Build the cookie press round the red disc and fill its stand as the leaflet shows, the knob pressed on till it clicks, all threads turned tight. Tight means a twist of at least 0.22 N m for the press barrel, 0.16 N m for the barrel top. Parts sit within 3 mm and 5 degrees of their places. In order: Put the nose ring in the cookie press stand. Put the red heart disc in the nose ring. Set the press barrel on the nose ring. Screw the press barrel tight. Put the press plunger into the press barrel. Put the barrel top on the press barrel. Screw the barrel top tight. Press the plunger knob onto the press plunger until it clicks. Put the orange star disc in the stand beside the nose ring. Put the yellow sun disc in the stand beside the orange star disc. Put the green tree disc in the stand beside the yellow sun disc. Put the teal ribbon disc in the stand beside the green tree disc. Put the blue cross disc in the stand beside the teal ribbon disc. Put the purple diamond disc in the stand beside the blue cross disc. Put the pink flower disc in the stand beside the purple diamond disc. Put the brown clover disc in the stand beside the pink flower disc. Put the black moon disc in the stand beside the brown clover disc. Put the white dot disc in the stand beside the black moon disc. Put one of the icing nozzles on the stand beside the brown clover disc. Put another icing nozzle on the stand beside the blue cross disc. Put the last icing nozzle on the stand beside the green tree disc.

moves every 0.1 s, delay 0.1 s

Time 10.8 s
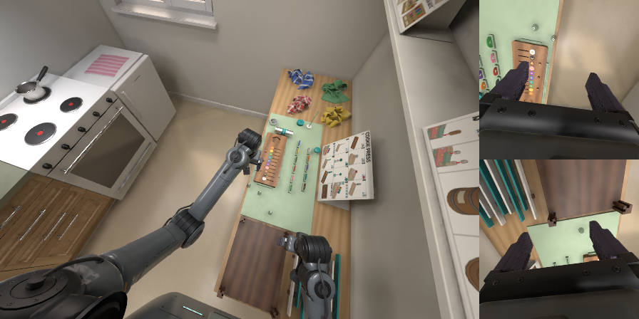C564 R552682243500600500405500531094e547644154 L509672327500600500405500530094e456640257

hold
L499501500
L495505502501500501500
L488512505502501502500
L480520507503502502500
L471527509505503503500
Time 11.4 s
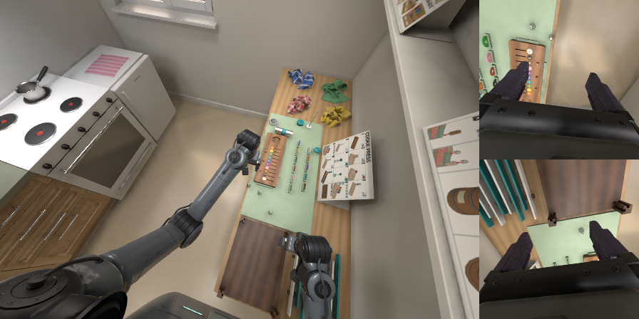C564 R552682243500600500405500531094e547644154 L506676329498600502405498531094e452642257

L463533510506504505500
L455539511507506505500
L447542511507507506500
L439544508507509507500
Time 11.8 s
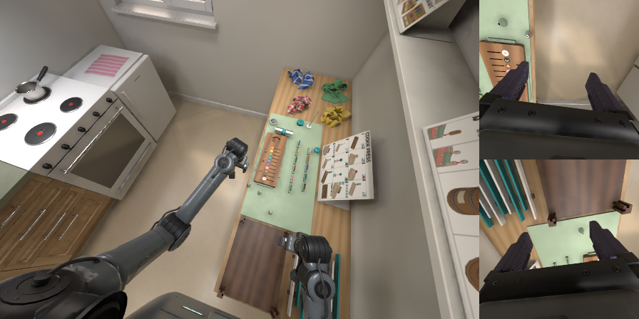C564 R552682243500600500405500531094e547644154 L488692333492599512408488538094e438645253

L434545505507511507500
L429545501507513507500e446501483
L426542497506515507500e442496483
L423538492505517507500e441491482
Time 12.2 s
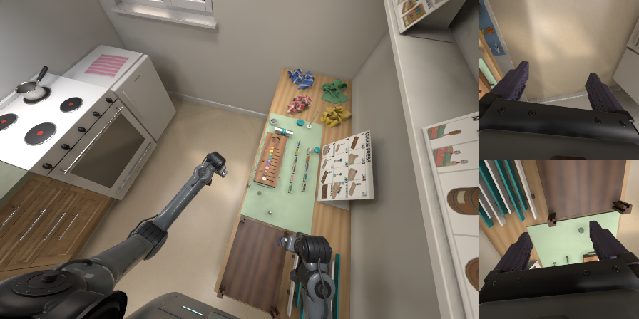C564 R552682243500600500405500531094e547644154 L458712335484596524419473552094e415646246

L424534486503519506500e441486481
L425530480501521505500e442481483
L426524477499521505500e444475484
L429518472497521504500e448471487
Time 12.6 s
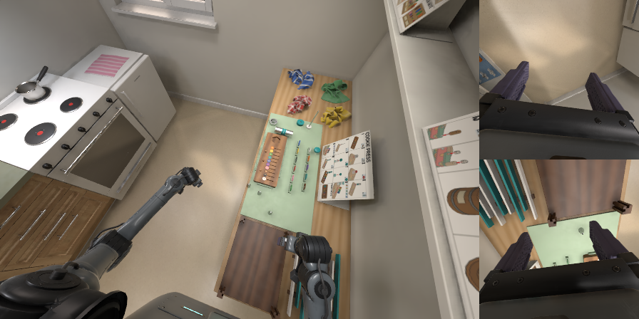C564 R552682243500600500405500531094e547644154 L424726328483593532440465572094e389638239

L434513469494521502500e452467489
L438508466493521501500e456464493
L443502465492520501500e461462496
L448498464490518500500e467462499
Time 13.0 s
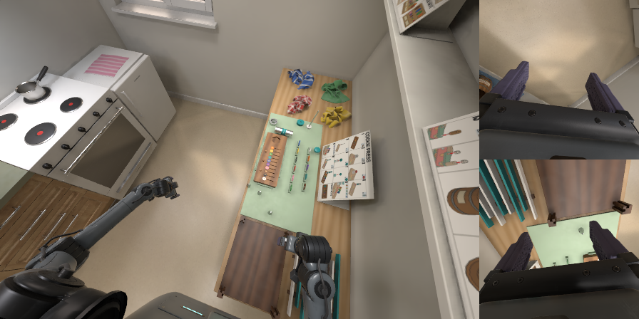C564 R552682243500600500405500531094e547644154 L399731316489595530464469588094e373626235

L454494466489516499500e472464502
L460491468489514499500e477465504
L466489470490512499500e481468506
L471488474490511499500
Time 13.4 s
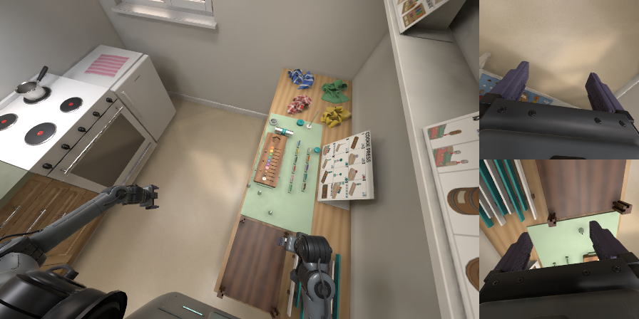C564 R552682243500600500405500531094e547644154 L378728301496599516488483598094e360610236

L476489477491509498500
L481489482493506498500
L486492486494505499500
L491494491496504500500
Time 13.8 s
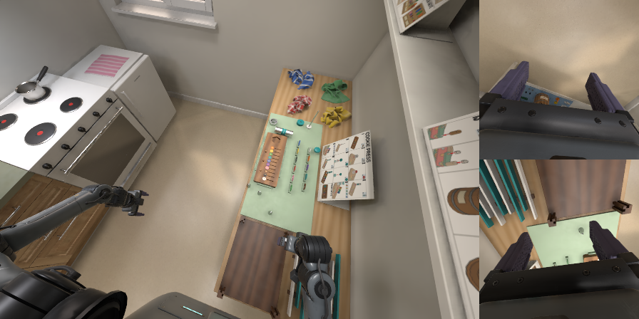C564 R552682243500600500405500531094e547644154 L367723290500600504501496600094e355599238

L495497495498502500500
L498499498499500500500
hold
hold
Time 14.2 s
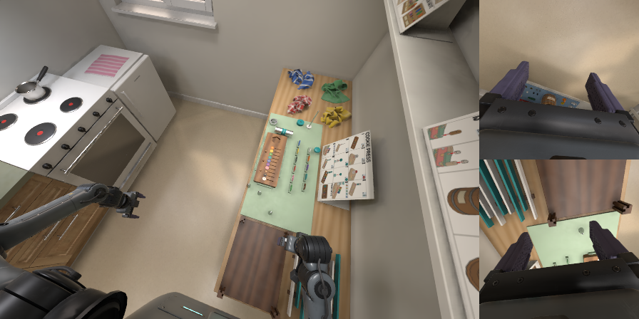C564 R552682243500600500405500531094e547644154 L365721288500600500505500600094e354596239

hold
B500500499
B502502495
B506506488
B510510480
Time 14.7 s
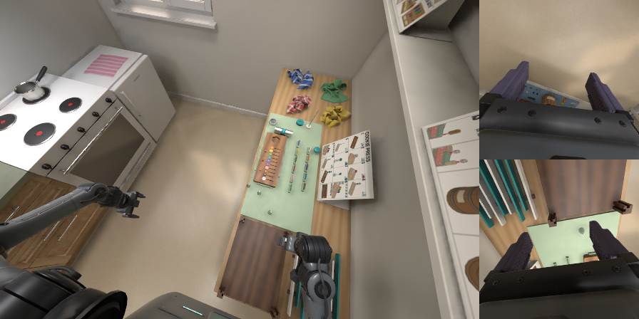C564 R552682243500600500405500531094e547644154 L365722288500600500505500600094e354596240

B514513472
B517516465
B521520458
B524523451
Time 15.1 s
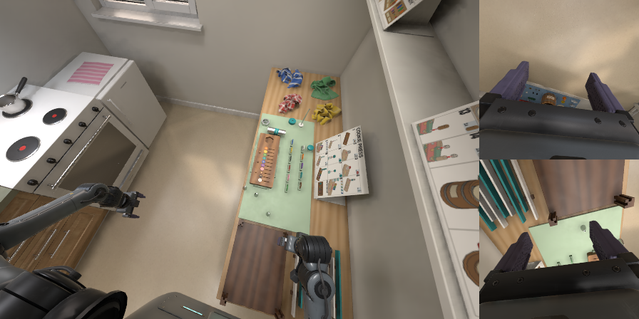C564 R550685243500600500405500532094e543647154 L363725292500600500506500600094e352599243

B527525445
B530527440
B533529435
B535531430
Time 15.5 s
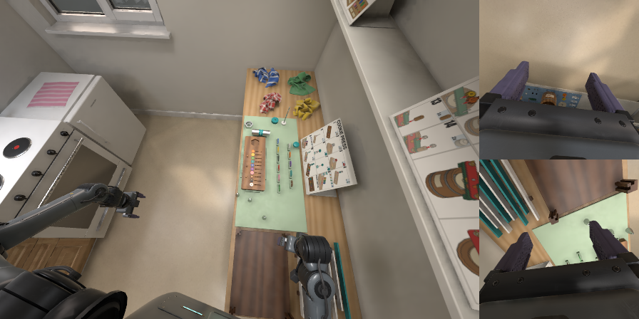C563 R554683245500600500407500536094e542645157 L369722300500600500510500599094e356597258

B537533426
B538534423
B540535421
B541535419
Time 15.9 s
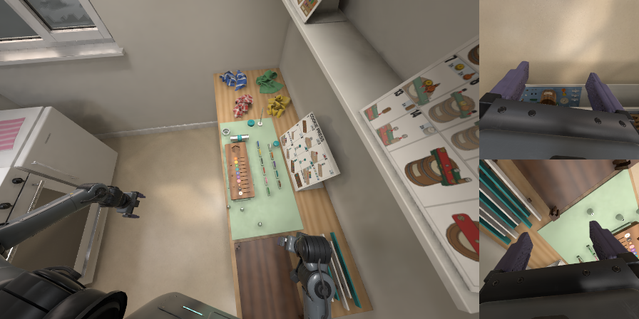C564 R548686242500600500407500536094e535648155 L363725298500600500511500599094e351600257

B541536418
B541536418
B541536419
B541535420
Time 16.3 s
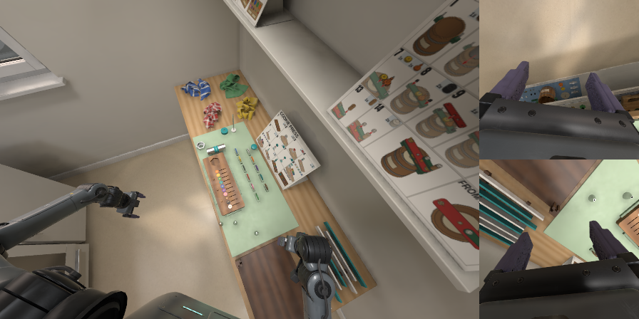C564 R553688244500600500407500536094e539650157 L368727301500600500511500599094e355601260

B540534422
B538533424
B536532428
B534531432
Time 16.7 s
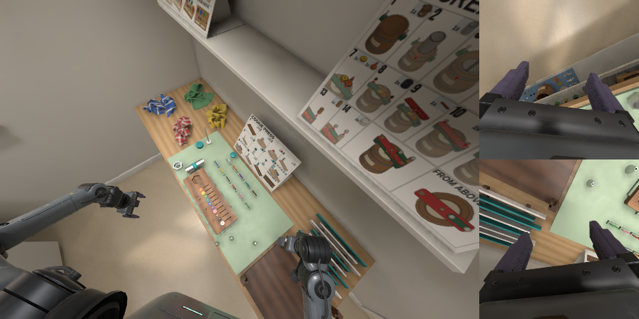C563 R551684246500600500407500536094e539646159 L366723302500600500510500599094e353598260

B531529437
B528526442
B526523448
B523521454
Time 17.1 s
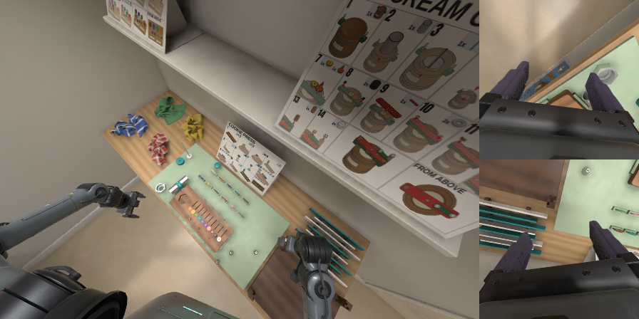C564 R556685241500600500406500533094e548647152 L369724291500600500507500600094e358599242

B519518461
B515515468
B511511476
B508508483
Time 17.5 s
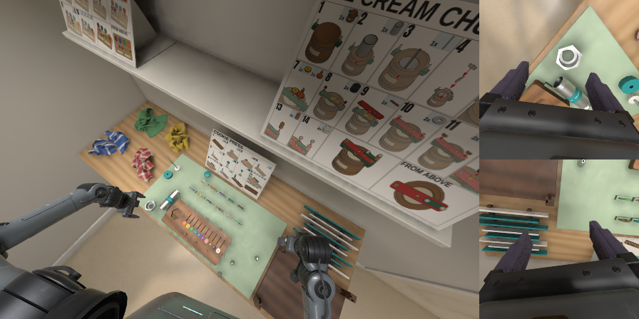C563 R554686247500600500405500531094e548648158 L366725293500600500505500600094e356599245

B505504490
hold
hold
hold
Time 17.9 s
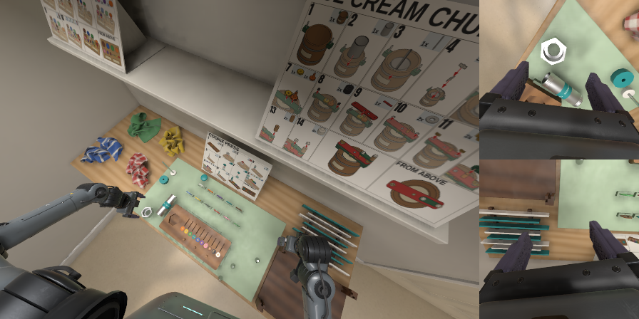C564 R553681242500600500405500531094e548643153 L366720287500600500504500600094e355594238

hold
hold
hold
L499510498500500500483
L497521496500499500500
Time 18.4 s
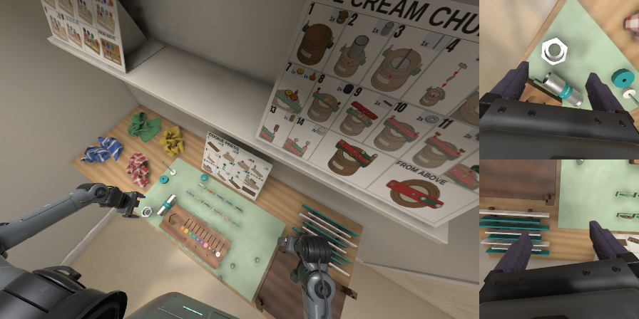C564 R553681242500600500405500531094e548643153 L366720287500600500505500600094e355594239

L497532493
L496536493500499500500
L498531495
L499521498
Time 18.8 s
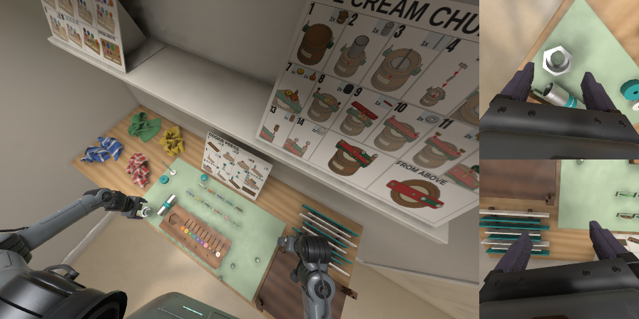C564 R553681242500600500405500531094e548643153 L364734284500600500503500600077e362608237

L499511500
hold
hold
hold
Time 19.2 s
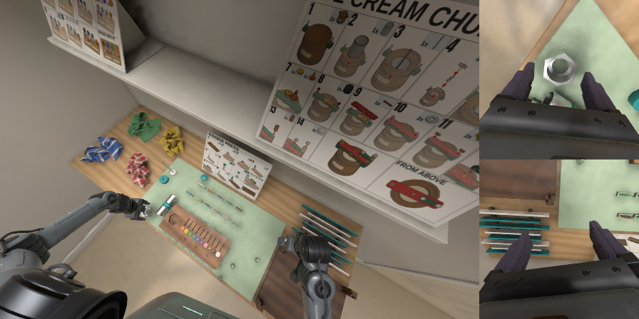C564 R553681242500600500405500531094e548643153 L364738284500600500503500600077e363611237

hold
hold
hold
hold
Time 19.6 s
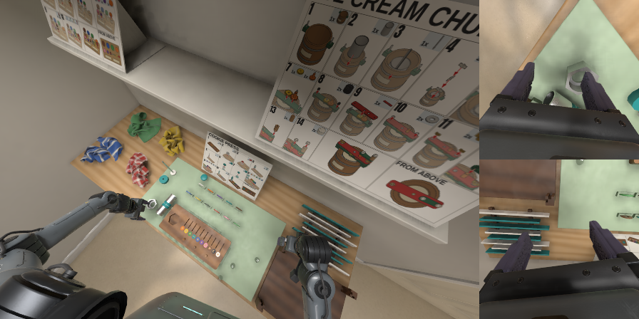C564 R553681242500600500405500531094e548643153 L364738284500600500503500600077e363611237

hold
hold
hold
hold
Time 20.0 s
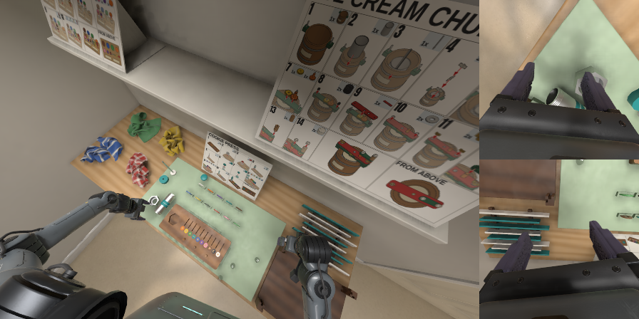C564 R553681242500600500405500531094e548643153 L364738284500600500503500600077e363611237

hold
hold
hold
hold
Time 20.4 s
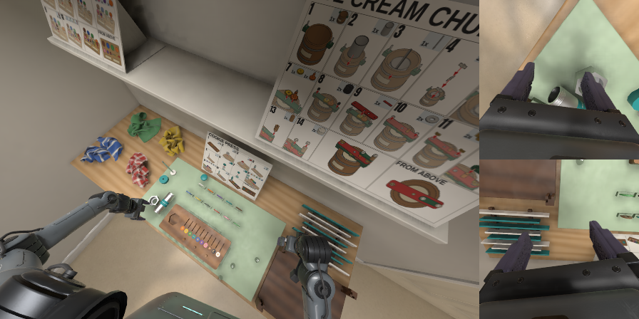C564 R553681242500600500405500531094e548643153 L364738284500600500503500600077e363611237

hold
L504498510500497500500
L508495521500495500500
L512493532500492500500
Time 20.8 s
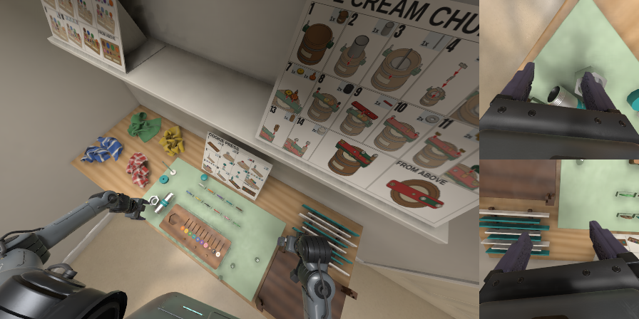C564 R553681242500600500405500531094e548643153 L365738287500600500500500600077e364612239

L513494536500491500500
L511501528500494500500
L506508515500497500500
L502508504
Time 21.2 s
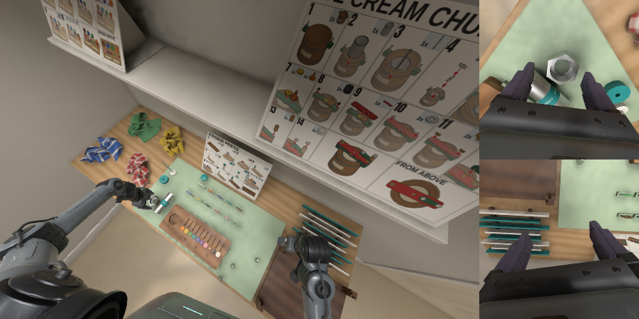C564 R553681242500600500405500531094e548643153 L370737300500600500490500600077e370617246

L501503501500499500500
hold
hold
L499506500
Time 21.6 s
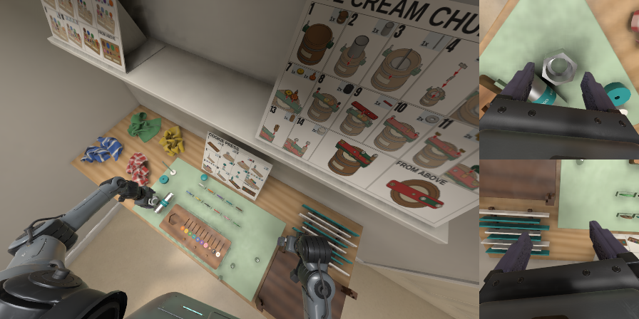C564 R553681242500600500405500531094e548643153 L370738301500600500489500599077e371618246

L499511500
L500512500
L500511500
hold
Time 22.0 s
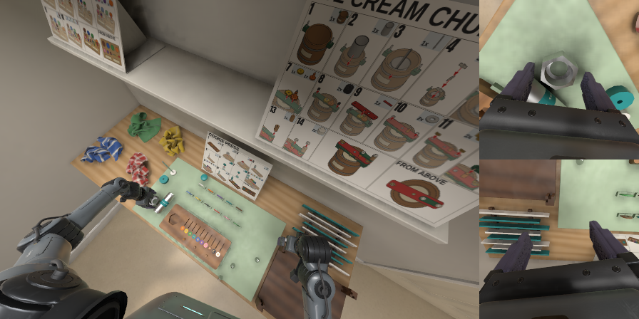C564 R553681242500600500405500531094e548643153 L370742301500600500489500599077e374620248

L500502500
hold
L500500500500500500460
L501500500500500500460
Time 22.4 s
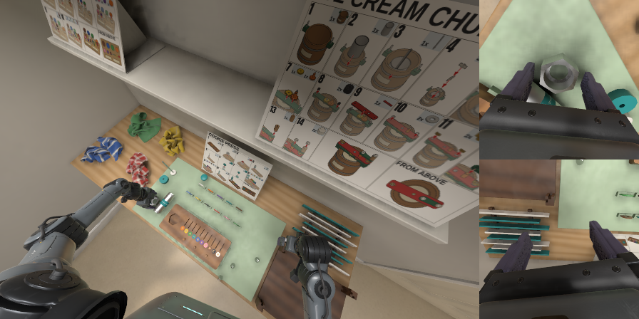C564 R553681242500600500405500531094e548643153 L370744301500600500489500599077e375621248

L500500500500500500460
L500500500
L500500500500500500460
L500500500500500500460
L500500500500500500490
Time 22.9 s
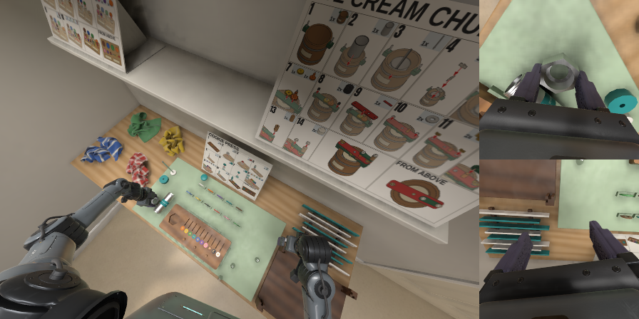C564 R553681242500600500405500531094e548643153 L370744301500600500489500599055e375621248

L500500500500500500490
L500500500500500500490
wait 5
L500490500
L501480499500501500500
L505470495500503500500
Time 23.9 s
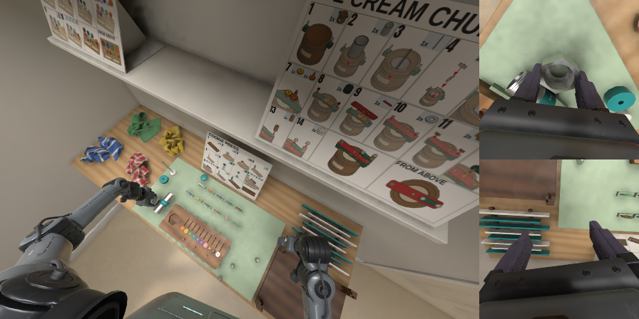C564 R553681242500600500405500531094e548643153 L370739301500600500489500599055e372618247

L515467489500506500500
L526475481500513500500
L535486474499519500500
L540494470499522499500
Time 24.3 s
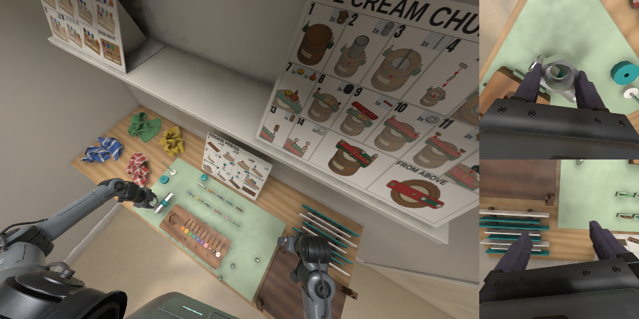C564 R553681242500600500405500531094e548643153 L378729294499600500504500600055e364610242

L540497471500521499500
L540499471500521500500
L539500471500521500500
L535506475500518499500
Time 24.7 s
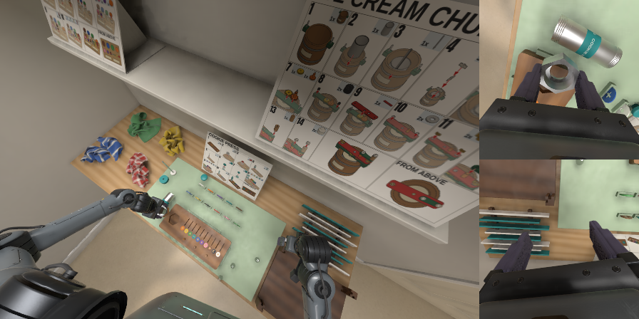C564 R553681242500600500405500531094e548643153 L396728282500600500536500593055e361607238

L528513479500515499500
L517517488500509500500
L507516495
L501509499
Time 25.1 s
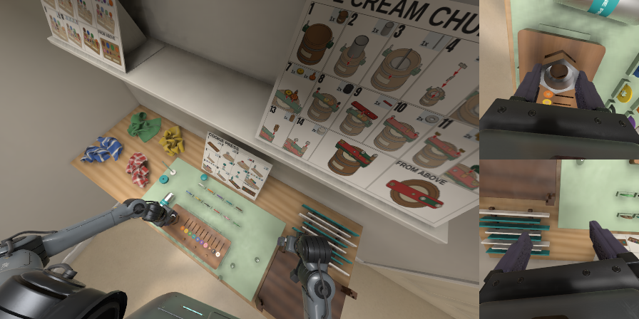C564 R553681242500600500405500531094e548643153 L406734274500600500553500585055e364611236

hold
hold
hold
L499500500496500502500
L499501500492500505500
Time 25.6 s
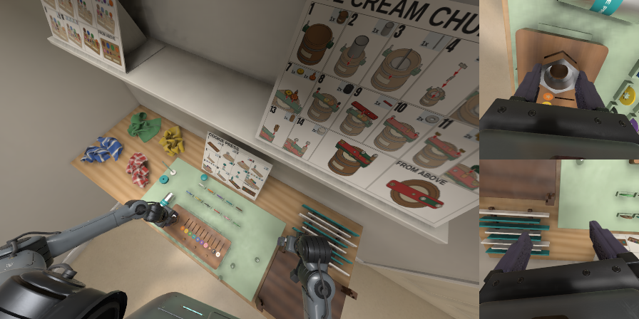C564 R553681242500600500405500531094e548643153 L406735274499600499552501585055e366614236

L500501501492500505500
L500501500493500504500
L499502499496500503500
L500503500
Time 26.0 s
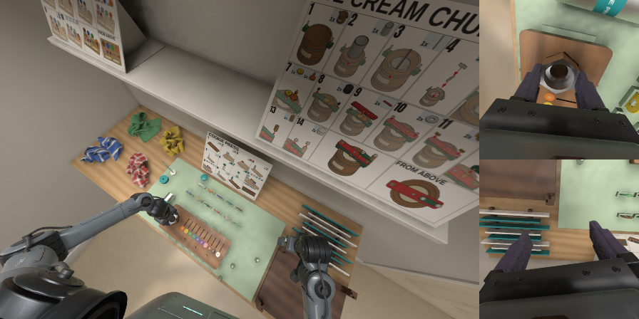C564 R553681242500600500405500531094e548643153 L406735274494599489552513584055e369618240

L500503500
L501501502
L502500503
L502500503
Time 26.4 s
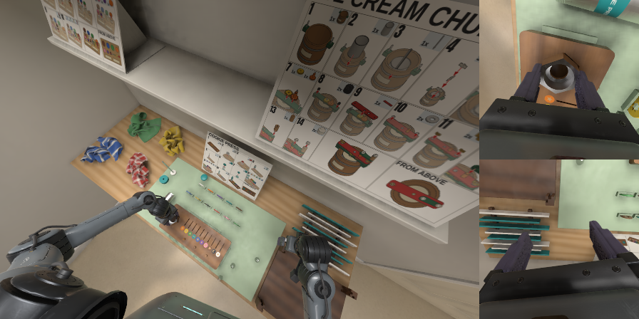C564 R553681242500600500405500531094e548643153 L406737274492599488552514584055e371619240

L501501502502500498500
L500502500505500497500
L499502499506500496500
L499502499506500496500
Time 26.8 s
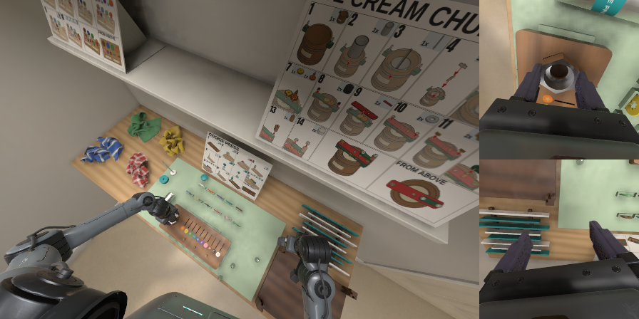C564 R553681242500600500405500531094e548643153 L406737274495600493552509585055e369618238

L499502499505500497500
L499502499504500498500e496497491
hold
hold
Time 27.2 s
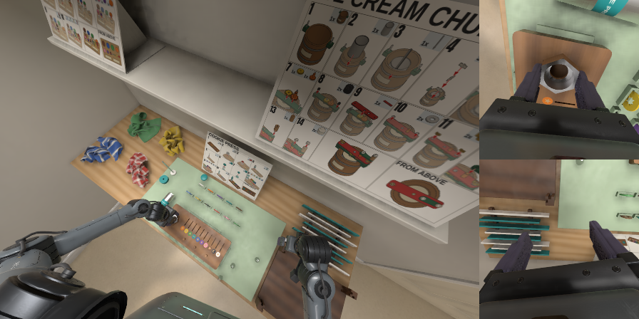C564 R553681242500600500405500531094e548643153 L406738274499600499552501585055e367616235

hold
hold
L500504500
L500508500
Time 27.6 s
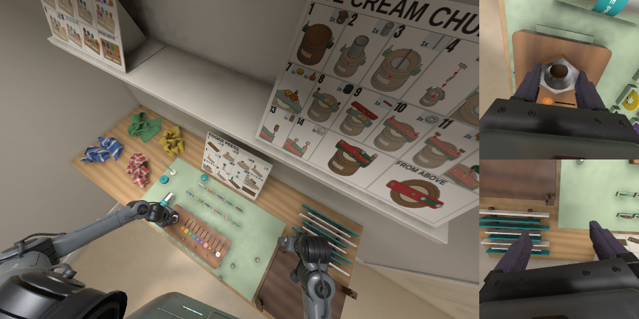C564 R553681242500600500405500531094e548643153 L406738274499600500553501585055e367616235

hold
L500502500500500500517
hold
hold
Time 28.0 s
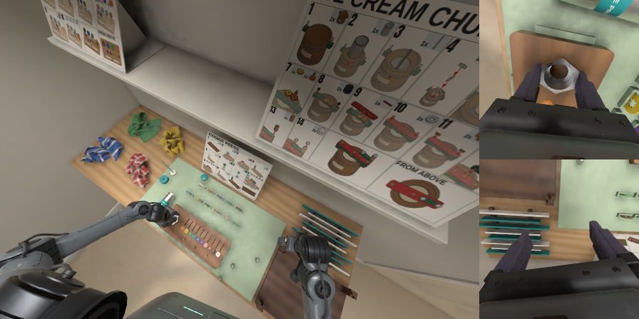C564 R553681242500600500405500531094e548643153 L406740274500600499552501585055e368617235

hold
hold
hold
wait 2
L501490500
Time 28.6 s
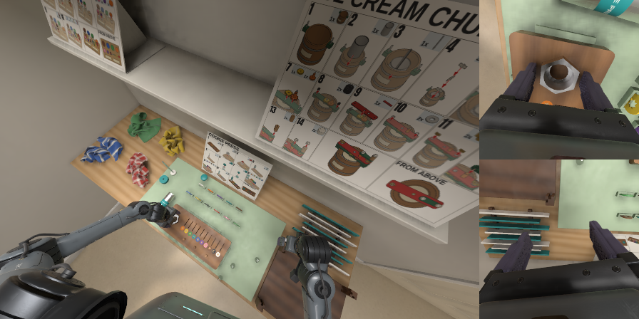C564 R553681242500600500405500531094e548643153 L406740274500600499552501585072e368617235

L505480501500500500460
L518476504500500500460
L532478506500500499460
L544486507
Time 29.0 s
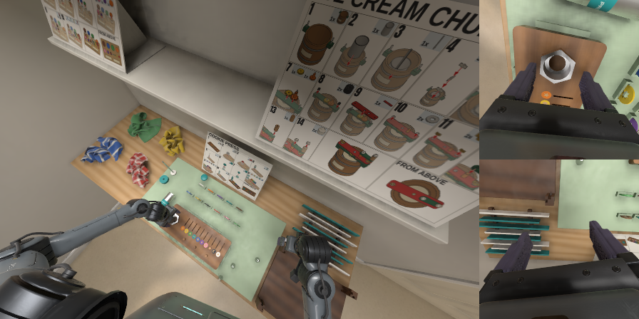C564 R553681242500600500405500531094e548643153 L412732275500600500552500585072e367615236

L548495508500500500500
L551498509500500500460
L551499510500500500474
L550499510
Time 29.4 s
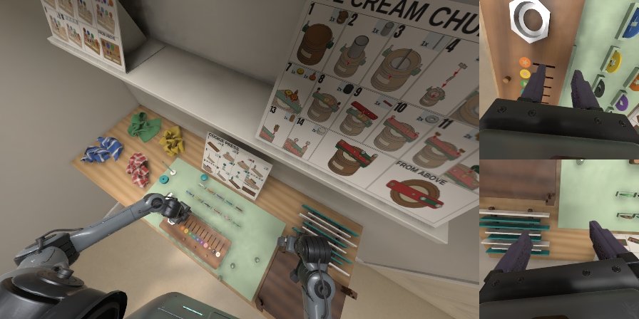C564 R553681242500600500405500531094e548643153 L433729279500600500552500585032e378627239

L550499509
L550499509
L549501508
L542511508
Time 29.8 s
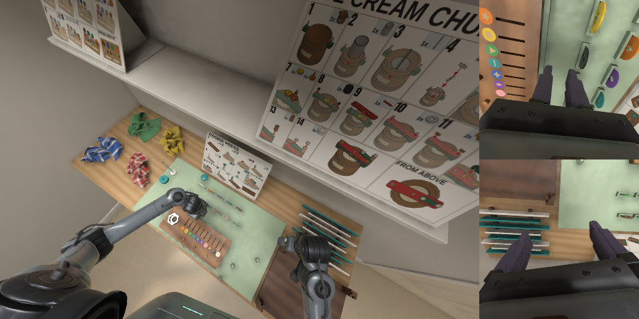C564 R553681242500600500405500531094e548643153 L452729282500600500552500585024e390635243

L532521506
L518522503
L507517501
L501510500
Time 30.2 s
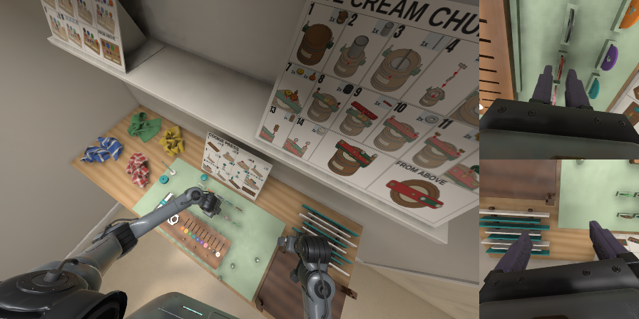C564 R553681242500600500405500531094e548643153 L467737285500600499552500585024e404640247

hold
hold
hold
L500500500500500500476
L500500500
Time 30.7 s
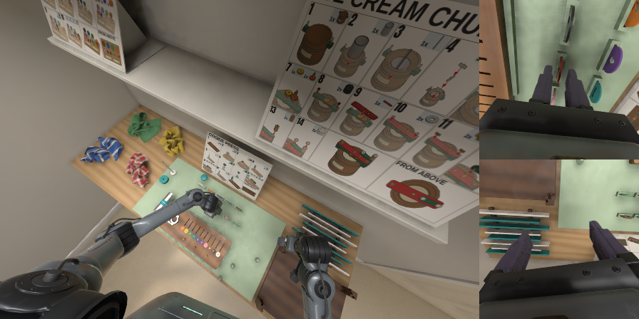C564 R553681242500600500405500531094e548643153 L467739285500600500552500585024e404640247

hold
hold
hold
hold
hold
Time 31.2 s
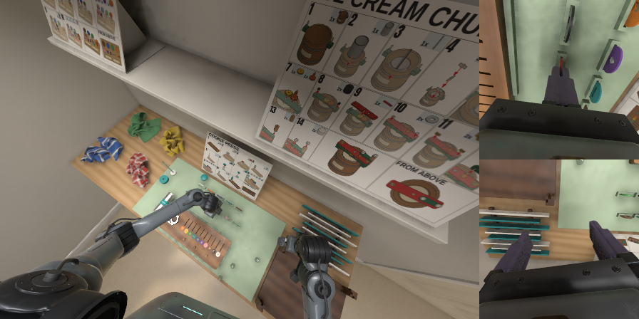C564 R553681242500600500405500531094e548643153 L467739285500600500552500585002e404640247

hold
L498489500
L495479499501501500500
L487476498502508503500
L479479495502516507500
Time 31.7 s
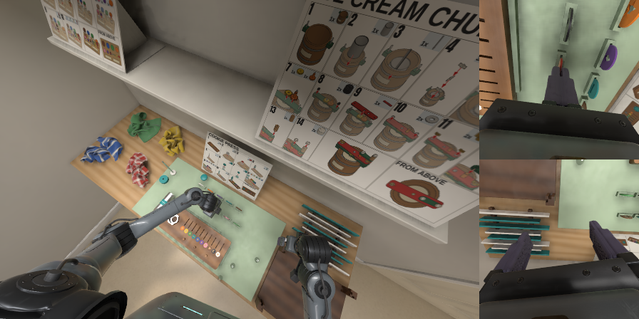C564 R553681242500600500405500531094e548643153 L465733285500600501554499584002e400639246

L469485494503524510500
L462491493504530513500
L459494492503532514500
L459495492501532515500
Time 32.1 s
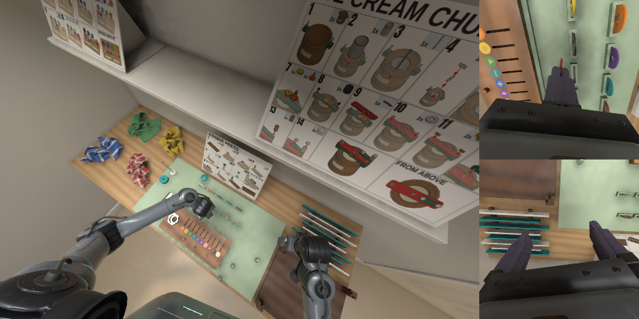C564 R553681242500600500405500531094e548643153 L451727282485598509582507557002e390632250

L458496491499531516500
L458496492498530517500
L458495492497530518500
L458495491496530519500
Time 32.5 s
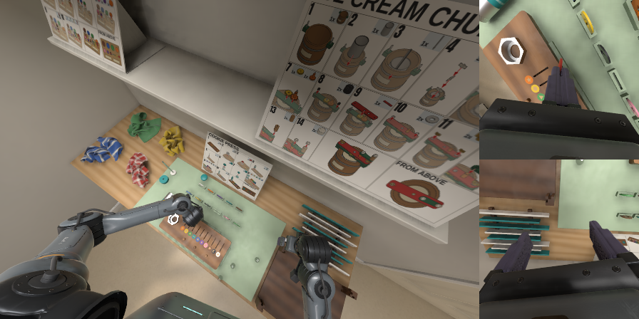C564 R553681242500600500405500531094e548643153 L432725278468593519595530513002e383625255

L458495491495528519500
L460496492494527519500
L465503493493524518500
L472510494494519516500
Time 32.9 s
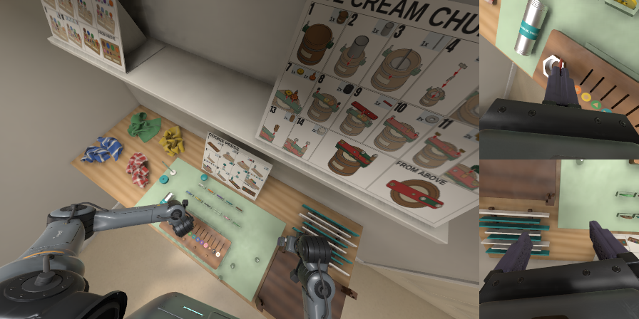C564 R553681242500600500405500531094e548643153 L414723274453583529579555471002e380620260

L483515496496511509500
L493516498
L498510500500500500500
hold
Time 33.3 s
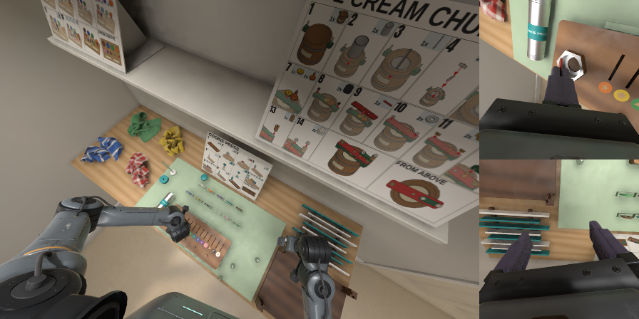C564 R553681242500600500405500531094e548643153 L408728273448579532567561458002e384620264

hold
hold
L500505500
L500510500
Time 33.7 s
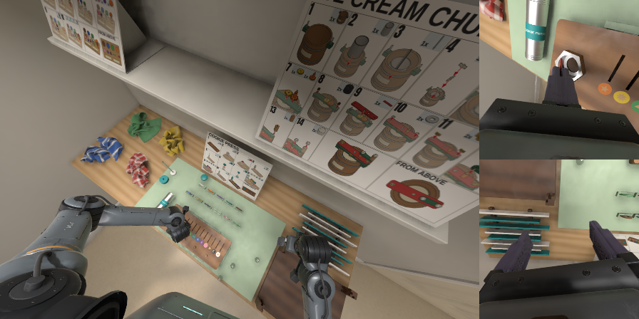C564 R553681242500600500405500531094e548643153 L408729273448579532567561459002e384620264

L500511500
L500511501
L499509501
L499506501
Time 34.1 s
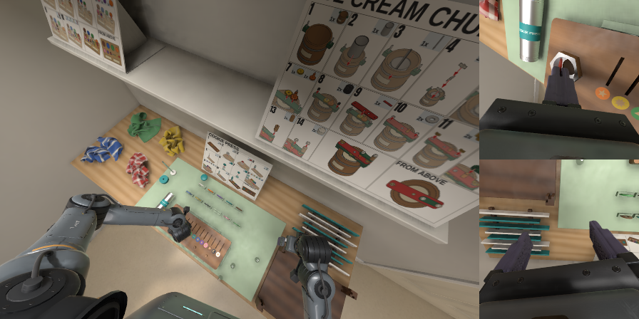C564 R553681242500600500405500531094e548643153 L407734273448579532567562459002e388621266

L499504501
L498503501
hold
hold
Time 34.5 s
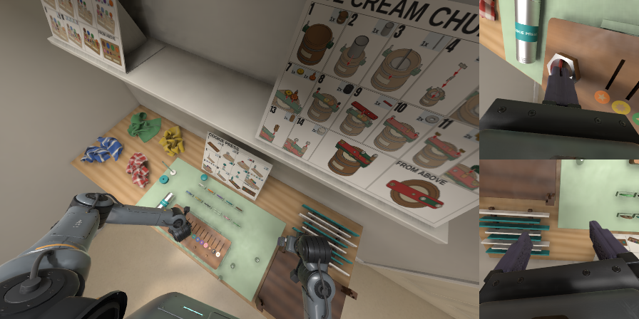C564 R553681242500600500405500531094e548643153 L407736274448579532567561459002e388621267

L498501500500500500510
L498501500500500501506
hold
hold
hold
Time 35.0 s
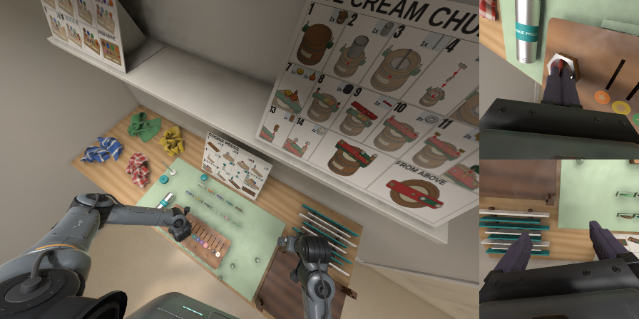C564 R553681242500600500405500531094e548643153 L407736273447578532567562459008e388622267

L501500501
hold
hold
hold
L502496498
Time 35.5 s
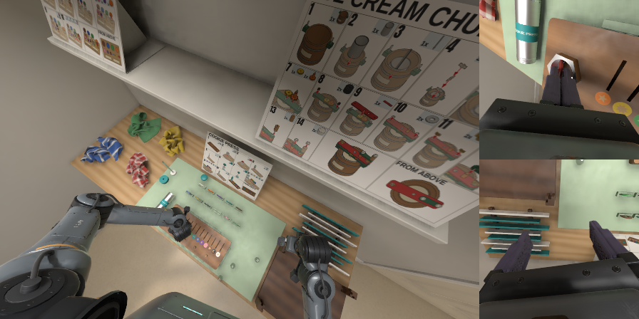C564 R553681242500600500405500531094e548643153 L407736274447578532567562459007e388622267

L503493497
L504492497
L504493499
L503496499
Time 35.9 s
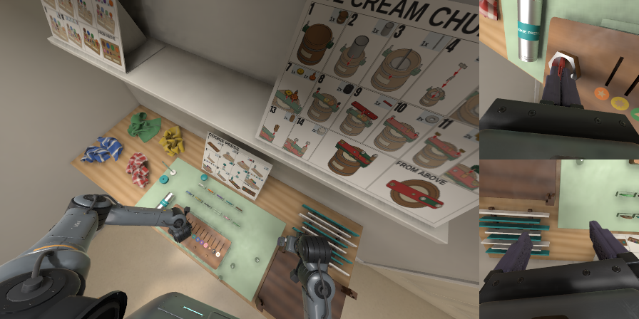C564 R553681242500600500405500531094e548643153 L408734273447579532567562459007e387622265

hold
hold
L499490500
L499480501500499499540
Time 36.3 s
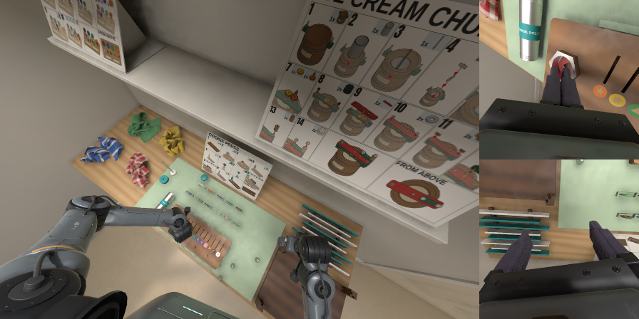C564 R553681242500600500405500531094e548643153 L409732273447579532567562459007e387622265

L495477507497499497540
L493480514493499496540
L489489521488499493540
L488500524484499489540
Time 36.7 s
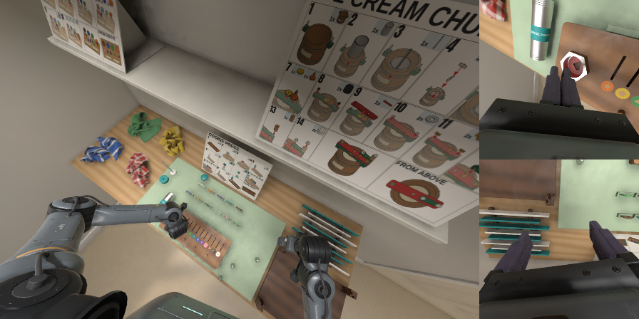C564 R553681242500600500405500531094e548643153 L407723277451583525570555455016e378613265

L486504528482498487529
L486506529482498487500
L486506530482499487500
L486506529483499486500
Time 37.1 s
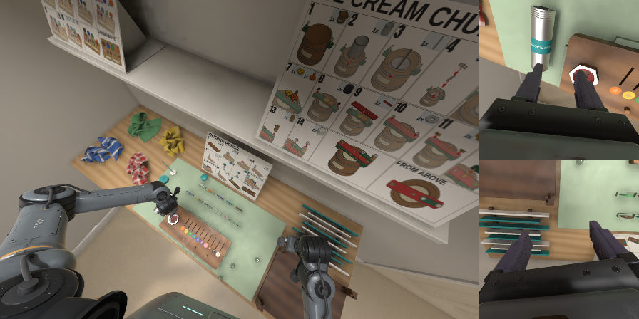C564 R553681242500600500405500531094e548643153 L400725289467594501579528446053e374604269

L489509527484499487500
L491513521486499489500
L496515513492499493500
L498515505
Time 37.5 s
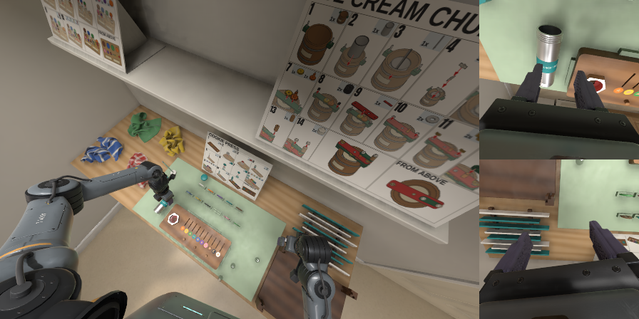C564 R553681242500600500405500531094e548643153 L396730300485597479583501444053e380607274

L499510501
hold
hold
hold
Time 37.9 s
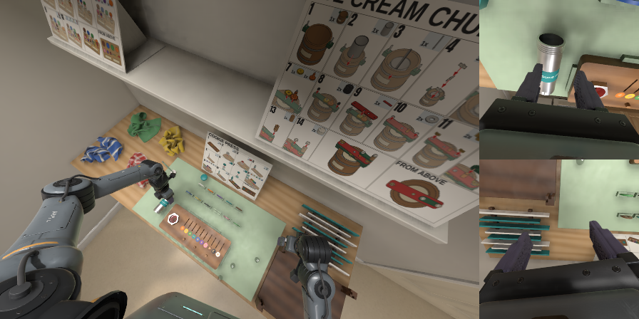C564 R553681242500600500405500531094e548643153 L395733300485596478583500444053e382609274

hold
hold
L500500500500500500515
hold
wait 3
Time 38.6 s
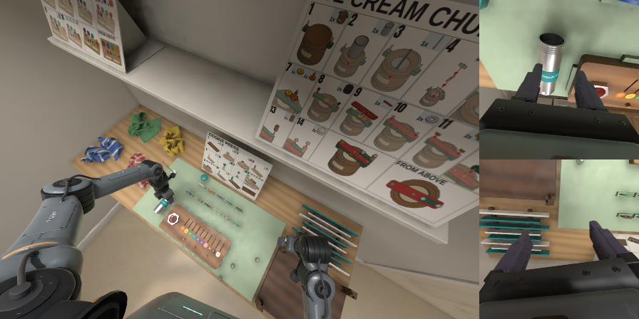C564 R553681242500600500405500531094e548643153 L395733300485597478583500444060e382609274

hold
L497502503
L490506507
L488512508
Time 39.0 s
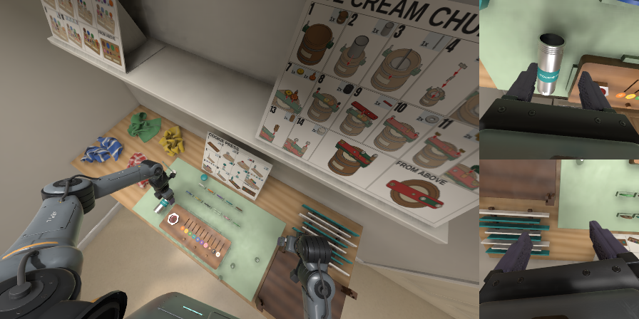C564 R553681242500600500405500531094e548643153 L394734301485597478583500444068e383610275

L492518505
L498520502
L500519501
L499513501
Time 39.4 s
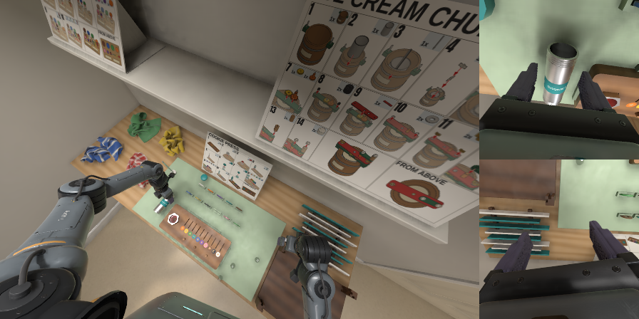C564 R553681242500600500405500531094e548643153 L391740303486596478583500444068e388614275

hold
L499501500
L500500500500500500460
L501500500500500500460
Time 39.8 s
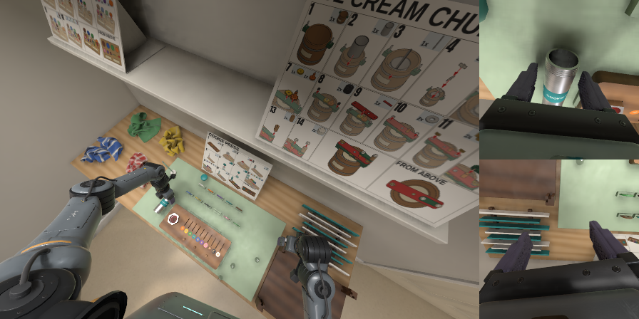C564 R553681242500600500405500531094e548643153 L391744303485596478583500444068e392617276

L500500500500500500460
hold
L500500500500500500460
L500500500500500500460
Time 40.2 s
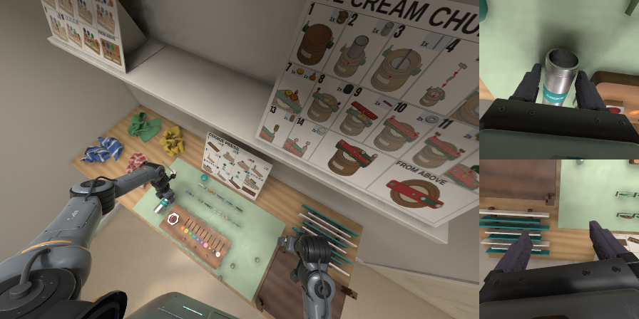C564 R553681242500600500405500531094e548643153 L391744303485596478583500444044e392617276

L500500500500500500490
L500500500500500500490
L500500500500500500490
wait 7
L500489500
L500476500
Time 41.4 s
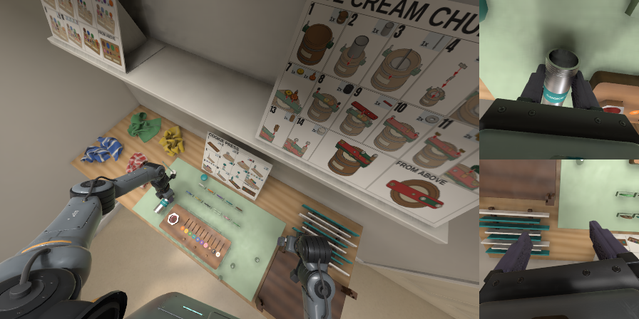C564 R553681242500600500405500531094e548643153 L391743303485596478583500444044e392617276

L499461501
L500453500
L501455496499501498500
L503464491499502494500
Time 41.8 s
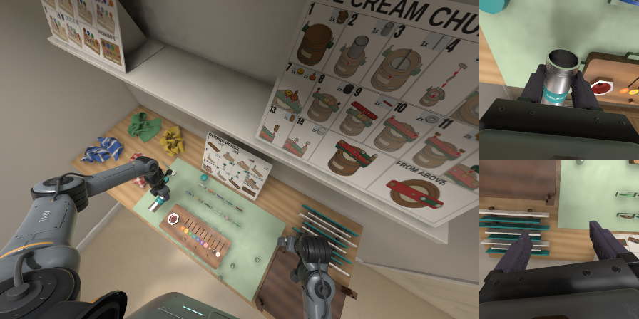C564 R553681242500600500405500531094e548643153 L391724303486597479582499443044e377603273

L506477489499507485500
L508487488500511477500
L509493487501513474500
L510495486503514473500
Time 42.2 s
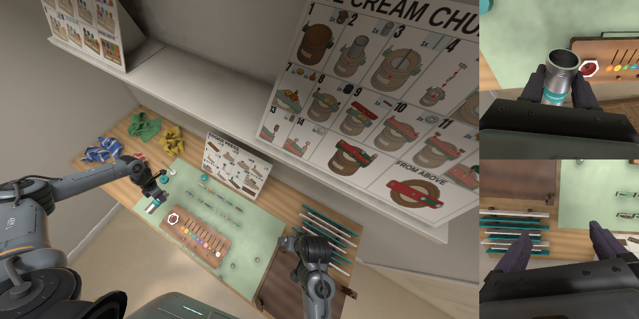C564 R553681242500600500405500531094e548643153 L394717298507598479573480434044e368595268

L510496485505513472500
L510495483507512473500
L510495483508512473500
L510495484510512473500
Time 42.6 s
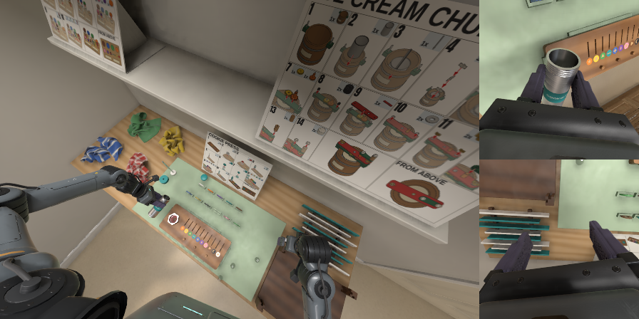C564 R553681242500600500405500531094e548643153 L399714290545587482542461418044e361589260

L509494484512511473500
L508494484513510474500
L508494484514508474500
L509494484515507474500
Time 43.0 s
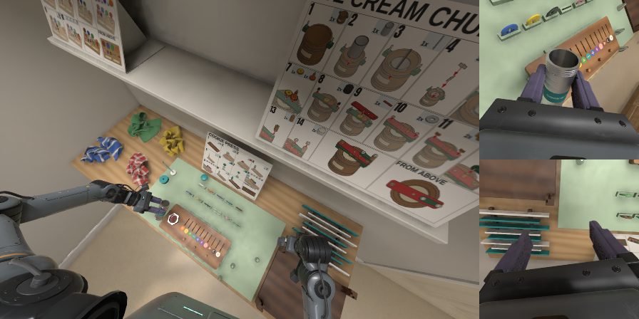C564 R553681242500600500405500531094e548643153 L403711284574566488514467407044e360592256

L508493484516506475500
L507493485517505476500
L506496487518503476500
L505499489517502478500
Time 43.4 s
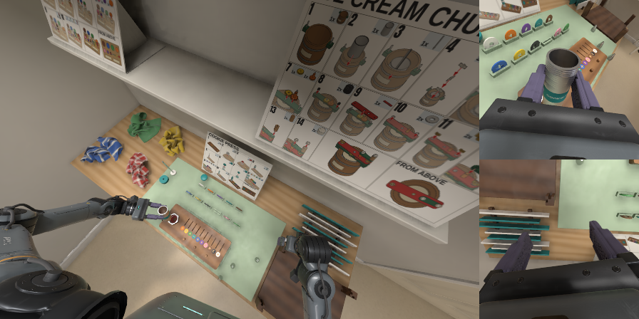C564 R553681242500600500405500531094e548643153 L406709278591541494499487401044e361599252

L504507490510501487500
L502514493503500495500
L501510497
L501504499
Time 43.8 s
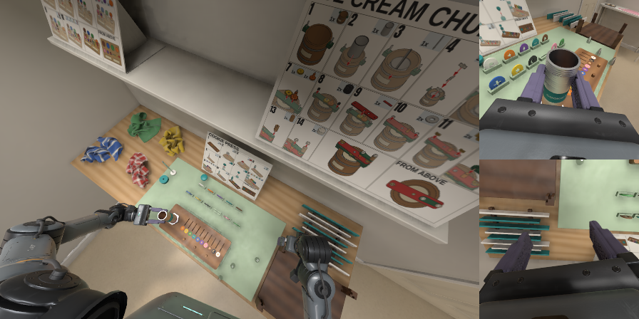C564 R553681242500600500405500531094e548643153 L407712274597525497497500400044e368613246

hold
hold
L503501500500500505500
L505503501500500510500
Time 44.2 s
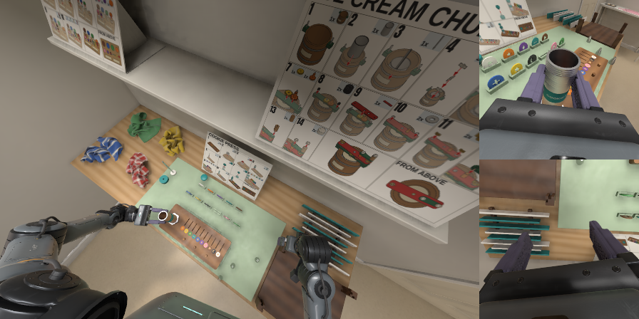C564 R553681242500600500405500531094e548643153 L408713274596526497497500400044e368614246

L504503501500500510500
L503503499500500508500
L502503499
L501502500
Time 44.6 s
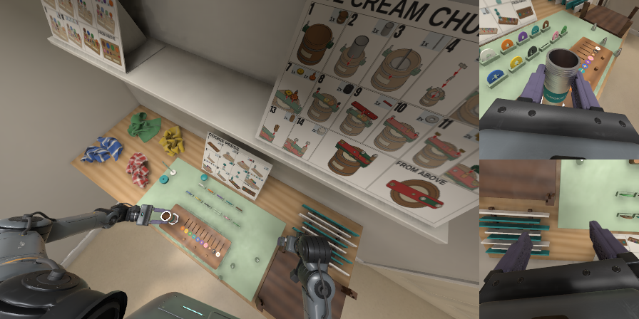C564 R553681242500600500405500531094e548643153 L410714274592539497497500400044e364606249

L502502500500500500500
L503501500
L501501500500500498500
L497502500500500496500
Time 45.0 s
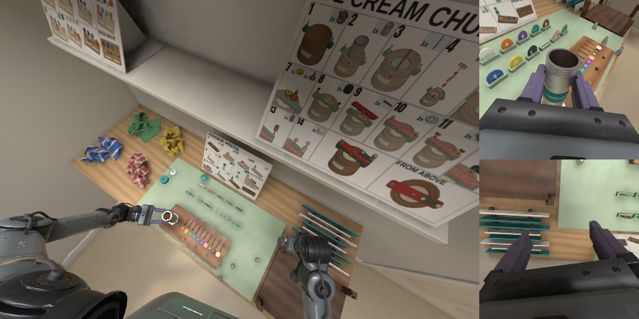C564 R553681242500600500405500531094e548643153 L410715274592538497497500400044e365608249

L495502500500500494500
L494502501500500493500
L494502501500500492500
L494502500500500493500
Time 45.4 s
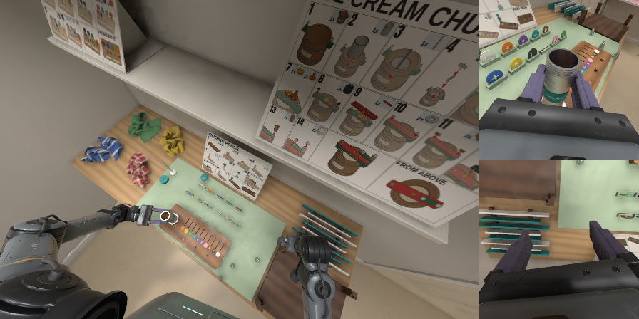C564 R553681242500600500405500531094e548643153 L408716274596528497497500400044e370616247

hold
hold
hold
hold
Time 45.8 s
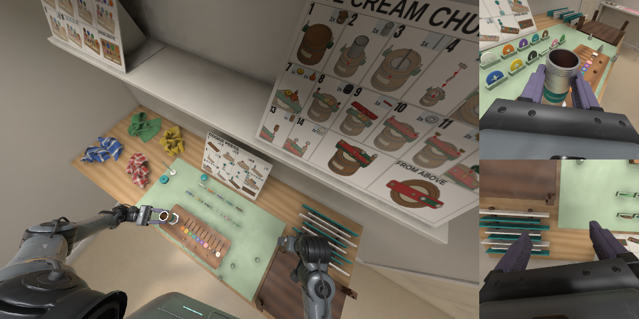C564 R553681242500600500405500531094e548643153 L407716274597525497497500400044e372619246

L500503500
L500506500
hold
L500501500500500500516
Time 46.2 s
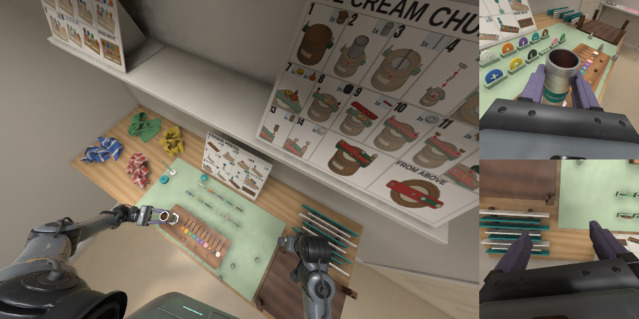C564 R553681242500600500405500531094e548643153 L407718274597526497497500400044e374620246

hold
hold
hold
hold
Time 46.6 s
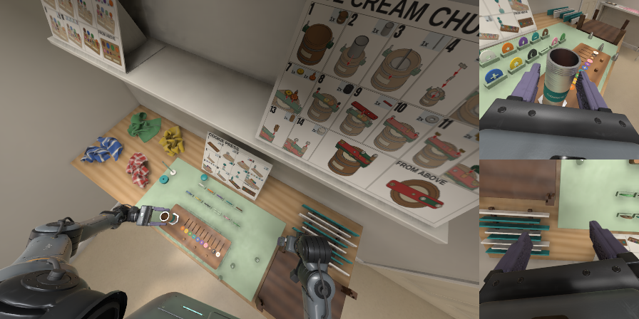C564 R553681242500600500405500531094e548643153 L407718274597525497497500400060e374621246

hold
L500500500500500501500
L500501500500500508500
L501501501500500515500
L500500501501500520500
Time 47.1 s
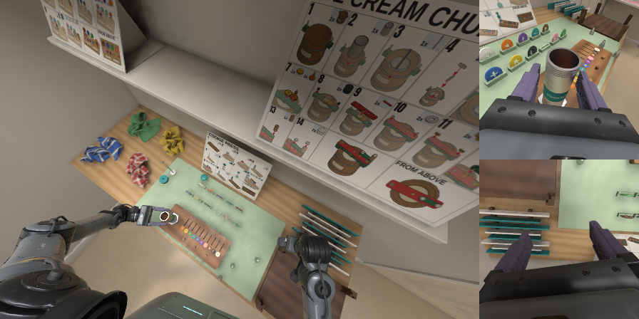C564 R553681242500600500405500531094e548643153 L407718274593536497497500400060e368613248

L500500500501500522500
L500500499501500523500
L499500500501500523500
L499500500500500523500
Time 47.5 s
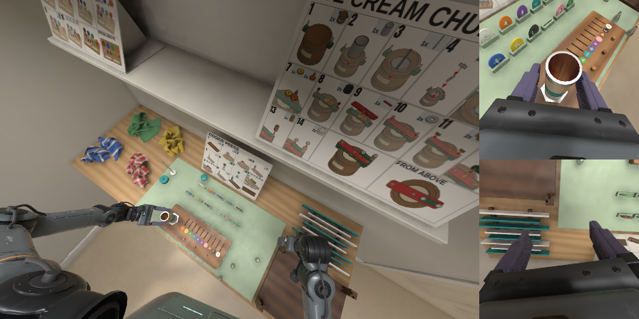C564 R553681242500600500405500531094e548643153 L408718274578562498497500400060e361598252

L499499499500500524500
L499499500501500524500
L498499500501500523500
L498498500500500523500
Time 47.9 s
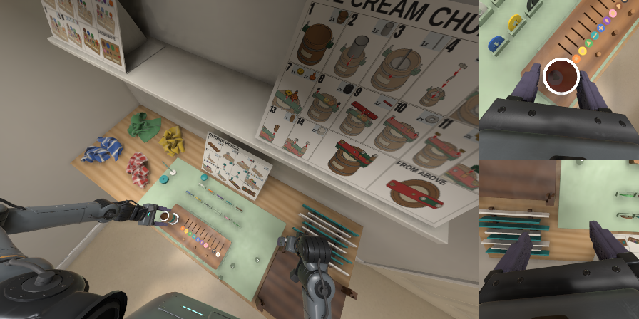C564 R553681242500600500405500531094e548643153 L407718274548588499497500400060e357585254

L498498500500500523500
L498498501501500523500
L498497501501500523500
L498497500500500520500
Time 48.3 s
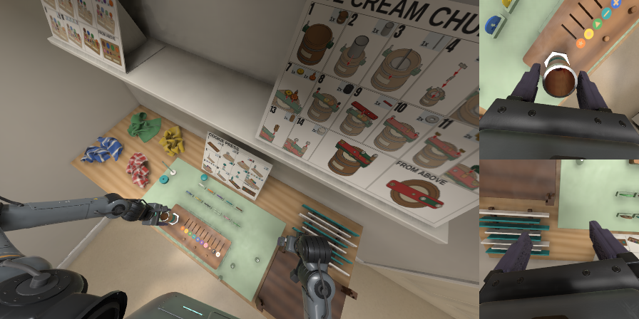C564 R553681242500600500405500531094e548643153 L406717274515599500497500400060e357585256

L498497501500500516500
L499499501500500509500
hold
hold
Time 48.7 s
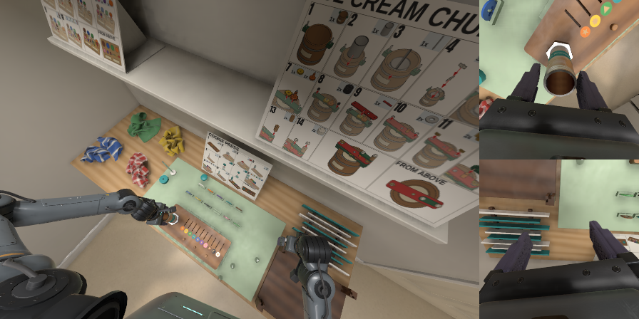C564 R553681242500600500405500531094e548643153 L406716274500600500497500400060e359588258

hold
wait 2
L501500500
L502500500
L502500500
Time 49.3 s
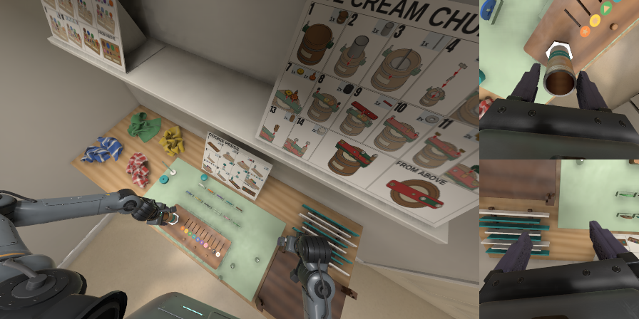C564 R553681242500600500405500531094e548643153 L406716274500600500497500400060e359588258

hold
hold
L500500500500485500500e501498503
L500500500500468500500
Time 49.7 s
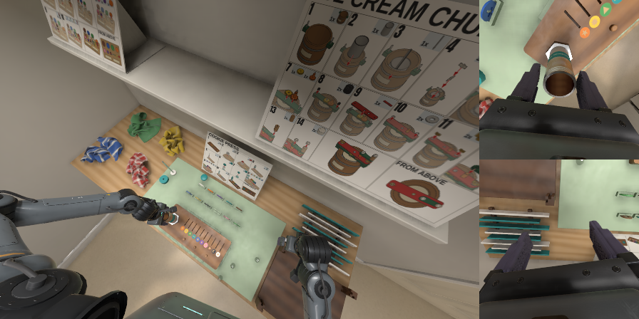C564 R553681242500600500405500531094e548643153 L406716274500600500500500400060e359588258

L500499501500456500500
L500500499500449501500
L500500499500445501500
L501500500500444500500
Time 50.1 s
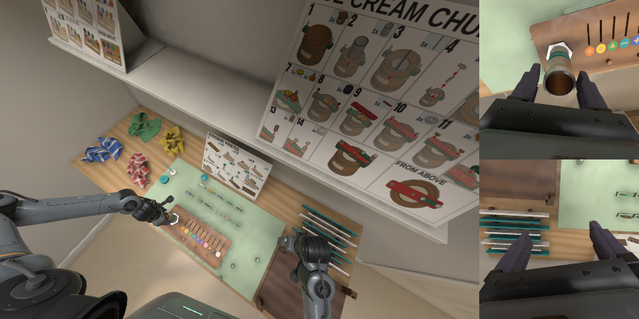C564 R553681242500600500405500531094e548643153 L406716274500600500572500431060e359588258

L499500500500445500500
L499500501500445500500
L500500500500444500500
L500500500500444500500
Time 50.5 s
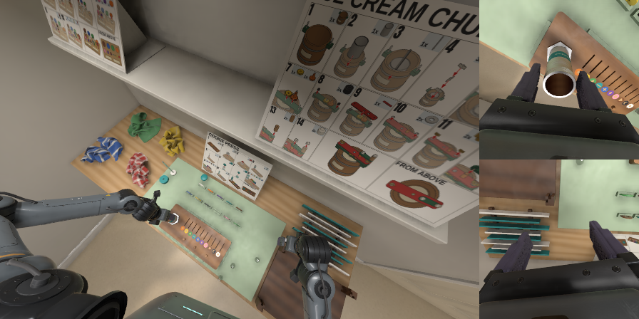C564 R553681242500600500405500531094e548643153 L406716274500600500600500498060e359589257

L500500500500445500500
L500500500500445500500
L500500500500444500500
L501500500500444500500
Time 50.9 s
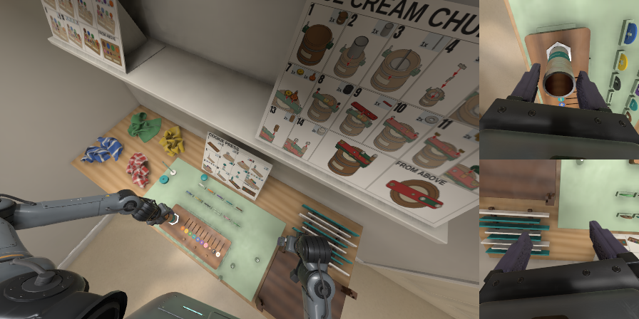C564 R553681242500600500405500531094e548643153 L406716274500600500559500580060e359589256

L500500500500445500500
L500500500499445500500
L500500500499445500500e500500501
L500500500500444500500
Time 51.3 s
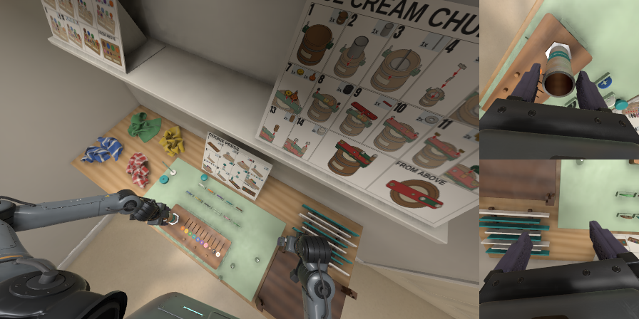C564 R553681242500600500405500531094e548643153 L406716274500600500479500598060e359590255

L500500501500444500500
L500500500500449500481
L500500500500468500500
hold
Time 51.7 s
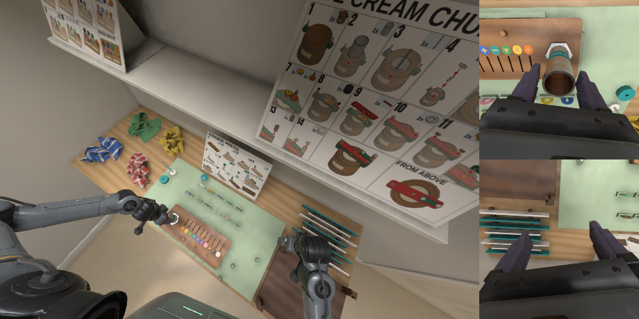C564 R553681242500600500405500531094e548643153 L406716274500600500421500562060e358590254

hold
L500500500500500500500
hold
hold
L500500500500500500495
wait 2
L500500500500515500500
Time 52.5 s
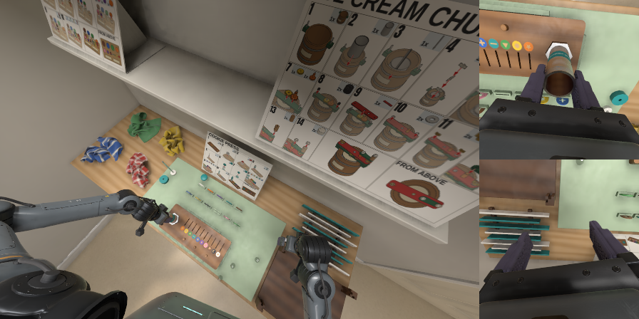C564 R553681242500600500405500531094e548643153 L406716274500600500420500561044e358590254

L500500500500532500500
L500500500500543500500
L499500500500550500500
L499500500500554500500
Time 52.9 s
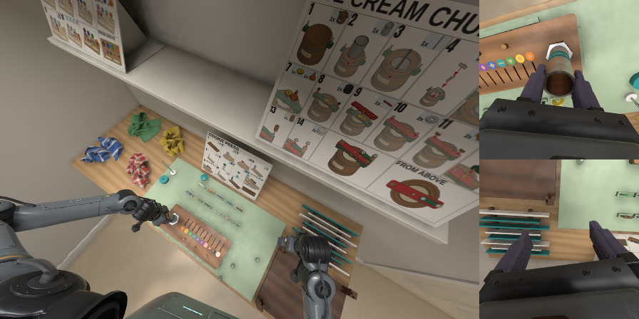C564 R553681242500600500405500531094e548643153 L406716274500600500451500587044e358590255

L499500500500555501500
L499500500501555501500
L500500500501555500500
L499500501500555500500
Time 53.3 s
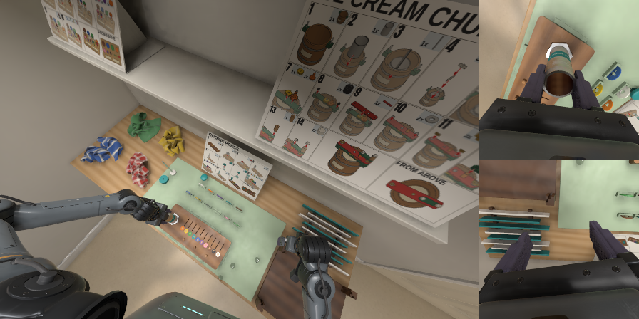C564 R553681242500600500405500531094e548643153 L406716274500600500532500595044e359589255

L500500501500554501500
L500500501501554500500
L499500500501555500500e501497504
L500500501501555500500
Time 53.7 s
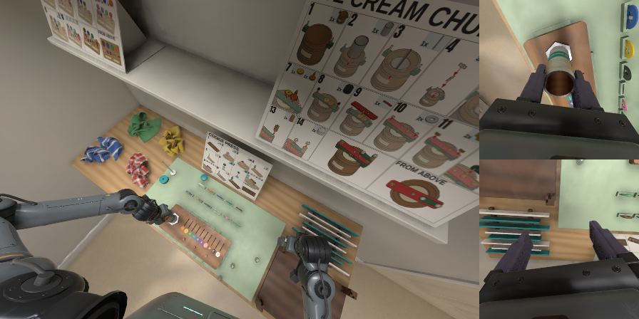C564 R553681242500600500405500531094e548643153 L406716274501600500595500531044e359589257

L500500501500555500500
L500500501500555500500
L500500500501555500500
L500500500501554500500
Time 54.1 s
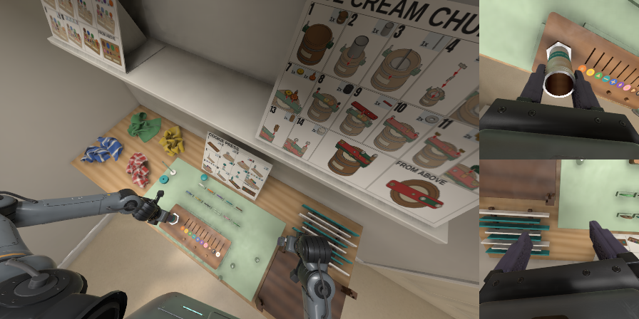C564 R553681242500600500405500531094e548643153 L406716274500600499586499450044e359588258

L500500501500554500500
L500500501500555500500
L500500500501555500500
L500500500501555500500
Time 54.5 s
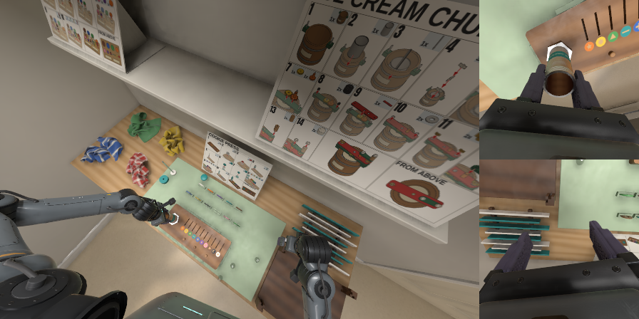C564 R553681242500600500405500531094e548643153 L406716274500600500521500402044e360588258

L500500501500551500516
L500500501500531500500
L500500501500511500500
hold
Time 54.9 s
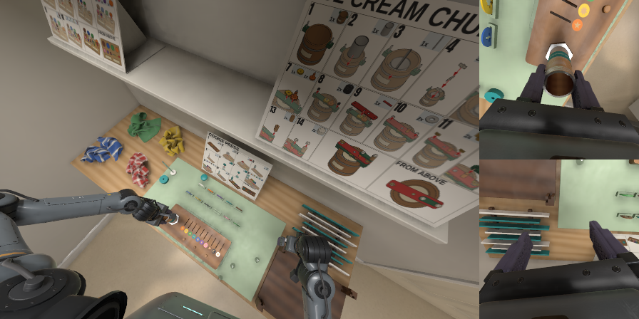C564 R553681242500600500405500531094e548643153 L406716274500600500463500407053e360588259

hold
L500500499
hold
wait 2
L500500500500485500500
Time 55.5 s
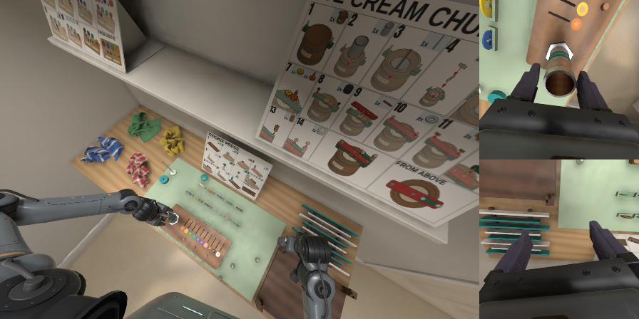C564 R553681242500600500405500531094e548643153 L406716274500600500463500407060e360588259

L500500500500469500500
L500500500500457500500
L499500500500449501500
L500500500500446501500
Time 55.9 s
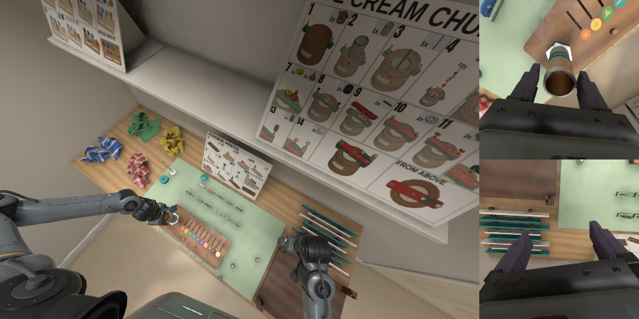C564 R553681242500600500405500531094e548643153 L406716274500600500523500403060e359589258

L500500500500446500500e500499501
L500500500500446500500
L500500501500445500500
L500500499500445500500
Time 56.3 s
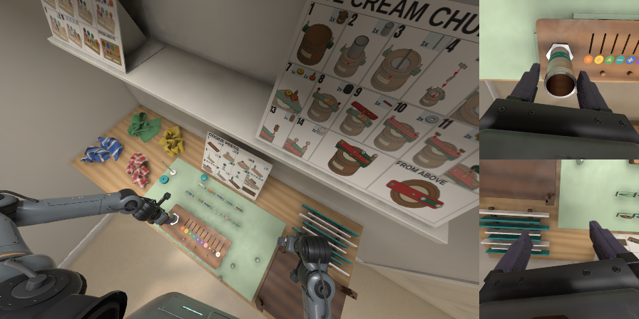C564 R553681242500600500405500531094e548643153 L406716274500600500582500442060e360588258

L500500500500446500500
L500500500500446500500
L500500500500445500500
L500500500500445500500
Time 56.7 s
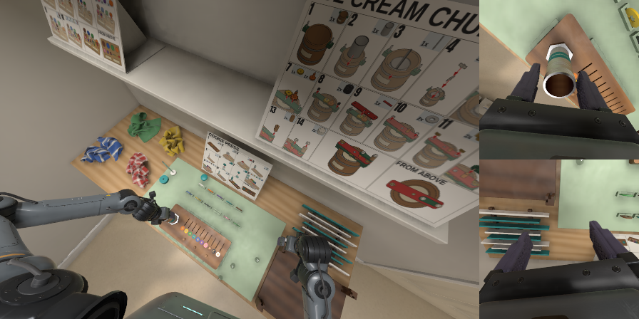C564 R553681242500600500405500531094e548643153 L406716274500600500598500522060e359589257

L500500500500446500500
L500500500500446500500
L500500500500446500500
L500500500500446500500
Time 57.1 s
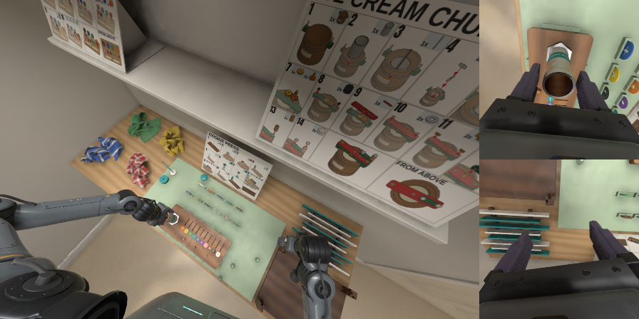C564 R553681242500600500405500531094e548643153 L406716274500600500550500587060e359589256

L501500500499445500500
L501500500499445500500
L500500500500446500500e500500500
L500500500500446500500
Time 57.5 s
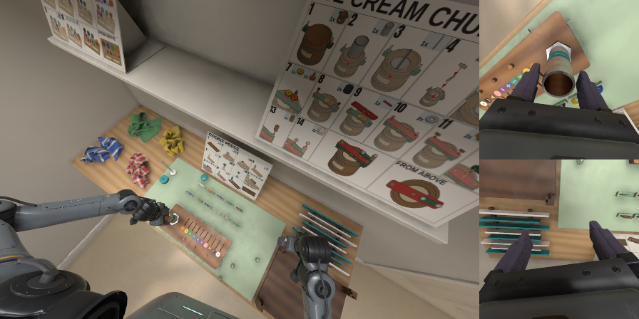C564 R553681242500600500405500531094e548643153 L406716274500600500469500595060e359590255

L500500500500449500481
L500500500500468500500
hold
hold
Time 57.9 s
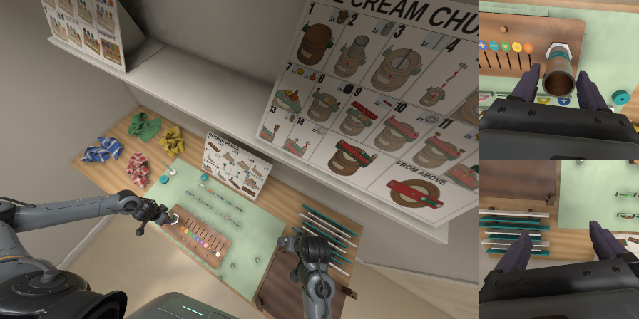C564 R553681242500600500405500531094e548643153 L406716274500600500421500562053e359590254

hold
L499500500500500500495
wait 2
L500500500500515500500
L500500500500531501500
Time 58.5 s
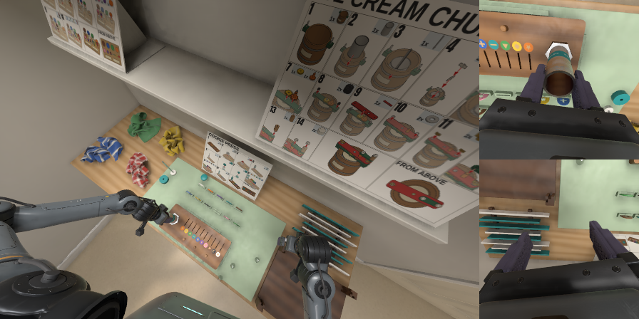C564 R553681242500600500405500531094e548643153 L406716274501600500423500564045e358590254

L500500500500543501500
L499500500500551500500
L499500500500554500500
L499500500500554501500
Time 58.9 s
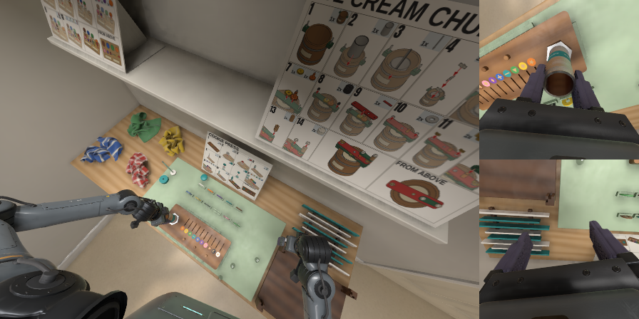C564 R553681242500600500405500531094e548643153 L406716274501600500471500596045e359590255

L499500500500555501500
L499500500500555501500
L499500500501554500500
L499500500501554500500
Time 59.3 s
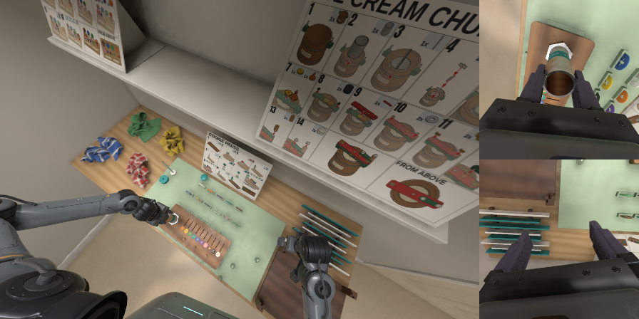C564 R553681242500600500405500531094e548643153 L406717274501600500560500580045e359589256

L500500501500555501500
L500500501500555501500e502499506
L499500501501554500500
L499500501501554500500
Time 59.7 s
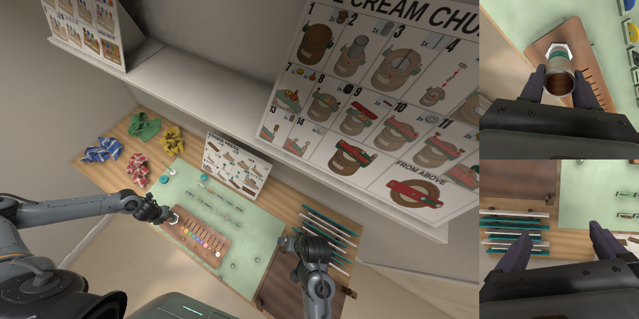C564 R553681242500600500405500531094e548643153 L406717274500600499600500509045e359589257

L500500501501554500500
L500500501501555500500
L500500501501555500500
L500500501501554500500
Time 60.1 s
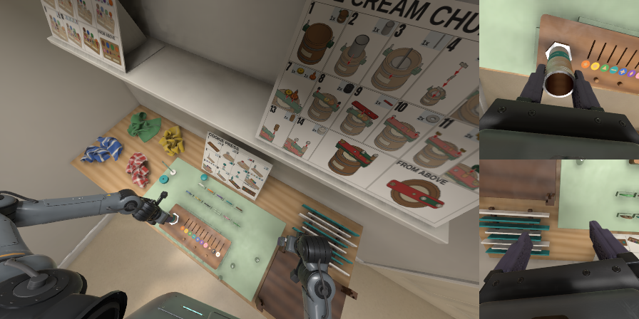C564 R553680242500600500405500531094e548643153 L406716274501600500574499433045e359588258

L500500501501554500500
L500500501501554500500
L500500501500555500500
L500500501500551500515
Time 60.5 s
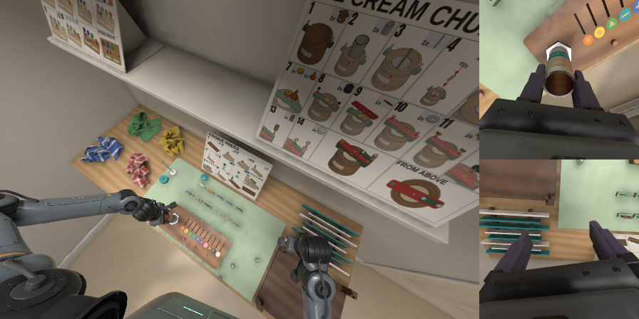C564 R553680242500600500405500531094e548643153 L406717274500600499501499400045e360588259

L500500500501531500500
L500500500501511500500
hold
hold
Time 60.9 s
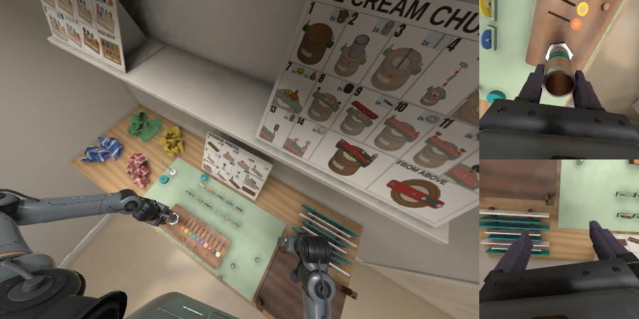C564 R553680242500600500405500531094e548643153 L406717274500600500463500407059e360588259

hold
hold
L500500500
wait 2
L500500500500485500500
L500500500500469500500
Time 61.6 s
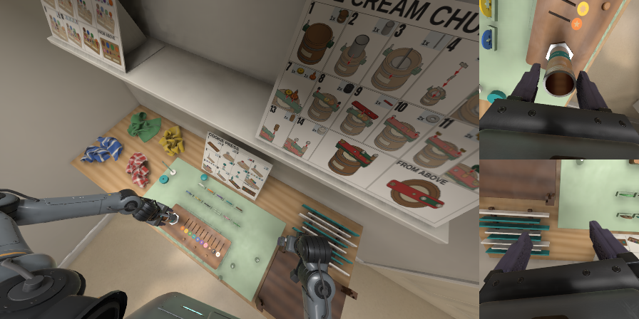C564 R553680242500600500405500531094e548643153 L406717274500600500466500406060e360588259

L500500500500457500500
L500500500500449500500
L500500500500446500500
L500500500500445500500e501499502
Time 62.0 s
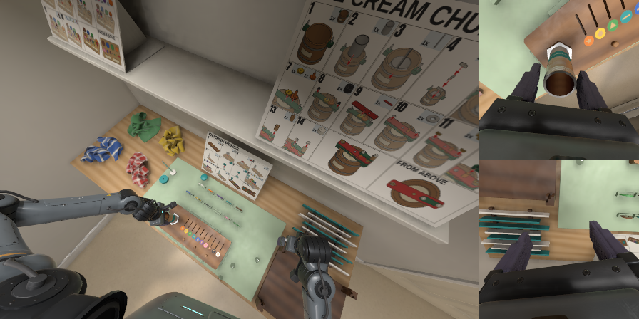C564 R553680242500600500405500531094e548643153 L406717274500600500543500410060e359589258

L500500500500445500500
L500500501500445500500
L500500499499445500500
L500500500500445500500
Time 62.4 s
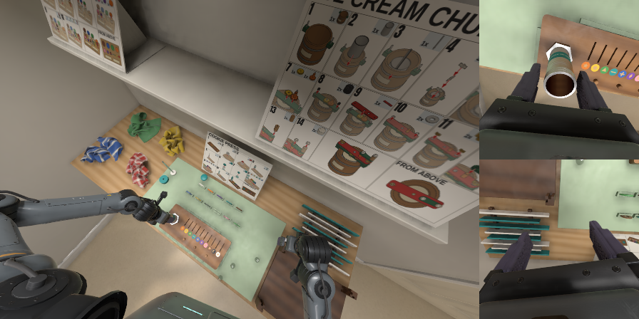C564 R553681242500600500405500531094e548643153 L406717274500600500596500472060e360589258

L500500500500445500500
L500500499500445500500
L500500500500445500500
L500500500500445500500
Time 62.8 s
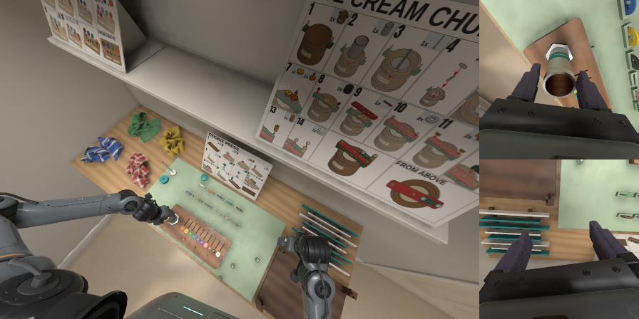C564 R553681242500600500405500531094e548643153 L406717274500600500590500543060e359589257

L500500500500445500500
L500500500500445500500
L500500500499445500500
L500500500499445500500
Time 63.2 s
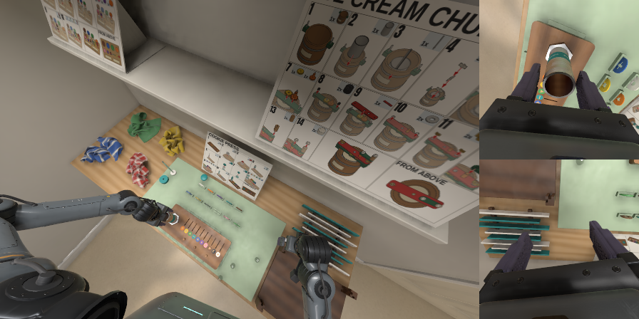C564 R553681242500600500405500531094e548643153 L406717274500600500518500598060e359590256

L500500500500446500500
L500500500500446500500
L500500500500445500500
L500500500500445500500
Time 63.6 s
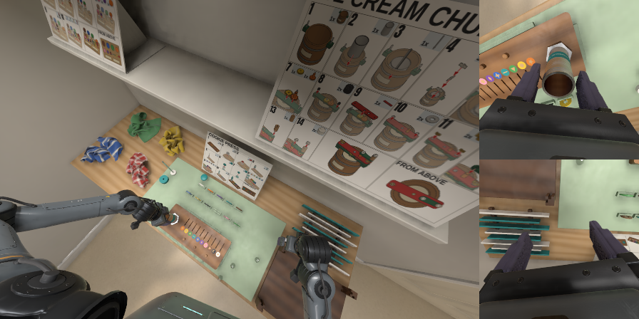C564 R553681242500600500405500531094e548643153 L406717274500600500439500579060e359591254

L501500500500445500500
L501500500499449500481e500500501
L500500500500469500500
L499500501500489500500
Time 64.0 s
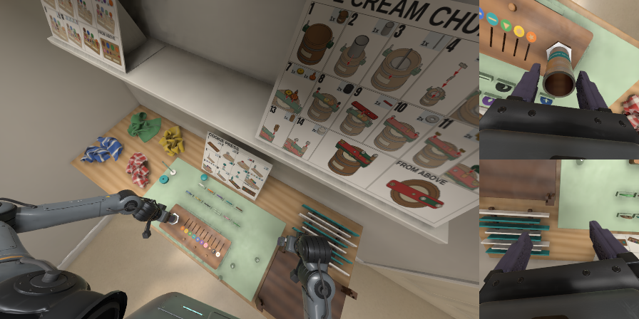C564 R553681242500600500405500531094e548643153 L406717274500600500403500523060e359591254

L500500499
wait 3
L500500500500500500495
hold
hold
L500500500500516500500
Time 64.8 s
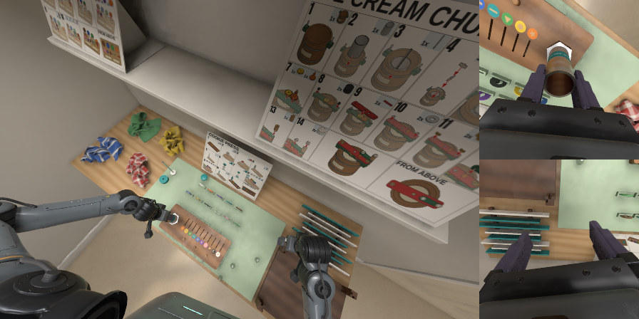C564 R553681242500600500405500531094e548643153 L406717274500600500402500521044e359591254

L500500500500533500500
L500500500500545500500
L500500500500552500500
L500500500500555500500
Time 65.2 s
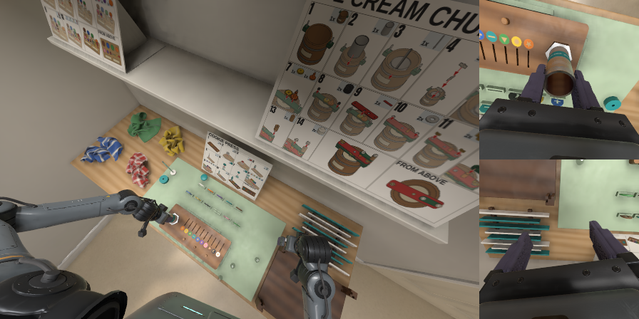C564 R553681242500600500405500531094e548643153 L406717274500600500426500568044e359591255

L500500500500557500500
L500500500500557500500
L499500500500557500500
L499500500500557500500
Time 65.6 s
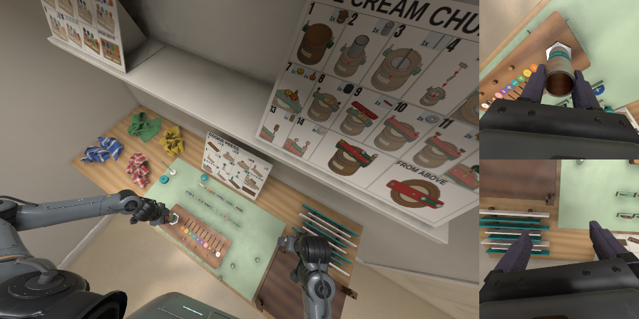C564 R553681242500600500405500531094e548643153 L406717274500600500492500600044e359590255

L499500500500556500500
L499500500500556500500
L500500500500557500500
L500500500501557501500
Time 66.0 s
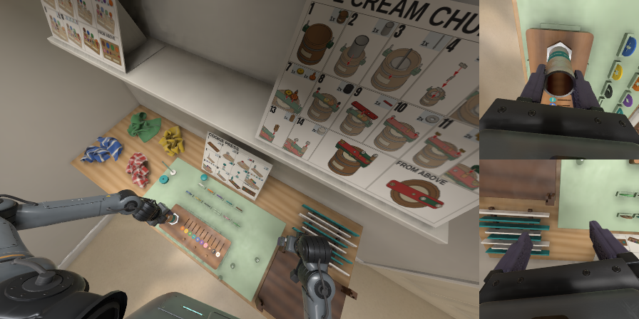C564 R553681242500600500405500531094e548643153 L406717274501600500570500571044e359590256

L499500500501557500500
L499500501500556500500e502497506
L500500501500556501500
L500500501500557501500
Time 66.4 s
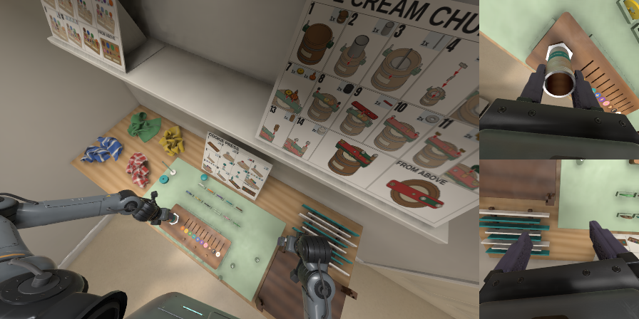C564 R553681242500600500405500531094e548643153 L406717274501600500598499482044e360589258

L499500501501556500500
L499500501501550500500
L500500501500543500500
L500500501500537500500
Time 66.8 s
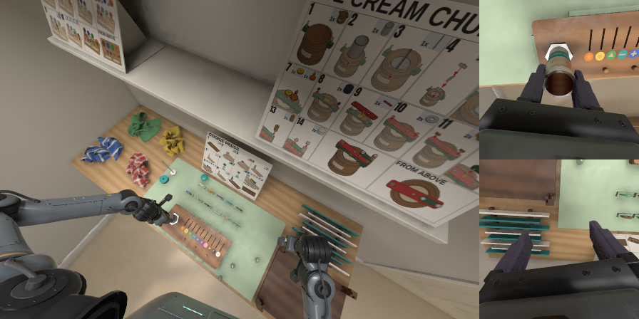C564 R553681242500600500405500531094e548643153 L406717274500600500556499417044e360589259

L500500501501533500500
L499500500501529500500
L499500500500523500500
L500500501500513500500
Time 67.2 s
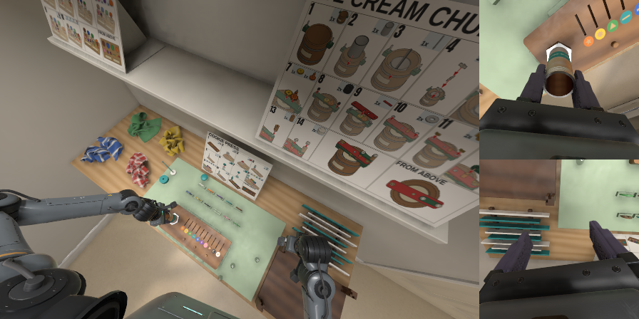C564 R553681242500600500405500531094e548643153 L406717274500600500519500402044e360589259

hold
hold
L500500501500502500520
hold
hold
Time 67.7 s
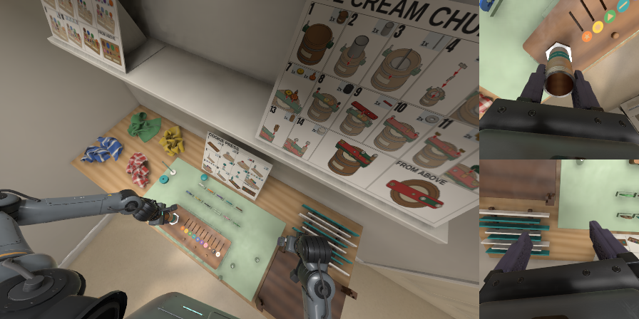C564 R553681242500600500405500531094e548643153 L406717274500600500509500400044e360589259

hold
hold
L500500499
hold
hold
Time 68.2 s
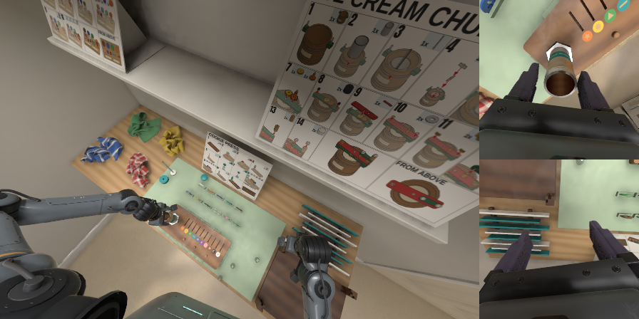C564 R553681242500600500405500531094e548643153 L406717274500600500507500400064e360589259

hold
L500489500
L500478501
L498471505
L498470509500498500472
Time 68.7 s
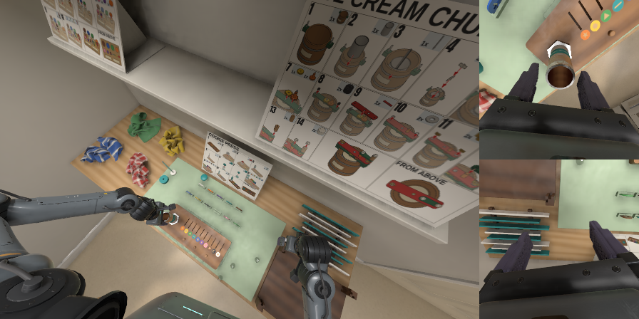C564 R553681242500600500405500531094e548643153 L406709275500600500507500400064e358583258

L497476513500487500500
L497485515501476499500
L497491516501470498500
L496494519500468497500
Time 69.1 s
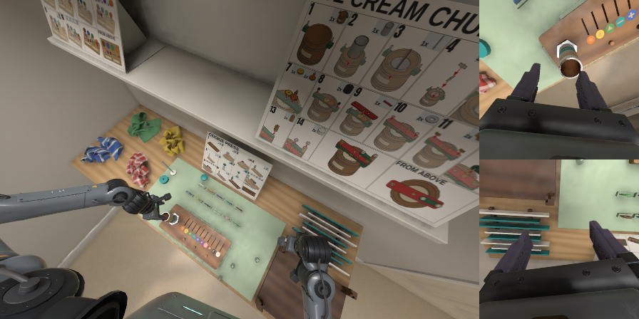C564 R553681242500600500405500531094e548643153 L405701281502600501538500407045e356578257

L496496522500467497500
L496497523500468497500
L496497523500468497500
L495497523499468497500
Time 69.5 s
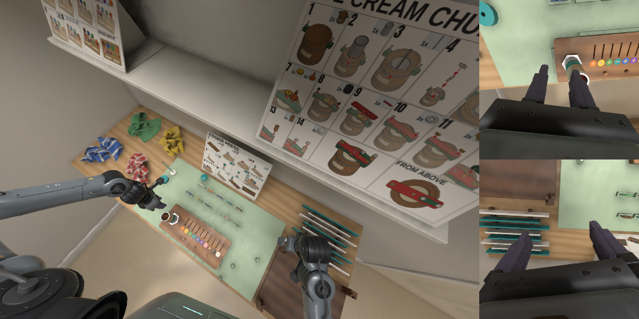C564 R553681242500600500405500531094e548643153 L403700291506600503577498437036e356577257

L495497523499467497500
L495497524499467497500
L495497524499468497500
L495497524499468497500
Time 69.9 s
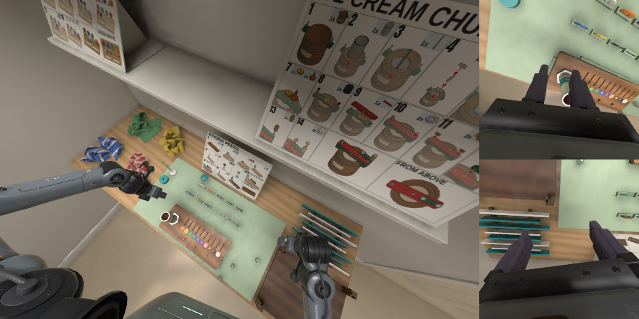C564 R553681242500600500405500531094e548643153 L401698302509600505598492481036e357578259

L495498523498468496500
L496498523498468496500
L496497523497468496500
L495497523497468496500
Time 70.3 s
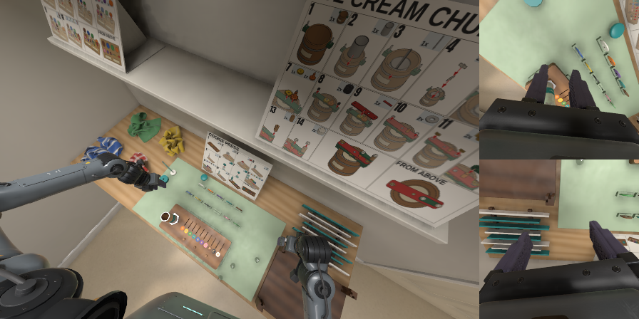C564 R553681242500600500405500531094e548643153 L399697312512599506594487530036e358580260

L495497523497468496500
L495497524497468496500
L495497524497468496500e505504508
L496497524497468495500
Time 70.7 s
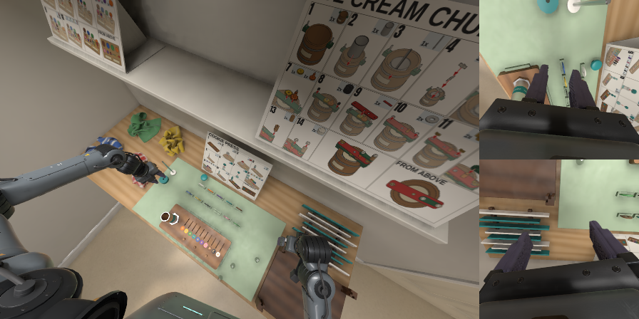C564 R553681242500600500405500531094e548643153 L397696321515599508572484568036e360582262

L495497524496468495500
L494497523495468495500
L495497523495468495500
L495498523495468495500
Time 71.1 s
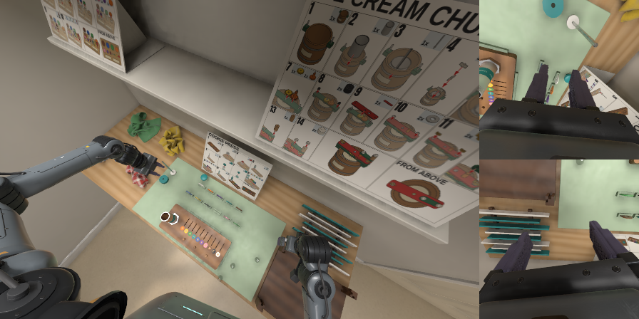C564 R553680242500600500405500531094e548643153 L394694333519598509524486596036e363586266

L496498522495469495500
L496499522495469495500
L496501520495469495500
L497505517495470495500
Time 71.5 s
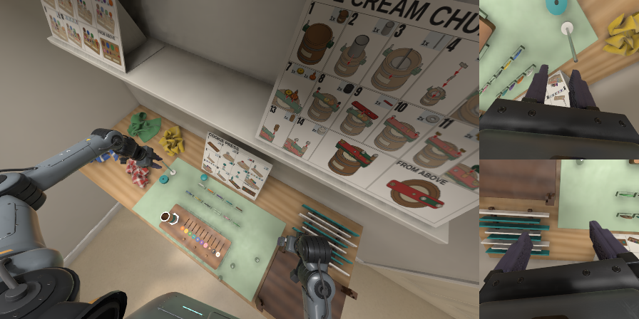C564 R553680242500600500405500531094e548643153 L392694341521597511481493598036e366589269

L497512515496477496500
L497520514497486497500
L498530509499494499500
L499537504
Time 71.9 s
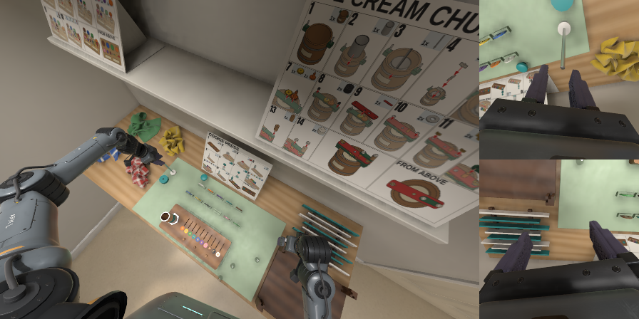C564 R553680242500600500405500531094e548643153 L391703348523597512453500588036e375598275

L500533501
L500522501
L499511501
hold
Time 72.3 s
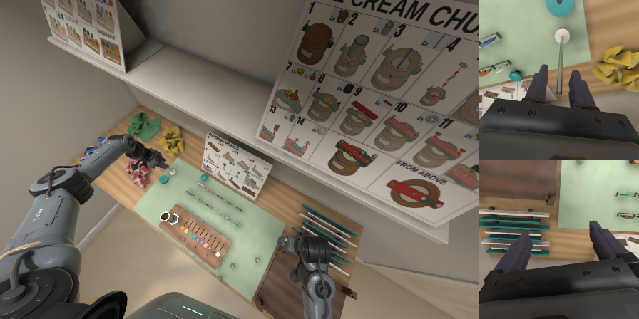C564 R553680242500600500405500531094e548643153 L391713348523597512453500588036e382604279

hold
hold
L500500500500500500464
hold
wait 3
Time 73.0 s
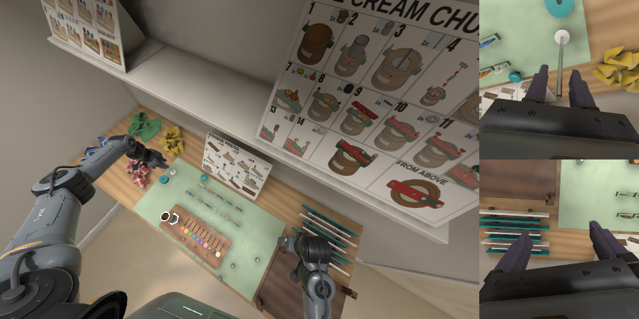C564 R553680242500600500405500531094e548643153 L391713348523597512453500588033e382604278

hold
hold
hold
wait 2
L500490499
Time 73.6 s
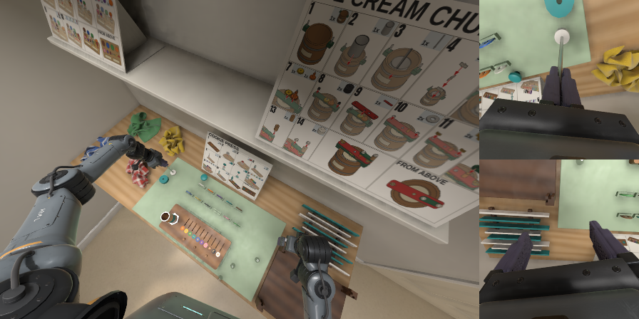C564 R553680242500600500405500531094e548643153 L391713348523597512453500588007e382604278

L501479495500501500500
L501470486500507501500
L505467475499515502500
L507469466500522503500
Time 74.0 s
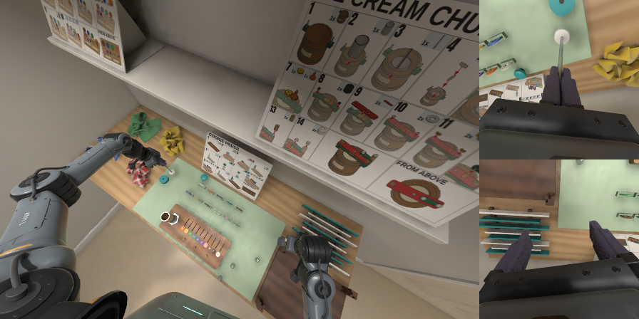C564 R553680242500600500405500531094e548643153 L392704344522597511460499591007e371596272

L509473458500526503500
L509476454499527503500
L510477454498528502500
L510477454498528501500
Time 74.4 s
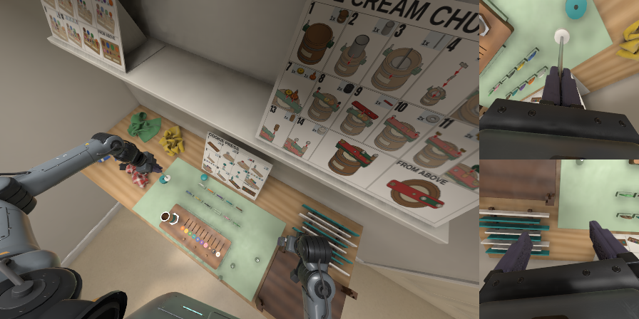C564 R553680242500600500405500531094e548643153 L396692326520598502497498600007e361583264

L509477454499528501500
L509476454499528500500
L510476454498528500500
L510477454497528499500
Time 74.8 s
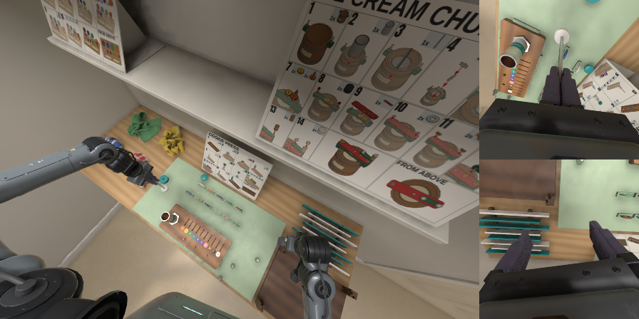C564 R553680242500600500405500531094e548643153 L399682308517598495534499594007e356574258

L510477455497528498500
L509476455498528498500
L509478456498527497500
L508486459497525497500
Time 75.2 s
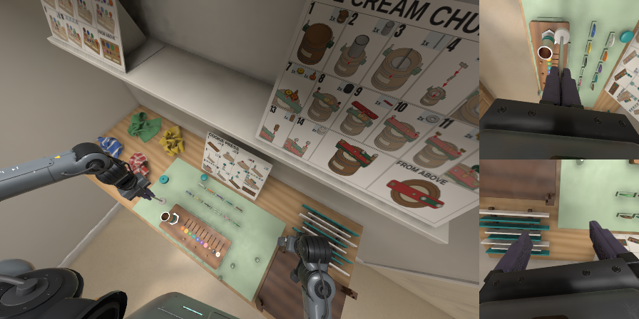C564 R553680242500600500405500531094e548643153 L404671285514598484573501568007e353560251

L507495466497522497500
L505506479498513498500
L502513492
L501509498
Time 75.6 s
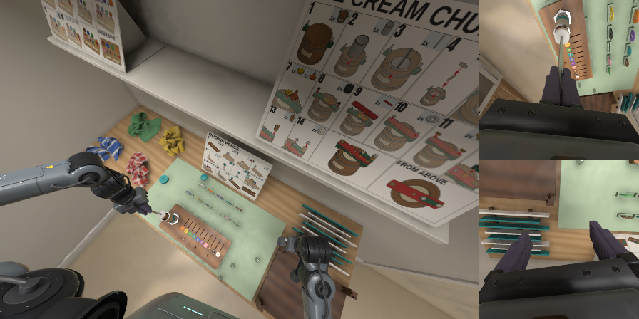C564 R553680242500600500405500531094e548643153 L407670273512597477588500547007e353559250

L500503500500500500500
hold
hold
L500503500
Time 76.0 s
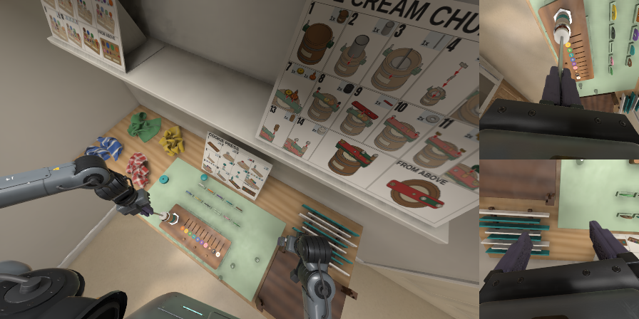C564 R553680242500600500405500531094e548643153 L407672273512597477588500547007e353561251

L500507499
L500509499
L500509500
L500509501
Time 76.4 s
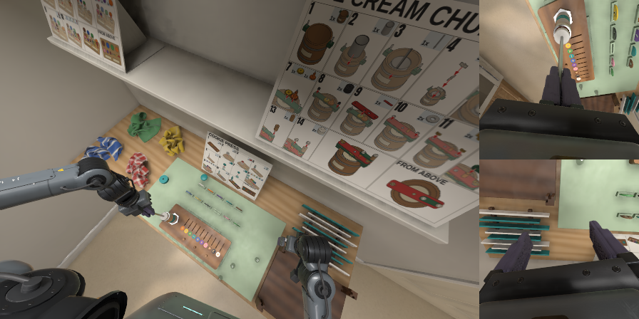C564 R553680242500600500405500531094e548643153 L407675273512597477588500547007e353562252

L500511500
L500517500
L500525500
L500532500
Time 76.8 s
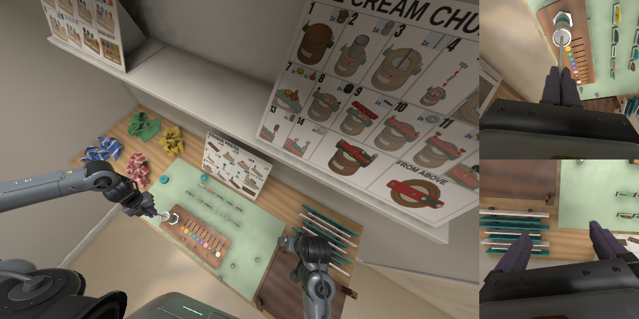C564 R553680242500600500405500531094e548643153 L407682273512597477588500547007e354566253

L500535500501500500500
L500537500
L500536500e508523509
L500530500e507519507
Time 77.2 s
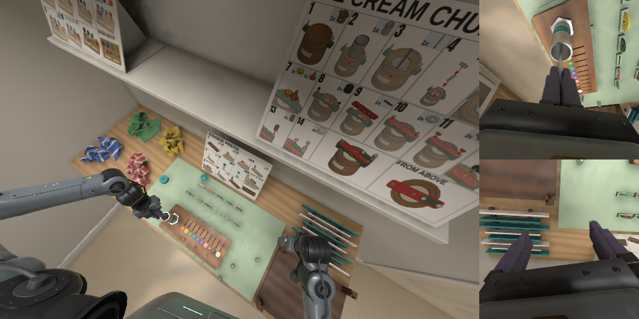C564 R553680242500600500405500531094e548643153 L407700273512597477588500547007e357579257

L500523501
L500516500
L500510500
L500505500
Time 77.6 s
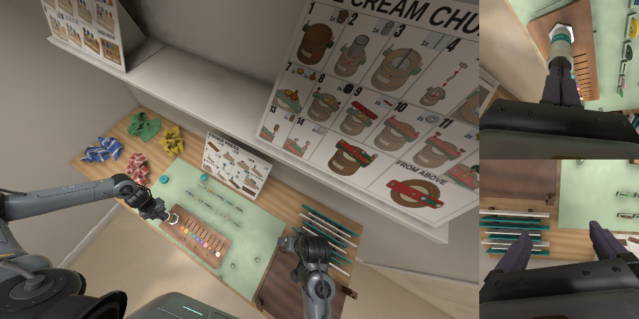C564 R553681242500600500405500531094e548643153 L407708273512597478588500547007e359585259

hold
hold
L500501500500500500523
hold
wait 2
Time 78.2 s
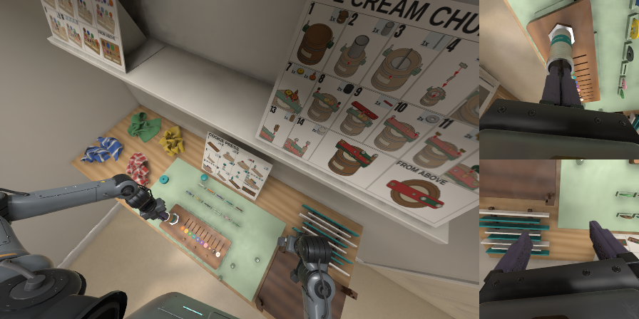C564 R553681242500600500405500531094e548643153 L407708273512597478588500547007e359585259

hold
hold
hold
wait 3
L500489500
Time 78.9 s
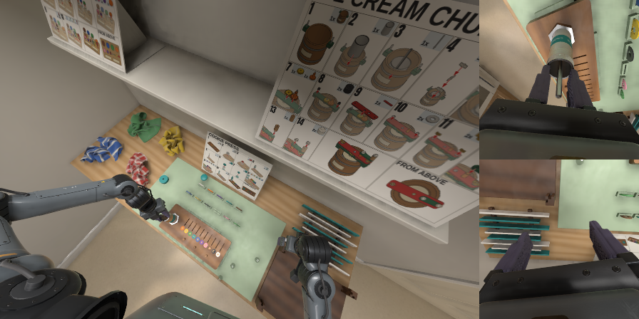C564 R553681242500600500405500531094e548643153 L407708273512597478588500547030e359585259

L499478501500500500540
L497469506501500500540
L494467513502500501540
L488485526506502502540
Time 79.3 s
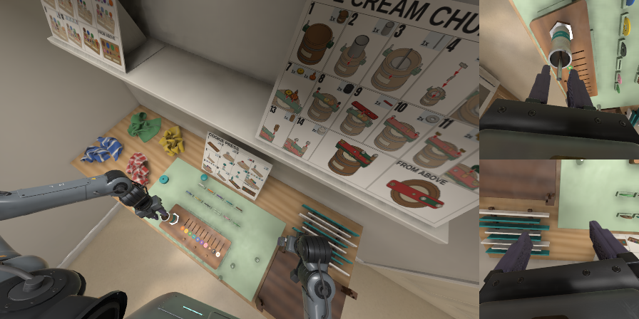C564 R553681242500600500405500531094e548643153 L405696276511597479588500547037e356577257

L483509539510503504538
L480523543511503505500
L480526543511503504500
L480527542511503504500
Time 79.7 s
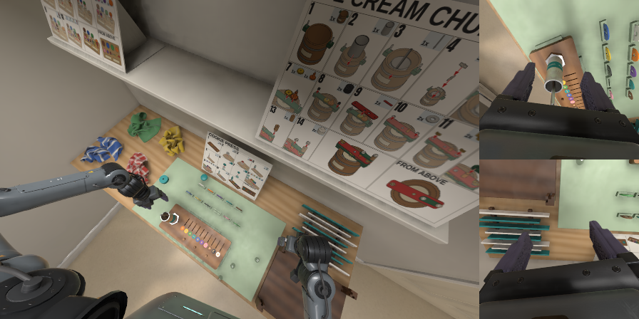C564 R553680242500600500405500531094e548643153 L397703293505600494590498543075e358581259

L480527542511502505500
L481527542511502505500
L481527542511503505500
L480527542511503505500
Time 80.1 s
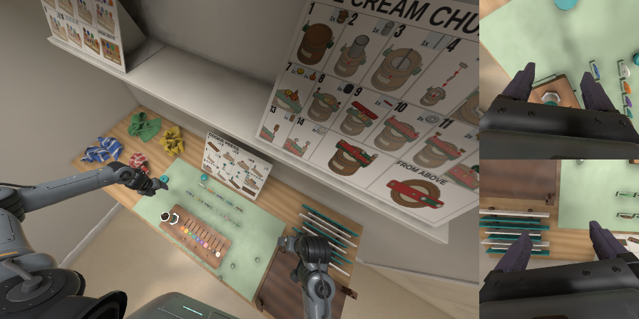C564 R553681242500600500405500531094e548643153 L389715312498600510592498539075e362591262

L480526542511502505500
L480526542511502505500
L481527541511503506500
L484530535510502505500
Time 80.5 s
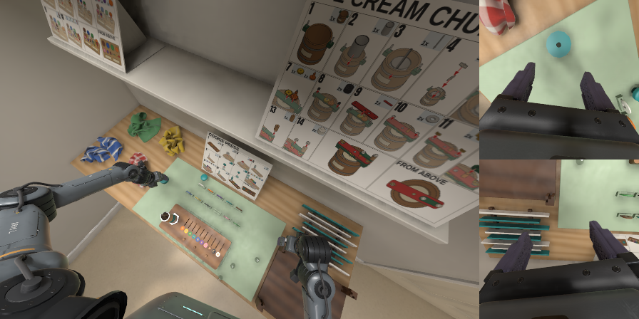C564 R553681242500600500405500531094e548643153 L380727330492596525594499535075e370602266

L488531526508502504500
L493527515
L498520506
L500511501
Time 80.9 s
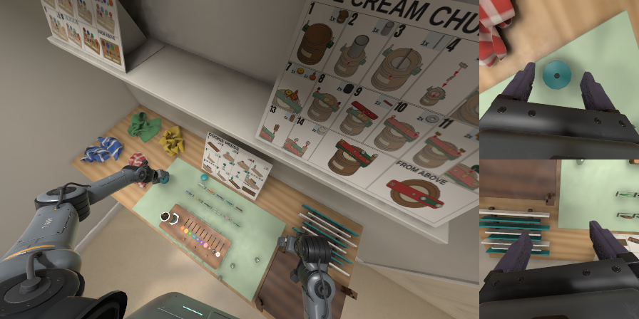C564 R553680242500600500405500531094e548643153 L377738338489594532594500533075e381613269

hold
L499500500
hold
L500501500
L499506500500498500500
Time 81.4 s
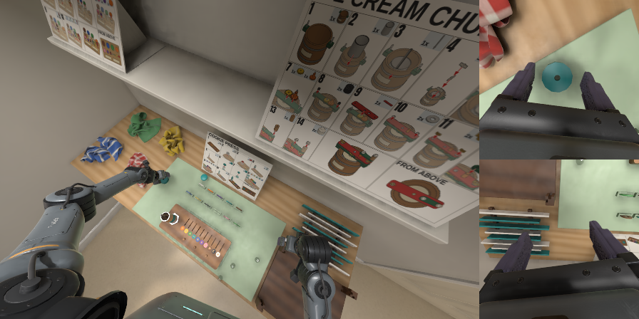C564 R553681242500600500405500531094e548643153 L377739338489594532594500533075e382614269

L498512500501496500500
L500514500
L500512500
L500507501
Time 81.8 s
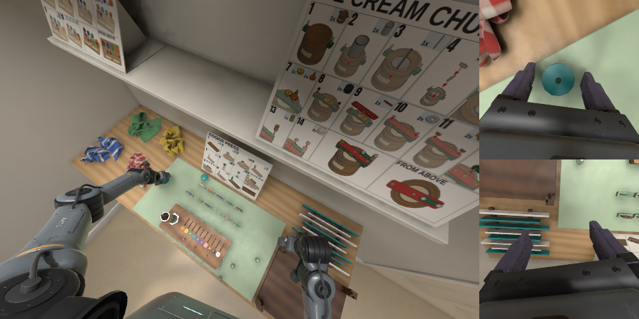C564 R553681242500600500405500531094e548643153 L376743338488594532593500537075e386617269

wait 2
L500500500500500500460
L500500500500500500460
L500500500500500500460
hold
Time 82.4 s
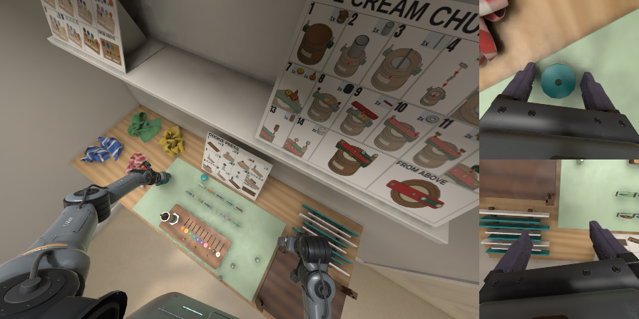C564 R553681242500600500405500531094e548643153 L376745338488594533593500537075e388619270

hold
L500500499500500500460
L500500499500500500490
L500500500499500500490
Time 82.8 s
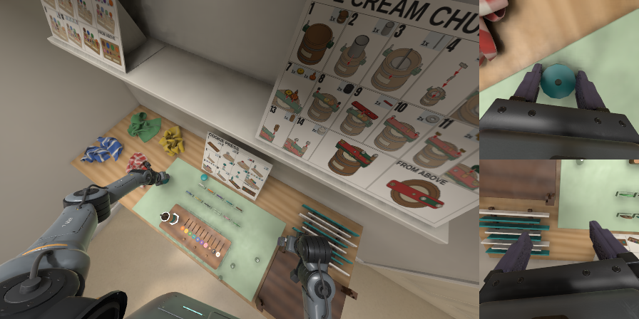C564 R553681242500600500405500531094e548643153 L376745338488594533593500537055e388619270

L500500500500500500490
hold
hold
hold
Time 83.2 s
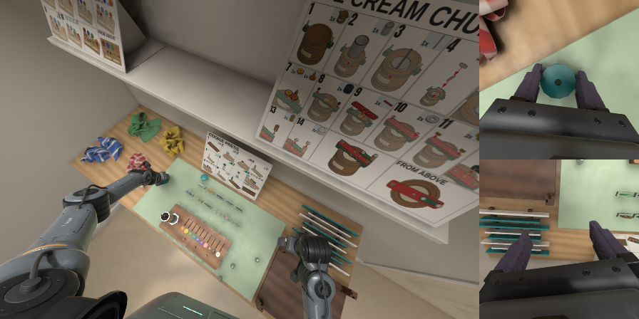C564 R553681242500600500405500531094e548643153 L376745338488594533593500536055e388619270

hold
hold
L500489500
L500476500
L499462499e466466498
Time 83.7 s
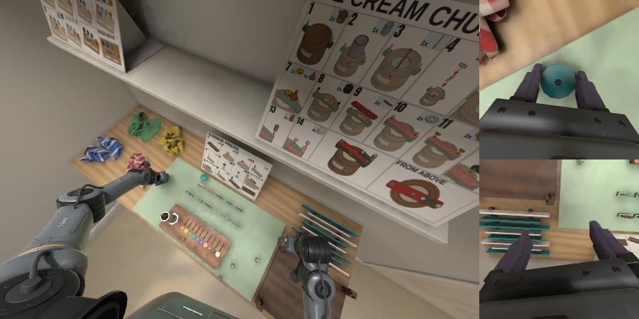C564 R553680242500600500405500531094e548643153 L376740338487594533593500537055e382615269

L502455495499502500500e464459497
L507455485497511500500e464458491
L513460474494521500500
L518466465493528500500
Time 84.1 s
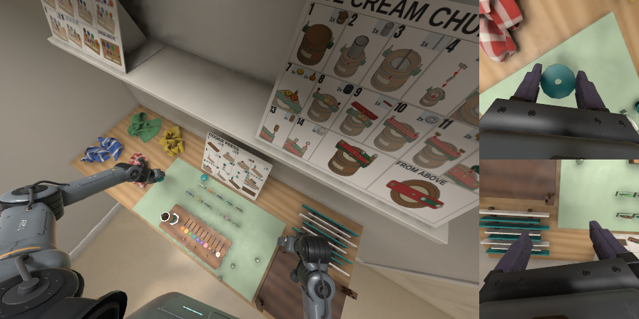C564 R553681242500600500405500531094e548643153 L379721331492595530598502521055e367596265

L522470460494532500500
L523473456495535499500
L523473455495535499500
L523473456497535498500
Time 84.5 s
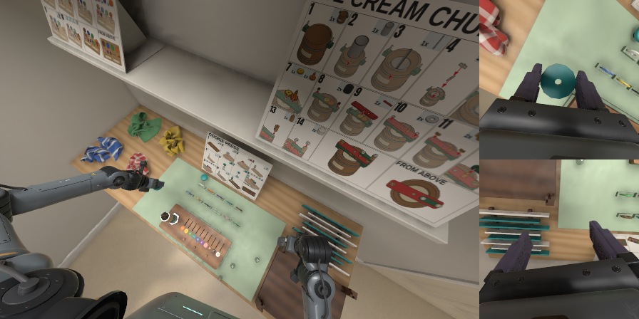C564 R553681242500600500405500531094e548643153 L387710315504597525597502477055e359585260

L523473457498535497500
L522473456499535497500
L523472455500535496500
L523472456502535495500
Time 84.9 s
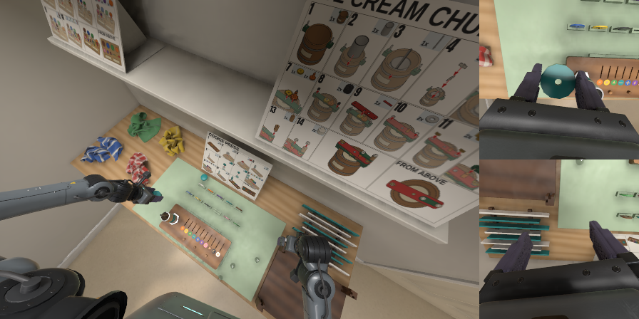C564 R553681242500600500405500531094e548643153 L399696294520597516568498427055e353567251

L522474457503534495500
L520481461503531495500
L517491468504526495500
L510504480502516496500
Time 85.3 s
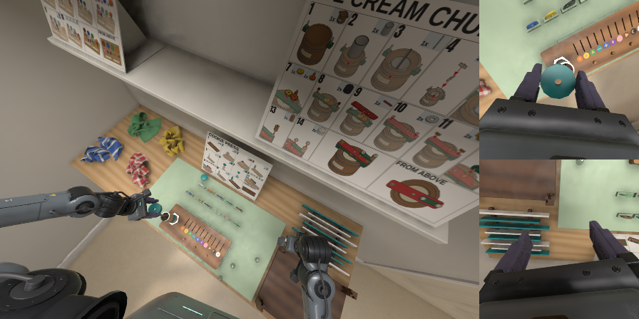C564 R553681242500600500405500531094e548643153 L407688277532594509528500404055e352558247

L504513491
L502511497
hold
hold
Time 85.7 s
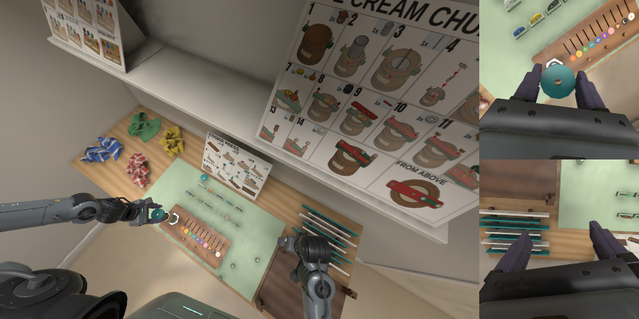C564 R553681242500600500405500531094e548643153 L408691274534594507523499403055e352561248

hold
L500505501501500500500
L500511501
L501514500
L500515500
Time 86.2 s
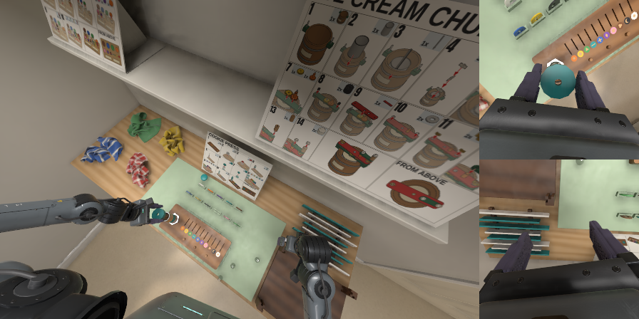C564 R553681242500600500405500531094e548643153 L409694275534594508523500403055e352564250

L501517500500500502500
L501520500499500505500
L502520500498500508500
L502518501498500508500
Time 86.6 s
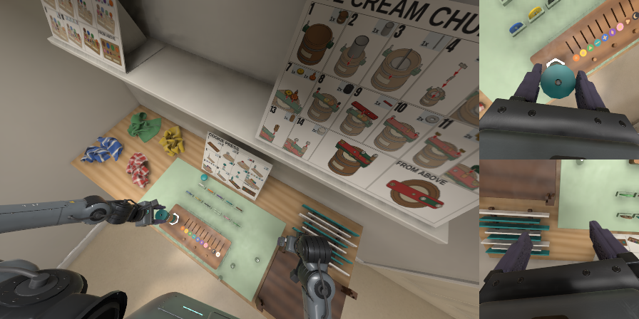C564 R553681242500600500405500531094e548643153 L409701275531595508523500403055e353570251

L502512501499500505500
L500506500
L498502499
L497500499
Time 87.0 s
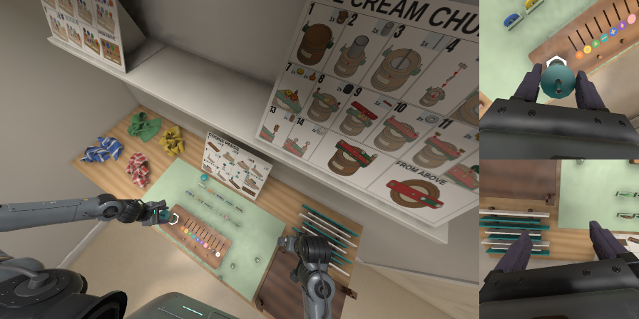C564 R553681242500600500405500531094e548643153 L409707275524597506523500403055e355576254

L497501499500500498500
L498501500501500496500
L499502500501500495500
L500502500502500494500
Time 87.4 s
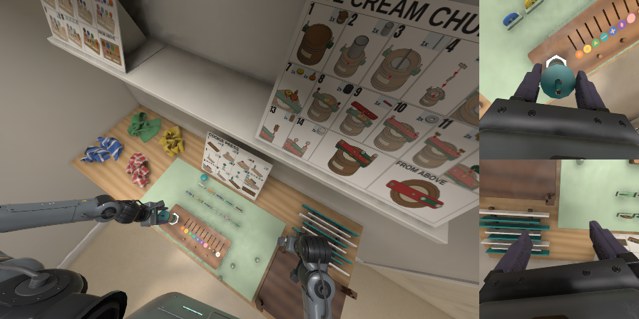C564 R553681242500600500405500531094e548643153 L409707275528596507523500403055e354576253

L500502500502500494500
L499502500501500496500
hold
hold
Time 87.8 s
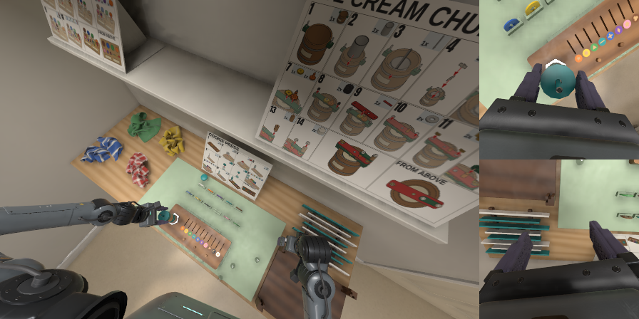C564 R553681242500600500405500531094e548643153 L408708274535593508523500403055e354576253

L500500500500500500514
hold
hold
hold
hold
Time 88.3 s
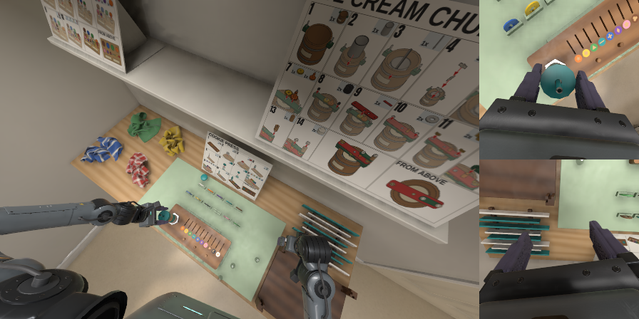C564 R553681242500600500405500531094e548643153 L408709274535594508523500403061e354576253

hold
L500501500500500501500
L499501500499500506500
L498501500497500512500
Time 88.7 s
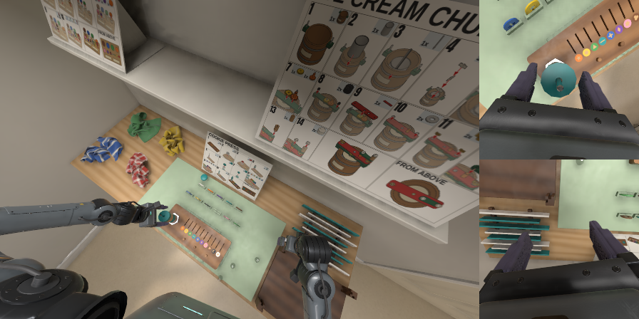C564 R553681242500600500405500531094e548643153 L408709274531595507523500403069e354576253

L497502499496500517500
L496502499496500519500
L495501499496500516500
L496500500497500512500
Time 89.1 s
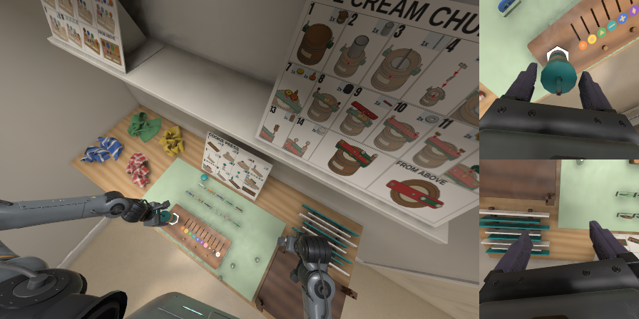C564 R553681242500600500405500531094e548643153 L407709274507600502523500403069e356581256

L498500500498500507500
L500500500499500503500
hold
hold
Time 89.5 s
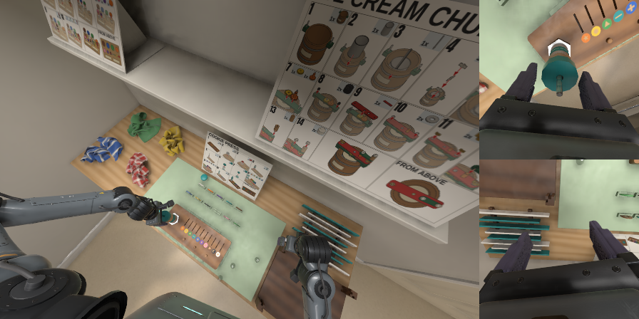C564 R553681242500600500405500531094e548643153 L406709274500600500523500403069e358583257

hold
L501500500
hold
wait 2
L500500500500484500500
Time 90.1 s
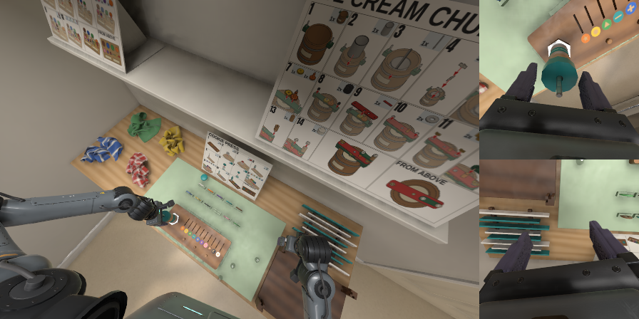C564 R553681242500600500405500531094e548643153 L406709274500600500523500403069e358583257

L500500500500467500500
L500500500500455500500
L500500500500448500500
L500500500500444500500
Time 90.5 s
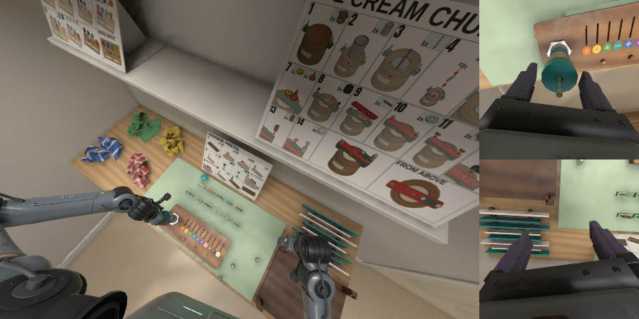C564 R553681242500600500405500531094e548643153 L406709274500600500569500428069e358584257

L500500500500443500500
L500500500500443500500e501499502
L500500500500443500500
L500500501500443500500
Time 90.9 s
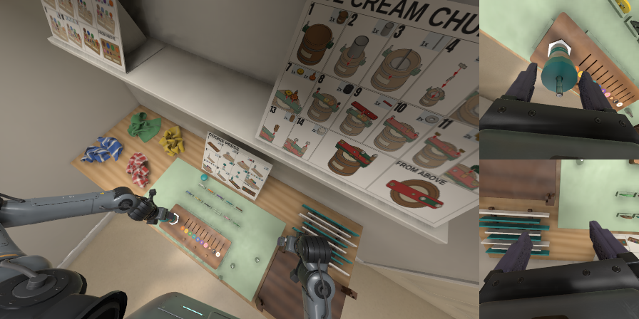C564 R553681242500600500405500531094e548643153 L406709274500600500599500517069e358583257

L500500499499443500500
L500500500500443500500
L500500500500443501500
L500500500500443500500
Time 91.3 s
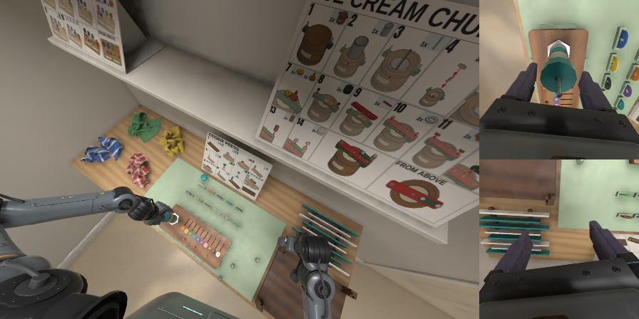C564 R553681242500600500405500531094e548643153 L406710274500600500550500586069e358584256

L500500500500444500500
L499500500500443500500
L500500500500443500500
L500500500500443500500
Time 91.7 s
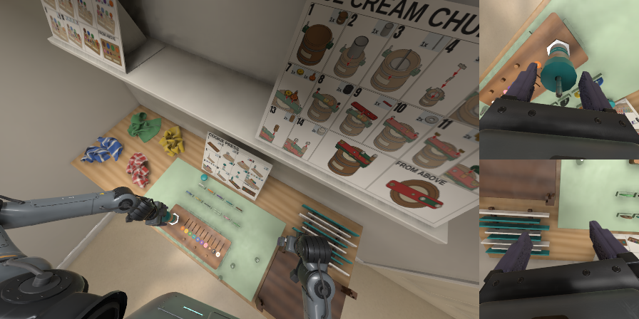C564 R553681242500600500405500531094e548643153 L406710274500600500477500597069e357584256

L500500500500443500500
L500500500500443500500
L500500500500447500483
L500500500500467500500
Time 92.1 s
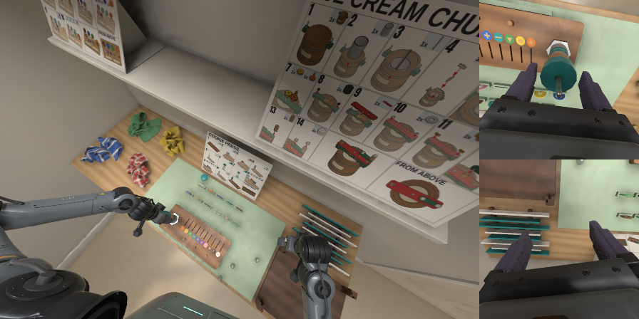C564 R553681242500600500405500531094e548643153 L406710274500600500411500546069e357585255

L500500500
hold
hold
hold
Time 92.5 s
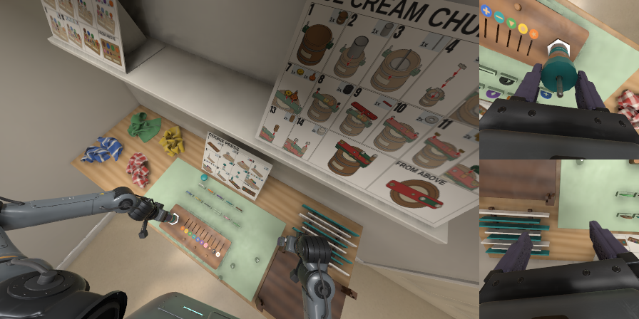C564 R553681242500600500405500531094e548643153 L406710274500600500404500529054e357585255

L500500500500500500496
L500500500500500500496
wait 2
L500500500500515500500
L500500500500531499500
L500500500500543499500
L500500500500550500500e501498504
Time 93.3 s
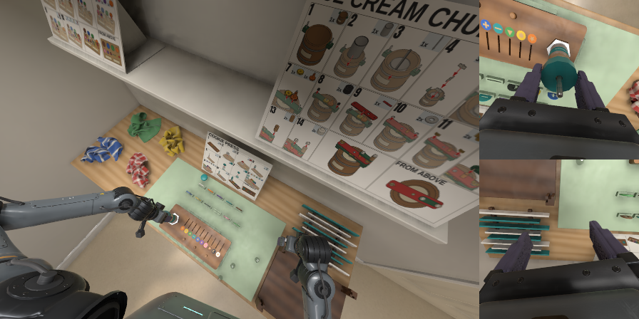C564 R553681242500600500405500531094e548643153 L406710274500600500418500557054e357585255

L500500500500553500500
L500500501500554500500
L500500500500555500500
L500500500500555500500
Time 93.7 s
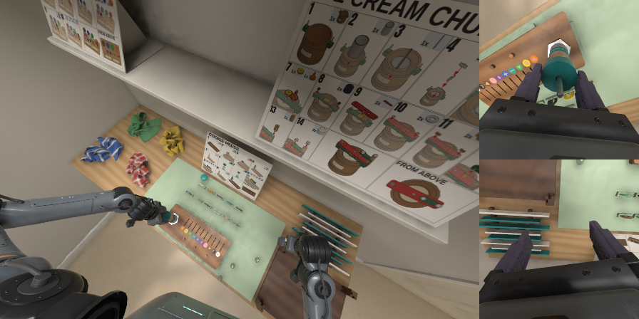C564 R553681242500600500405500531094e548643153 L406709274500600500474500597054e357584256

L500500500500554500500
L500500500500554500500
L500500500500555500500
L499500500500554500500
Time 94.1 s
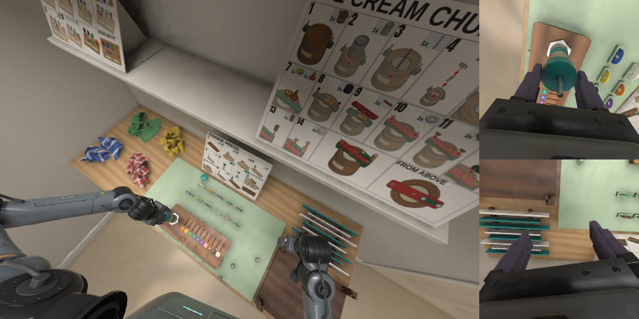C564 R553681242500600500405500531094e548643153 L406710274500600500563500578054e358584257

L499500500500554500500
L499500500501554500500
L500500500501555500500
L500500500500555501500
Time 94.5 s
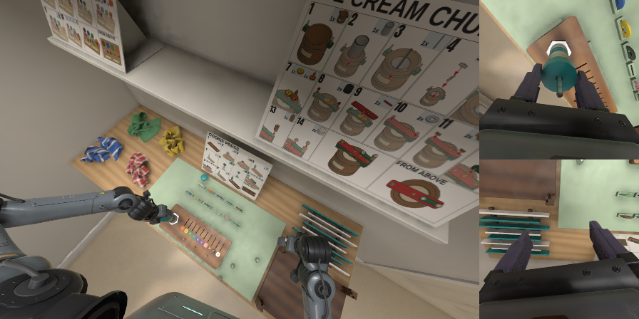C564 R553681242500600500405500531094e548643153 L406710274501600500600499507054e357584257

L500500501500554501500
L499500501500554500500
L499500501500554500500
L499500500501554500500
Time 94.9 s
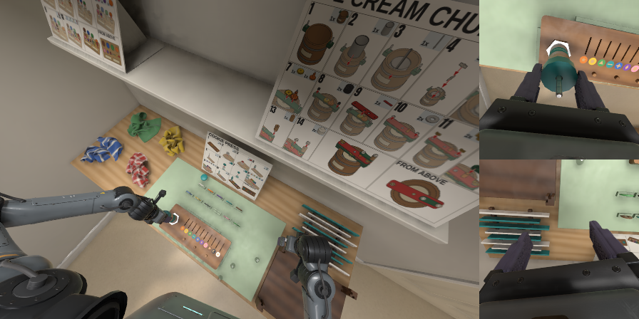C564 R553681242500600500405500531094e548643153 L406710274501600499572499431054e358584257

L500500500501555500500
L500500501501555500500e501497504
L500500501501554500500
L500500501501550500514
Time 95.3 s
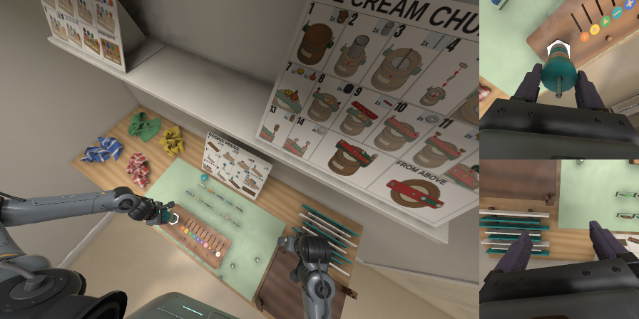C564 R553681242500600500405500531094e548643153 L406710274500600500497500400054e358583258

L500500501501532500500
hold
hold
hold
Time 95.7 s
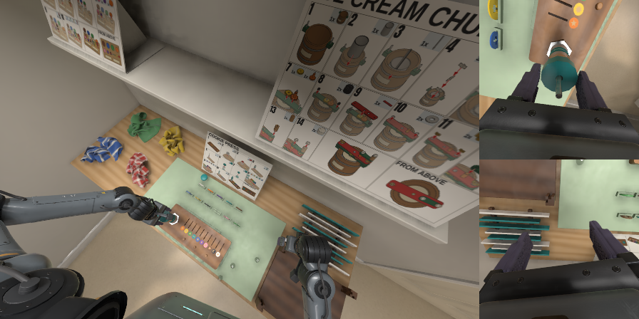C564 R553681242500600500405500531094e548643153 L406710274500600500460500408068e358583258

hold
hold
hold
L500500500500485500500
L500500500500468500500
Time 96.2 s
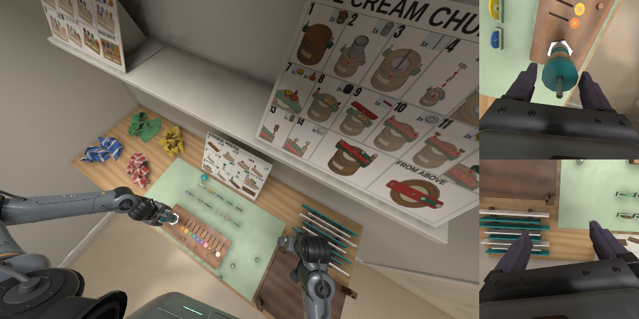C564 R553681242500600500405500531094e548643153 L406710274500600500463500407068e358583258

L500500500499455500500
L500500499499447500500
L500500500500444500500
L500500500500443501500
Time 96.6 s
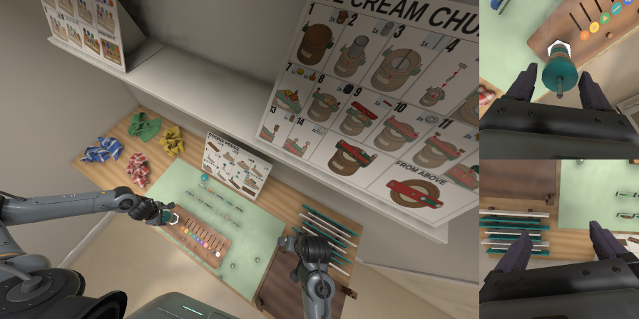C564 R553681242500600500405500531094e548643153 L406710274500600500533500406068e358584258

L500500500500443501500
L500500500500443500500
L500500500500443500500
L500500500500443500500
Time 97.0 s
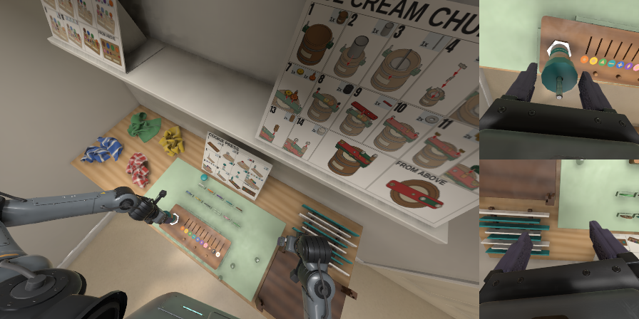C564 R553681242500600500405500531094e548643153 L406710274500600500593500464068e358584257

L500500500500443500500
L500500500500443500500
L500500500500443500500
L500500500500444500500
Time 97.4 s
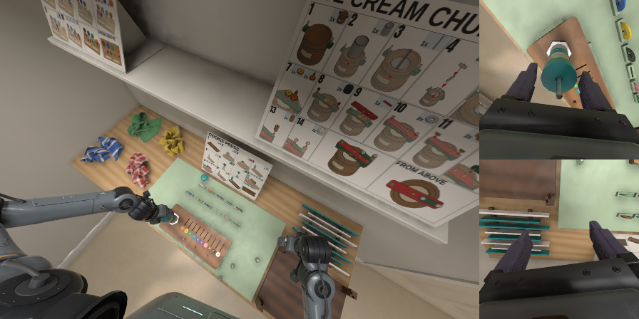C564 R553681242500600500405500531094e548643153 L406710274500600500587500549068e358584256

L500500500500444500500
L500500500500443500500
L500500500500443500500e501500502
L500500500500443500500
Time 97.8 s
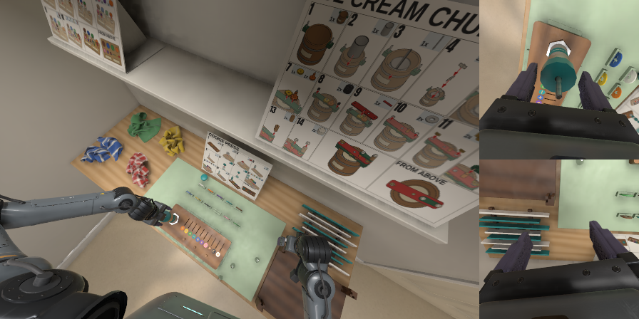C564 R553681242500600500405500531094e548643153 L406710274500600500530500595068e357585256

L500499501500443500500
L500500499499447500483
L500500499499467500500
L500500500500489500500
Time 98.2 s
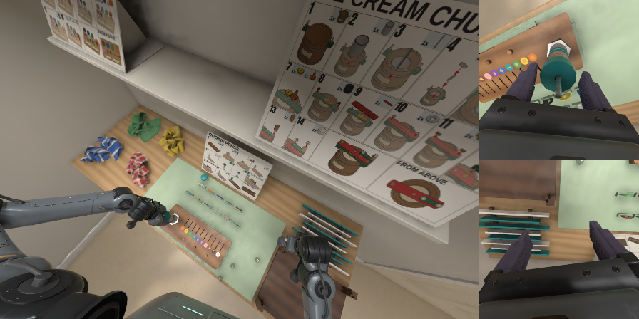C564 R553680242500600500405500531094e548643153 L406710274500600500444500583068e357585256

hold
hold
hold
L500500500500516500496
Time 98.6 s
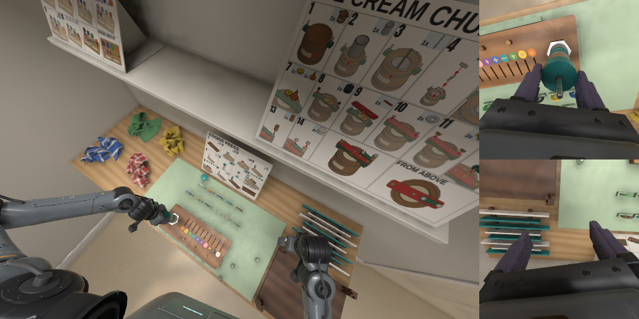C564 R553680242500600500405500531094e548643153 L406710274500600500441500580055e357584256

L500500500500533500500
L500501501500545500500
L500501501500552500500
L500501500500556500500
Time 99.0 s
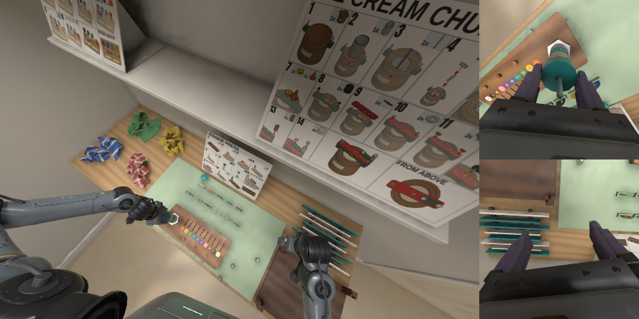C564 R553680242500600500405500531094e548643153 L406710274500600499500501600054e357584256

L500501500501557500500
L500501500501557500500
L500501501500557500500
L500500501500557500500
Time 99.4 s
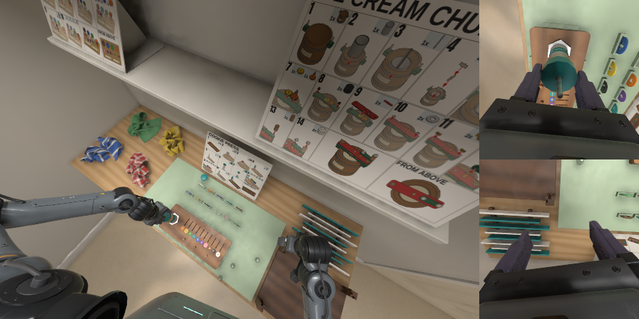C564 R553681242500600500405500531094e548643153 L406710274500600500577500564054e358584256

L500501501500557500500
L500501500500557500500
L500501500501557500500
L500501500501557500500
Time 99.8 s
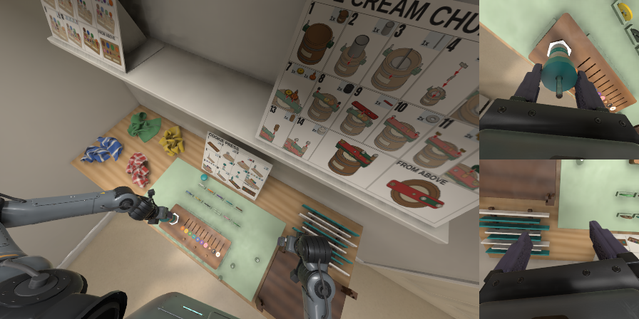C564 R553680242500600500405500531094e548643153 L406710274500600500600500494054e358584257

L500501501500557500500e501498504
L500500501500557500500
L500500501500557500500
L499501500501557500500
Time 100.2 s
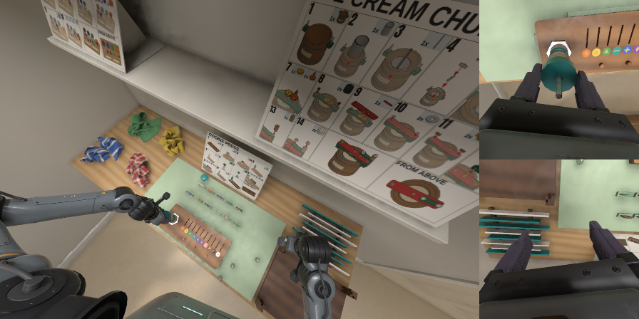C564 R553681242500600500405500531094e548643153 L406710274500600499551499414054e358584258

L499501501501557500500
L500500501500557500500
L500500501500553500514
L500500501501533500500
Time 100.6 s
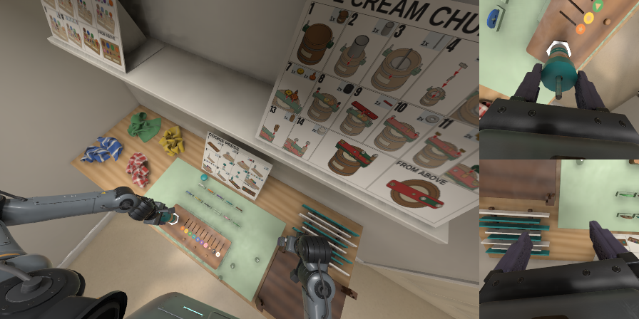C564 R553681242500600500405500531094e548643153 L406710274500600499478499402054e358584258

hold
L500500500500502500500
hold
hold
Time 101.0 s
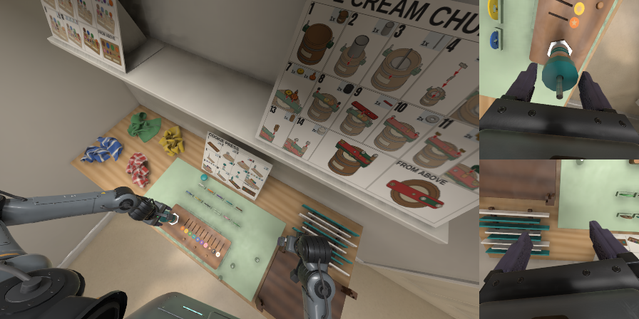C564 R553681242500600500405500531094e548643153 L406710274500600500459500409068e358584258

L500500500500485500500
L500500500500469500500
L500500500500458500500
L500500500500451500500
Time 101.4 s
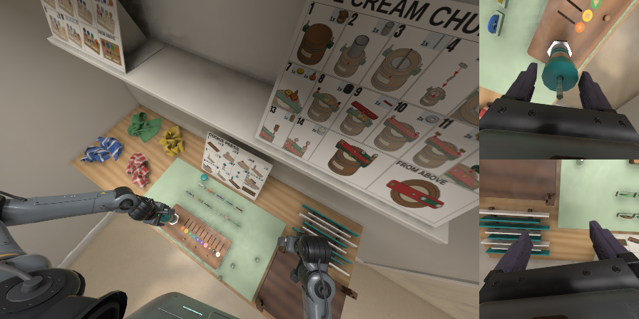C564 R553681242500600500405500531094e548643153 L406710274500600500499500400068e358584258

L500500499500448500500
L500500500500447500500
L500500500500447500500
L500500500500447500500
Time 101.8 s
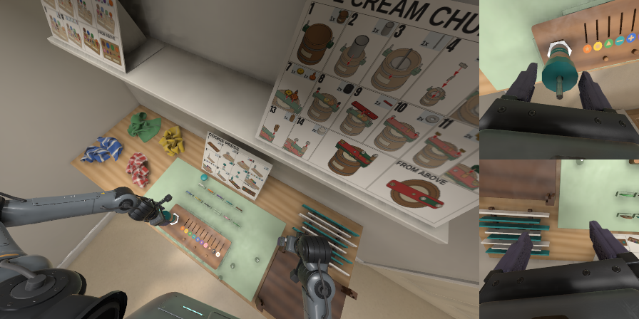C564 R553681242500600500405500531094e548643153 L406710274500600500571500429068e358584257

L500500500500447500500
L500500500500447500500
L500500500500447500500
L500500500500447500500e502501502
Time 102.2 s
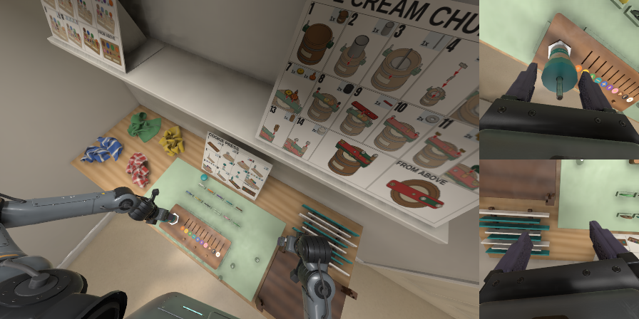C564 R553681242500600500405500531094e548643153 L406710274500600500600500503068e358584256

L500500500500447500500
L500500501500447500500
L500500499500447500500
L500500499500447500500
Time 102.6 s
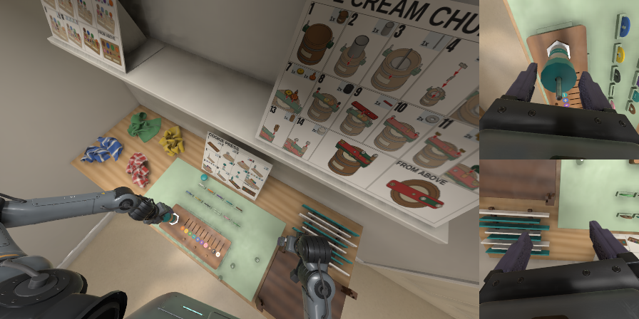C564 R553681242500600500405500531094e548643153 L406710274500600500574500567068e358584257

L500500500500447500500
L500500500500447500500
L500500500500447500500
L500500500499448500500
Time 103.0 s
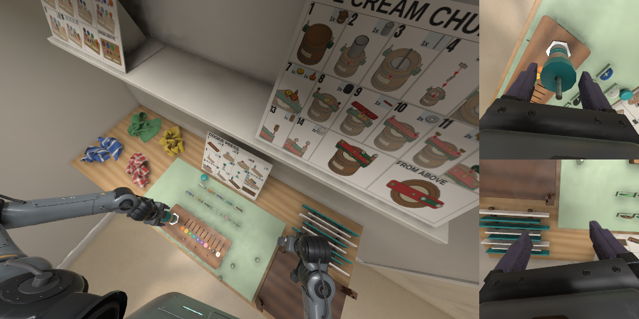C564 R553681242500600500405500531094e548643153 L406710274500600500502500600068e358585256

L500500500500447500500
L501500500500447500500
L500500500500447500500
L500500501500451500483
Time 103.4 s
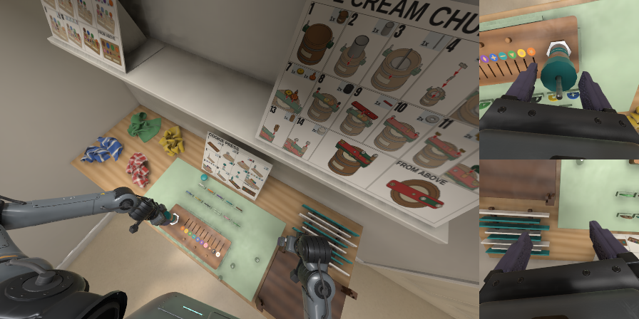C564 R553681242500600500405500531094e548643153 L406710274500600500423500563068e357585255

L500500500500470500500
L500501500500489500500
hold
L500500500
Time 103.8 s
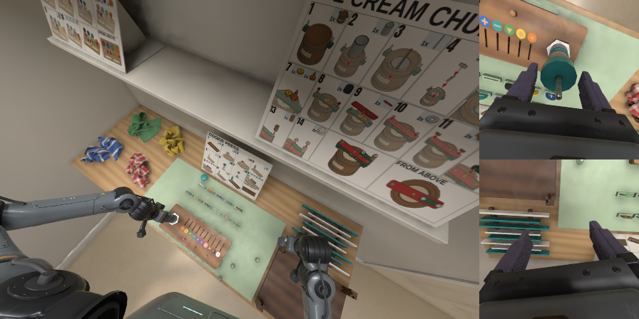C564 R553681242500600500405500531094e548643153 L406711274500600500408500540060e357586255

hold
hold
L500499500500501500495
hold
hold
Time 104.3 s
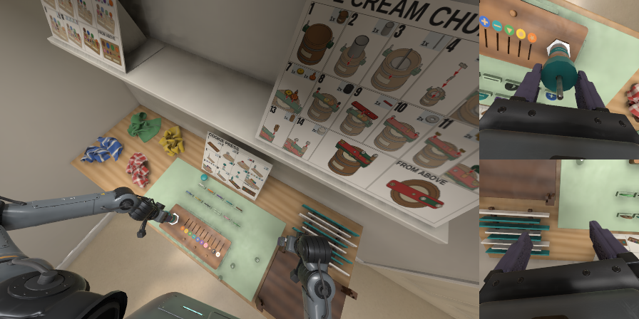C564 R553681242500600500405500531094e548643153 L406710274500600500409500540055e357586255

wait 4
L500499500500515500500
L500499500500531500500
L500499500500544500500e501496505
L500499500500551500500
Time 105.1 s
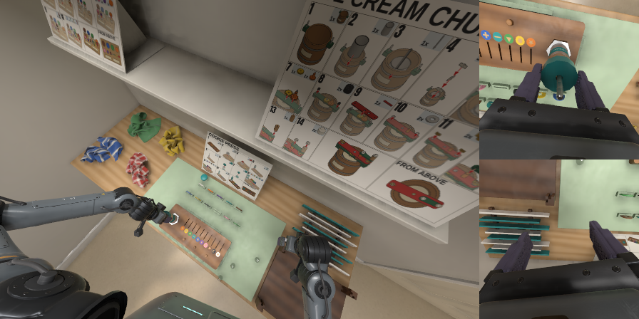C564 R553681242500600500405500531094e548643153 L406711274500600500426500567055e358585256

L500499500500554500500
L499499500500555500500
L499499500500556500500
L499499500500556500500
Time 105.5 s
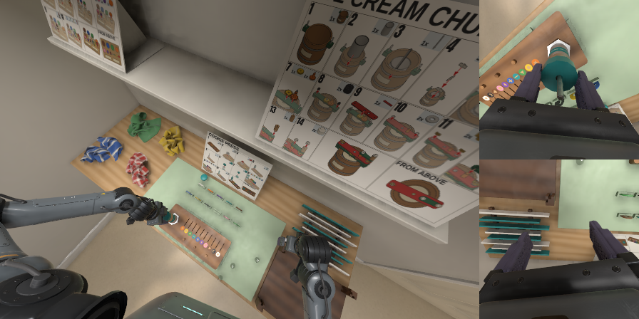C564 R553681242500600500405500531094e548643153 L407711274500600500488500599055e358585257

L499499500500555501500
L499499500500555501500
L500499500500555500500
L500500500500555500500
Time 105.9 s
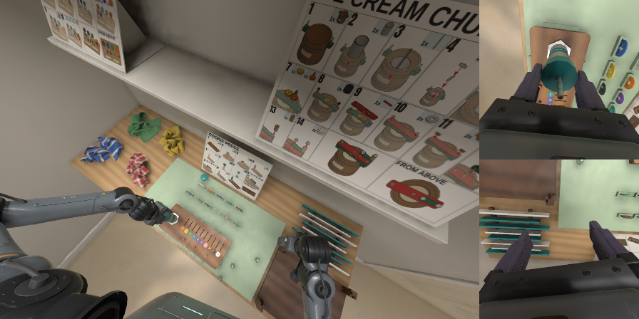C564 R553681242500600500405500531094e548643153 L406711274500600500574500567055e358584257

L500500500500555500500
L499499500500556500500
L499499500500556500500
L499499500500554501500
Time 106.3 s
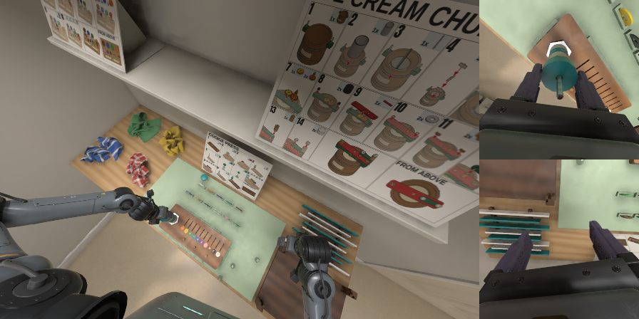C564 R553681242500600500405500531094e548643153 L406711274501600500599499489055e358584257

L500499501500549501500
L499499501500543500500
L499499501501538500500
L499499500501533500500
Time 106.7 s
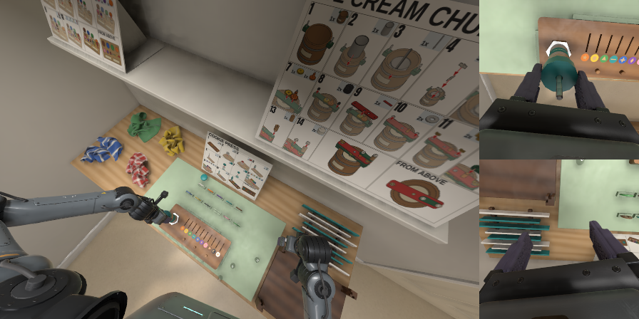C564 R553681242500600500405500531094e548643153 L406711274501600499574499432055e358584257

L500499501501527501500
L500500500500522500500
L500500500500513500500
L500500500
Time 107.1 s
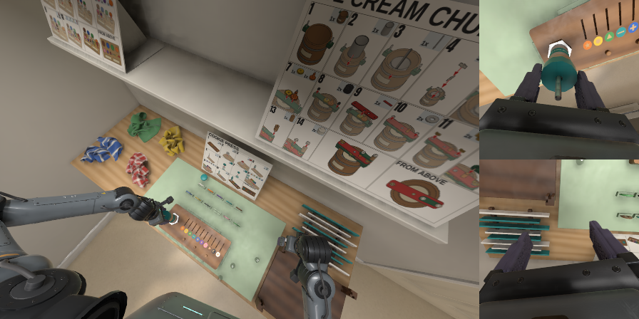C564 R553681242500600500405500531094e548643153 L406711274500600500541500409054e358584257

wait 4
L500501500
hold
hold
L500501500500502500519
hold
hold
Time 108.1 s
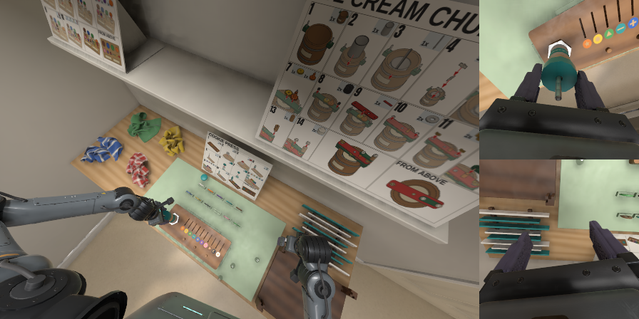C564 R553681242500600500405500531094e548643153 L406711274500600500539500408054e358584257

hold
hold
L500500500500501500500
hold
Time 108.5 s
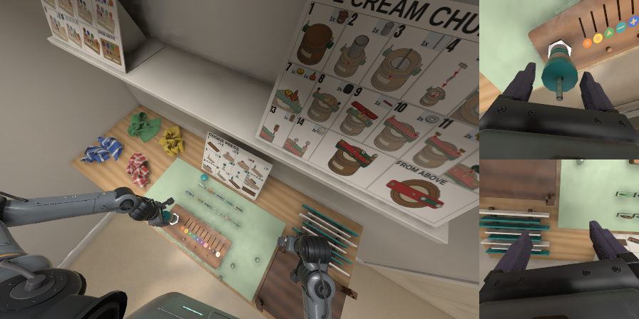C564 R553681242500600500405500531094e548643153 L406711274500600500537500407073e358584257

hold
L500488500
L500475500
L499464500
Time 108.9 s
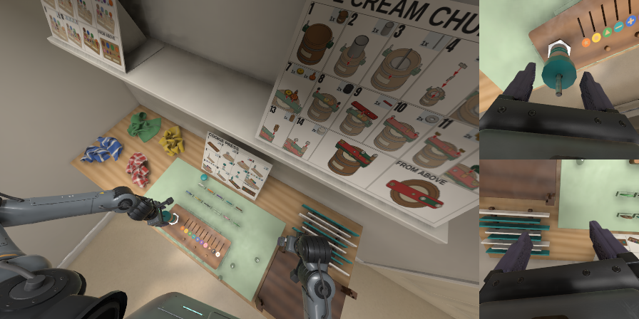C564 R553681242500600500405500531094e548643153 L406705274500600500537500407073e357581257

L500459500
L500465500
L500476500
L501488500
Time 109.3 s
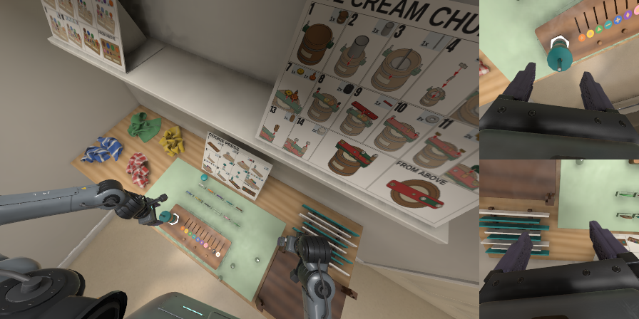C564 R553681242500600500405500531094e548643153 L406691274500600500537500407073e354570254

hold
hold
hold
B500500499
B500500490
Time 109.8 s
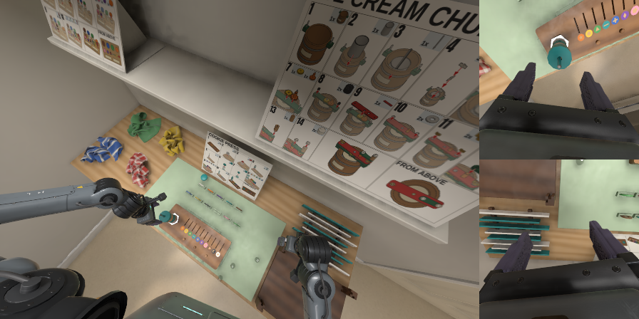C564 R553681242500600500405500531094e548643153 L406690274500600500537500407073e354570254

B499500473
L500500500 B499499455
B499499444
B499500442
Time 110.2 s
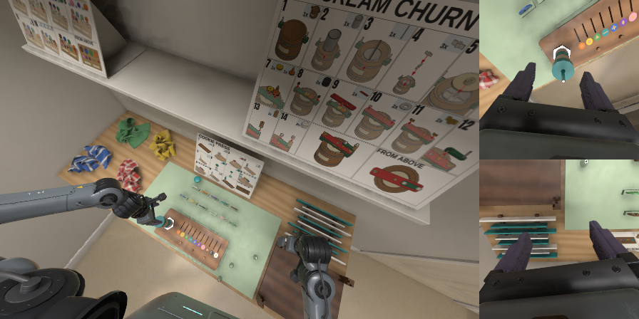C564 R553685240500600500406500535094e543647151 L408694279500600500532500405073e354574261

B498500448
B499500461
B500500479
hold
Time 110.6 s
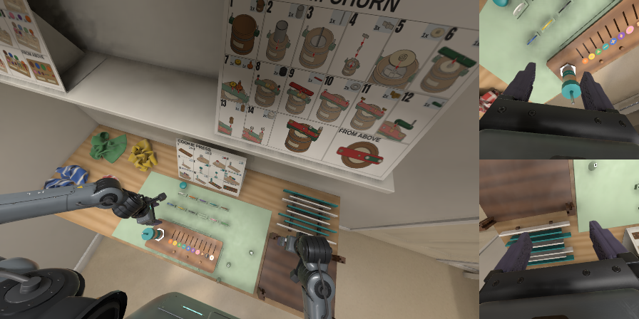C564 R556684238500600500405500532094e549646149 L410694272500600500535500406073e357574252

hold
hold
hold
hold
L501506507500495500491
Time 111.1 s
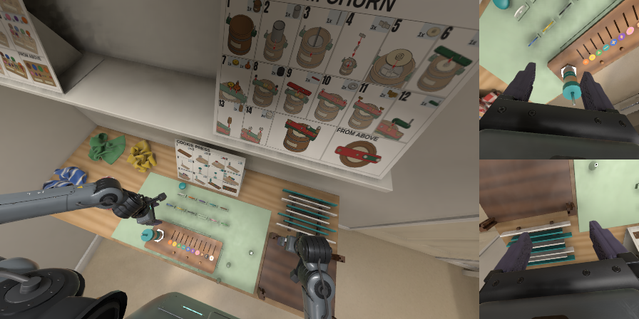C564 R553681246500600500405500530094e549643157 L406690277500600500537500407073e354570256

L501513516500489500500
L502520525500484500500
L502525532500479500500
L503528537500476500500
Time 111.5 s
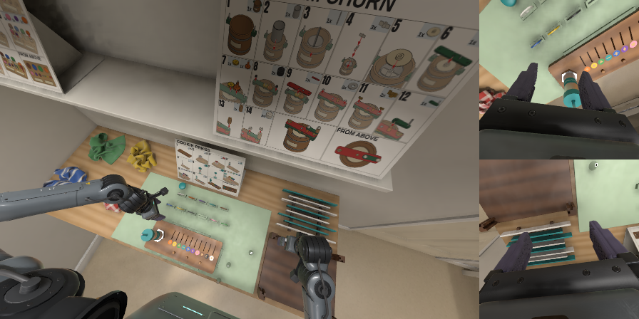C564 R553681246500600500405500530094e549643157 L406697285500600500554500416064e357579261

L503529538500475500500
L504529538501475500500
L503530538501475501500
L503530538500475501500
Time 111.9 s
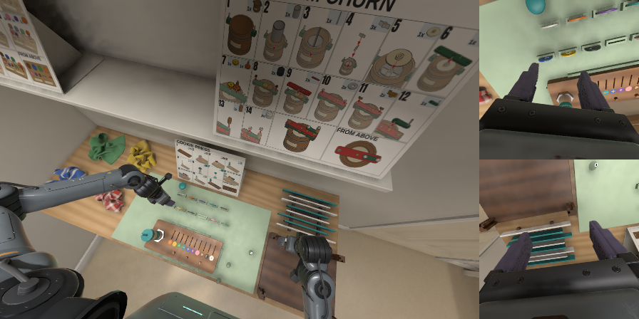C564 R553681246500600500405500530094e549643157 L408708300501600500579499439064e362590266

L503530539500475500500
L503530539501475500500
L502530536501476501500
L502532529500480501500
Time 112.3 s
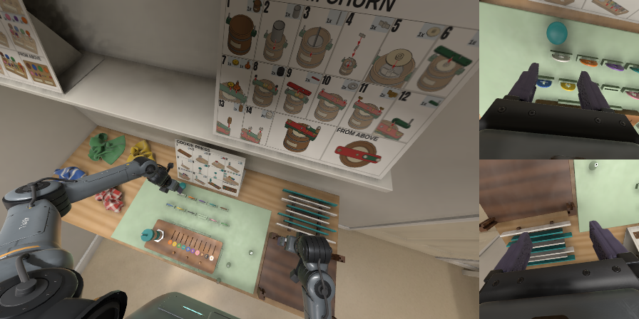C564 R553681246500600500405500530094e549643157 L409722317500600500596500473064e374604273

L502532522500485500500
L501526512501492500500
L499518505
L498510501
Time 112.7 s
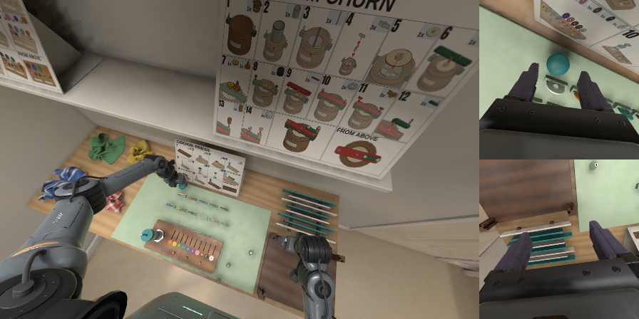C564 R553681246500600500405500530094e549643157 L410735327500600500600499496064e387614278

hold
hold
hold
hold
L500508499
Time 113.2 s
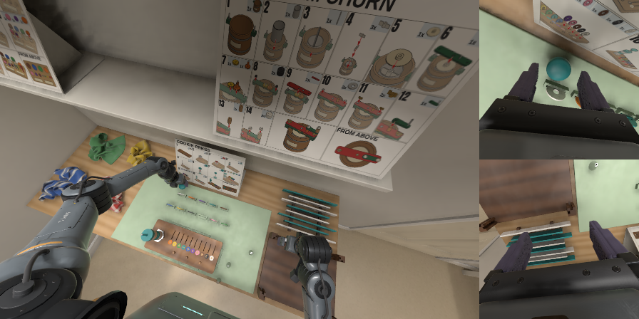C564 R553681246500600500405500530094e549643157 L409738327500600500600500496064e389616278

L499516499
L500517499
L500514500
L500508500
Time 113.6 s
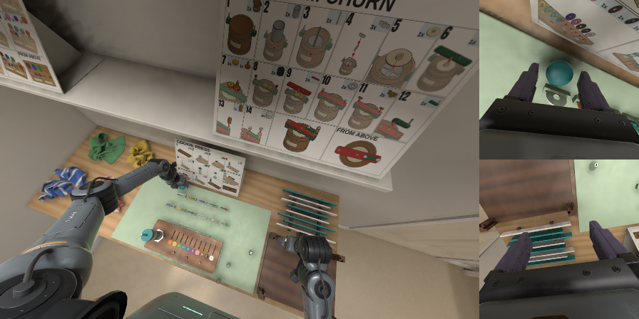C564 R553681246500600500405500530094e549643157 L409743327500600500600500496064e393619278

hold
hold
L499500500500500500460
L500500500500500500460
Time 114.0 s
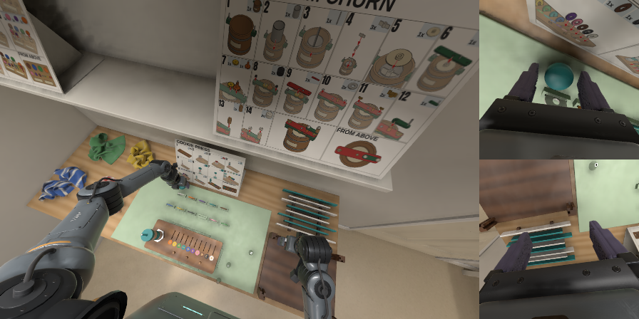C564 R553681246500600500405500530094e549643157 L409745327500600500600500496064e395620278

L500500500500500500460
hold
L500500500500500500460
L500500500500500500460
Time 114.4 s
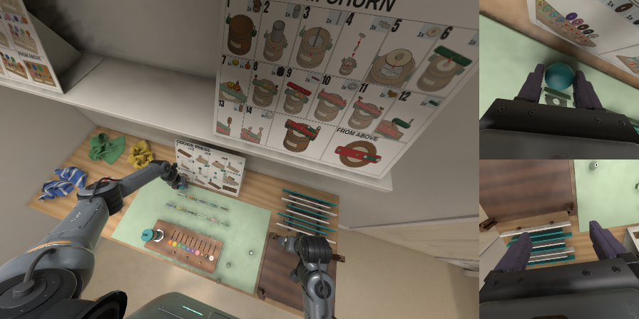C564 R553681246500600500405500530094e549643157 L409745327500600500600500496042e395620278

L500500500500500500490
L500500500500500500490
L500500500500500500490
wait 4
L500490499
L499479497500501500500
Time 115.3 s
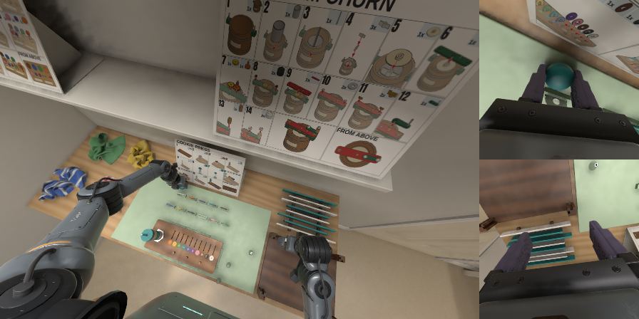C564 R553681246500600500405500530094e549643157 L409745326500600500600500496041e395620278

L495469490500506500500
L494463481500512500500
L492463472500518500500
L491466465499523500500
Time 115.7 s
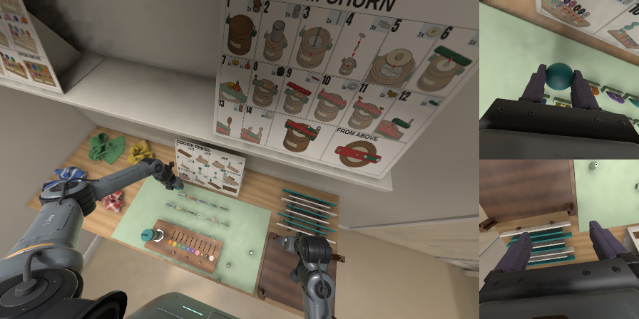C564 R553681246500600500405500530094e548643157 L407728319499600501598501479041e377607273

L490468461499525500500
L489469461499525499500
L489469462499524499500
L489468463499524500500
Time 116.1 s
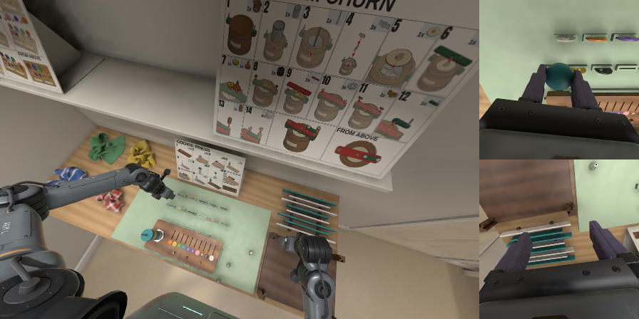C564 R553681246500600500405500530094e548643157 L403716304500600501586500448041e366596268

L489469462499524500500
L489469462500524500500
L489468462500524500500
L489469462499524500500
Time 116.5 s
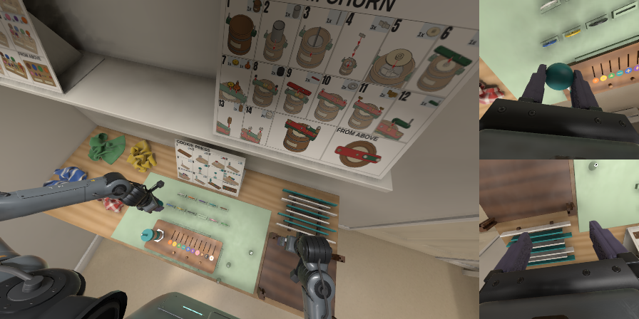C564 R553681246500600500405500530094e549643157 L398700285499600501557501418041e355575258

L489469463499524500500
L489468462500524499500
L489468462500524499500
L490470463500523500500e500457481
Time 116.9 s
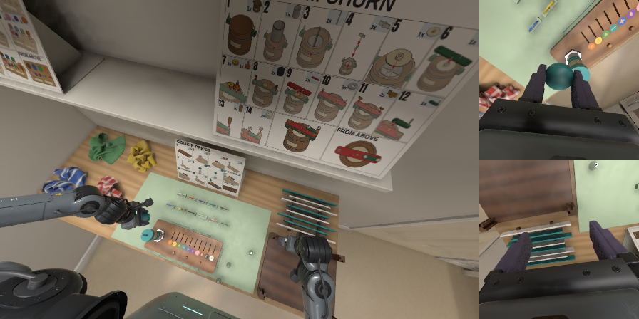C564 R553681246500600500405500530094e549643157 L393686268500600501523501403041e352555250

L491478466499522500500e501466483
L492488471499520500500
L494502482500512500500
L498511492500504500500
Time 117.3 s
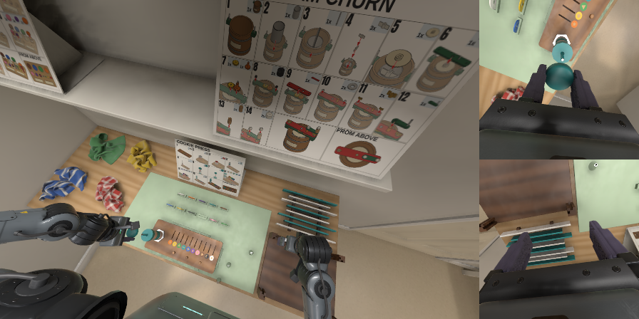C564 R553681246500600500405500530094e549643157 L389681256500600500496500400041e352545245

L500509498
hold
L499501500
hold
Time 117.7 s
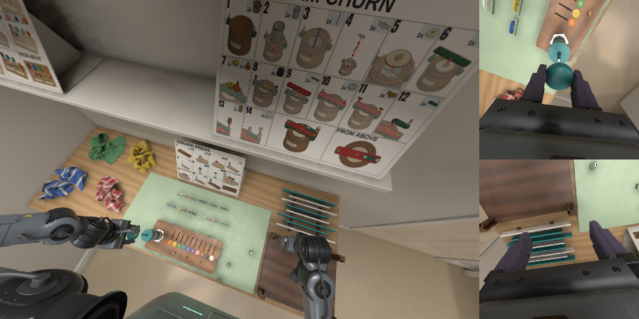C564 R553681246500600500405500530094e549643157 L389683256500600500496500400041e352547246

L500501500
L500508500500500499500
L500517500
L500522500500500499500
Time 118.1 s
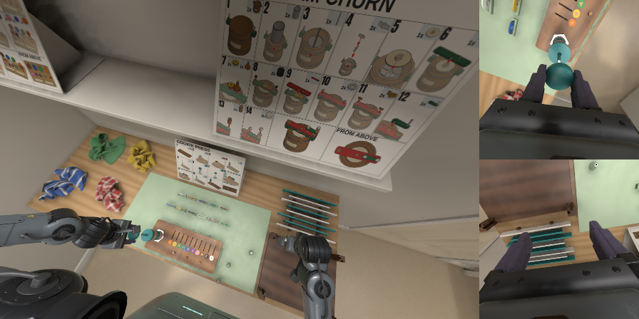C564 R553681246500600500405500530094e549643157 L389687256501600500496500400041e352551247

L500523501501500498500
L500518501
L500512500
L500509500
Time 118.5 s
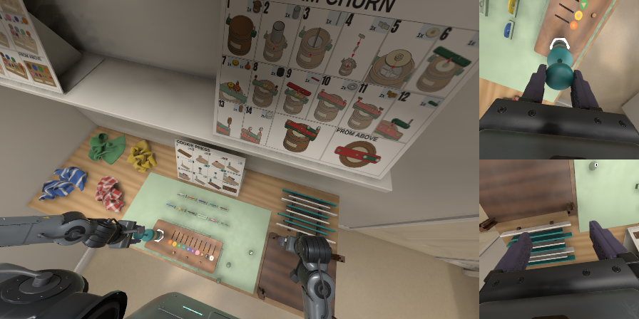C564 R553681246500600500405500530094e549643157 L389695256502600501496501400041e352558250

L500507500
L500506500
L500505500
hold
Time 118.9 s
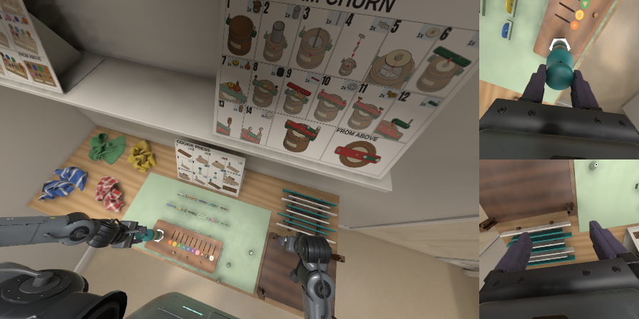C564 R553681246500600500405500530094e549643157 L389697256502600501496501400041e352560250

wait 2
L501505500
L501506500
L500508499
L501509500
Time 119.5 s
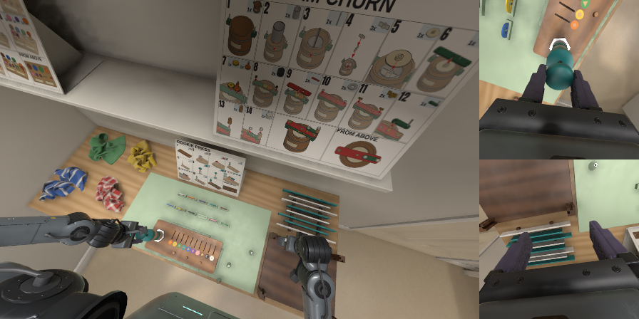C564 R555685239500600500405500531094e550646150 L392701250502600501495501400041e354564245

L501509500500500500500
hold
hold
L501505500
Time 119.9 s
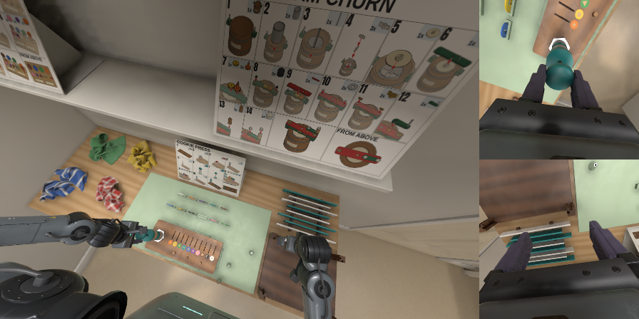C564 R555685239500600500405500531094e550646150 L392701250502600500495500400041e354564245

L501501500
L501497501
L501494501
hold
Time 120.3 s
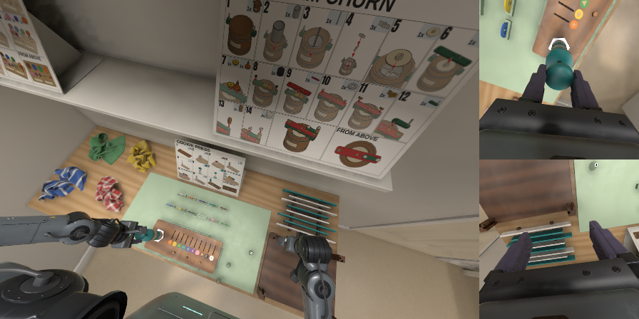C564 R553681246500600500405500530094e549643157 L389696256502600500496500400041e352559250

hold
L500503501
L500505501
L501504500
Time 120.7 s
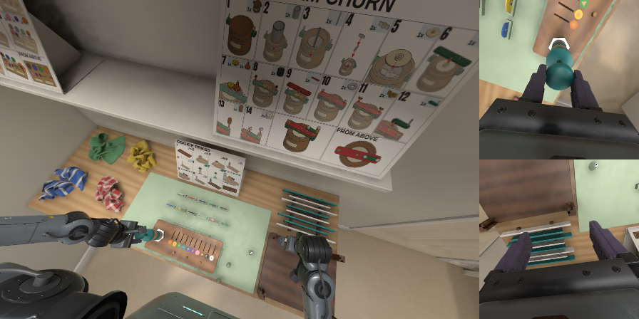C564 R553681246500600500405500530094e549643157 L389697256502600500496500400041e352560250

hold
hold
L500500501500500500521
hold
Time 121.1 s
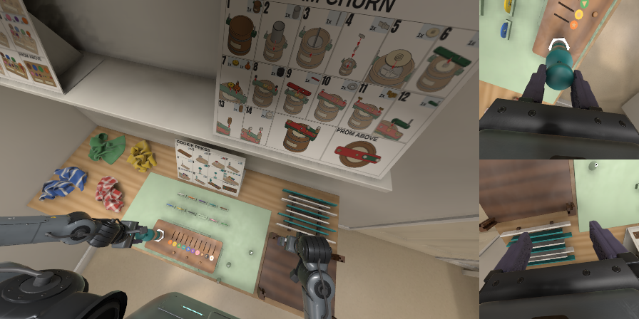C564 R553681246500600500405500530094e549643157 L389697256502600500496500400041e352560250

hold
hold
hold
hold
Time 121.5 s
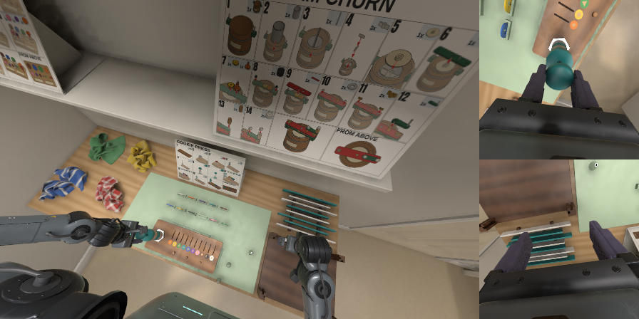C564 R553681246500600500405500530094e549643157 L389697256502600500496500400056e352560250

hold
hold
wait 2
L500490500
L500478500
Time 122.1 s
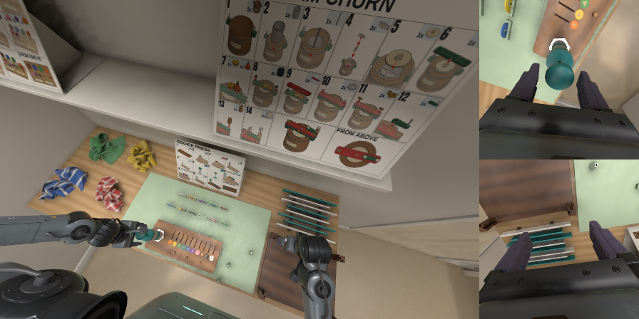C564 R553681246500600500405500530094e549643157 L389697256502600500496500400062e352559250

L502471504
L505472507500498500461
L507482510500487500500
L509495512500475500500
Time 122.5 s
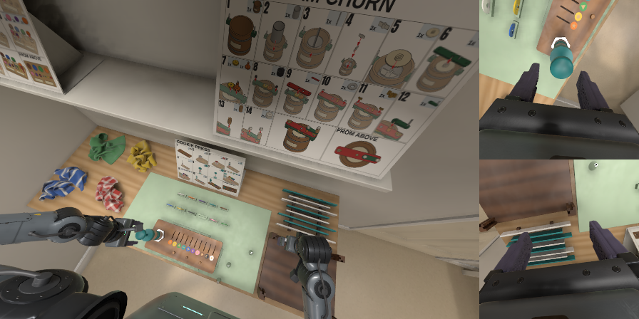C564 R553681246500600500405500530094e549643157 L390686258502600500497500400062e352550247

L512506515499469500500
L513512518499468500500
L514515520500468500500
L514517520500468500500
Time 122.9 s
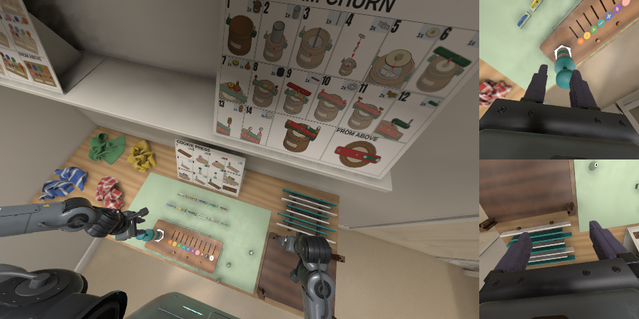C564 R553681246500600500405500530094e549643157 L396688265502600500545499410024e352559251

L515517520499467500500
L515517521499467500500
L515517520500468500500
L514517520500468501500
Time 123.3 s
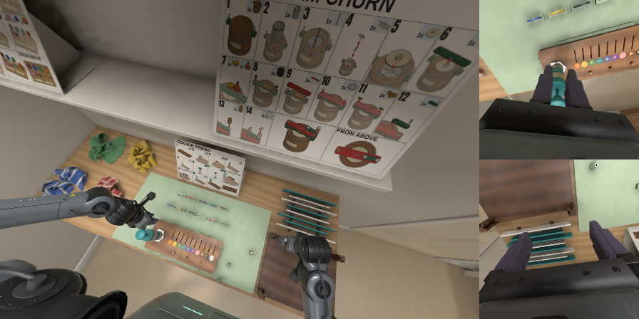C564 R553681246500600500405500530094e549643157 L402696274502600500582498443023e354571256

L514517521499467501500
L515517521500467500500
L515517520500468500500
L515517520500468500500e513524514
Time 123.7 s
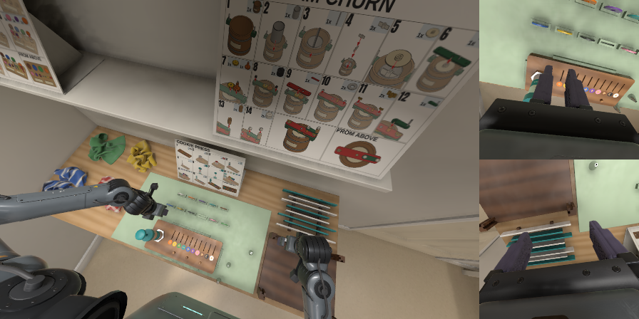C564 R553681246500600500405500530094e549643157 L408702282501600500598499483023e357581260

L515517520500467500500
L514517521500467501500
L514517520499468501500
L515517520500468500500
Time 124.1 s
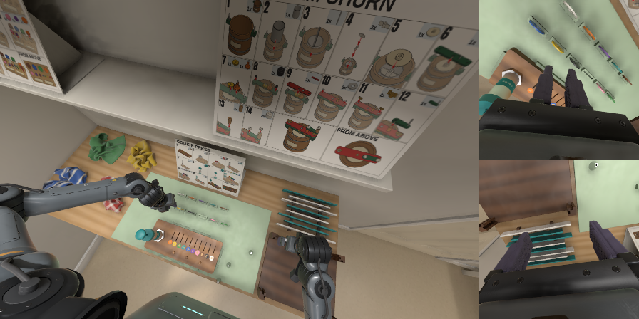C564 R553681246500600500405500530094e549643157 L415711292500600500593500538023e364594267

L515517520500468500500
L514517520500468500500
L514518519500467501500
L512519517500468501500
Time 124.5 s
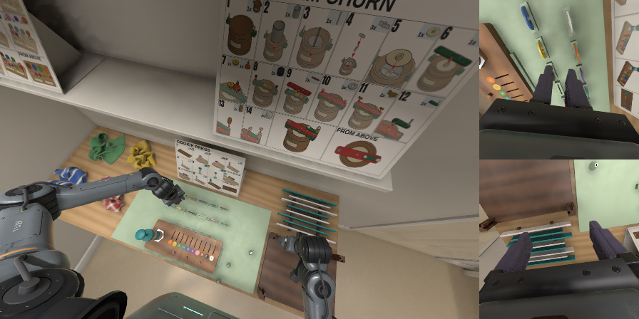C564 R553681246500600500405500530094e549643157 L421718301500600500564500577023e372604270

L511522514500473500500
L508525512500479500500
L506533508500488500500
L504538506
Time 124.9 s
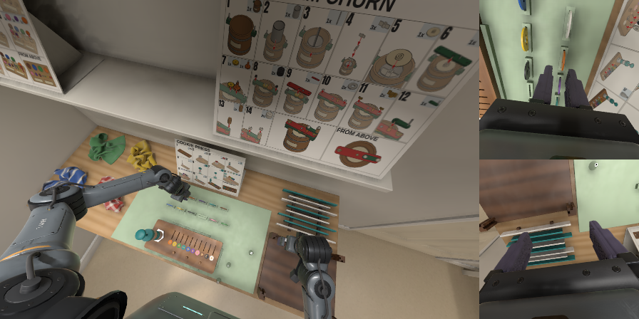C564 R553681246500600500405500530094e549643157 L426729307500600499531501595023e381614272

L502532502
L500521501
L499510500
L500503500
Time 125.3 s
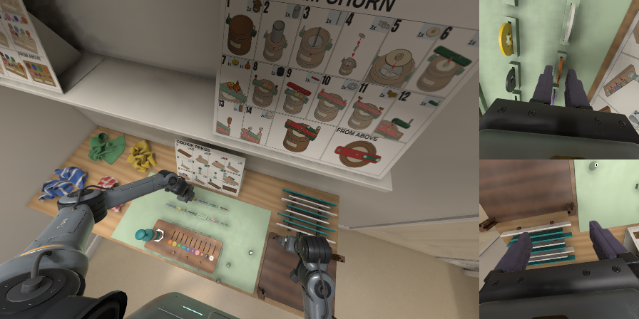C564 R553681246500600500405500530094e549643157 L426741308500600499530500596023e387619272

hold
hold
L499500500500500500477
hold
hold
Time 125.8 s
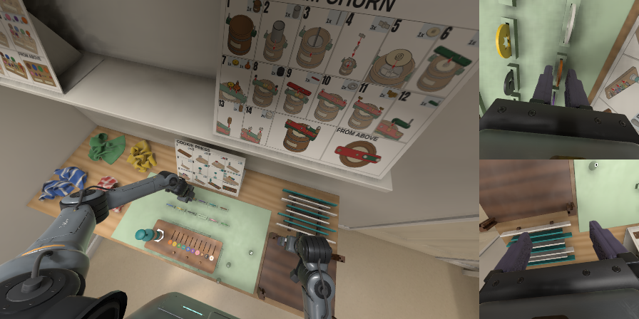C564 R553681246500600500405500530094e549643157 L426742308500600500530500595023e387619272

hold
hold
hold
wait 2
L500490500
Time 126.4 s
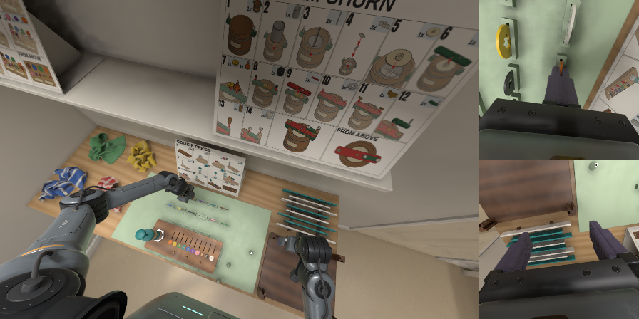C564 R553681246500600500405500530094e549643157 L426742308500600500530500595002e387619272

L500479499
L498472495e482482501
L497471489499498501500
L494477483497487502500
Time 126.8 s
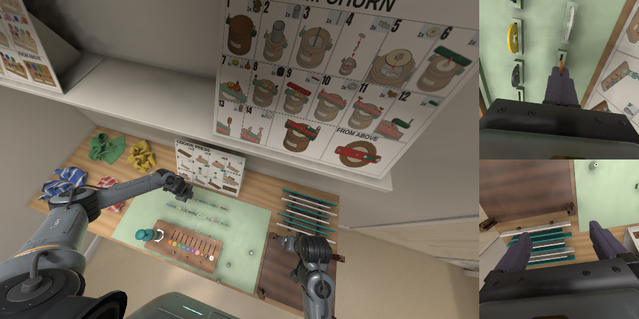C564 R553681246500600500405500530094e549643157 L426734307500600500530500595002e382615272

L493485478494475503500
L490493471492470504500
L489498467492470505500
L488500466492469506500
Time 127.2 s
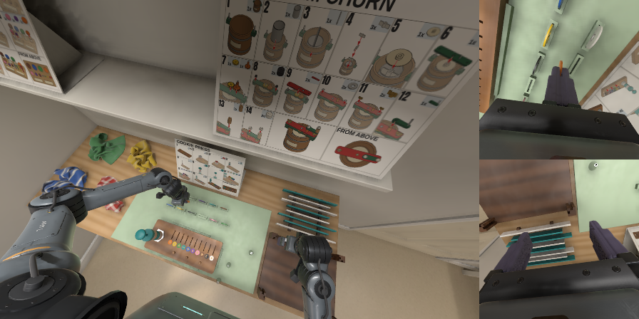C564 R553681246500600500405500530094e549643157 L423726298497600492499508600002e377611269

L488499466493469507500
L488499465493470509500
L488500465493470510500
L489500465494470510500
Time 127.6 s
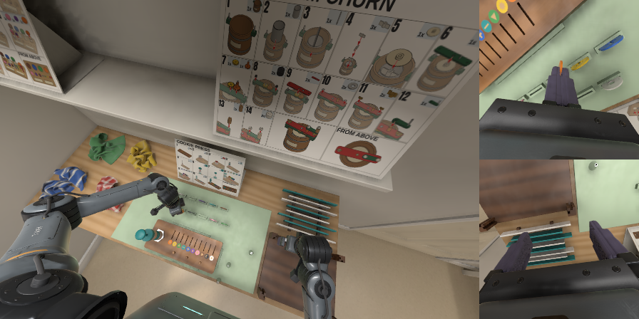C564 R553681246500600500405500530094e549643157 L417726282493597479453515587002e374612265

L488500465494470511500
L488500465495471512500
L489501467495472513500
L490507472495476512500
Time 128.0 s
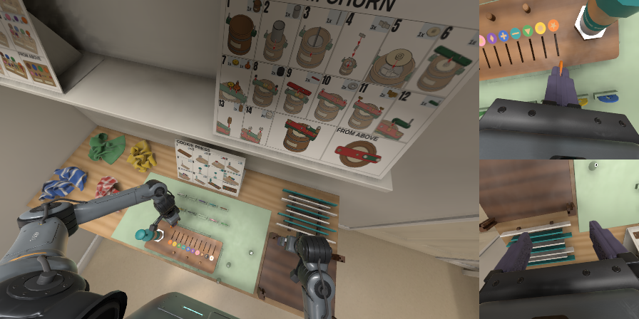C564 R553681246500600500405500530094e549643157 L412726265489593465414509551002e372614259

L493513479497482509500
L496516487498490505500
L498516494
L500510499
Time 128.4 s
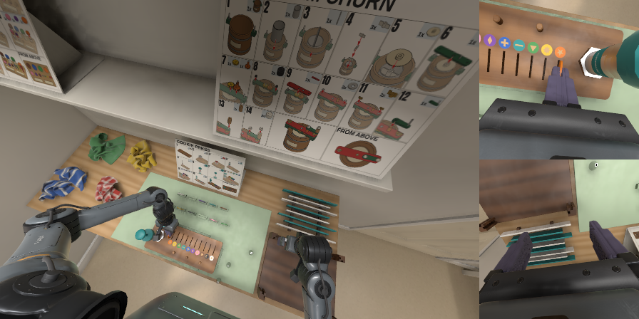C564 R553681246500600500405500530094e549643157 L409732257487590458405500530002e375618257

L500503500501500500500
hold
hold
L500502501
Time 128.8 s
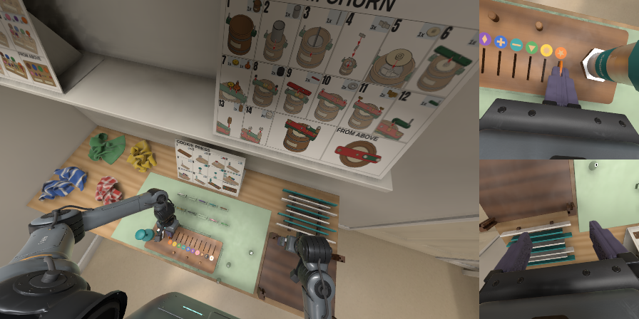C564 R553681246500600500405500530094e549643157 L409733257487590459405500530002e375618257

L500504501
L501507500
L500509500
L500509500
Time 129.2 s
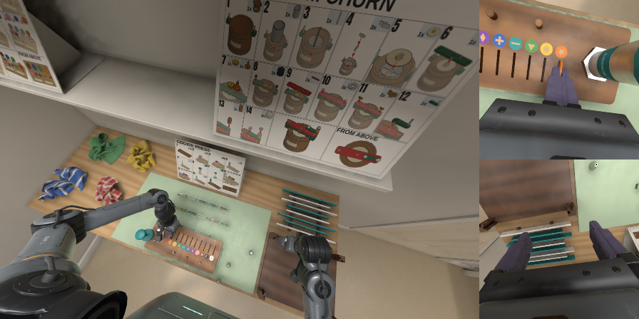C564 R553681246500600500405500530094e549643157 L409736257487590459405500530002e376620257

L500507500
L500504500
hold
hold
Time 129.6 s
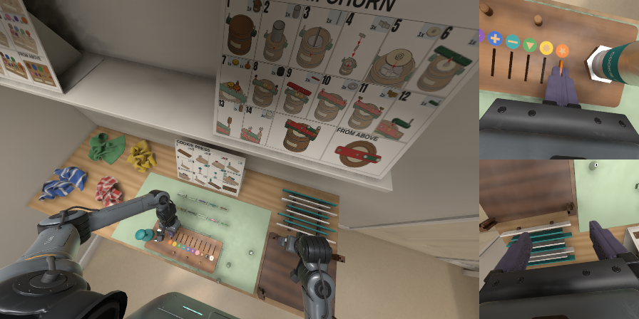C564 R553681246500600500405500530094e549643157 L409738257487590459405500530002e377621257

L499501500500500501512
hold
L500501500500500500500
hold
L500500500
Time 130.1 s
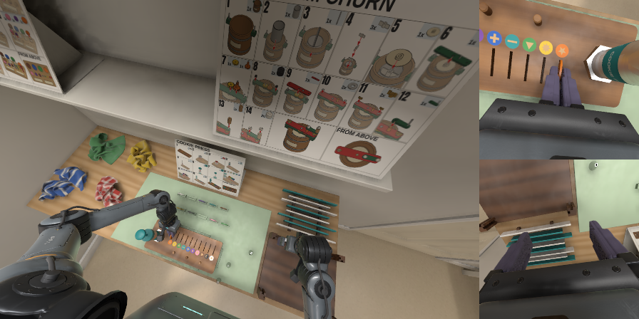C564 R553681246500600500405500530094e549643157 L409738257487590458405500530014e378621257

hold
hold
hold
L500489500e494492504
L500477501
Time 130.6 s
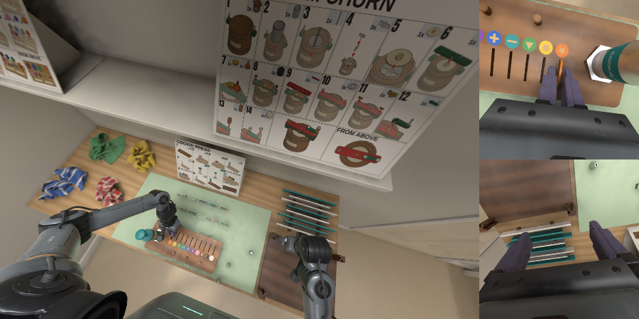C564 R553681246500600500405500530094e549643157 L409738257487590458405500530014e378621257

L500471505
L500470506500502499510
L501477512502513494500
L501487516504524488500
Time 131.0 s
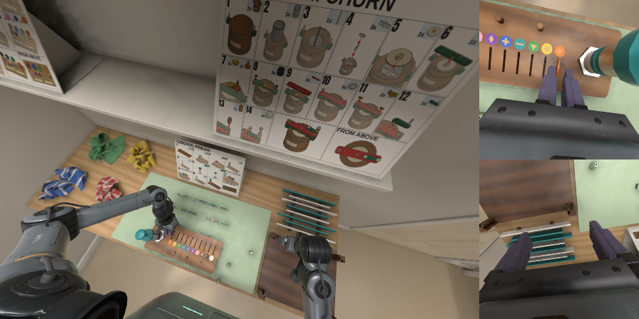C564 R553681246500600500405500530094e549643157 L409725259487591460406501534014e371613259

L502494519504529486500
L502496523505531486500
L503497525506531487500
L502497525506532489500
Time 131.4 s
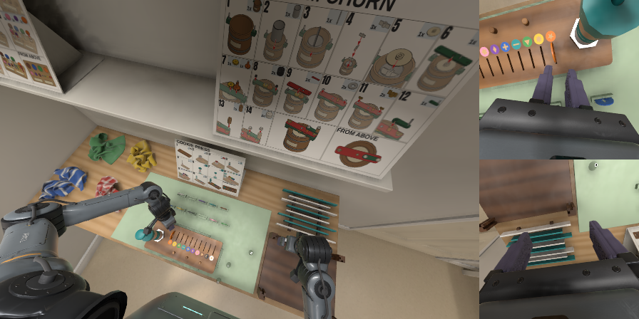C564 R553681246500600500405500530094e549643157 L410722269491596472432515572024e368607260

L503497525506532490500
L503497525507532491500
L502498525507532492500
L502498525508533493500
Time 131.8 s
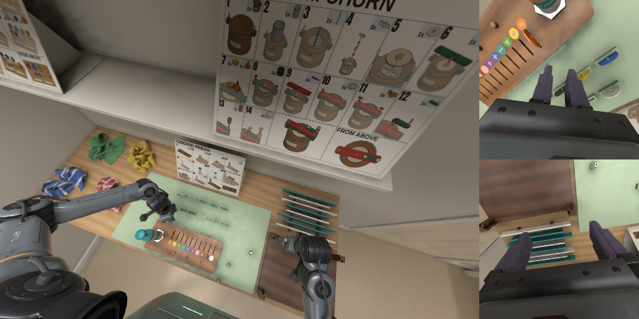C564 R553681246500600500405500530094e549643157 L411721279495599485476513596024e366603261

L502500523508533494500
L502504519508531495500
L502513516506522497500
L500522512503512499500
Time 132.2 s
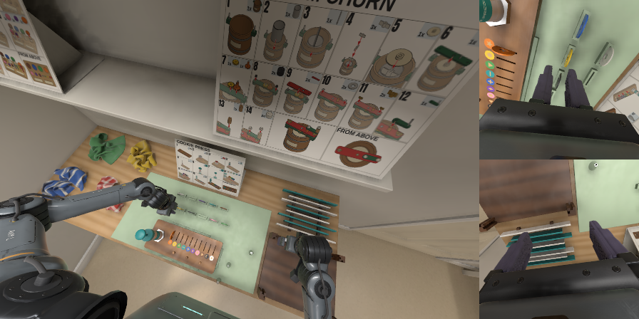C564 R553681246500600500405500530094e549643157 L412722289499600498523502597024e366602262

L501533507502505499500
L501540502
L500534499500500500500
L500523500
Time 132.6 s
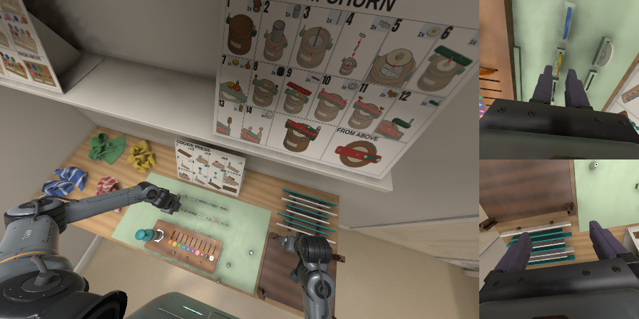C564 R553681246500600500405500530094e549643157 L412737291500600500530500595024e372612262

L500511501
L500503499
hold
hold
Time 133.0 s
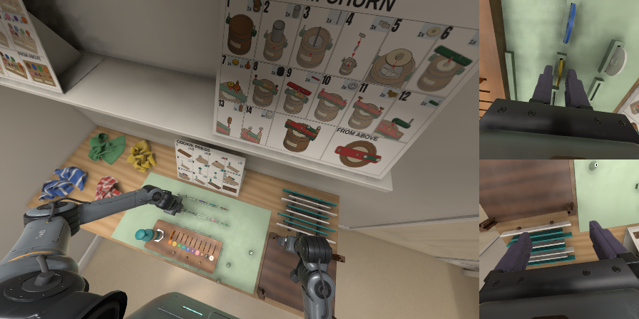C564 R553681246500600500405500530094e549643157 L412742292500600500530500595024e373614261

L500500500500500500476
hold
hold
hold
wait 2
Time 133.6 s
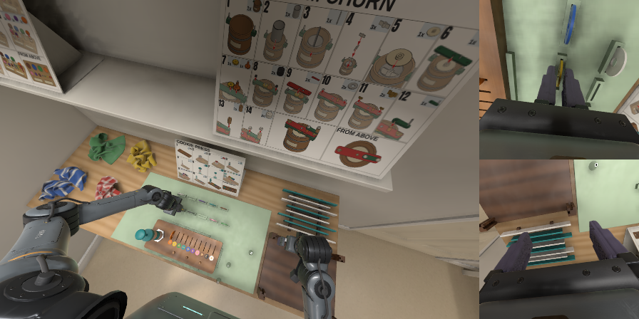C564 R553681246500600500405500530094e549643157 L412742292500600500530500595003e373614261

hold
hold
L500489500
L501477499500499500500
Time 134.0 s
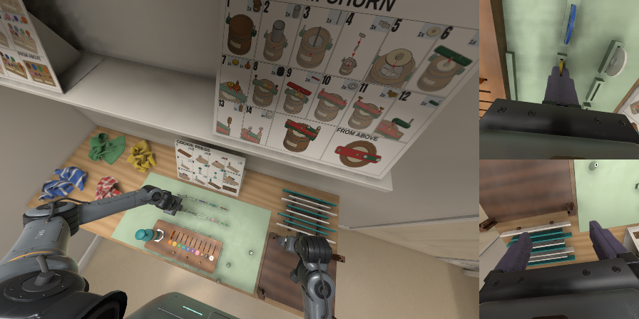C564 R553681246500600500405500530094e549643157 L412741291500600500530500595002e373614261

L505470496500497500500
L511471492500492500500
L519480486500481500500e494492499
L524489480500472500500
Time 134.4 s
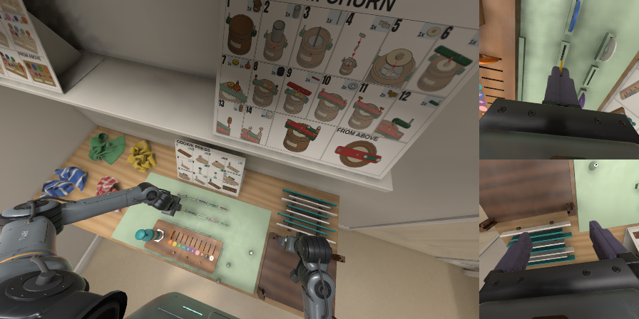C564 R553681246500600500405500530094e549643157 L417728288500600500515500599002e368607261

L528496476500468500500
L526499474499466499500
L519500474500466499500
L510500474500467500500
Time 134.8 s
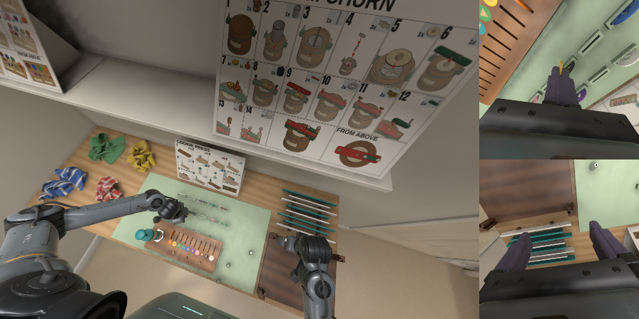C564 R553681246500600500405500530094e549643157 L427727277500600500465500594002e369611257

L500500472500467500500
L492499471500466500500
L482499471500466500500
L477501471500467500500
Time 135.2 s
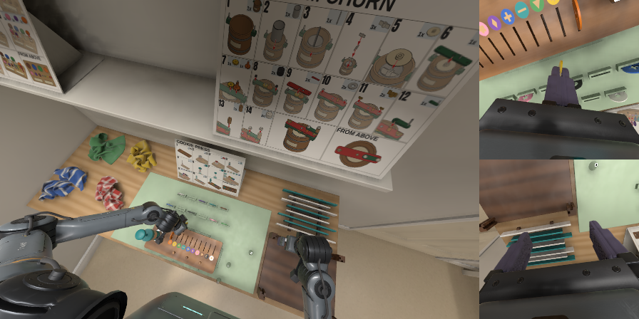C564 R553681246500600500405500530094e549643157 L424727264500600500423500564002e365609250

L476504474500469500500
L480509478500472499500
L487514485500483499500
L493516492
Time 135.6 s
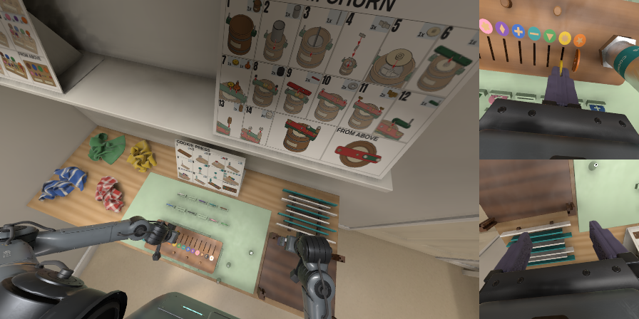C564 R553681246500600500405500530094e549643157 L416730255500600500405500530002e361606244

L498511498
hold
L500500500500500501500
hold
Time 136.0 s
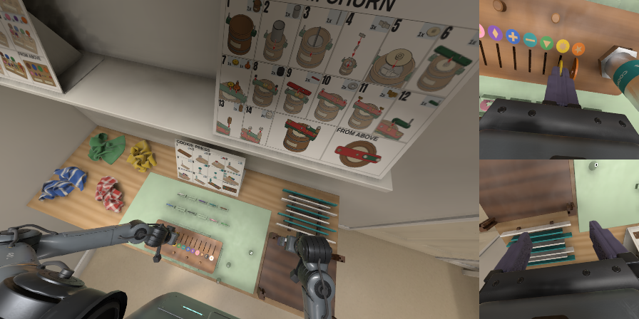C564 R553681246500600500405500530094e549643157 L415733254500600500405500530002e362607244

hold
L501502500
L501504501
L501507500
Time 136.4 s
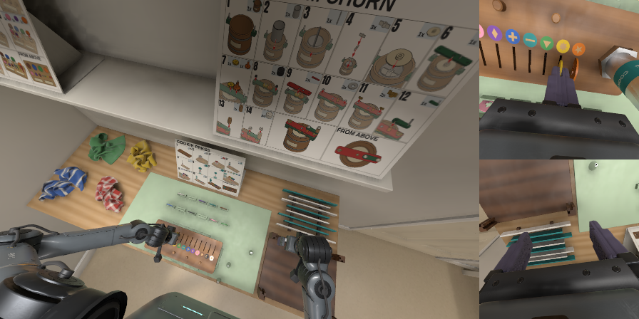C564 R553681246500600500405500530094e549643157 L415734254500600500405500530002e362608243

L500509500
L500509500e504505502
L500507501
L500504501
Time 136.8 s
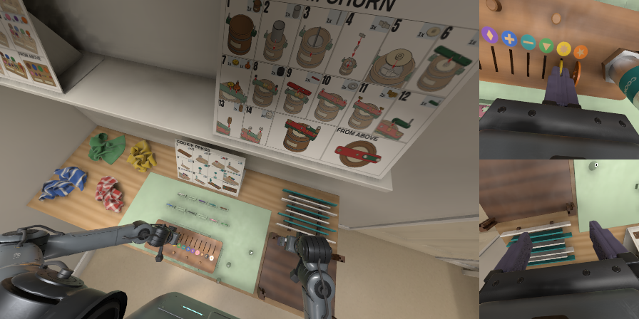C564 R553681246500600500405500530094e549643157 L416738255500600500405500530002e364611244

L500502499
hold
hold
L500501500500500500512
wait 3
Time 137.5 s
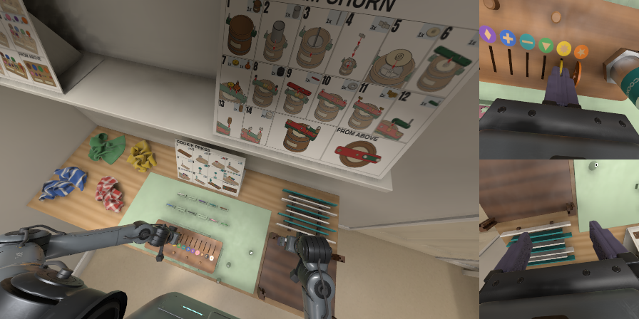C564 R553681246500600500405500530094e549643157 L416738254500600500405500530002e364611244

hold
hold
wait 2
L501490500
L503480500500501500510
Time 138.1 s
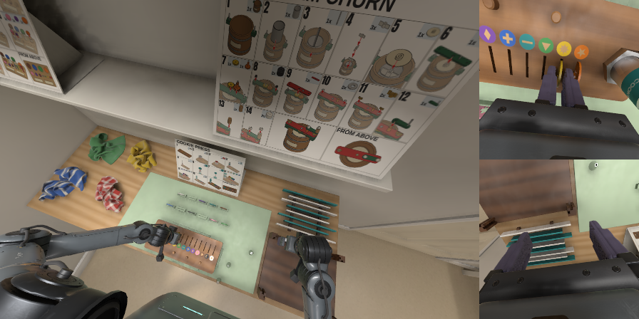C564 R553681246500600500405500530094e549643157 L416738254500600500405500530014e363610244

L510476503500506500500
L520478505500512500500
L529485507500521500500
L536493509500528500500
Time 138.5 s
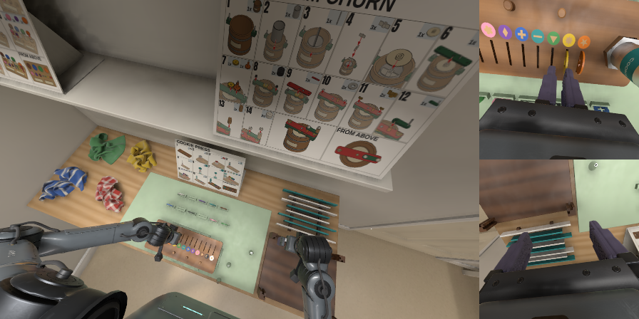C564 R555684239500600500405500531094e550646150 L423732249500600500408500540015e365611240

L541499510500530500500
L543501511500531500500
L543502511500531500500
L543502511500530500500
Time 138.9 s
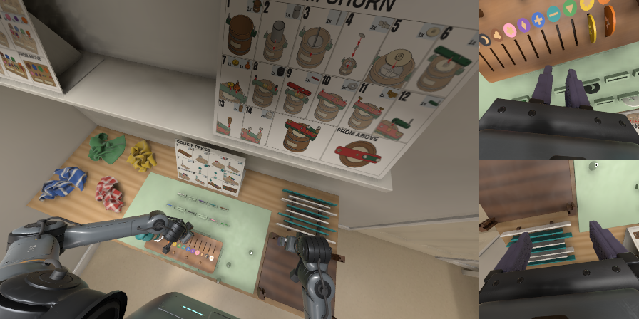C564 R553681246500600500405500530094e549643157 L437727260500600500434500575024e370617250

L544502511500530500500e535524519
L544502510500531501500
L544502511500531501500
L542502510499530500500
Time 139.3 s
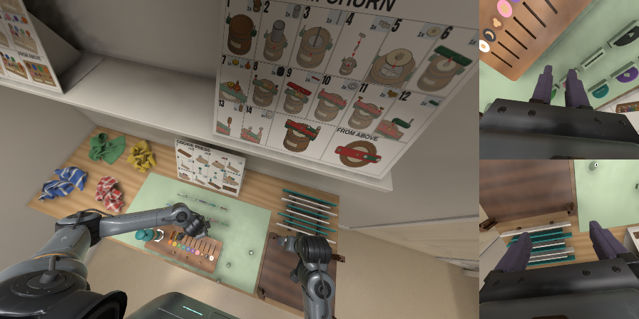C564 R553681246500600500405500530094e549643157 L459728265500600500481500598024e389630259

L539505510499530500500
L535510509500529500500
L527519506500520500500
L518526504500510500500
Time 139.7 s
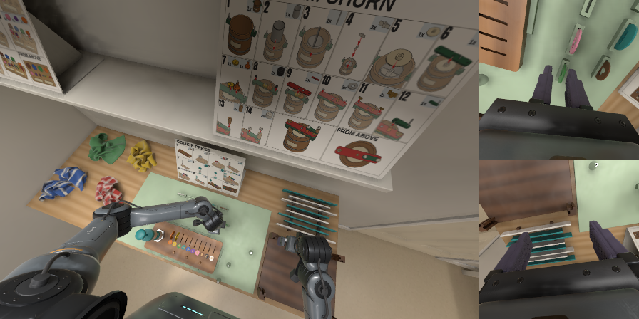C564 R553681246500600500405500530094e549643157 L474731269500600500521500598024e402633265

L509524502
L503518501
L500510500
hold
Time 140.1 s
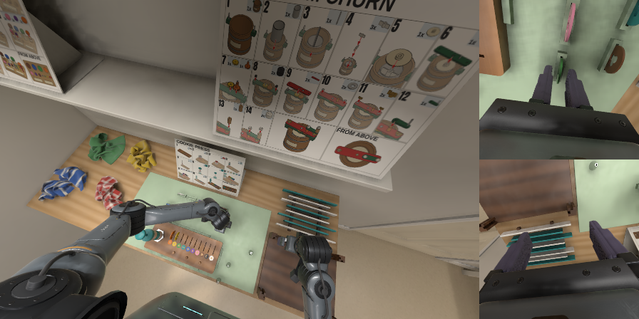C564 R553681246500600500405500530094e549643157 L479742271500600500530501595024e410636266

hold
hold
L499500500500500500476
hold
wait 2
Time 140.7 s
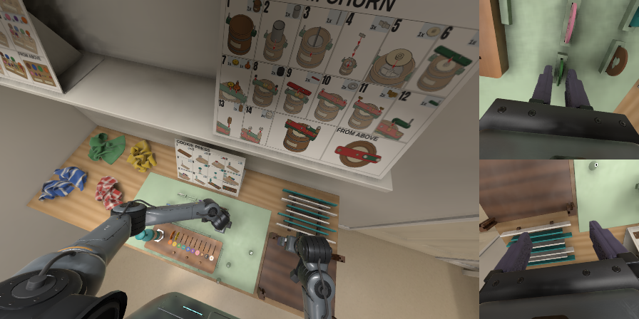C564 R553681246500600500405500530094e549643157 L479742270500600500530500595024e410636266

hold
hold
hold
hold
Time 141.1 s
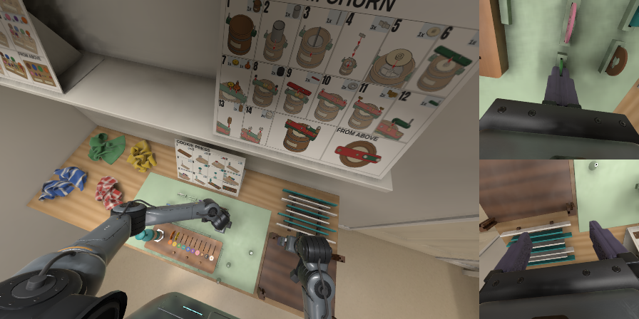C564 R553681246500600500405500530094e549643157 L479742270500600500530500595002e410636266

L499490499
L496479499500499500500
L487476496500492500500
L478478493500483500500e473493493
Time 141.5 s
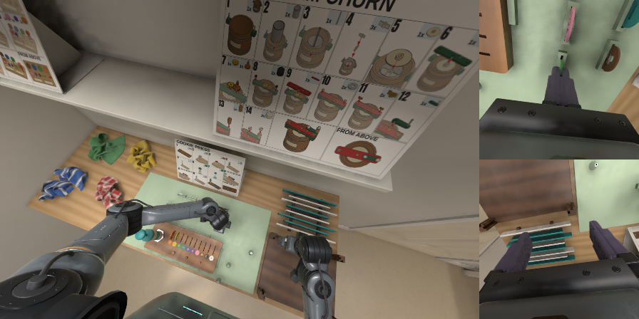C564 R553681246500600500405500530094e549643157 L477735270500600500525500597002e405635265

L470484491500475500500e468491488
L464491490500470500500
L460495487500468500500
L459496487500468500500
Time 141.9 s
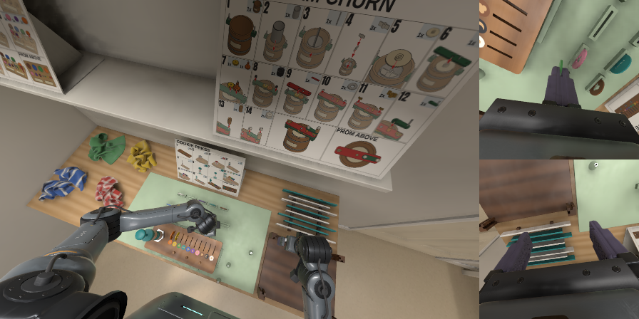C564 R553681246500600500405500530094e548643157 L461730265500600500483500598002e389630258

L460496488500468500500
L460496488500468500500
L459497487500468500500
L459497487500468500500
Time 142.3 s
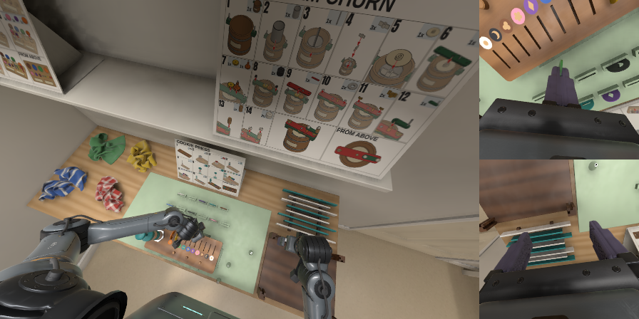C564 R553681246500600500405500530094e548643157 L444728259500600500438500578002e374621249

L459496487500468500500
L460497488500468500500e475472492
L465504490500472500500
L473511492500477500500
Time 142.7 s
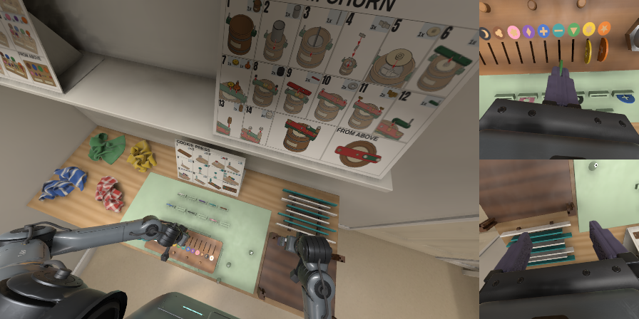C564 R553681246500600500405500530094e549643157 L428727254500600500411500546002e366612246

L484515494500487500500
L493516497
L498510500
L500503500500500500500
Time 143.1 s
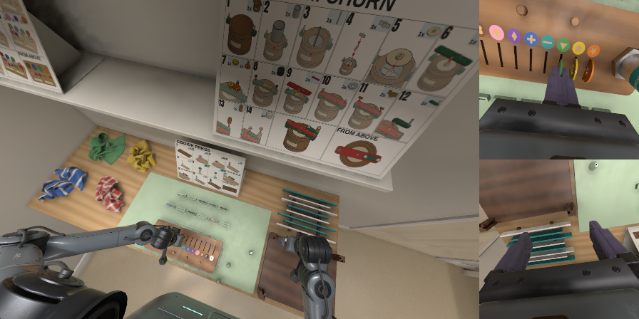C564 R553681246500600500405500530094e549643157 L422733252500600500405500531002e364611243

hold
hold
L500502501
L500505501
L500507501500499499500
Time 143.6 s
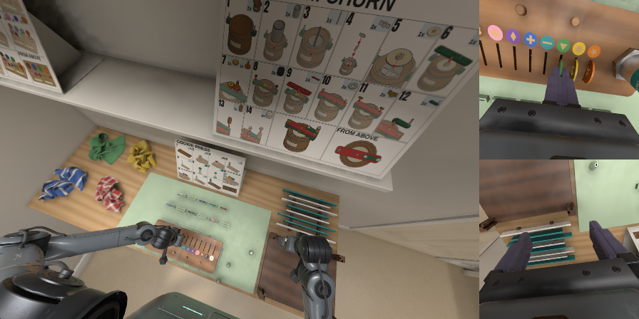C564 R553681246500600500405500530094e549643157 L422734253500600500405500530002e364612243

L500508500
L500509500500500500500
L500508500
L500504500
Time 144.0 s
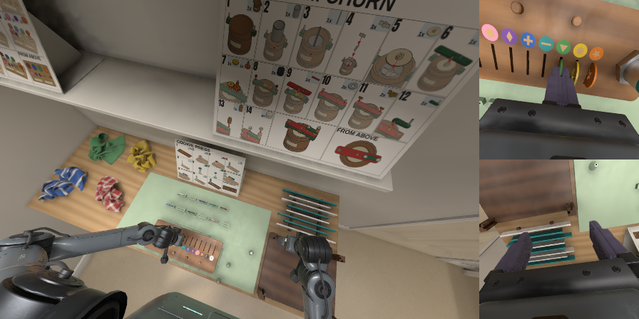C564 R553681246500600500405500530094e549643157 L422738253500600500405501530002e366614242

hold
hold
hold
L500500500500500500512
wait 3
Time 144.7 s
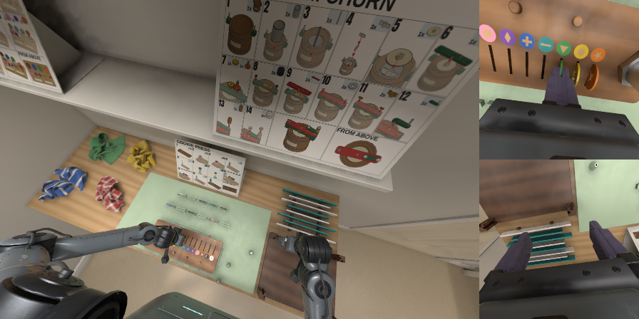C564 R553681246500600500405500530094e549643157 L422738253500600500405500530002e366614242

hold
hold
hold
hold
L501491501
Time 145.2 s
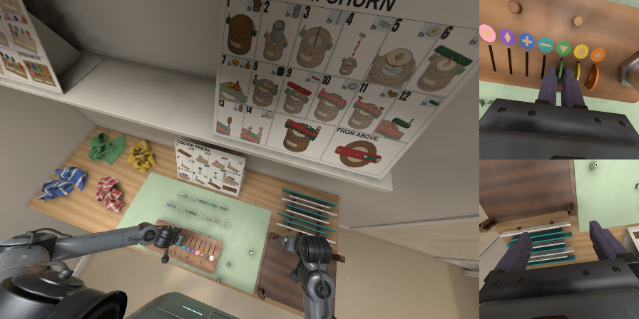C564 R553681246500600500405500530094e549643157 L422738253500600500405500530014e366614242

L503481503500501500510
L506476508500506500500
L511478513500512500500
L517485520500520500500
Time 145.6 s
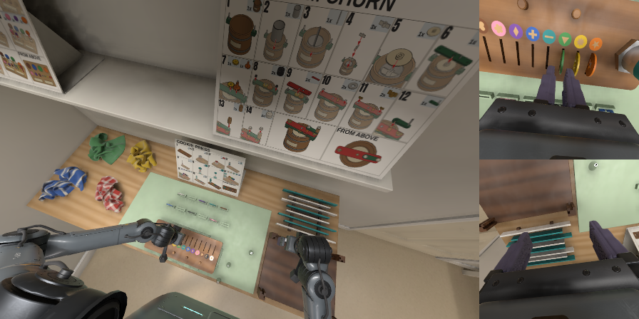C564 R553681246500600500405500530094e549643157 L425729256501600500408501539024e364610245

L522493525500528500500
L525499528500531500500
L526501530500531501500
L526502531500531501500
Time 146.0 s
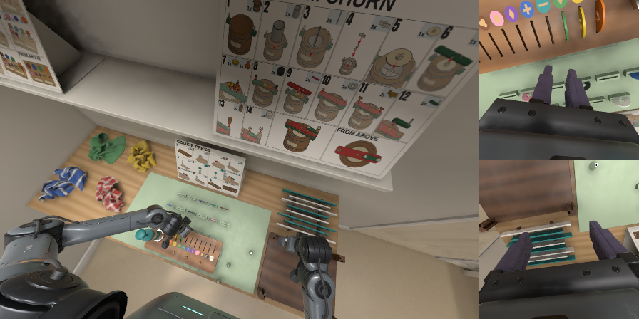C564 R553681246500600500405500530094e549643157 L435727268500600500434500575024e371617252

L526502531500531500500
L526502530500530500500e525511524
L526501530500530500500
L527501531500531500500
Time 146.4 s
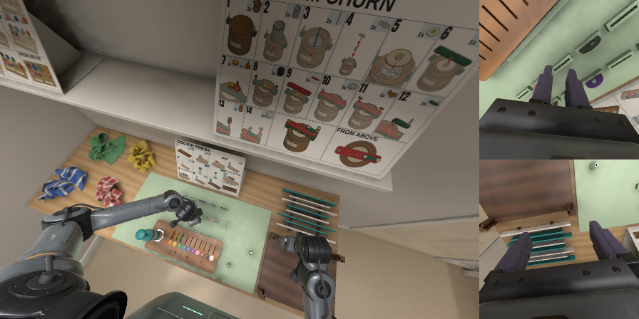C564 R553681246500600500405500530094e549643157 L447728282500600500475500597024e382622262

L525503530500531500500
L523506527500531500500
L520510523500529500500
L516518518500520500500
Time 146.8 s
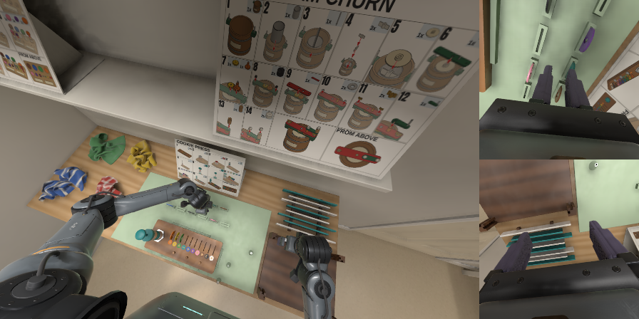C564 R553681246500600500405500530094e549643157 L457731294500600500521500598024e394625271

L511525513500509500500
L506524507500503500500
L502518503
L500510501501500500500
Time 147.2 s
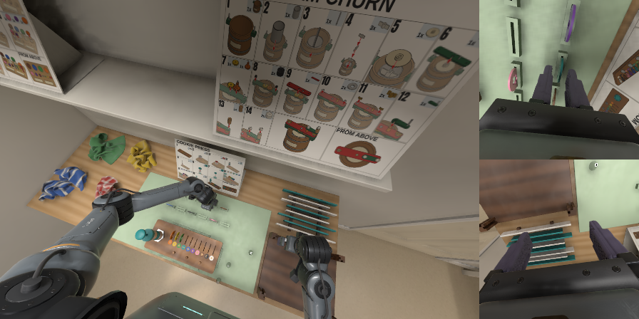C564 R553681246500600500405500530094e549643157 L460741298500600499530501595024e402629273

hold
hold
hold
L500500500500500500476
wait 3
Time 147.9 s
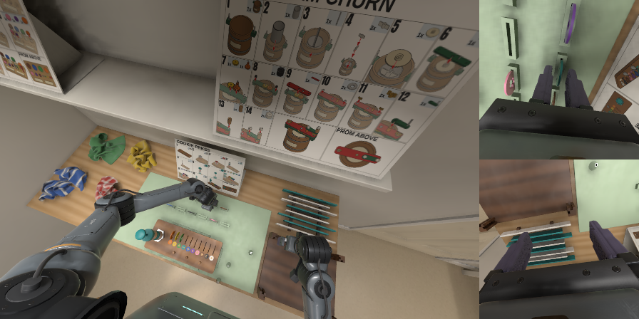C564 R553681246500600500405500530094e549643157 L460742297500600500530500595024e402629272

hold
hold
hold
hold
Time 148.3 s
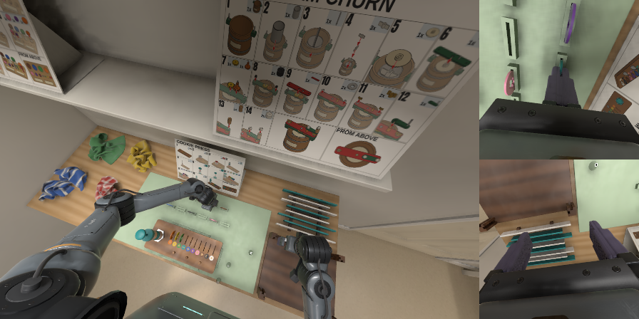C564 R553681246500600500405500530094e549643157 L460742298500600500530500595002e402629272

L499490498
L497479496500498500500
L492476490500492500500
L488479482499484500500
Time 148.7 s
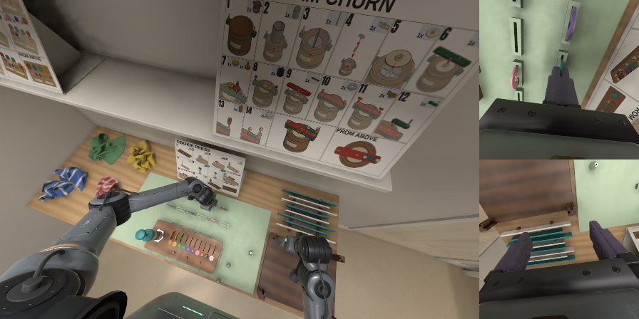C564 R553681246500600500405500530094e549643157 L459736296500600501527499596002e399628272

L484485475499475500500
L480491470500470500500
L477495467500468500500
L477496467500467500500e473492479
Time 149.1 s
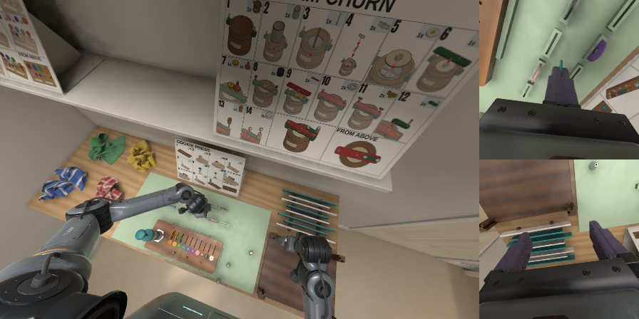C564 R553681246500600500405500530094e549643157 L450730283500600500483500598002e385625262

L478496467500468500500
L477496466500468500500
L477496466500468500500
L477496467500468500500
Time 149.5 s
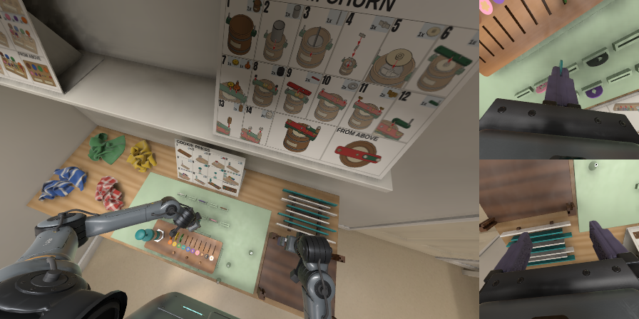C564 R553681246500600500405500530094e549643157 L441728270500600500443500582002e377621255

L477497467500468500500
L478498467500468500500
L481504471500472500500
L485510477500477500500
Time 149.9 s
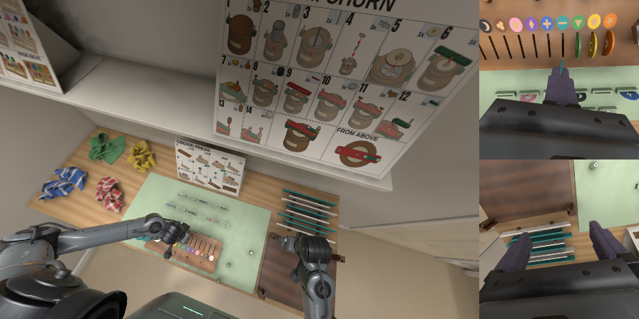C564 R553681246500600500405500530094e549643157 L431727254500600500409500541002e366614244

L491515486500487500500
L496516494500496499500
L499511498
L499504500500500500500
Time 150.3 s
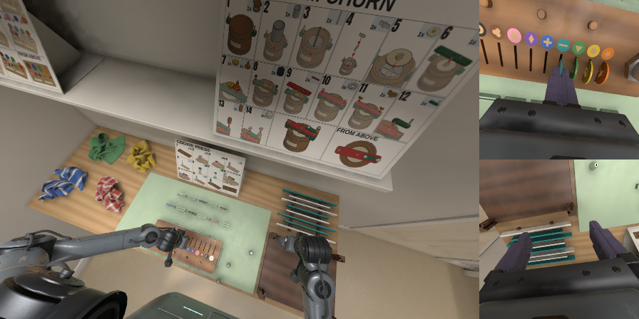C564 R553681246500600500405500530094e549643157 L428733250500600500405500530002e366615240

L500500500
hold
L501500500
L501502501
L501504502
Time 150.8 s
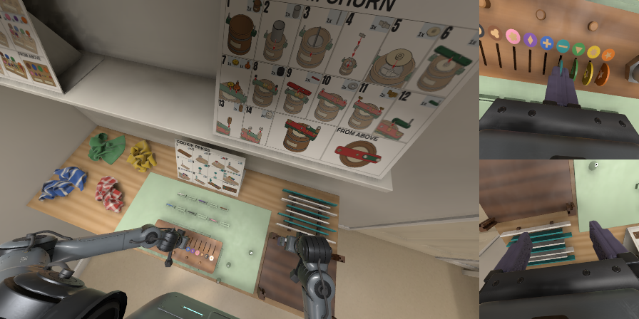C564 R553681246500600500405500530094e549643157 L428734250500600500405500530002e366615240

L500506501
L500508500
L500509500
L500508500
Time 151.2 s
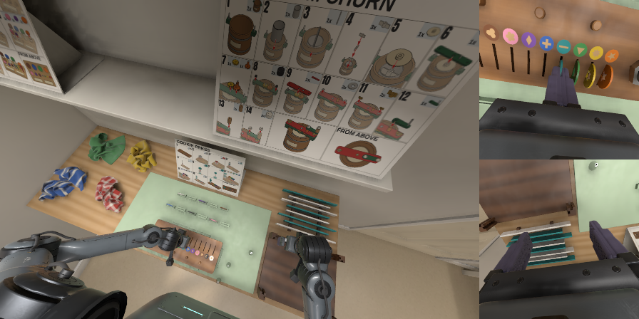C564 R553681246500600500405500530094e549643157 L428737251500600500405500530002e368617240

L500505500
hold
hold
L500500500500500500512
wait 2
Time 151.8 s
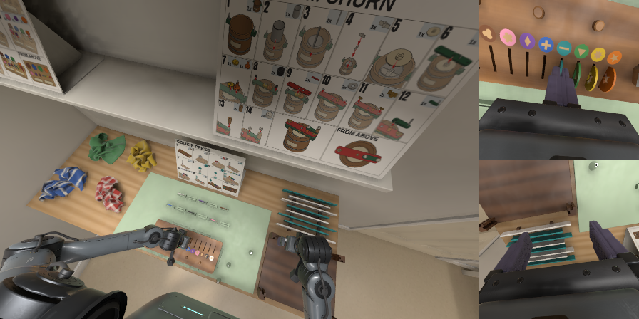C564 R553681246500600500405500530094e549643157 L429738251500600500405500530002e368618240

hold
hold
hold
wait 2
L500491501
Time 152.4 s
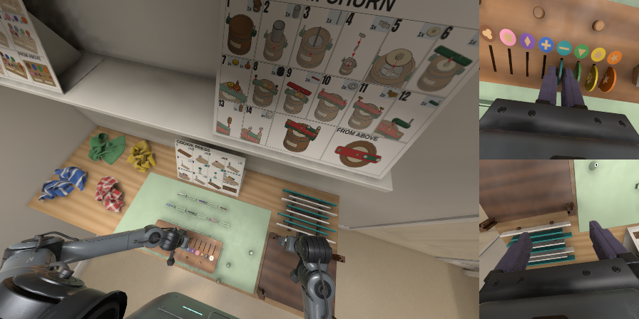C564 R553681246500600500405500530094e549643157 L428738251500600500405500530014e368618240

L500481504500501500510
L499476512500506500500
L500476521500512500500e495487517
L501484532500521500500
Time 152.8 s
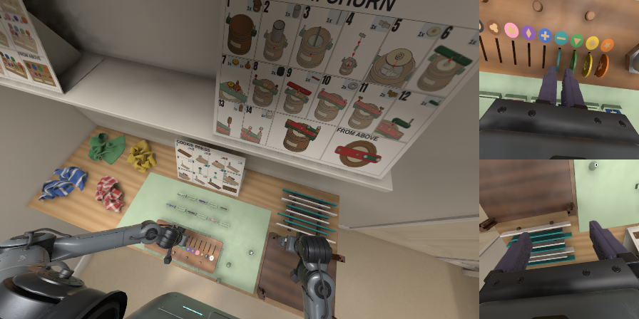C564 R553681246500600500405500530094e549643157 L428730254500600500407500536014e366614242

L500494540500528500500
L498500543500530500500
L496501543500530500500
L490502540500531500500
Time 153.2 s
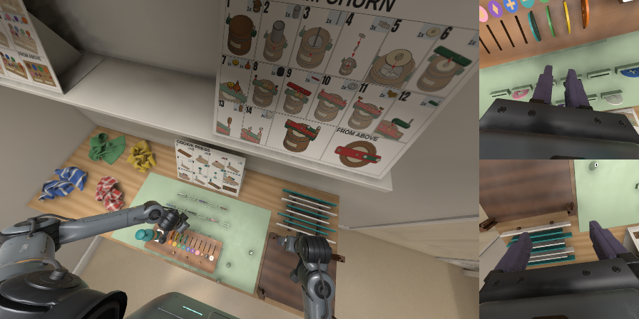C564 R553681246500600500405500530094e549643157 L427727274500600500434500575024e368613253

L484502536500531500500
L477501531500531501500
L471501527500530501500
L464502522500530500500
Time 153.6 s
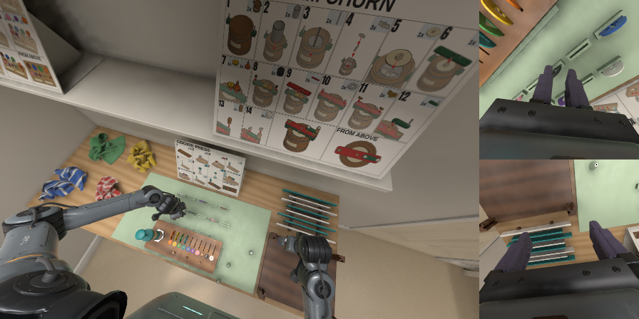C564 R553681246500600500405500530094e549643157 L418728288500600500475500597024e368609258

L460502519500531500500
L460505515500531500500
L464510513500529500500
L472519509500520500500
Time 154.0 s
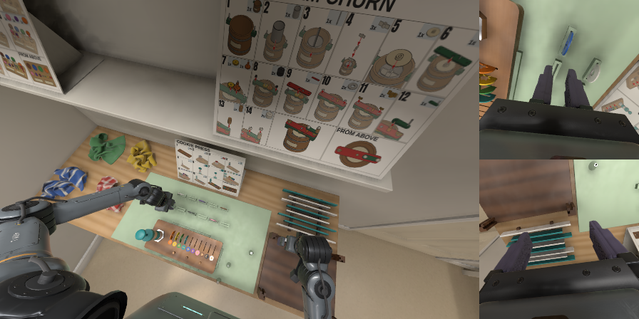C564 R553681246500600500405500530094e549643157 L401731295500600500521500598024e366604260

L481526507500510500500
L492525503500504500500
L498518501
L499510500
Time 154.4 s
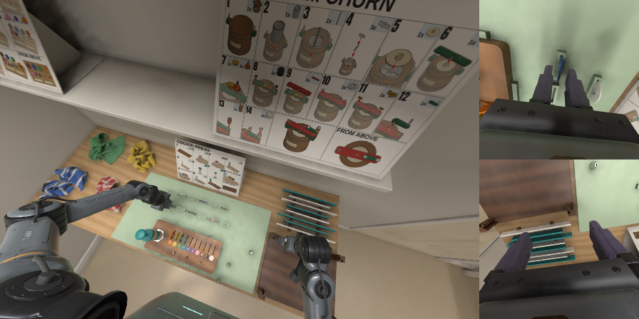C564 R553681246500600500405500530094e549643157 L396740297500600499530501595024e369609261

hold
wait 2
L500500500500500500476
hold
hold
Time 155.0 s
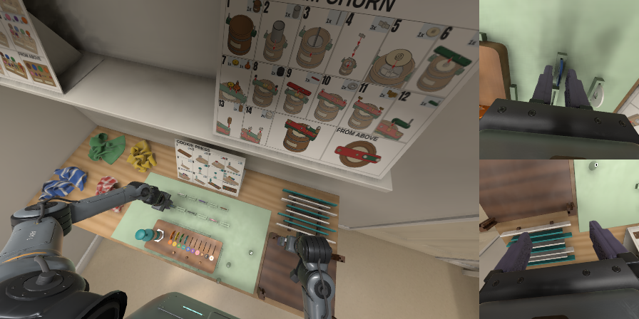C564 R553681246500600500405500530094e549643157 L395742297500600500530501595024e371611261

hold
hold
hold
hold
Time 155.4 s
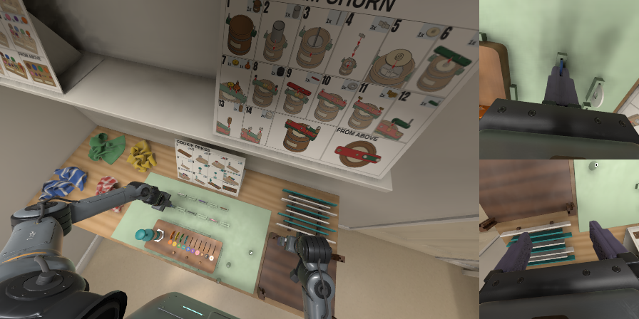C564 R553681246500600500405500530094e549643157 L395742297500600500530501595002e371611261

hold
L500489500
L500477500
L500464499
L503458496500499500500
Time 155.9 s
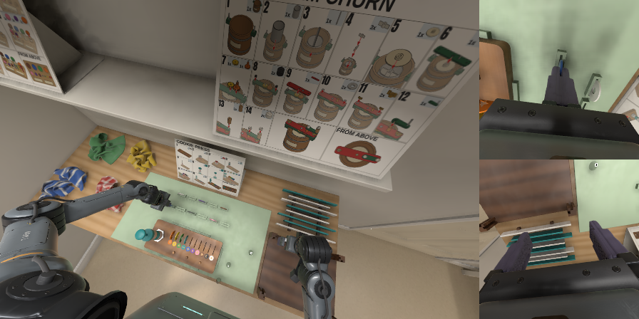C564 R553681246500600500405500530094e549643157 L395737297500600500530500595002e368607261

L508463490500492500500
L514473482500483499500
L521483474500475499500
L525491469500470500500
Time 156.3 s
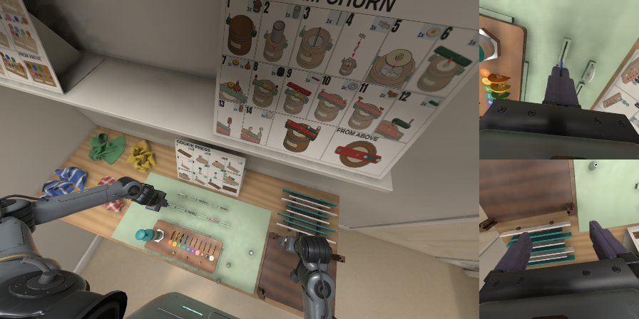C564 R555684239500600500405500531094e550646150 L402724286500600500518500598002e363599253

L528495466499468500500
L528496465499467500500e500504497
L528496465500467500500
L528496466500467500500
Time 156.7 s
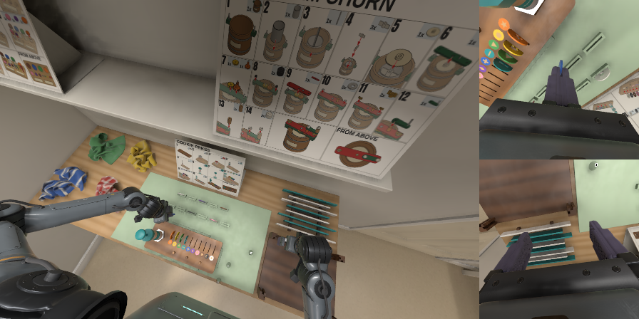C564 R553681246500600500405500530094e549643157 L412717276500600500464500593002e360596256

L528496464500468500500
L528496465500468500500
L527497465500467500500
L526500467500468500500
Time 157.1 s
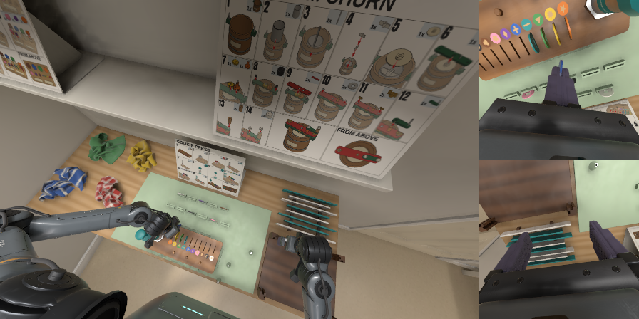C564 R553681246500600500405500530094e549643157 L423716262500600500428500570002e361600253

L523507472500472500500
L518516478500478499500
L511529486500487499500
L505537493
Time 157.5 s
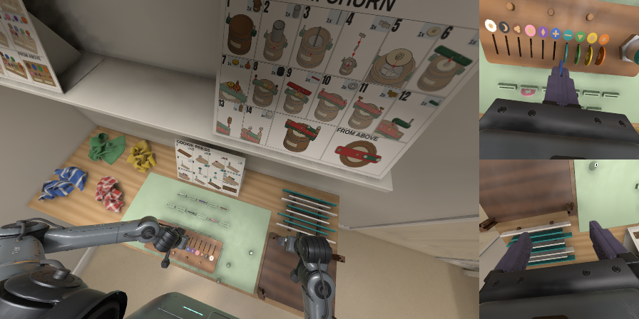C564 R553681246500600500405500530094e549643157 L434720249500600500405500532002e365612246

L503532498
L500522499
L500511500
hold
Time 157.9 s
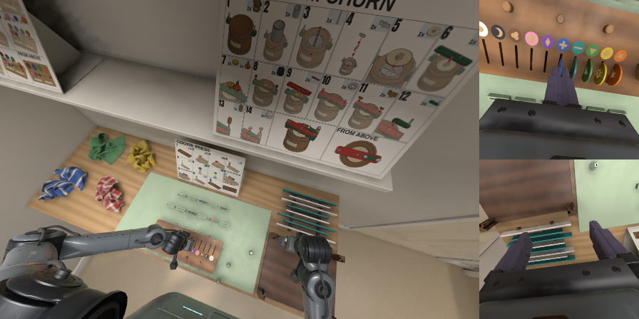C564 R553681246500600500405500530094e549643157 L435732248500600500405500530002e369617244

hold
hold
L500502500
L500505501500500501500
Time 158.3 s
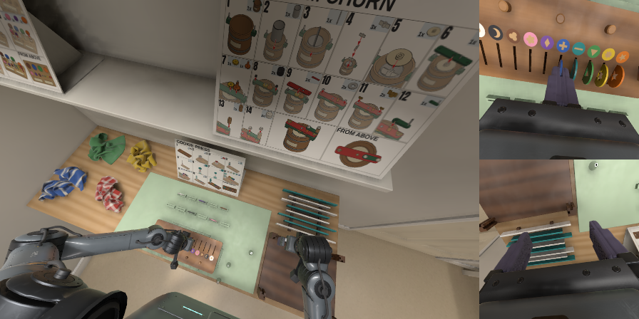C564 R553681246500600500405500530094e549643157 L435733248500600500405500530002e369618244

L500507501
L500508500
L500508500
L500507500
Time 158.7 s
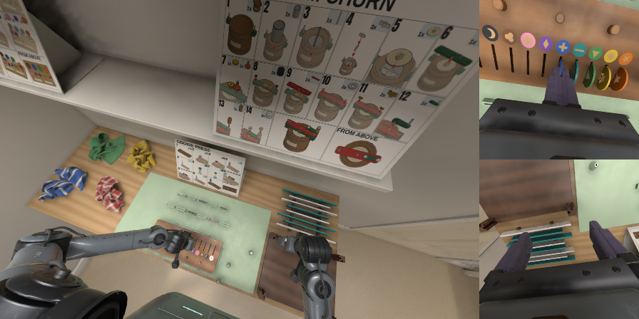C564 R553681246500600500405500530094e549643157 L435737248499600500405499530002e371620243

L500504500
hold
hold
L500500500500500500512
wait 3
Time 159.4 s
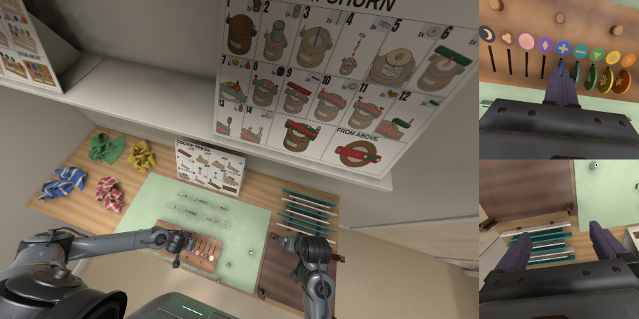C564 R553681246500600500405500530094e549643157 L435738248499600500405500530002e371620243

hold
hold
hold
hold
L500490501e496494505
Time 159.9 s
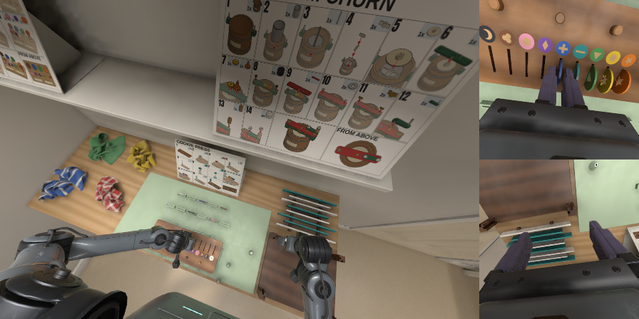C564 R553681246500600500405500530094e549643157 L435738248499600500405500530014e371620243

L501481504500501500510
L501477511500506500500
L502478517500512500500
L504485524500520500500
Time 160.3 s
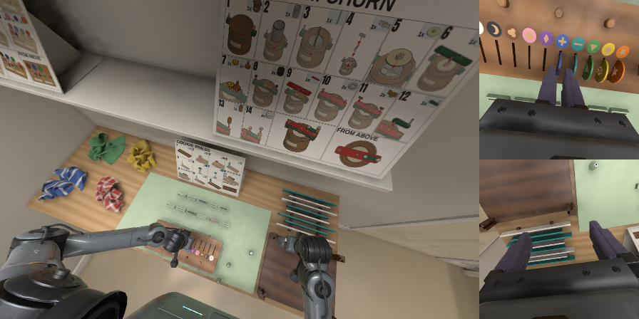C564 R553681246500600500405500530094e549643157 L435730251500600500407500536014e369616247

L505493530500527500500
L506499533500531500500
L506501536500531500500
L507502537499531500500
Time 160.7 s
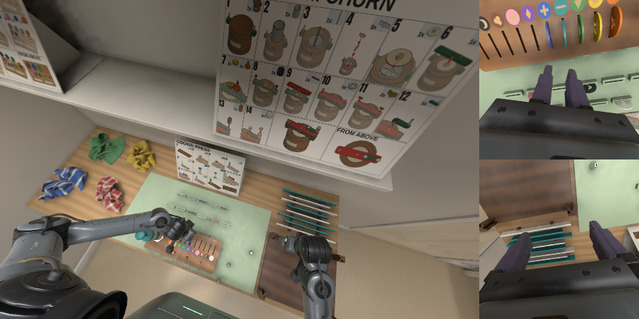C564 R553681246500600500405500530094e549643157 L437727265500600500429500571024e372616255

L506502538500531500500
L506502537500531500500
L505501537500531501500
L507501537500531500500e517500523
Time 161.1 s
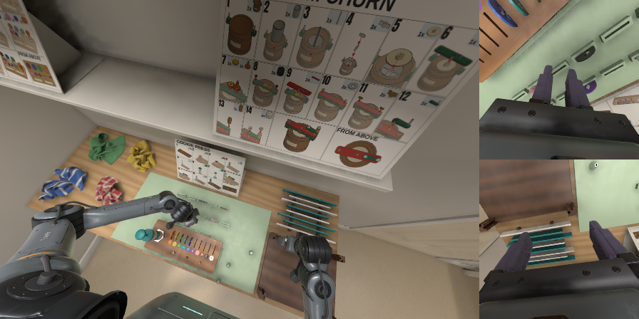C564 R553681246500600500405500530094e549643157 L439728279500600500464500593024e377618261

L506502537500531500500e517499523
L505506533500531500500e517500520
L505511528500529500500
L504519522500519500500
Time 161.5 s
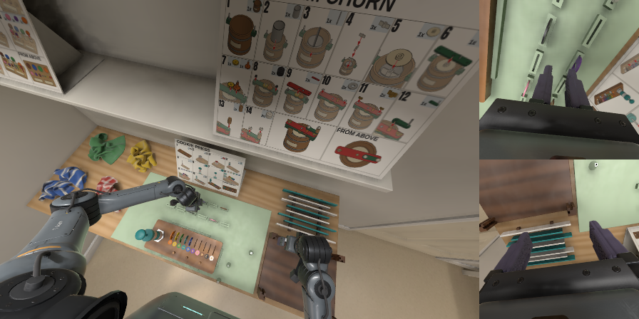C564 R553681246500600500405500530094e549643157 L442730297500600500517500599024e386618272

L503525516500509500500
L501524508
L500518503501501500500
L499510500
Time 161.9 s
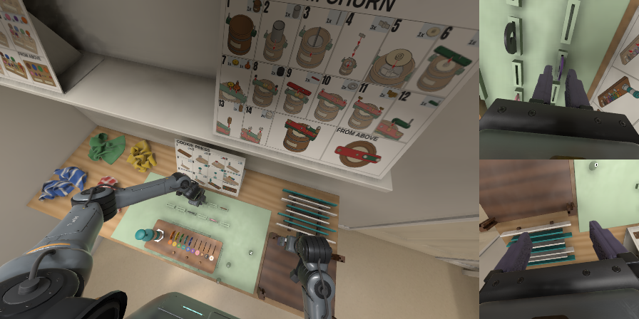C564 R553681246500600500405500530094e549643157 L443739303500600499530501595024e392622274

hold
hold
hold
L500500500500500500476
hold
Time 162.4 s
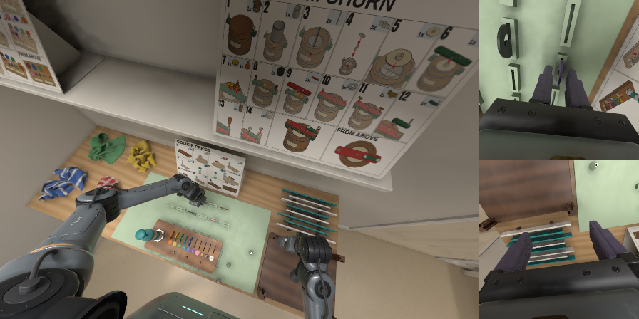C564 R553681246500600500405500530094e549643157 L443742303500600500530500595024e393623274

hold
hold
hold
hold
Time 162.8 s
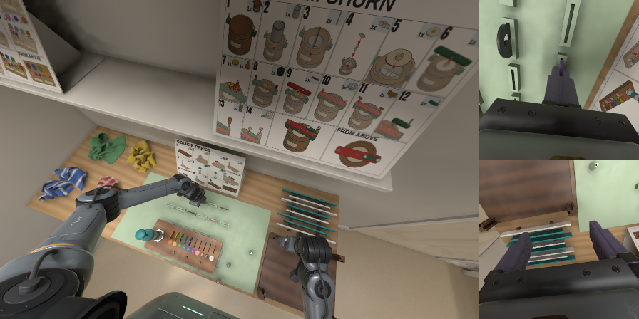C564 R553681246500600500405500530094e549643157 L443742303500600500530500595002e393623274

hold
hold
L500490499
L500480496500499500500
L499476489500493500500
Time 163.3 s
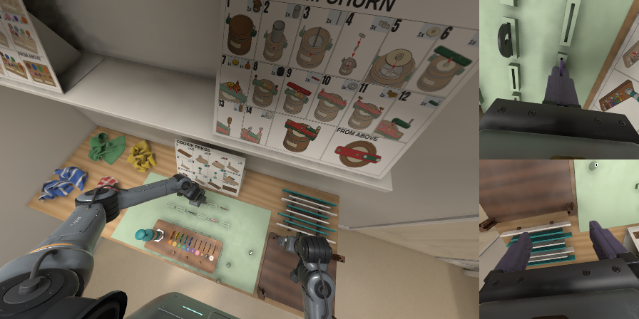C564 R553681246500600500405500530094e549643157 L443740303500600500530500595002e392622274

L499477481499486500500
L499482474500478500500
L498487468500472500500
L498491463499470500500
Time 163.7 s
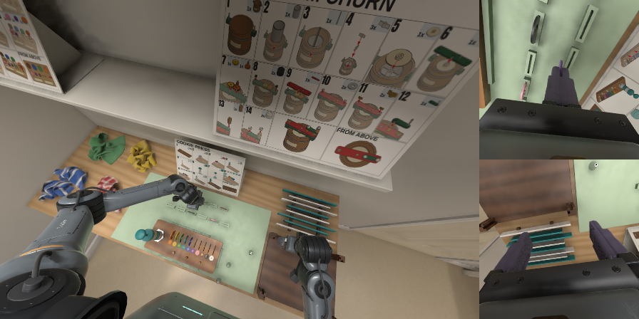C564 R553681246500600500405500530094e549643157 L443730295500600500510500599002e384619270

L499493462500470500500
L499494462500469500500
L498493461500469500500
L498493462500469500500e487497484
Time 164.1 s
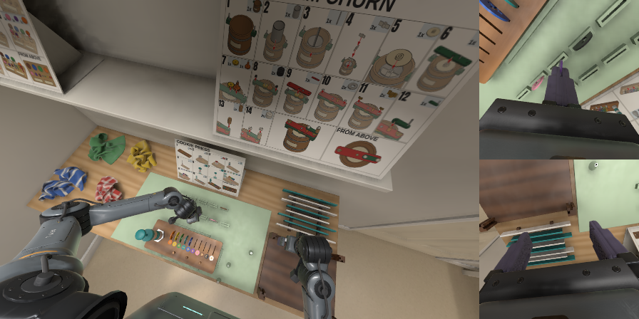C564 R553681246500600500405500530094e549643157 L442726278500600500464500593002e378619261

L498493462500469500500
L499493462500470500500
L499494462500470500500
L499498466500469499500
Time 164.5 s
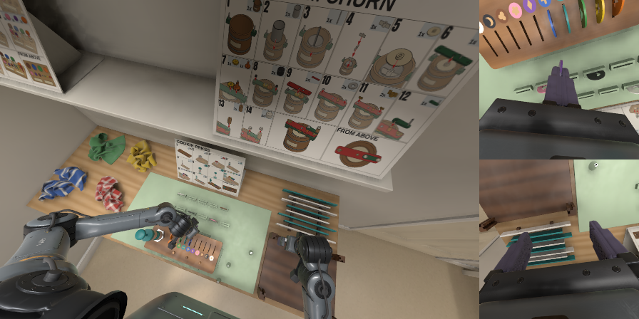C564 R553681246500600500405500530094e549643157 L442723259500600500422499563002e371617251

L499504470500471499500
L499514477500481500500
L499523484500491500500
L500523492
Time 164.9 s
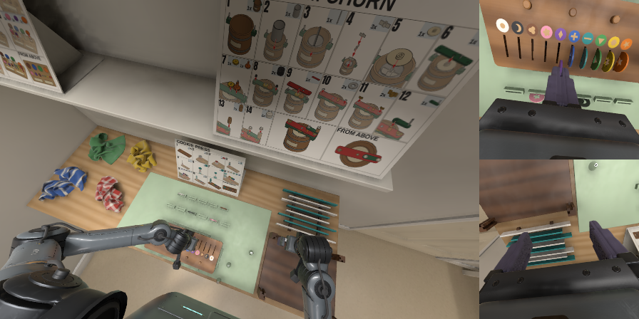C564 R553681246500600500405500530094e549643157 L441727248500600500405500531002e371619244

L500518497
L500509500
L500503500
hold
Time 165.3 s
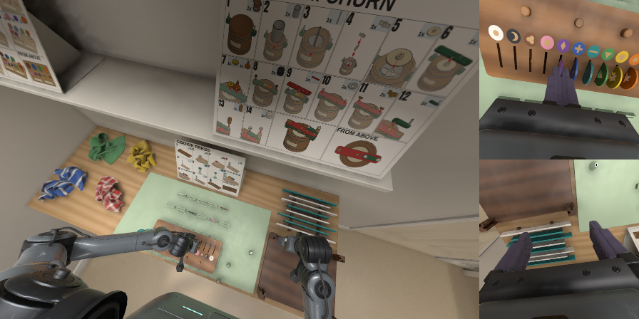C564 R553681246500600500405500530094e549643157 L441733246500600500405500530002e372621243

hold
L500502501
L500504501
L500506500
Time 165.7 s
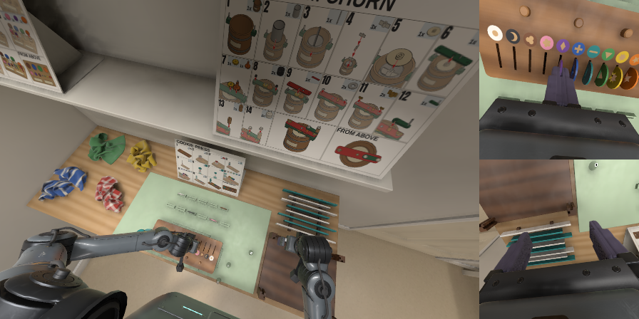C564 R553681246500600500405500530094e549643157 L441733246500600500405500530002e372621243

L500508500
L500511500
L500514500
L500507500
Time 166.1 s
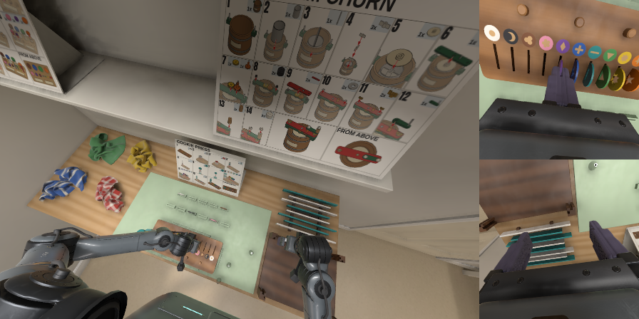C564 R556684239500600500405500531094e550647150 L443740240500600500405500531002e376626237

hold
hold
L500501500500500500512
hold
hold
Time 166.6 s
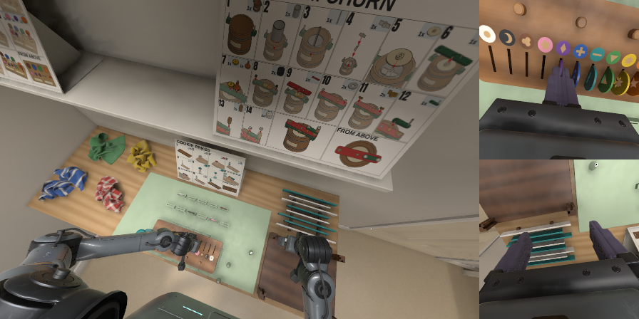C564 R553681246500600500405500530094e549643157 L441738246500600500405500530002e374624243

hold
hold
hold
hold
L501490500
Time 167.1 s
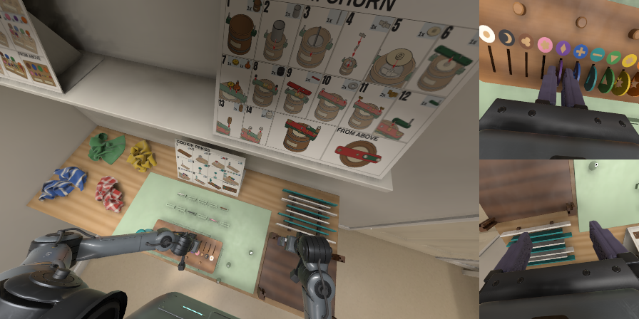C564 R553681246500600500405500530094e549643157 L441738247500600500405500530014e374624243

L502480502500501500510e494492506
L503479506500505501500
L507483511500512500500
L510489513500521500500
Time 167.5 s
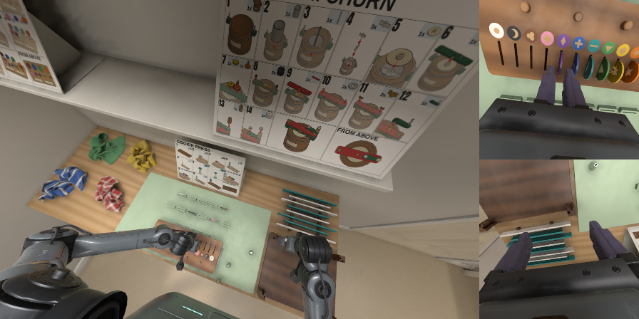C564 R556684239500600500405500531094e550646150 L445733242500600500408500540024e375624240

L511494515500528500500
L513498518500530500500
L514501519500531500500
L515502520499531500500
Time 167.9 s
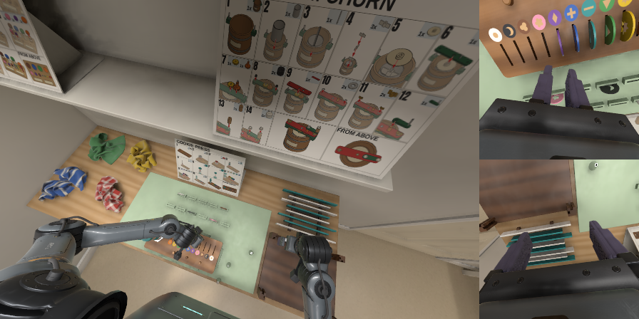C564 R553681246500600500405500530094e549643157 L448728256500600500434500575024e377623252

L515502520500531501500
L515502520500531500500e518504521
L514502520500531500500e518502522
L513502521500531500500
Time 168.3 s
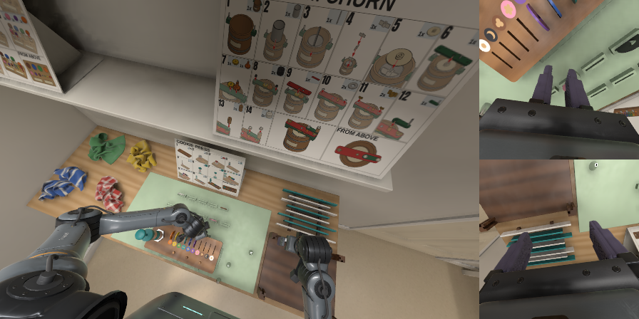C564 R553681246500600500405500530094e549643157 L455729266500600500476500597024e385625261

L514503518500531500500
L513505516500530500500
L511508515500529500500
L508515513500520500500
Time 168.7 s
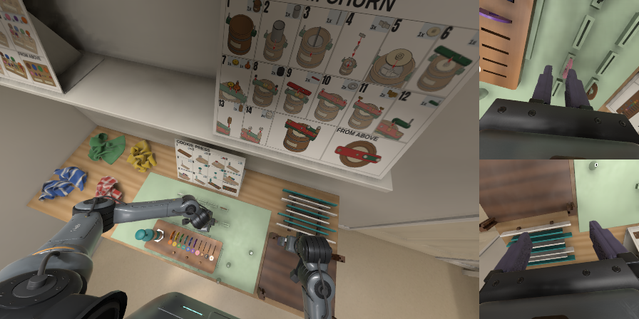C564 R553681246500600500405500530094e549643157 L460732273500600500522500597024e392626269

L507521509500509500500
L504522504
L502518502
L500510501500500500500
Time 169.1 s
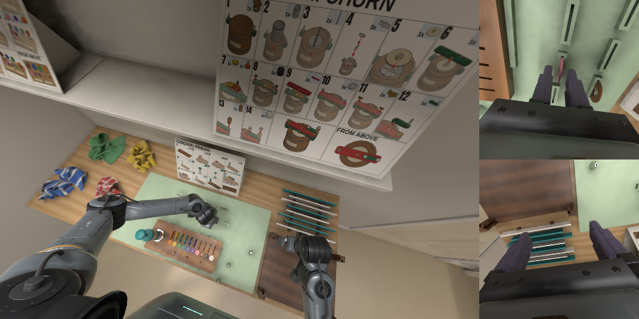C564 R553681246500600500405500530094e549643157 L462741276500600500530500595024e398629269

L499503500
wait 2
L500500499500500500476
hold
L500500500
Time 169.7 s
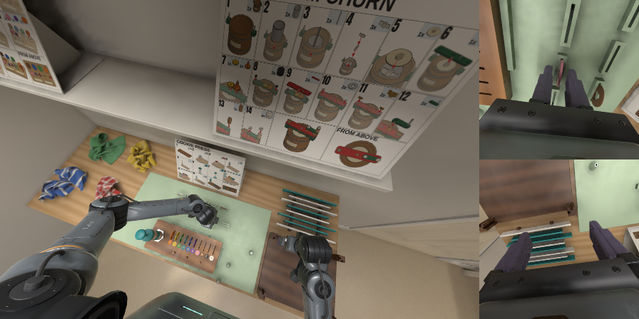C564 R553681246500600500405500530094e549643157 L462742276500600500530500595024e398629269

hold
hold
hold
hold
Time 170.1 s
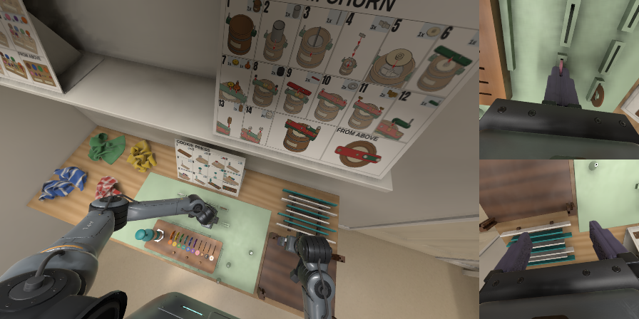C564 R553681246500600500405500530094e549643157 L462742276500600500530500595002e398629269

hold
L499490498
L498481496500499500500
L495480491500492500500
L494483487500483500500
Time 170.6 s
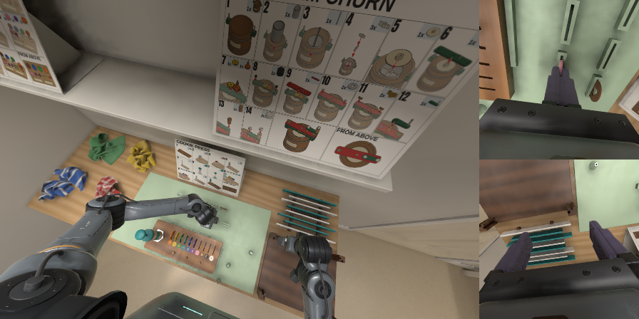C563 R553681246500600500405500530094e549643157 L461736275500600500528500596002e394627268

L493488485500476500500e487498490
L492492483500471500500
L491494481500469500500
L490496478500468500500
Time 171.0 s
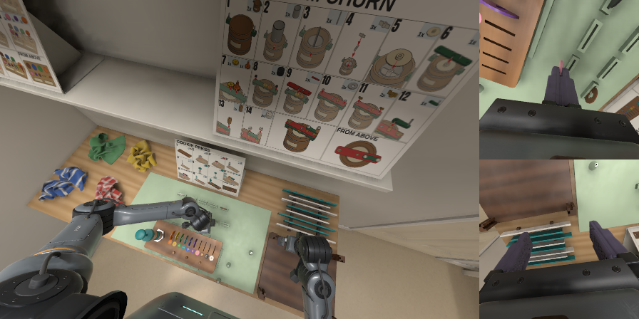C564 R553681246500600500405500530094e549643157 L458731267500600500490500599002e387627262

L489496478500468500500
L489496478500468500500
L489496478500468500500
L490496478500469500500
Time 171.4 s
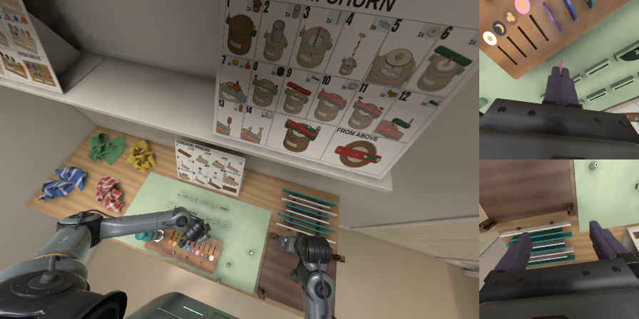C564 R553681246500600500405500530094e549643157 L454729259500600500449500586002e382626255

L490497478500469500500e487495483
L490498478500469500500
L491501481500471500500
L492506485500474500500
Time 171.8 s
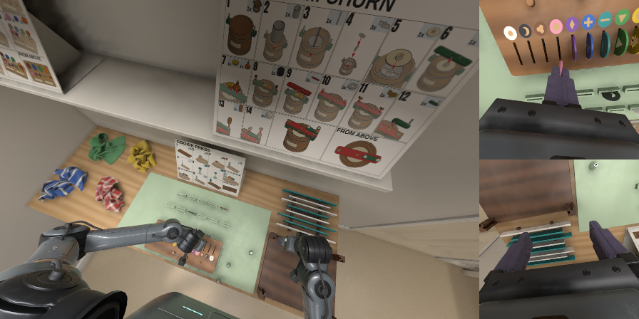C564 R553681246500600500405500530094e549643157 L449728248500600500412500548002e376624245

L495511490500485500500
L498514495
L500510498
L500503499500500500500
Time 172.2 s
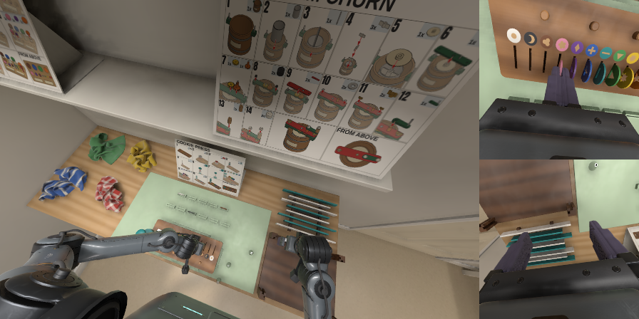C564 R553681246500600500405500530094e549643157 L447732244500600500405500530002e375625242

hold
hold
L500502501
L501505501500499500500
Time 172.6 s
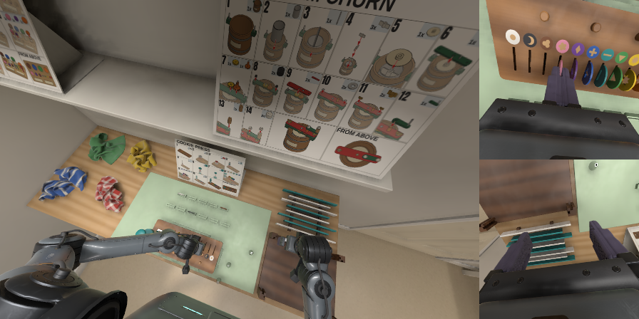C564 R553681246500600500405500530094e549643157 L447734244500600500405500530002e376625242

L501507501
L500508500
L500508500
L500507500
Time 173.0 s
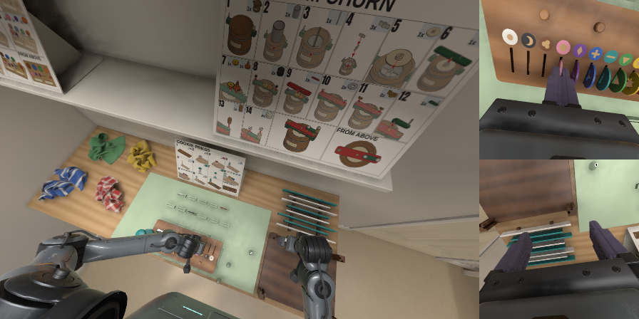C564 R553681246500600500405500530094e549643157 L447737244500600500404500530002e377627241

L500504500
hold
hold
L500500500500500500511
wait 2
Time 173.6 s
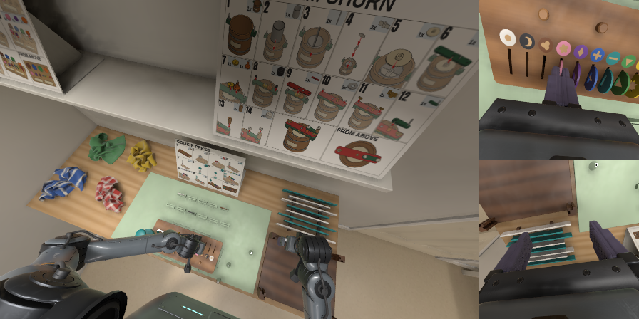C564 R553681246500600500405500530094e549643157 L448738244500600500404500529002e378627241

hold
hold
hold
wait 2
L501490501
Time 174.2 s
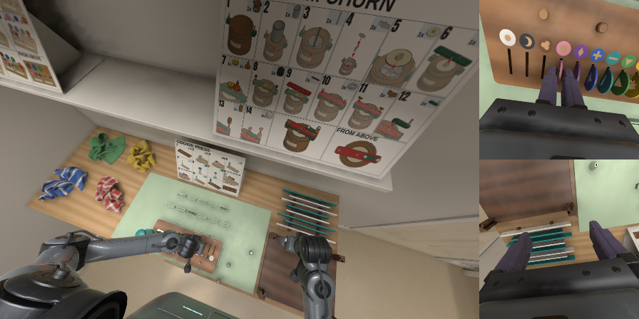C564 R553681246500600500405500530094e549643157 L448738244500600500404500529013e378627241

L502481503500501500510
L504477509500506500500e496494508
L508478515500512500500e501498513
L514485522500520500500
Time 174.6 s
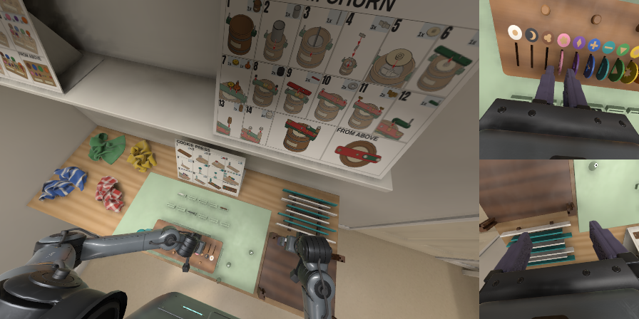C564 R553681246500600500405500530094e549643157 L449730247500600500407500536023e376625243

L517493526500528500500
L519499530500531500500
L519501532500531500500
L520502533500531500500
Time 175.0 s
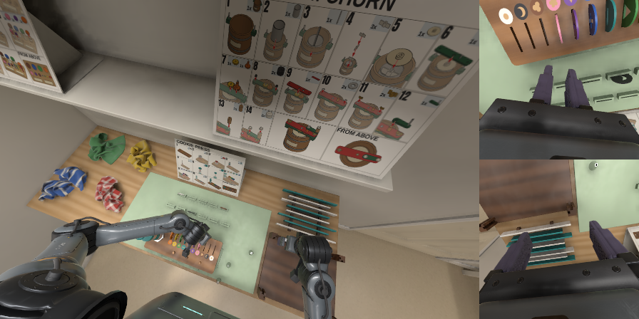C564 R553681246500600500405500530094e549643157 L457727261500600500433500575023e384629253

L520502533500531500500
L520502533500531500500
L520502532500531501500e527500528
L520501533500530501500
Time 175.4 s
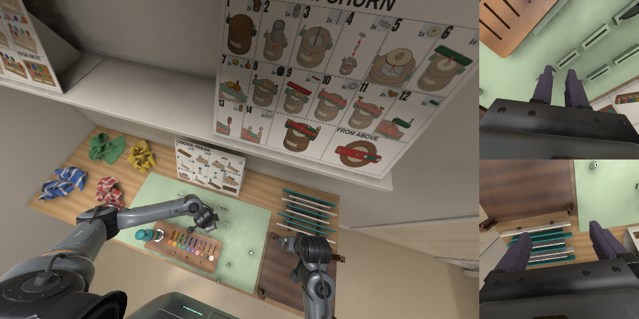C564 R553681246500600500405500530094e549643157 L465728273500600500470500595023e392630261

L520502533500530500500
L518506529500531500500
L515510525500529500500
L512518519500520500500
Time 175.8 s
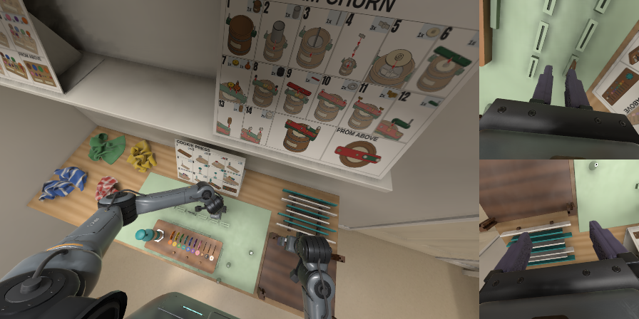C564 R553681246500600500405500530094e549643157 L474731288500600500521500598023e406629275

L509525514500510500500
L505524507
L502518503
L500510500
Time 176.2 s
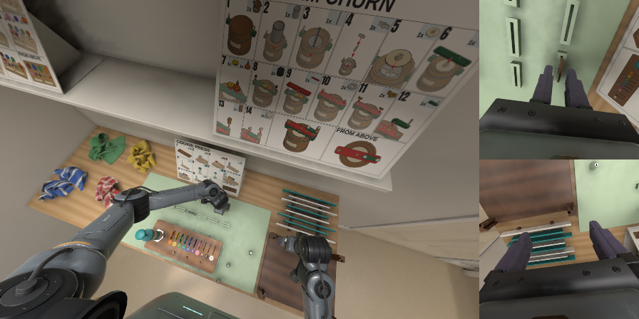C564 R553681246500600500405500530094e549643157 L477741292500600500530500595023e414631276

hold
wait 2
L500500500500500500476
hold
hold
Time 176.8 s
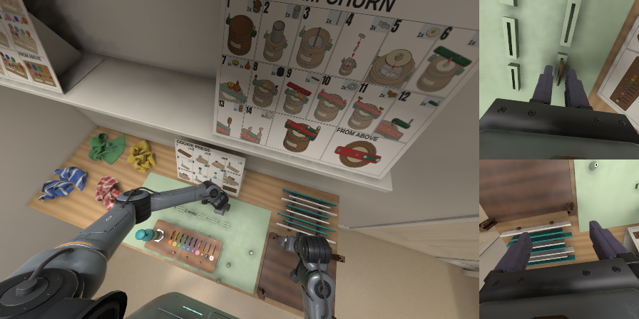C564 R553681246500600500405500530094e549643157 L477742292500600500530500595023e414631275

hold
hold
hold
hold
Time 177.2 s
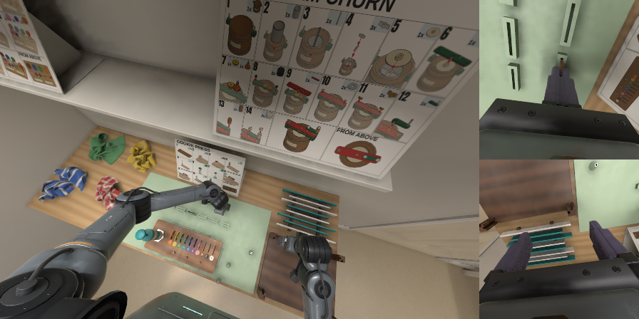C564 R553681246500600500405500530094e549643157 L477742292500600500530500595002e414631275

hold
L499490499
L498479496500499500500
L494476489500492500500
L491479481500484500500
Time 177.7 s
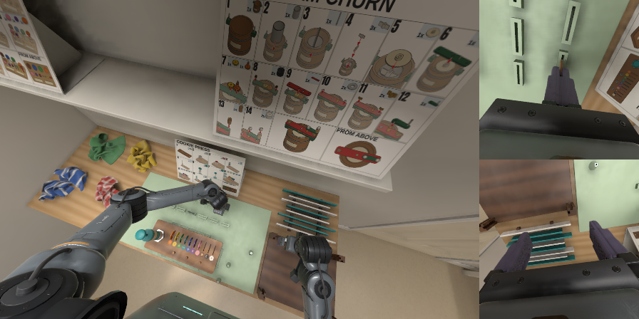C564 R553681246500600500405500530094e549643157 L476736291500600500528500596002e411630275

L488485474500476500500
L486491469499470500500e478504481
L485495465499467500500e477504478
L484496465500467500500
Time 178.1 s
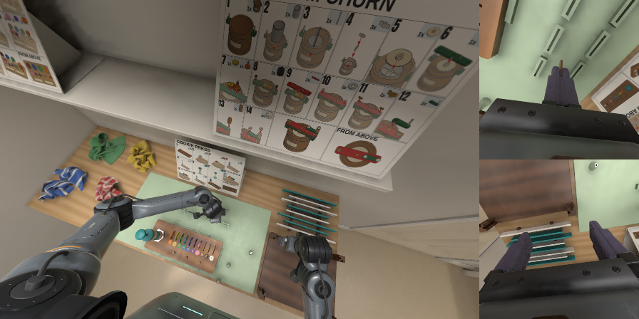C564 R553681246500600500405500530094e549643157 L471729279500600500489500599002e401631269

L484496464500468500500
L483496464500468500500
L484497464500468500500
L484497464500467500500
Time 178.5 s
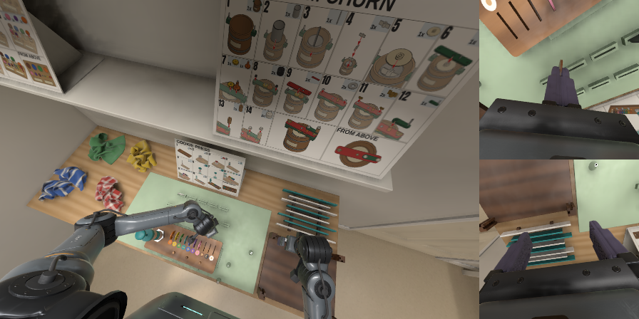C564 R553681246500600500405500530094e549643157 L463727263500600500443500582002e391632257

L484496465500468500500
L484497465500469500500
L486504470500472500500e483491482
L489511476500476500500e489494488
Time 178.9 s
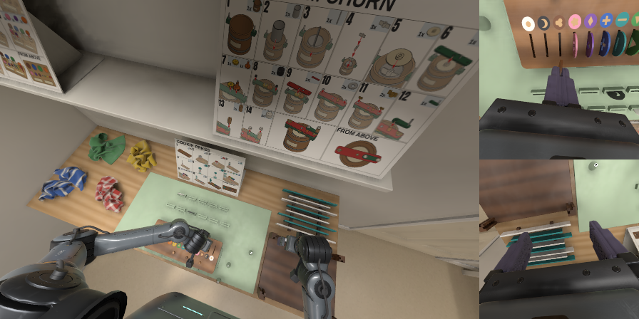C564 R553681246500600500405500530094e549643157 L456727246500600500409500541002e380629243

L494515486500486499500
L497516493
L499510499
hold
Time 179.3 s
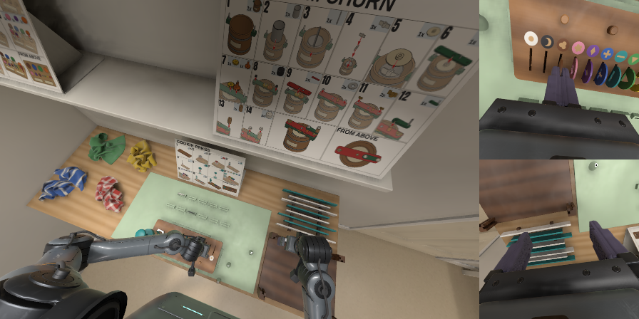C564 R553681246500600500405500530094e549643157 L454733242500600500404500530002e379629241

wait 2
L500502500
L501505501
L501507500
L500508500500500501500
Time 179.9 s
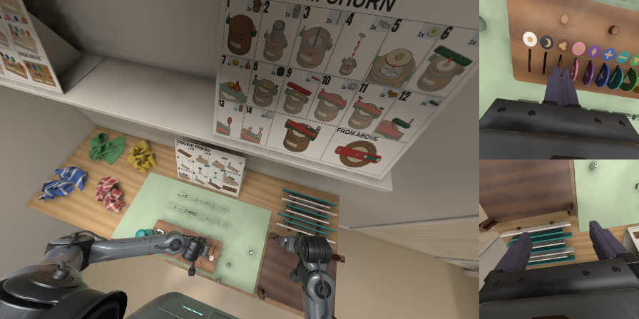C564 R553681246500600500405500530094e549643157 L454734242500600500405501530002e380629241

L500509500
L500508500
L500505500
hold
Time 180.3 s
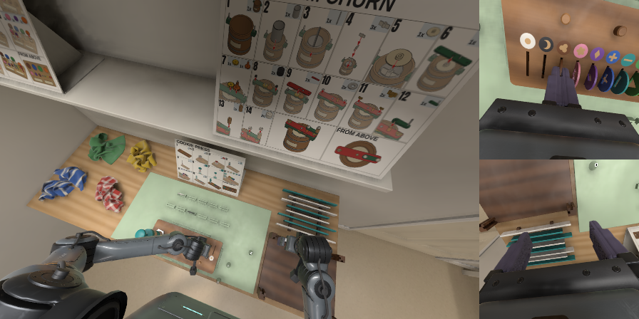C564 R553681246500600500405500530094e549643157 L454738242499600500405500530002e382631241

hold
L500501500500500500511
hold
hold
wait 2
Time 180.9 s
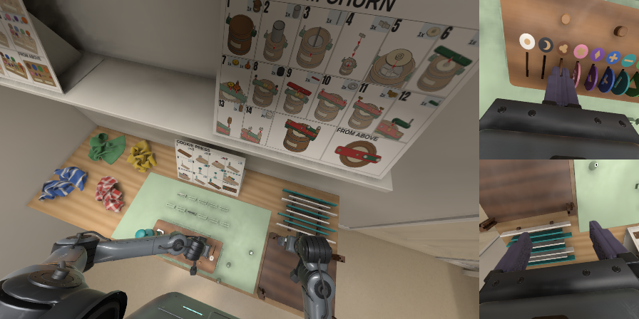C564 R553681246500600500405500530094e549643157 L454738242499600500405500530003e382631241

hold
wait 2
L500490501
L498480503500501500510
L494477509501506500500
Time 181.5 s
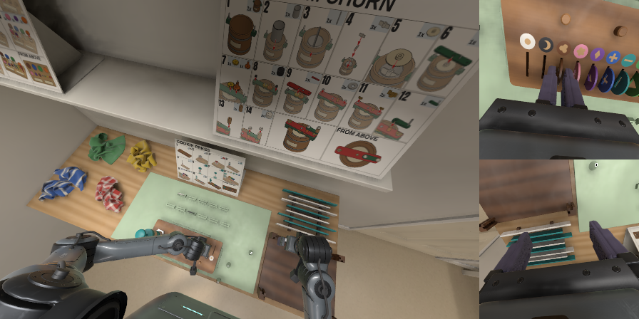C564 R553681246500600500405500530094e549643157 L454736242500600500405500530013e381630241

L492479514500512500500
L490485520500520500500
L487492524500527500500e494487523
L484498527500531500500
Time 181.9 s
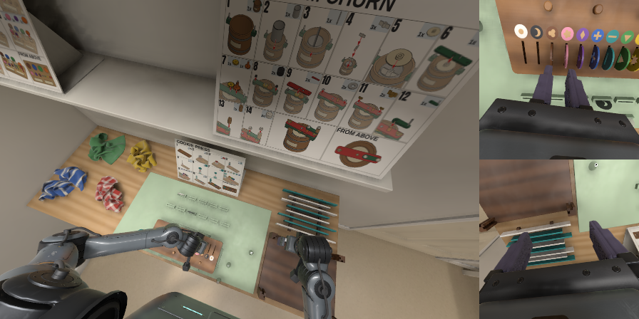C564 R553681246500600500405500530094e549643157 L451728248500600500412500547023e377626245

L483501530500531500500
L483502530499531500500
L483502530499531500500
L483502531500531500500
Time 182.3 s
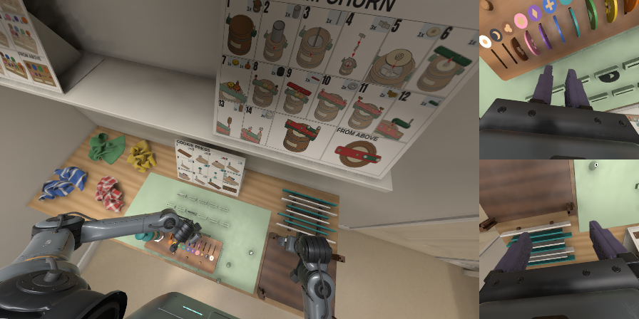C564 R553681246500600500405500530094e549643157 L443728263500600500448500586023e374618256

L483502530500531500500
L482502530500531500500
L483503529500531500500
L485506526500531500500
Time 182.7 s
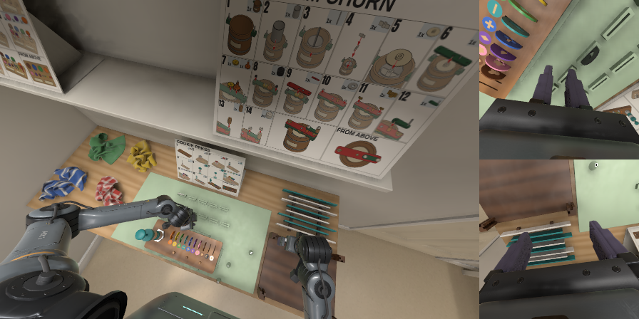C564 R553681246500600500405500530094e549643157 L435729276500600500493500600023e374614262

L488510523500529500500
L490518518500520500500
L493525513500510500500
L496524507
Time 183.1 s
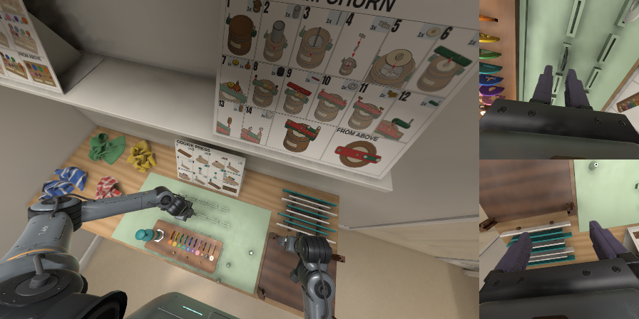C564 R553681246500600500405500530094e549643157 L430735285500600499529501596023e377615265

L499518502
L500510500
hold
hold
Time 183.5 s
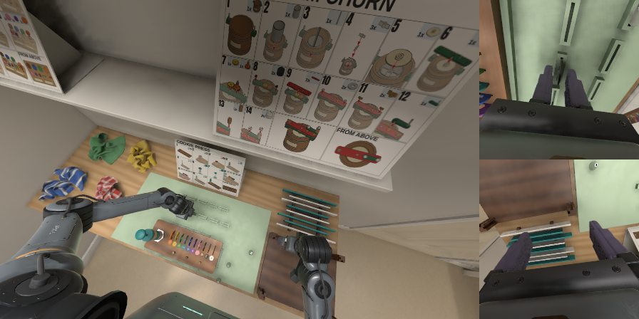C564 R553681246500600500405500530094e549643157 L429742286500600499530501595023e379618265

hold
L500500500501500500476
hold
hold
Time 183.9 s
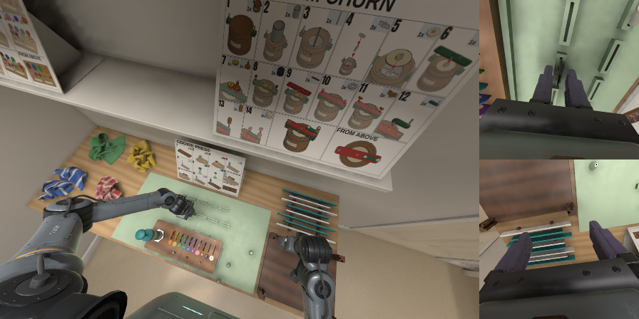C564 R553681246500600500405500530094e549643157 L429742286500600500530500595023e379618265

hold
hold
hold
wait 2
L500490499
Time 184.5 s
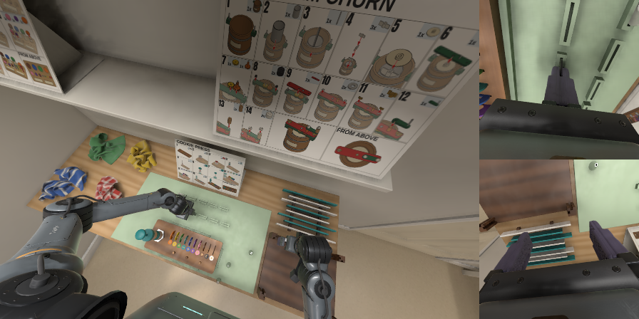C564 R553681246500600500405500530094e549643157 L429742286500600500530500595002e379618265

L502480497500499500500e492488504
L505476492499493500500
L510477485499486500500
L515482477500478500500
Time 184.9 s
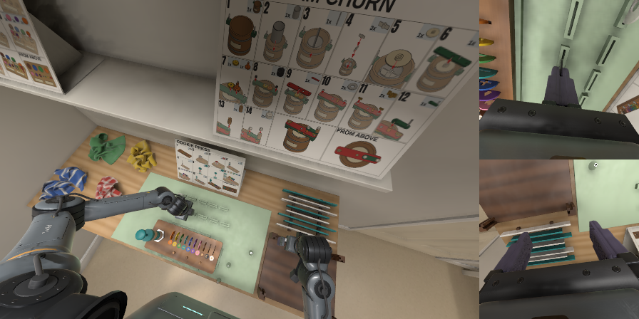C564 R553681246500600500405500530094e549643157 L431733284500600500523500597002e376614266

L518488473500472500500
L520491470500470500500
L521492469500470500500
L521493469500469500500
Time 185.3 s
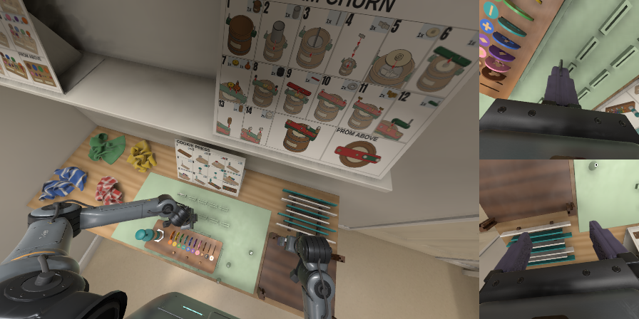C564 R553681246500600500405500530094e549643157 L440727270500600500476500597002e375617260

L522494469500469500500
L522493469500469500500
L522493468500469500500
L521493468500470500500e507515482
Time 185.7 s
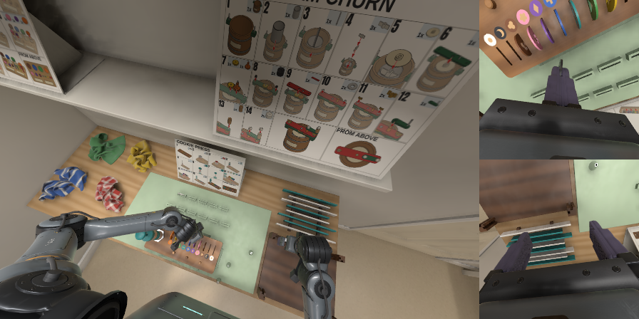C564 R553681246500600500405500530094e549643157 L450724256500600500434500575002e377623252

L520494469500470500500e507515481
L518498473500469500500e507514478
L516504476500471500500
L513514481500481499500
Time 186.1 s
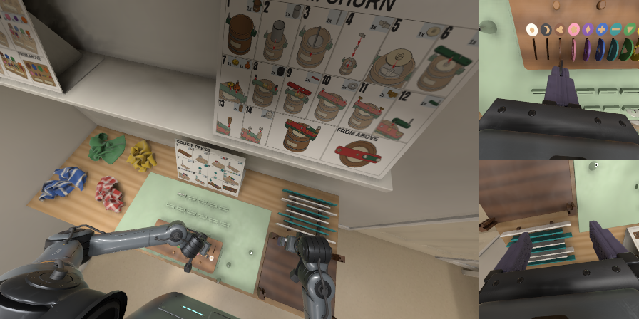C564 R553681246500600500405500530094e549643157 L458723244499600500408500538002e380629243

L509522487500491499500
L505522494
L502518498
L500510500500500500500
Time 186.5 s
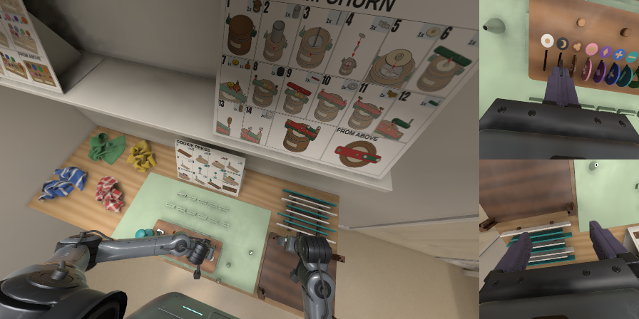C564 R553681246500600500405500530094e549643157 L461732240500600500405500530002e383632242

hold
hold
hold
L500502500
L500505501
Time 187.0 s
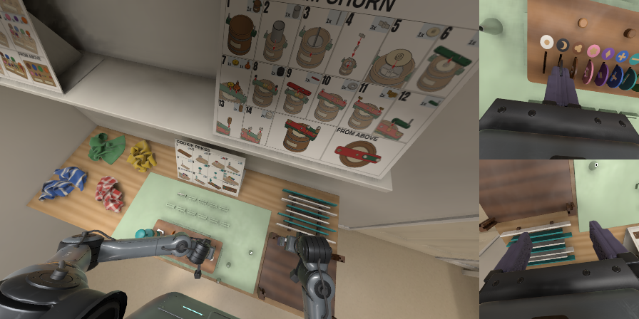C564 R553681246500600500405500530094e549643157 L460733240500600500405500530002e384632242

L501507501
L501508500
L501510500
L500513500
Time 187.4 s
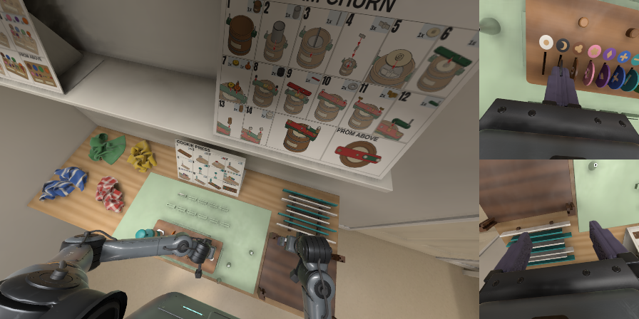C564 R555685239500600500405500531094e550646150 L463738234500600500405500531002e387636236

L500514500
hold
hold
hold
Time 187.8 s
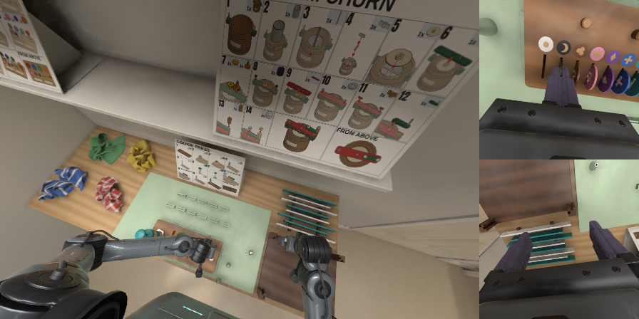C564 R553681246500600500405500530094e549643157 L461738241500600500405500530002e386634242

L500500500500500500511
L500500500
hold
hold
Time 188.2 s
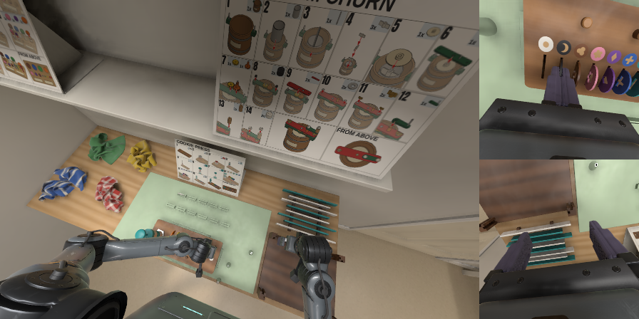C564 R553681246500600500405500530094e549643157 L461738241500600500405500530013e386634242

hold
hold
L499489501e495496503
L497478505500501500510
L488474516500509500500
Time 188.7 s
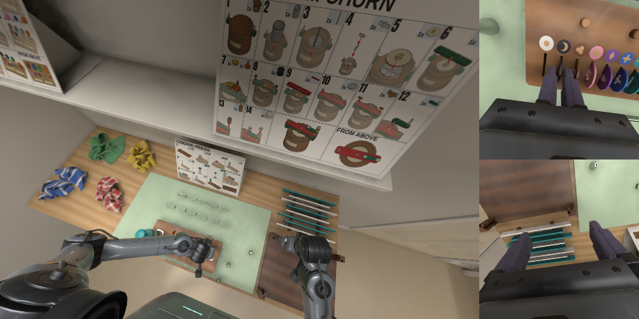C564 R553681246500600500405500530094e549643157 L460735241500600500405500531013e385633243

L481477526500518500500
L474486538500524500500
L471497544500527500500
L469502546500528501500
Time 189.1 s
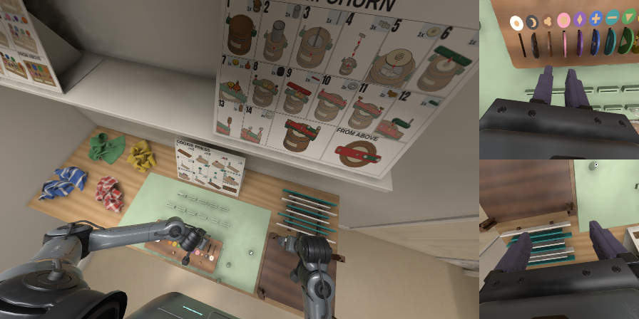C564 R553681246500600500405500530094e549643157 L450727257500600500420500561023e377624251

L468502545500528501500
L468501545499528500500
L468501545499528500500
L469502546500528500500
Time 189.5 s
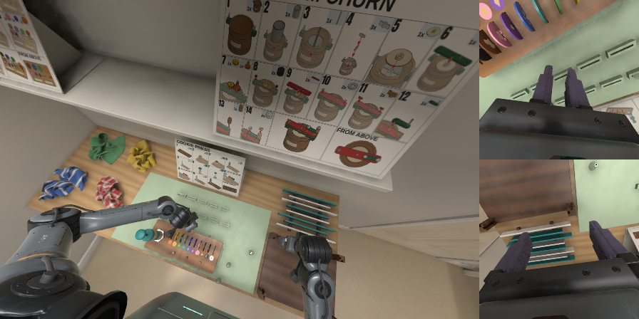C564 R553681246500600500405500530094e549643157 L435727277500600500453500588023e374615260

L470502545500528500500
L469501545500528500500e499485517
L469502545500528500500
L469503546501528500500
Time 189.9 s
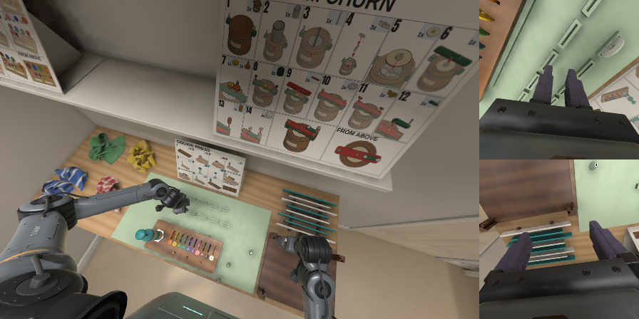C564 R553681246500600500405500530094e549643157 L421728297500600500494500600023e373609267

L471506543500528500500
L476517535500523500500
L483527526500516500500
L491528513500508500500
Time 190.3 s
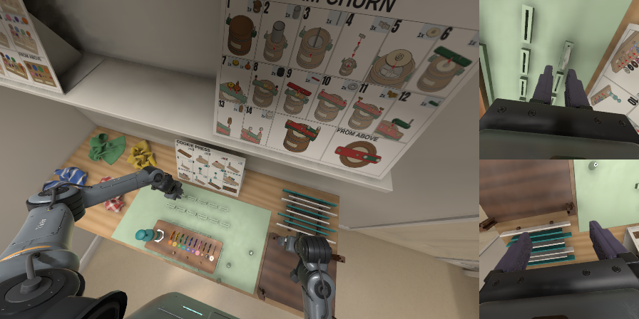C564 R555684239500600500405500531094e550646150 L414737305500600499527500596023e379613265

L497522505
L499512500
hold
hold
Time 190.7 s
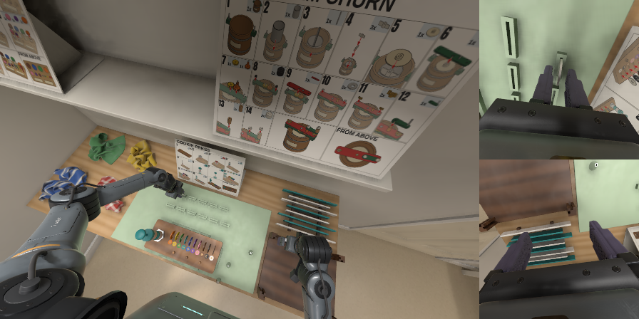C564 R553681246500600500405500530094e549643157 L410741313500600499530500595023e383615273

hold
L500500500501500500476
hold
hold
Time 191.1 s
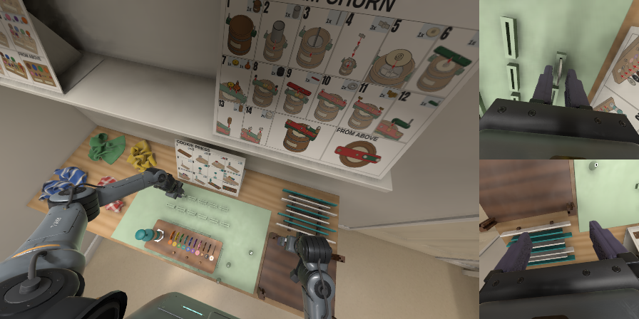C564 R553681246500600500405500530094e549643157 L410741313500600500530500595023e382615272

hold
hold
hold
hold
hold
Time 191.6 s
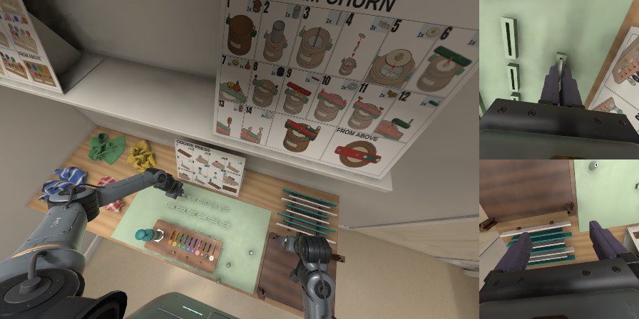C564 R553681246500600500405500530094e549643157 L410741313500600500530500595002e382615272

hold
hold
L501490498
L504480495499499500500
L510474486499492500500
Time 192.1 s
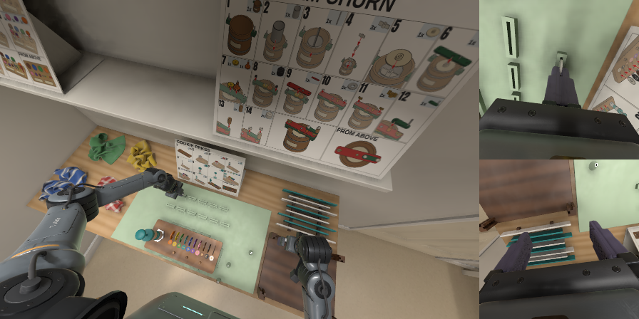C564 R553681246500600500405500530094e549643157 L410740313500600500530499595002e381614272

L519475475500484500500
L525482465500479500500
L529490461499476500500
L532494459500475500500
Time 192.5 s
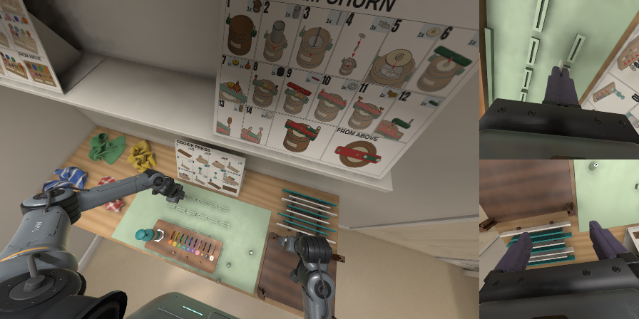C564 R553681246500600500405500530094e549643157 L419729301500600500505500600002e374610267

L532495458500475500500e499507491
L531495458500475500500
L531494459500475500500
L531494459500476500500
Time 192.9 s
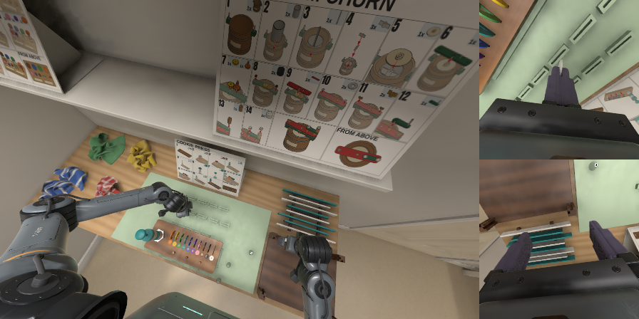C564 R553681246500600500405500530094e549643157 L433726283500600500467499594002e374614262

L532495459500476499500
L531495459500475499500
L531494458499475500500
L531494458499475500500
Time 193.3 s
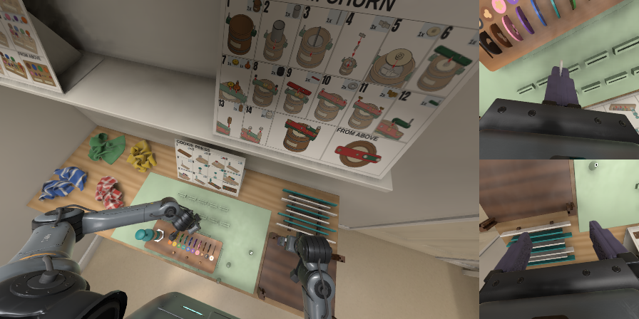C564 R553681246500600500405500530094e549643157 L447724265500600500435500576002e377622255

L531495459500475500500
L531496459500474500500
L530500460500475500500e516520477
L524513468500481500500e516515488
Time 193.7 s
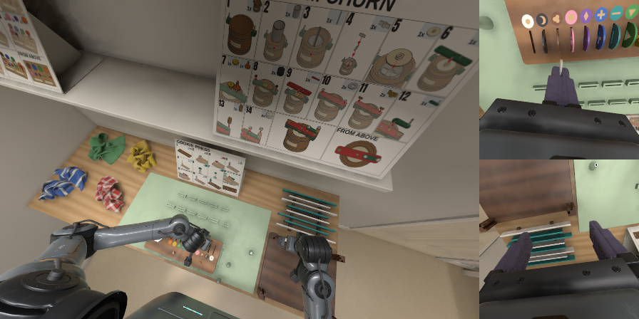C564 R553681246500600500405500530094e549643157 L461722246500600500411500545002e384631245

L516525479500488500500
L508525490500494500500
L503519496
L500510500
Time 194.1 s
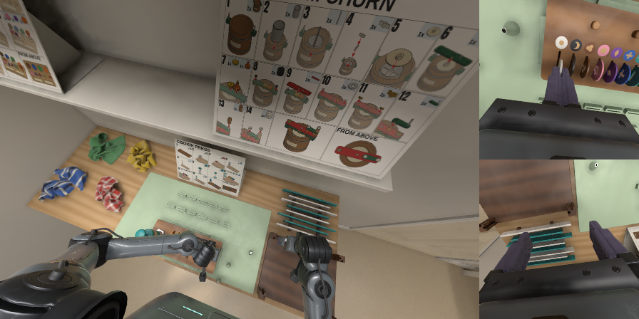C564 R553681246500600500405500530094e549643157 L467731238499600500405500530002e389635244

hold
hold
L500500500
L500501500
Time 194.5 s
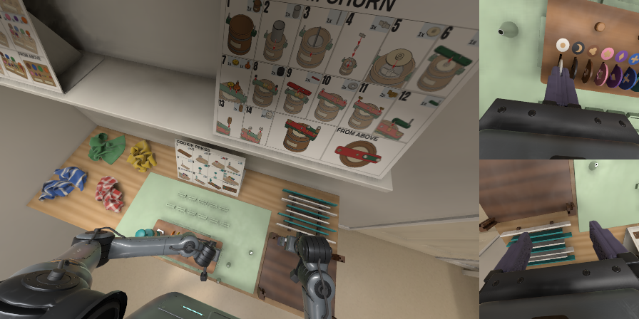C564 R553681246500600500405500530094e549643157 L467733238500600500405500530002e389635244

L500503500
L500504500
L500506500
L500508500
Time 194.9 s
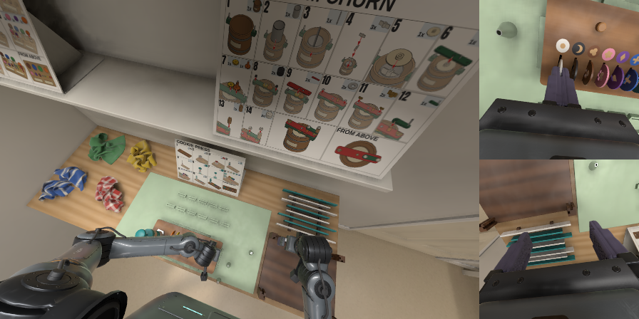C564 R553681246500600500405500530094e549643157 L467735238500600500405500530002e390636245

L500510500
L500508500
L500504500
hold
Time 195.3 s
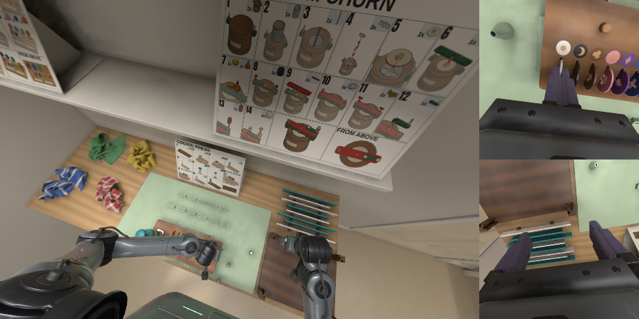C564 R553681246500600500405500530094e549643157 L467738238500600500405500530002e391636245

L500501500
hold
L500501500500500500512
hold
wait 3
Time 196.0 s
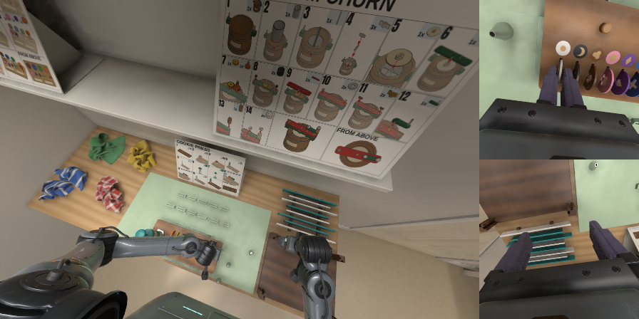C564 R553681246500600500405500530094e549643157 L467738238500600500405500530014e391636245

hold
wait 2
L501490500
L504480500500500500532
L515475499500498500500
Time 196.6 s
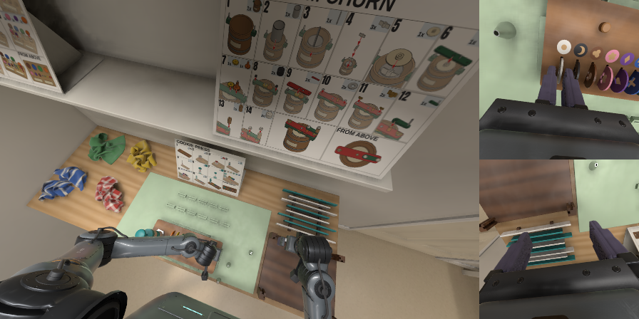C564 R553681246500600500405500530094e549643157 L468734238500600500405500530014e390636244

L529475498500495500500e515512485
L541485497500494500500
L547496497500493500500
L550501495500492500500
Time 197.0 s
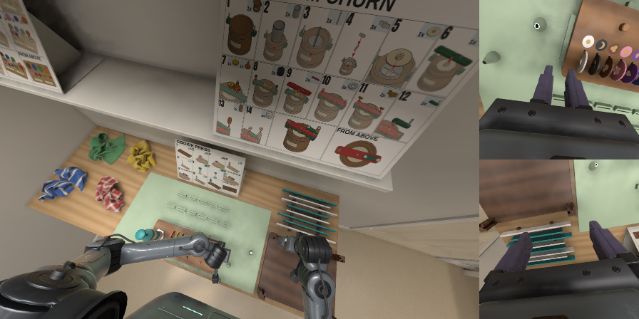C564 R553681246500600500405500530094e549643157 L484727237500600500402500522037e401643237

L550501496500492500500
L550501497500492500500
L549503497500492500500
L543509497501493500500
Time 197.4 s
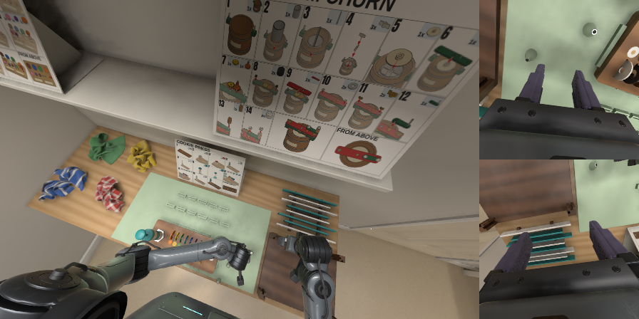C564 R553681246500600500405500530094e549643157 L506728236500600499400500509046e421648234

L535515498501495500500e538502511
L521518499500497500500
L508516500
L500510500
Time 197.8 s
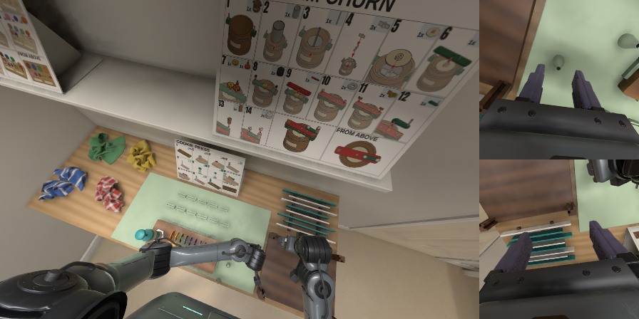C564 R553681246500600500405500530094e549643157 L516734235499600500400499504046e432649237

hold
hold
hold
L500507499
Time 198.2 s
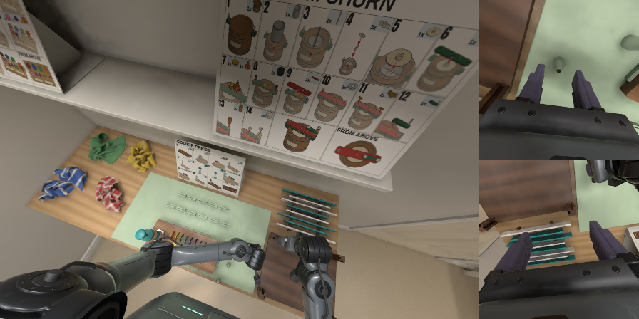C564 R553681246500600500405500530094e549643157 L516736235500600500400500504046e433649238

L501515499500500499500
L501519499
L500520500
L500518500
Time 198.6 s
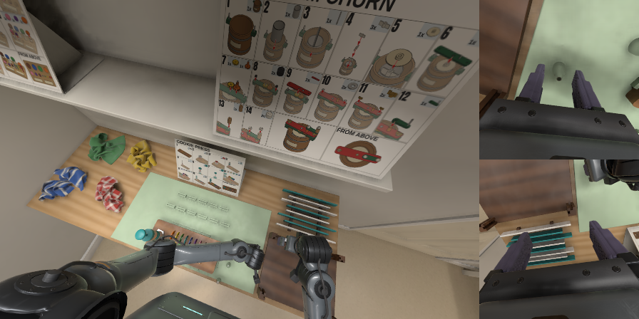C564 R553681246500600500405500530094e549643157 L516744235500600500400500504046e436649239

L500514500
L500508500
hold
hold
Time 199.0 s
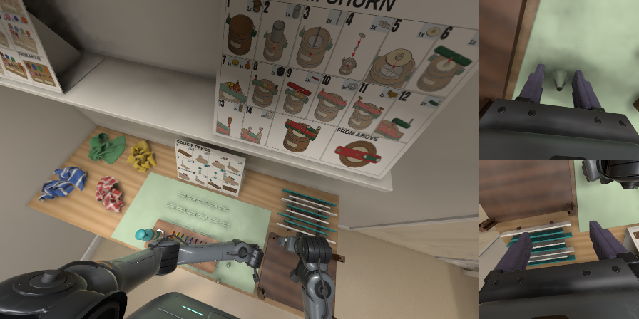C564 R553681246500600500405500530094e549643157 L516748235501600500400501504046e438648239

L499500500500500500460
L499500500500500500460
L500500500500500500460
hold
hold
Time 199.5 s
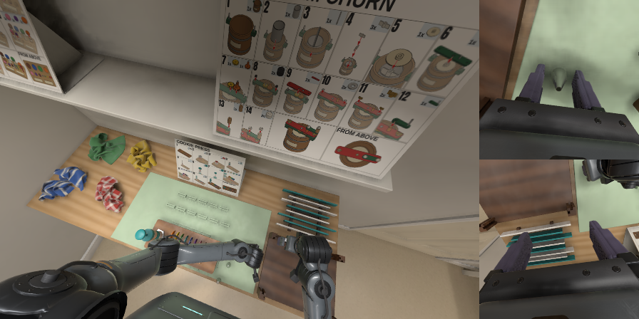C564 R553681246500600500405500530094e549643157 L516748235501600500400501504033e438648239

L500500500500500500467
hold
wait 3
L500490500
L498479500
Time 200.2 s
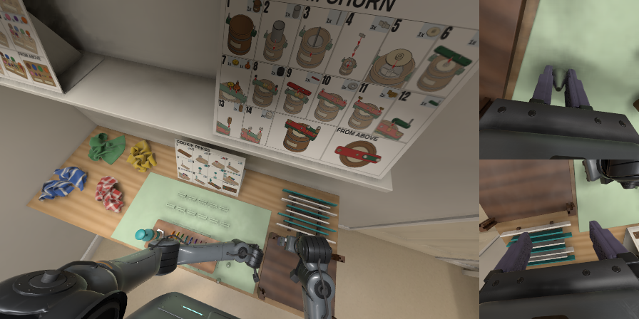C564 R553681246500600500405500530094e549643157 L516747235501600500400501504024e437648239

L491470498500498500500
L482467496500494500500e470500492
L468475495500486501500e461498490
L457485494500479501500
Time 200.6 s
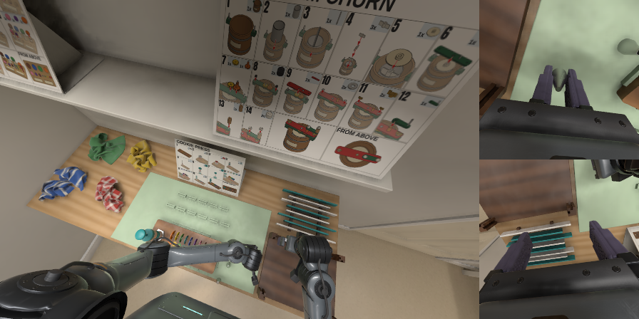C564 R553681246500600500405500530094e548643157 L511734234501600500400501497024e424648236

L451493492500477500500
L450496492500477500500
L451497492500477500500
L451497492500477500500
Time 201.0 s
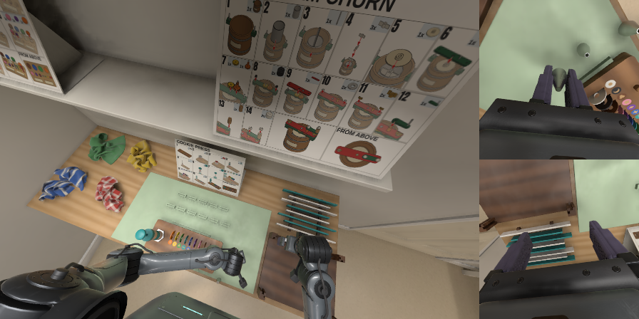C564 R553681246500600500405500530094e549643157 L490731231501600500407500464024e402644231

L451497492500478500500e457480500
L451497492500478500500
L451497492500478500500
L452499491500478500500
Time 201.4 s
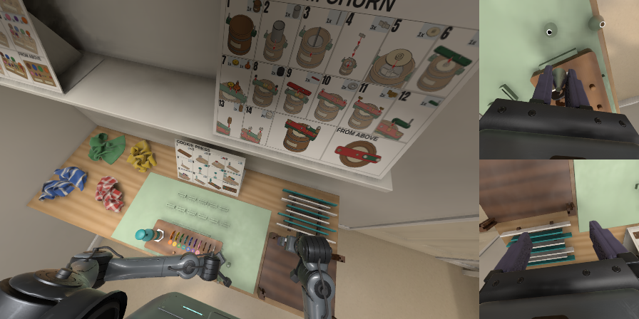C564 R553681246500600500405500530094e549643157 L468729227501600500425500434024e384634229

L457505494501480500500
L466512495500484500500
L480516496500491500500e494495498
L492516499
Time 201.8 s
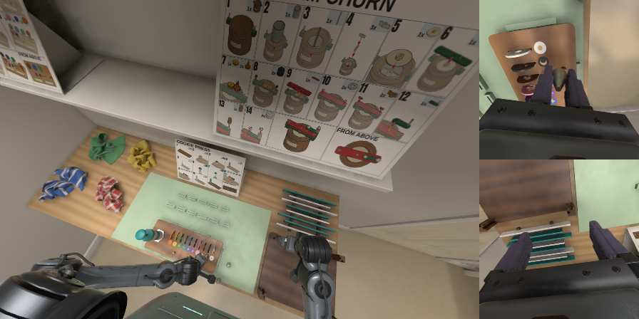C564 R555684239500600500405500531094e550647150 L453736218501600500445500417024e378630221

L498510501
hold
hold
hold
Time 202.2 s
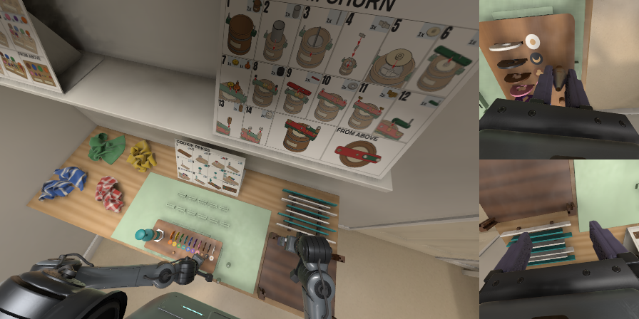C564 R553681246500600500405500530094e549643157 L450736224501600500446501416024e376628227

L501504499
L502509499
L502511499
L500510500
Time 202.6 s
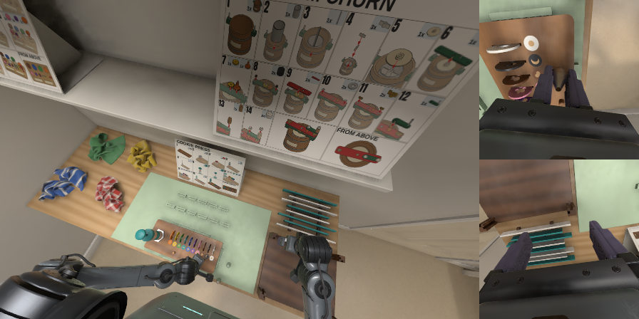C564 R553681246500600500405500530094e549643157 L450739224501600500446501416024e378629226

L500506500
L500502501
hold
hold
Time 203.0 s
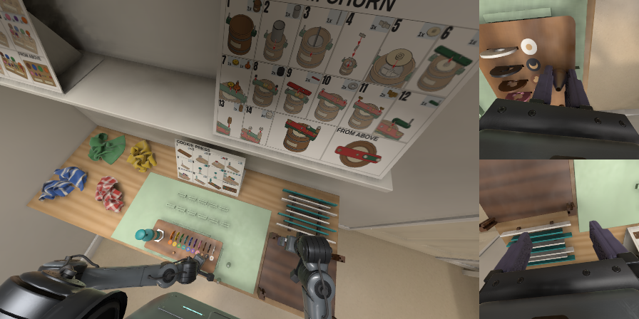C564 R553681246500600500405500530094e549643157 L450741224501600500446501416024e379630226

L500500500500500501516
hold
hold
hold
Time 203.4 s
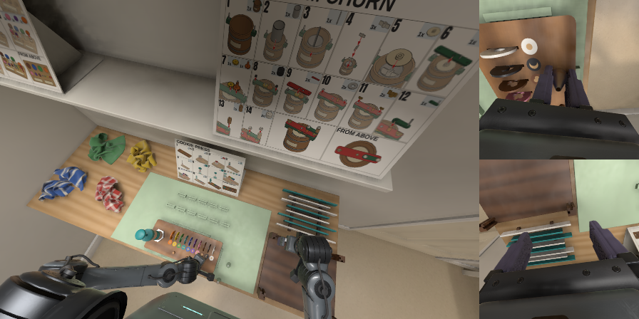C564 R553681246500600500405500530094e549643157 L450741224500600500446500416024e379630226

hold
hold
hold
hold
L500490500
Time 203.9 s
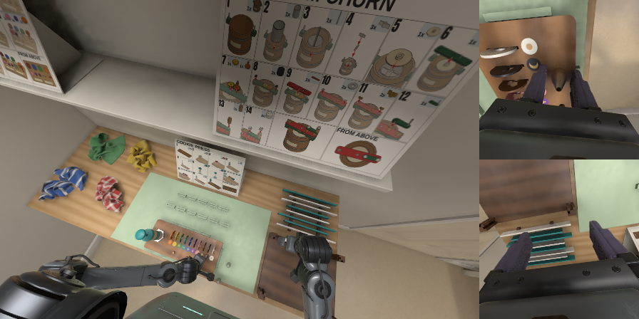C564 R553681246500600500405500530094e549643157 L450741224500600500446500416040e379630226

L501479500500500500506
L508470499500503500500e492493506
L519467498500507500500e499499509
L534479497500513500500e515512509
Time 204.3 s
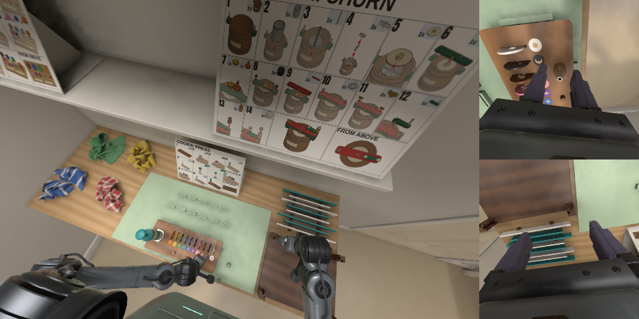C564 R555684239500600500405500531094e550646150 L455734217500600500442500418040e378631221

L546495496500519500500e531524508
L553503496500522500500e540528507
L551505496500521500500e542526505
L545509496499519500500e541523503
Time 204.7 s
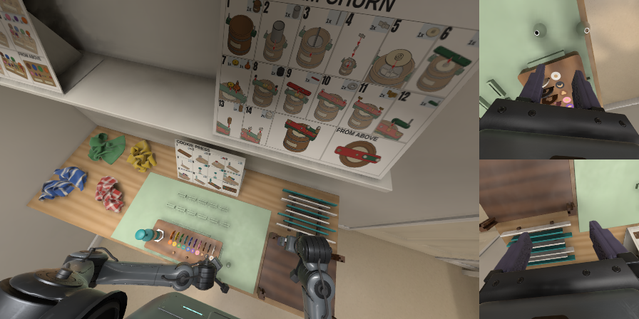C564 R553681246500600500405500530094e549643157 L473728222500600501422501437046e387636231

L538514497499517500500e537518501
L523516498500510500500e526511500
L510515498
L502510500
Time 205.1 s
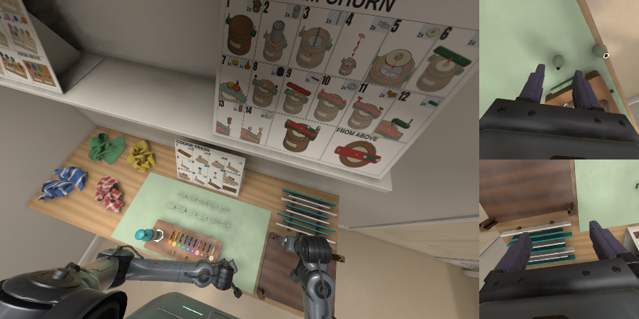C564 R553681246500600500405500530094e549643157 L486735221500600500411500454046e404644232

hold
L500500500500500500500
hold
L500501500
L500508500
L500515500
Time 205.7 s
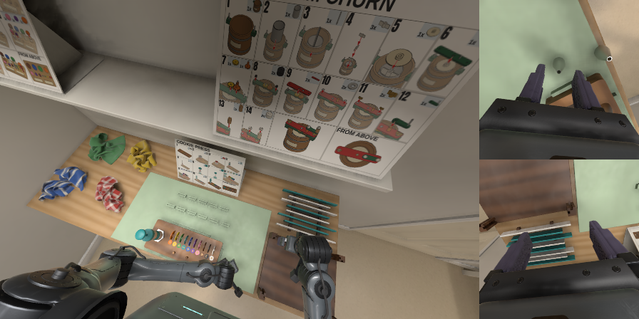C564 R553681246500600500405500530094e549643157 L487737221500600500411500454046e405645232

L500518500
L500519500
L500518499
L500514499
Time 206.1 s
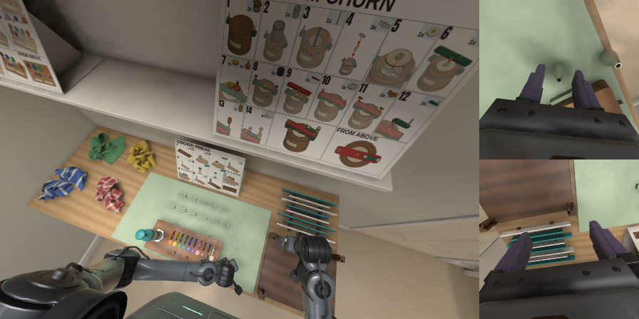C564 R553681246500600500405500530094e549643157 L487745221500600500411500454046e409646231

L499508500
hold
L500500500
L500500500500500500460
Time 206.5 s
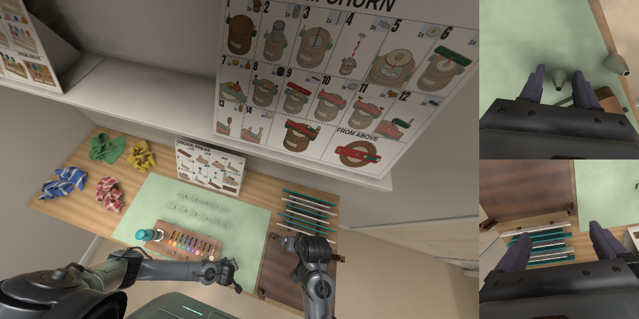C564 R553681246500600500405500530094e549643157 L487748221500600500411500454046e409646231

L500500500500500500460
L500500500500500500460
hold
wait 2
L500500500500500500466
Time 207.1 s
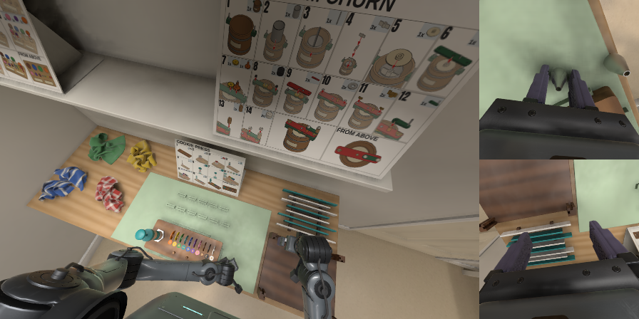C564 R553681246500600500405500530094e549643157 L487748221500600500411500454027e409646231

hold
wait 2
L500489500
L499476500e488496504
L495464501e481493504
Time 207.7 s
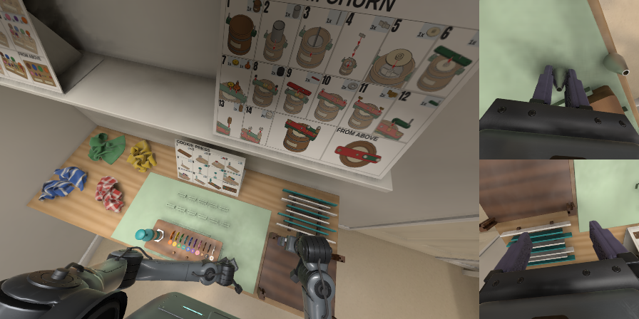C564 R553681246500600500405500530094e549643157 L487744221500600500411500454023e407645231

L489459502500501500500e474490503
L473466504500507500500e466485506
L458477507500513500500e459480512
L449487510500515501500e458475516
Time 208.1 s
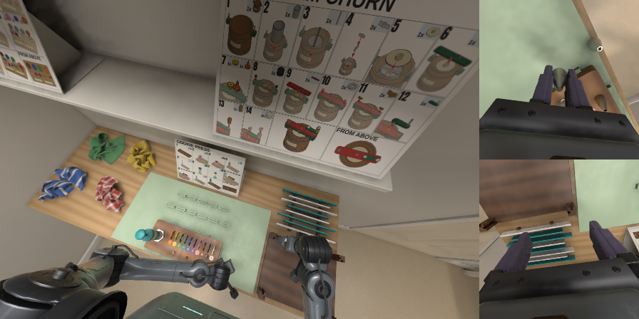C564 R553681246500600500405500530094e548643157 L478729222501600500408501460023e392639235

L447493509500515501500
L447495509500515500500
L447496509500515500500
L447497509500515500500
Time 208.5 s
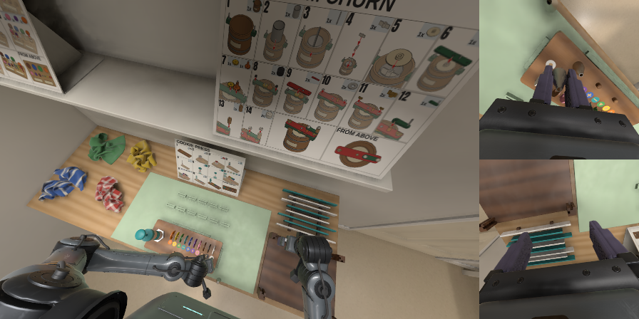C564 R553681246500600500405500530094e549643157 L458725225500600500402500479023e379629241

L449500508500515500500
L457513507500512500500e485478512
L469526505500508500500
L484527503500504500500
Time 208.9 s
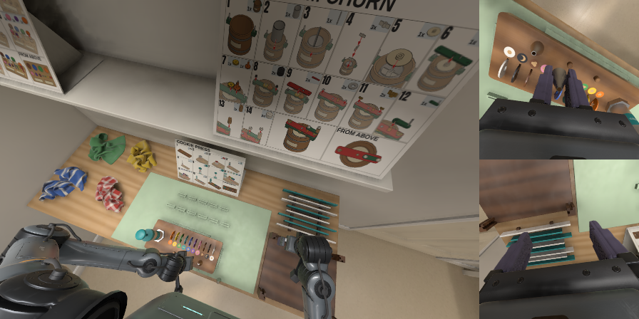C564 R555684239500600500405500531094e550646150 L438730222500600500400500502023e371619242

L494520500
L499511500
hold
hold
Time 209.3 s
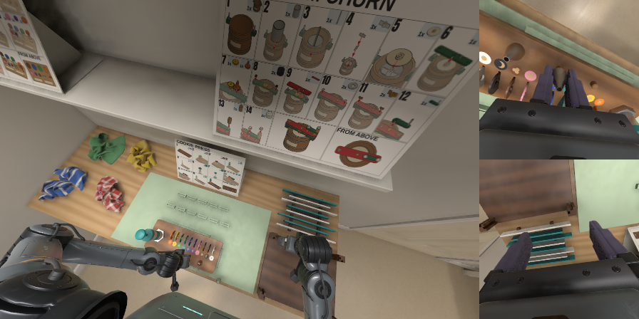C564 R553681246500600500405500530094e549643157 L432736230500600500400500504023e370617247

hold
L500504499
L500509499
L500511500
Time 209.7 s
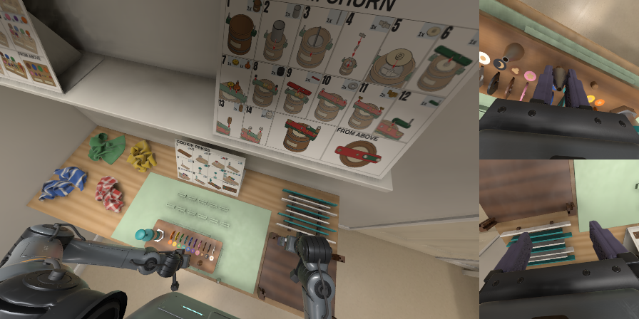C564 R553681246500600500405500530094e549643157 L432737229500600500400500504023e370618247

L500510500
L500506500
hold
hold
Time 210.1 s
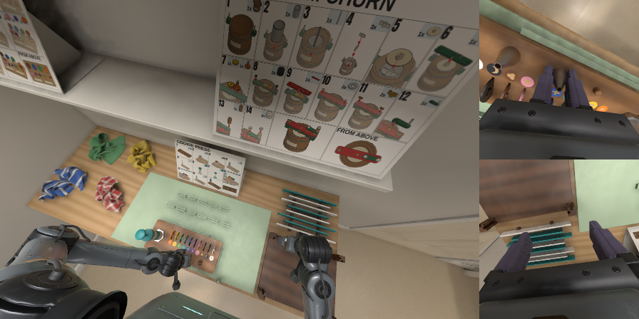C564 R553681246500600500405500530094e549643157 L432741229500600500400500504023e372620246

L500500500500500500517
hold
hold
hold
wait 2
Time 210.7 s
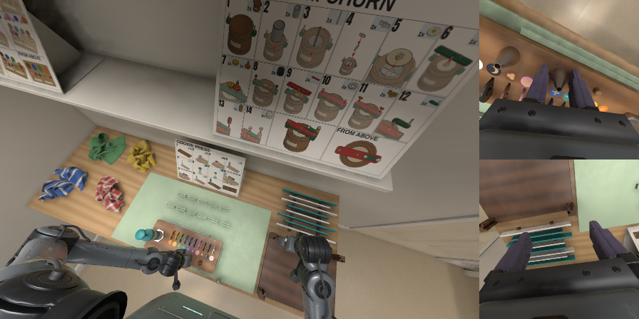C564 R553681246500600500405500530094e549643157 L432741229500600500400500504040e372620246

hold
hold
L500491500
L501481500
L504472498
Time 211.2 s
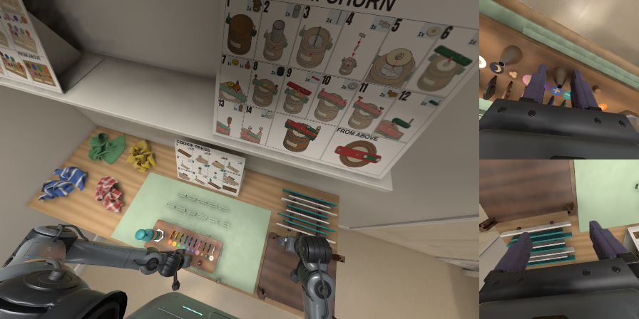C564 R553681246500600500405500530094e549643157 L432738229500600500400500504040e371619246

L510468494500498500505e493489504
L518474488500488500500
L527485484500477500500
L536496478500471500500
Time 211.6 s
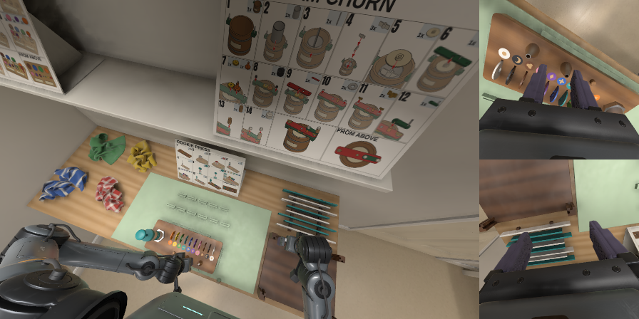C564 R555684239500600500405500531094e550646150 L440730219500600500400500492040e371619241

L541501476500470500500
L542503474500471500500
L541504475500471500500e530530479
L541504475500471500500
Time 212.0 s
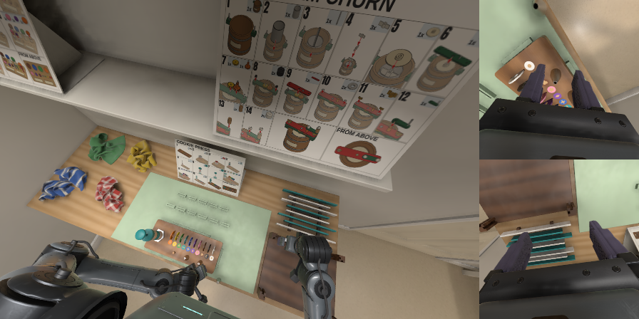C564 R553681246500600500405500530094e549643157 L456727215500600500414500449045e377627236

L540505477501471500500
L534510479500475500500
L526517484500481500500
L514519491500490500500
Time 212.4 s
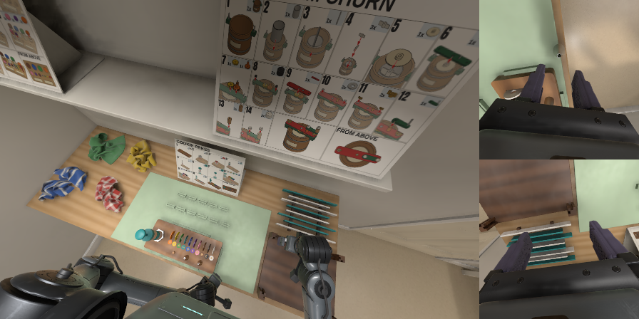C564 R553681246500600500405500530094e549643157 L473732205500600500444500417045e394640224

L505516496
L500509500
Le501501503
hold
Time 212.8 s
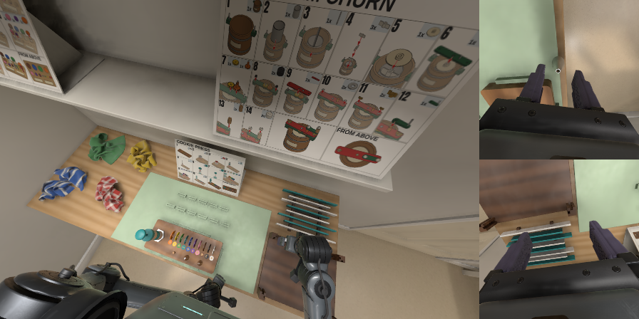C564 R553681246500600500405500530094e549643157 L474736204500600500446500416045e397641222

hold
L501507501
L501515502500499499500
L501519501
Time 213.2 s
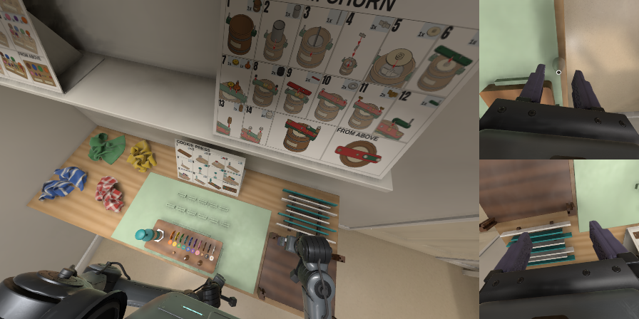C564 R553681246500600500405500530094e549643157 L474738204500600500446500416045e397641221

L500520500500500500500
L501518500
L500514500
L500508499
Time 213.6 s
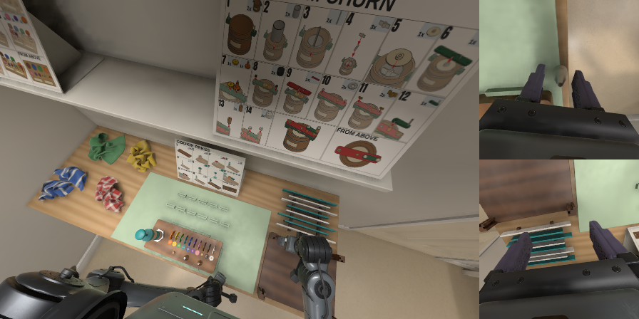C564 R553681246500600500405500530094e549643157 L474747204500600500446500416045e401643218

L500502500
hold
L499500500500500500460
L500500500500500500460
L500500500500500500460
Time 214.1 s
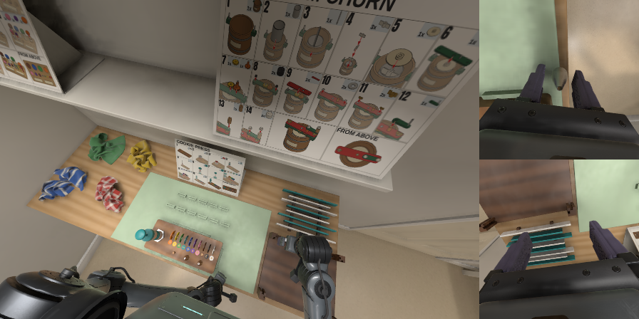C564 R553681246500600500405500530094e549643157 L474748204500600500446500416045e401643217

hold
L500500500500500500460
L500500500500500500472
hold
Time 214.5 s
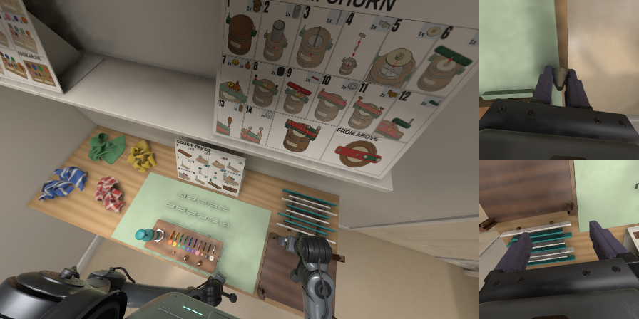C564 R553681246500600500405500530094e549643157 L475748204500600500446500416023e401643217

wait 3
L500489500e495498507
L499476500
L495464503
L490459505
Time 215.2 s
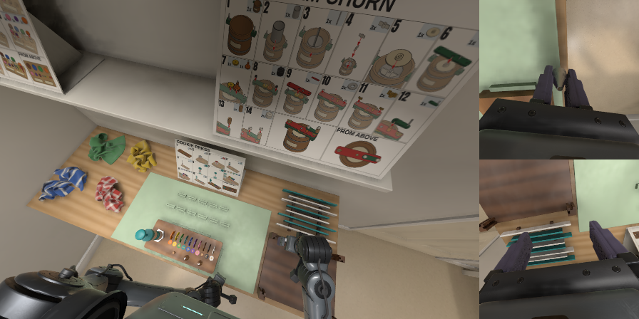C564 R553681246500600500405500530094e549643157 L474738205501600500446500416023e396641221

L476465513
L462477520e462477515
L453488524e458471511
L452494525
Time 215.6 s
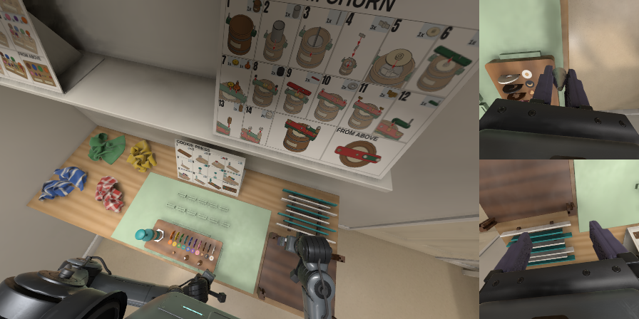C564 R553681246500600500405500530094e548643157 L459727212500600500446500416023e380631227

L452496524
L452496524e467465510
L452496525e471465516
L452497526e475465517
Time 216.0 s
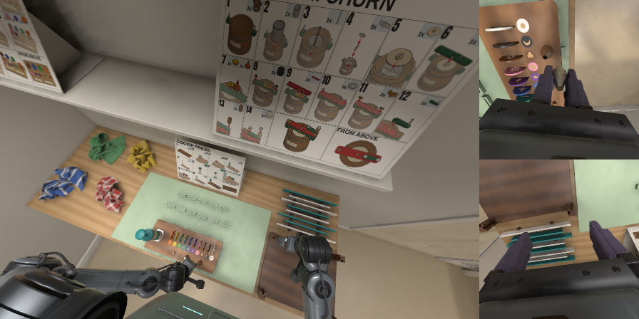C564 R553681246500600500405500530094e549643157 L438725223500600500446500416023e365616230

L452498525e479466518
L454501524e484469518
L462513520
L471525515
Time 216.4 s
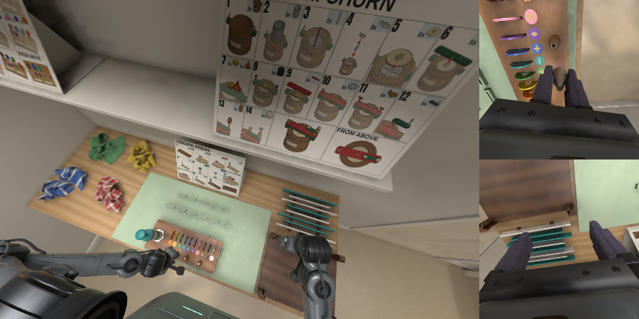C564 R553681246500600500405500530094e549643157 L418727233500600500446500416023e359604237

L485527508
L495521503
L500511500
hold
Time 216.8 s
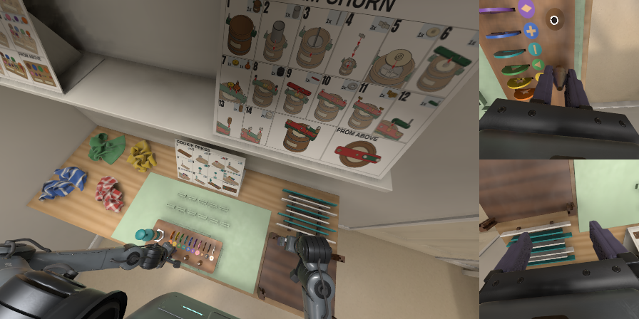C564 R553681246500600500405500530094e549643157 L414736235501600500446500416023e360607236

hold
hold
L500505499
L500510499
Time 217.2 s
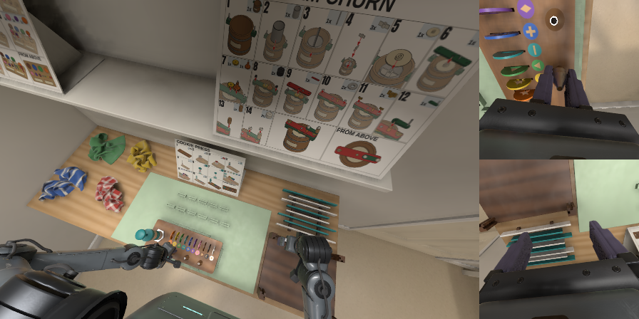C564 R553681246500600500405500530094e549643157 L414737235500600500446500416023e361608235

L501511500
L500510500
L500506500
L500502500
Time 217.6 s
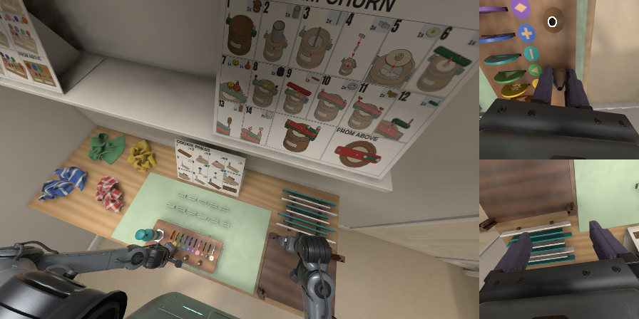C564 R553681246500600500405500530094e549643157 L414741235500600500446500416023e363611234

hold
hold
L500500500500500500517
hold
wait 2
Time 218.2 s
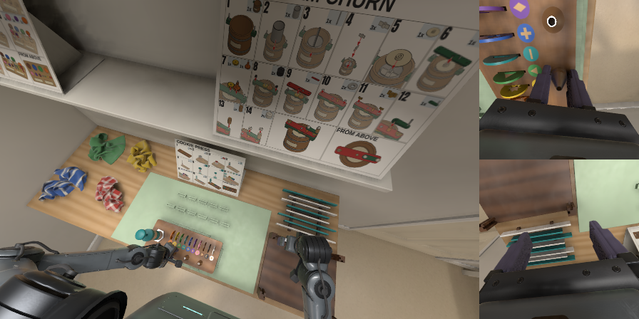C564 R553681246500600500405500530094e549643157 L414741235500600500446500416040e363611234

hold
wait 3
L500491500
L500481500
L498470497
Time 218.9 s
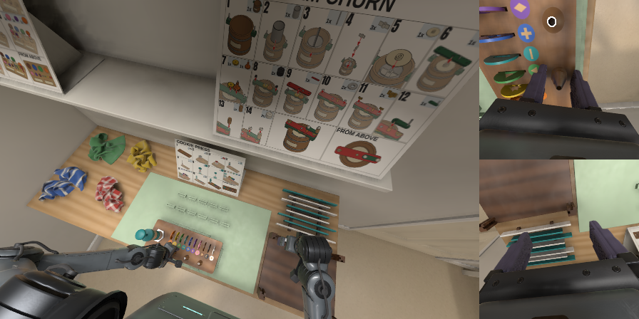C564 R553681246500600500405500530094e549643157 L414739235500600500446500416040e362610235

L497463490500500501540
L493464480500500500540
L490469469500500500540
L487475461500500500540
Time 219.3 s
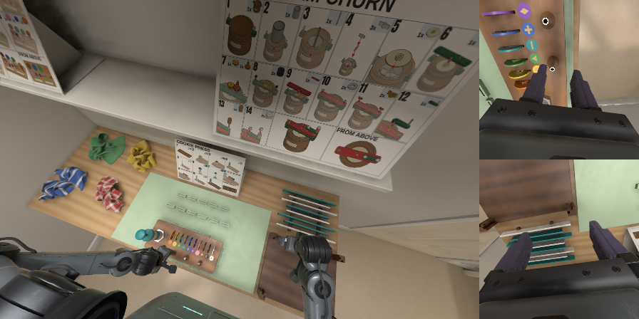C564 R553681246500600500405500530094e549643157 L413725230500600500446500416040e356599237

L487479459500500500540
L486480458500500500532
L486481458
L487482460e497494492
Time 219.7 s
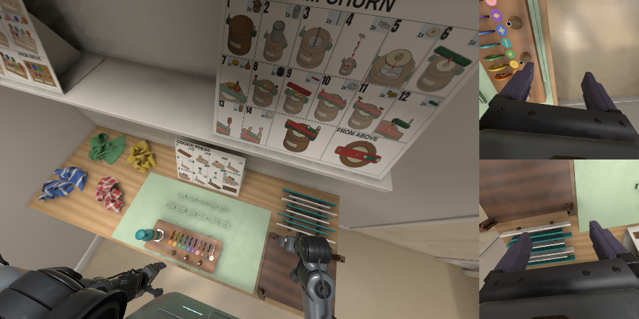C564 R553681246500600500405500530094e549643157 L407714213500600499446499416080e353591235

L488483463
L491487472
L494491480
L497496490
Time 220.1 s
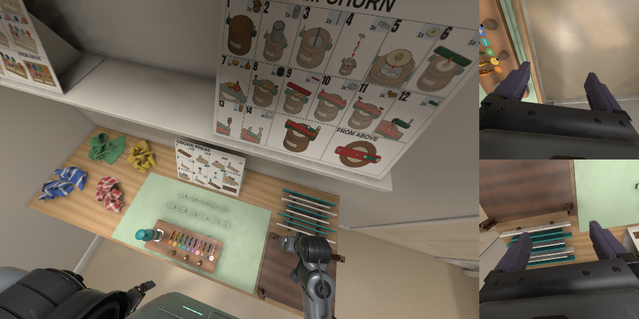C564 R553681246500600500405500530094e549643157 L402707196500600499446499416089e352589230

hold
hold
hold
hold
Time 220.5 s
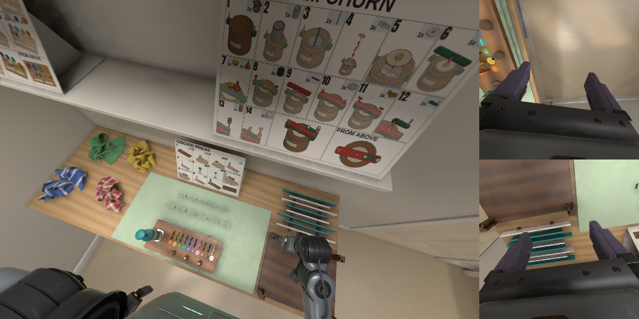C564 R553681246500600500405500530094e549643157 L401706194500600499446500416089e352589230

hold
hold
hold
hold
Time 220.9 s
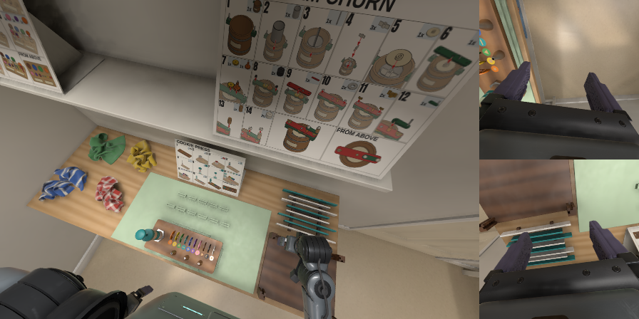C564 R553681246500600500405500530094e549643157 L401706195500600499446500416089e352589230

hold
hold
hold
hold
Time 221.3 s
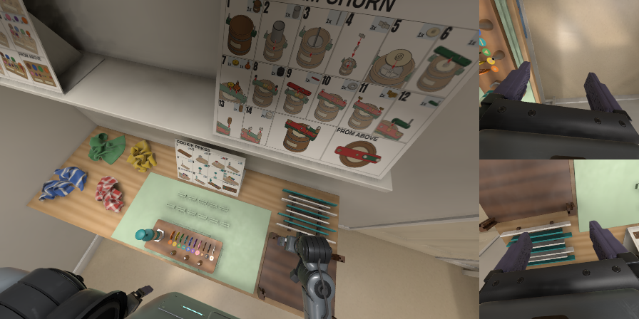C564 R553681246500600500405500530094e549643157 L401706195500600499446500416089e352589230

done
